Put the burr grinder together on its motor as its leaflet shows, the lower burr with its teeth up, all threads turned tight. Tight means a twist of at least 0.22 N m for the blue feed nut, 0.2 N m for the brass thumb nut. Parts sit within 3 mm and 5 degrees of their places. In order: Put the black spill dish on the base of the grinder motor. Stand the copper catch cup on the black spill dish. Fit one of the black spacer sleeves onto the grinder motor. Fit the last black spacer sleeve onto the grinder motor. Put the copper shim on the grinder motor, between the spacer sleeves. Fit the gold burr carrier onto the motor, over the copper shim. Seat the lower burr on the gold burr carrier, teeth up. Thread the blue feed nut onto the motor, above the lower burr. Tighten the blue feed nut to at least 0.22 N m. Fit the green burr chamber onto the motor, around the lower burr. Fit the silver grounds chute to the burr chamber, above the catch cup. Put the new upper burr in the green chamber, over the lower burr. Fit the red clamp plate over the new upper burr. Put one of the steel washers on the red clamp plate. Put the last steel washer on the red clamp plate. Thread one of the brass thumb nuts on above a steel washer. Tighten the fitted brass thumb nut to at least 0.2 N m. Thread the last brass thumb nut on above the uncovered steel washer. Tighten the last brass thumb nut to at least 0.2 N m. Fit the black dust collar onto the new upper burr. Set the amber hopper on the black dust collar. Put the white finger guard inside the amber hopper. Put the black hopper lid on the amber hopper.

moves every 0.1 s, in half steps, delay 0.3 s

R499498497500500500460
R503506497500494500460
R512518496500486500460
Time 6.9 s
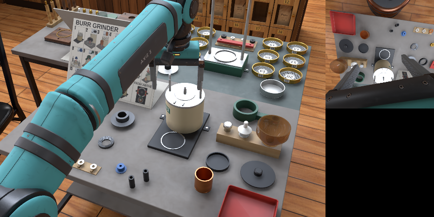C540 R505636432500600500400500505110

R523540493500474500460
R535564491500462500460
R544590487500452500474
R553612486500444500500
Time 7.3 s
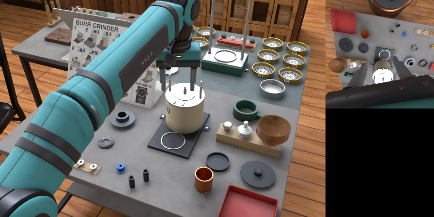C540 R507639431500600500400500498046

R558628486500440500500
R559636486501438498500
R559638486501438498500
R558636486503438499500
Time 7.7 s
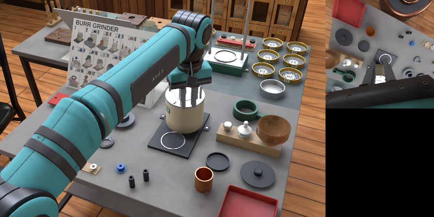C540 R516657429500600500406499467020

R558636486500438500500
R556638485500440500500
R549632487500448500500
R535620489501460498500
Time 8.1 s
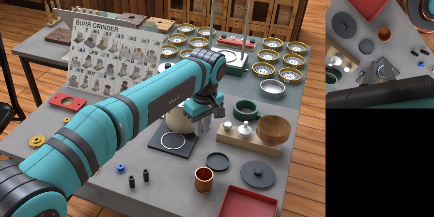C540 R526681427500600500424500435020

R522600492501474498500
R508576496
R501548498
R499522497
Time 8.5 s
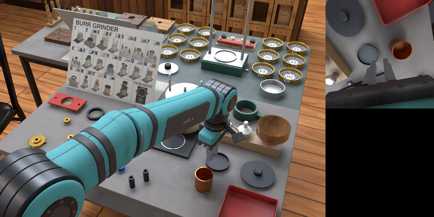C540 R533703425500600500444500417020

R499506497
hold
hold
hold
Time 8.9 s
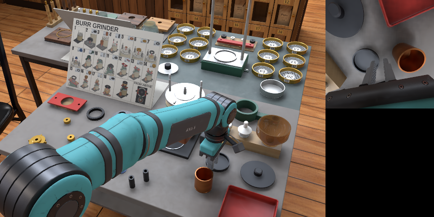C540 R534710425500600500446500416020

hold
R496494499
hold
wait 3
R500504500
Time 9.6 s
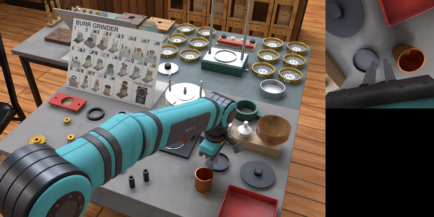C540 R534709425500600500446500416020

R502514501
R503524503
R503528503
R500526500
R498520499
hold
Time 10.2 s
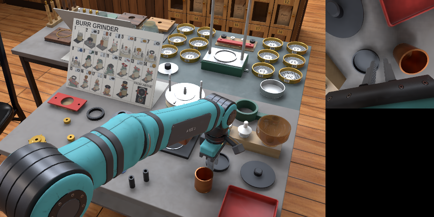C540 R534712426500600500446500416020

hold
R499498497
R499498497500500500480
hold
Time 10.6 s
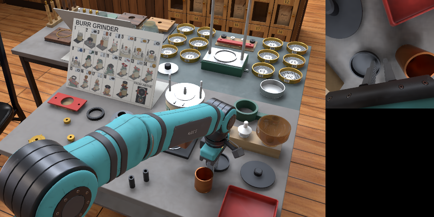C540 R534716426500600500446500416020

hold
hold
hold
hold
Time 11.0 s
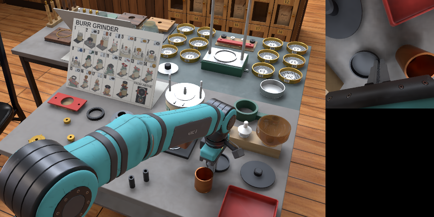C540 R534716426500600500446500416004

R496476501
R492452504
R480422510502498501500
R466406518502496501500
R450396530500494500500
R437396538500492500500
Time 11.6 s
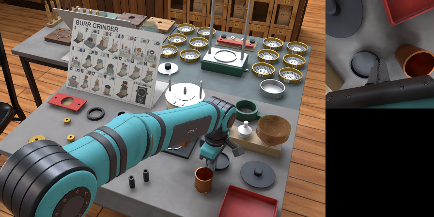C540 R534712426500600500446500416003

R426400545500490500500
R421406547500490500500
R413412551500488500500
R410422554499488502500
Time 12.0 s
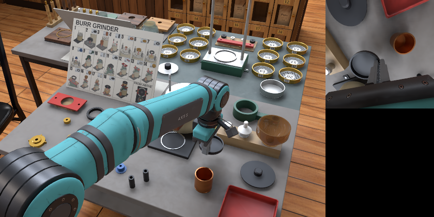C540 R525695432500600500449500414003

R410438554501488503500
R416456550501490503500
R429484542502492501500
R445510532500494500500
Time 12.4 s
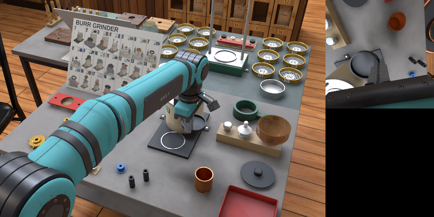C540 R511680441500600500455500411003

R468546519500496500500
R485572508
R494598500
R496610499
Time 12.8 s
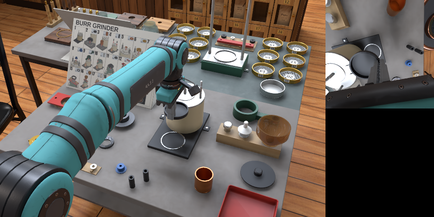C540 R499678448500600500459500409003

R499610497
R499596497
R499574497
R499552497
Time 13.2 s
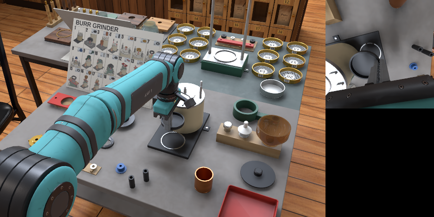C540 R498695449500600500460500408003

R499528497
hold
hold
hold
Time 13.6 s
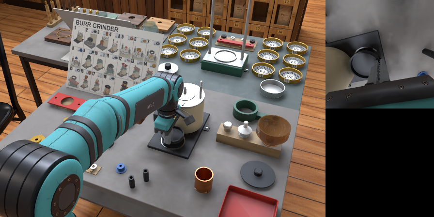C540 R498708449500600500460500408003

hold
R498502499
R498506499
R500508500
R500508500
R500508500
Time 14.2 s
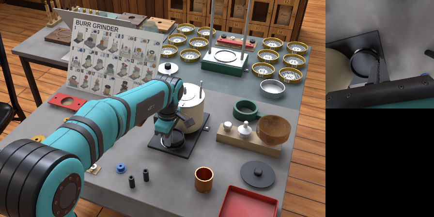C540 R498709449500600500460500408003

R498510499
R499510497
R499508497
R499504497
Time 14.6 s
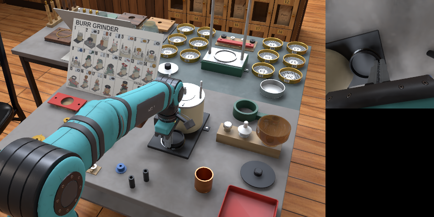C540 R498711449500600500460500408003

hold
hold
hold
R498498499500498500512
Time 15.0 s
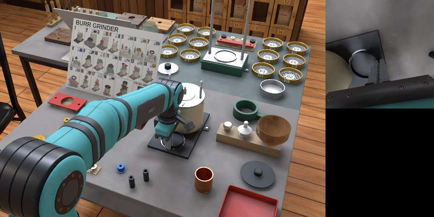C540 R498713449500600500460500408003

hold
hold
hold
R501488496
R502470494
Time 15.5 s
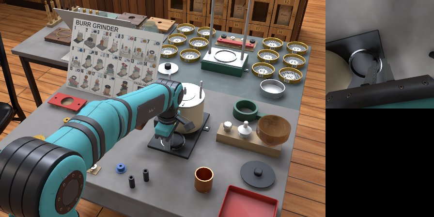C540 R498713449500600500461500408015

R510456482
R522452467
R536456444
R550458426
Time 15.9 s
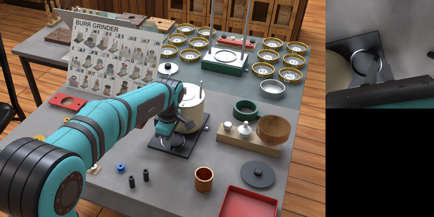C540 R499709449500600500461500408015

R559462412500500500540
R565464406500500500540
R567468402501500498540
R569472403501500498536
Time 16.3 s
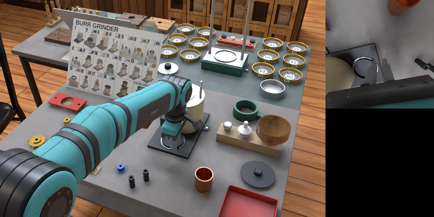C540 R507702437500600500461500408017

R563480407
R557486418
R546494433
R534502450
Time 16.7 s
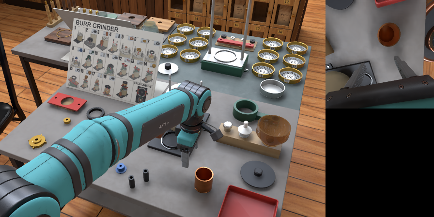C540 R518698421500600501461501408075

R522506467
hold
hold
hold
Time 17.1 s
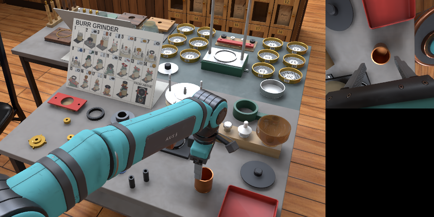C540 R525698412500600501461501408075

hold
R499506497
R499516497
R499526497
R498530499
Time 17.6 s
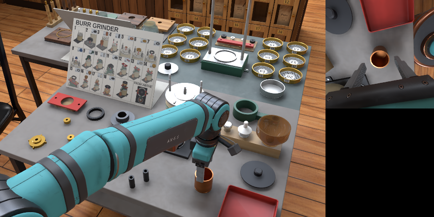C540 R525698411500600501461501408075

R498526499
R499520497
R499510497
hold
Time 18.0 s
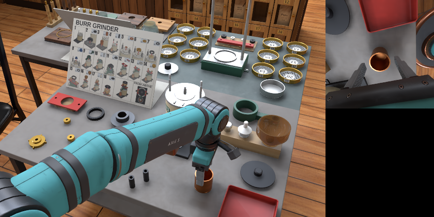C540 R525704411500600500461500408075

hold
R498498499500500500470
hold
hold
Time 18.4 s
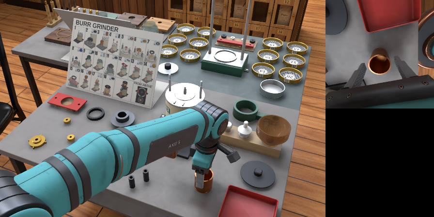C540 R525705411500600500461500408075

hold
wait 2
R494480506500494500500
R487464519500486500500
R476454540500472500500
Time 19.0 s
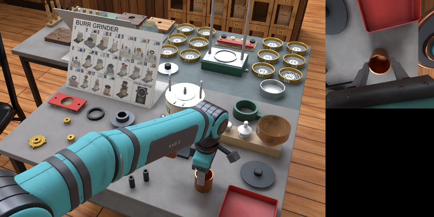C540 R525705411500600500461500408055

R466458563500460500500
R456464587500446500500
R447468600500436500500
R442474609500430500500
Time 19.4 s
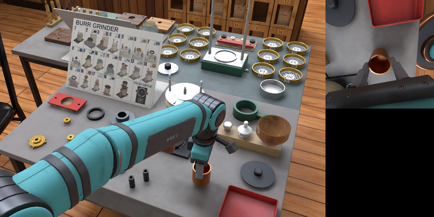C540 R522699417500600500474500403055

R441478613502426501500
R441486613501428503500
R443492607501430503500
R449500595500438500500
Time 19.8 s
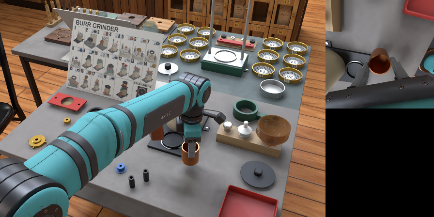C540 R513695435500600500514500401055

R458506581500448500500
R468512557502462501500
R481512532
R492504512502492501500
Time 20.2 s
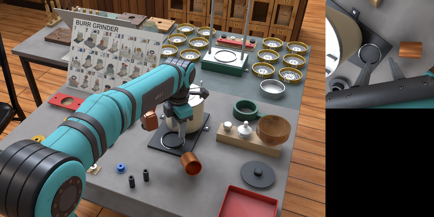C540 R505694453500600499550499414045

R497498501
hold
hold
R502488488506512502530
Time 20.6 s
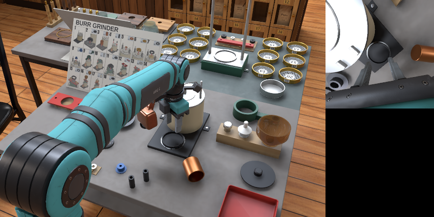C540 R503696457500600500558500419045

R506478477511524504500
R513474460519542506500
R518476447524554510500
R523484438528566516500
R525488432531570521500
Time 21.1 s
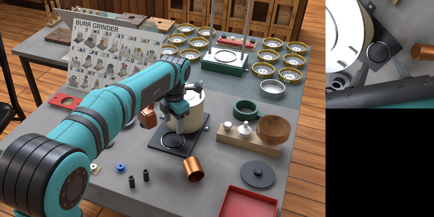C540 R503694455498600504551504414075

R525492430532574525500
R525494430530574529500
R526496429528572535500
R526498429528570537500
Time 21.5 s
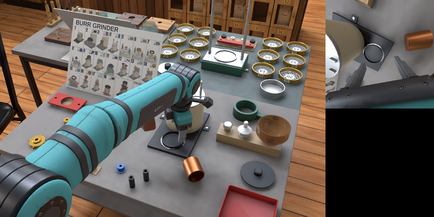C540 R507692445494597522514523404075

R526502429528568541500
R526502429527568545500
R527504427526566549500
R527506427523562552500
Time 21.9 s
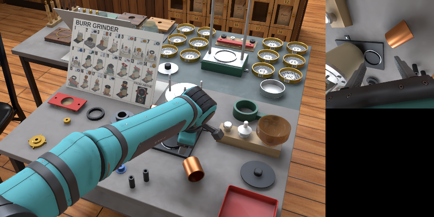C540 R512692433488590543466537413075

R527510427522560554500
R526514429521556558500
R525520432521550556500
R522524440518542553500
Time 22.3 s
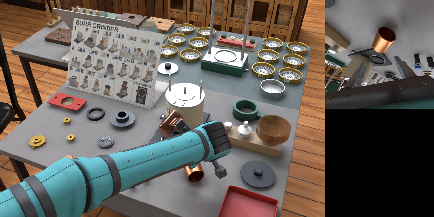C540 R517693420483577561426531440075

R518530453514532541500
R511532468509522530500
R504524482
hold
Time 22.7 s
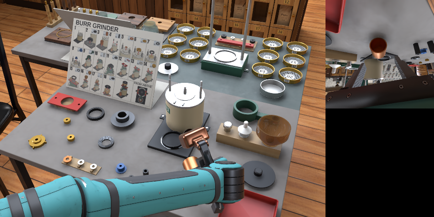C540 R521697409480562575406509468075

R499502496
hold
hold
R497504508500500500500
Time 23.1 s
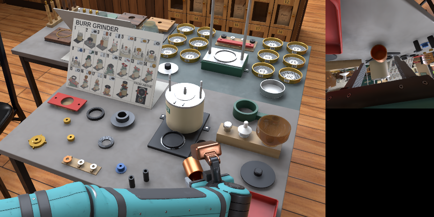C540 R522701406480558579403500475075

R494510517
R492520529
R488526536
R486530542
R485532546
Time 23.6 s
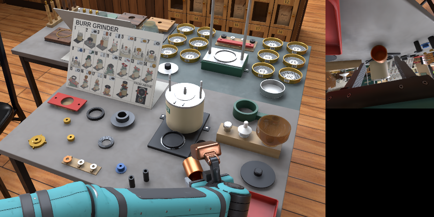C540 R522702408480558579403500475075

R487532544
R489528539
R490520528
R491512520
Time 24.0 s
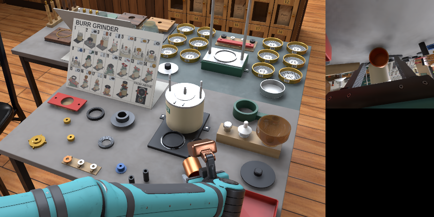C540 R520708415479558579403500475075

R494506511
hold
hold
hold
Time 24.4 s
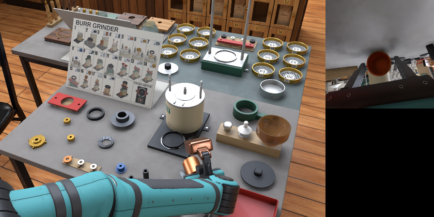C540 R518712421480558579403500475075

R499498497500500500470
hold
hold
R498496499
hold
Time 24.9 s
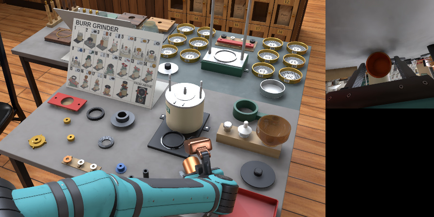C540 R518712421479558579403500475062

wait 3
R497472501499500496500
R496450505499496489500
R491436514496490473500
R488442523495482458500
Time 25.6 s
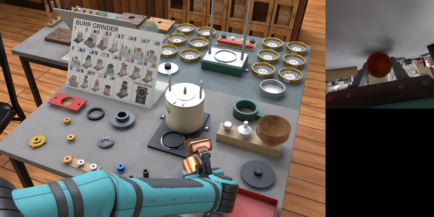C540 R518712421479559578403500475055

R484446535490476442500
R482450542487470432500
R480452548484466429500
R478454547482462428500
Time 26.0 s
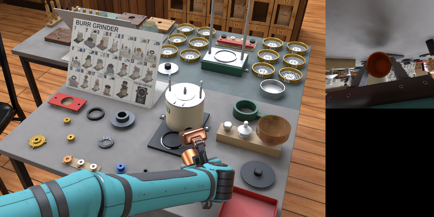C540 R517702424485564575407515468055

R480458548479460430500
R478460547477458429500
R480464546472458432500
R480466548470458433500
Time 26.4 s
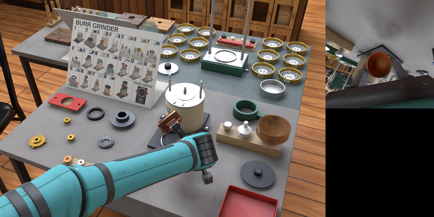C540 R514695432500575566429546447055

R480468546467456436500
R478472547466456438500
R480476546463454441500
R480482546460454442500
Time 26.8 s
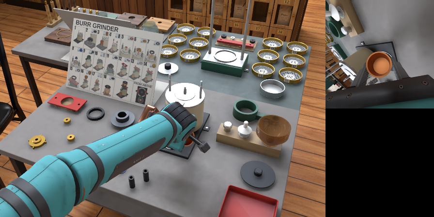C540 R511689441517582554467557424055

R480486546455454445500
R480494546455456447500
R482508542455460451500
R483522537459464459500
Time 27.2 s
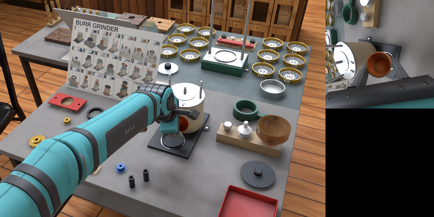C540 R507686449534584542509541409055

R487546527468472470500
R490566518479482480500
R495568509489490490500
R497558501
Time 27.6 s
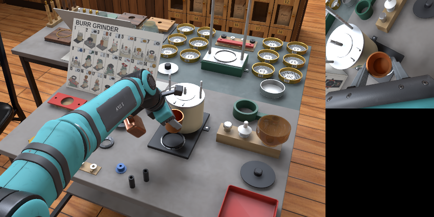C540 R504688457549582529539510408055

R498532499
R499516497500500500500
hold
hold
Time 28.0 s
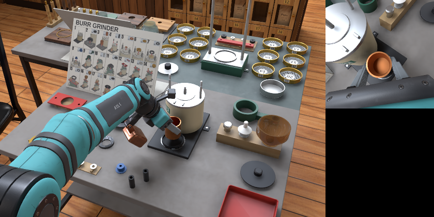C540 R504699459552581526545500411055

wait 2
R499500497
R499504497
R499508497498500499500
R498510499
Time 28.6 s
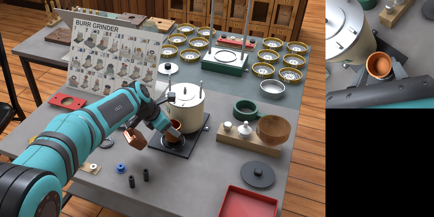C540 R503701459552581526545500411055

R498510499
R499510497
R499510497
R501510498
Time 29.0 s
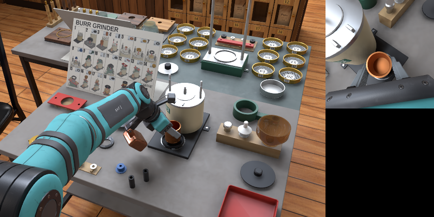C540 R503703459552581525545499411055

hold
hold
R499498497
hold
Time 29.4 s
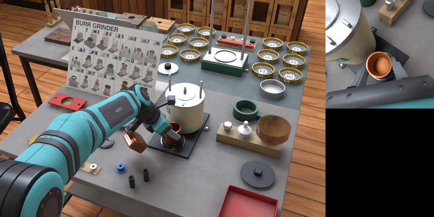C540 R503705459552581525545499411055

hold
hold
hold
R499498497
hold
hold
R501500498500500500511
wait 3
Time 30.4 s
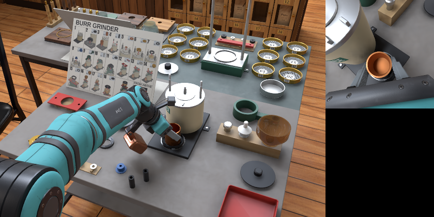C540 R503705458552581526545499411063

R491486495
R480468489
R473444485
R475428485
R479428480499502504500
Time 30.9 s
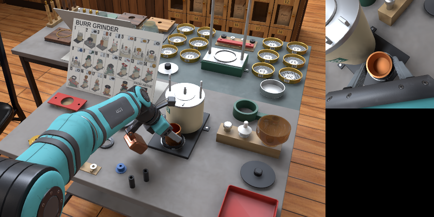C540 R503705458552581525545499411066

R480440472496502511500
R474462451493504521470
R468482432490508530500
R459498415488510536500
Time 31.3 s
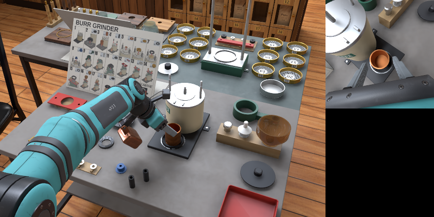C540 R499693455552582525544499410066

R454510404484512541500
R452518399483512543500
R450526397481512544500
R452532399482512542500
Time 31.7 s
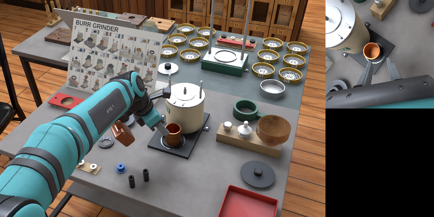C540 R493691444537591518540502409036

R455536407483512539500
R463538422485510533500
R472540444488508523500
R484532465491504514500
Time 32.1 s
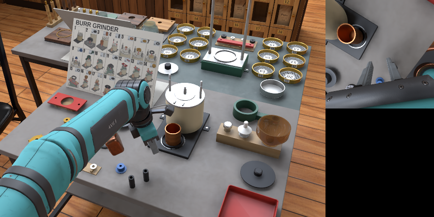C540 R485695427514599507534502406036

R491518482496502507500
hold
R499500497
hold
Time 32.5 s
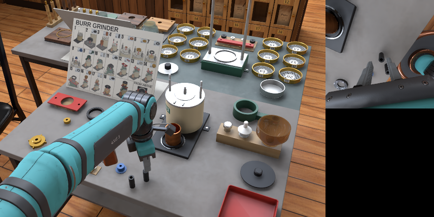C540 R480702418501600500530500404036

hold
hold
R501508498
R501520498
R501532498
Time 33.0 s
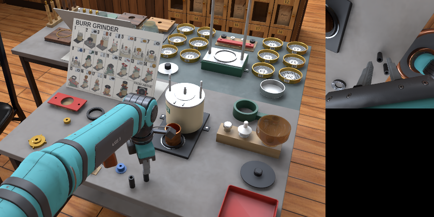C540 R480702418500600500529500404036

R501538498
R501534498
R501526498
R501514498
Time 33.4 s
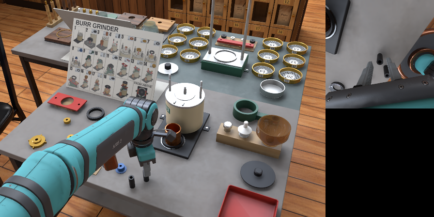C540 R480707418500600500529500404036

hold
hold
hold
R499498497500500500472
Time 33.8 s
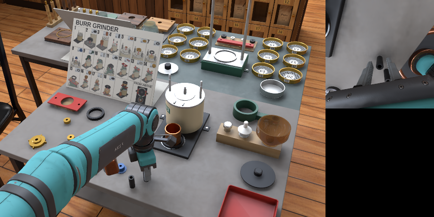C540 R480711418500600500529500404036

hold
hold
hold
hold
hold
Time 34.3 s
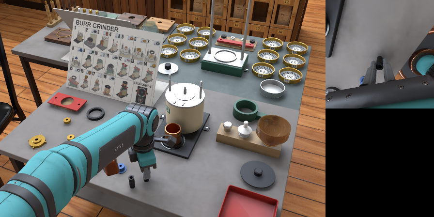C540 R480711418500600500529500404017

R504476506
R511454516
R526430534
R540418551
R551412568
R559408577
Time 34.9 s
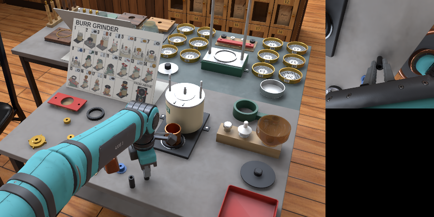C540 R481706419500600500529500404017

R561410582
R565412583
R564414585
R566416586500502500500
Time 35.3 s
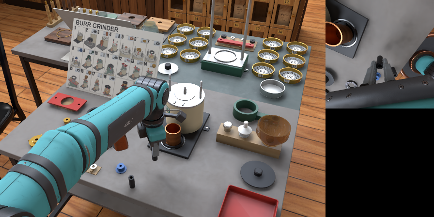C540 R490691431500600500529500404017

R567418588
R567420590
R569422591501500498500
R569424591
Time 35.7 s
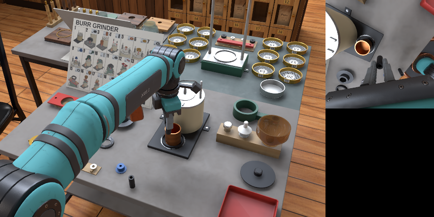C540 R502677446500600499529500404017

R571428591
R569434591
R562446584
R554462573
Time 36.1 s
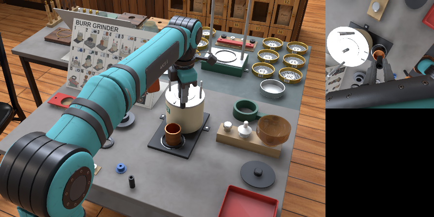C540 R514664461500600499529499404017

R539482553
R526500534
R511506516
hold
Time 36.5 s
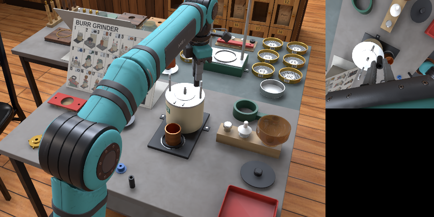C540 R525655475500600499529499404017

hold
hold
hold
R498500499
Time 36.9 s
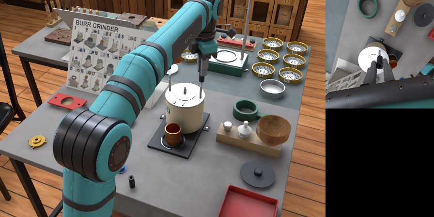C540 R527656479500600500529500404017

R496504501
R496506499
R496506499
R497506497
R497506497
hold
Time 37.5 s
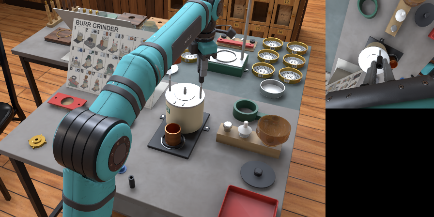C540 R527657479500600500529499404017

R498500499
hold
hold
R499506497
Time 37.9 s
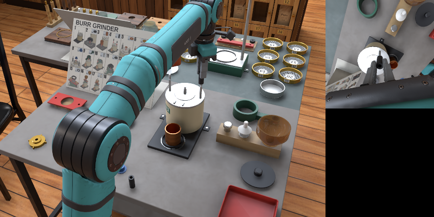C540 R527659479500600500529500404017

R497516497
R497526497
R496532499
R498540499
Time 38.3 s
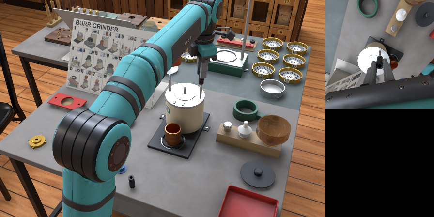C540 R527659479500600500529499404017

R498546499
R497544497502500501500
R497540497
R497532497
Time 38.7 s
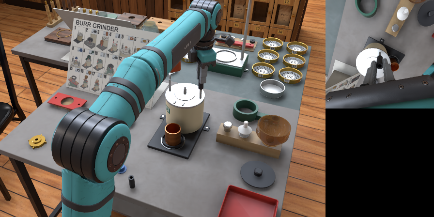C540 R527666479501600499529499404017

R498528499
R496520499
R496512499
R496504499
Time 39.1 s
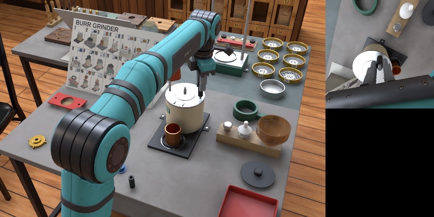C540 R527673479500600500529500404017

hold
hold
R496502499
R496498499
R496494499
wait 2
R496498499
R496500499
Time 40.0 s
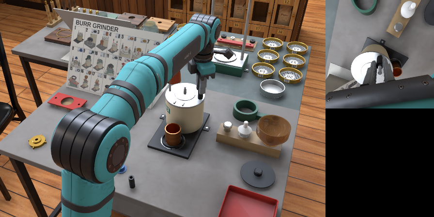C540 R527675479500600500529500404017

R496502499
R496504499
hold
hold
hold
R498506499
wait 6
R498490499
R498470499
R498444499501500498500
R497424497
R499420497
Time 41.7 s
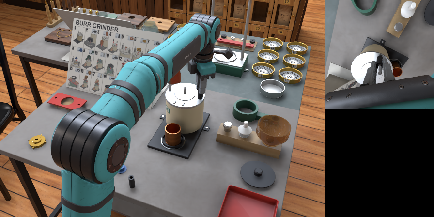C540 R527675479500600500529500404017

R499426497
R499440497
R499454497
R497472497
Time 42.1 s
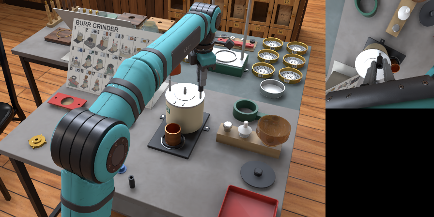C540 R527663479501600500529500404017

hold
hold
hold
hold
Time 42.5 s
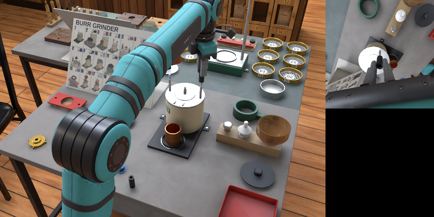C540 R527656479501600500529500404017

hold
R498498499
R498502499
R499504497
R499506497
R499506497
R498508499
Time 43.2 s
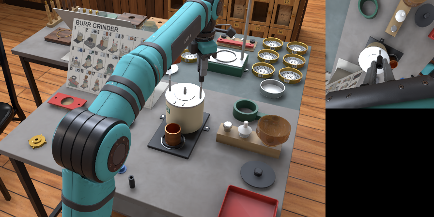C540 R527657479501600500529500404017

R496506499
hold
R497498497
hold
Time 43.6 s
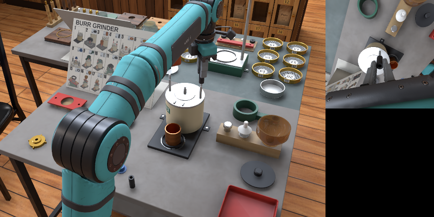C540 R527658479501600500529500404017

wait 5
R497504497
R497514497
R497526497
R498532499
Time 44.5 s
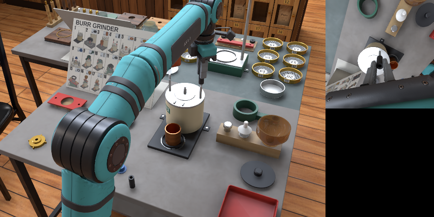C540 R527659479501600500529500404017

R498540499
R498544499
R497544497
R497540497
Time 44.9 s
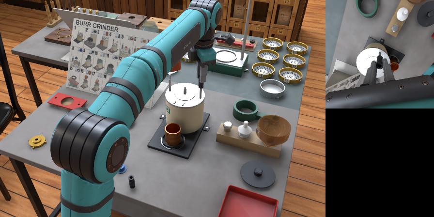C540 R527664479501600500529500404017

R497534497
R498528499
R497520497
R497512497
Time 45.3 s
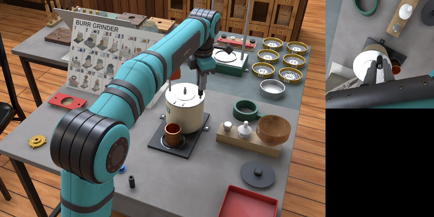C540 R527672479501600500529500404017

hold
hold
hold
R496498499
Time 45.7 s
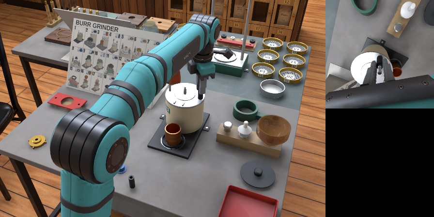C540 R527675479501600500529500404017

R496494499
R498492499
hold
R498496499
R499500497
R499504497
R499504497
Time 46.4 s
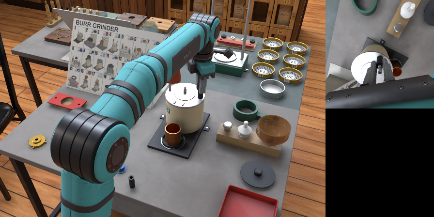C540 R527674479501600500529500404017

hold
hold
hold
hold
hold
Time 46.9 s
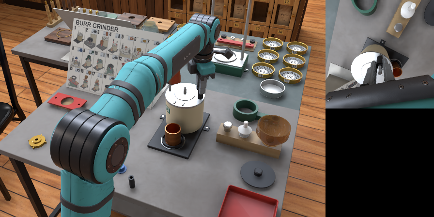C540 R527675479501600500529500404017

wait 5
R496504499
hold
R499502497
R501502498
hold
R499502497
R497502497
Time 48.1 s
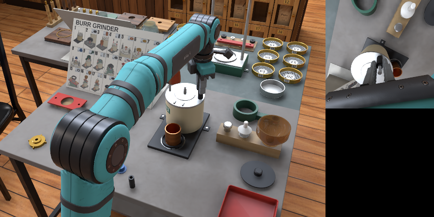C540 R527675479501600500529500404017

hold
hold
R496500499
hold
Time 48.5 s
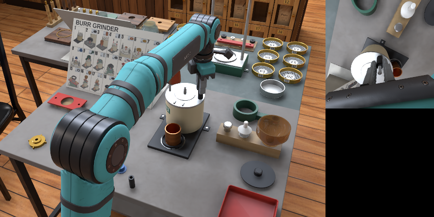C540 R527675479501600501529500404017

R496502501
R497502501
R499502502
hold
R500500500
R503502499
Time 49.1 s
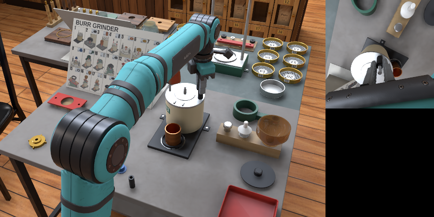C540 R527675479501600500529500404017

hold
R501502498
R499502496
R500502494
hold
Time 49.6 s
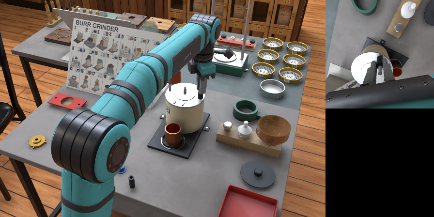C540 R527675479500600500529500404017

R498502493
R496502492
R494500494
hold
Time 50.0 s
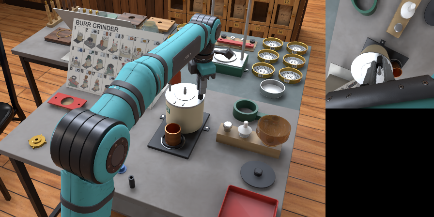C540 R527675479501600501529501404017

R495502496
hold
R498500499
R499500502
R499502504
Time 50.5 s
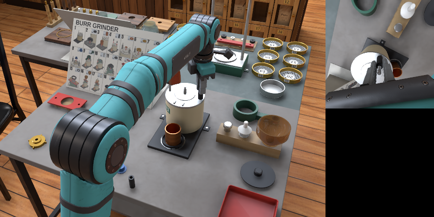C540 R527675479501600501529500404017

R501502504
hold
hold
R500502500
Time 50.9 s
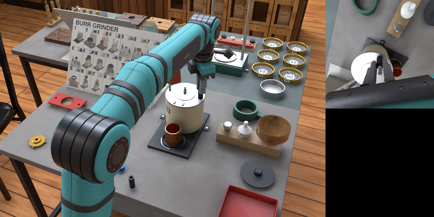C540 R527675479501600500529500404017

R499502502
R497502503
R498502506
hold
R497502503
R496502499501500498500
R497502497
R497502495498500499500
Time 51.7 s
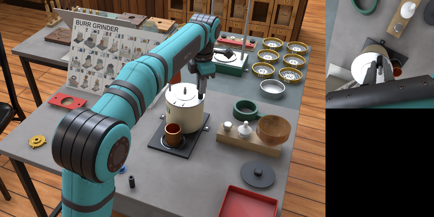C540 R527675479501600500529499404017

R498498493
R498496493
hold
R499498496
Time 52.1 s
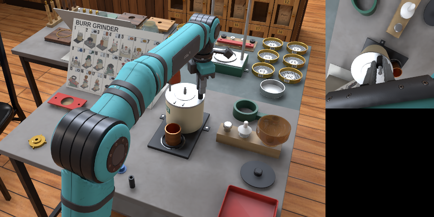C540 R527675479501600499529499404017

R499500496
R499502496
hold
hold
R501502498
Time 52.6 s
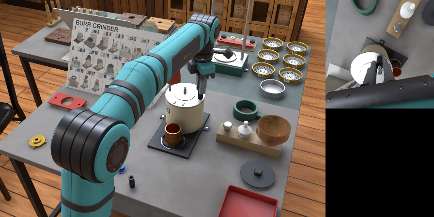C540 R527675479501600500529499404017

R500500500
R502502501
hold
R504502499
R504502501
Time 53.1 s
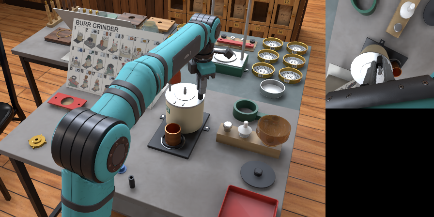C540 R527675479501600499529499404017

hold
R506502500
R504502499
R503502497
R499502496
R497504495
R494502494
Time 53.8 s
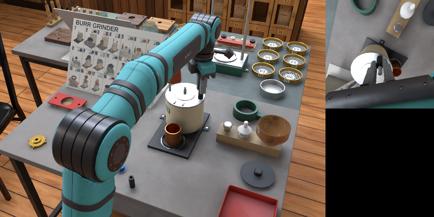C540 R527675479500600499529499404017

R494502494
R493502496
hold
R494502498
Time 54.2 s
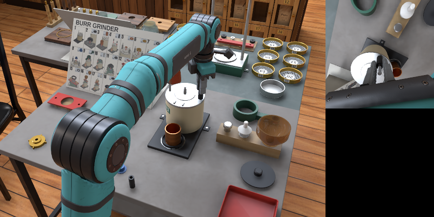C540 R527675479501600500529499404017

R496502499
R497500497
R497500495
R498502493
R499502491
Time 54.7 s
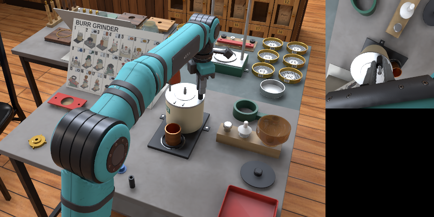C540 R527675479502600499529499404017

hold
R500500494
R501500496
R501500498501500498500
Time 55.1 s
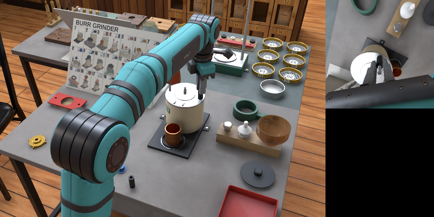C540 R527675479501600500529499404017

R503500499
R502498501
R499494502
hold
R497498501
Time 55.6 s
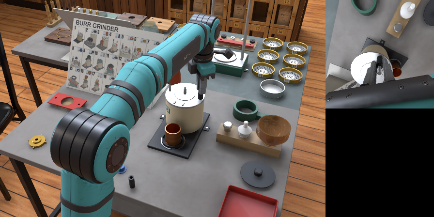C540 R527675479501600500529500404017

R497500501
R498504499
R498504499
hold
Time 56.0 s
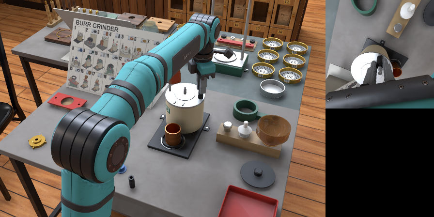C540 R527675479501600500529499404017

hold
R499502497
R497502497
R495502496
R496502494
R494502494
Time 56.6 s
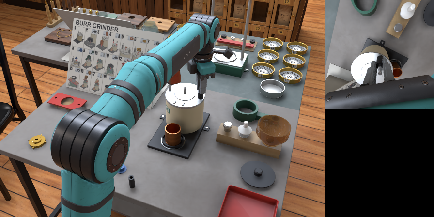C540 R527675479502600500529499404017

R493500496
R491500495
hold
R492502497
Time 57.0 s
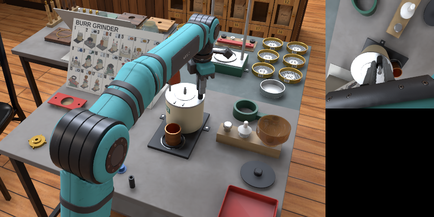C540 R527675479502600501529500404017

R494502498
R498500499
R501500503
R503500503
R503502503
R504502501
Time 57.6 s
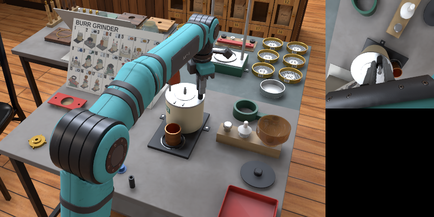C540 R527675479502600500529500404017

hold
R503502499
R501502496
R499498496
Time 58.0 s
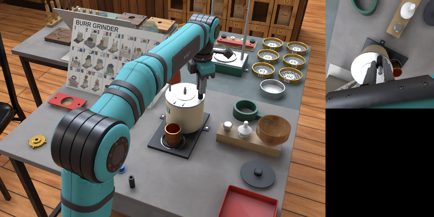C540 R527675479501600500529499404017

R497496495
R496494494
R494496494
R495498496
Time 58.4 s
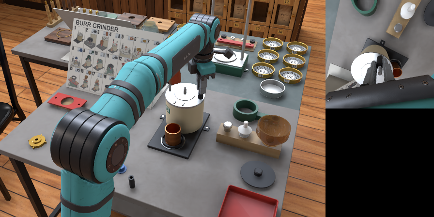C540 R527675479501600500529500404017

R495502496
hold
R497504497
R497502497
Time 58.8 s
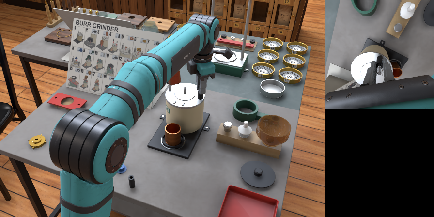C540 R527675479502600500529500404017

R496502499
R494502498
R494500500
hold
R493502502
R494502504
hold
R494500506
R496500507502500501500
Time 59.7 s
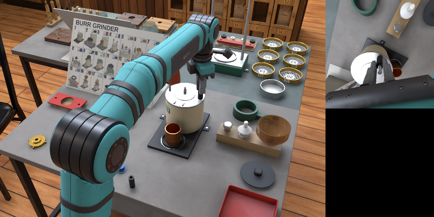C540 R527675479502600500529499404017

R496498505
R497496501
R499494497
R499496496
R500498494
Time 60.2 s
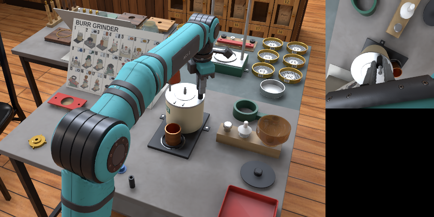C540 R527675479502600500528499404017

R499502496
R499504496
hold
R499502497
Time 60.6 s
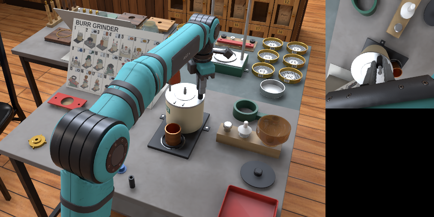C540 R527675479502600500529500404017

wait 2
R498502499
hold
R501500498
R503502499
hold
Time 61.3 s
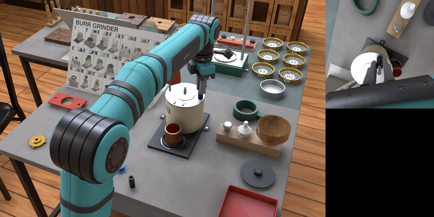C540 R527675479501600500529500404017

R503502497
R506502496
R504502493
hold
R502500494
R499502496
R497502497
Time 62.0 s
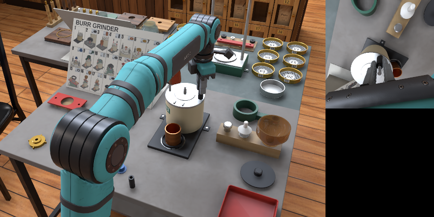C540 R527675479501600501529500404017

R496502499
R496502501
R495500503
R495502503
R495502503
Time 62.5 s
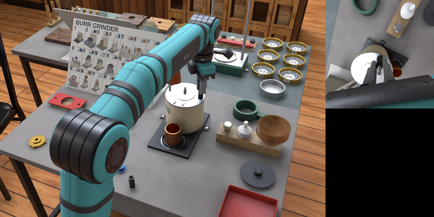C540 R527675479502600501529500404017

hold
hold
hold
R496502501500502500500
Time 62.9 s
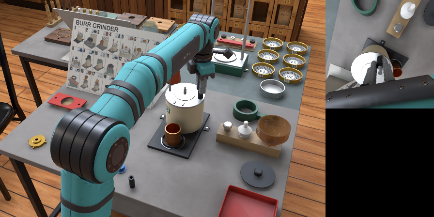C540 R527675479502600500528500404017

R494502500500504500500
hold
R496502501500498500500
R495500503500492500500
R496500501
R496496499
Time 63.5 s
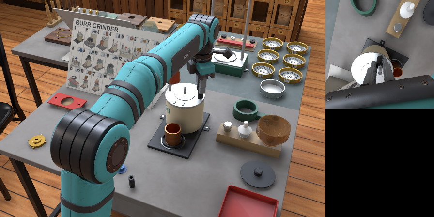C540 R527675479502600500527499404017

R499494497
hold
hold
R497496497502502501500
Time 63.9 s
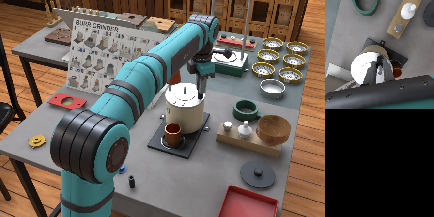C540 R527675479502600500530499405017

R497500497501506503500
R497500497501506503500
R498500499
hold
hold
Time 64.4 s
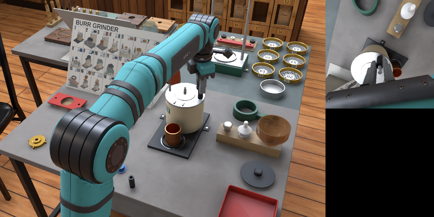C540 R527675479501600500528500404017

R498500499500500500513
hold
hold
hold
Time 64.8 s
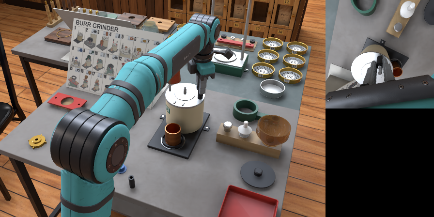C540 R527675479501600500527500404017

R497482497
R497462497
R497438497
R497424495
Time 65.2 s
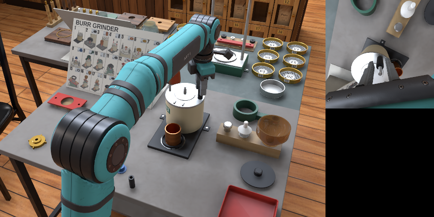C540 R527675479501600500527500404030

R488428485502502501500
R474446470500506500500
R456470447500508500500
R438494426500510500500
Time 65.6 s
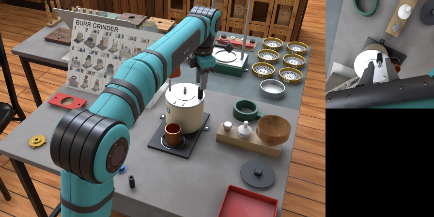C540 R527665479501600500527500404030

R426514412500512500506
R417528402500514500500
R417538402500514500500
R417544401499514502500
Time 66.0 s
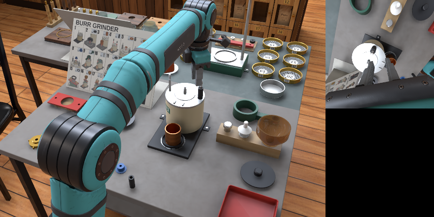C540 R520661470501600501523500403030

R417548401499512502500
R417550402499512502500
R419554403499512502500
R420556406499514502500
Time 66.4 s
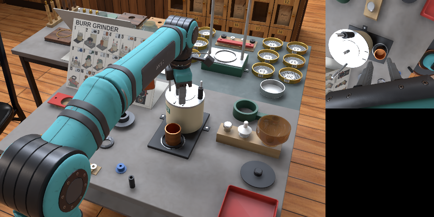C540 R505668453501600501514500401036

R420560406499514502500
R422560406500514500500
R424564407500512500500
R425566409499512502500
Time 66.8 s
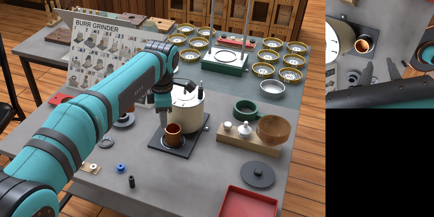C540 R491678437500600500507500400036

R429568415499512502500
R436568426499510502500
R450562441500508500500
R465552459
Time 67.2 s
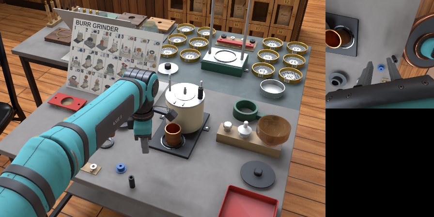C540 R478690421500600500499500400036

R481536475
R492518487499502502500
hold
hold
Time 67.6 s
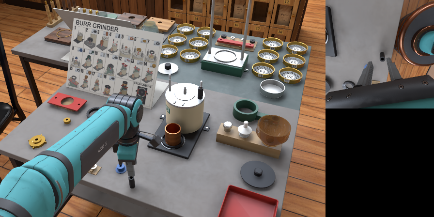C540 R470701412501600500494500400036

hold
hold
hold
R503500499
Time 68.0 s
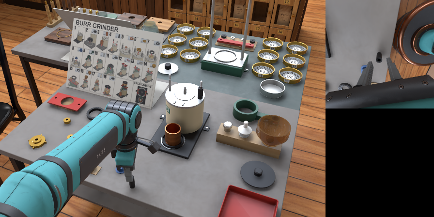C540 R469702411500600500494500400036

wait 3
R498508499
R497518501502498501500
R497532501
R500536500
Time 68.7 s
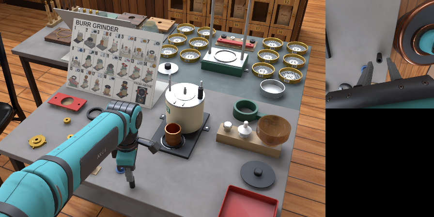C540 R469702411500600500494500400036

R501534498
R501526498
R499514497
hold
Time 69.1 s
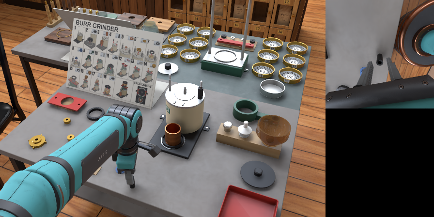C540 R469708411500600500494500400036

hold
R500498500501500498472
hold
hold
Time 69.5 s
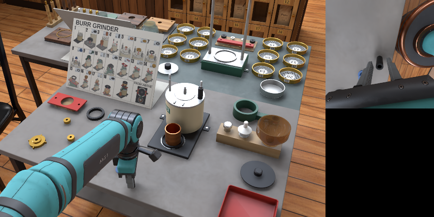C540 R469711411500600500494500400036

hold
hold
hold
R503478505
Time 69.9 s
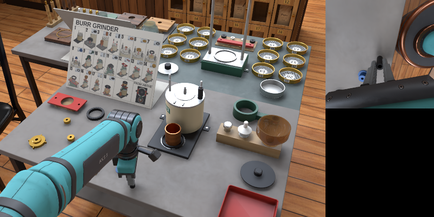C540 R469711411500600501494501400016

R508456515500502500500
R515434537
R523422558499504502500
R529416577500506500500
R534412587500506500500
R536414592500506500500
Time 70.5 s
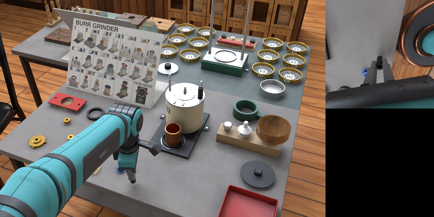C540 R471703415500600501494501400016

R538416595500506500500
R539418597500506500500
R538420599501506498500
R540422600501506498500
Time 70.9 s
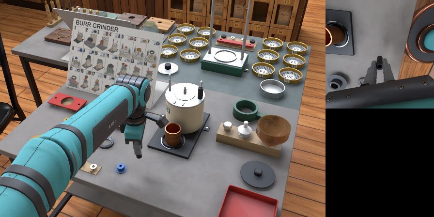C540 R477689430500600500490500400016

R540424602501508498500
R540426602500508500500
R539428604500508500500
R540430606500506500500
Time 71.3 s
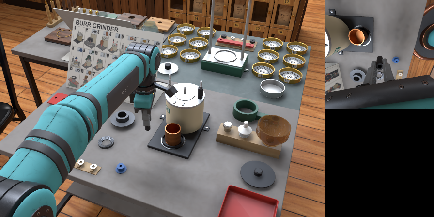C540 R484675448500600500486500401016

R542432607501506498500
R542438607503506499500
R541446604503508499500
R536460594
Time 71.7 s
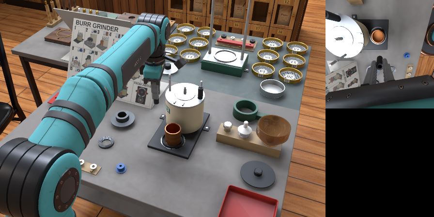C540 R491663466500600500482500402016

R531476582500506500500
R523496558
R513512536
hold
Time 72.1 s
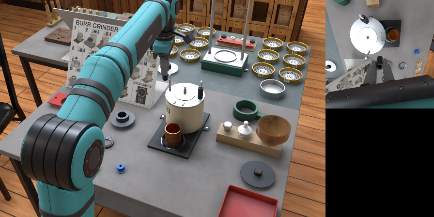C540 R498654484500600500478500402016

R501506504
hold
hold
hold
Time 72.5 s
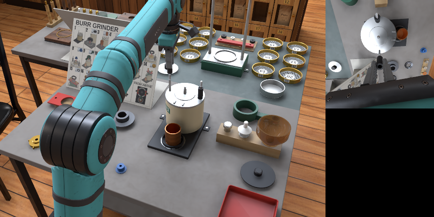C540 R501656490500600500477500403016

hold
hold
R497496497
hold
R496496499
R496496499
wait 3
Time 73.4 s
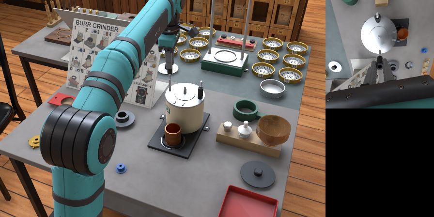C540 R501656490500600500477500403016

R499498497
R499502497
R499506497
R499508497
R499508497
R499508497
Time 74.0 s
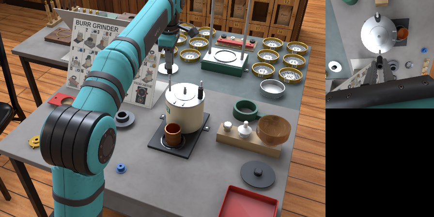C540 R501656490500600500477500403016

hold
R497502497
hold
hold
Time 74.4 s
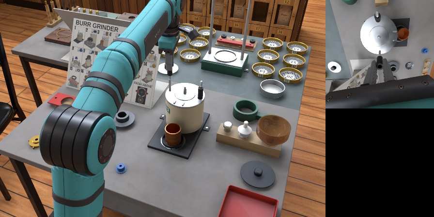C540 R501658490500600500477500403016

hold
R498506499
R498514499
R498526499
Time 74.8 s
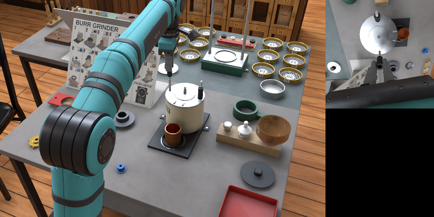C540 R501659490500600500477500403016

R499532497
R499540497
R499544497
R499544497
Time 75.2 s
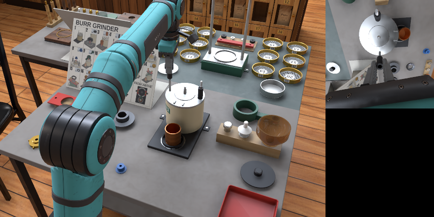C540 R501663490500600500477500403016

R499542497
R499534497
R499528497
R498518499
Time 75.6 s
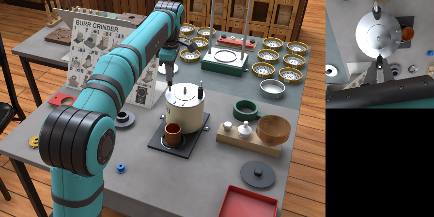C540 R501671490500600500477500403016

R496512499
hold
hold
R499498497
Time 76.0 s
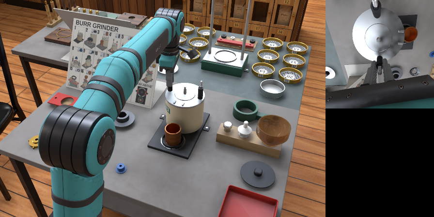C540 R501675490500600500477500403016

hold
hold
R499498497501500498514
hold
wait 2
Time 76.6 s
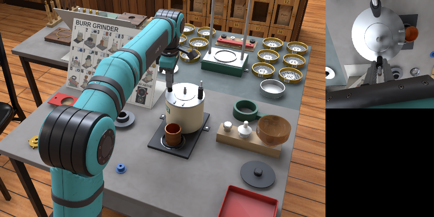C540 R501676490500600500477500403016

R498484499
R498460499
R497436497
R495418496
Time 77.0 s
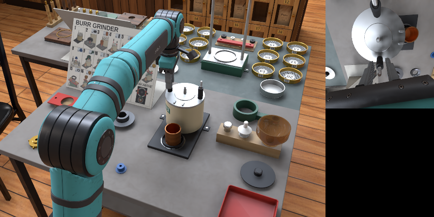C540 R501675490501600500477500403030

R485422489500502500500
R467440478
R441468463500504500500
R416492449500504500500
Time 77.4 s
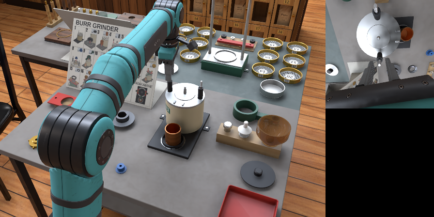C540 R500664490501600500477501403030

R396514438500506500512
R390528431500506500500
R386540430499506502500
R386546430499506502500
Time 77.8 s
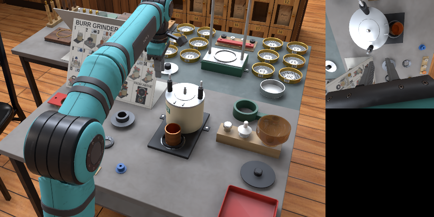C540 R488661483501600500474501403030

R388550431499506502500
R390552431500506500500
R391556434500506500500
R391558434499506502500
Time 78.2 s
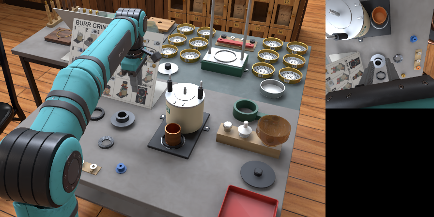C540 R468669471501600500471500404042

R391560434499506502500
R394562433501506503500
R394564433501506503500
R395566435501506503500
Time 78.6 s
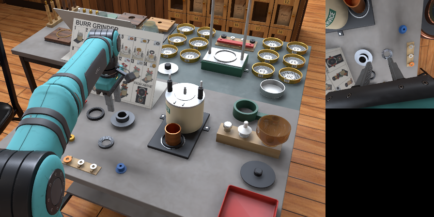C540 R449679460501600500467500406042

R397568436499506502500
R397570436499506502500
R404568440
R413566445499504502500
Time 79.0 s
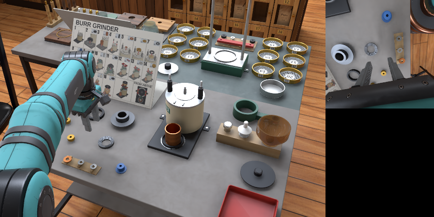C540 R431691449501600500463501407042

R430560457500504500500
R449550468
R469534479
hold
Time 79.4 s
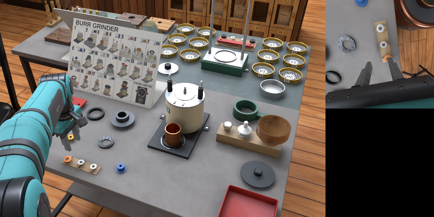C540 R415703440501600500461500408042

R496504494
hold
hold
hold
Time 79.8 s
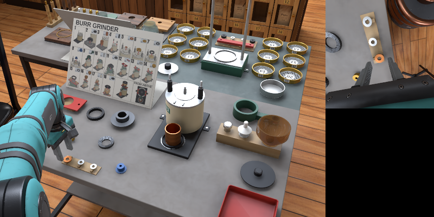C540 R411708437501600500460500408042

hold
R503498499
R504498499
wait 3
R501506498
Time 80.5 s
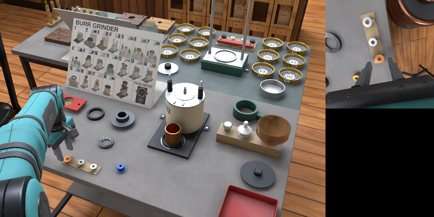C540 R412708438501600500460500408042

R501516498
R501526498
R500528500
R500524500
R501518498
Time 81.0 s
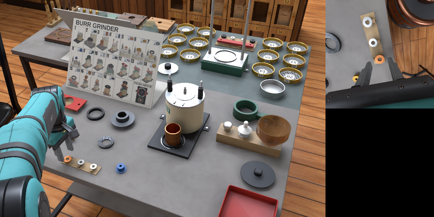C540 R412710438501600500460500408042

R501510498
hold
hold
R501498498501500503474
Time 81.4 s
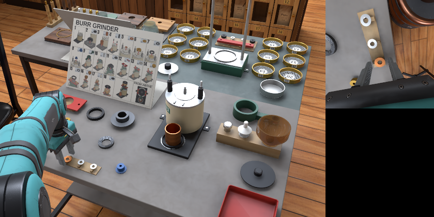C540 R412714438501600500460500408042

hold
hold
R501498498500500500500
hold
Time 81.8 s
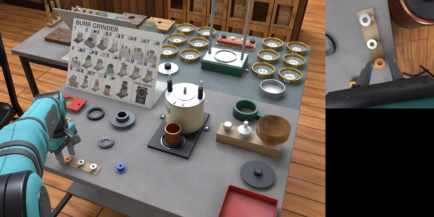C540 R412714438500600500460500408030

hold
R511474504500498500500
R524450510500494500500
R552424522500488500500
R573412533500482500500
R597404543500478500500
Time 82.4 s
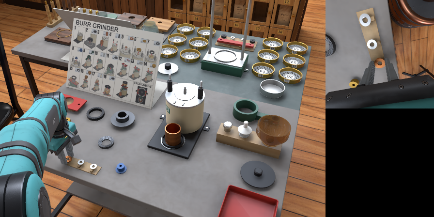C540 R413713438500600500461500408027

R608404549501474498500
R618406552501472498500
R619408555501472498500
R623412556501472498500
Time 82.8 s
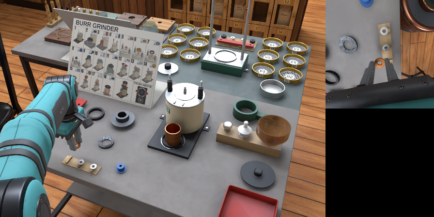C540 R425698444499600500471500404027

R624416557499470497500
R626420557499468497500
R628424560501468498500
R630428560501468498500
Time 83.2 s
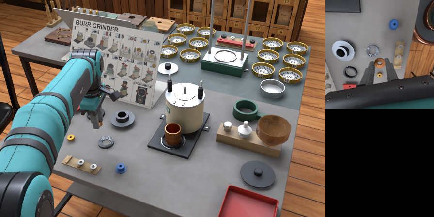C540 R446682453499600500488500401027

R632430559501468498500
R634436560501468498500
R637444563501468498500
R639456564501468498500
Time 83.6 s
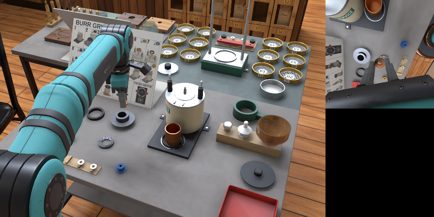C540 R468669464499600500507500400027

R639468564499466497500
R630488560499468497500
R617512554501472498500
R592540541501478498500
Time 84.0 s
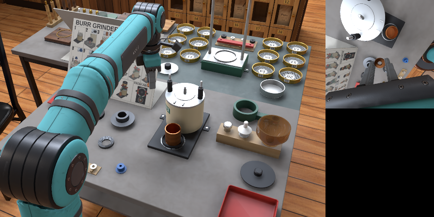C540 R491660474499600500526501404027

R566558529501484498500
R537560517501490498500
R516552508
R504532501
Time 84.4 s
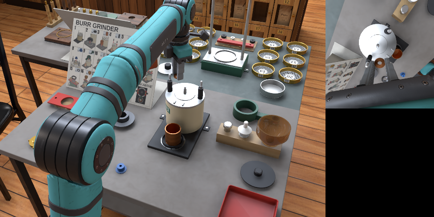C540 R511663483499600500542500409027

hold
hold
hold
hold
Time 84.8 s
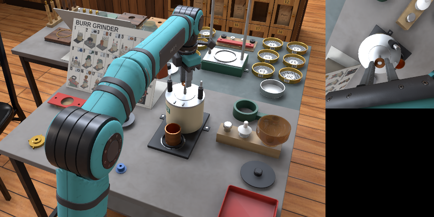C540 R514672485500600500545500410027

hold
R496496499
R494496498
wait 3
R498498499
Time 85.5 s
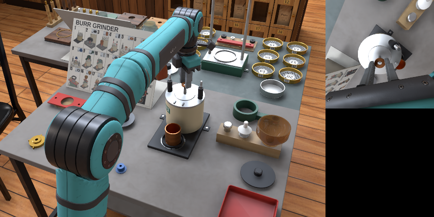C540 R514672485500600500545500410027

R498502499
R496506499
R497510497
R497510497
R499510497
R498510499
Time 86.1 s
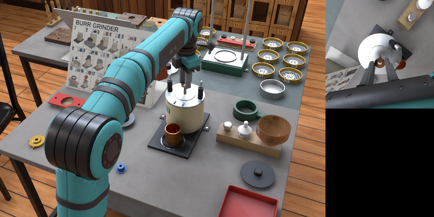C540 R514673485500600500545500410027

R498510499
R498510499
R499510497
R499508497
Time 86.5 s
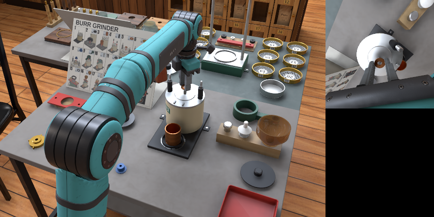C540 R514675485499600500545500410027

R499506497
hold
hold
hold
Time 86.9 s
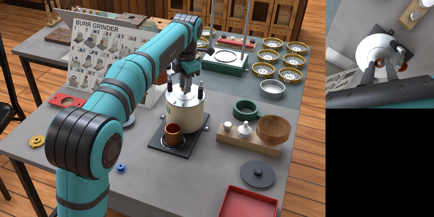C540 R514677485500600500545500410027

R496502499
R496508499
R497514497
R499514497
R499512497
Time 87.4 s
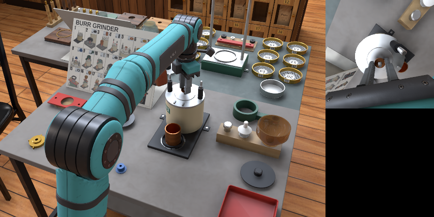C540 R514678485500600500545500410027

R498506499
hold
hold
hold
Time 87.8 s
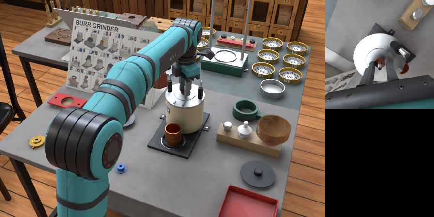C540 R514681485499600500545500410027

R499498497500500500511
hold
hold
hold
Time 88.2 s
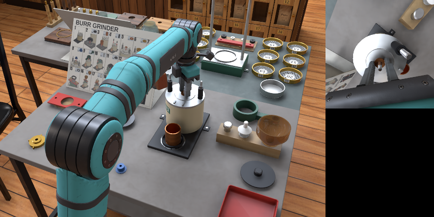C540 R514681485500600500545500410038

R496482499
R496456499
R496424499
R496400499
R484400497500502500500
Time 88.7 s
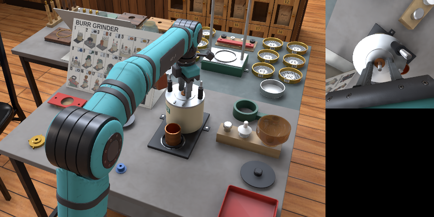C540 R514680485499600500545500410038

R463416492500506500500
R429442487500510500536
R393468479500516500500
R365492474500518500500
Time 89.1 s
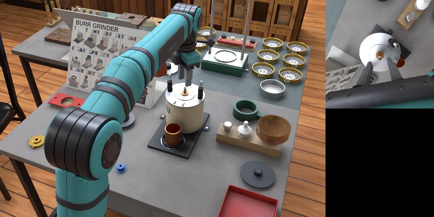C540 R512665485499600500544500410038

R350510471500522500500
R343524471500522500500
R341534470500524500500
R341542470500522500500
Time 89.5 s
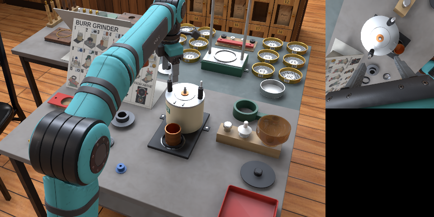C540 R494660482500600500536500407074

R343548471500522500500
R345550471501522503500
R347554472501522503500
R347556472501522503500
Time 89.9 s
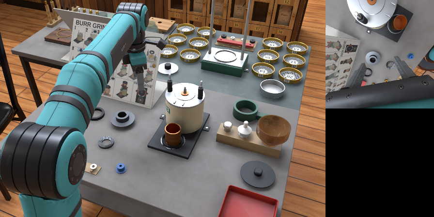C540 R467666477501600500522499403074

R350560471499522502500
R349562472499522502500
R351562471501522503500
R351564471501522503500
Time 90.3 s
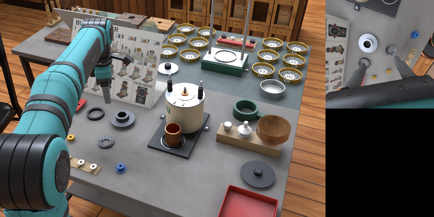C540 R441676473501600500509500400074

R353566472501522503500
R353570474499520502500
R355574474499520502500
R361572474499520502500
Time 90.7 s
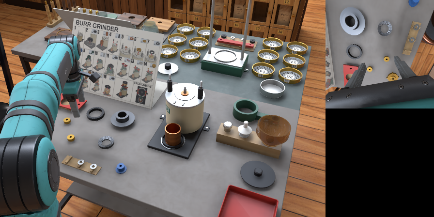C540 R415687468501600500495500400074

R375572477501518503500
R397562480501516503500
R427552486
R455538489499506502500
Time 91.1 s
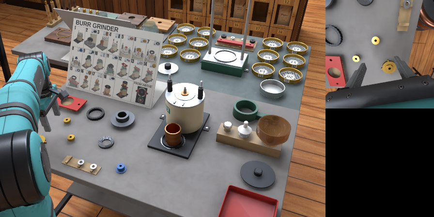C540 R391700464501600500483500401074

R479522495
hold
hold
hold
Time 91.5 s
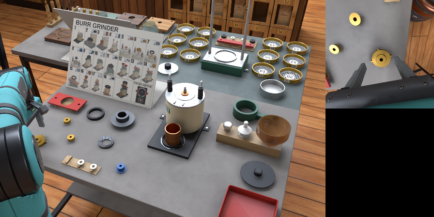C540 R378709462501600500477500403074

hold
hold
R505496497
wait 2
R503498499
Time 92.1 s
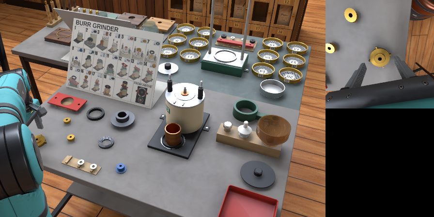C540 R377709462500600500477500403074

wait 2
R503492499500512500500
R503488499500524500500
R503486499502540501500
R501490496502550501500
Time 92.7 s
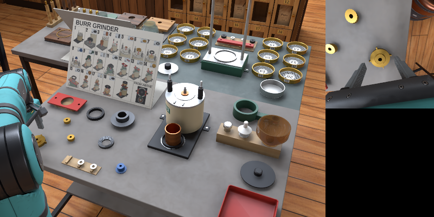C540 R378709462500600500477500403074

R501494496500560500500
R501498496500564500500
R503500499500562500500
R503502497500554500500
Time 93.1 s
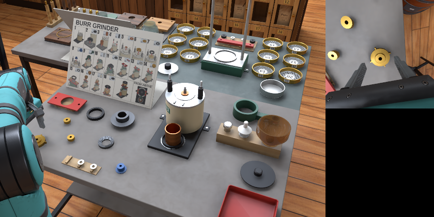C540 R378708462500600500454500411074

R501504496500542500500
R501506498500530500500
R501504498500518500500
hold
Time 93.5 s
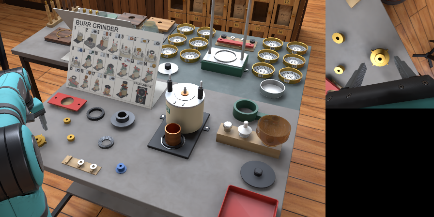C540 R378708462500600500426500433074

hold
hold
R503506499
R503516499
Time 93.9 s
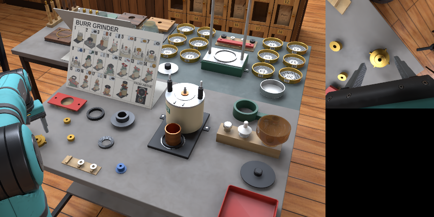C540 R378709462500600500419500441074

R501528498
R501532498
R501530496
R503522499
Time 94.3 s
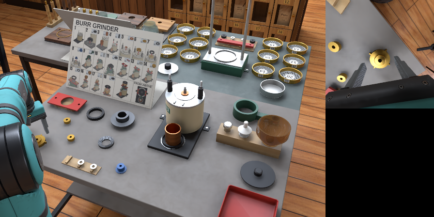C540 R378712462500600500419500441074

R503512499
hold
hold
R501498498502500501472
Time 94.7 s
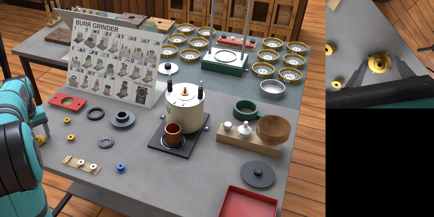C540 R378717462500600500419500441074

hold
hold
hold
hold
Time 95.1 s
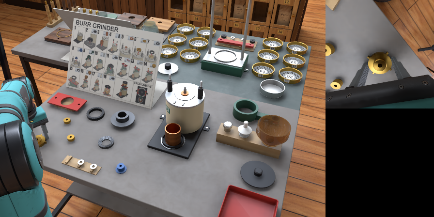C540 R378717462500600500419500441056

hold
R513476500500502500500
R527454503
R552430507500504500500
R577418511500504500500
R598414516500504500500
R610416518501506498500
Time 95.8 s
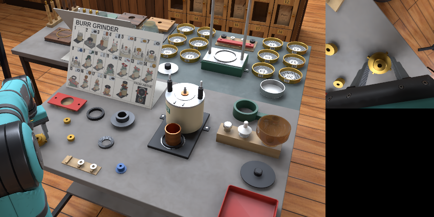C540 R381713462500600500419500442056

R616418518501506498500
R618420519501506498500
R622422520500506500500
R624426521500506500500
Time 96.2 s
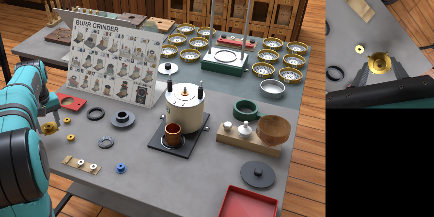C540 R397699465500600500417500444056

R624428521501506498500
R624428521501506498500
R626430521501506498500
R628434522501508498500
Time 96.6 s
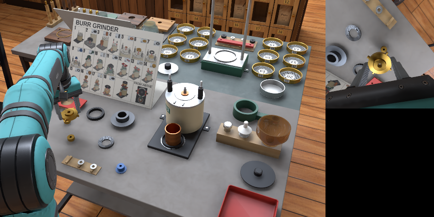C540 R417687468499600500415499447056

R628436522501508498500
R628438522
R628442520498506499500
R630444521498506499500
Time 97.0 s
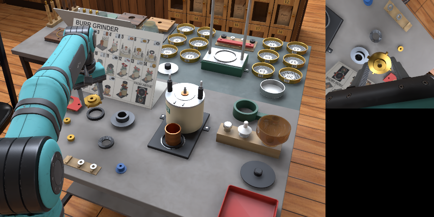C540 R439675472500600500413500451056

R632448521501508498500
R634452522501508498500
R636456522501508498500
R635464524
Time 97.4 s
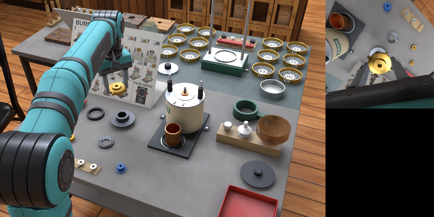C540 R461666476499600500411499454056

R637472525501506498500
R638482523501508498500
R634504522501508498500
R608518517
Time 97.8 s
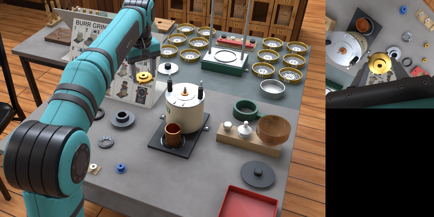C540 R484659480500600500409500458056

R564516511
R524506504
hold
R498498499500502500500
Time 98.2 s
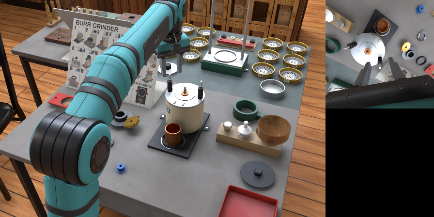C540 R506660483500600500408500461046

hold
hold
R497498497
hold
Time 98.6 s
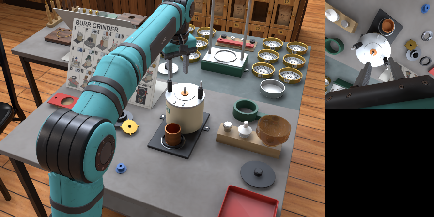C540 R508660484500600500408500462046

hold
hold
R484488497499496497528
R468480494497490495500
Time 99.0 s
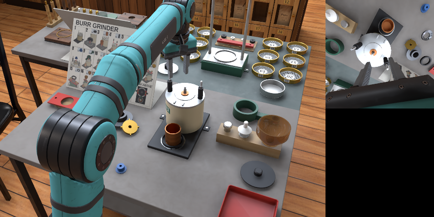C540 R507660484500600500407500462046

R442480489497482491500
R425490485494476487500
R406508483491468484500
R396522484489466482500
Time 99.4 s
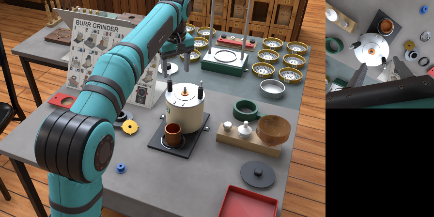C540 R503658483502600499409501458074

R390538482489464482500
R391548480489464484500
R398564483488466485500
R406576485487470487500
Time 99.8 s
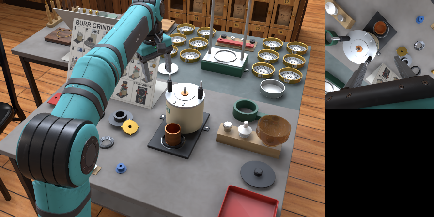C540 R486662481513599495420507441074

R416588487487474487500
R426598488489476490500
R441606488492480493500
R454610491493486496500
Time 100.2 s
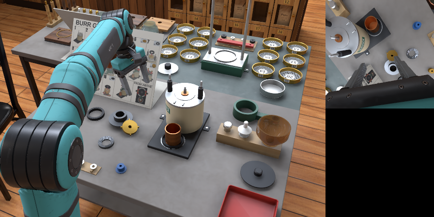C540 R470674478523597490433509426074

R469606492495490496500
R480596496
R489576496
R495554496
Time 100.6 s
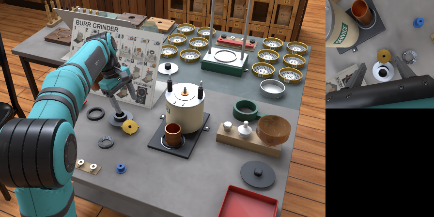C540 R461693477529595488441508419074

R499530497
R501512498
hold
hold
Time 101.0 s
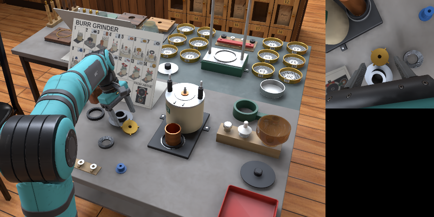C540 R459705477529595488442507419074

hold
R501504496503502499500
R504514495503504499500
R508524494505504497500
R510532495504504499500
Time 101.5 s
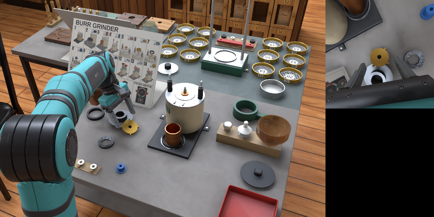C540 R459705477529595488442508419074

R512532496
R510532495
R508524496
R506516496
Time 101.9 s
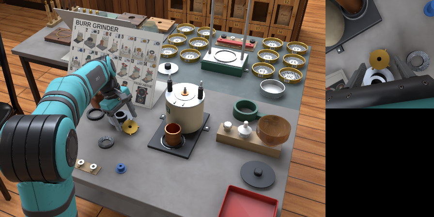C540 R461711476530595490440510420074

R503508497
hold
hold
R501498498500500500472
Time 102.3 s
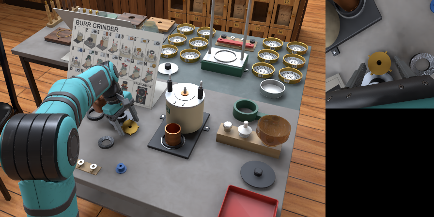C540 R462714476529595490440510421074

hold
hold
hold
hold
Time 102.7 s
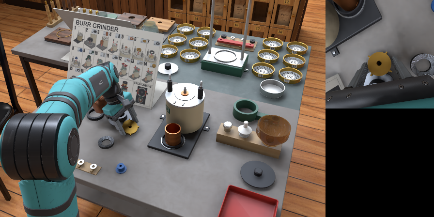C540 R462715476529595490440510421056

hold
R500478494503500503500
R502460488505498510500
R501452477513496523500
R499458470518494540500
R496472463526492555500
R493478460533490566500
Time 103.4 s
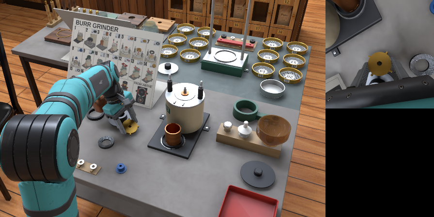C540 R462711475526596491440509420056

R492484455537490572500
R493486453540490575500
R493490451542490575500
R494492454543492573500
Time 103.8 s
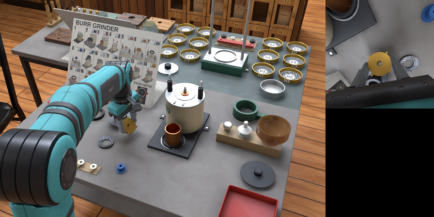C540 R461707468494600507443503418056

R496498456539492566500
R498502461535494558500
R499510470528496543500
R501514479520498530500
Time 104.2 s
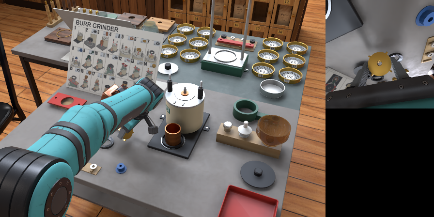C540 R460706460452583529447499415056

R499512489509498516500
hold
R499500497
hold
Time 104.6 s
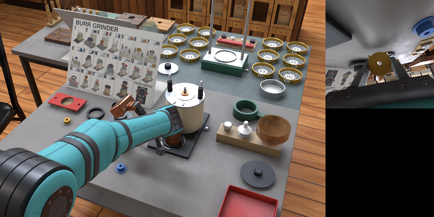C540 R460708456433563539449500414056

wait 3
R496496499
hold
R497496497502500501500
hold
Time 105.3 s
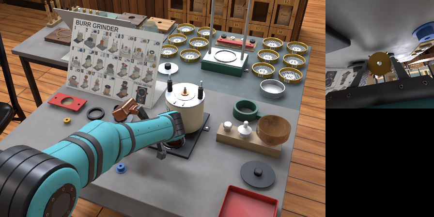C540 R460709456432562539450500414056

hold
hold
R498498499
R498502499
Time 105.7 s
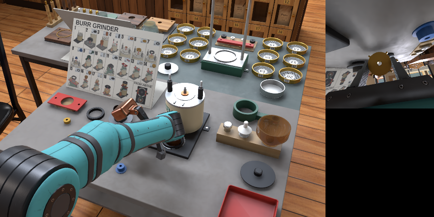C540 R459709455432561540450500413056

R498506499
R499508497
R499508497
hold
R501502498
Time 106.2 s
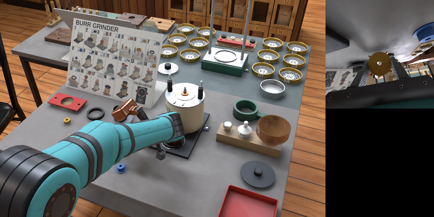C540 R459710456432561540450500413056

hold
hold
hold
R498498499500500500518
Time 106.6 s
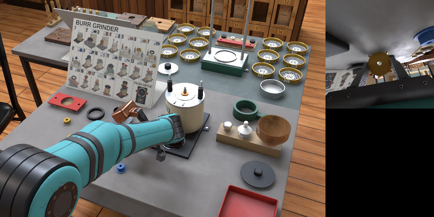C540 R459711455432561540450500413056

hold
hold
hold
R499498497499500497500
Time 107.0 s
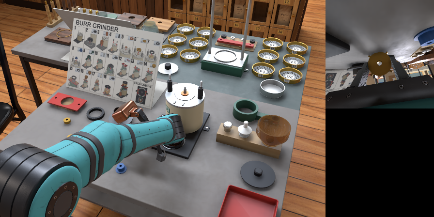C540 R459711456432561540450500413074

R499498497496500492500
R499498497492500485500
R499498497486500474500
R499498497482500466500
R498496499479500461500
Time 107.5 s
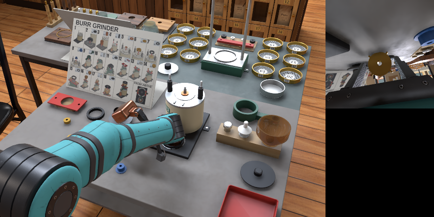C540 R459711455433563539450500414074

R500498500478500459500
R500498500476500458500
R499498497476500458500
R499498497477500456500
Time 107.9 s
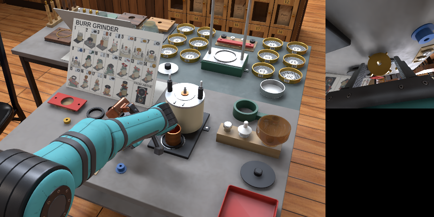C540 R459711455447579531450500413074

R499498497477500456500
R501498498477500456500
R501498498476500458500
R501498498476500458500
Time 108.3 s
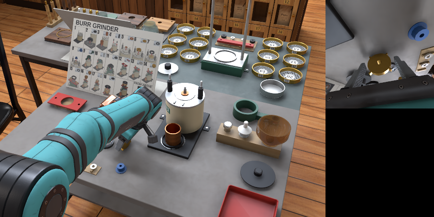C540 R459712455469593518450500413074

R499498497476500458500
R499498497477500456500
R498498499477500456500
R500500500476500458500
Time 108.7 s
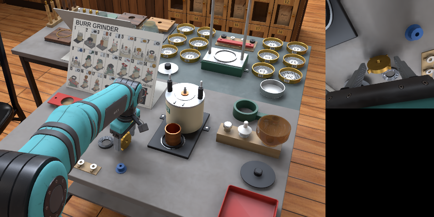C540 R459712455493600504450500413074

R501500498476500458500
R501500498477500461500
R501498498480500464500
R499498497484500472500
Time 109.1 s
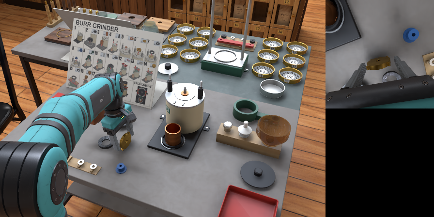C540 R459712455518598489450500413074

R501498498488500479500
hold
R501498498497500495500
hold
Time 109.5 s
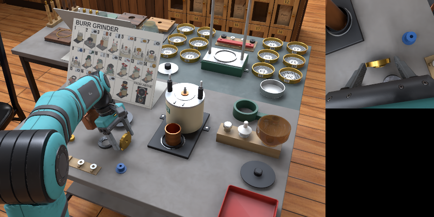C540 R459712455538590478450500413074

hold
hold
R503498499
R504498499500500500472
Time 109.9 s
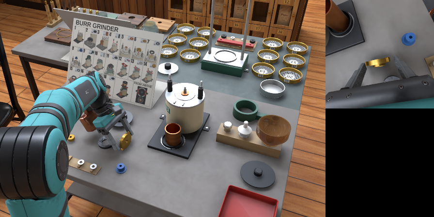C540 R459712455541588477450500413074

hold
R502498501
hold
hold
hold
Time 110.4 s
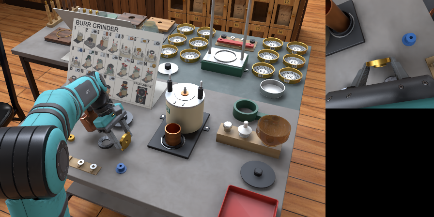C540 R460712455541588476450500414056

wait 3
R503498499
hold
hold
R501496498504500506500
R501494498506500513500
R501492498512500521500
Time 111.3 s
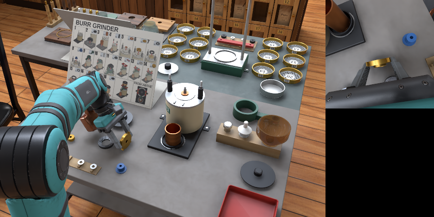C540 R460712455541588476450500413056

R501492498516500527500
R499492497519500532500
R499492497521500537500
R501494498521500539500
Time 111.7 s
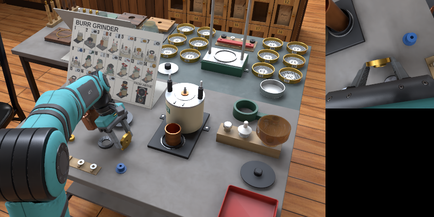C540 R460712455533592480450500413056

R501494496523500539500
R501494498523500539500
R501496498523500539500
R501498498523500539500
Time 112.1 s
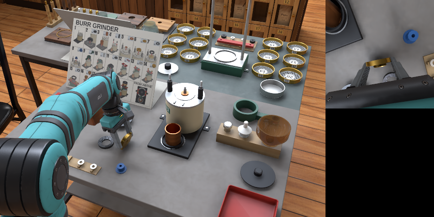C540 R460711455513599492450500413056

R501498496523500539500
R501498496523500537500
R501498496523500537500
R501500498521500539500
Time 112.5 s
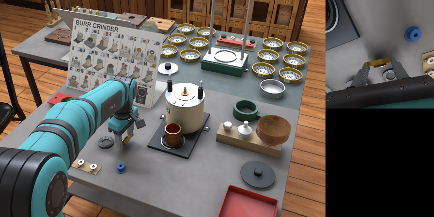C540 R460712455489599506450500413056

R501502498521500539500
R503502499523500539500
R503502497523502537500
R503502497520502534500
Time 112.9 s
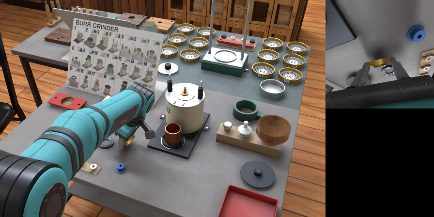C540 R460712455467592519450500413056

R501502496517500531500
R501502498513500523500
R501500498511500518500
hold
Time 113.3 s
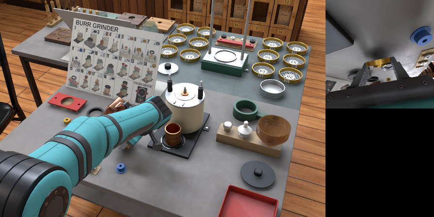C540 R461713455448580530450500414056

hold
hold
hold
hold
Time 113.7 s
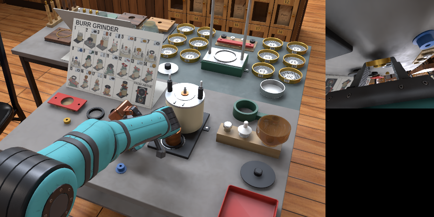C540 R461713455440572535450500414056

hold
R497496497
hold
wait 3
R499500497
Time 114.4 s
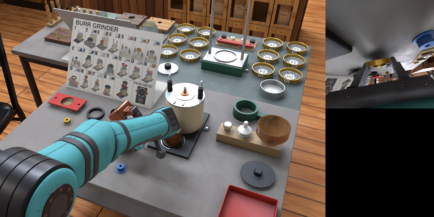C540 R460713455440572535450500414056

R499502497
R501504498
R501506498
R503506499
R501508496500500500500
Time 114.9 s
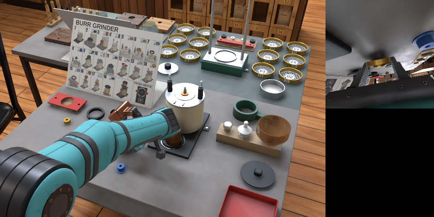C540 R460714454440572535450500414056

hold
R501506498
hold
hold
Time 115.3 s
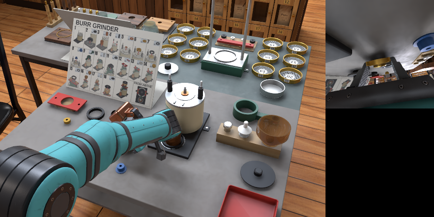C540 R461715454439571535450500414056

R499496497500500500500
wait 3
R498498499500500500518
hold
hold
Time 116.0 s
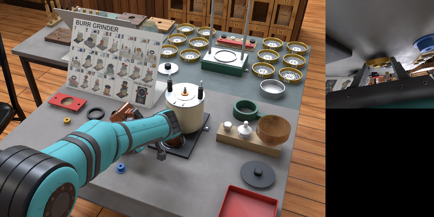C540 R461715454439571535450500413056

hold
R501498498499500497500
R501500498495500490500
R499502497490500480500
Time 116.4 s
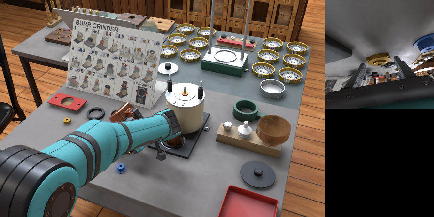C540 R461715454439571535450500413074

R499500497484500472500
R501496498482500466500
R501492496480500464500
R501492496479500461500
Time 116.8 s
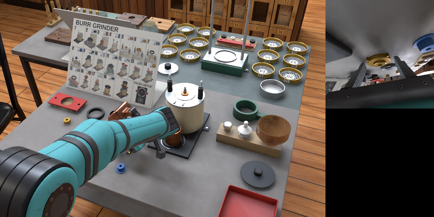C540 R461715454446578531450500413074

R501492496478500459500
R501494496476500458500
R503494497478500459500
R503496497477500461500
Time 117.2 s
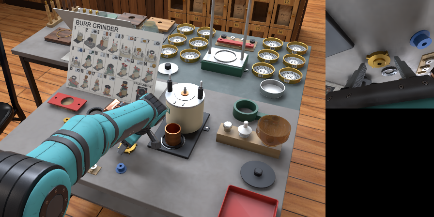C540 R461715454465592520450500413074

R503496497480500464500
R503496497483500469500
R501496496487500475500
R501496498491500482500
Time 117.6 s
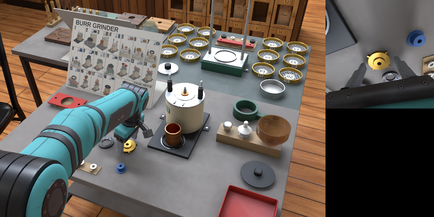C540 R462714454488599507450500413074

hold
hold
hold
R498504499
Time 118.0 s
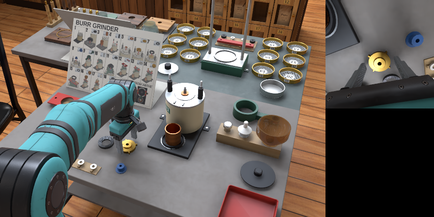C540 R462714453500600501450500413074

R496512499
R496516499498500499500
R498514499
hold
hold
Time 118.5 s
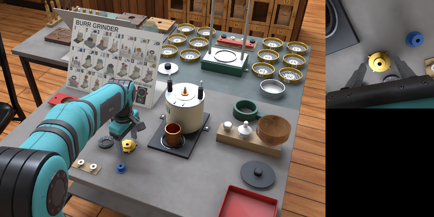C540 R462715453500600500450500413074

R499498497
R499498497500500500472
hold
hold
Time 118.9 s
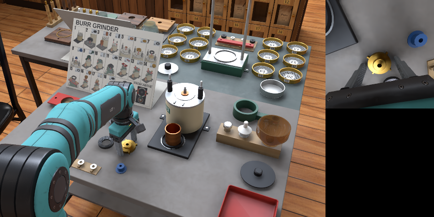C540 R462717454501600499450500413074

hold
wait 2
R504478501502502501500
R509454503502504501500
R521424511500508500500
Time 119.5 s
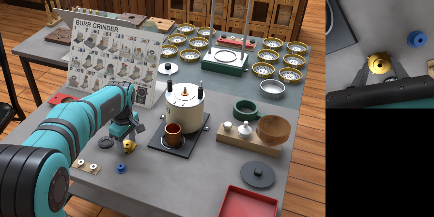C540 R461717453501600499450500413056

R533406520500512500500
R545396528500516500500
R556394534500520500500
R564394536500524500500
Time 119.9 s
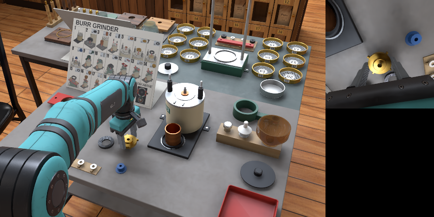C540 R465707455500600500446500416056

R567396539500526500500
R571398541500526500500
R572400543501526498500
R576404544499526497500
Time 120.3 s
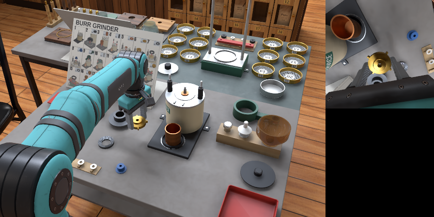C540 R475689462499600500436499423056

R579408548499528497500
R583412549501530498500
R587418550501532498500
R587432550500532500500
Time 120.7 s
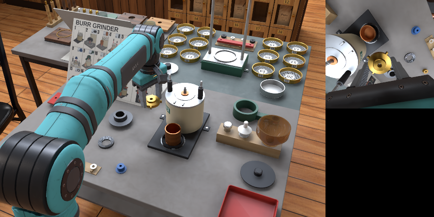C540 R488673469500600499424499435056

R587450550500532500500
R575480546500528500500
R565506539501524498500
R545536528501518498500
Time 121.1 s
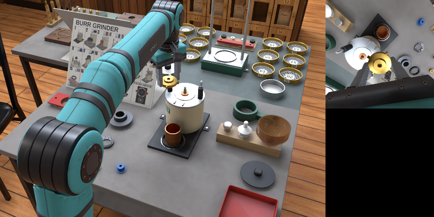C540 R503661478499600499413499451056

R530554517501512498500
R515556507
R506544502
R500522500
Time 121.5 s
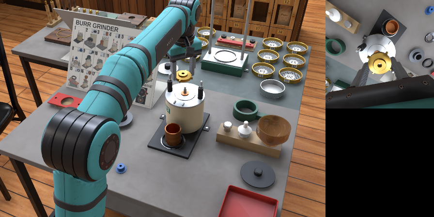C540 R513666484500600499408500462056

hold
hold
hold
hold
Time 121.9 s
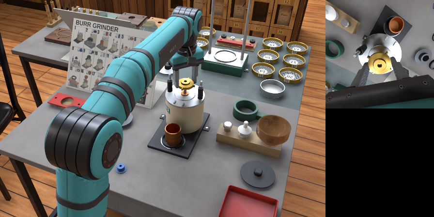C540 R514672485500600499407500462056

hold
hold
R496494499
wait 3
R499496497
R499500497500502500500
R499504497
R497506497
R497508497
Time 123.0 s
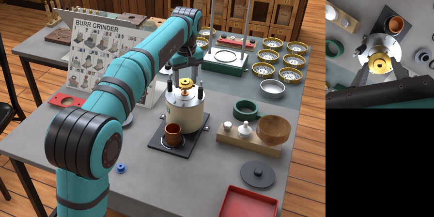C540 R514672485500600499407500463056

R497508497
R499508497
R498508499
R498508499
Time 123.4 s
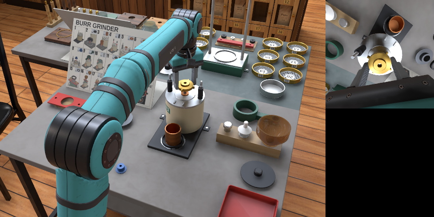C540 R514674485500600499407500463056

R496508499
R499508497
R499506497
R499506497
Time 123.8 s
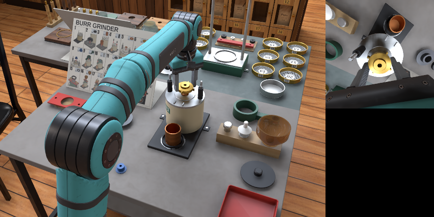C540 R514676485500600499407500463056

R499508497
R497508497
R497508497
R496508499
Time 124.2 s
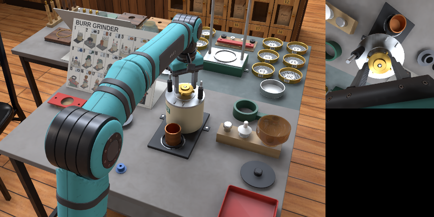C540 R514678485500600499407500463056

R498504499
hold
hold
hold
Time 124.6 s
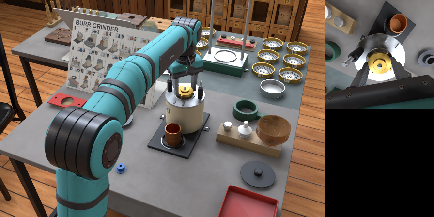C540 R514680485500600499407500463056

R499498497500500500512
hold
hold
hold
R498494499
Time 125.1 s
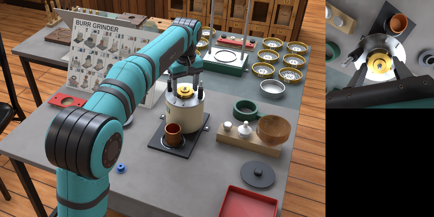C540 R514680485500600499407500463068

R498474499
R496452499
R489436494
R480434491
R459450484
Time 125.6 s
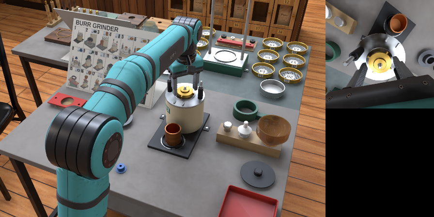C540 R514677485500600499407500463068

R436472476500502500506
R410498466500504500500
R393520460
R386536457500504500500
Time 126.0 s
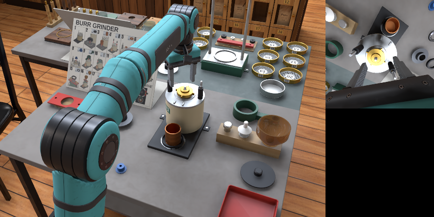C540 R508669483500600499407500463074

R386546457500504500500
R388554458500504500500
R388556458502504501500
R389560459502504501500
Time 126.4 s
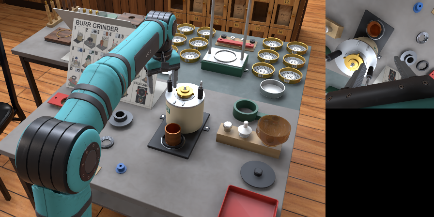C540 R489674476500600499406500466074

R391564459
R394568458500504500500
R395572461
R399574462501504503500
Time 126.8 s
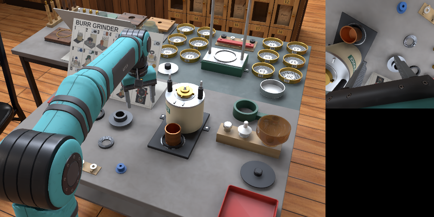C540 R470685470501600500405501468074

R403576463501504503500
R414574467
R425568471
R446556478
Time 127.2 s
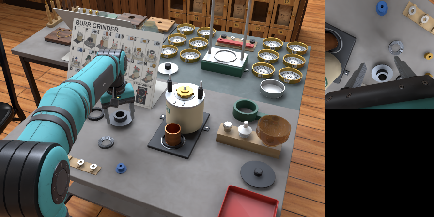C540 R453698463501600500405500470074

R467544485
R484526492
R493512496500502500500
hold
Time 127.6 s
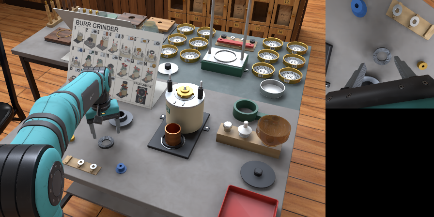C540 R442709460500600500404500470074

R501498498
hold
hold
hold
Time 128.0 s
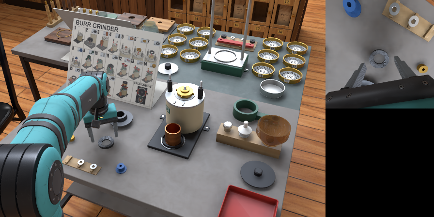C540 R441711459500600500404500471074

hold
R503498499
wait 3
R501506498
R500516500
R500524500
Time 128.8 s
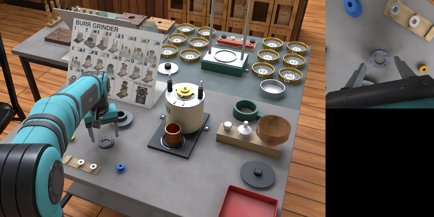C540 R442711459500600500404500471074

R500528500
R501526498
R501520498
R501510498
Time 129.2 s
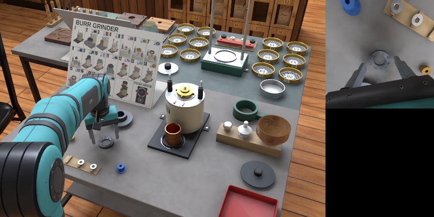C540 R442714459500600500404500471074

hold
hold
R501498498500500500472
hold
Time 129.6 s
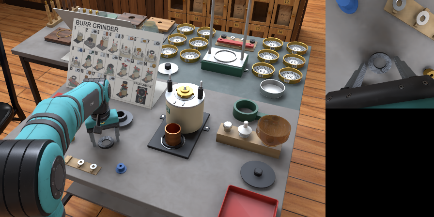C540 R442717459500600500404500471074

hold
hold
hold
hold
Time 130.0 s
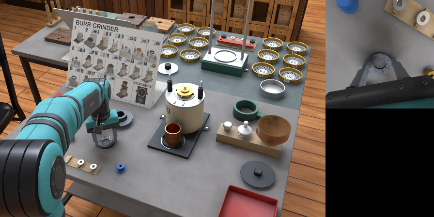C540 R442717459500600500404500471057

R508472501
R519444506
R542410514502502501500
R563392521500504500500
R583380528500506500500
R595376532500508500500
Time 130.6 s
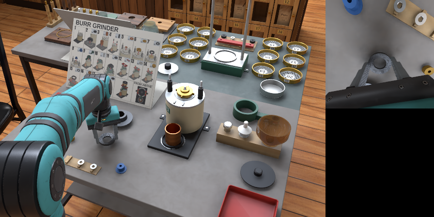C540 R445710460500600500404500471057

R604380535500508500500
R608382536500508500500
R613388540500508500500
R617392541501508498500
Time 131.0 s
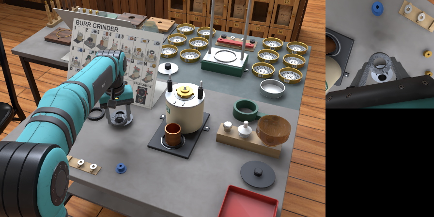C540 R460689466500600500403500476057

R623398543499508497500
R625406542499508497500
R629420543499508497500
R631438544501510498500
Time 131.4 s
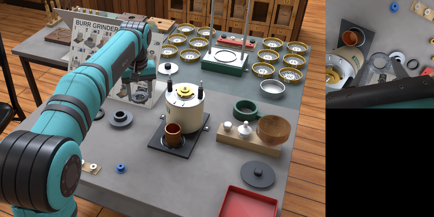C540 R480671473499600500402499480057

R619468540500508500500
R602500534500508500500
R575536527
R553560518501504498500
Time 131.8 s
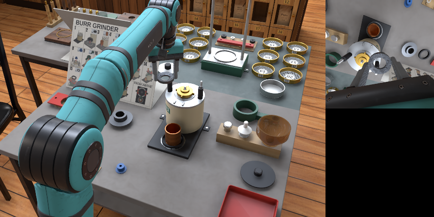C540 R502659480499600500401499486057

R528566510
R512556502
R502532501
hold
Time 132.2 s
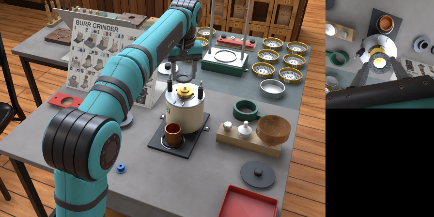C540 R514668484499600500401499488057

hold
hold
hold
hold
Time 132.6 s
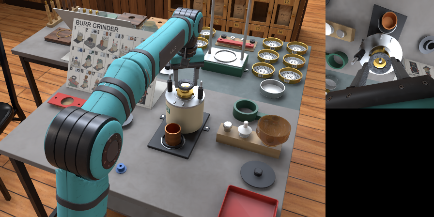C540 R514672485500600500401500488057

R496496499
R494496498
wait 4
R499500497
R497506497
R497508497
R497510497
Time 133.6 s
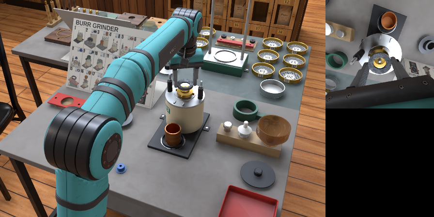C540 R514672485500600500401500488057

R498508499
R498508499
R498508499
R499508497
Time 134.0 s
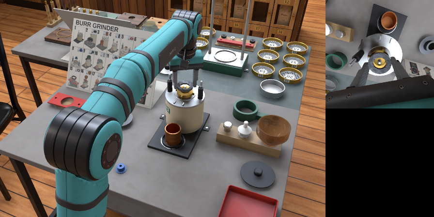C540 R514674484500600500401500488057

R499508497
R499508497
hold
hold
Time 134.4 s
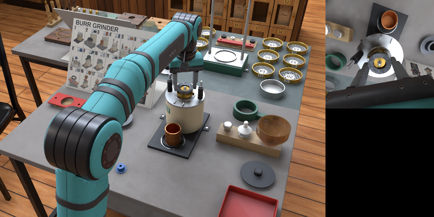C540 R514677484500600500401500488057

hold
hold
R496498499500500500511
hold
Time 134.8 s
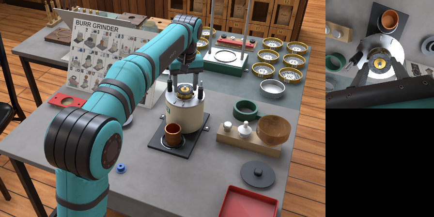C540 R514678484500600500401500488057

hold
R499498497
R499486497
R499466497
R492448493
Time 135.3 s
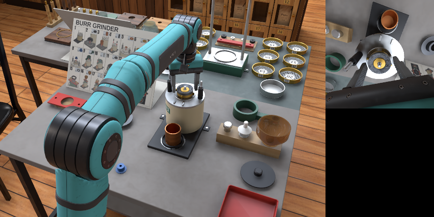C540 R514678485500600500401500488068

R482440484
R467452466
R448470447
R432494431500500500476
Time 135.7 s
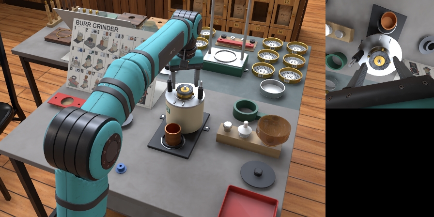C540 R513671484500600500401500488068

R420512418
R415528413
R414540412
R415546413
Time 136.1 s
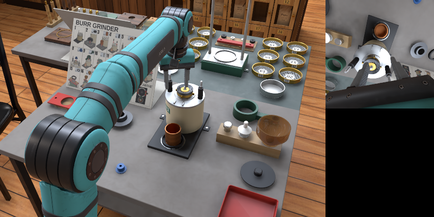C540 R503669473500600500401500488044

R415552414
R417554415
R419558416
R420562416
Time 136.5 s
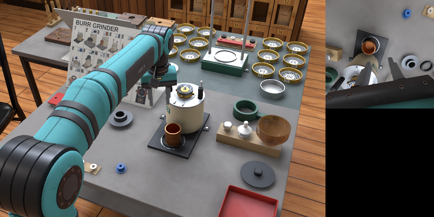C540 R488677459500600500401500488044

R422566419
R423570421
R426572425
R433572429
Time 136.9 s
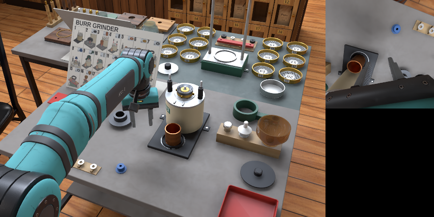C540 R474688445500600500401500488044

R443570439
R456564454
R470554469
R485538482
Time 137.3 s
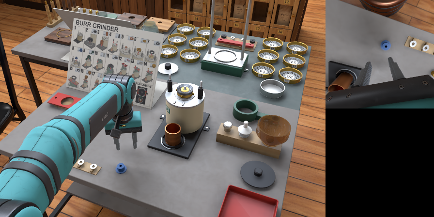C540 R462701433500600500401500488044

hold
hold
hold
hold
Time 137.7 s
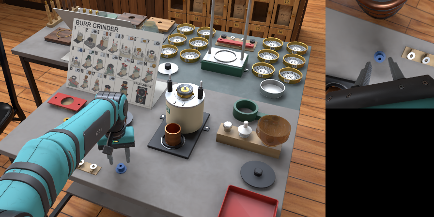C540 R458709429500600500401500488044

hold
hold
hold
R501500498
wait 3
R500506500
R501516498
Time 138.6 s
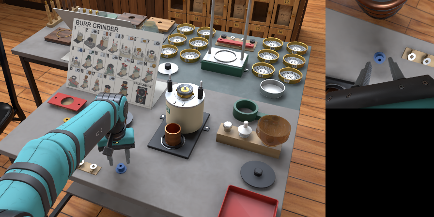C540 R458709429500600500401500488044

R501526498
R501532498
R499528497
R499522497
hold
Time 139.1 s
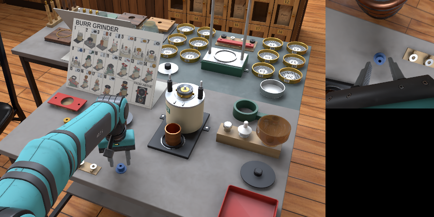C540 R458712429500600500401500488044

R501504498
hold
R501500498500500500469
hold
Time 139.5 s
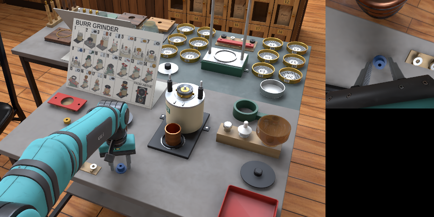C540 R458716429500600500401500488044

hold
hold
hold
hold
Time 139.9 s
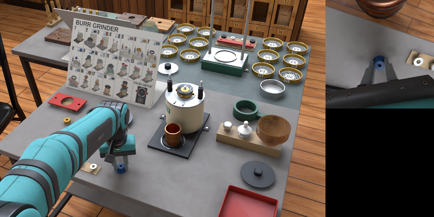C540 R458716429500600500401500488024

R502474501
R504450506
R517420518500498500500
R530404531500496500500
R547398548500494500500
R560400560500494500500
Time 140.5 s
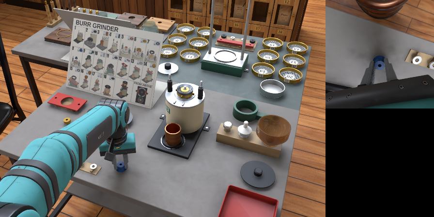C540 R459711429500600500401500488024

R571408570501494498500
R578416577501492498500
R581422580501492498500
R582428582500492500500
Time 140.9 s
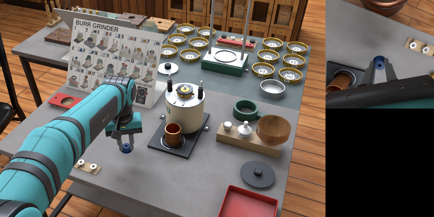C540 R467695438499600500401499485024

R585434586500492500500
R587440586500490500500
R590444589501490498500
R590450591501490498500
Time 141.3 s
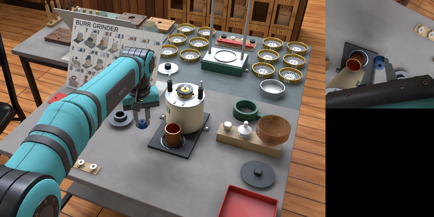C540 R481681452500600500402500480024

R592456592501490498500
R590464591501490498500
R582478582500492500500
R571490572500494500500
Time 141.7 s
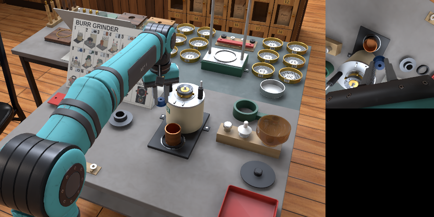C540 R497672467500600500403500474024

R550506551500494500500
R532514532501496498500
R514514515
hold
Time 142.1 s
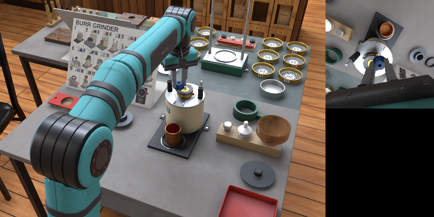C540 R511669482499600500405499470024

hold
hold
hold
hold
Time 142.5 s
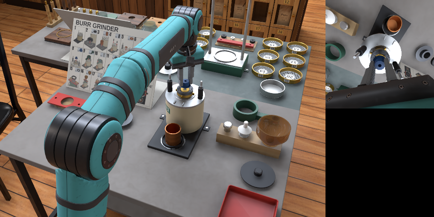C540 R514671485500600500405500469024

R497496497
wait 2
R496498499
R496502499
R494506498
R497508497
R497508497
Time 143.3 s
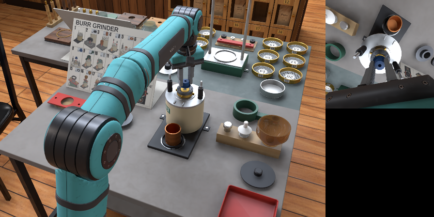C540 R514671485500600500405500469024

R499508497
R499508497
R499508497
hold
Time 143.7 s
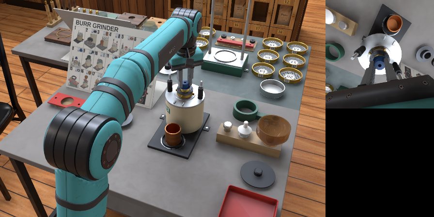C540 R514673484500600500405500469024

R496502499
hold
hold
R496500499500534500500
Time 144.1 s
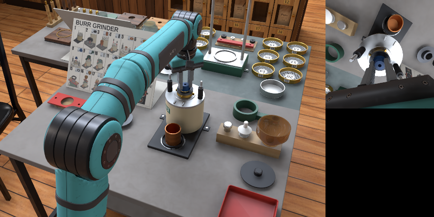C540 R514674484500600500405500469024

R496500499500570500500
R496500499500606500500
R496500499500622500500
R496500499500632500500
R496500499500636500500
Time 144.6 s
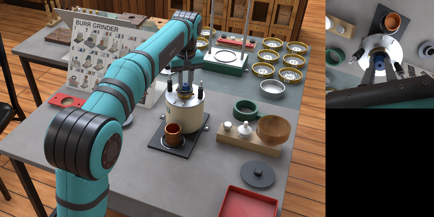C540 R514674484500600500400500492024

R496500499500638500500
R496500499500638500500
R497500497500638500500
R497500497500636500500
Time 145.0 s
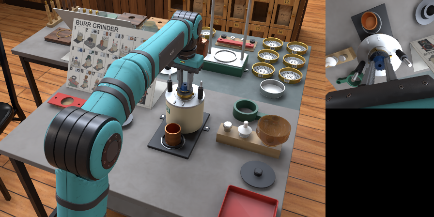C540 R514675484500600500424500565024

R497500497500636500500
R497500497498636499500
R497500497498638499500
R497500497498638499500
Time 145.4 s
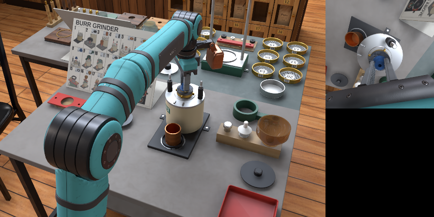C540 R514675485500600500495500600024

R497500497498638499500
R497500497498634499500
R497500497500626500500
R497500497500610500500
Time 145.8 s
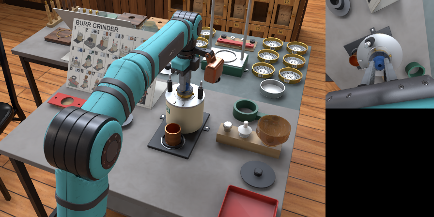C540 R514675485500600500569500572024

R497498497500574500500
R497498497499532502510
R496498499499478502500
R496498499499436502500
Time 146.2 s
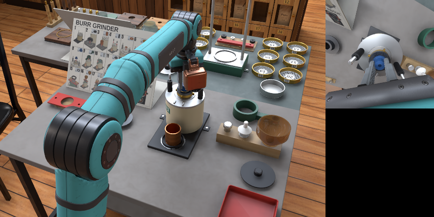C540 R514675485501600500600499508024

R498498499500402500500
R499498497500384500500
R499498497500374500500
R499496497500370500500
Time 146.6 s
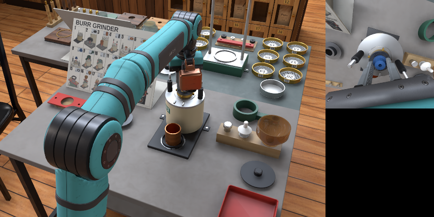C540 R514675485500600500598500522034

R498496499500370500500
R498496499500370500500
R497498497502370501500
R497498497502370501500
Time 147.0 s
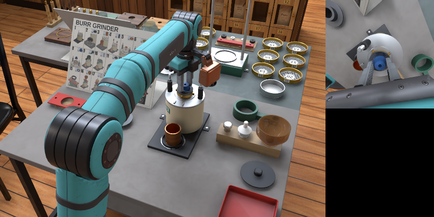C540 R514675485500600499556501583034

R499498497502370501500
R498496499500370500500
R498496499500370500500
R499496497500370500500
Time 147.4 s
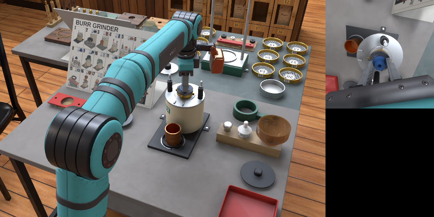C540 R514675484500600499481501598034

R499496497502370501500
R499498497502370501500
R499498497502370501500
R499498497500370500500
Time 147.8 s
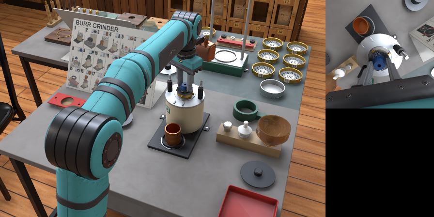C540 R514675485500600499417501556034

R499496497500370500500
R498496499500370500500
R498496499499370502500
R498496499499370502500
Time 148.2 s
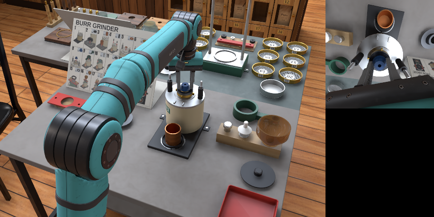C540 R514675484500600500402500481034

R499498497499370502500
R497498497500372500500
R497498497500382500500
R496496499500398500500
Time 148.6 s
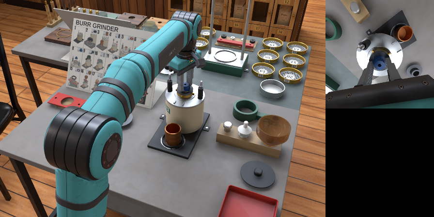C540 R514675485500600500444500417034

R498496499500432500500
R498496499500472500478
R499498497500522500500
R499498497500564500500
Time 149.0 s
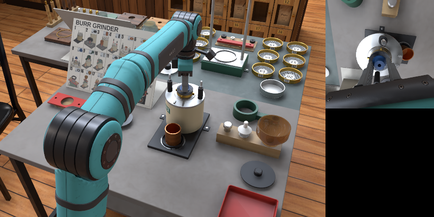C540 R514675485500600500509500400034

R499498497500598500500
R499498497500618500500
R499498497500628500500
R499498497500630500500
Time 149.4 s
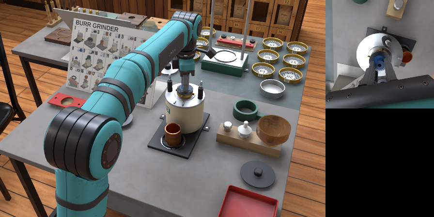C540 R514675485500600500494500400023

R499498497500630500500
R499498497500630500500
R497498497500630500500
R497498497500630500500
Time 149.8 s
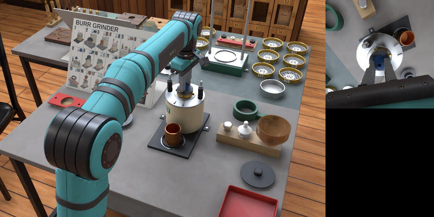C540 R514675485500600500427500431023

R497498497498630499500
R497498497498630499500
R497498497498630499500
R497498497500630500500
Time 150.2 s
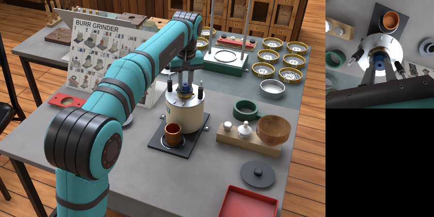C540 R514675485500600500400500503023

R497498497500630500500
R497498497498630499500
R497498497498630499500
R497498497498630499500
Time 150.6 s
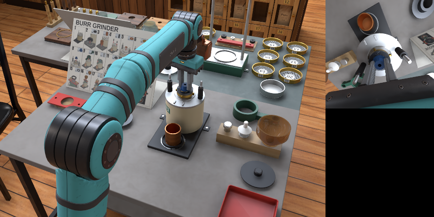C540 R514675485500600500431500572023

R496498499500630500500
R496498499500630500500
R496498499498630499500
R496498499498630499500
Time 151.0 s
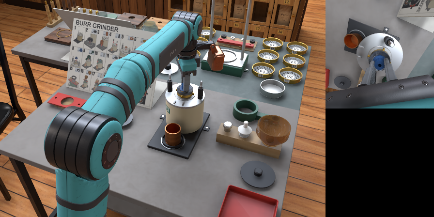C540 R514675485500600500502500600023

R496498499500630500500
R496498499500628500500
R496498499500618500500
R496498499500604500500
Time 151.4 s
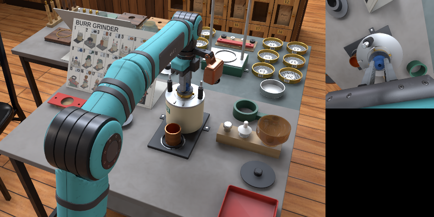C540 R514675484500600500572500569023

R496498499500568500500
R496498499500534500500
hold
hold
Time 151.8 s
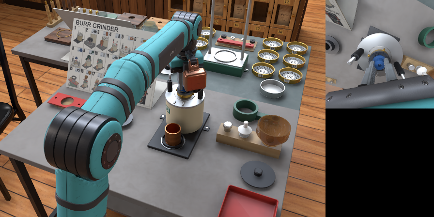C540 R514675484500600500600500507023

hold
R496498499500468500510
R496498499500434500500
R498496499500402500500
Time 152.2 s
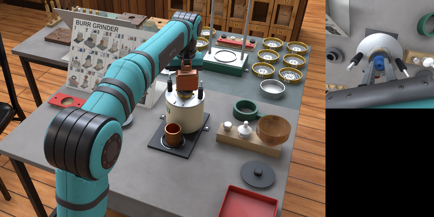C540 R514675484500600500600500499023

R499496497500386500500
R499496497500376500500
R499498497500374500500
R498496499500374500500
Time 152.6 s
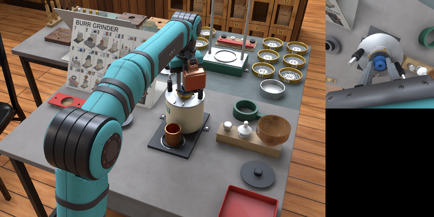C540 R514675485500600500593500537033

R498496499500374500500
R496496499500374500500
R497498497500372500500
R499498497500374500500
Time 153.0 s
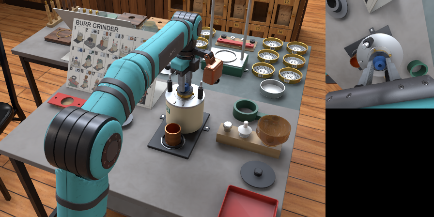C540 R514675485500600499542500591033

R499498497502374501500
R499496497502374501500
R499496497502374501500
R498496499500374500500
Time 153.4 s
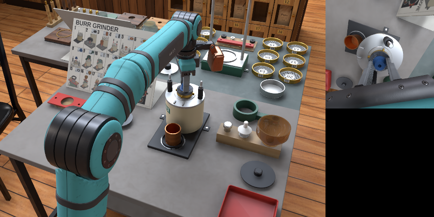C540 R514675485500600499468501595033

R498498499500374500500
R498498499500374500500
R497496497500374500500
R499496497500374500500
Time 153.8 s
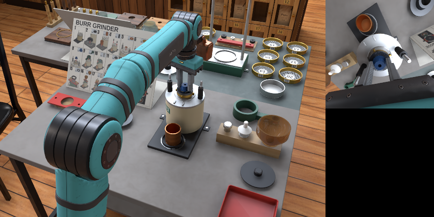C540 R514675485500600500411500546033

R499496497499372502500
R499498497499372502500
R499498497499374502500
R496498499500374500500
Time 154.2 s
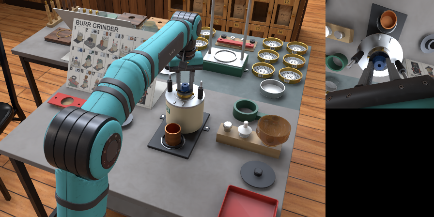C540 R514675485501600500404501472033

R498496499500376500500
R498496499500384500500
R499496497499400502500
R499498497499434502500
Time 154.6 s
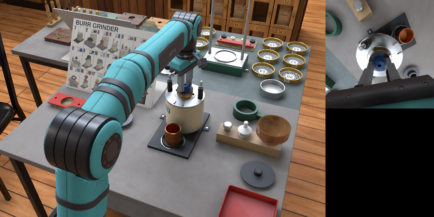C540 R514675485500600500450500413033

R499498497500472500479
R498498499500522500500
R496496499500562500500
R496496499500596500500
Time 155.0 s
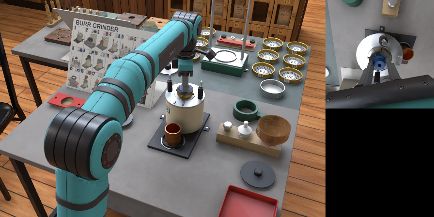C540 R514675485500600500502500400033

R496496499500614500500
R496496499500624500500
R497496497500626500500
R497496497500626500500
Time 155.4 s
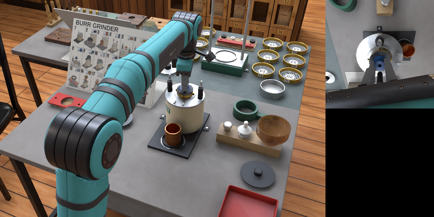C540 R514675485500600500466500406023

R497496497500626500500
R496496499500628500500
R496496499498628499500
R496496499498626499500
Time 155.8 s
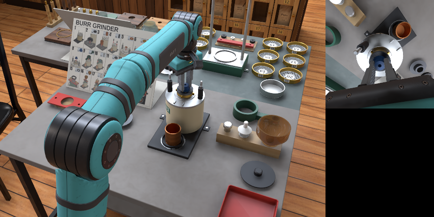C540 R514675485500600500411500455023

R496496499498626499500
R496496499500626500500
R496496499501626498500
R497496497500626500500
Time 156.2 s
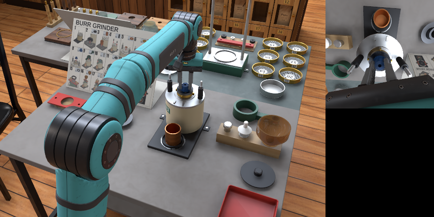C540 R514675485500600500405500530023

R497496497498626499500
R497496497498628499500
R496496499498626499500
R496496499498626499500
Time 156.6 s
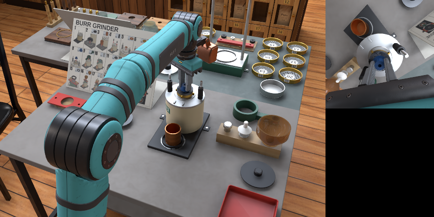C540 R514675485500600500451500587023

R496496499498626499500
R496496499498628499500
R496496499498628499500
R496496499498626499500
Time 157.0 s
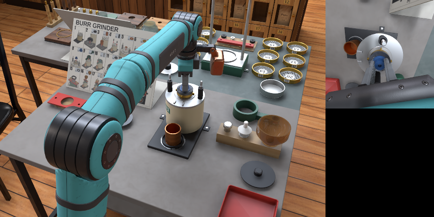C540 R514675485500600500525500597023

R496496499498624499500
R496496499500616500500
R496496499500600500500
R496496499500566500500
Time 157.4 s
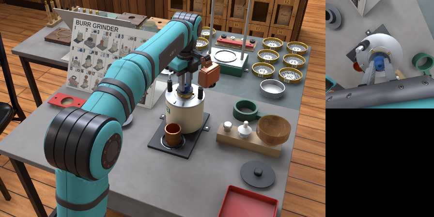C540 R514675485500600500585500552023

hold
R496496499500510500500
hold
hold
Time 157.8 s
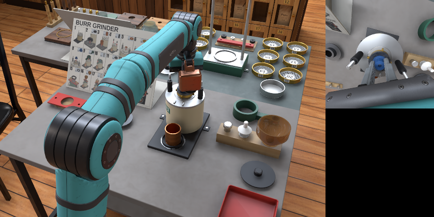C540 R514676485500600500600500501023

R499496497
hold
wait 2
R496496499500466500510
R496496499500430500500
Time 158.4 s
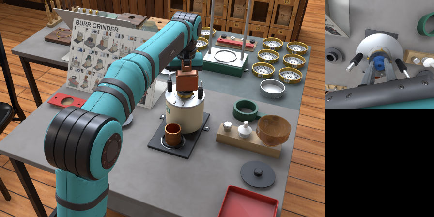C540 R514676485500600500600500499023

R496496499500394500500
R498498499500378500500
R499498497500368500500
R499498497500366500500
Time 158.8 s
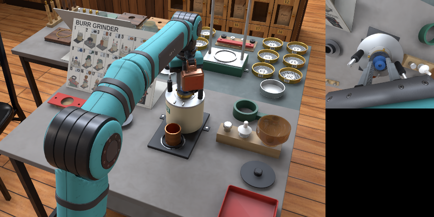C540 R514675485500600500595500531033

R497496497500364500500
R497496497500364500500
R496496499500364500500
R498498499500366500500
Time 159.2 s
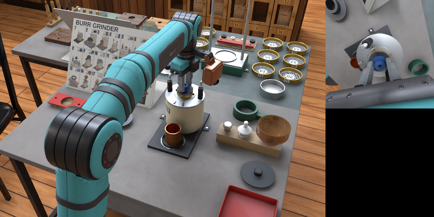C540 R514675485500600499544501590033

R498498499502366501500
R499498497502366501500
R499496497502364501500
R499496497500364500500
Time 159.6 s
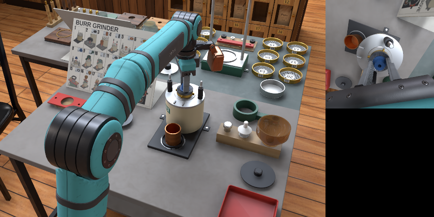C540 R514675485500600499465501594033

R499496497500364500500
R499498497500366500500
R499496497502366501500
R498496499502366501500
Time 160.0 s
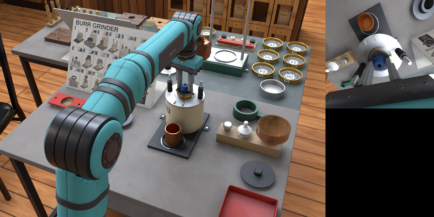C540 R514675485500600499408500538033

R498496499500364500500
R498498499500364500500
R497498497499364502500
R499498497499366502500
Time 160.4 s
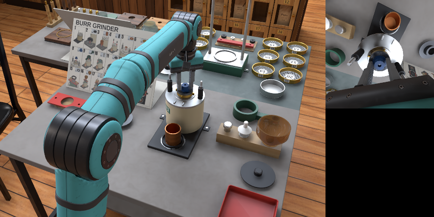C540 R514675485500600500409500460033

R499496497499366502500
R498496499500366500500
R498496499500364500500
R497498497500366500500
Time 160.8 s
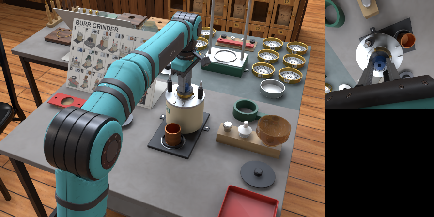C540 R514675485500600500467500406033

R499498497500376500500
R499498497500394500500
R498496499500430500500
R496496499500470500479
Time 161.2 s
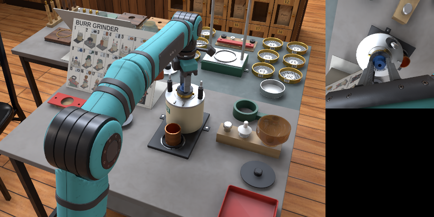C540 R514675484500600500544500410033

R496496499498522499500
R499498497498566499500
R498498499500602500500
R498498499501624498500
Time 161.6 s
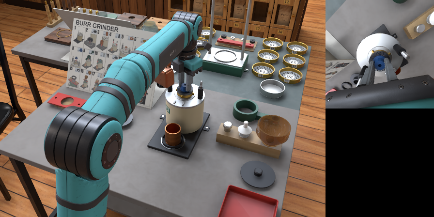C540 R514675485500600500566500425023

R498498499501634498500
R496498499501636498500
R496498499500634500500
R496498499500634500500
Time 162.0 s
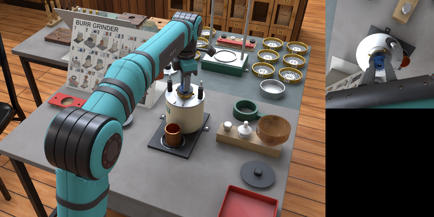C540 R514675485500600500505500400023

R499498497500636500500
R499498497500636500500
R497498497500636500500
R497498497498634499500
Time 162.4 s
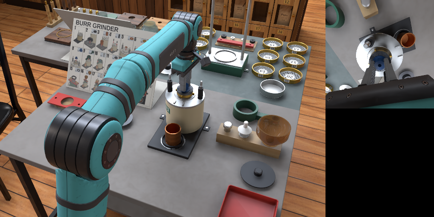C540 R514675485500600500431500428023

R496498499498634499500
R497498497498634499500
R497498497498636499500
R497498497498636499500
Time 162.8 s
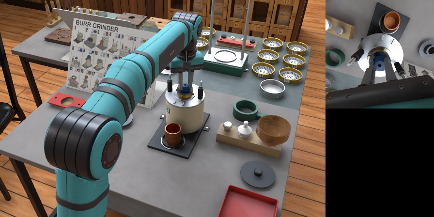C540 R514676485500600500400500500023

R497498497498636499500
R497498497498636499500
R496498499498636499500
R496498499498634499500
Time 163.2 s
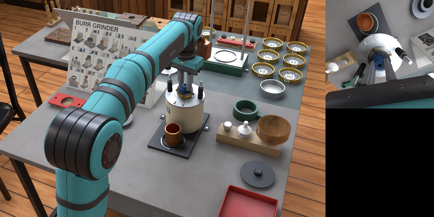C540 R514676485500600500432500573023

R496498499498634499500
R496498499498634499500
R496498499498636499500
R496498499498636499500
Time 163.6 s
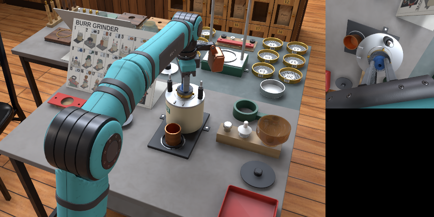C540 R514676485500600500506500600023

R496498499498636499500
R496498499500632500500
R496498499500624500500
R496498499500608500500
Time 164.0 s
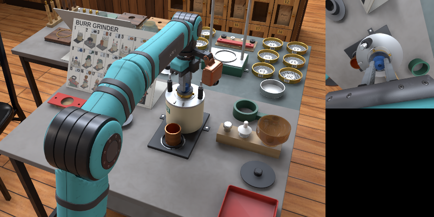C540 R514676485500600500577500564023

R496498499500572500500
hold
hold
hold
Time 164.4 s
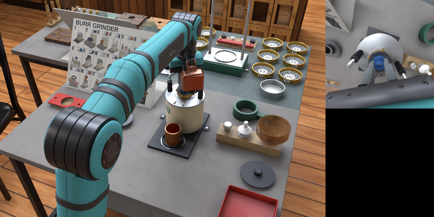C540 R514676484500600500600500503023

hold
R499496497500500500500
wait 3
R496498499500470500510
R496498499500440500500
R496498499500410500500
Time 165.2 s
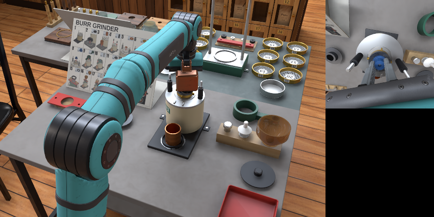C540 R514676484500600500600500498023

R498496499500394500500
R498496499500386500500
R499496497500384500500
R497498497500384500500
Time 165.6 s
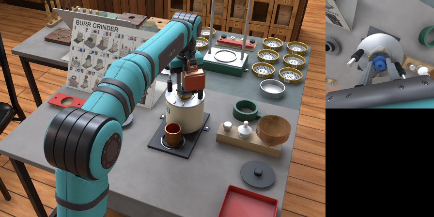C540 R514676485500600500594500534033

R497496497500386500500
R498496499500394500500
R498496499500408500500
R499498497500440500500
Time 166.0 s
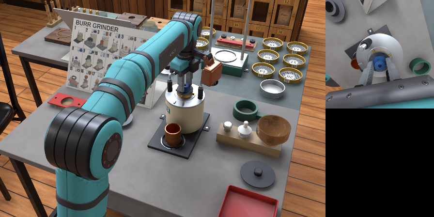C540 R514676485500600499550501586033

R497498497500474500479
R499498497500512500500
R498496499503538499500
R499496497501554498500
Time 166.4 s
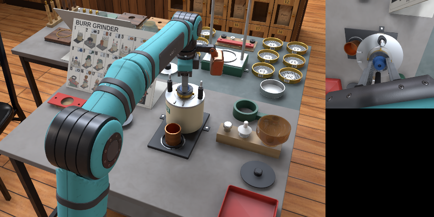C540 R514676485500600499503501600033

R499496497501558498500
R499496497500562500500
R499496497500560500500
R499496497500544500500
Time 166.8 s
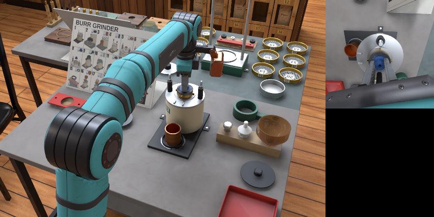C540 R514676485500600499523501597023

R499496497500524500500
hold
hold
hold
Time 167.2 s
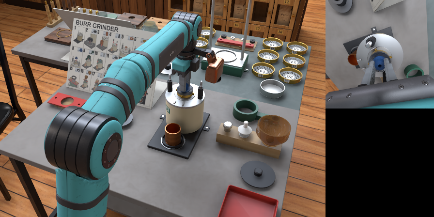C540 R514676485500600499551501586023

R499496497500504500510
hold
hold
R496498499
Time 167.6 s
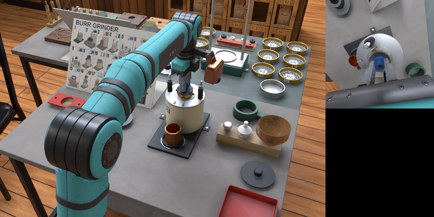C540 R514676485500600500553500585029

R496484499
R498458499
R506430500500494500500
R518412502500484500500
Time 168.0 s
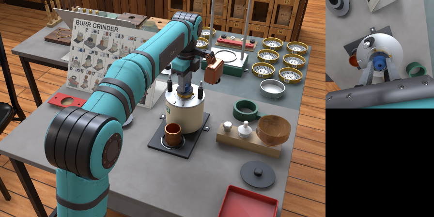C540 R514675485500600499554501584033

R536418506500468500540
R554438510500454500540
R574466512500440500540
R590492515500430500540
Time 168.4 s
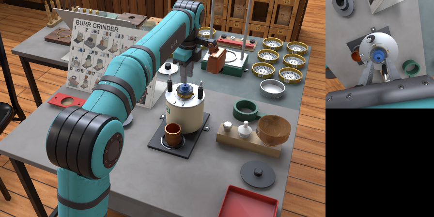C540 R517662485500600500547500588047

R597514518500422500522
R601534519500418500500
R601548519503418499500
R602558517503418499500
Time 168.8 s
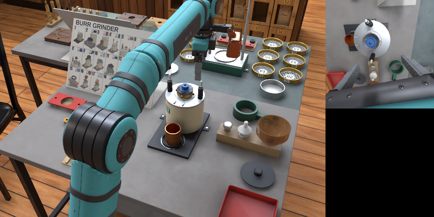C540 R531659488500600499509501600110

R602568517503418499500
R602580517500416500500
R601592519500418500500
R597606518500420500500
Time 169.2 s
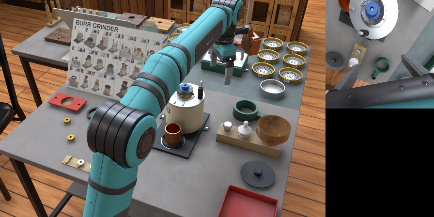C540 R549669491500600500460500592110

R587612517503430499500
R572610512503442499500
R551596506501458498500
R528578503501474498500
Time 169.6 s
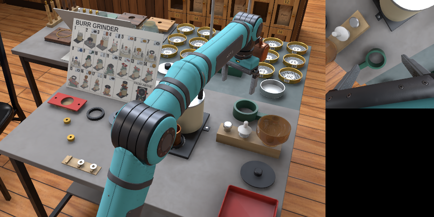C540 R566687495499600499422500563110

R512550502
R503524499
hold
hold
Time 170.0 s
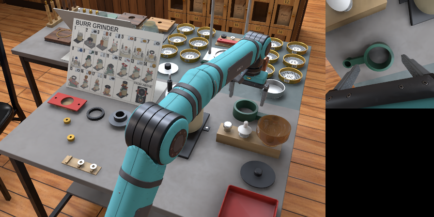C540 R573702496500600500411500546110

hold
R498508499
R500518500
R500530500500498500500
R500534500
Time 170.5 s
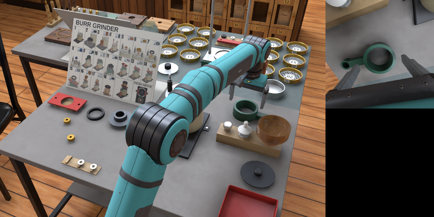C540 R573703496500600500411500546110

R499530497
R499522497
R499510497
hold
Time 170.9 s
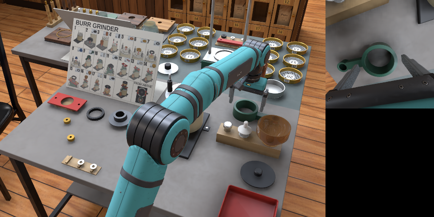C540 R574709496500600500411500546110

hold
R498496499500500500472
hold
hold
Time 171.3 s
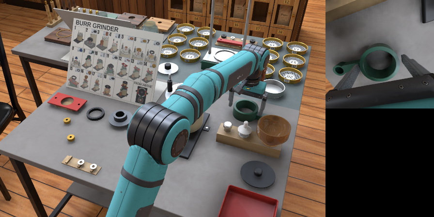C540 R574711496500600500411500546110

hold
hold
hold
R497470497
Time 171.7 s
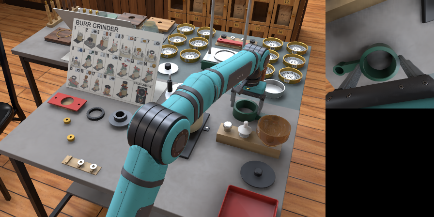C540 R574711496500600500411500546094

R497440497500502500500
R492398497500504500500
R487368496501508498500
R475352494501516498500
R463344492500526500500
R447346488500538500500
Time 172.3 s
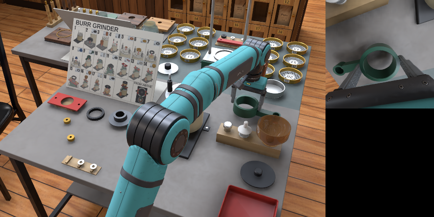C540 R573701496500600500412500547094

R431354485500548500500
R411368481500560500500
R398382476498570499500
R387402477498578499500
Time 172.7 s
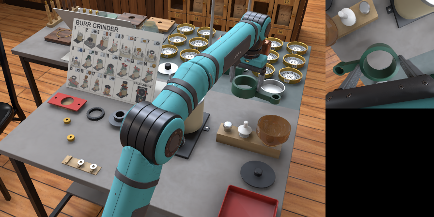C540 R567676495500600500421500561094

R384424476498582499500
R382446475500582500500
R382462473500582500500
R382478475500582500500
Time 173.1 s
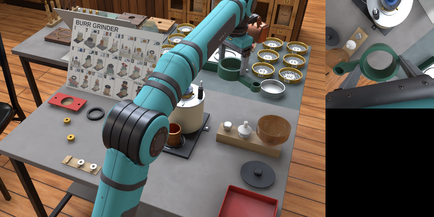C540 R549657491500600500454500589094

R386490476498580499500
R396504478498572499500
R411516481498560499500
R437534485500544500500
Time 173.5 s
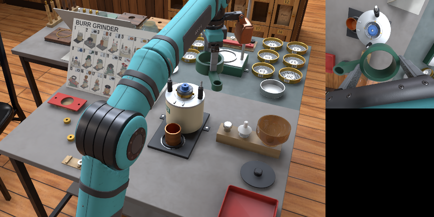C540 R529651488500600501502499600094

R461550491499528502500
R481554494
R491548497
R495528496
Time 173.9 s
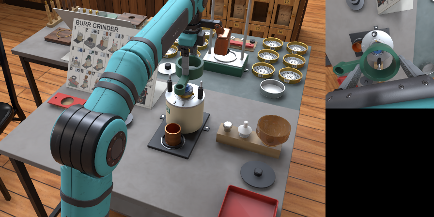C540 R515655485500600500536500593094

hold
hold
hold
hold
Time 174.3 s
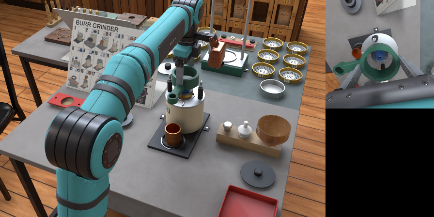C540 R514664485499600500539500592094

R498498499
R498502499
R499506497
R497508497
R497508497
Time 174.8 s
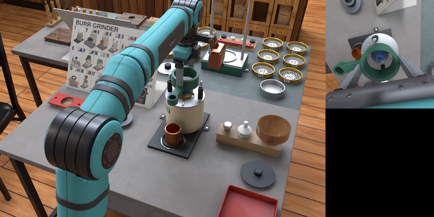C540 R514664485499600500539500592094

R497508497
R499508497
R499508497
R498506499
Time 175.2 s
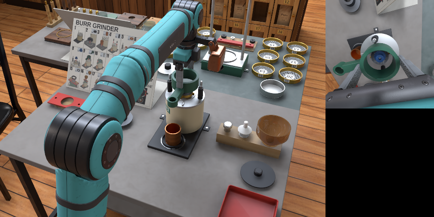C540 R514666485499600500539500592094

R498508499
R496508499
R497508497
R497508497
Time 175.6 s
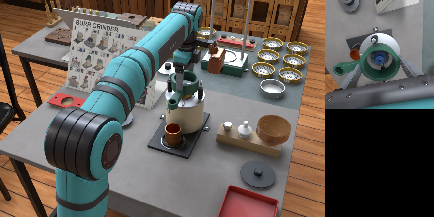C540 R514669485499600500539500592094

R499508497
R499508497
R499508497
R499506497
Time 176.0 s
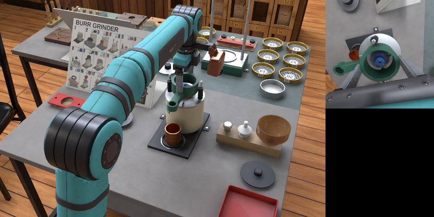C540 R514671485499600500539500592094

R499506497
R497508497
R497508497
R496508499
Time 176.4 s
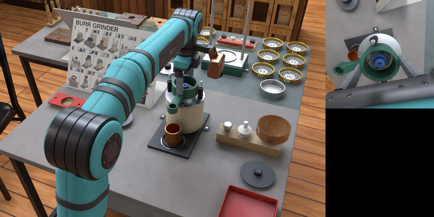C540 R514673485499600500539500592094

R498508499
R498506499
hold
hold
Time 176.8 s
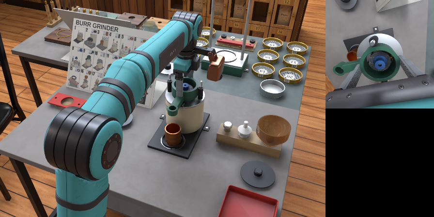C540 R514676485499600500539500592094

hold
R499498497500500500511
hold
hold
hold
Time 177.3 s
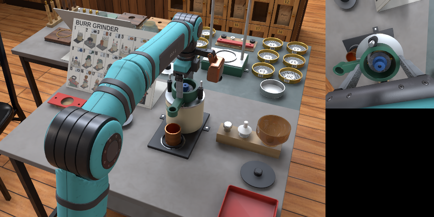C540 R514676485500600500539500592100

R498484499
R499460497
R504434493500506500500
R515420486500514500500
R535424476500526500500
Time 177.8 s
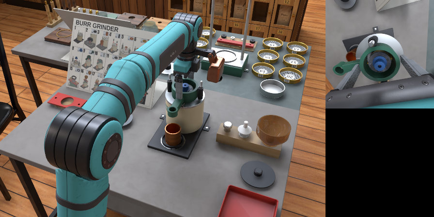C540 R514675485499600500539500592105

R558440465500540500500
R582466451500554500460
R599494443500566500460
R608526437498572499460
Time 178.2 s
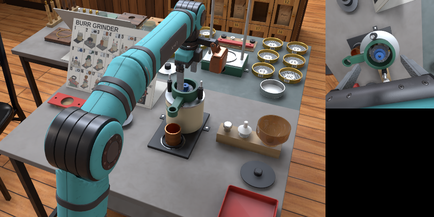C540 R518663482499600500548500588105

R608556437498572499473
R596584441499566497500
R580606449499556497500
R561616462499544497500
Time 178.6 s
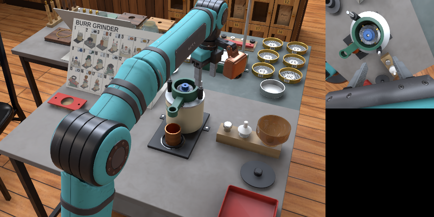C540 R535663473499600500578501563065

R541614474500530500500
R525600483500518500500
R510576489
R502550494
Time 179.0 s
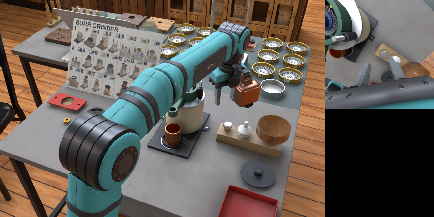C540 R548682465500600500594501534048

hold
hold
R499498497
hold
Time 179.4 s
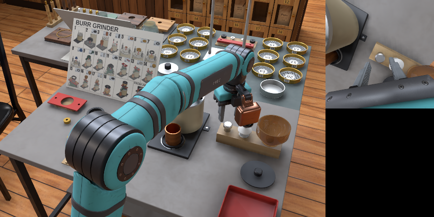C540 R551695463499600500596501529048

hold
R498506499
R498514499
R498524499
R498528499
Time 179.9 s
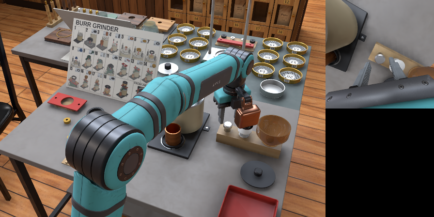C540 R551696463499600500596500529048

R499526497
R499520497
hold
hold
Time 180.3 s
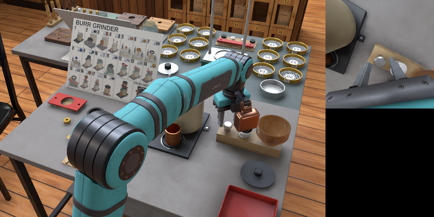C540 R551701463499600500596501529048

R498498499
R498496499501500498471
hold
hold
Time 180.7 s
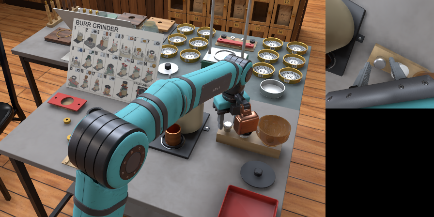C540 R551702463499600500596501529048

hold
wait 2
R499476497
R499452497
R496424499
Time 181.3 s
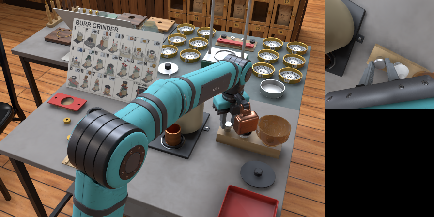C540 R551702463500600500596500529029

R491408497
R472400495500498500500
R452398492500496500500
R429400491500492500500
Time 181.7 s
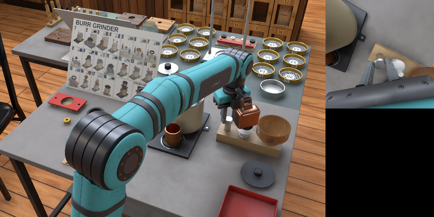C540 R551692463500600500596500529029

R415406490500492500500
R405410487499490502500
R399416487499490502500
R395422486500490500500
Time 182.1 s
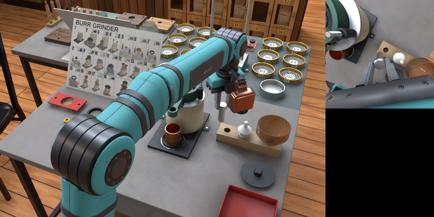C540 R540675462501600500595499533029

R391430486500488500500
R389440486500488500500
R393452485499488502500
R405474487499490502500
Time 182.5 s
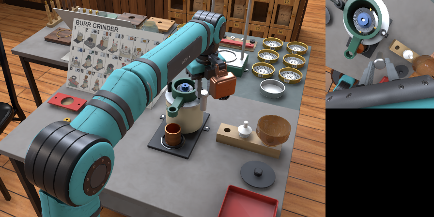C540 R523662460501600500592499538029

R422494488
R446514492502496501500
R468522496
R484518497500498500500
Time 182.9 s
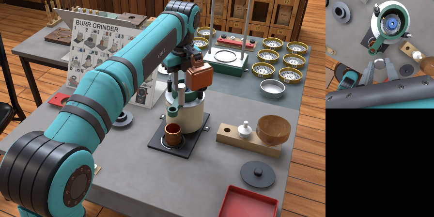C540 R506656458500600499590500544029

R494508498
hold
hold
hold
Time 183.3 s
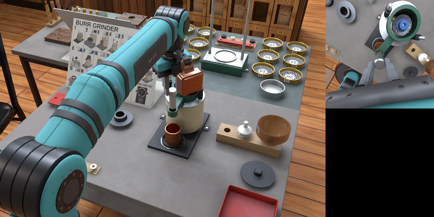C540 R502660458500600500589500545029

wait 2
R499500497
R498504499
R498508499
R498508499
R499508497
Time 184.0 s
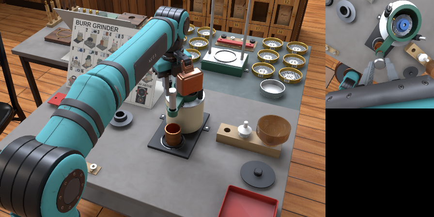C540 R502660458500600499589500545029

R497508497
hold
hold
hold
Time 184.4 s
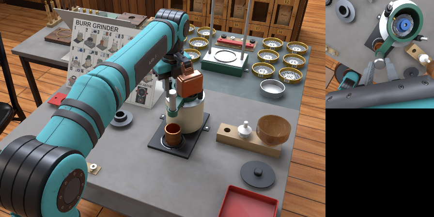C540 R502662458500600500589500545029

R499506497
R499516497
R499528497
R499536497
R499542497
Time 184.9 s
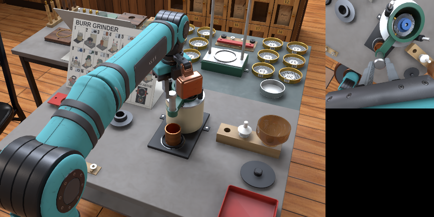C540 R502663458500600499589500545029

R499542497
R498536499
R498530499
R498522499
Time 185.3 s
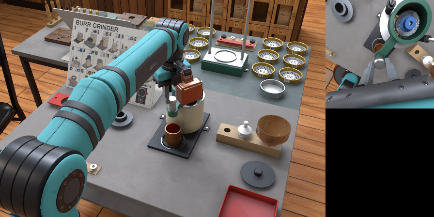C540 R502670458500600499589500545029

R499514497
R499506497
hold
hold
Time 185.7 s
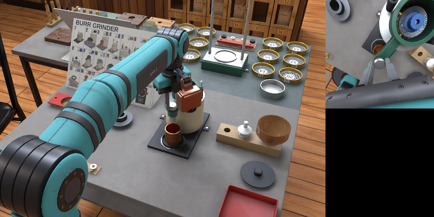C540 R502676458500600499589500545029

hold
R499498497502500501513
hold
hold
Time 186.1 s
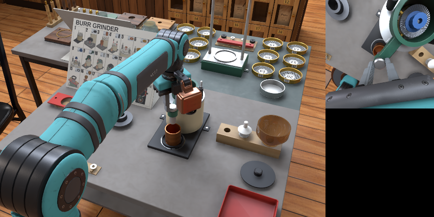C540 R502677458500600499589500545029

R498498499500500500500
R498486499
R496466501
R488452504
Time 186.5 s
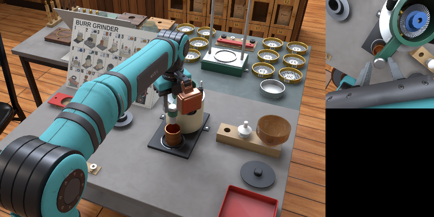C540 R502677458500600500589500545042

R475452511
R456470523
R435492535
R417518546500500500528
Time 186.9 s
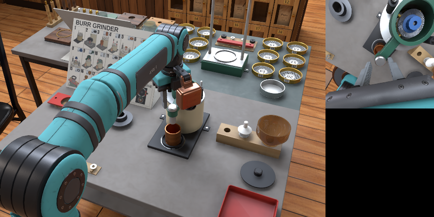C540 R501670459500600500589500545042

R406536553
R401550555
R401560555
R404566554
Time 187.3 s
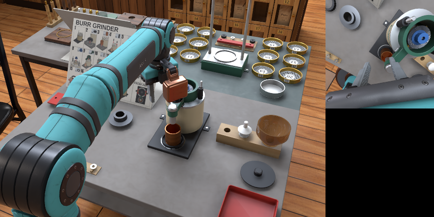C540 R488672466500600500589500545071

R406570553
R409572552
R411576552
R417574546
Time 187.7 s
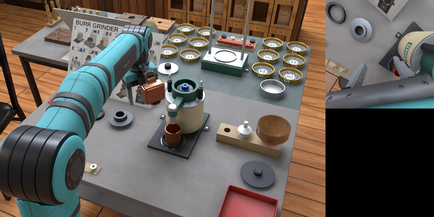C540 R472683476501600500589500545070

R427572541
R443560531
R459548522
R475532513
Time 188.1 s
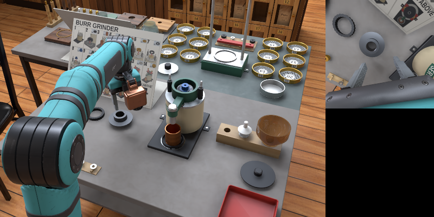C540 R457696485500600500589500545070

hold
hold
hold
R501498498500498500500
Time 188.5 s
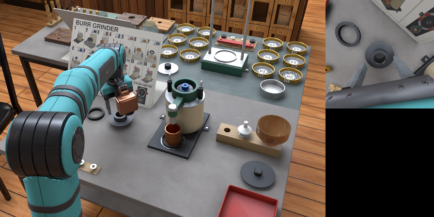C540 R452703488500600500589500545070

hold
hold
hold
hold
hold
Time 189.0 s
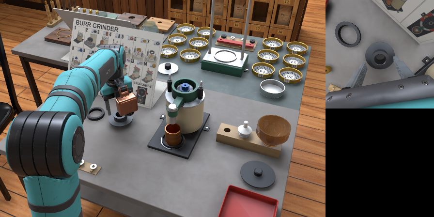C540 R452704488500600500589500545070

R501498498
R503498499
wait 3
R499508497
R499520497
R499532497
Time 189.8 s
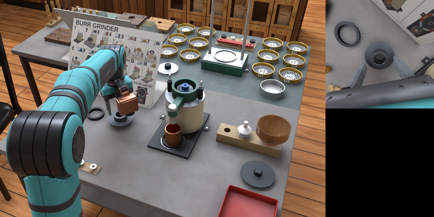C540 R452704489500600500589500545070

R500536500
R500532500
R501524498
hold
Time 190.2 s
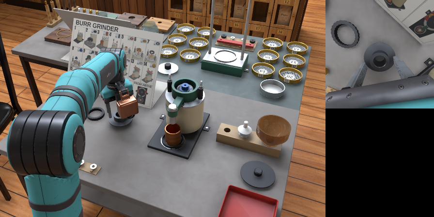C540 R452709488500600500589500545070

R501504498
hold
R500498500500500500470
hold
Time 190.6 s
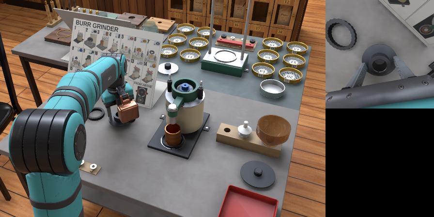C540 R452712488500600500589500545070

hold
hold
hold
hold
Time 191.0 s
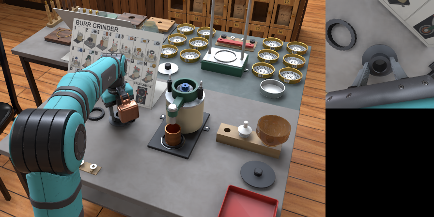C540 R452712489500600500589500545052

R499474497
R501448498
R505410497
R509382497
R520366498
R528362497502498501500
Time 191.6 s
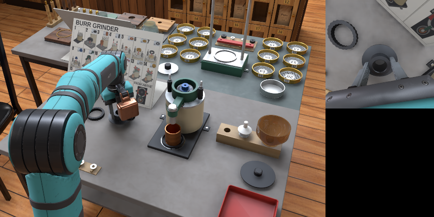C540 R453706489500600499589500545052

R544364496502496501500
R554368495
R569376496500494500500
R580384495500494500500
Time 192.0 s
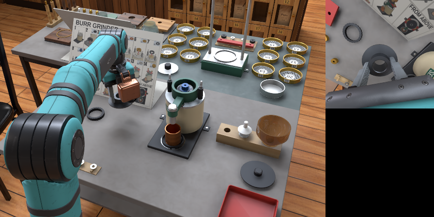C540 R457684488500600500589500546052

R595396494500492500500
R606408493500492500500
R616422493501490498500
R623436491501490498500
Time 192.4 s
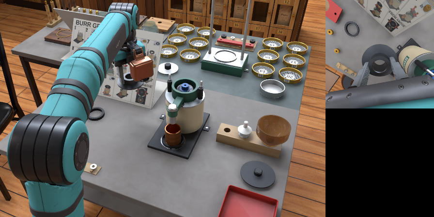C540 R470664487499600500587501550052

R630454491501490498500
R632474490500490500500
R627500492500490500500
R614520492500492500500
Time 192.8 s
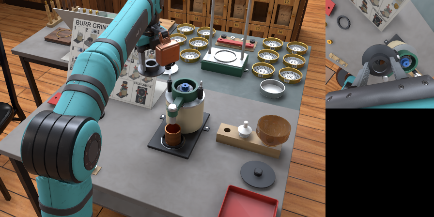C540 R491652486500600500584500555052

R584544494501494498500
R553558494
R523558495
R508546496
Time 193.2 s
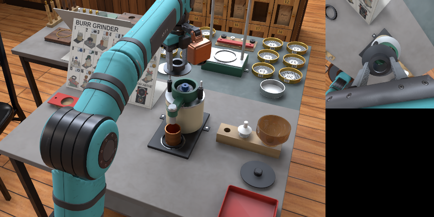C540 R511655485499600500581501559052

R499526497
R498508499
hold
hold
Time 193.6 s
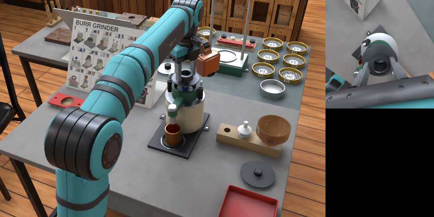C540 R514665484500600500580500559052

hold
hold
hold
R494492498
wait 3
R499494497
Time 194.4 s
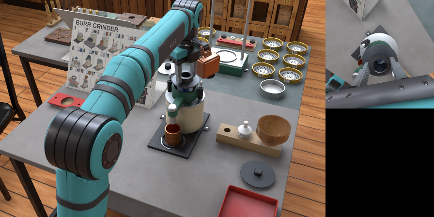C540 R514665485500600500580500559052

hold
R499496497
R498498499
R498502499
R498504499
R497506497
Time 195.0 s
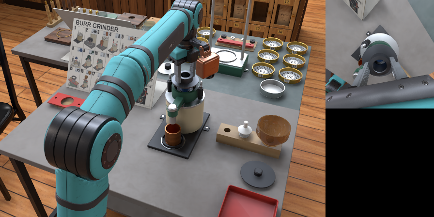C540 R514666485500600500580500559052

R497506497
R497504497
R498504499
R499504497
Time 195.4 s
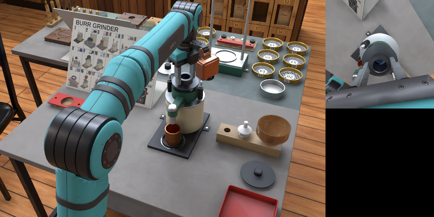C540 R514668485500600500580500559052

R499506497
R499504497
hold
hold
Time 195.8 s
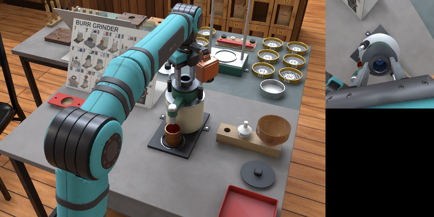C540 R514670485500600500580500559052

hold
R496498499500500500510
hold
hold
hold
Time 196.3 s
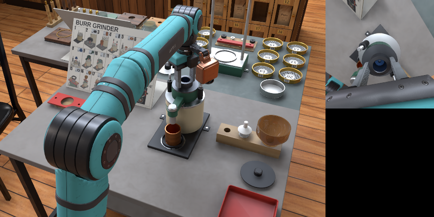C540 R514671485500600500580500559052

R499486497
R499462497
R489442501500498500500
R473436504500496500500
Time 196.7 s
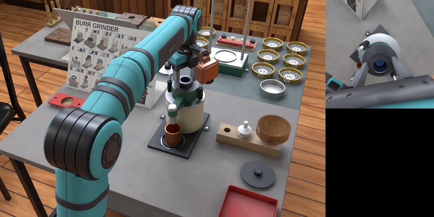C540 R514670485500600500580500559062

R447446512500492500500
R418464517500490500500
R393484523500488500528
R377502528500486500500
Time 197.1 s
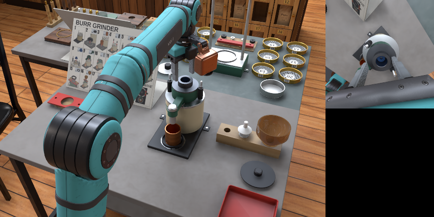C540 R510661486500600500579500561062

R370516530500484500500
R367526531500484500500
R368532529501484503500
R370538530501484503500
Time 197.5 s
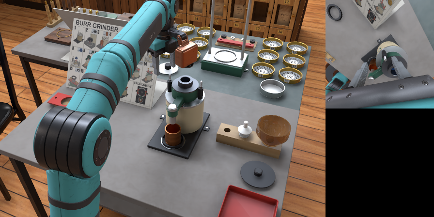C540 R491660491501600500574500567068

R372542531501484503500
R372544531500484500500
R372546529500484500500
R375548528500484500500
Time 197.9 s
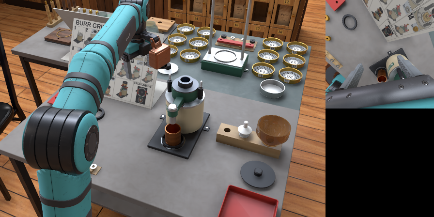C540 R469667496500600500567500574090

R377550528501484503500
R376552530501484503500
R377556528501484503500
R379556529500484500500
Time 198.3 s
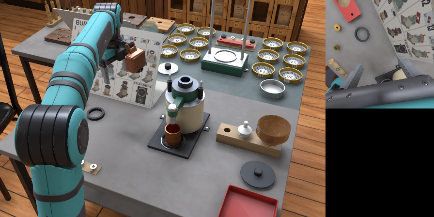C540 R447675502501600500560500580090

R379558527500484500500
R380560529500486500500
R381562528501486503500
R384564526501486503500
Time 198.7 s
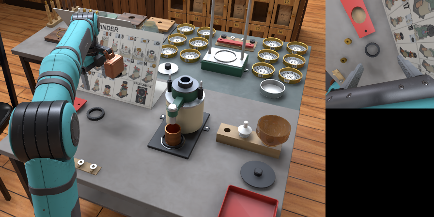C540 R426685507501600500552500586090

R392566525501486503500
R404564523500488500500
R422558518500490500500
R446548511
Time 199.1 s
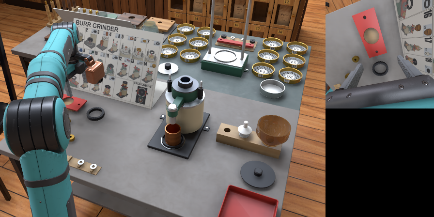C540 R405697513500600500544500590090

R470534507501496503500
hold
R496506499
hold
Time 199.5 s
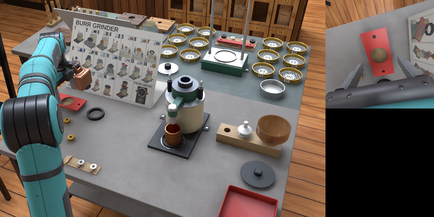C540 R394706516501600500540500592090

hold
hold
hold
R503496499
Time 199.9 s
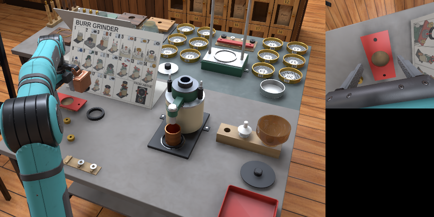C540 R393707516500600500540500592090

R505496497
hold
R505496497
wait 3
R501506498
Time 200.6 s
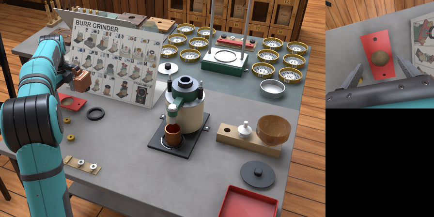C540 R394707516500600500540500592090

R500514500
R502524501
R503526499
R503524499
R501516498
R501508498
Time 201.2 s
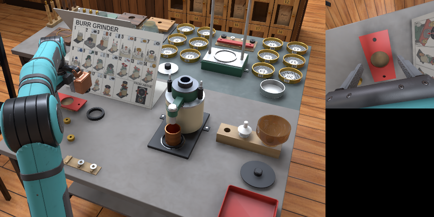C540 R394710516500600500540500592090

R501502498
hold
R503498499500500500470
hold
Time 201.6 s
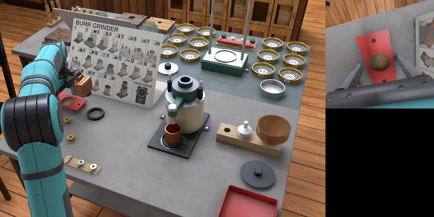C540 R394714516500600500540500592090

hold
hold
hold
hold
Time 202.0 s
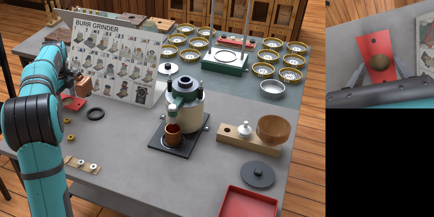C540 R394714516500600500540500592071

R510470495
R522442492
R551412486
R579400478
R606396472
R623398467
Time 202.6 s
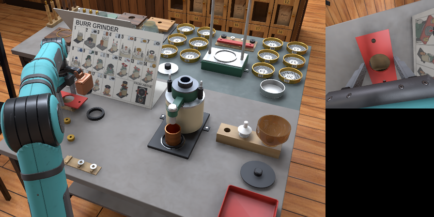C540 R397707515500600500540500592071

R632404466
R636410466
R639414464
R641418463
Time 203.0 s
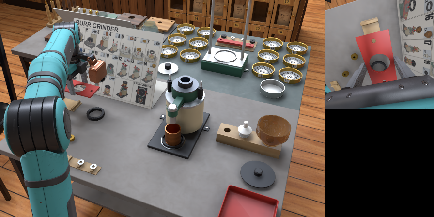C540 R417690510499600500540500592071

R644422462
R646426462
R648430461
R648434461
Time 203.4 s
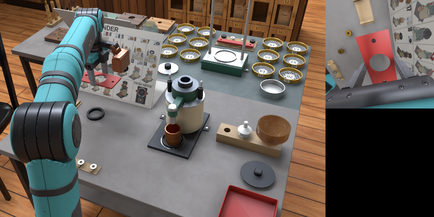C540 R441676504499600500540500592071

R650438462
R650440462
R653446460
R655454459
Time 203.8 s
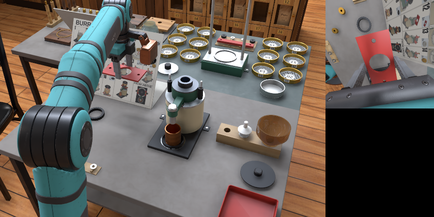C540 R466664497499600500540500592071

R655466459
R651480460
R632500466
R606518472
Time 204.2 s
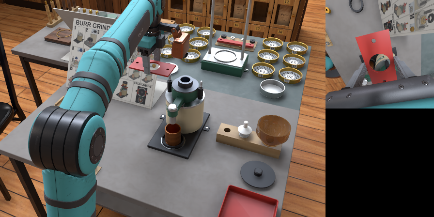C540 R492656490499600500540500592071

R570534481
R538540487
R515528494
R503512497
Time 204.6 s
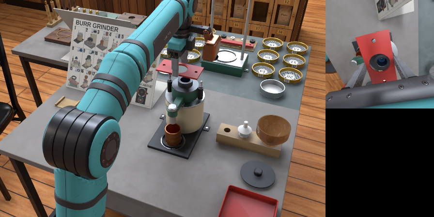C540 R512659485499600500540500592071

hold
hold
hold
hold
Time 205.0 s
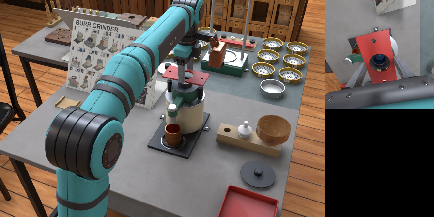C540 R514663484500600500540500592071

R496496499
R494496498
hold
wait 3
R496500499
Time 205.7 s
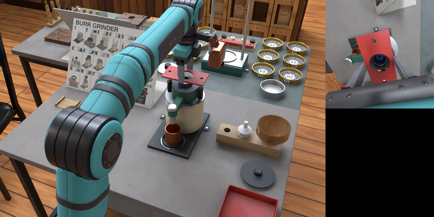C540 R514663484500600500540500592071

R496506499501500498500
R496510499
R499510497
R499510497
R499510497
R497510497
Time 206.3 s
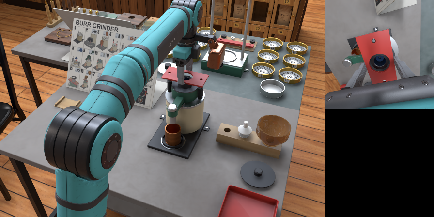C540 R514664485500600500540500592071

R497510497
hold
hold
hold
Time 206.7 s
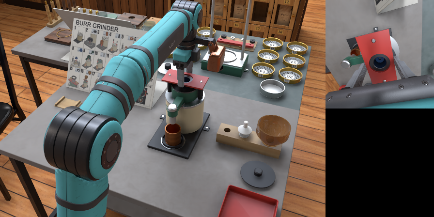C540 R514667484500600500540500592071

R498504499
R498510499
R498514499
R499514497
R499510497
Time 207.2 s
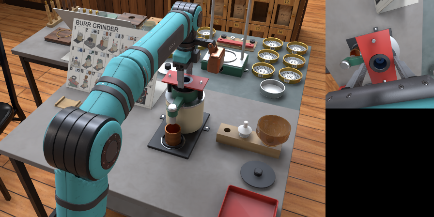C540 R514668485500600500540500592071

R499506497
hold
hold
R498498499500500500511
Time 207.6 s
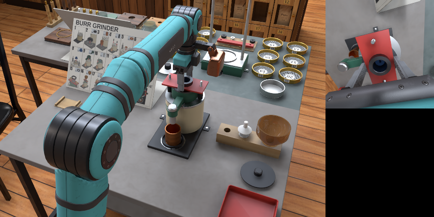C540 R514671484500600500540500592071

hold
hold
hold
R497494497
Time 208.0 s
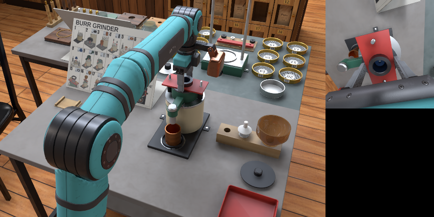C540 R514671485500600500540500592082

R497474497
R495452496
R488434492
R475432485
R454444474
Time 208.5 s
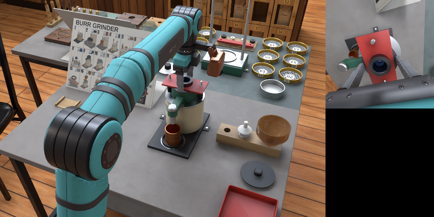C540 R514669485500600500540500592082

R431464460500500500460
R408490446500500500460
R395510437500500500460
R389528435500500500474
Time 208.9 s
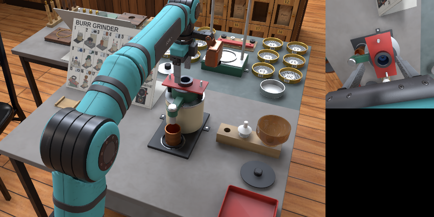C540 R509659482500600500540500592082

R389538435
R391546436
R391550436
R393552437
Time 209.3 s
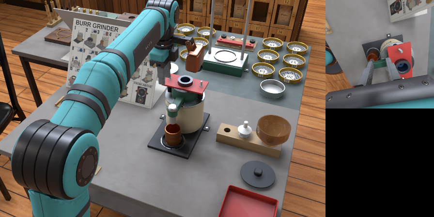C540 R491661472501600500540500592033

R395556437
R396558438
R398562440
R398562440
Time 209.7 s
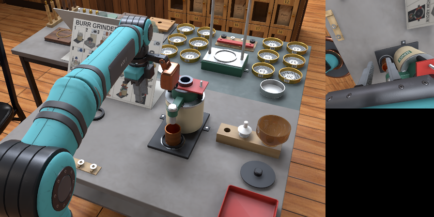C540 R473670461501600500540500592033

R400564441
R400566441499498502500
R401568442
R403572442
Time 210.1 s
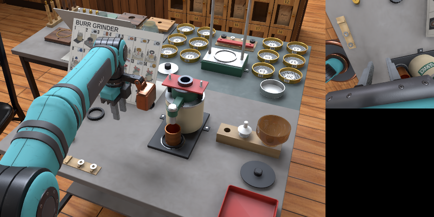C540 R455682451501600500540500592033

R405572443
R414570448
R426564456
R446554467
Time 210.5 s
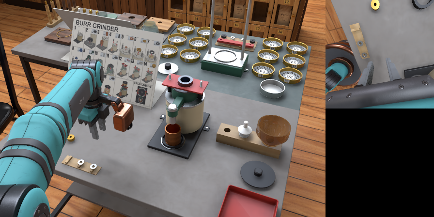C540 R438694442501600500539500592033

R463542479
R481526487
hold
hold
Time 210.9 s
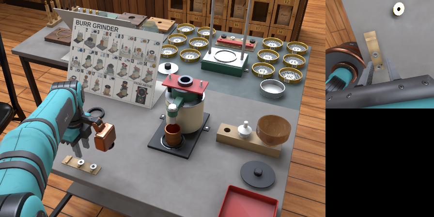C540 R425705435501600500539500592033

hold
hold
hold
R503498499
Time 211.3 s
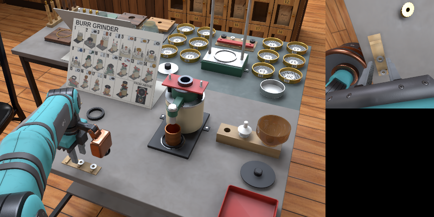C540 R424708434500600500539500592033

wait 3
R501506498
R501516498
R501524498
R500528500
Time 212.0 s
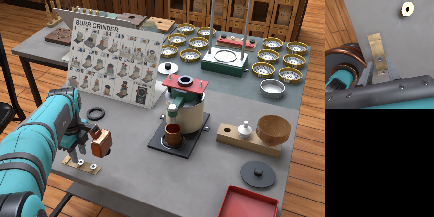C540 R424708434500600500539500592033

R500524500
R501520498
hold
hold
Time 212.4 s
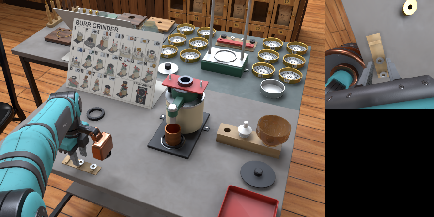C540 R424712434500600500539500592033

hold
R500498500500500500477
hold
hold
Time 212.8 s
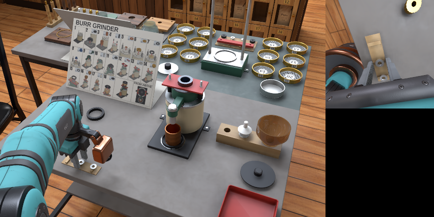C540 R424714434500600500539500592033

hold
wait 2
R509474505
R521448513
R546422532502498501500
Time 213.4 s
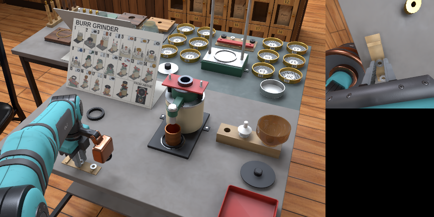C540 R424714434500600500539500592021

R568410548500496500500
R588404563500494500500
R599402571501494498500
R605404575501494498500
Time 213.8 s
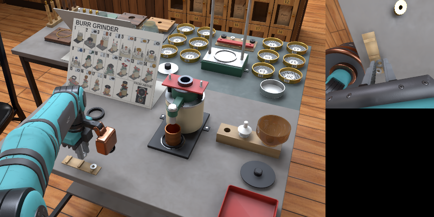C540 R430704439499600500538500592021

R609408579501492498500
R611412579501492498500
R612414582501492498500
R614416582501494498500
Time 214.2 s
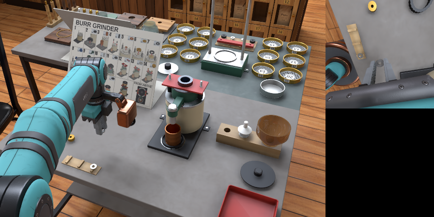C540 R448687452500600500534500594021

R615420585501494498500
R617424586501494498500
R617428586500492500500
R617436586500492500500
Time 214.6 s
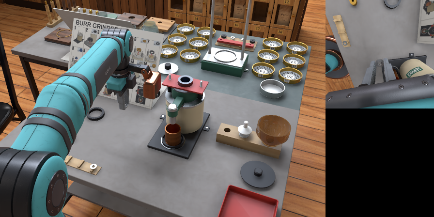C540 R467673466500600500530500595021

R615446585500492500500
R604464575501494498500
R587482563501496498500
R559504543501496498500
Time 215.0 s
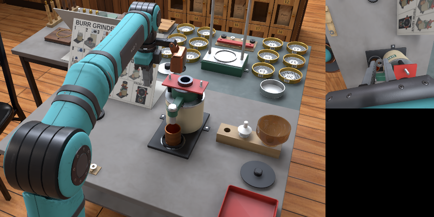C540 R487661481499600500526500597021

R535520527
R515520511
hold
hold
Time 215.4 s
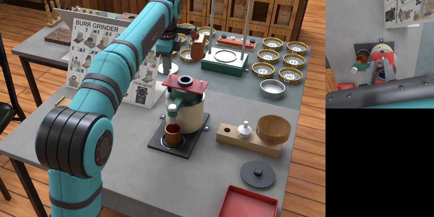C540 R500661490500600499523501597021

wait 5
R496496499
hold
hold
hold
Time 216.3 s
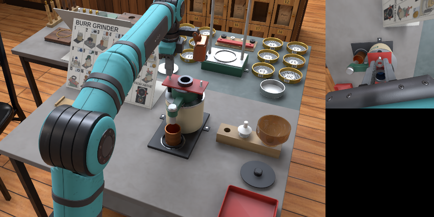C540 R501663490500600500523500597021

R499498497
R499502497
R499504497
R499508497
R499508497
R499508497
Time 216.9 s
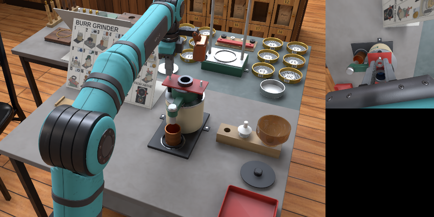C540 R501663490500600500523500597021

R499506497
hold
hold
R496498499
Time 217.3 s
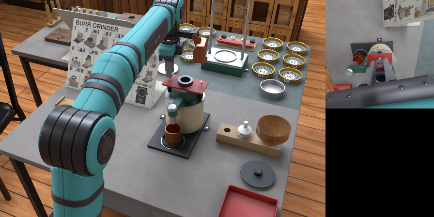C540 R501665490500600500523500597021

hold
hold
R499504497
R499512497
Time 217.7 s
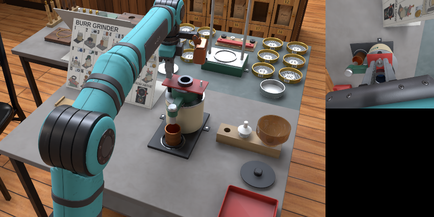C540 R501665490500600500523500597021

R499516497
R499516497
R498512499
R499508497
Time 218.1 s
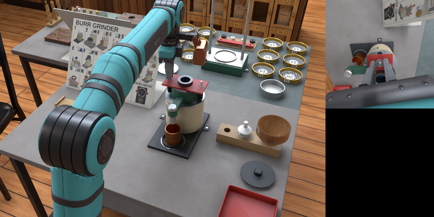C540 R501667490500600500523500597021

hold
R499500497
hold
hold
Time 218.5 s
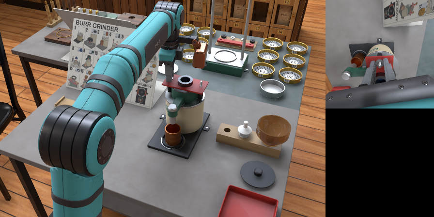C540 R501669490500600500523500597021

R498498499502500501510
hold
hold
hold
R497484497
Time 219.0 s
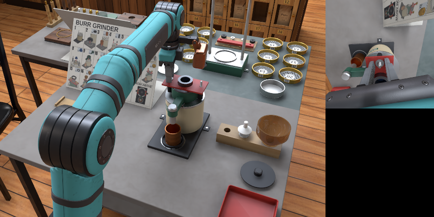C540 R501670490500600500523500597031

R497462497
R492446491500496500500
R482442484500488500500
R467458468500476500500
R449480451500462500500
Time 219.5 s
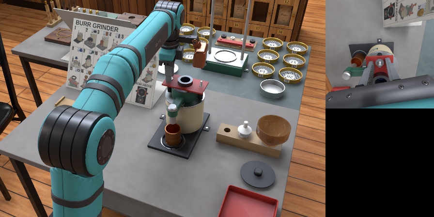C540 R500666490500600500523500597031

R431504435500448500503
R415526421500436500500
R404542409500428500500
R402554404500424500500
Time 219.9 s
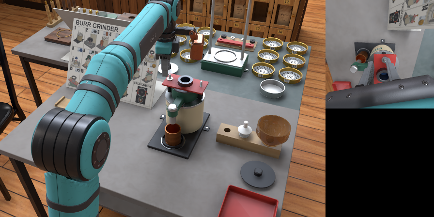C540 R495660485500600500507500600031

R402560404500424500500
R403564406500426500500
R402568408500426500500
R404570409500428500500
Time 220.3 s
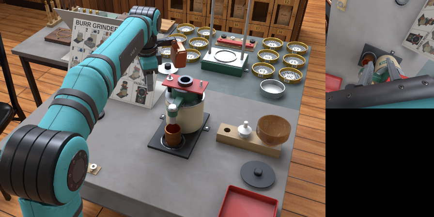C540 R479668470500600500465500594034

R406574409499428502500
R408576410499430502500
R410580411499430502500
R409580413502430501500
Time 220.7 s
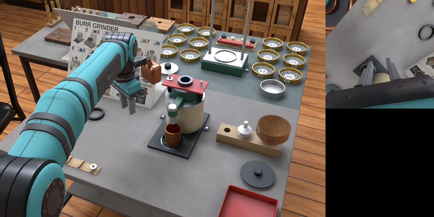C540 R462680454501600500428500569034

R416580417501436503500
R426576426499444502500
R443566443499456502500
R458554461499468502500
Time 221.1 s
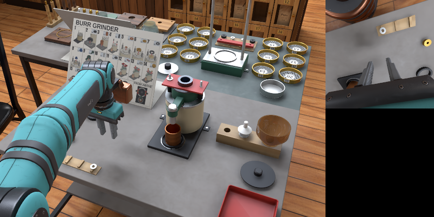C540 R446695439500600500406500533034

R477536475499482502500
R487518487500492500500
hold
hold
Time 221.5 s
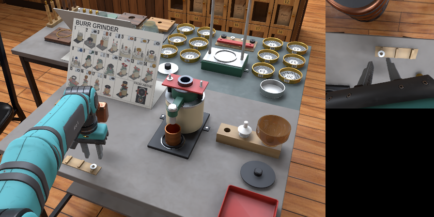C540 R436706430500600500400500508034

hold
hold
hold
R503498499
hold
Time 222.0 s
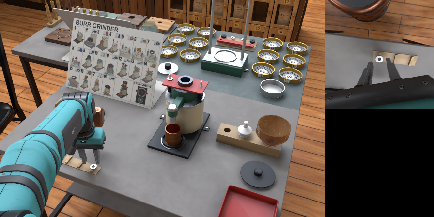C540 R435708429500600500400500506034

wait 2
R501506498
R501516498
R501526498
R501528498
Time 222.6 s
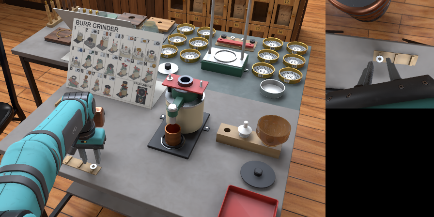C540 R435708429500600500400500506034

R501526498
R501518498
R501510498
hold
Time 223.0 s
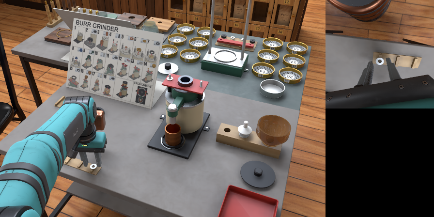C540 R436713429500600500400500506034

hold
hold
R498498499500500500476
hold
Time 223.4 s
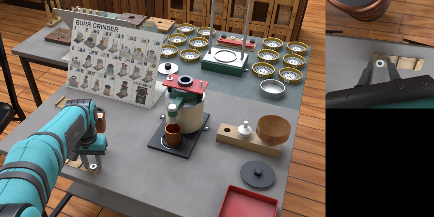C540 R436714429500600500400500506034

hold
R501498498
hold
hold
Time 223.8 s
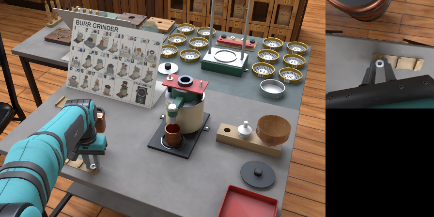C540 R435714429500600500400500506021

R506476502502498501500
R516452508
R536426518500494500500
R557416530500490500500
R577412541498486499500
R590414547500486500500
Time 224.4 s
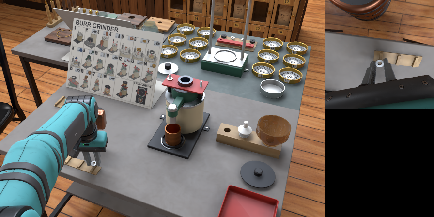C540 R438708430500600500400500504021

R597416551500484500500
R600420555500484500500
R604424556501484498500
R605428557499484497500
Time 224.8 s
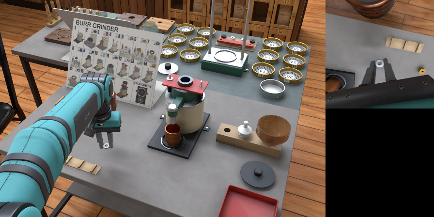C540 R452693438499600500400499496021

R607430557499482497500
R607432557501482498500
R609436558501482498500
R609438558501482498500
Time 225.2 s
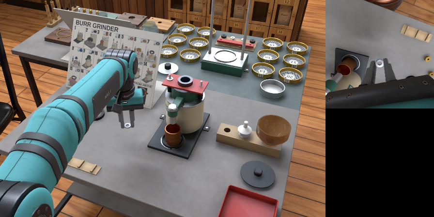C540 R470681448499600500401499486021

R611440560500482500500
R611444560500482500500
R612448561500482500500
R612452561501482498500
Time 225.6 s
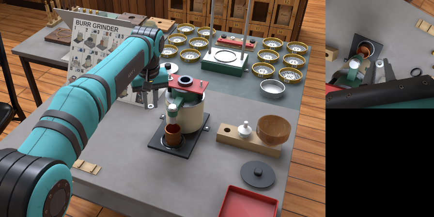C540 R489670458499600500403499475021

R614458562501482498500
R613464559499482497500
R602480555499482497500
R585496548501484498500
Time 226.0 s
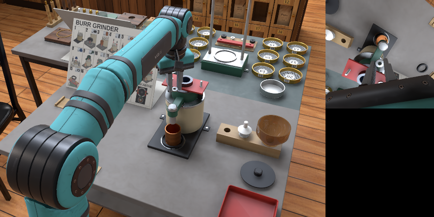C540 R509662469499600500406499465021

R559512532
R534522518500494500500
R515518507
hold
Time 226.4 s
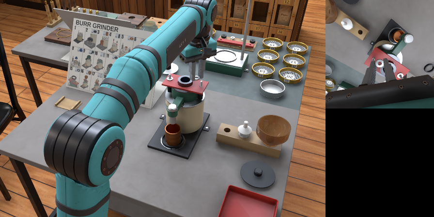C540 R525660478500600499410499456021

hold
hold
hold
hold
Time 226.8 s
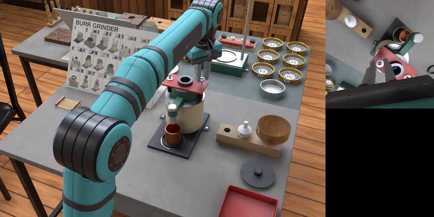C540 R527663479500600499411499455021

hold
R494496498
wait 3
R499498497
hold
R499500497
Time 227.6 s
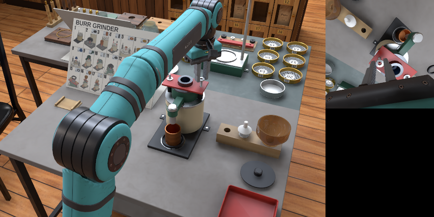C540 R527663479500600499411499455021

R499502497
R499504497
R499506497
R499508497
R498508499
R496506499
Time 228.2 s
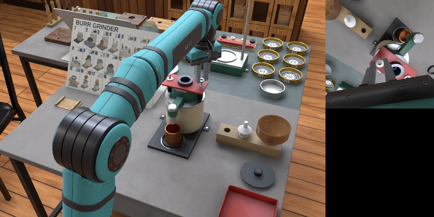C540 R527664479499600499411499455021

hold
R497498497
hold
hold
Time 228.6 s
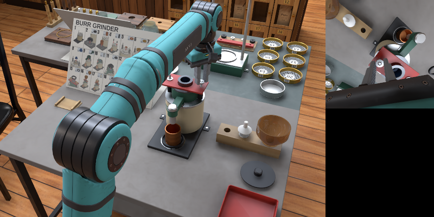C540 R527666479500600499411499455021

hold
R499504497
R499512497
R498516499
R498516499501500498500
R498512499
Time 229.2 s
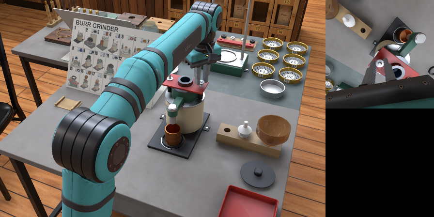C540 R527666479500600499411499455021

R499508497
hold
R497500497
hold
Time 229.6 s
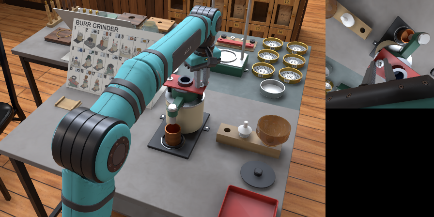C540 R527669479500600499411500455021

hold
R498498499500500500511
hold
hold
hold
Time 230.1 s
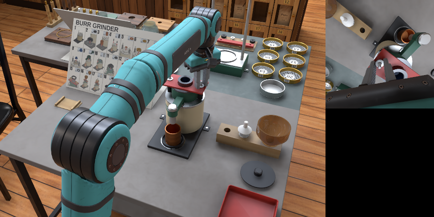C540 R527670479500600499411500455022

R497486497
R497464497
R491446497
R476440496
R450452492500498500500
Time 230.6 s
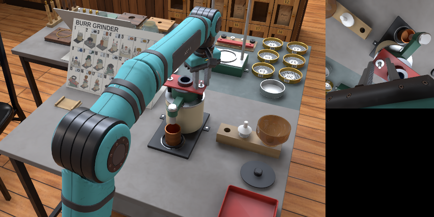C540 R527669479500600499411500455032

R422468488500496500500
R394488483500494500512
R377506482
R369518481502494501500
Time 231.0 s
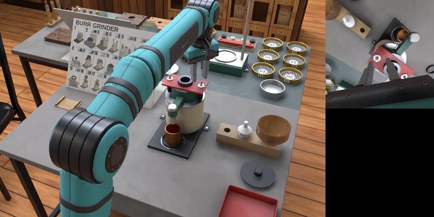C540 R522660478500600499411500455032

R367528481502494501500
R367532481
R369536481499494502500
R369540481499494502500
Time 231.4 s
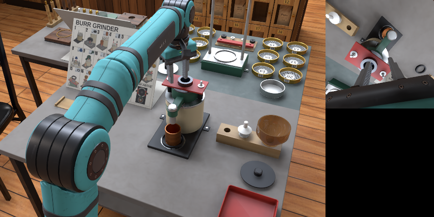C540 R502662476501600500412500452044

R372542480499494502500
R372546480502496501500
R374546481502496501500
R374550481501494503500
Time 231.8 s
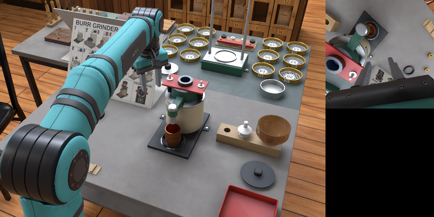C540 R479668473500600499414500449044

R375552483499494502500
R375554481499494502500
R377556482
R379558483501494503500
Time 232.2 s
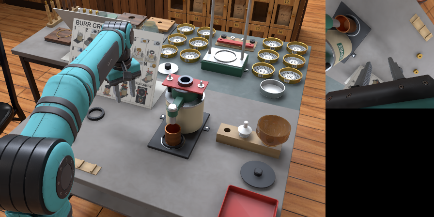C540 R457677470500600500416500446044

R379562483
R381564483499494502500
R384568482500496500500
R393572485500496500500
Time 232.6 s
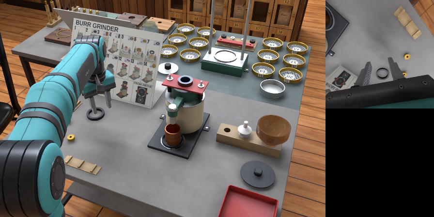C540 R436687467500600500418500443044

R408572486501496503500
R430566489501496503500
R454554493
R474538496
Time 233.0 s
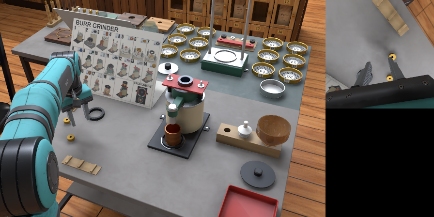C540 R416700465501600500419501441044

hold
hold
hold
hold
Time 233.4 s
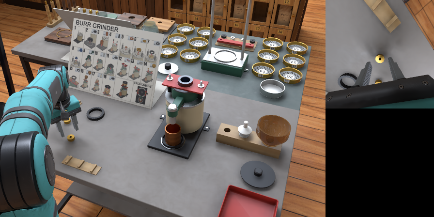C540 R408709464500600500420500440044

hold
R502498501
R504498499
R504498499
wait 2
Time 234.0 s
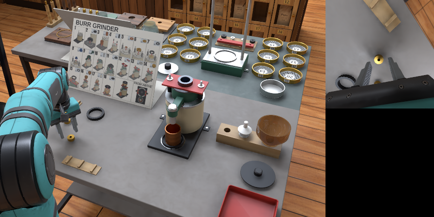C540 R408709464500600500420500440044

hold
R503506499
R503516499
R503524499
R500528500
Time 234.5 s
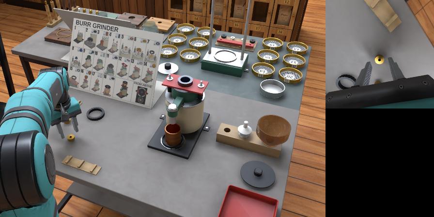C540 R409710464500600500420500440044

R501524498
R501520498
hold
hold
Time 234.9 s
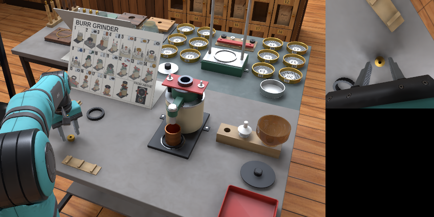C540 R409714464500600500420500440044

hold
R501498498500500500471
hold
hold
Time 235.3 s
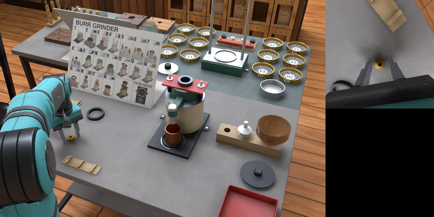C540 R409716464500600500420500440044

hold
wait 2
R513474500500496500500
R527450503500490500500
R555424506500478500500
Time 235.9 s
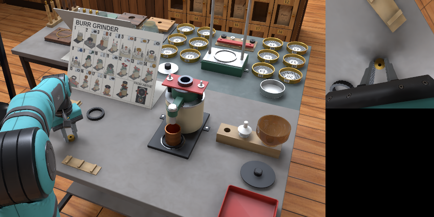C540 R409716464500600500420500440025

R582414508500468500500
R606410512500460500500
R622412514500454500500
R630414516500450500500
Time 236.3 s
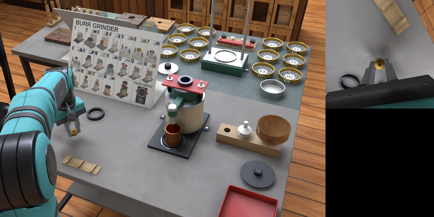C540 R416706465500600500427500432024

R634418515501448498500
R636420516501448498500
R638424517499446497500
R640426517499446497500
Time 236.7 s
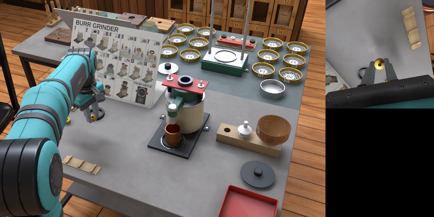C540 R438691468499600500450500414024

R640430517499446497500
R642430516501446498500
R642432516501444498500
R644436517501444498500
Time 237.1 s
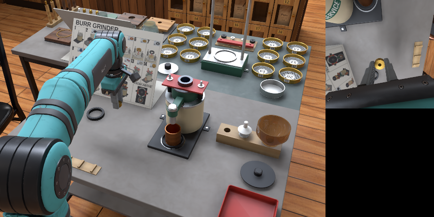C540 R461679471499600500480500402024

R644440519499444497500
R645442519499444497500
R645446519499442497500
R646454517501442498500
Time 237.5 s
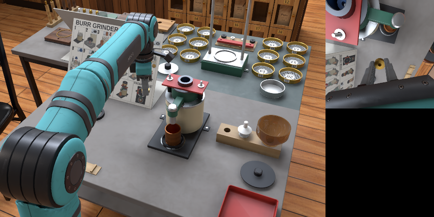C540 R486667474499600500513500401024

R642462516501444498500
R628476515501450498500
R607492515501458498500
R573510510499472497500
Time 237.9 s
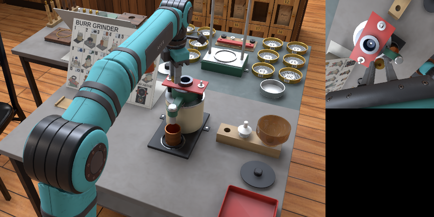C540 R511659477499600500546501411024

R545520505499482497500
R518518502
hold
hold
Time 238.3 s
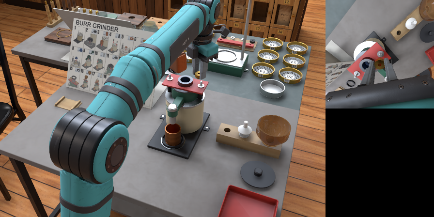C540 R526660479500600500563500422024

R499498497
hold
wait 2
R496498499
R494496498
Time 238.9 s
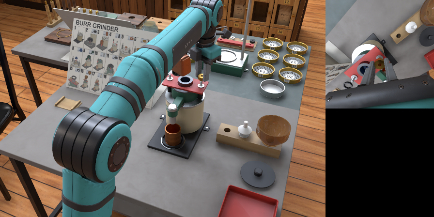C540 R528661479500600500564500423024

hold
R497496497
hold
hold
R499498497
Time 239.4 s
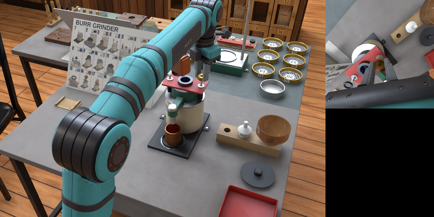C540 R527661479500600500564500423024

R497502497
R497506497
R497508497
R498510499
R498508499
R498510499
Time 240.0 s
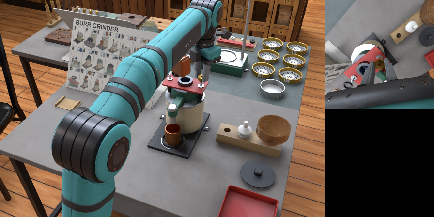C540 R527662479500600500564500423024

R499510497
R499508497
R499508497
R499508497
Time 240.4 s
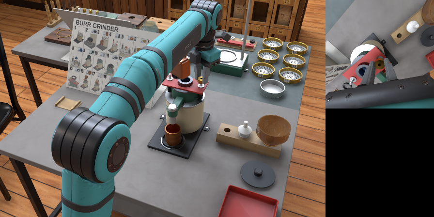C540 R527665479500600500564500423024

hold
hold
R497500497500534500500
R497500497500570500500
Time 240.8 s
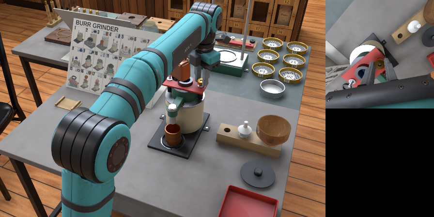C540 R527666479500600500564500423024

R497500497500604500500
R497500497500622500500
R499500497500632500500
R499500497500636500500
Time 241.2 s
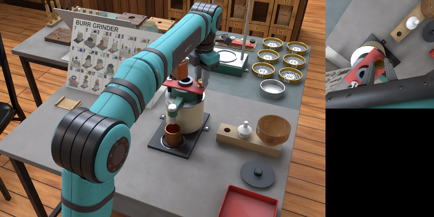C540 R527666479500600500544500410024

R499500497500636500500
R499500497500636500500
R499500497500636500500
R499500497500638500500
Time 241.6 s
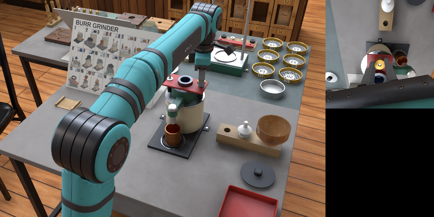C540 R527666479500600500468500405024

R499500497500638500500
R499500497500636500500
R499500497500636500500
R499500497500636500500
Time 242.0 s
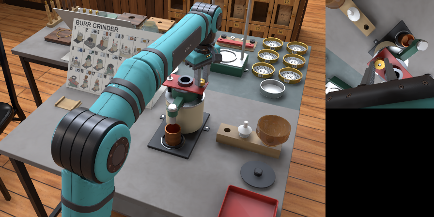C540 R527666479500600500409500458024

R499500497500636500500
R499500497500636500500
R499500497500638500500
R499500497500638500500
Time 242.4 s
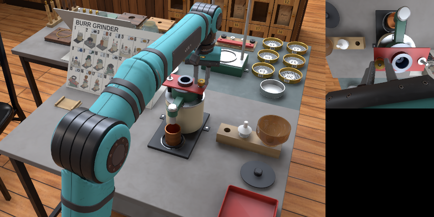C540 R527666479500600500407500537024

R499500497500636500500
R499500497500636500500
R499500497500636500500
R499500497500638500500
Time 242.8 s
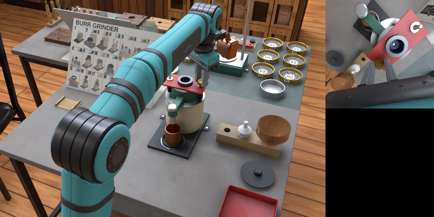C540 R527666479500600500464500593024

R499500497500636500500
R499500497500636500500
R499500497500636500500
R499500497500636500500
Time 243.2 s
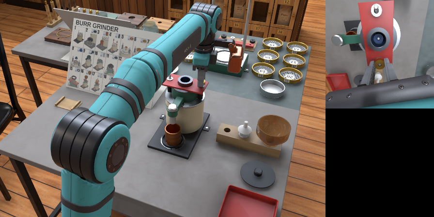C540 R527666479500600500543500590024

R499500497500626500500
R499500497500610500500
R499500497500572500500
R499500497500536500500
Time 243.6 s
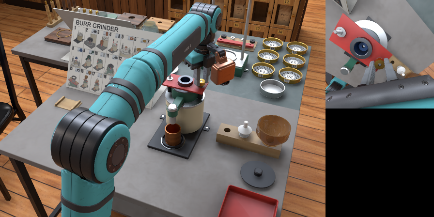C540 R527667479500600500595500532024

hold
hold
hold
R499496497
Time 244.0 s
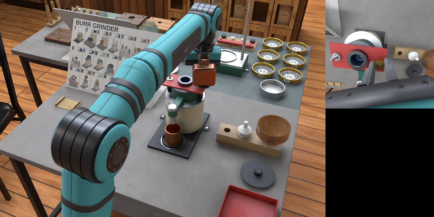C540 R527667479500600500600500492024

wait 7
R499496497500496500510
R499498497500468500509
R497500497500436500500
R497500497500404500500
R497498497500386500500
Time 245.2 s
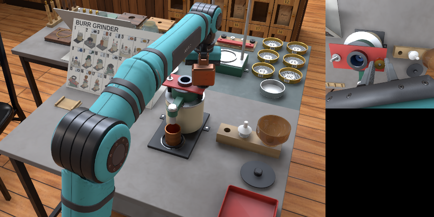C540 R527666479500600500600500493034

R499496497500376500500
R498498499501374498500
R498498499501374498500
R496498499500374500500
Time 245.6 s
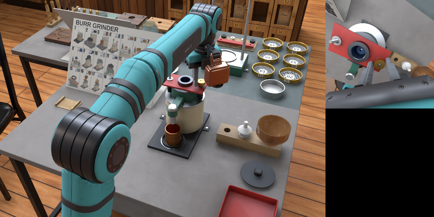C540 R527667479500600500588500548033

R497496497500372500500
R499496497502372501500
R499496497502372501500
R499496497502374501500
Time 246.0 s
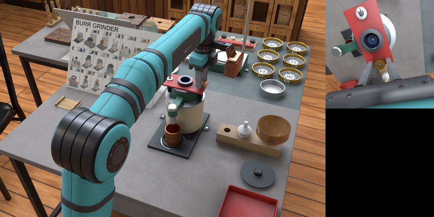C540 R527667479500600500531500595033

R498498499501374498500
R498498499501374498500
R497498497500372500500
R497496497500372500500
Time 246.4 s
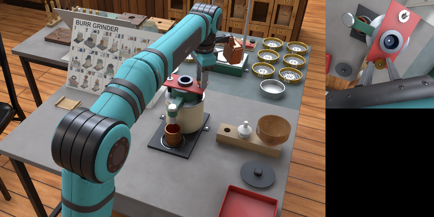C540 R527667479500600500456500590033

R499496497500372500500
R499496497500374500500
R499496497500374500500
R499498497500374500500
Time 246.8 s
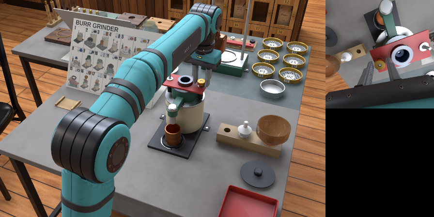C540 R527667479500600500406500534033

R498496499500372500500
R498498499500372500500
R498496499499372502500
R499498497499374502500
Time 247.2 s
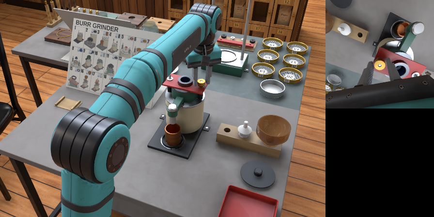C540 R527667479501600500409501460033

R499496497500384500500
R499498497500400500500
R497496497500434500500
R496498499500472500480
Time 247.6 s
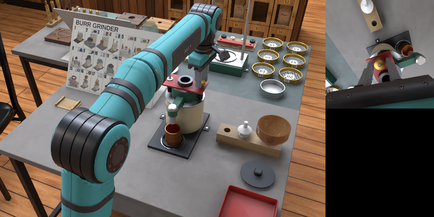C540 R527667479500600500462500407033

R498496499500522500500
R498496499500564500500
R499496497500596500500
R499496497500616500500
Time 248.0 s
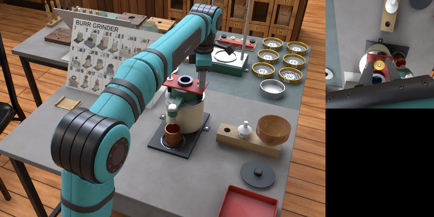C540 R527667479500600500497500400025

R499496497500624500500
R499496497500628500500
R499496497500626500500
R499496497500626500500
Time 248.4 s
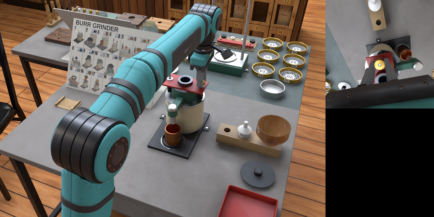C540 R527667479500600500444500417024

R499496497500626500500
R499496497500628500500
R497496497500628500500
R497496497500628500500
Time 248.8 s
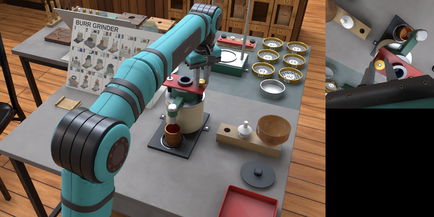C540 R527667479500600500402500479024

R497496497500628500500
R497496497500628500500
R497496497500626500500
R499496497500626500500
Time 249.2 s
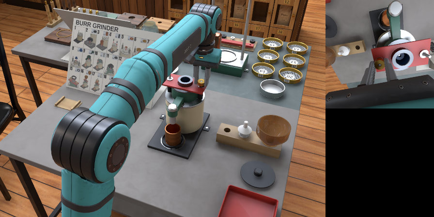C540 R527667479500600500415500553024

R499496497500626500500
R499496497500628500500
R497496497500628500500
R497496497500628500500
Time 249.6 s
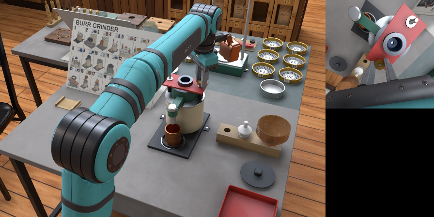C540 R527667479500600500475500597024

R497496497500626500500
R497496497500626500500
R499496497500628500500
R499496497500626500500
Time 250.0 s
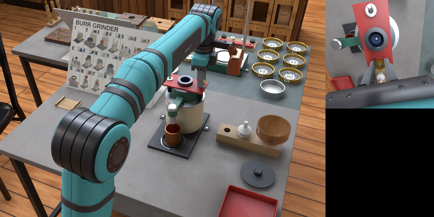C540 R527667479500600500550500587024

R499496497500616500500
R499496497500600500500
R499496497500568500500
hold
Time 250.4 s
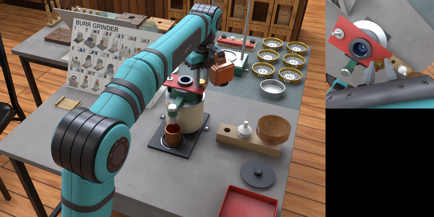C540 R527667479500600500596500529024

hold
hold
hold
R499496497500466500510
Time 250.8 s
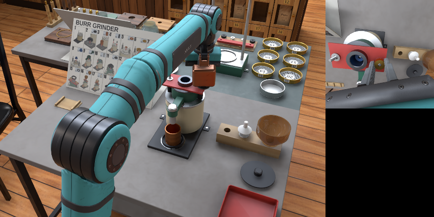C540 R527667479500600500600500491024

R499496497500430500509
R499496497500394500500
R496498499501378498500
R496498499501368498500
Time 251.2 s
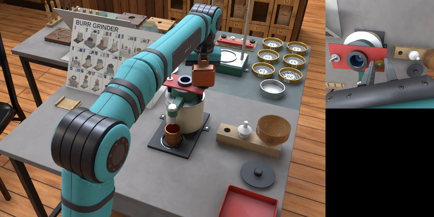C540 R527667479500600500600500500034

R496498499501366498500
R499496497500364500500
R499496497500364500500
R499496497500364500500
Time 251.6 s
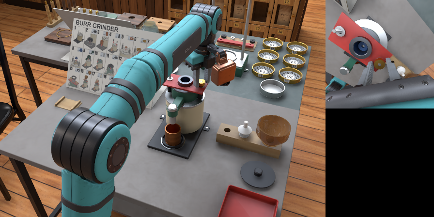C540 R527667479500600500574500567033

R496498499500366500500
R496498499500366500500
R499498497502366501500
R499496497502364501500
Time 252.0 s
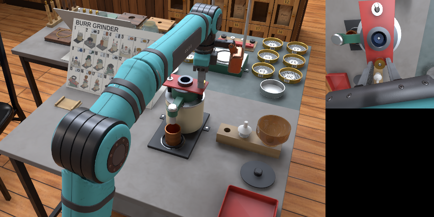C540 R527667479500600500502500600033

R499496497502364501500
R498496499501364498500
R499498497501366498500
R499498497500366500500
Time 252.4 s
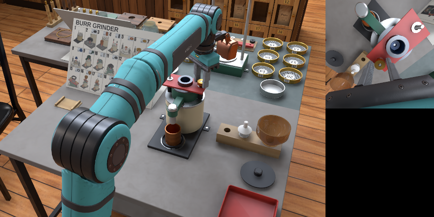C540 R527667479500600500429500570033

R497496497500366500500
R499496497500364500500
R498496499500364500500
R499498497500366500500
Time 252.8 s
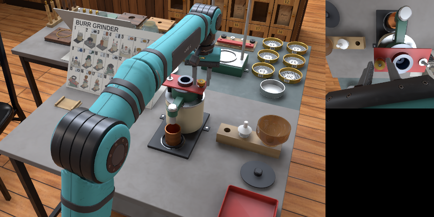C540 R527667479500600500400500497033

R498498499500366500500
R497496497500366500500
R497496497498364499500
R499496497498364499500
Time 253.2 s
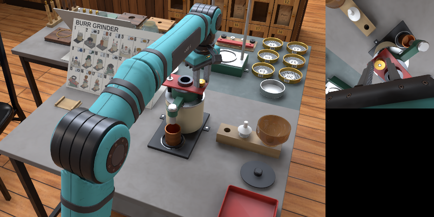C540 R527667479501600500434501425033

R498498499498366499500
R498498499500376500500
R498498499500394500500
R499496497500430500500
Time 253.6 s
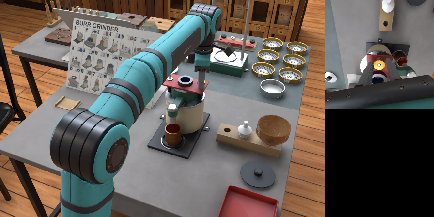C540 R527667479501600500510500400033

R499496497498470499480
R497496497500524500500
R496498499500566500500
R499498497500602500500
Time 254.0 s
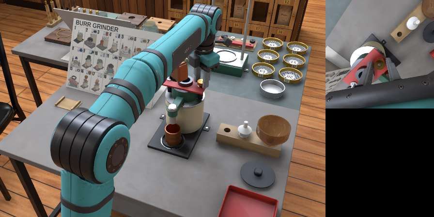C540 R527667479500600501562500422033

R499498497500622500500
R499498497500634500500
R499498497500636500500
R499498497500636500500
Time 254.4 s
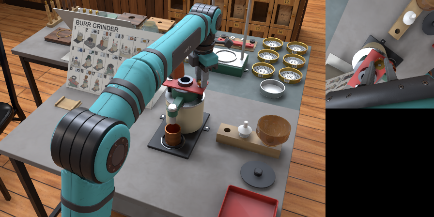C540 R527667479500600500528500404024

R499498497500636500500
R499498497500636500500
R499498497500636500500
R499498497500634500500
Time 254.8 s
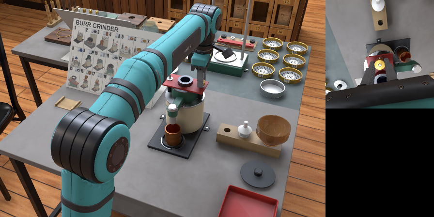C540 R527667479500600500449500414024

R499498497500634500500
R499498497500634500500
R499498497500636500500
R499498497500636500500
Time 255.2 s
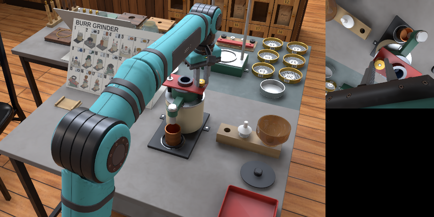C540 R527667479500600500403500478024

R499498497500636500500
R499498497500636500500
R499498497501636498500
R499498497501634498500
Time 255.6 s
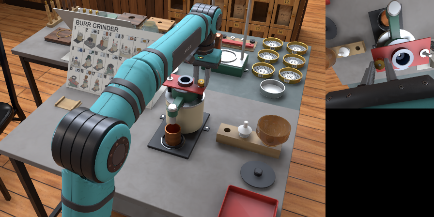C540 R527667479500600500417500556024

R499498497501634498500
R499498497501634498500
R499498497500636500500
R499498497500636500500
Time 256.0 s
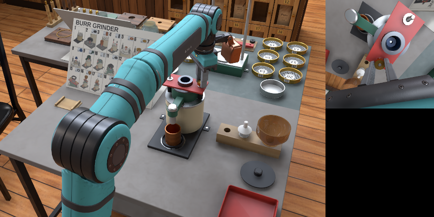C540 R527667479500600500484500599024

R499498497500636500500
R499498497500634500500
R499498497500632500500
R499498497500624500500
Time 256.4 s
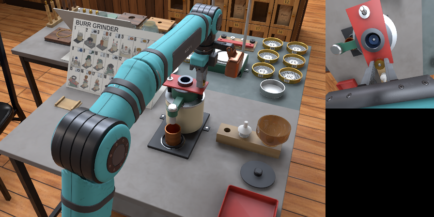C540 R527667479500600500561500580024

R499498497500608500500
R499498497500572500500
hold
hold
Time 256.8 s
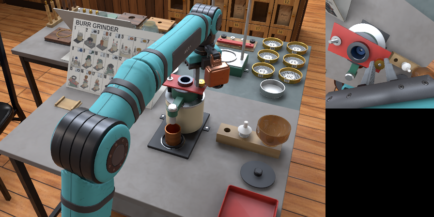C540 R527667479500600500599500514024

hold
hold
R499498497500466500510
R499498497500430500509
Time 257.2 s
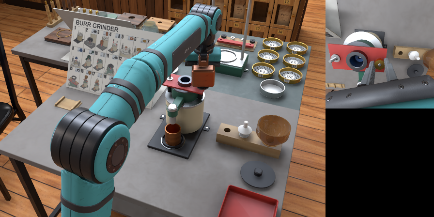C540 R527667479500600500600500491024

R499498497500394500500
R497496497500376500500
R496496499501366498500
R496496499501364498500
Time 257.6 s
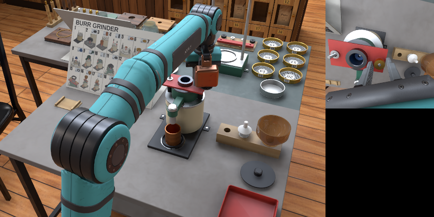C540 R527668479500600500599500515033

R496496499501364498500
R499496497500364500500
R499496497500364500500
R499498497500364500500
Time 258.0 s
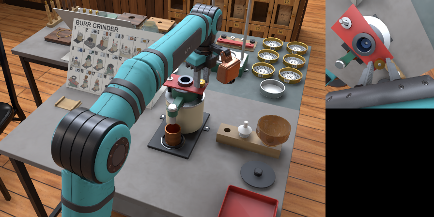C540 R527667479500600500559500581033

R497498497501364498500
R497498497501364498500
R499496497502364501500
R498496499500364500500
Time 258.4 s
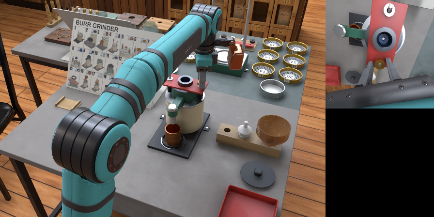C540 R527667479500600500481500598033

R498496499500364500500
R498496499500364500500
R499496497500364500500
R499498497500364500500
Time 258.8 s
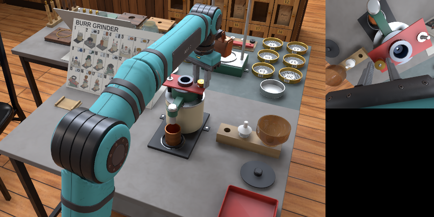C540 R527667479500600500415500553033

R499498497500364500500
R499496497500364500500
R499496497499364502500
R499496497499366502500
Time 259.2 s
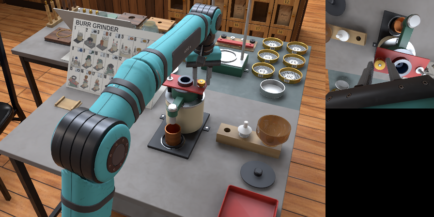C540 R527667479501600500403501474033

R498498499500376500500
R498498499500392500500
R496496499500430500500
R497496497500470500480
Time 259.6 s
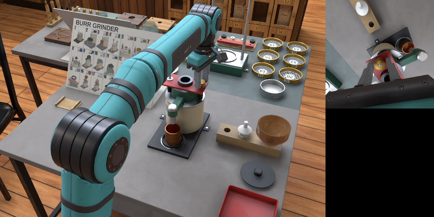C540 R527667479500600500453500412033

R497496497500522500500
R499498497500562500500
R499498497500594500500
R499498497500614500500
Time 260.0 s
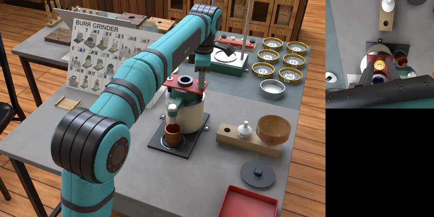C540 R527667479500600500489500401025

R499498497500622500500
R497498497500624500500
R497498497500624500500
R497498497500626500500
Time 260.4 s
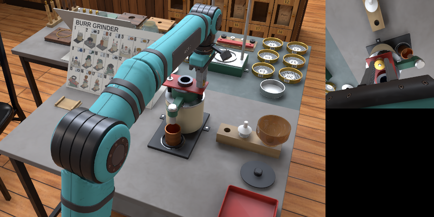C540 R527667479500600500438500421024

R499498497500626500500
R499498497500624500500
R499498497500624500500
R499498497500624500500
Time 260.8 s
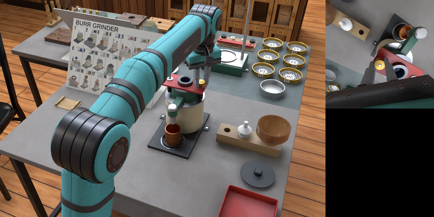C540 R527667479500600500401500484024

R499498497500626500500
R499498497500626500500
R499498497500624500500
R499498497500622500500
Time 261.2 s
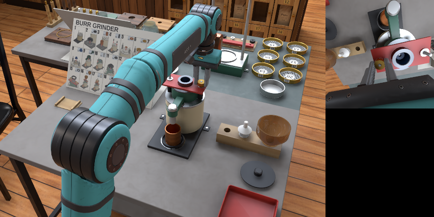C540 R527667479500600500417500556024

R499498497500614500500
R499498497500604500500
R499498497500588500500
R499498497500572500500
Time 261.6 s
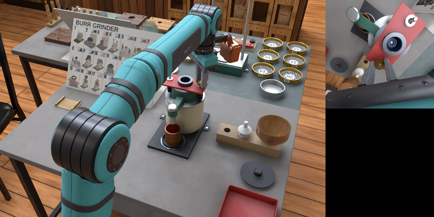C540 R527668479500600500477500597024

R499498497500548500500
hold
hold
hold
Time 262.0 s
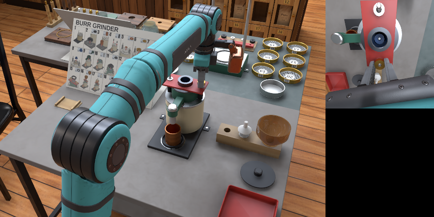C540 R527668479500600500528500596024

hold
R499498497501502498510
R499498497501502498509
hold
R497496497500500500500
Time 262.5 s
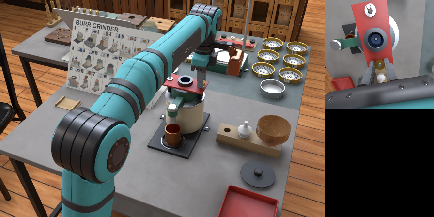C540 R527668479500600500533500594024

R496482499
R494458498500498500500
R484440499500494500500
R464438501500486500500
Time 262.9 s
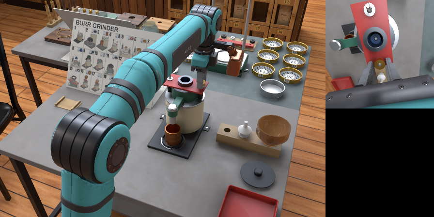C540 R527668479500600500534500594033

R432450502500472500511
R399472504500458500500
R372492505500448500500
R356512507500442500500
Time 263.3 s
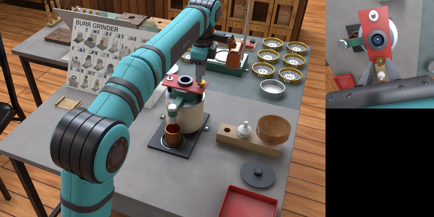C540 R524659479500600500529500596033

R350526507500438500500
R348538506500436500500
R348544508499438502500
R349548509501438503500
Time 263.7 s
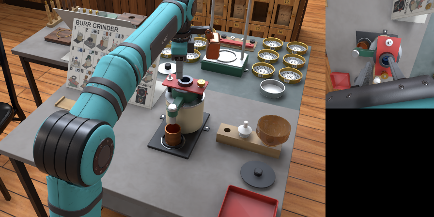C540 R502658481501600500499500600044

R352554507501438503500
R353556505501438503500
R355560506500440500500
R354562508500440500500
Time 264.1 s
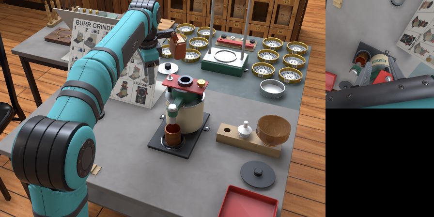C540 R477666483501600500462500592044

R356566509499442502500
R356566507501442503500
R359570505501442503500
R361570506501442503500
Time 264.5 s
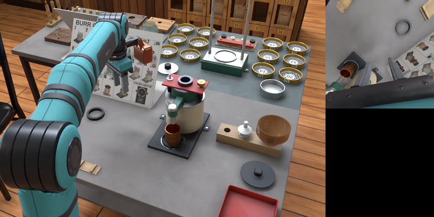C540 R452677484501600500431501573044

R363574507499442502500
R365578507499444502500
R373580508499448502500
R386576506501452503500
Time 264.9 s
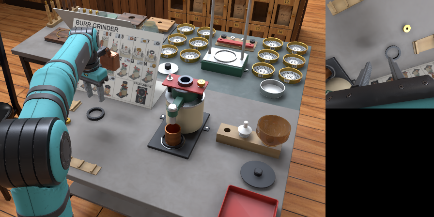C540 R427689486501600500410501544044

R410568504501462503500
R438558502501474503500
R464540501501486503500
R483520501
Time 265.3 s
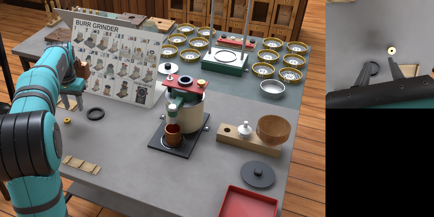C540 R406702487501600500401501515044

R494506500500498500500
hold
R503498499
hold
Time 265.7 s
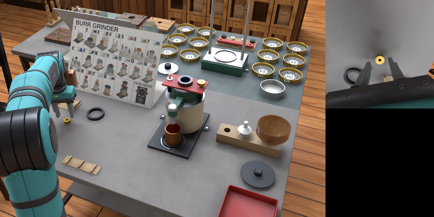C540 R399709488500600500400500506044

hold
hold
R504498499
R507498498
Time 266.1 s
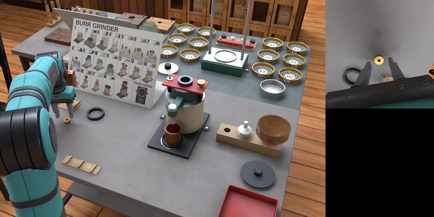C540 R399709488500600500400500506044

hold
hold
R501496498
hold
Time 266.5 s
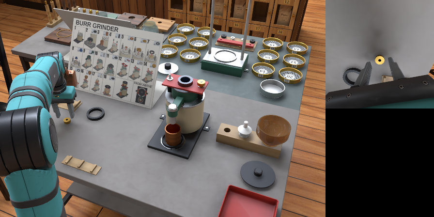C540 R400710488500600500400500506044

hold
R501504498
R502512501
R502522501
R503528499
R501526498
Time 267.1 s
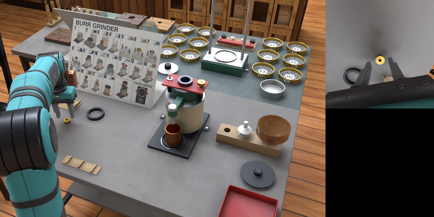C540 R400710488500600500400500506044

R501520498
hold
hold
hold
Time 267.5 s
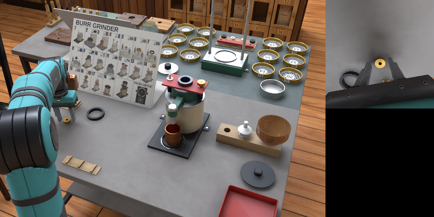C540 R400715488500600500400500506044

R501498498500500500470
hold
hold
hold
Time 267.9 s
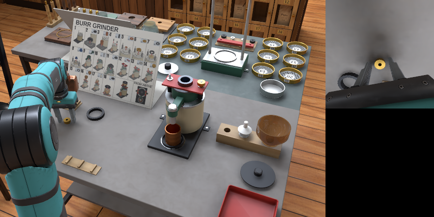C540 R400716488500600500400500506036

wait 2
R513476498502494501500
R526452498502486501500
R553426499502472501500
R578414501500458500500
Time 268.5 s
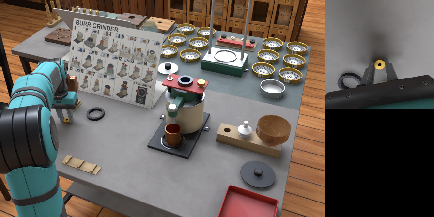C540 R400716488500600500400500505026

R602410503498446499500
R617410503498440499500
R626410502500436500500
R628414501500432500500
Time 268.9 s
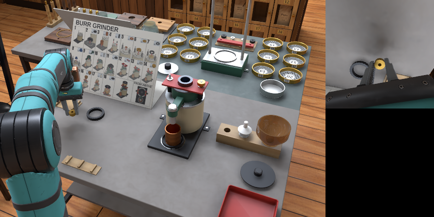C540 R411702488500600500401500483026

R630416502500430500500
R630418502500430500500
R632420502501430498500
R634422503501428498500
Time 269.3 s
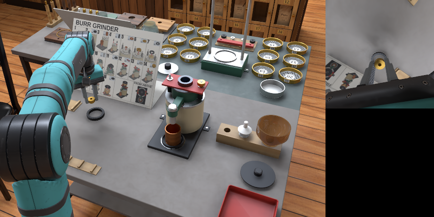C540 R433688489500600500416500446026

R634426503499428497500
R636428503499428497500
R638432504499426497500
R639434502501426498500
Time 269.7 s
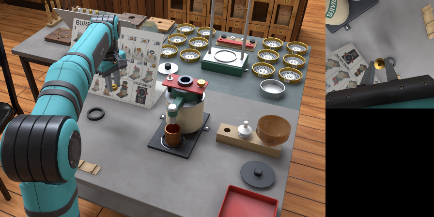C540 R456674489500600500446500416026

R637440502500426500500
R632448502500428500500
R619464504499436497500
R598480503499446497500
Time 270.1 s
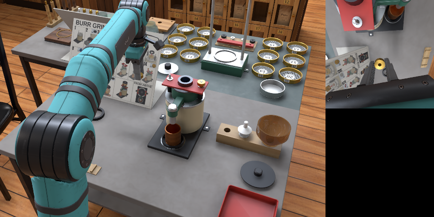C540 R480663490500600500488500401026

R569500502499462497500
R544514500501476498500
R520514498501488498500
R507506498
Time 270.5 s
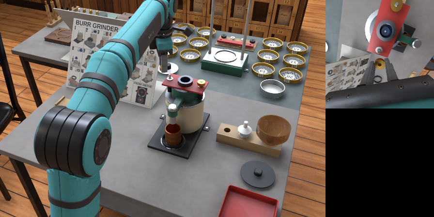C540 R498659490500600500522500403026

hold
hold
hold
hold
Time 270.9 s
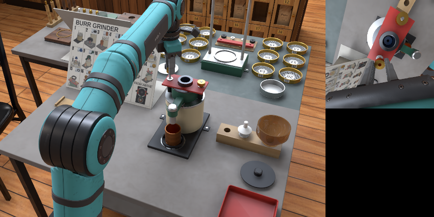C540 R501661490501600500527500404026

hold
R496498499
R492498497
hold
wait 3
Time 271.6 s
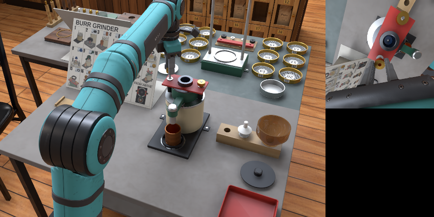C540 R501661490501600500527500404026

R499500497
R499504497
R499508497
R498508499
R498508499
R498508499
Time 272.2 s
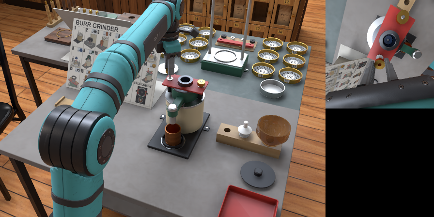C540 R500662490501600500527500404026

R499508497
R499508497
R499508497
R499510497
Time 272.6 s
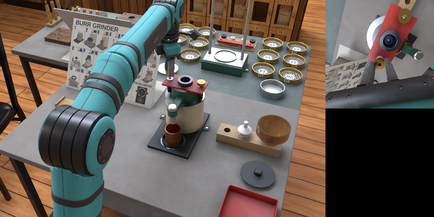C540 R500664490501600500527500404026

hold
hold
hold
R499500497500532500500
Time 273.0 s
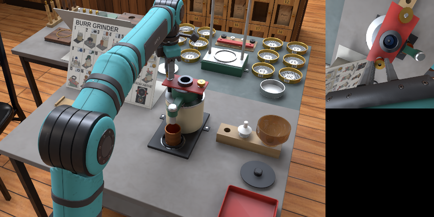C540 R501666490501600500527500404026

R499500497500568500500
R499500497500602500500
R499500497500618500500
R499500497502628501500
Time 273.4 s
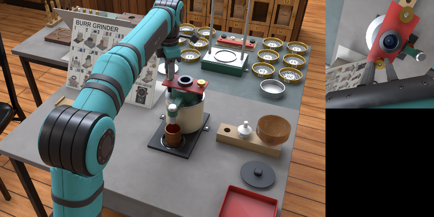C540 R501666490500600500518500402026

R498500499502632501500
R498500499500632500500
R498500499500632500500
R498500499501632498500
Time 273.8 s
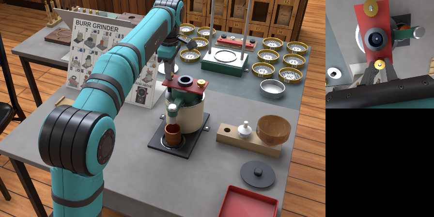C540 R501666490500600500451500413026

R498500499501632498500
R498500499501632498500
R498500499503630499500
R499500497503630499500
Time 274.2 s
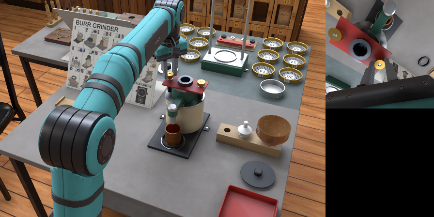C540 R501666490500600500404500474026

R499500497501632498500
R499500497500632500500
R499500497500632500500
R498500499500632500500
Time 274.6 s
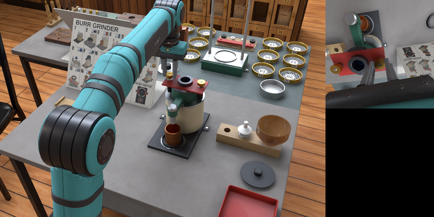C540 R500666490500600500413500549026

R498500499500632500500
R499500497500632500500
R499500497500632500500
R499500497500632500500
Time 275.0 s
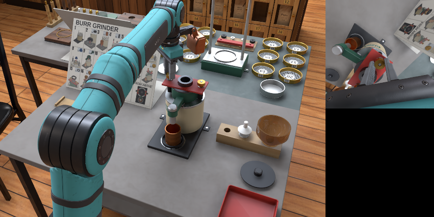C540 R500666490500600500474500597026

R499500497500632500500
R499500497500632500500
R499500497500630500500
R499500497500620500500
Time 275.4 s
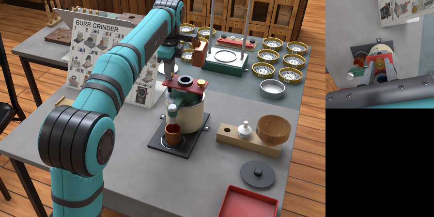C540 R500666490500600500550500587026

R499500497500604500500
R499500497500570500500
hold
hold
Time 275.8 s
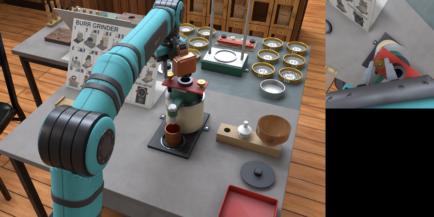C540 R501666490500600500596500529026

hold
hold
R499496497
hold
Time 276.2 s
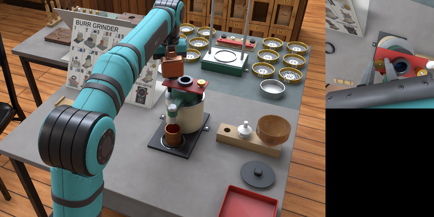C540 R501666490500600500600500507026

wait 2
R499498497500468500510
R499500497500432500507
R497500497500398500500
R497500497500380500500
R499500497500370500500
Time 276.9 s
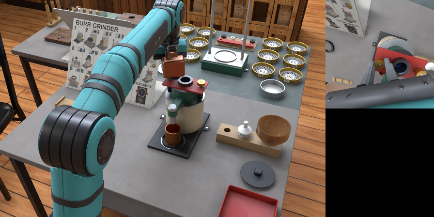C540 R501666490500600500597500522026

R499498497501368498500
R498496499501368498500
R496496499501368498500
R498496499500366500500
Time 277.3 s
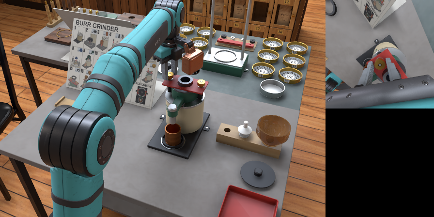C540 R501667490500600500557500582033

R499498497500368500500
R499498497500368500500
R499496497500368500500
R499496497500368500500
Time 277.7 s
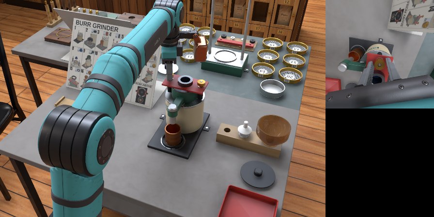C540 R501667490500600500480500598033

R499496497500368500500
R499498497500368500500
R497498497500368500500
R499498497500368500500
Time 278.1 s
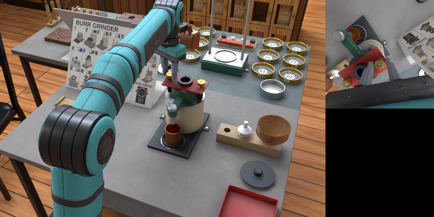C540 R501667490500600500416500555033

R498496499500368500500
R498496499500368500500
R498496499500368500500
R499498497499368502500
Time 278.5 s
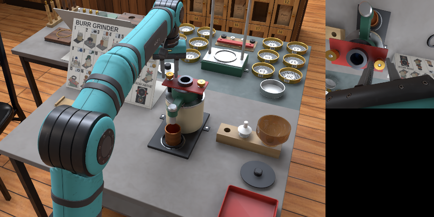C540 R500667490501600500402501478033

R499498497499368502500
R499498497500366500500
R499496497500368500500
R499496497500378500500
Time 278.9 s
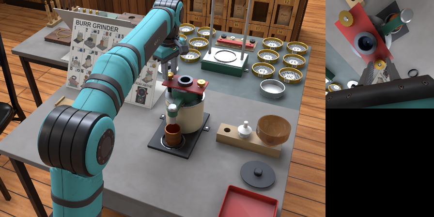C540 R500667490500600500447500415033

R498496499498396499500
R498498499498432499500
R496498499498472499481
R499498497500522500500
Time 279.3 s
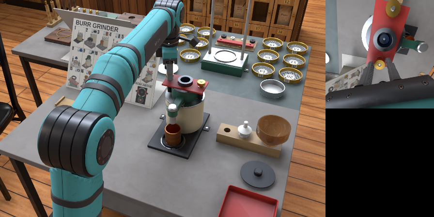C540 R501667490500600500519500402033

R499498497500566500500
R499498497500600500500
R499498497500620500500
R499498497502628501500
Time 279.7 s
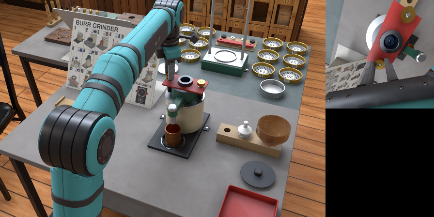C540 R501667490500600500518500402025

R499498497503632499500
R499498497501632498500
R497498497500632500500
R496498499500632500500
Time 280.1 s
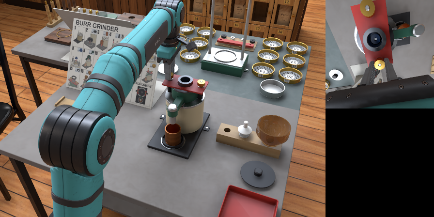C540 R501667490500600500447500415025

R496498499500632500500
R498498499500632500500
R498498499501632498500
R498498499501634498500
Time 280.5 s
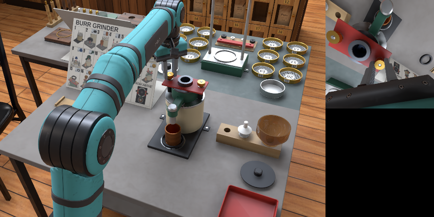C540 R501667490500600500402500479024

R498498499501634498500
R498498499501632498500
R499498497501632498500
R499498497501632498500
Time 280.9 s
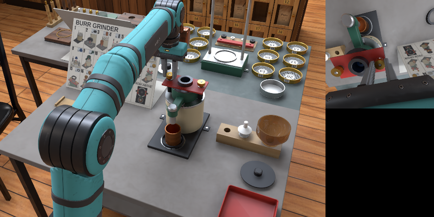C540 R500667490500600500417500556024

R499498497501632498500
R499498497501632498500
R499498497501632498500
R499498497500632500500
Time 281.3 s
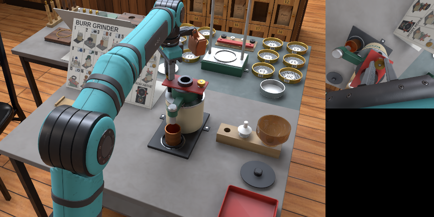C540 R500667490500600500482500598024

R499498497500632500500
R499498497500632500500
R499498497500632500500
R499498497500622500500
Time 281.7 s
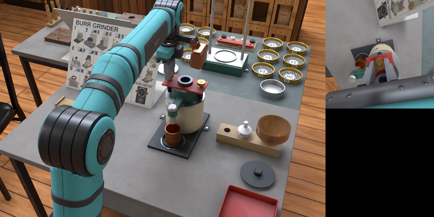C540 R500667490500600500557500582024

R499498497500606500500
R499498497500570500500
hold
hold
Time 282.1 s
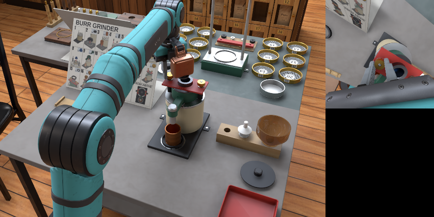C540 R501667490500600500598500522024

hold
hold
R497498497500468500510
R497498497500434500509
R499496497500402500500
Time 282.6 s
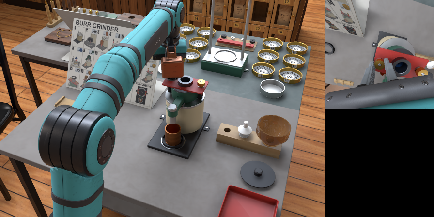C540 R501667490500600500600500507024

R498496499501386498500
R498496499501376498500
R496498499501374498500
R499496497500374500500
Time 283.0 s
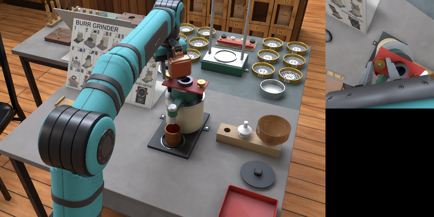C540 R501667490500600500589500545033

R499498497500374500500
R499496497500372500500
R499498497500372500500
R499496497500372500500
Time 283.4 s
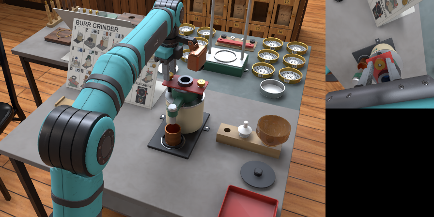C540 R500667490500600500534500594033

R499498497500374500500
R499496497500374500500
R497498497500374500500
R496496499502374501500
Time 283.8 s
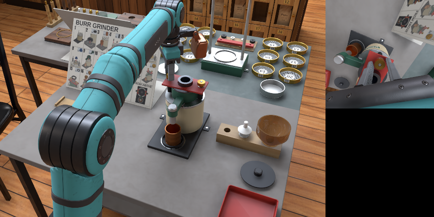C540 R501667490500600500459500591033

R498498499502374501500
R499496497500372500500
R499498497500372500500
R499496497500372500500
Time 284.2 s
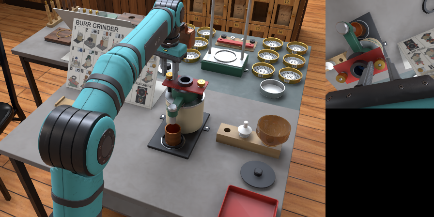C540 R500667490500600500408500538033

R499496497500374500500
R499496497500374500500
R498498499500374500500
R498498499500374500500
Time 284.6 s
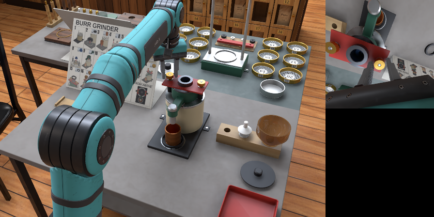C540 R500667490500600500407500463033

R498498499500374500500
R499496497498384499500
R499496497498400499500
R499498497498434499500
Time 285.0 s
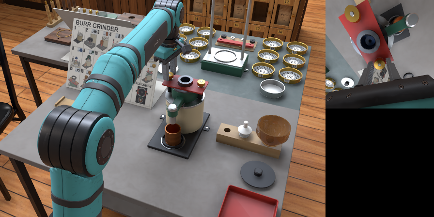C540 R500667490500600500458501409033

R499498497500472500480
R499498497500522500500
R499496497500562500500
R499496497500596500500
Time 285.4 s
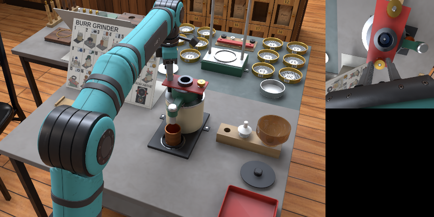C540 R501667490501600500512500401032

R499496497500616500500
R499496497500624500500
R499496497502626501500
R499496497502626501500
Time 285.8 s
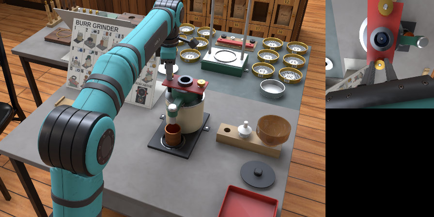C540 R500667490500600500475500403024

R499496497502628501500
R499496497500628500500
R499496497500628500500
R497496497501626498500
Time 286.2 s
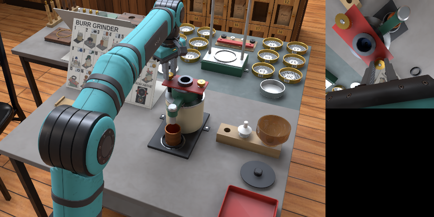C540 R501667490500600500415500447024

R497496497501626498500
R497496497500626500500
R499496497500628500500
R499496497500628500500
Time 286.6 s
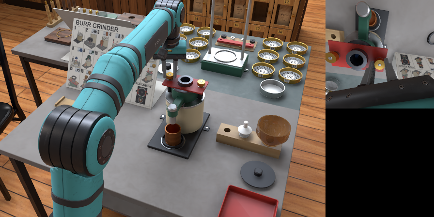C540 R501667490500600500402500521024

R499496497500626500500
R497496497500626500500
R497496497500626500500
R497496497500628500500
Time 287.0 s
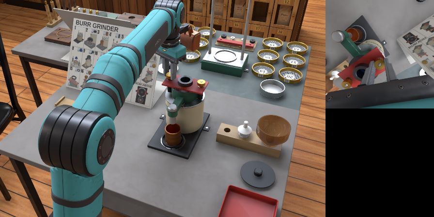C540 R501667490500600500444500583024

R497496497500628500500
R497496497500628500500
R497496497500626500500
R497496497500626500500
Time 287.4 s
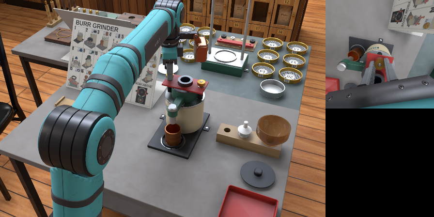C540 R501667490500600500517500598024

R498496499500624500500
R498496499500616500500
R498496499500602500500
R498496499500568500500
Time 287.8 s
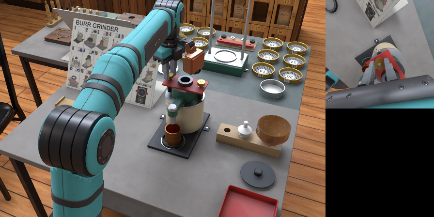C540 R501667490500600500581500559024

hold
hold
hold
hold
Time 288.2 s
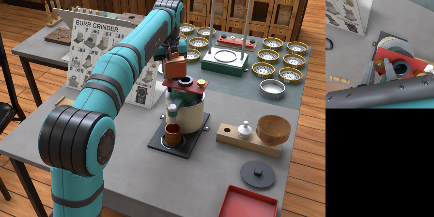C540 R501667490500600500600500508024

R499496497500466500510
R498496499500430500509
R498496499500394500500
R496498499500376500500
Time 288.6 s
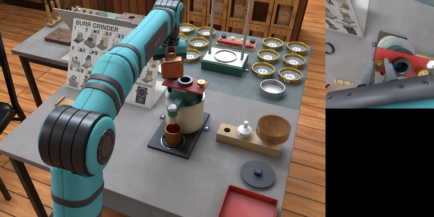C540 R501667490500600500600500507024

R497498497500368500500
R497498497500366500500
R499498497501364498500
R499498497501364498500
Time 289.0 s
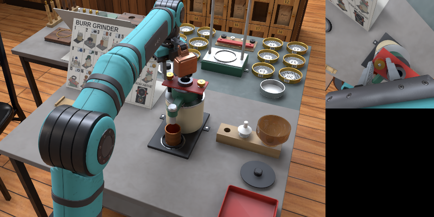C540 R500667490500600500577500563033

R499496497500364500500
R499496497500366500500
R499496497500366500500
R499498497500366500500
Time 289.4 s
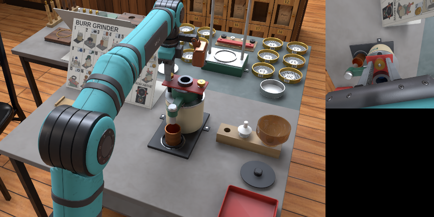C540 R500667490501600500507500600033

R499498497500364500500
R498498499500364500500
R498496499500364500500
R497496497500366500500
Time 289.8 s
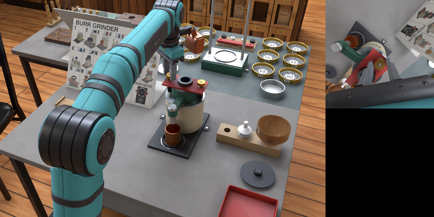C540 R500667490500600500432501574033

R499496497500366500500
R499498497499366502500
R498498499499364502500
R499498497499364502500
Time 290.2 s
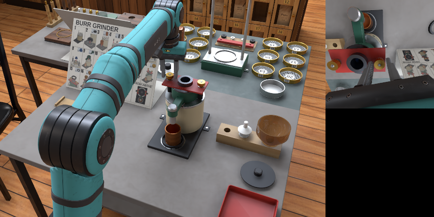C540 R500667490501600500400501501033

R499496497500364500500
R499496497500366500500
R498496499500366500500
R498498499500366500500
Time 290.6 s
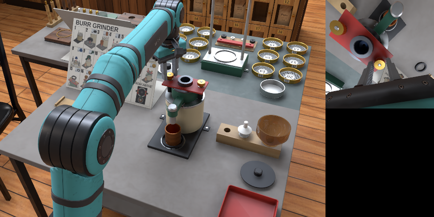C540 R500667490500600500431500428033

R499498497500364500500
R499498497498366499500
R499496497498376499500
R498496499498394499500
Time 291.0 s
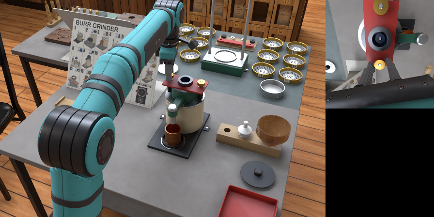C540 R500667490500600500504500400033

R498496499500430500500
R497498497500470500480
R497498497500524500500
R499498497500568500500
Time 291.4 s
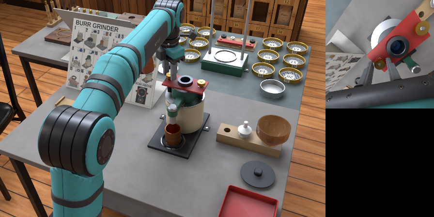C540 R501667490500600500569500428033

R499498497500604500500
R499498497500622500500
R499498497500632500500
R499498497500636500500
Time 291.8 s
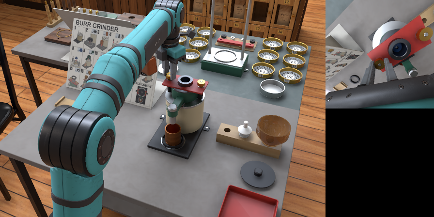C540 R501667490500600500557500418024

R497498497500636500500
R497498497500636500500
R497498497500636500500
R499498497500636500500
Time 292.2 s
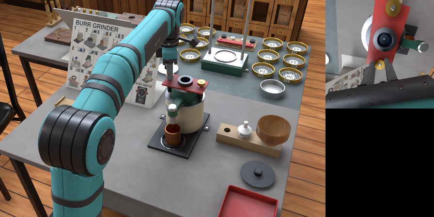C540 R501667490500600500482500402024

R499498497500636500500
R499498497500636500500
R499498497501636498500
R497498497501636498500
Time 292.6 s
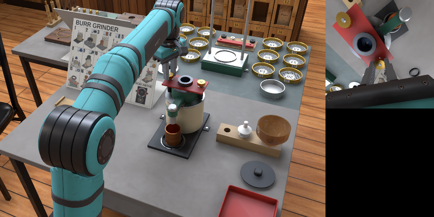C540 R501667490500600500416500446024

R497498497501636498500
R497498497501636498500
R499498497501636498500
R499498497501636498500
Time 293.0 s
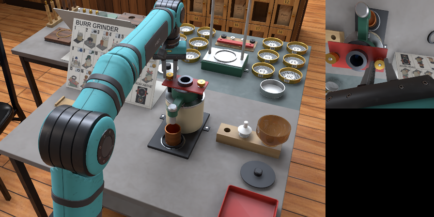C540 R501667490500600500403500525024

R499498497501636498500
R499498497501634498500
R497498497500624500500
R497498497500612500500
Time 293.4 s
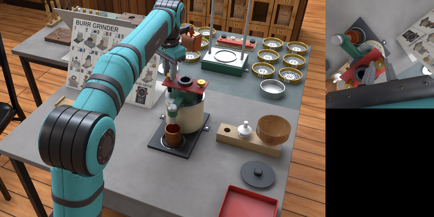C540 R501667490500600500452500588024

R497498497500594500500
R497498497500576500500
R499498497500548500500
hold
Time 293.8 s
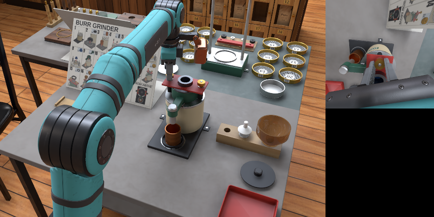C540 R501667490500600500523500597024

hold
hold
hold
R497498497500516500500
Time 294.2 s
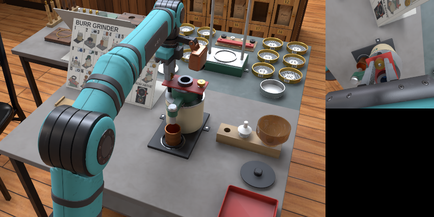C540 R501667490500600500548500587024

R497498497500530500500
R497498497500542500500
R499498497500542500500
R499498497500530500500
R499498497500516500500
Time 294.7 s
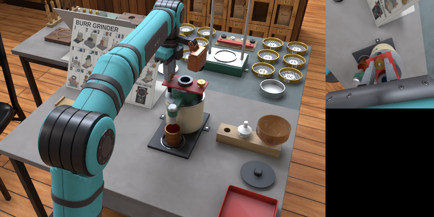C540 R501667490500600500557500582024

hold
hold
hold
R497498497500514500500
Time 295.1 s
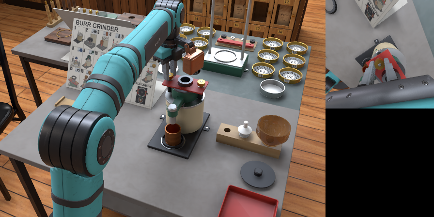C540 R501667490500600500570500571024

R497498497500526500500
R497498497500534500500
R499498497500534500500
R499498497500526500500
hold
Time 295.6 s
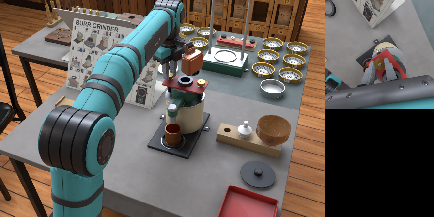C540 R501667490500600500576500565024

hold
hold
R497498497500502500510
R497498497500502500509
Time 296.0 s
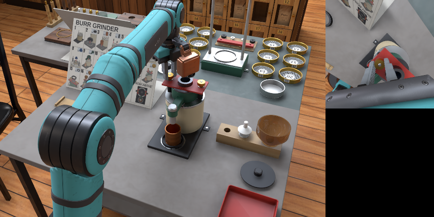C540 R501667490500600500584500555024

R498494499
R498474499
R494454498
R481444500
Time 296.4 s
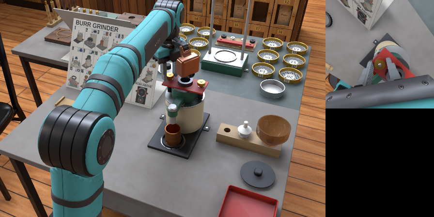C540 R500668490500600500584500554033

R464452501500498500500
R437474504
R415498507500496500540
R396522509500496500540
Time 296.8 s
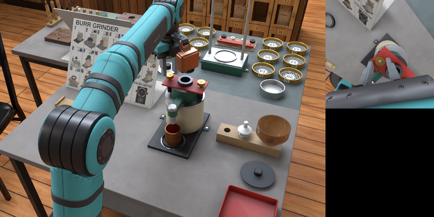C540 R499661490500600500584500554033

R387542510500496500540
R385558510500498500523
R385566510500498500500
R387570509500498500500
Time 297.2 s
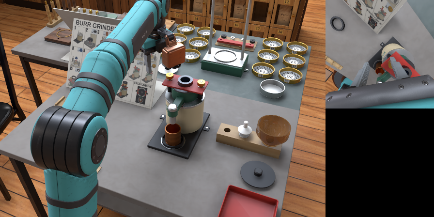C540 R485661492500600500583500555074

R389572509500496500500
R392574508
R394578509501496503500
R398580508501496503500
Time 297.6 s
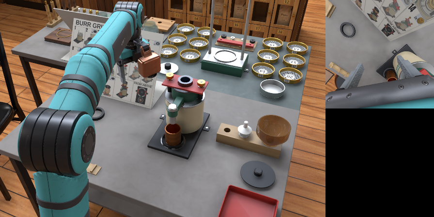C540 R465673494501600500583499556088

R400582509
R402586509
R404588508500498500500
R415582507500496500500
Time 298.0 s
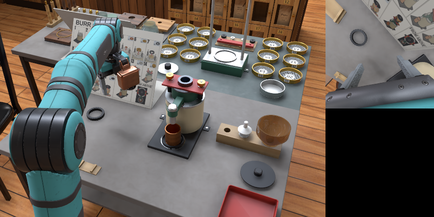C540 R447687496501600500581500558088

R429574504
R449562502
R468550502
R485528501
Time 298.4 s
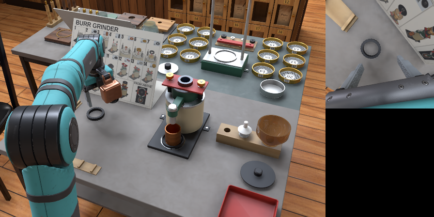C540 R431702498501600500580499560088

hold
hold
hold
hold
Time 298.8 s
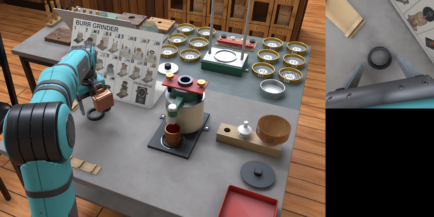C540 R425710499501600500580499560088

hold
hold
R503498499
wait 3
R501504498
R501514498
R501524498
R501528498
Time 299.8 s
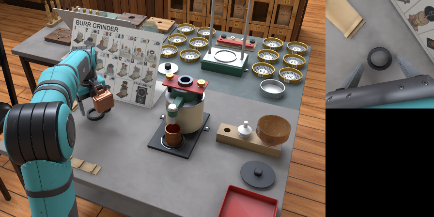C540 R426711499501600500580500560088

R501524498
R501518498
R501510498
hold
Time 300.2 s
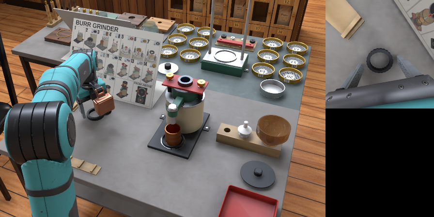C540 R426715499501600500580500560088

hold
R503498499500500500471
hold
hold
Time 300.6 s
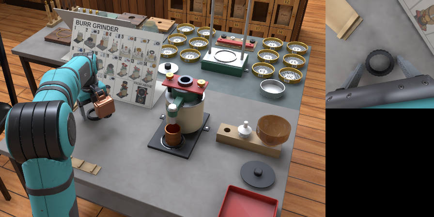C540 R426717499501600500580500560088

hold
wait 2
R503474497
R508450496
R521418494
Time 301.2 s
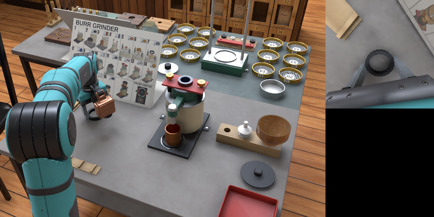C540 R426717499501600500580500560070

R536402493
R556390491
R571390488
R585394486
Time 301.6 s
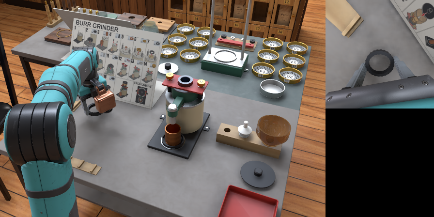C540 R429706498501600500580500560070

R594400485
R601406483500500500500
R603412482
R608416481
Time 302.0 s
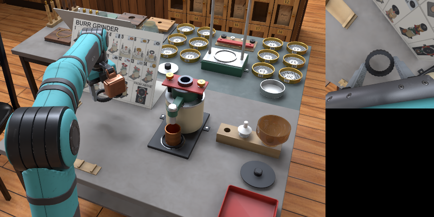C540 R442688496500600500580500560070

R610420480
R615424479
R616430480
R619436479
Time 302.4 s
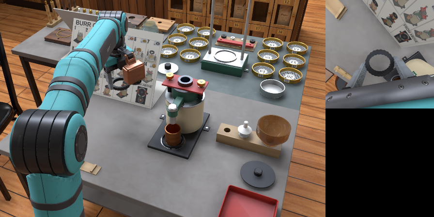C540 R461673493500600500580500560070

R621440479
R625448481
R627456479
R627470479
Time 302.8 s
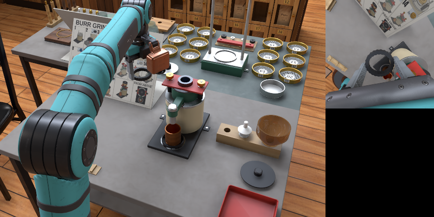C540 R481662490500600500580500560070

R621486479
R601510481
R578530486
R547540491
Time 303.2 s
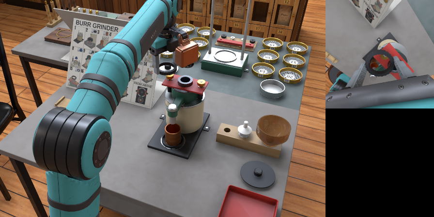C540 R503657486500600500580500560070

R523538493
R506524496
R501510498
hold
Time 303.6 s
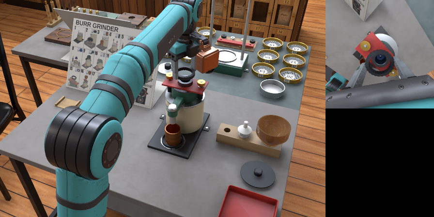C540 R514663485500600500580500560070

hold
hold
hold
hold
R494496498
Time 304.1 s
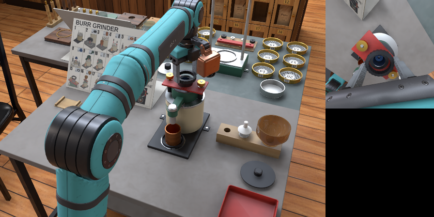C540 R514664485500600500580500560070

R492496497
hold
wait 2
R499498497
R499502497
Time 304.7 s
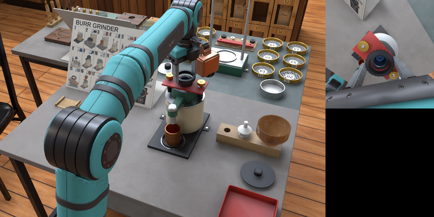C540 R514664485500600500580500560070

R499506497
R498508499
R498508499
R498508499
R499508497
R499508497
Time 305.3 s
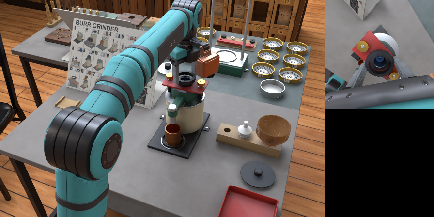C540 R514666485500600500580500560070

R499508497
R496508499
R496508499
hold
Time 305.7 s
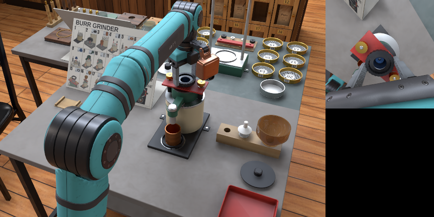C540 R514668485500600500580500560070

hold
R499498497
hold
hold
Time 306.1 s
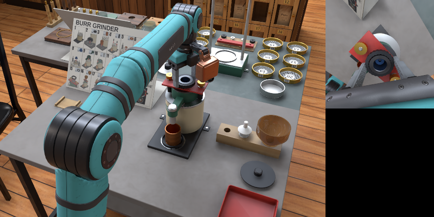C540 R514669485500600500580500560070

hold
R499498497500500500511
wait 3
R496494499
R499476497
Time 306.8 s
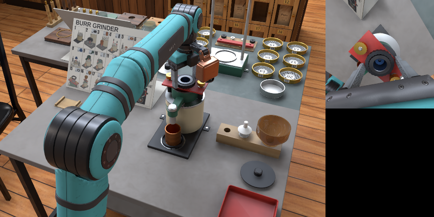C540 R514669485500600500580500560081

R501458496
R519450487
R539456477
R569472464
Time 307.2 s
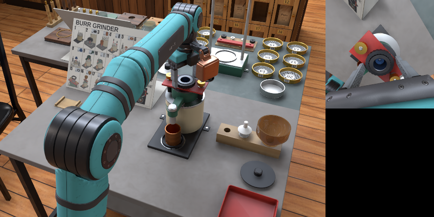C540 R514667484500600500580500560081

R589486454500500500529
R604502448
R610514444
R612522443
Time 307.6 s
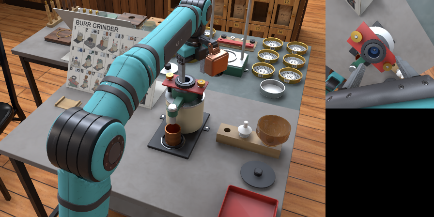C540 R524661479500600500580500560082

R615526441
R613528441
R612532443
R610536444
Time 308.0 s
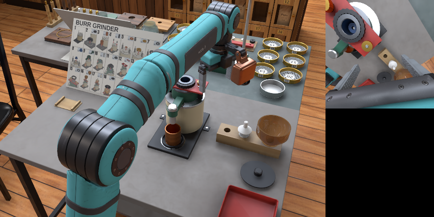C540 R543665470500600500580500560110

R610540444
R610544444
R605544445
R595546450
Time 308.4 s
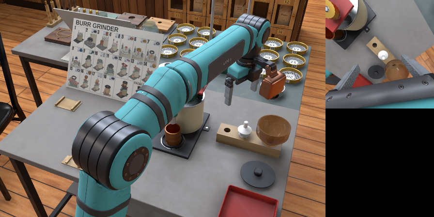C540 R563671460499600500580500560110

R582544458
R560538467
R539532479
R521520488
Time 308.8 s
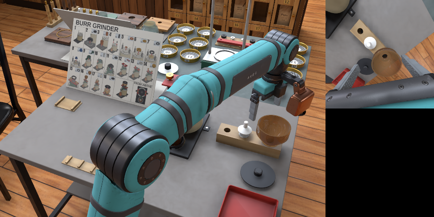C540 R580679451499600500580501560110

hold
hold
hold
R497508497
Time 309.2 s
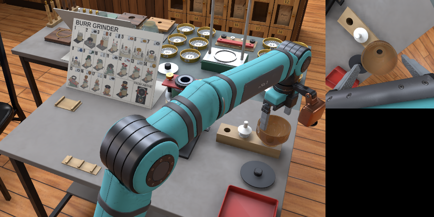C540 R586684449500600500580500560110

R496520494
R494532494
R496536494
R497534497
R498526499
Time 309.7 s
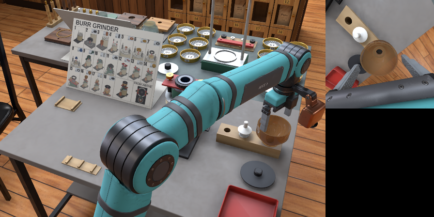C540 R586687449500600500580500560110

R498514499
hold
R499498497
R499496497502500501484
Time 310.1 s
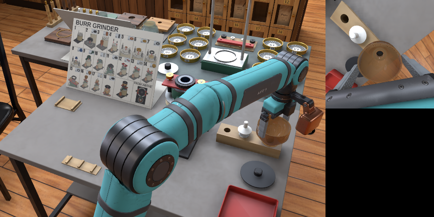C540 R585693448500600500580500560110

hold
hold
hold
hold
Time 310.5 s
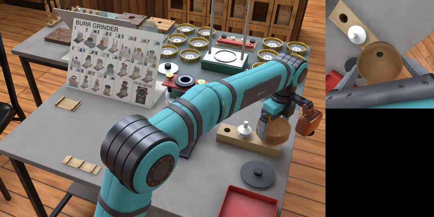C540 R585693448500600500580500560105

hold
R496474499
R494450500
R478420508
R461404516
R440396526
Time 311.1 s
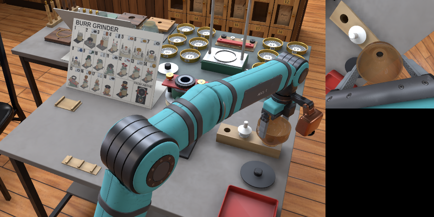C540 R585690448500600500580500560104

R425398534
R415402541500500500500
R407406545
R403414545
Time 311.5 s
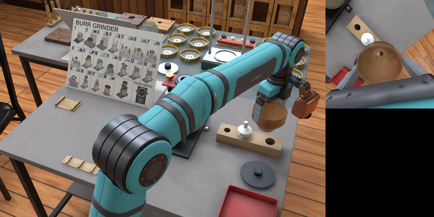C540 R577674452500600500580500560104

R400418547
R397422548
R395424549
R392430550
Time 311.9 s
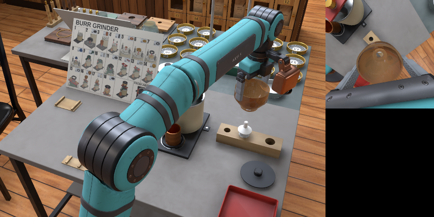C540 R561659461500600500580500560104

R390436552
R387444553
R385452554
R385464554
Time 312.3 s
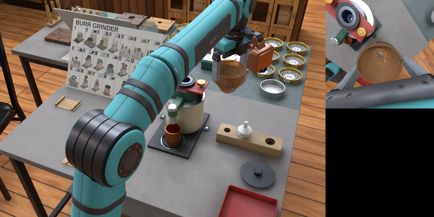C540 R543647470500600500580500560104

R390480552
R408506543
R428526533
R456538519
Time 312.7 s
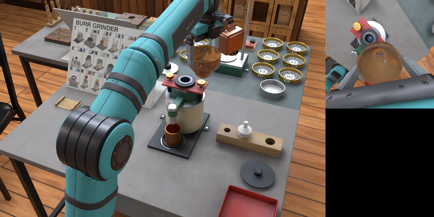C540 R523640480500600500580500560104

R476538509
R489526501
hold
R496500499
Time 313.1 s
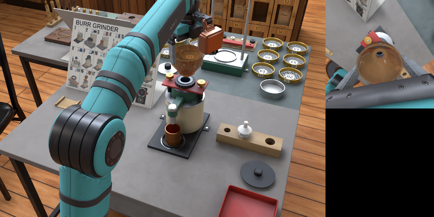C540 R514646484500600500580500560104

hold
hold
R498498499
R498502499
R498506499
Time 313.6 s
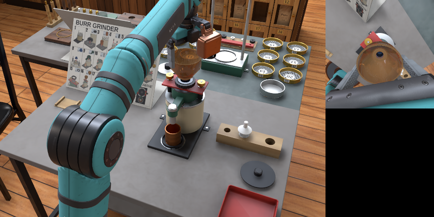C540 R514648485500600500580500560104

R499510497
R499510497
R499510497
R499510497
R496510499
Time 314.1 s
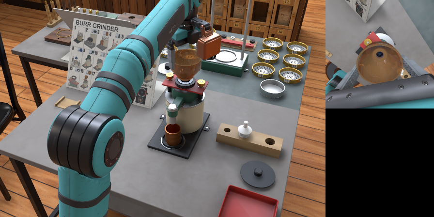C540 R514650485500600500580500560104

R497506497
R497502497
hold
hold
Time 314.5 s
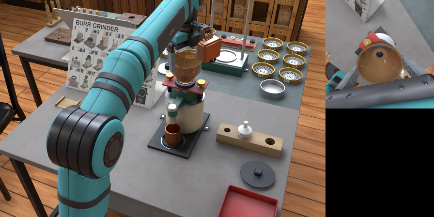C540 R514652485500600500580500560104

hold
R498498499500500500510
hold
hold
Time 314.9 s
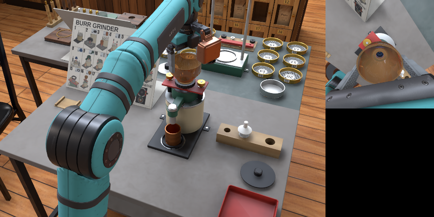C540 R514652485500600500580500560104

hold
R499484497
R499464497
R506450494
R519448487
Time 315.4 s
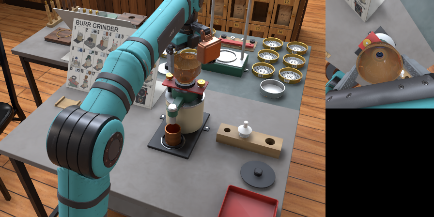C540 R514652485500600500580500560110

R542458474
R568472462
R591486448500500500460
R604502442500500500460
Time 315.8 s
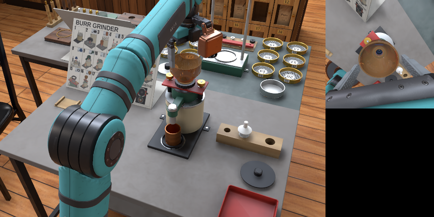C540 R516645484500600500580500560110

R610518438499500497460
R610532438499500497460
R604546440499500497475
R601560443
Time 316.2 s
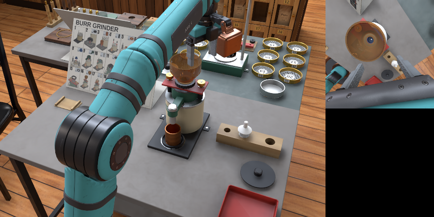C540 R532643475499600500580500560065

R591576448
R581588453
R568600462
R555610468
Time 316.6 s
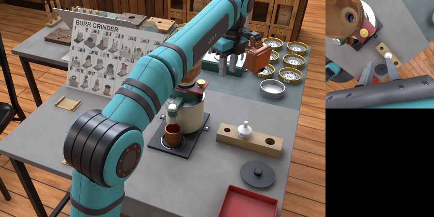C540 R550652465500600500580500560032

R540614475
R525608483
R512590489
R506568494
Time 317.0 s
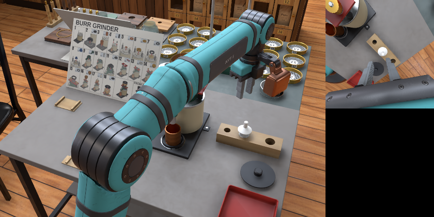C540 R562670459500600500580500560032

R501544496
hold
hold
hold
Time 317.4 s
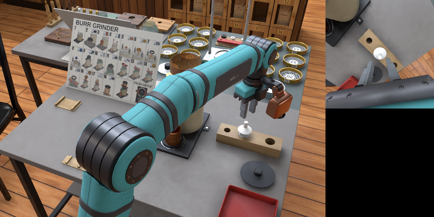C540 R565686457500600499580500560032

hold
R498508499
R496520499502500501500
R496532499
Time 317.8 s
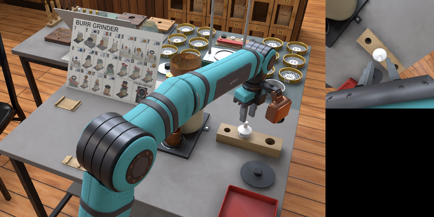C540 R565688457500600500580500560032

R499536497
R499530497
R499524497
R498512499
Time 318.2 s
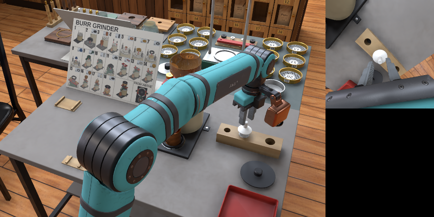C540 R564693457500600500580500560032

hold
hold
R499498497500500500468
hold
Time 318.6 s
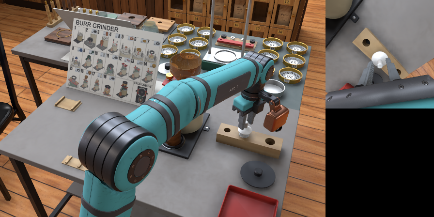C540 R565696457500600500580500560032

hold
hold
hold
hold
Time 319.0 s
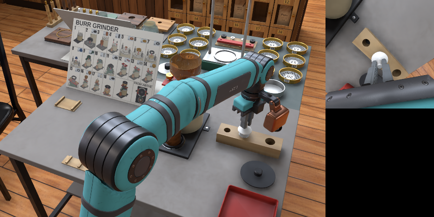C540 R565697457500600500580500560012

R496470499
R496438499
R491396501
R485370506
R473352512
R462346519
R447348525
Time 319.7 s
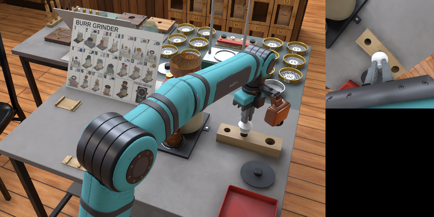C540 R564686458500600500580500560012

R434354533
R419364540
R408372547
R396386554
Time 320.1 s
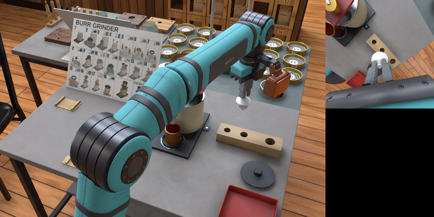C540 R557660461500600500580500560012

R386398557
R376416562
R371436564
R378466560
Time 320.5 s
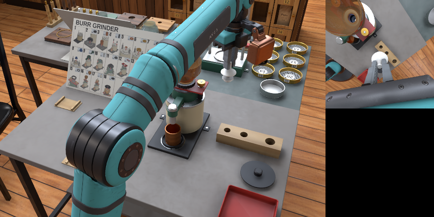C540 R542638470501600500580500560012

R396494552
R427530535
R455558521
R478584509
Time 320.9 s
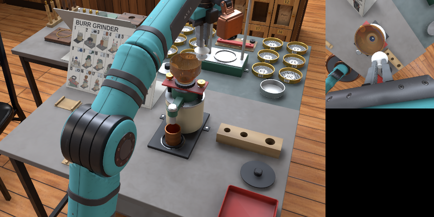C540 R521629480501600500580499560012

R491596503
R494586498
R497564497
R497534497
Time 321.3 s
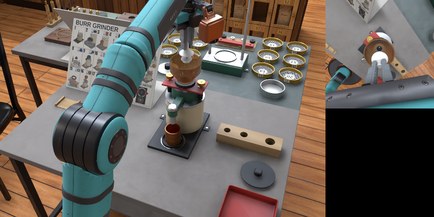C540 R514639485500600500580500560012

R498514499500502500500
hold
hold
hold
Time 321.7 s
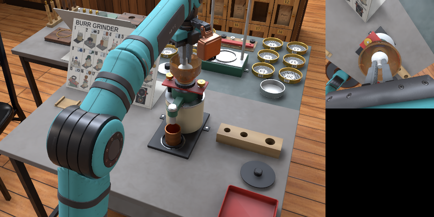C540 R514650485500600500580500560012

R497498497
R497502497
R499504497
R499506497
R499508497
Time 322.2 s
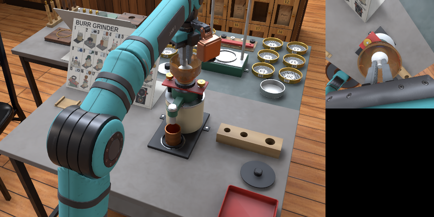C540 R514651485500600500580500559012

R497510497
R496508499
R498508499
R498508499
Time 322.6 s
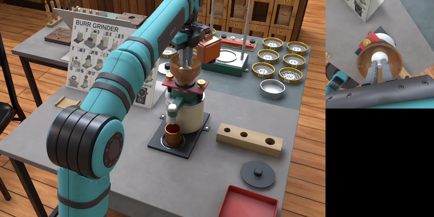C540 R514652485500600500580500559012

R499506497
hold
hold
hold
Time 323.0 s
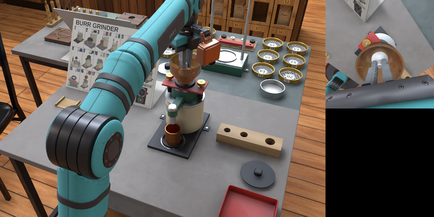C540 R514655485500600500580500559012

R498498499500500500514
hold
hold
R497496497
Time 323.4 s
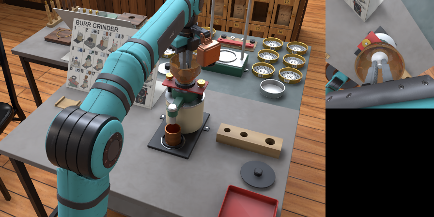C540 R514655485500600500580500559018

R497492497
R497474497
R499452497
R502430494
R506422487
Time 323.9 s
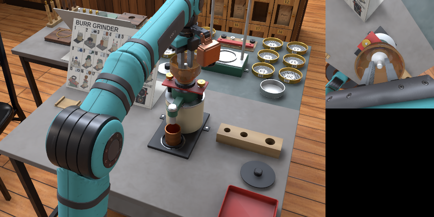C540 R514654485500600500580500559026

R520436473
R536460455500500500518
R554490434
R567516419
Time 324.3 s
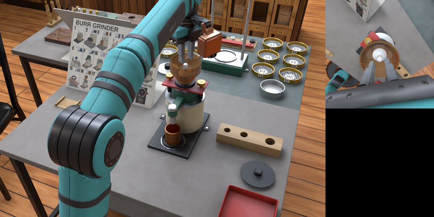C540 R515643484500600500580500559026

R572538412
R575552409
R574562411
R574568411
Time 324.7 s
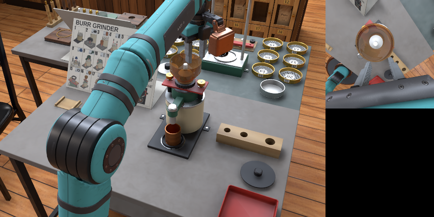C540 R524642473499600500580500559044

R571572414
R570576416
R568578417
R567582419
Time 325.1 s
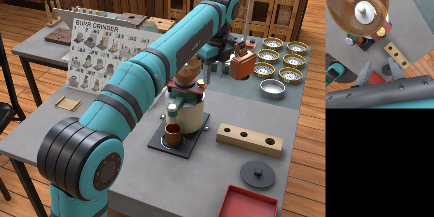C540 R537654457499600500580501560044

R565584420
R564588422499498497500
R563588424
R560592427
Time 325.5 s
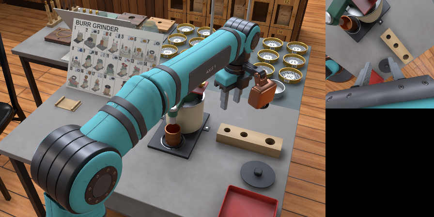C540 R549668443499600500580501560044

R557594431
R554598434
R547594442
R537588453
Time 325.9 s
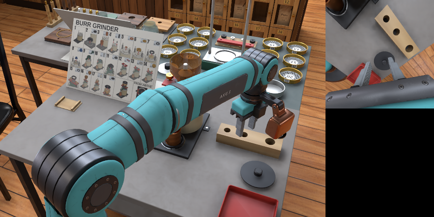C540 R560684431499600500580500560044

R523572470
R513554481
R505530491
hold
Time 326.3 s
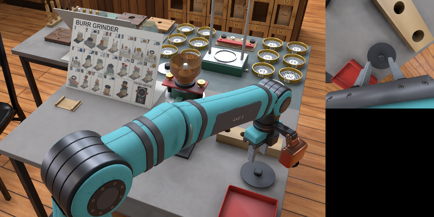C540 R568701421499600500580500560044

R499500497
hold
hold
R500506500
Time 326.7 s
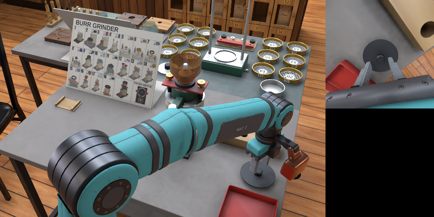C540 R570707420500600500580500560044

R500516500
R500528500
R500532500
R498530499
R498524499
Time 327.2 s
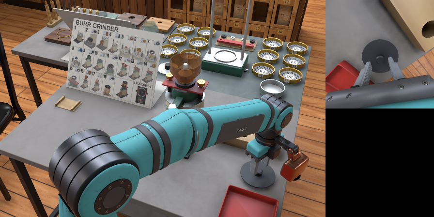C540 R570709420500600500580500560044

R498512499
hold
hold
R499496497500500500470
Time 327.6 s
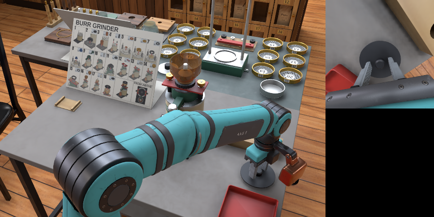C540 R570714420500600500580500560044

hold
hold
R498498499
hold
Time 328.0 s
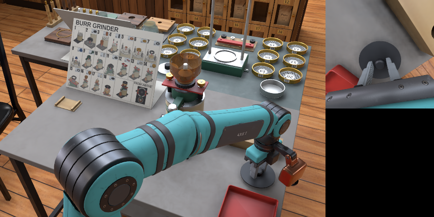C540 R570714420500600500580500560025

hold
R498474499
R496448501
R492416504
R488394511
R481380519
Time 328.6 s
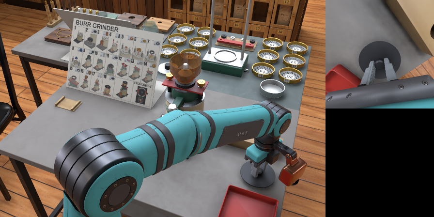C540 R570711420500600500580500560024

R471374528
R463374536
R458378545
R451382551
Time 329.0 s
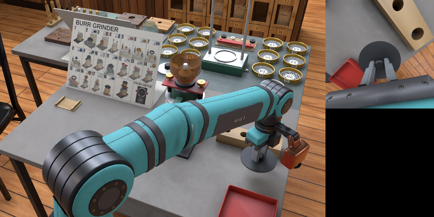C540 R567692423500600500580500560024

R447388556
R441394562
R438398566
R432404570
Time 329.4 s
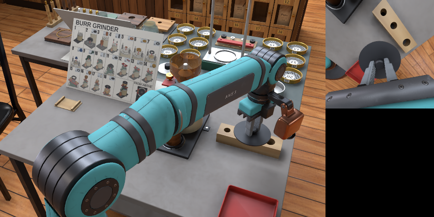C540 R560672432500600499580500560024

R429408573
R427416579
R424420582
R423428584
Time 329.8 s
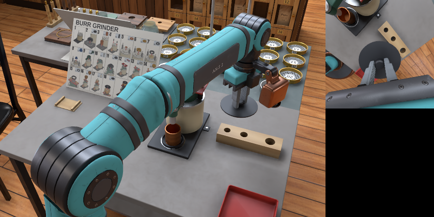C540 R549655444500600499580500560024

R418432586502500501500
R418440588
R414450592
R412464593
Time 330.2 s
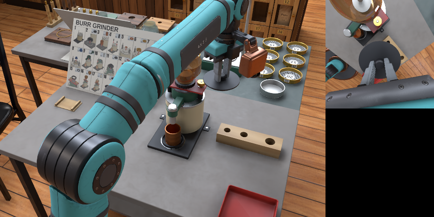C540 R536643459500600499580500560024

R414480592
R425502578
R442522561
R463534536
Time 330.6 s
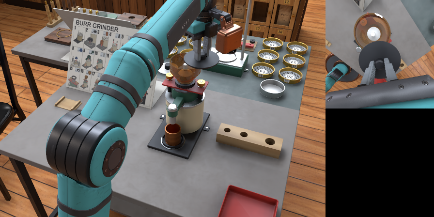C540 R522636476500600500580500560024

R479536518
R492524506
R496510501500502500500
hold
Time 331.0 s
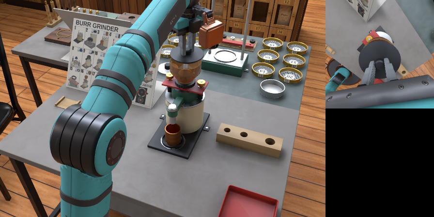C540 R514641484500600500580500560024

hold
hold
hold
R499502497
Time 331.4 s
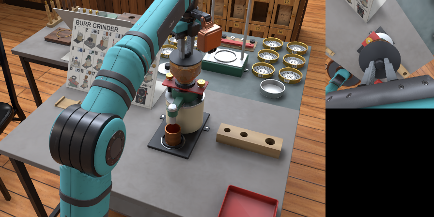C540 R514643485500600500580500559024

R499506497
R499510497
R496510499
R496510499
R496508499
R499504497
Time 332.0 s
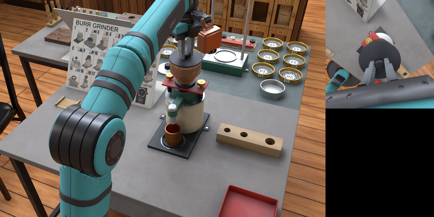C540 R514644485500600500580500559024

hold
hold
hold
R497498497500500500513
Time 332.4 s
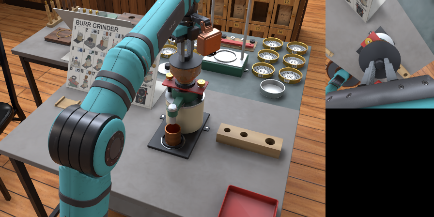C540 R514646485500600500580500559024

hold
hold
hold
R498494499
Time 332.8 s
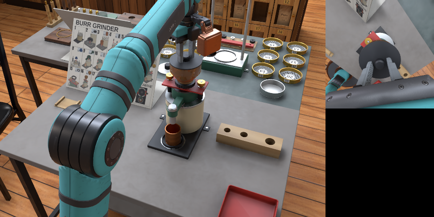C540 R514646484500600500580500559037

R498478499
R497456497
R492434485
R485420470
R476418446
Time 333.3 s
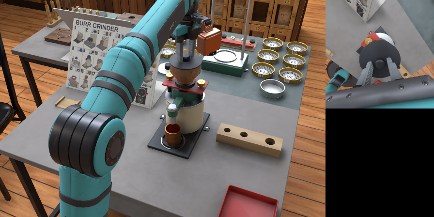C540 R514643485500600500580500559037

R468424426
R462436407
R458450399
R458466404
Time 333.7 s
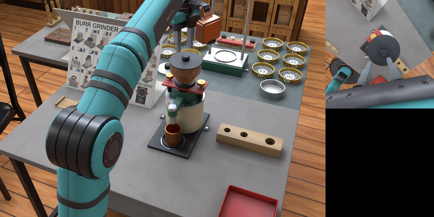C540 R511630477500600500580500559037

R461478415
R470488433
R477492450
R487496470
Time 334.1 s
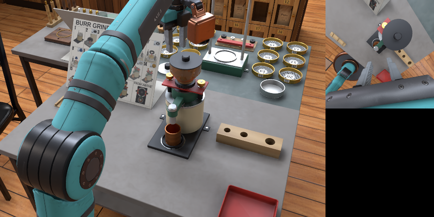C540 R504624461500600500580500559037

hold
hold
hold
hold
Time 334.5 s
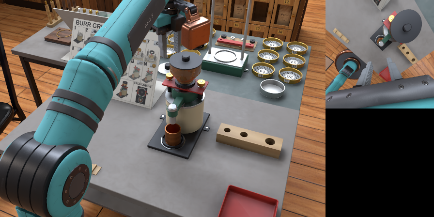C540 R501623455500600500580500559037

hold
hold
hold
hold
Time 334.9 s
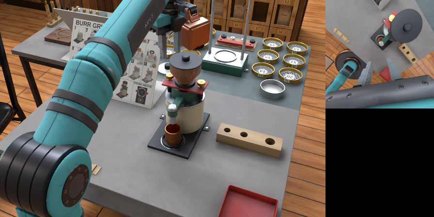C540 R501623455500600500580500559037

hold
hold
hold
hold
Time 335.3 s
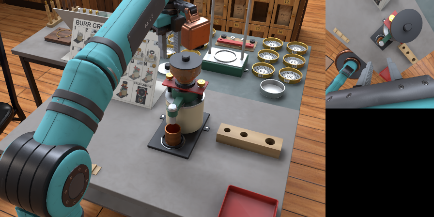C540 R501623455500600500580500559037

done
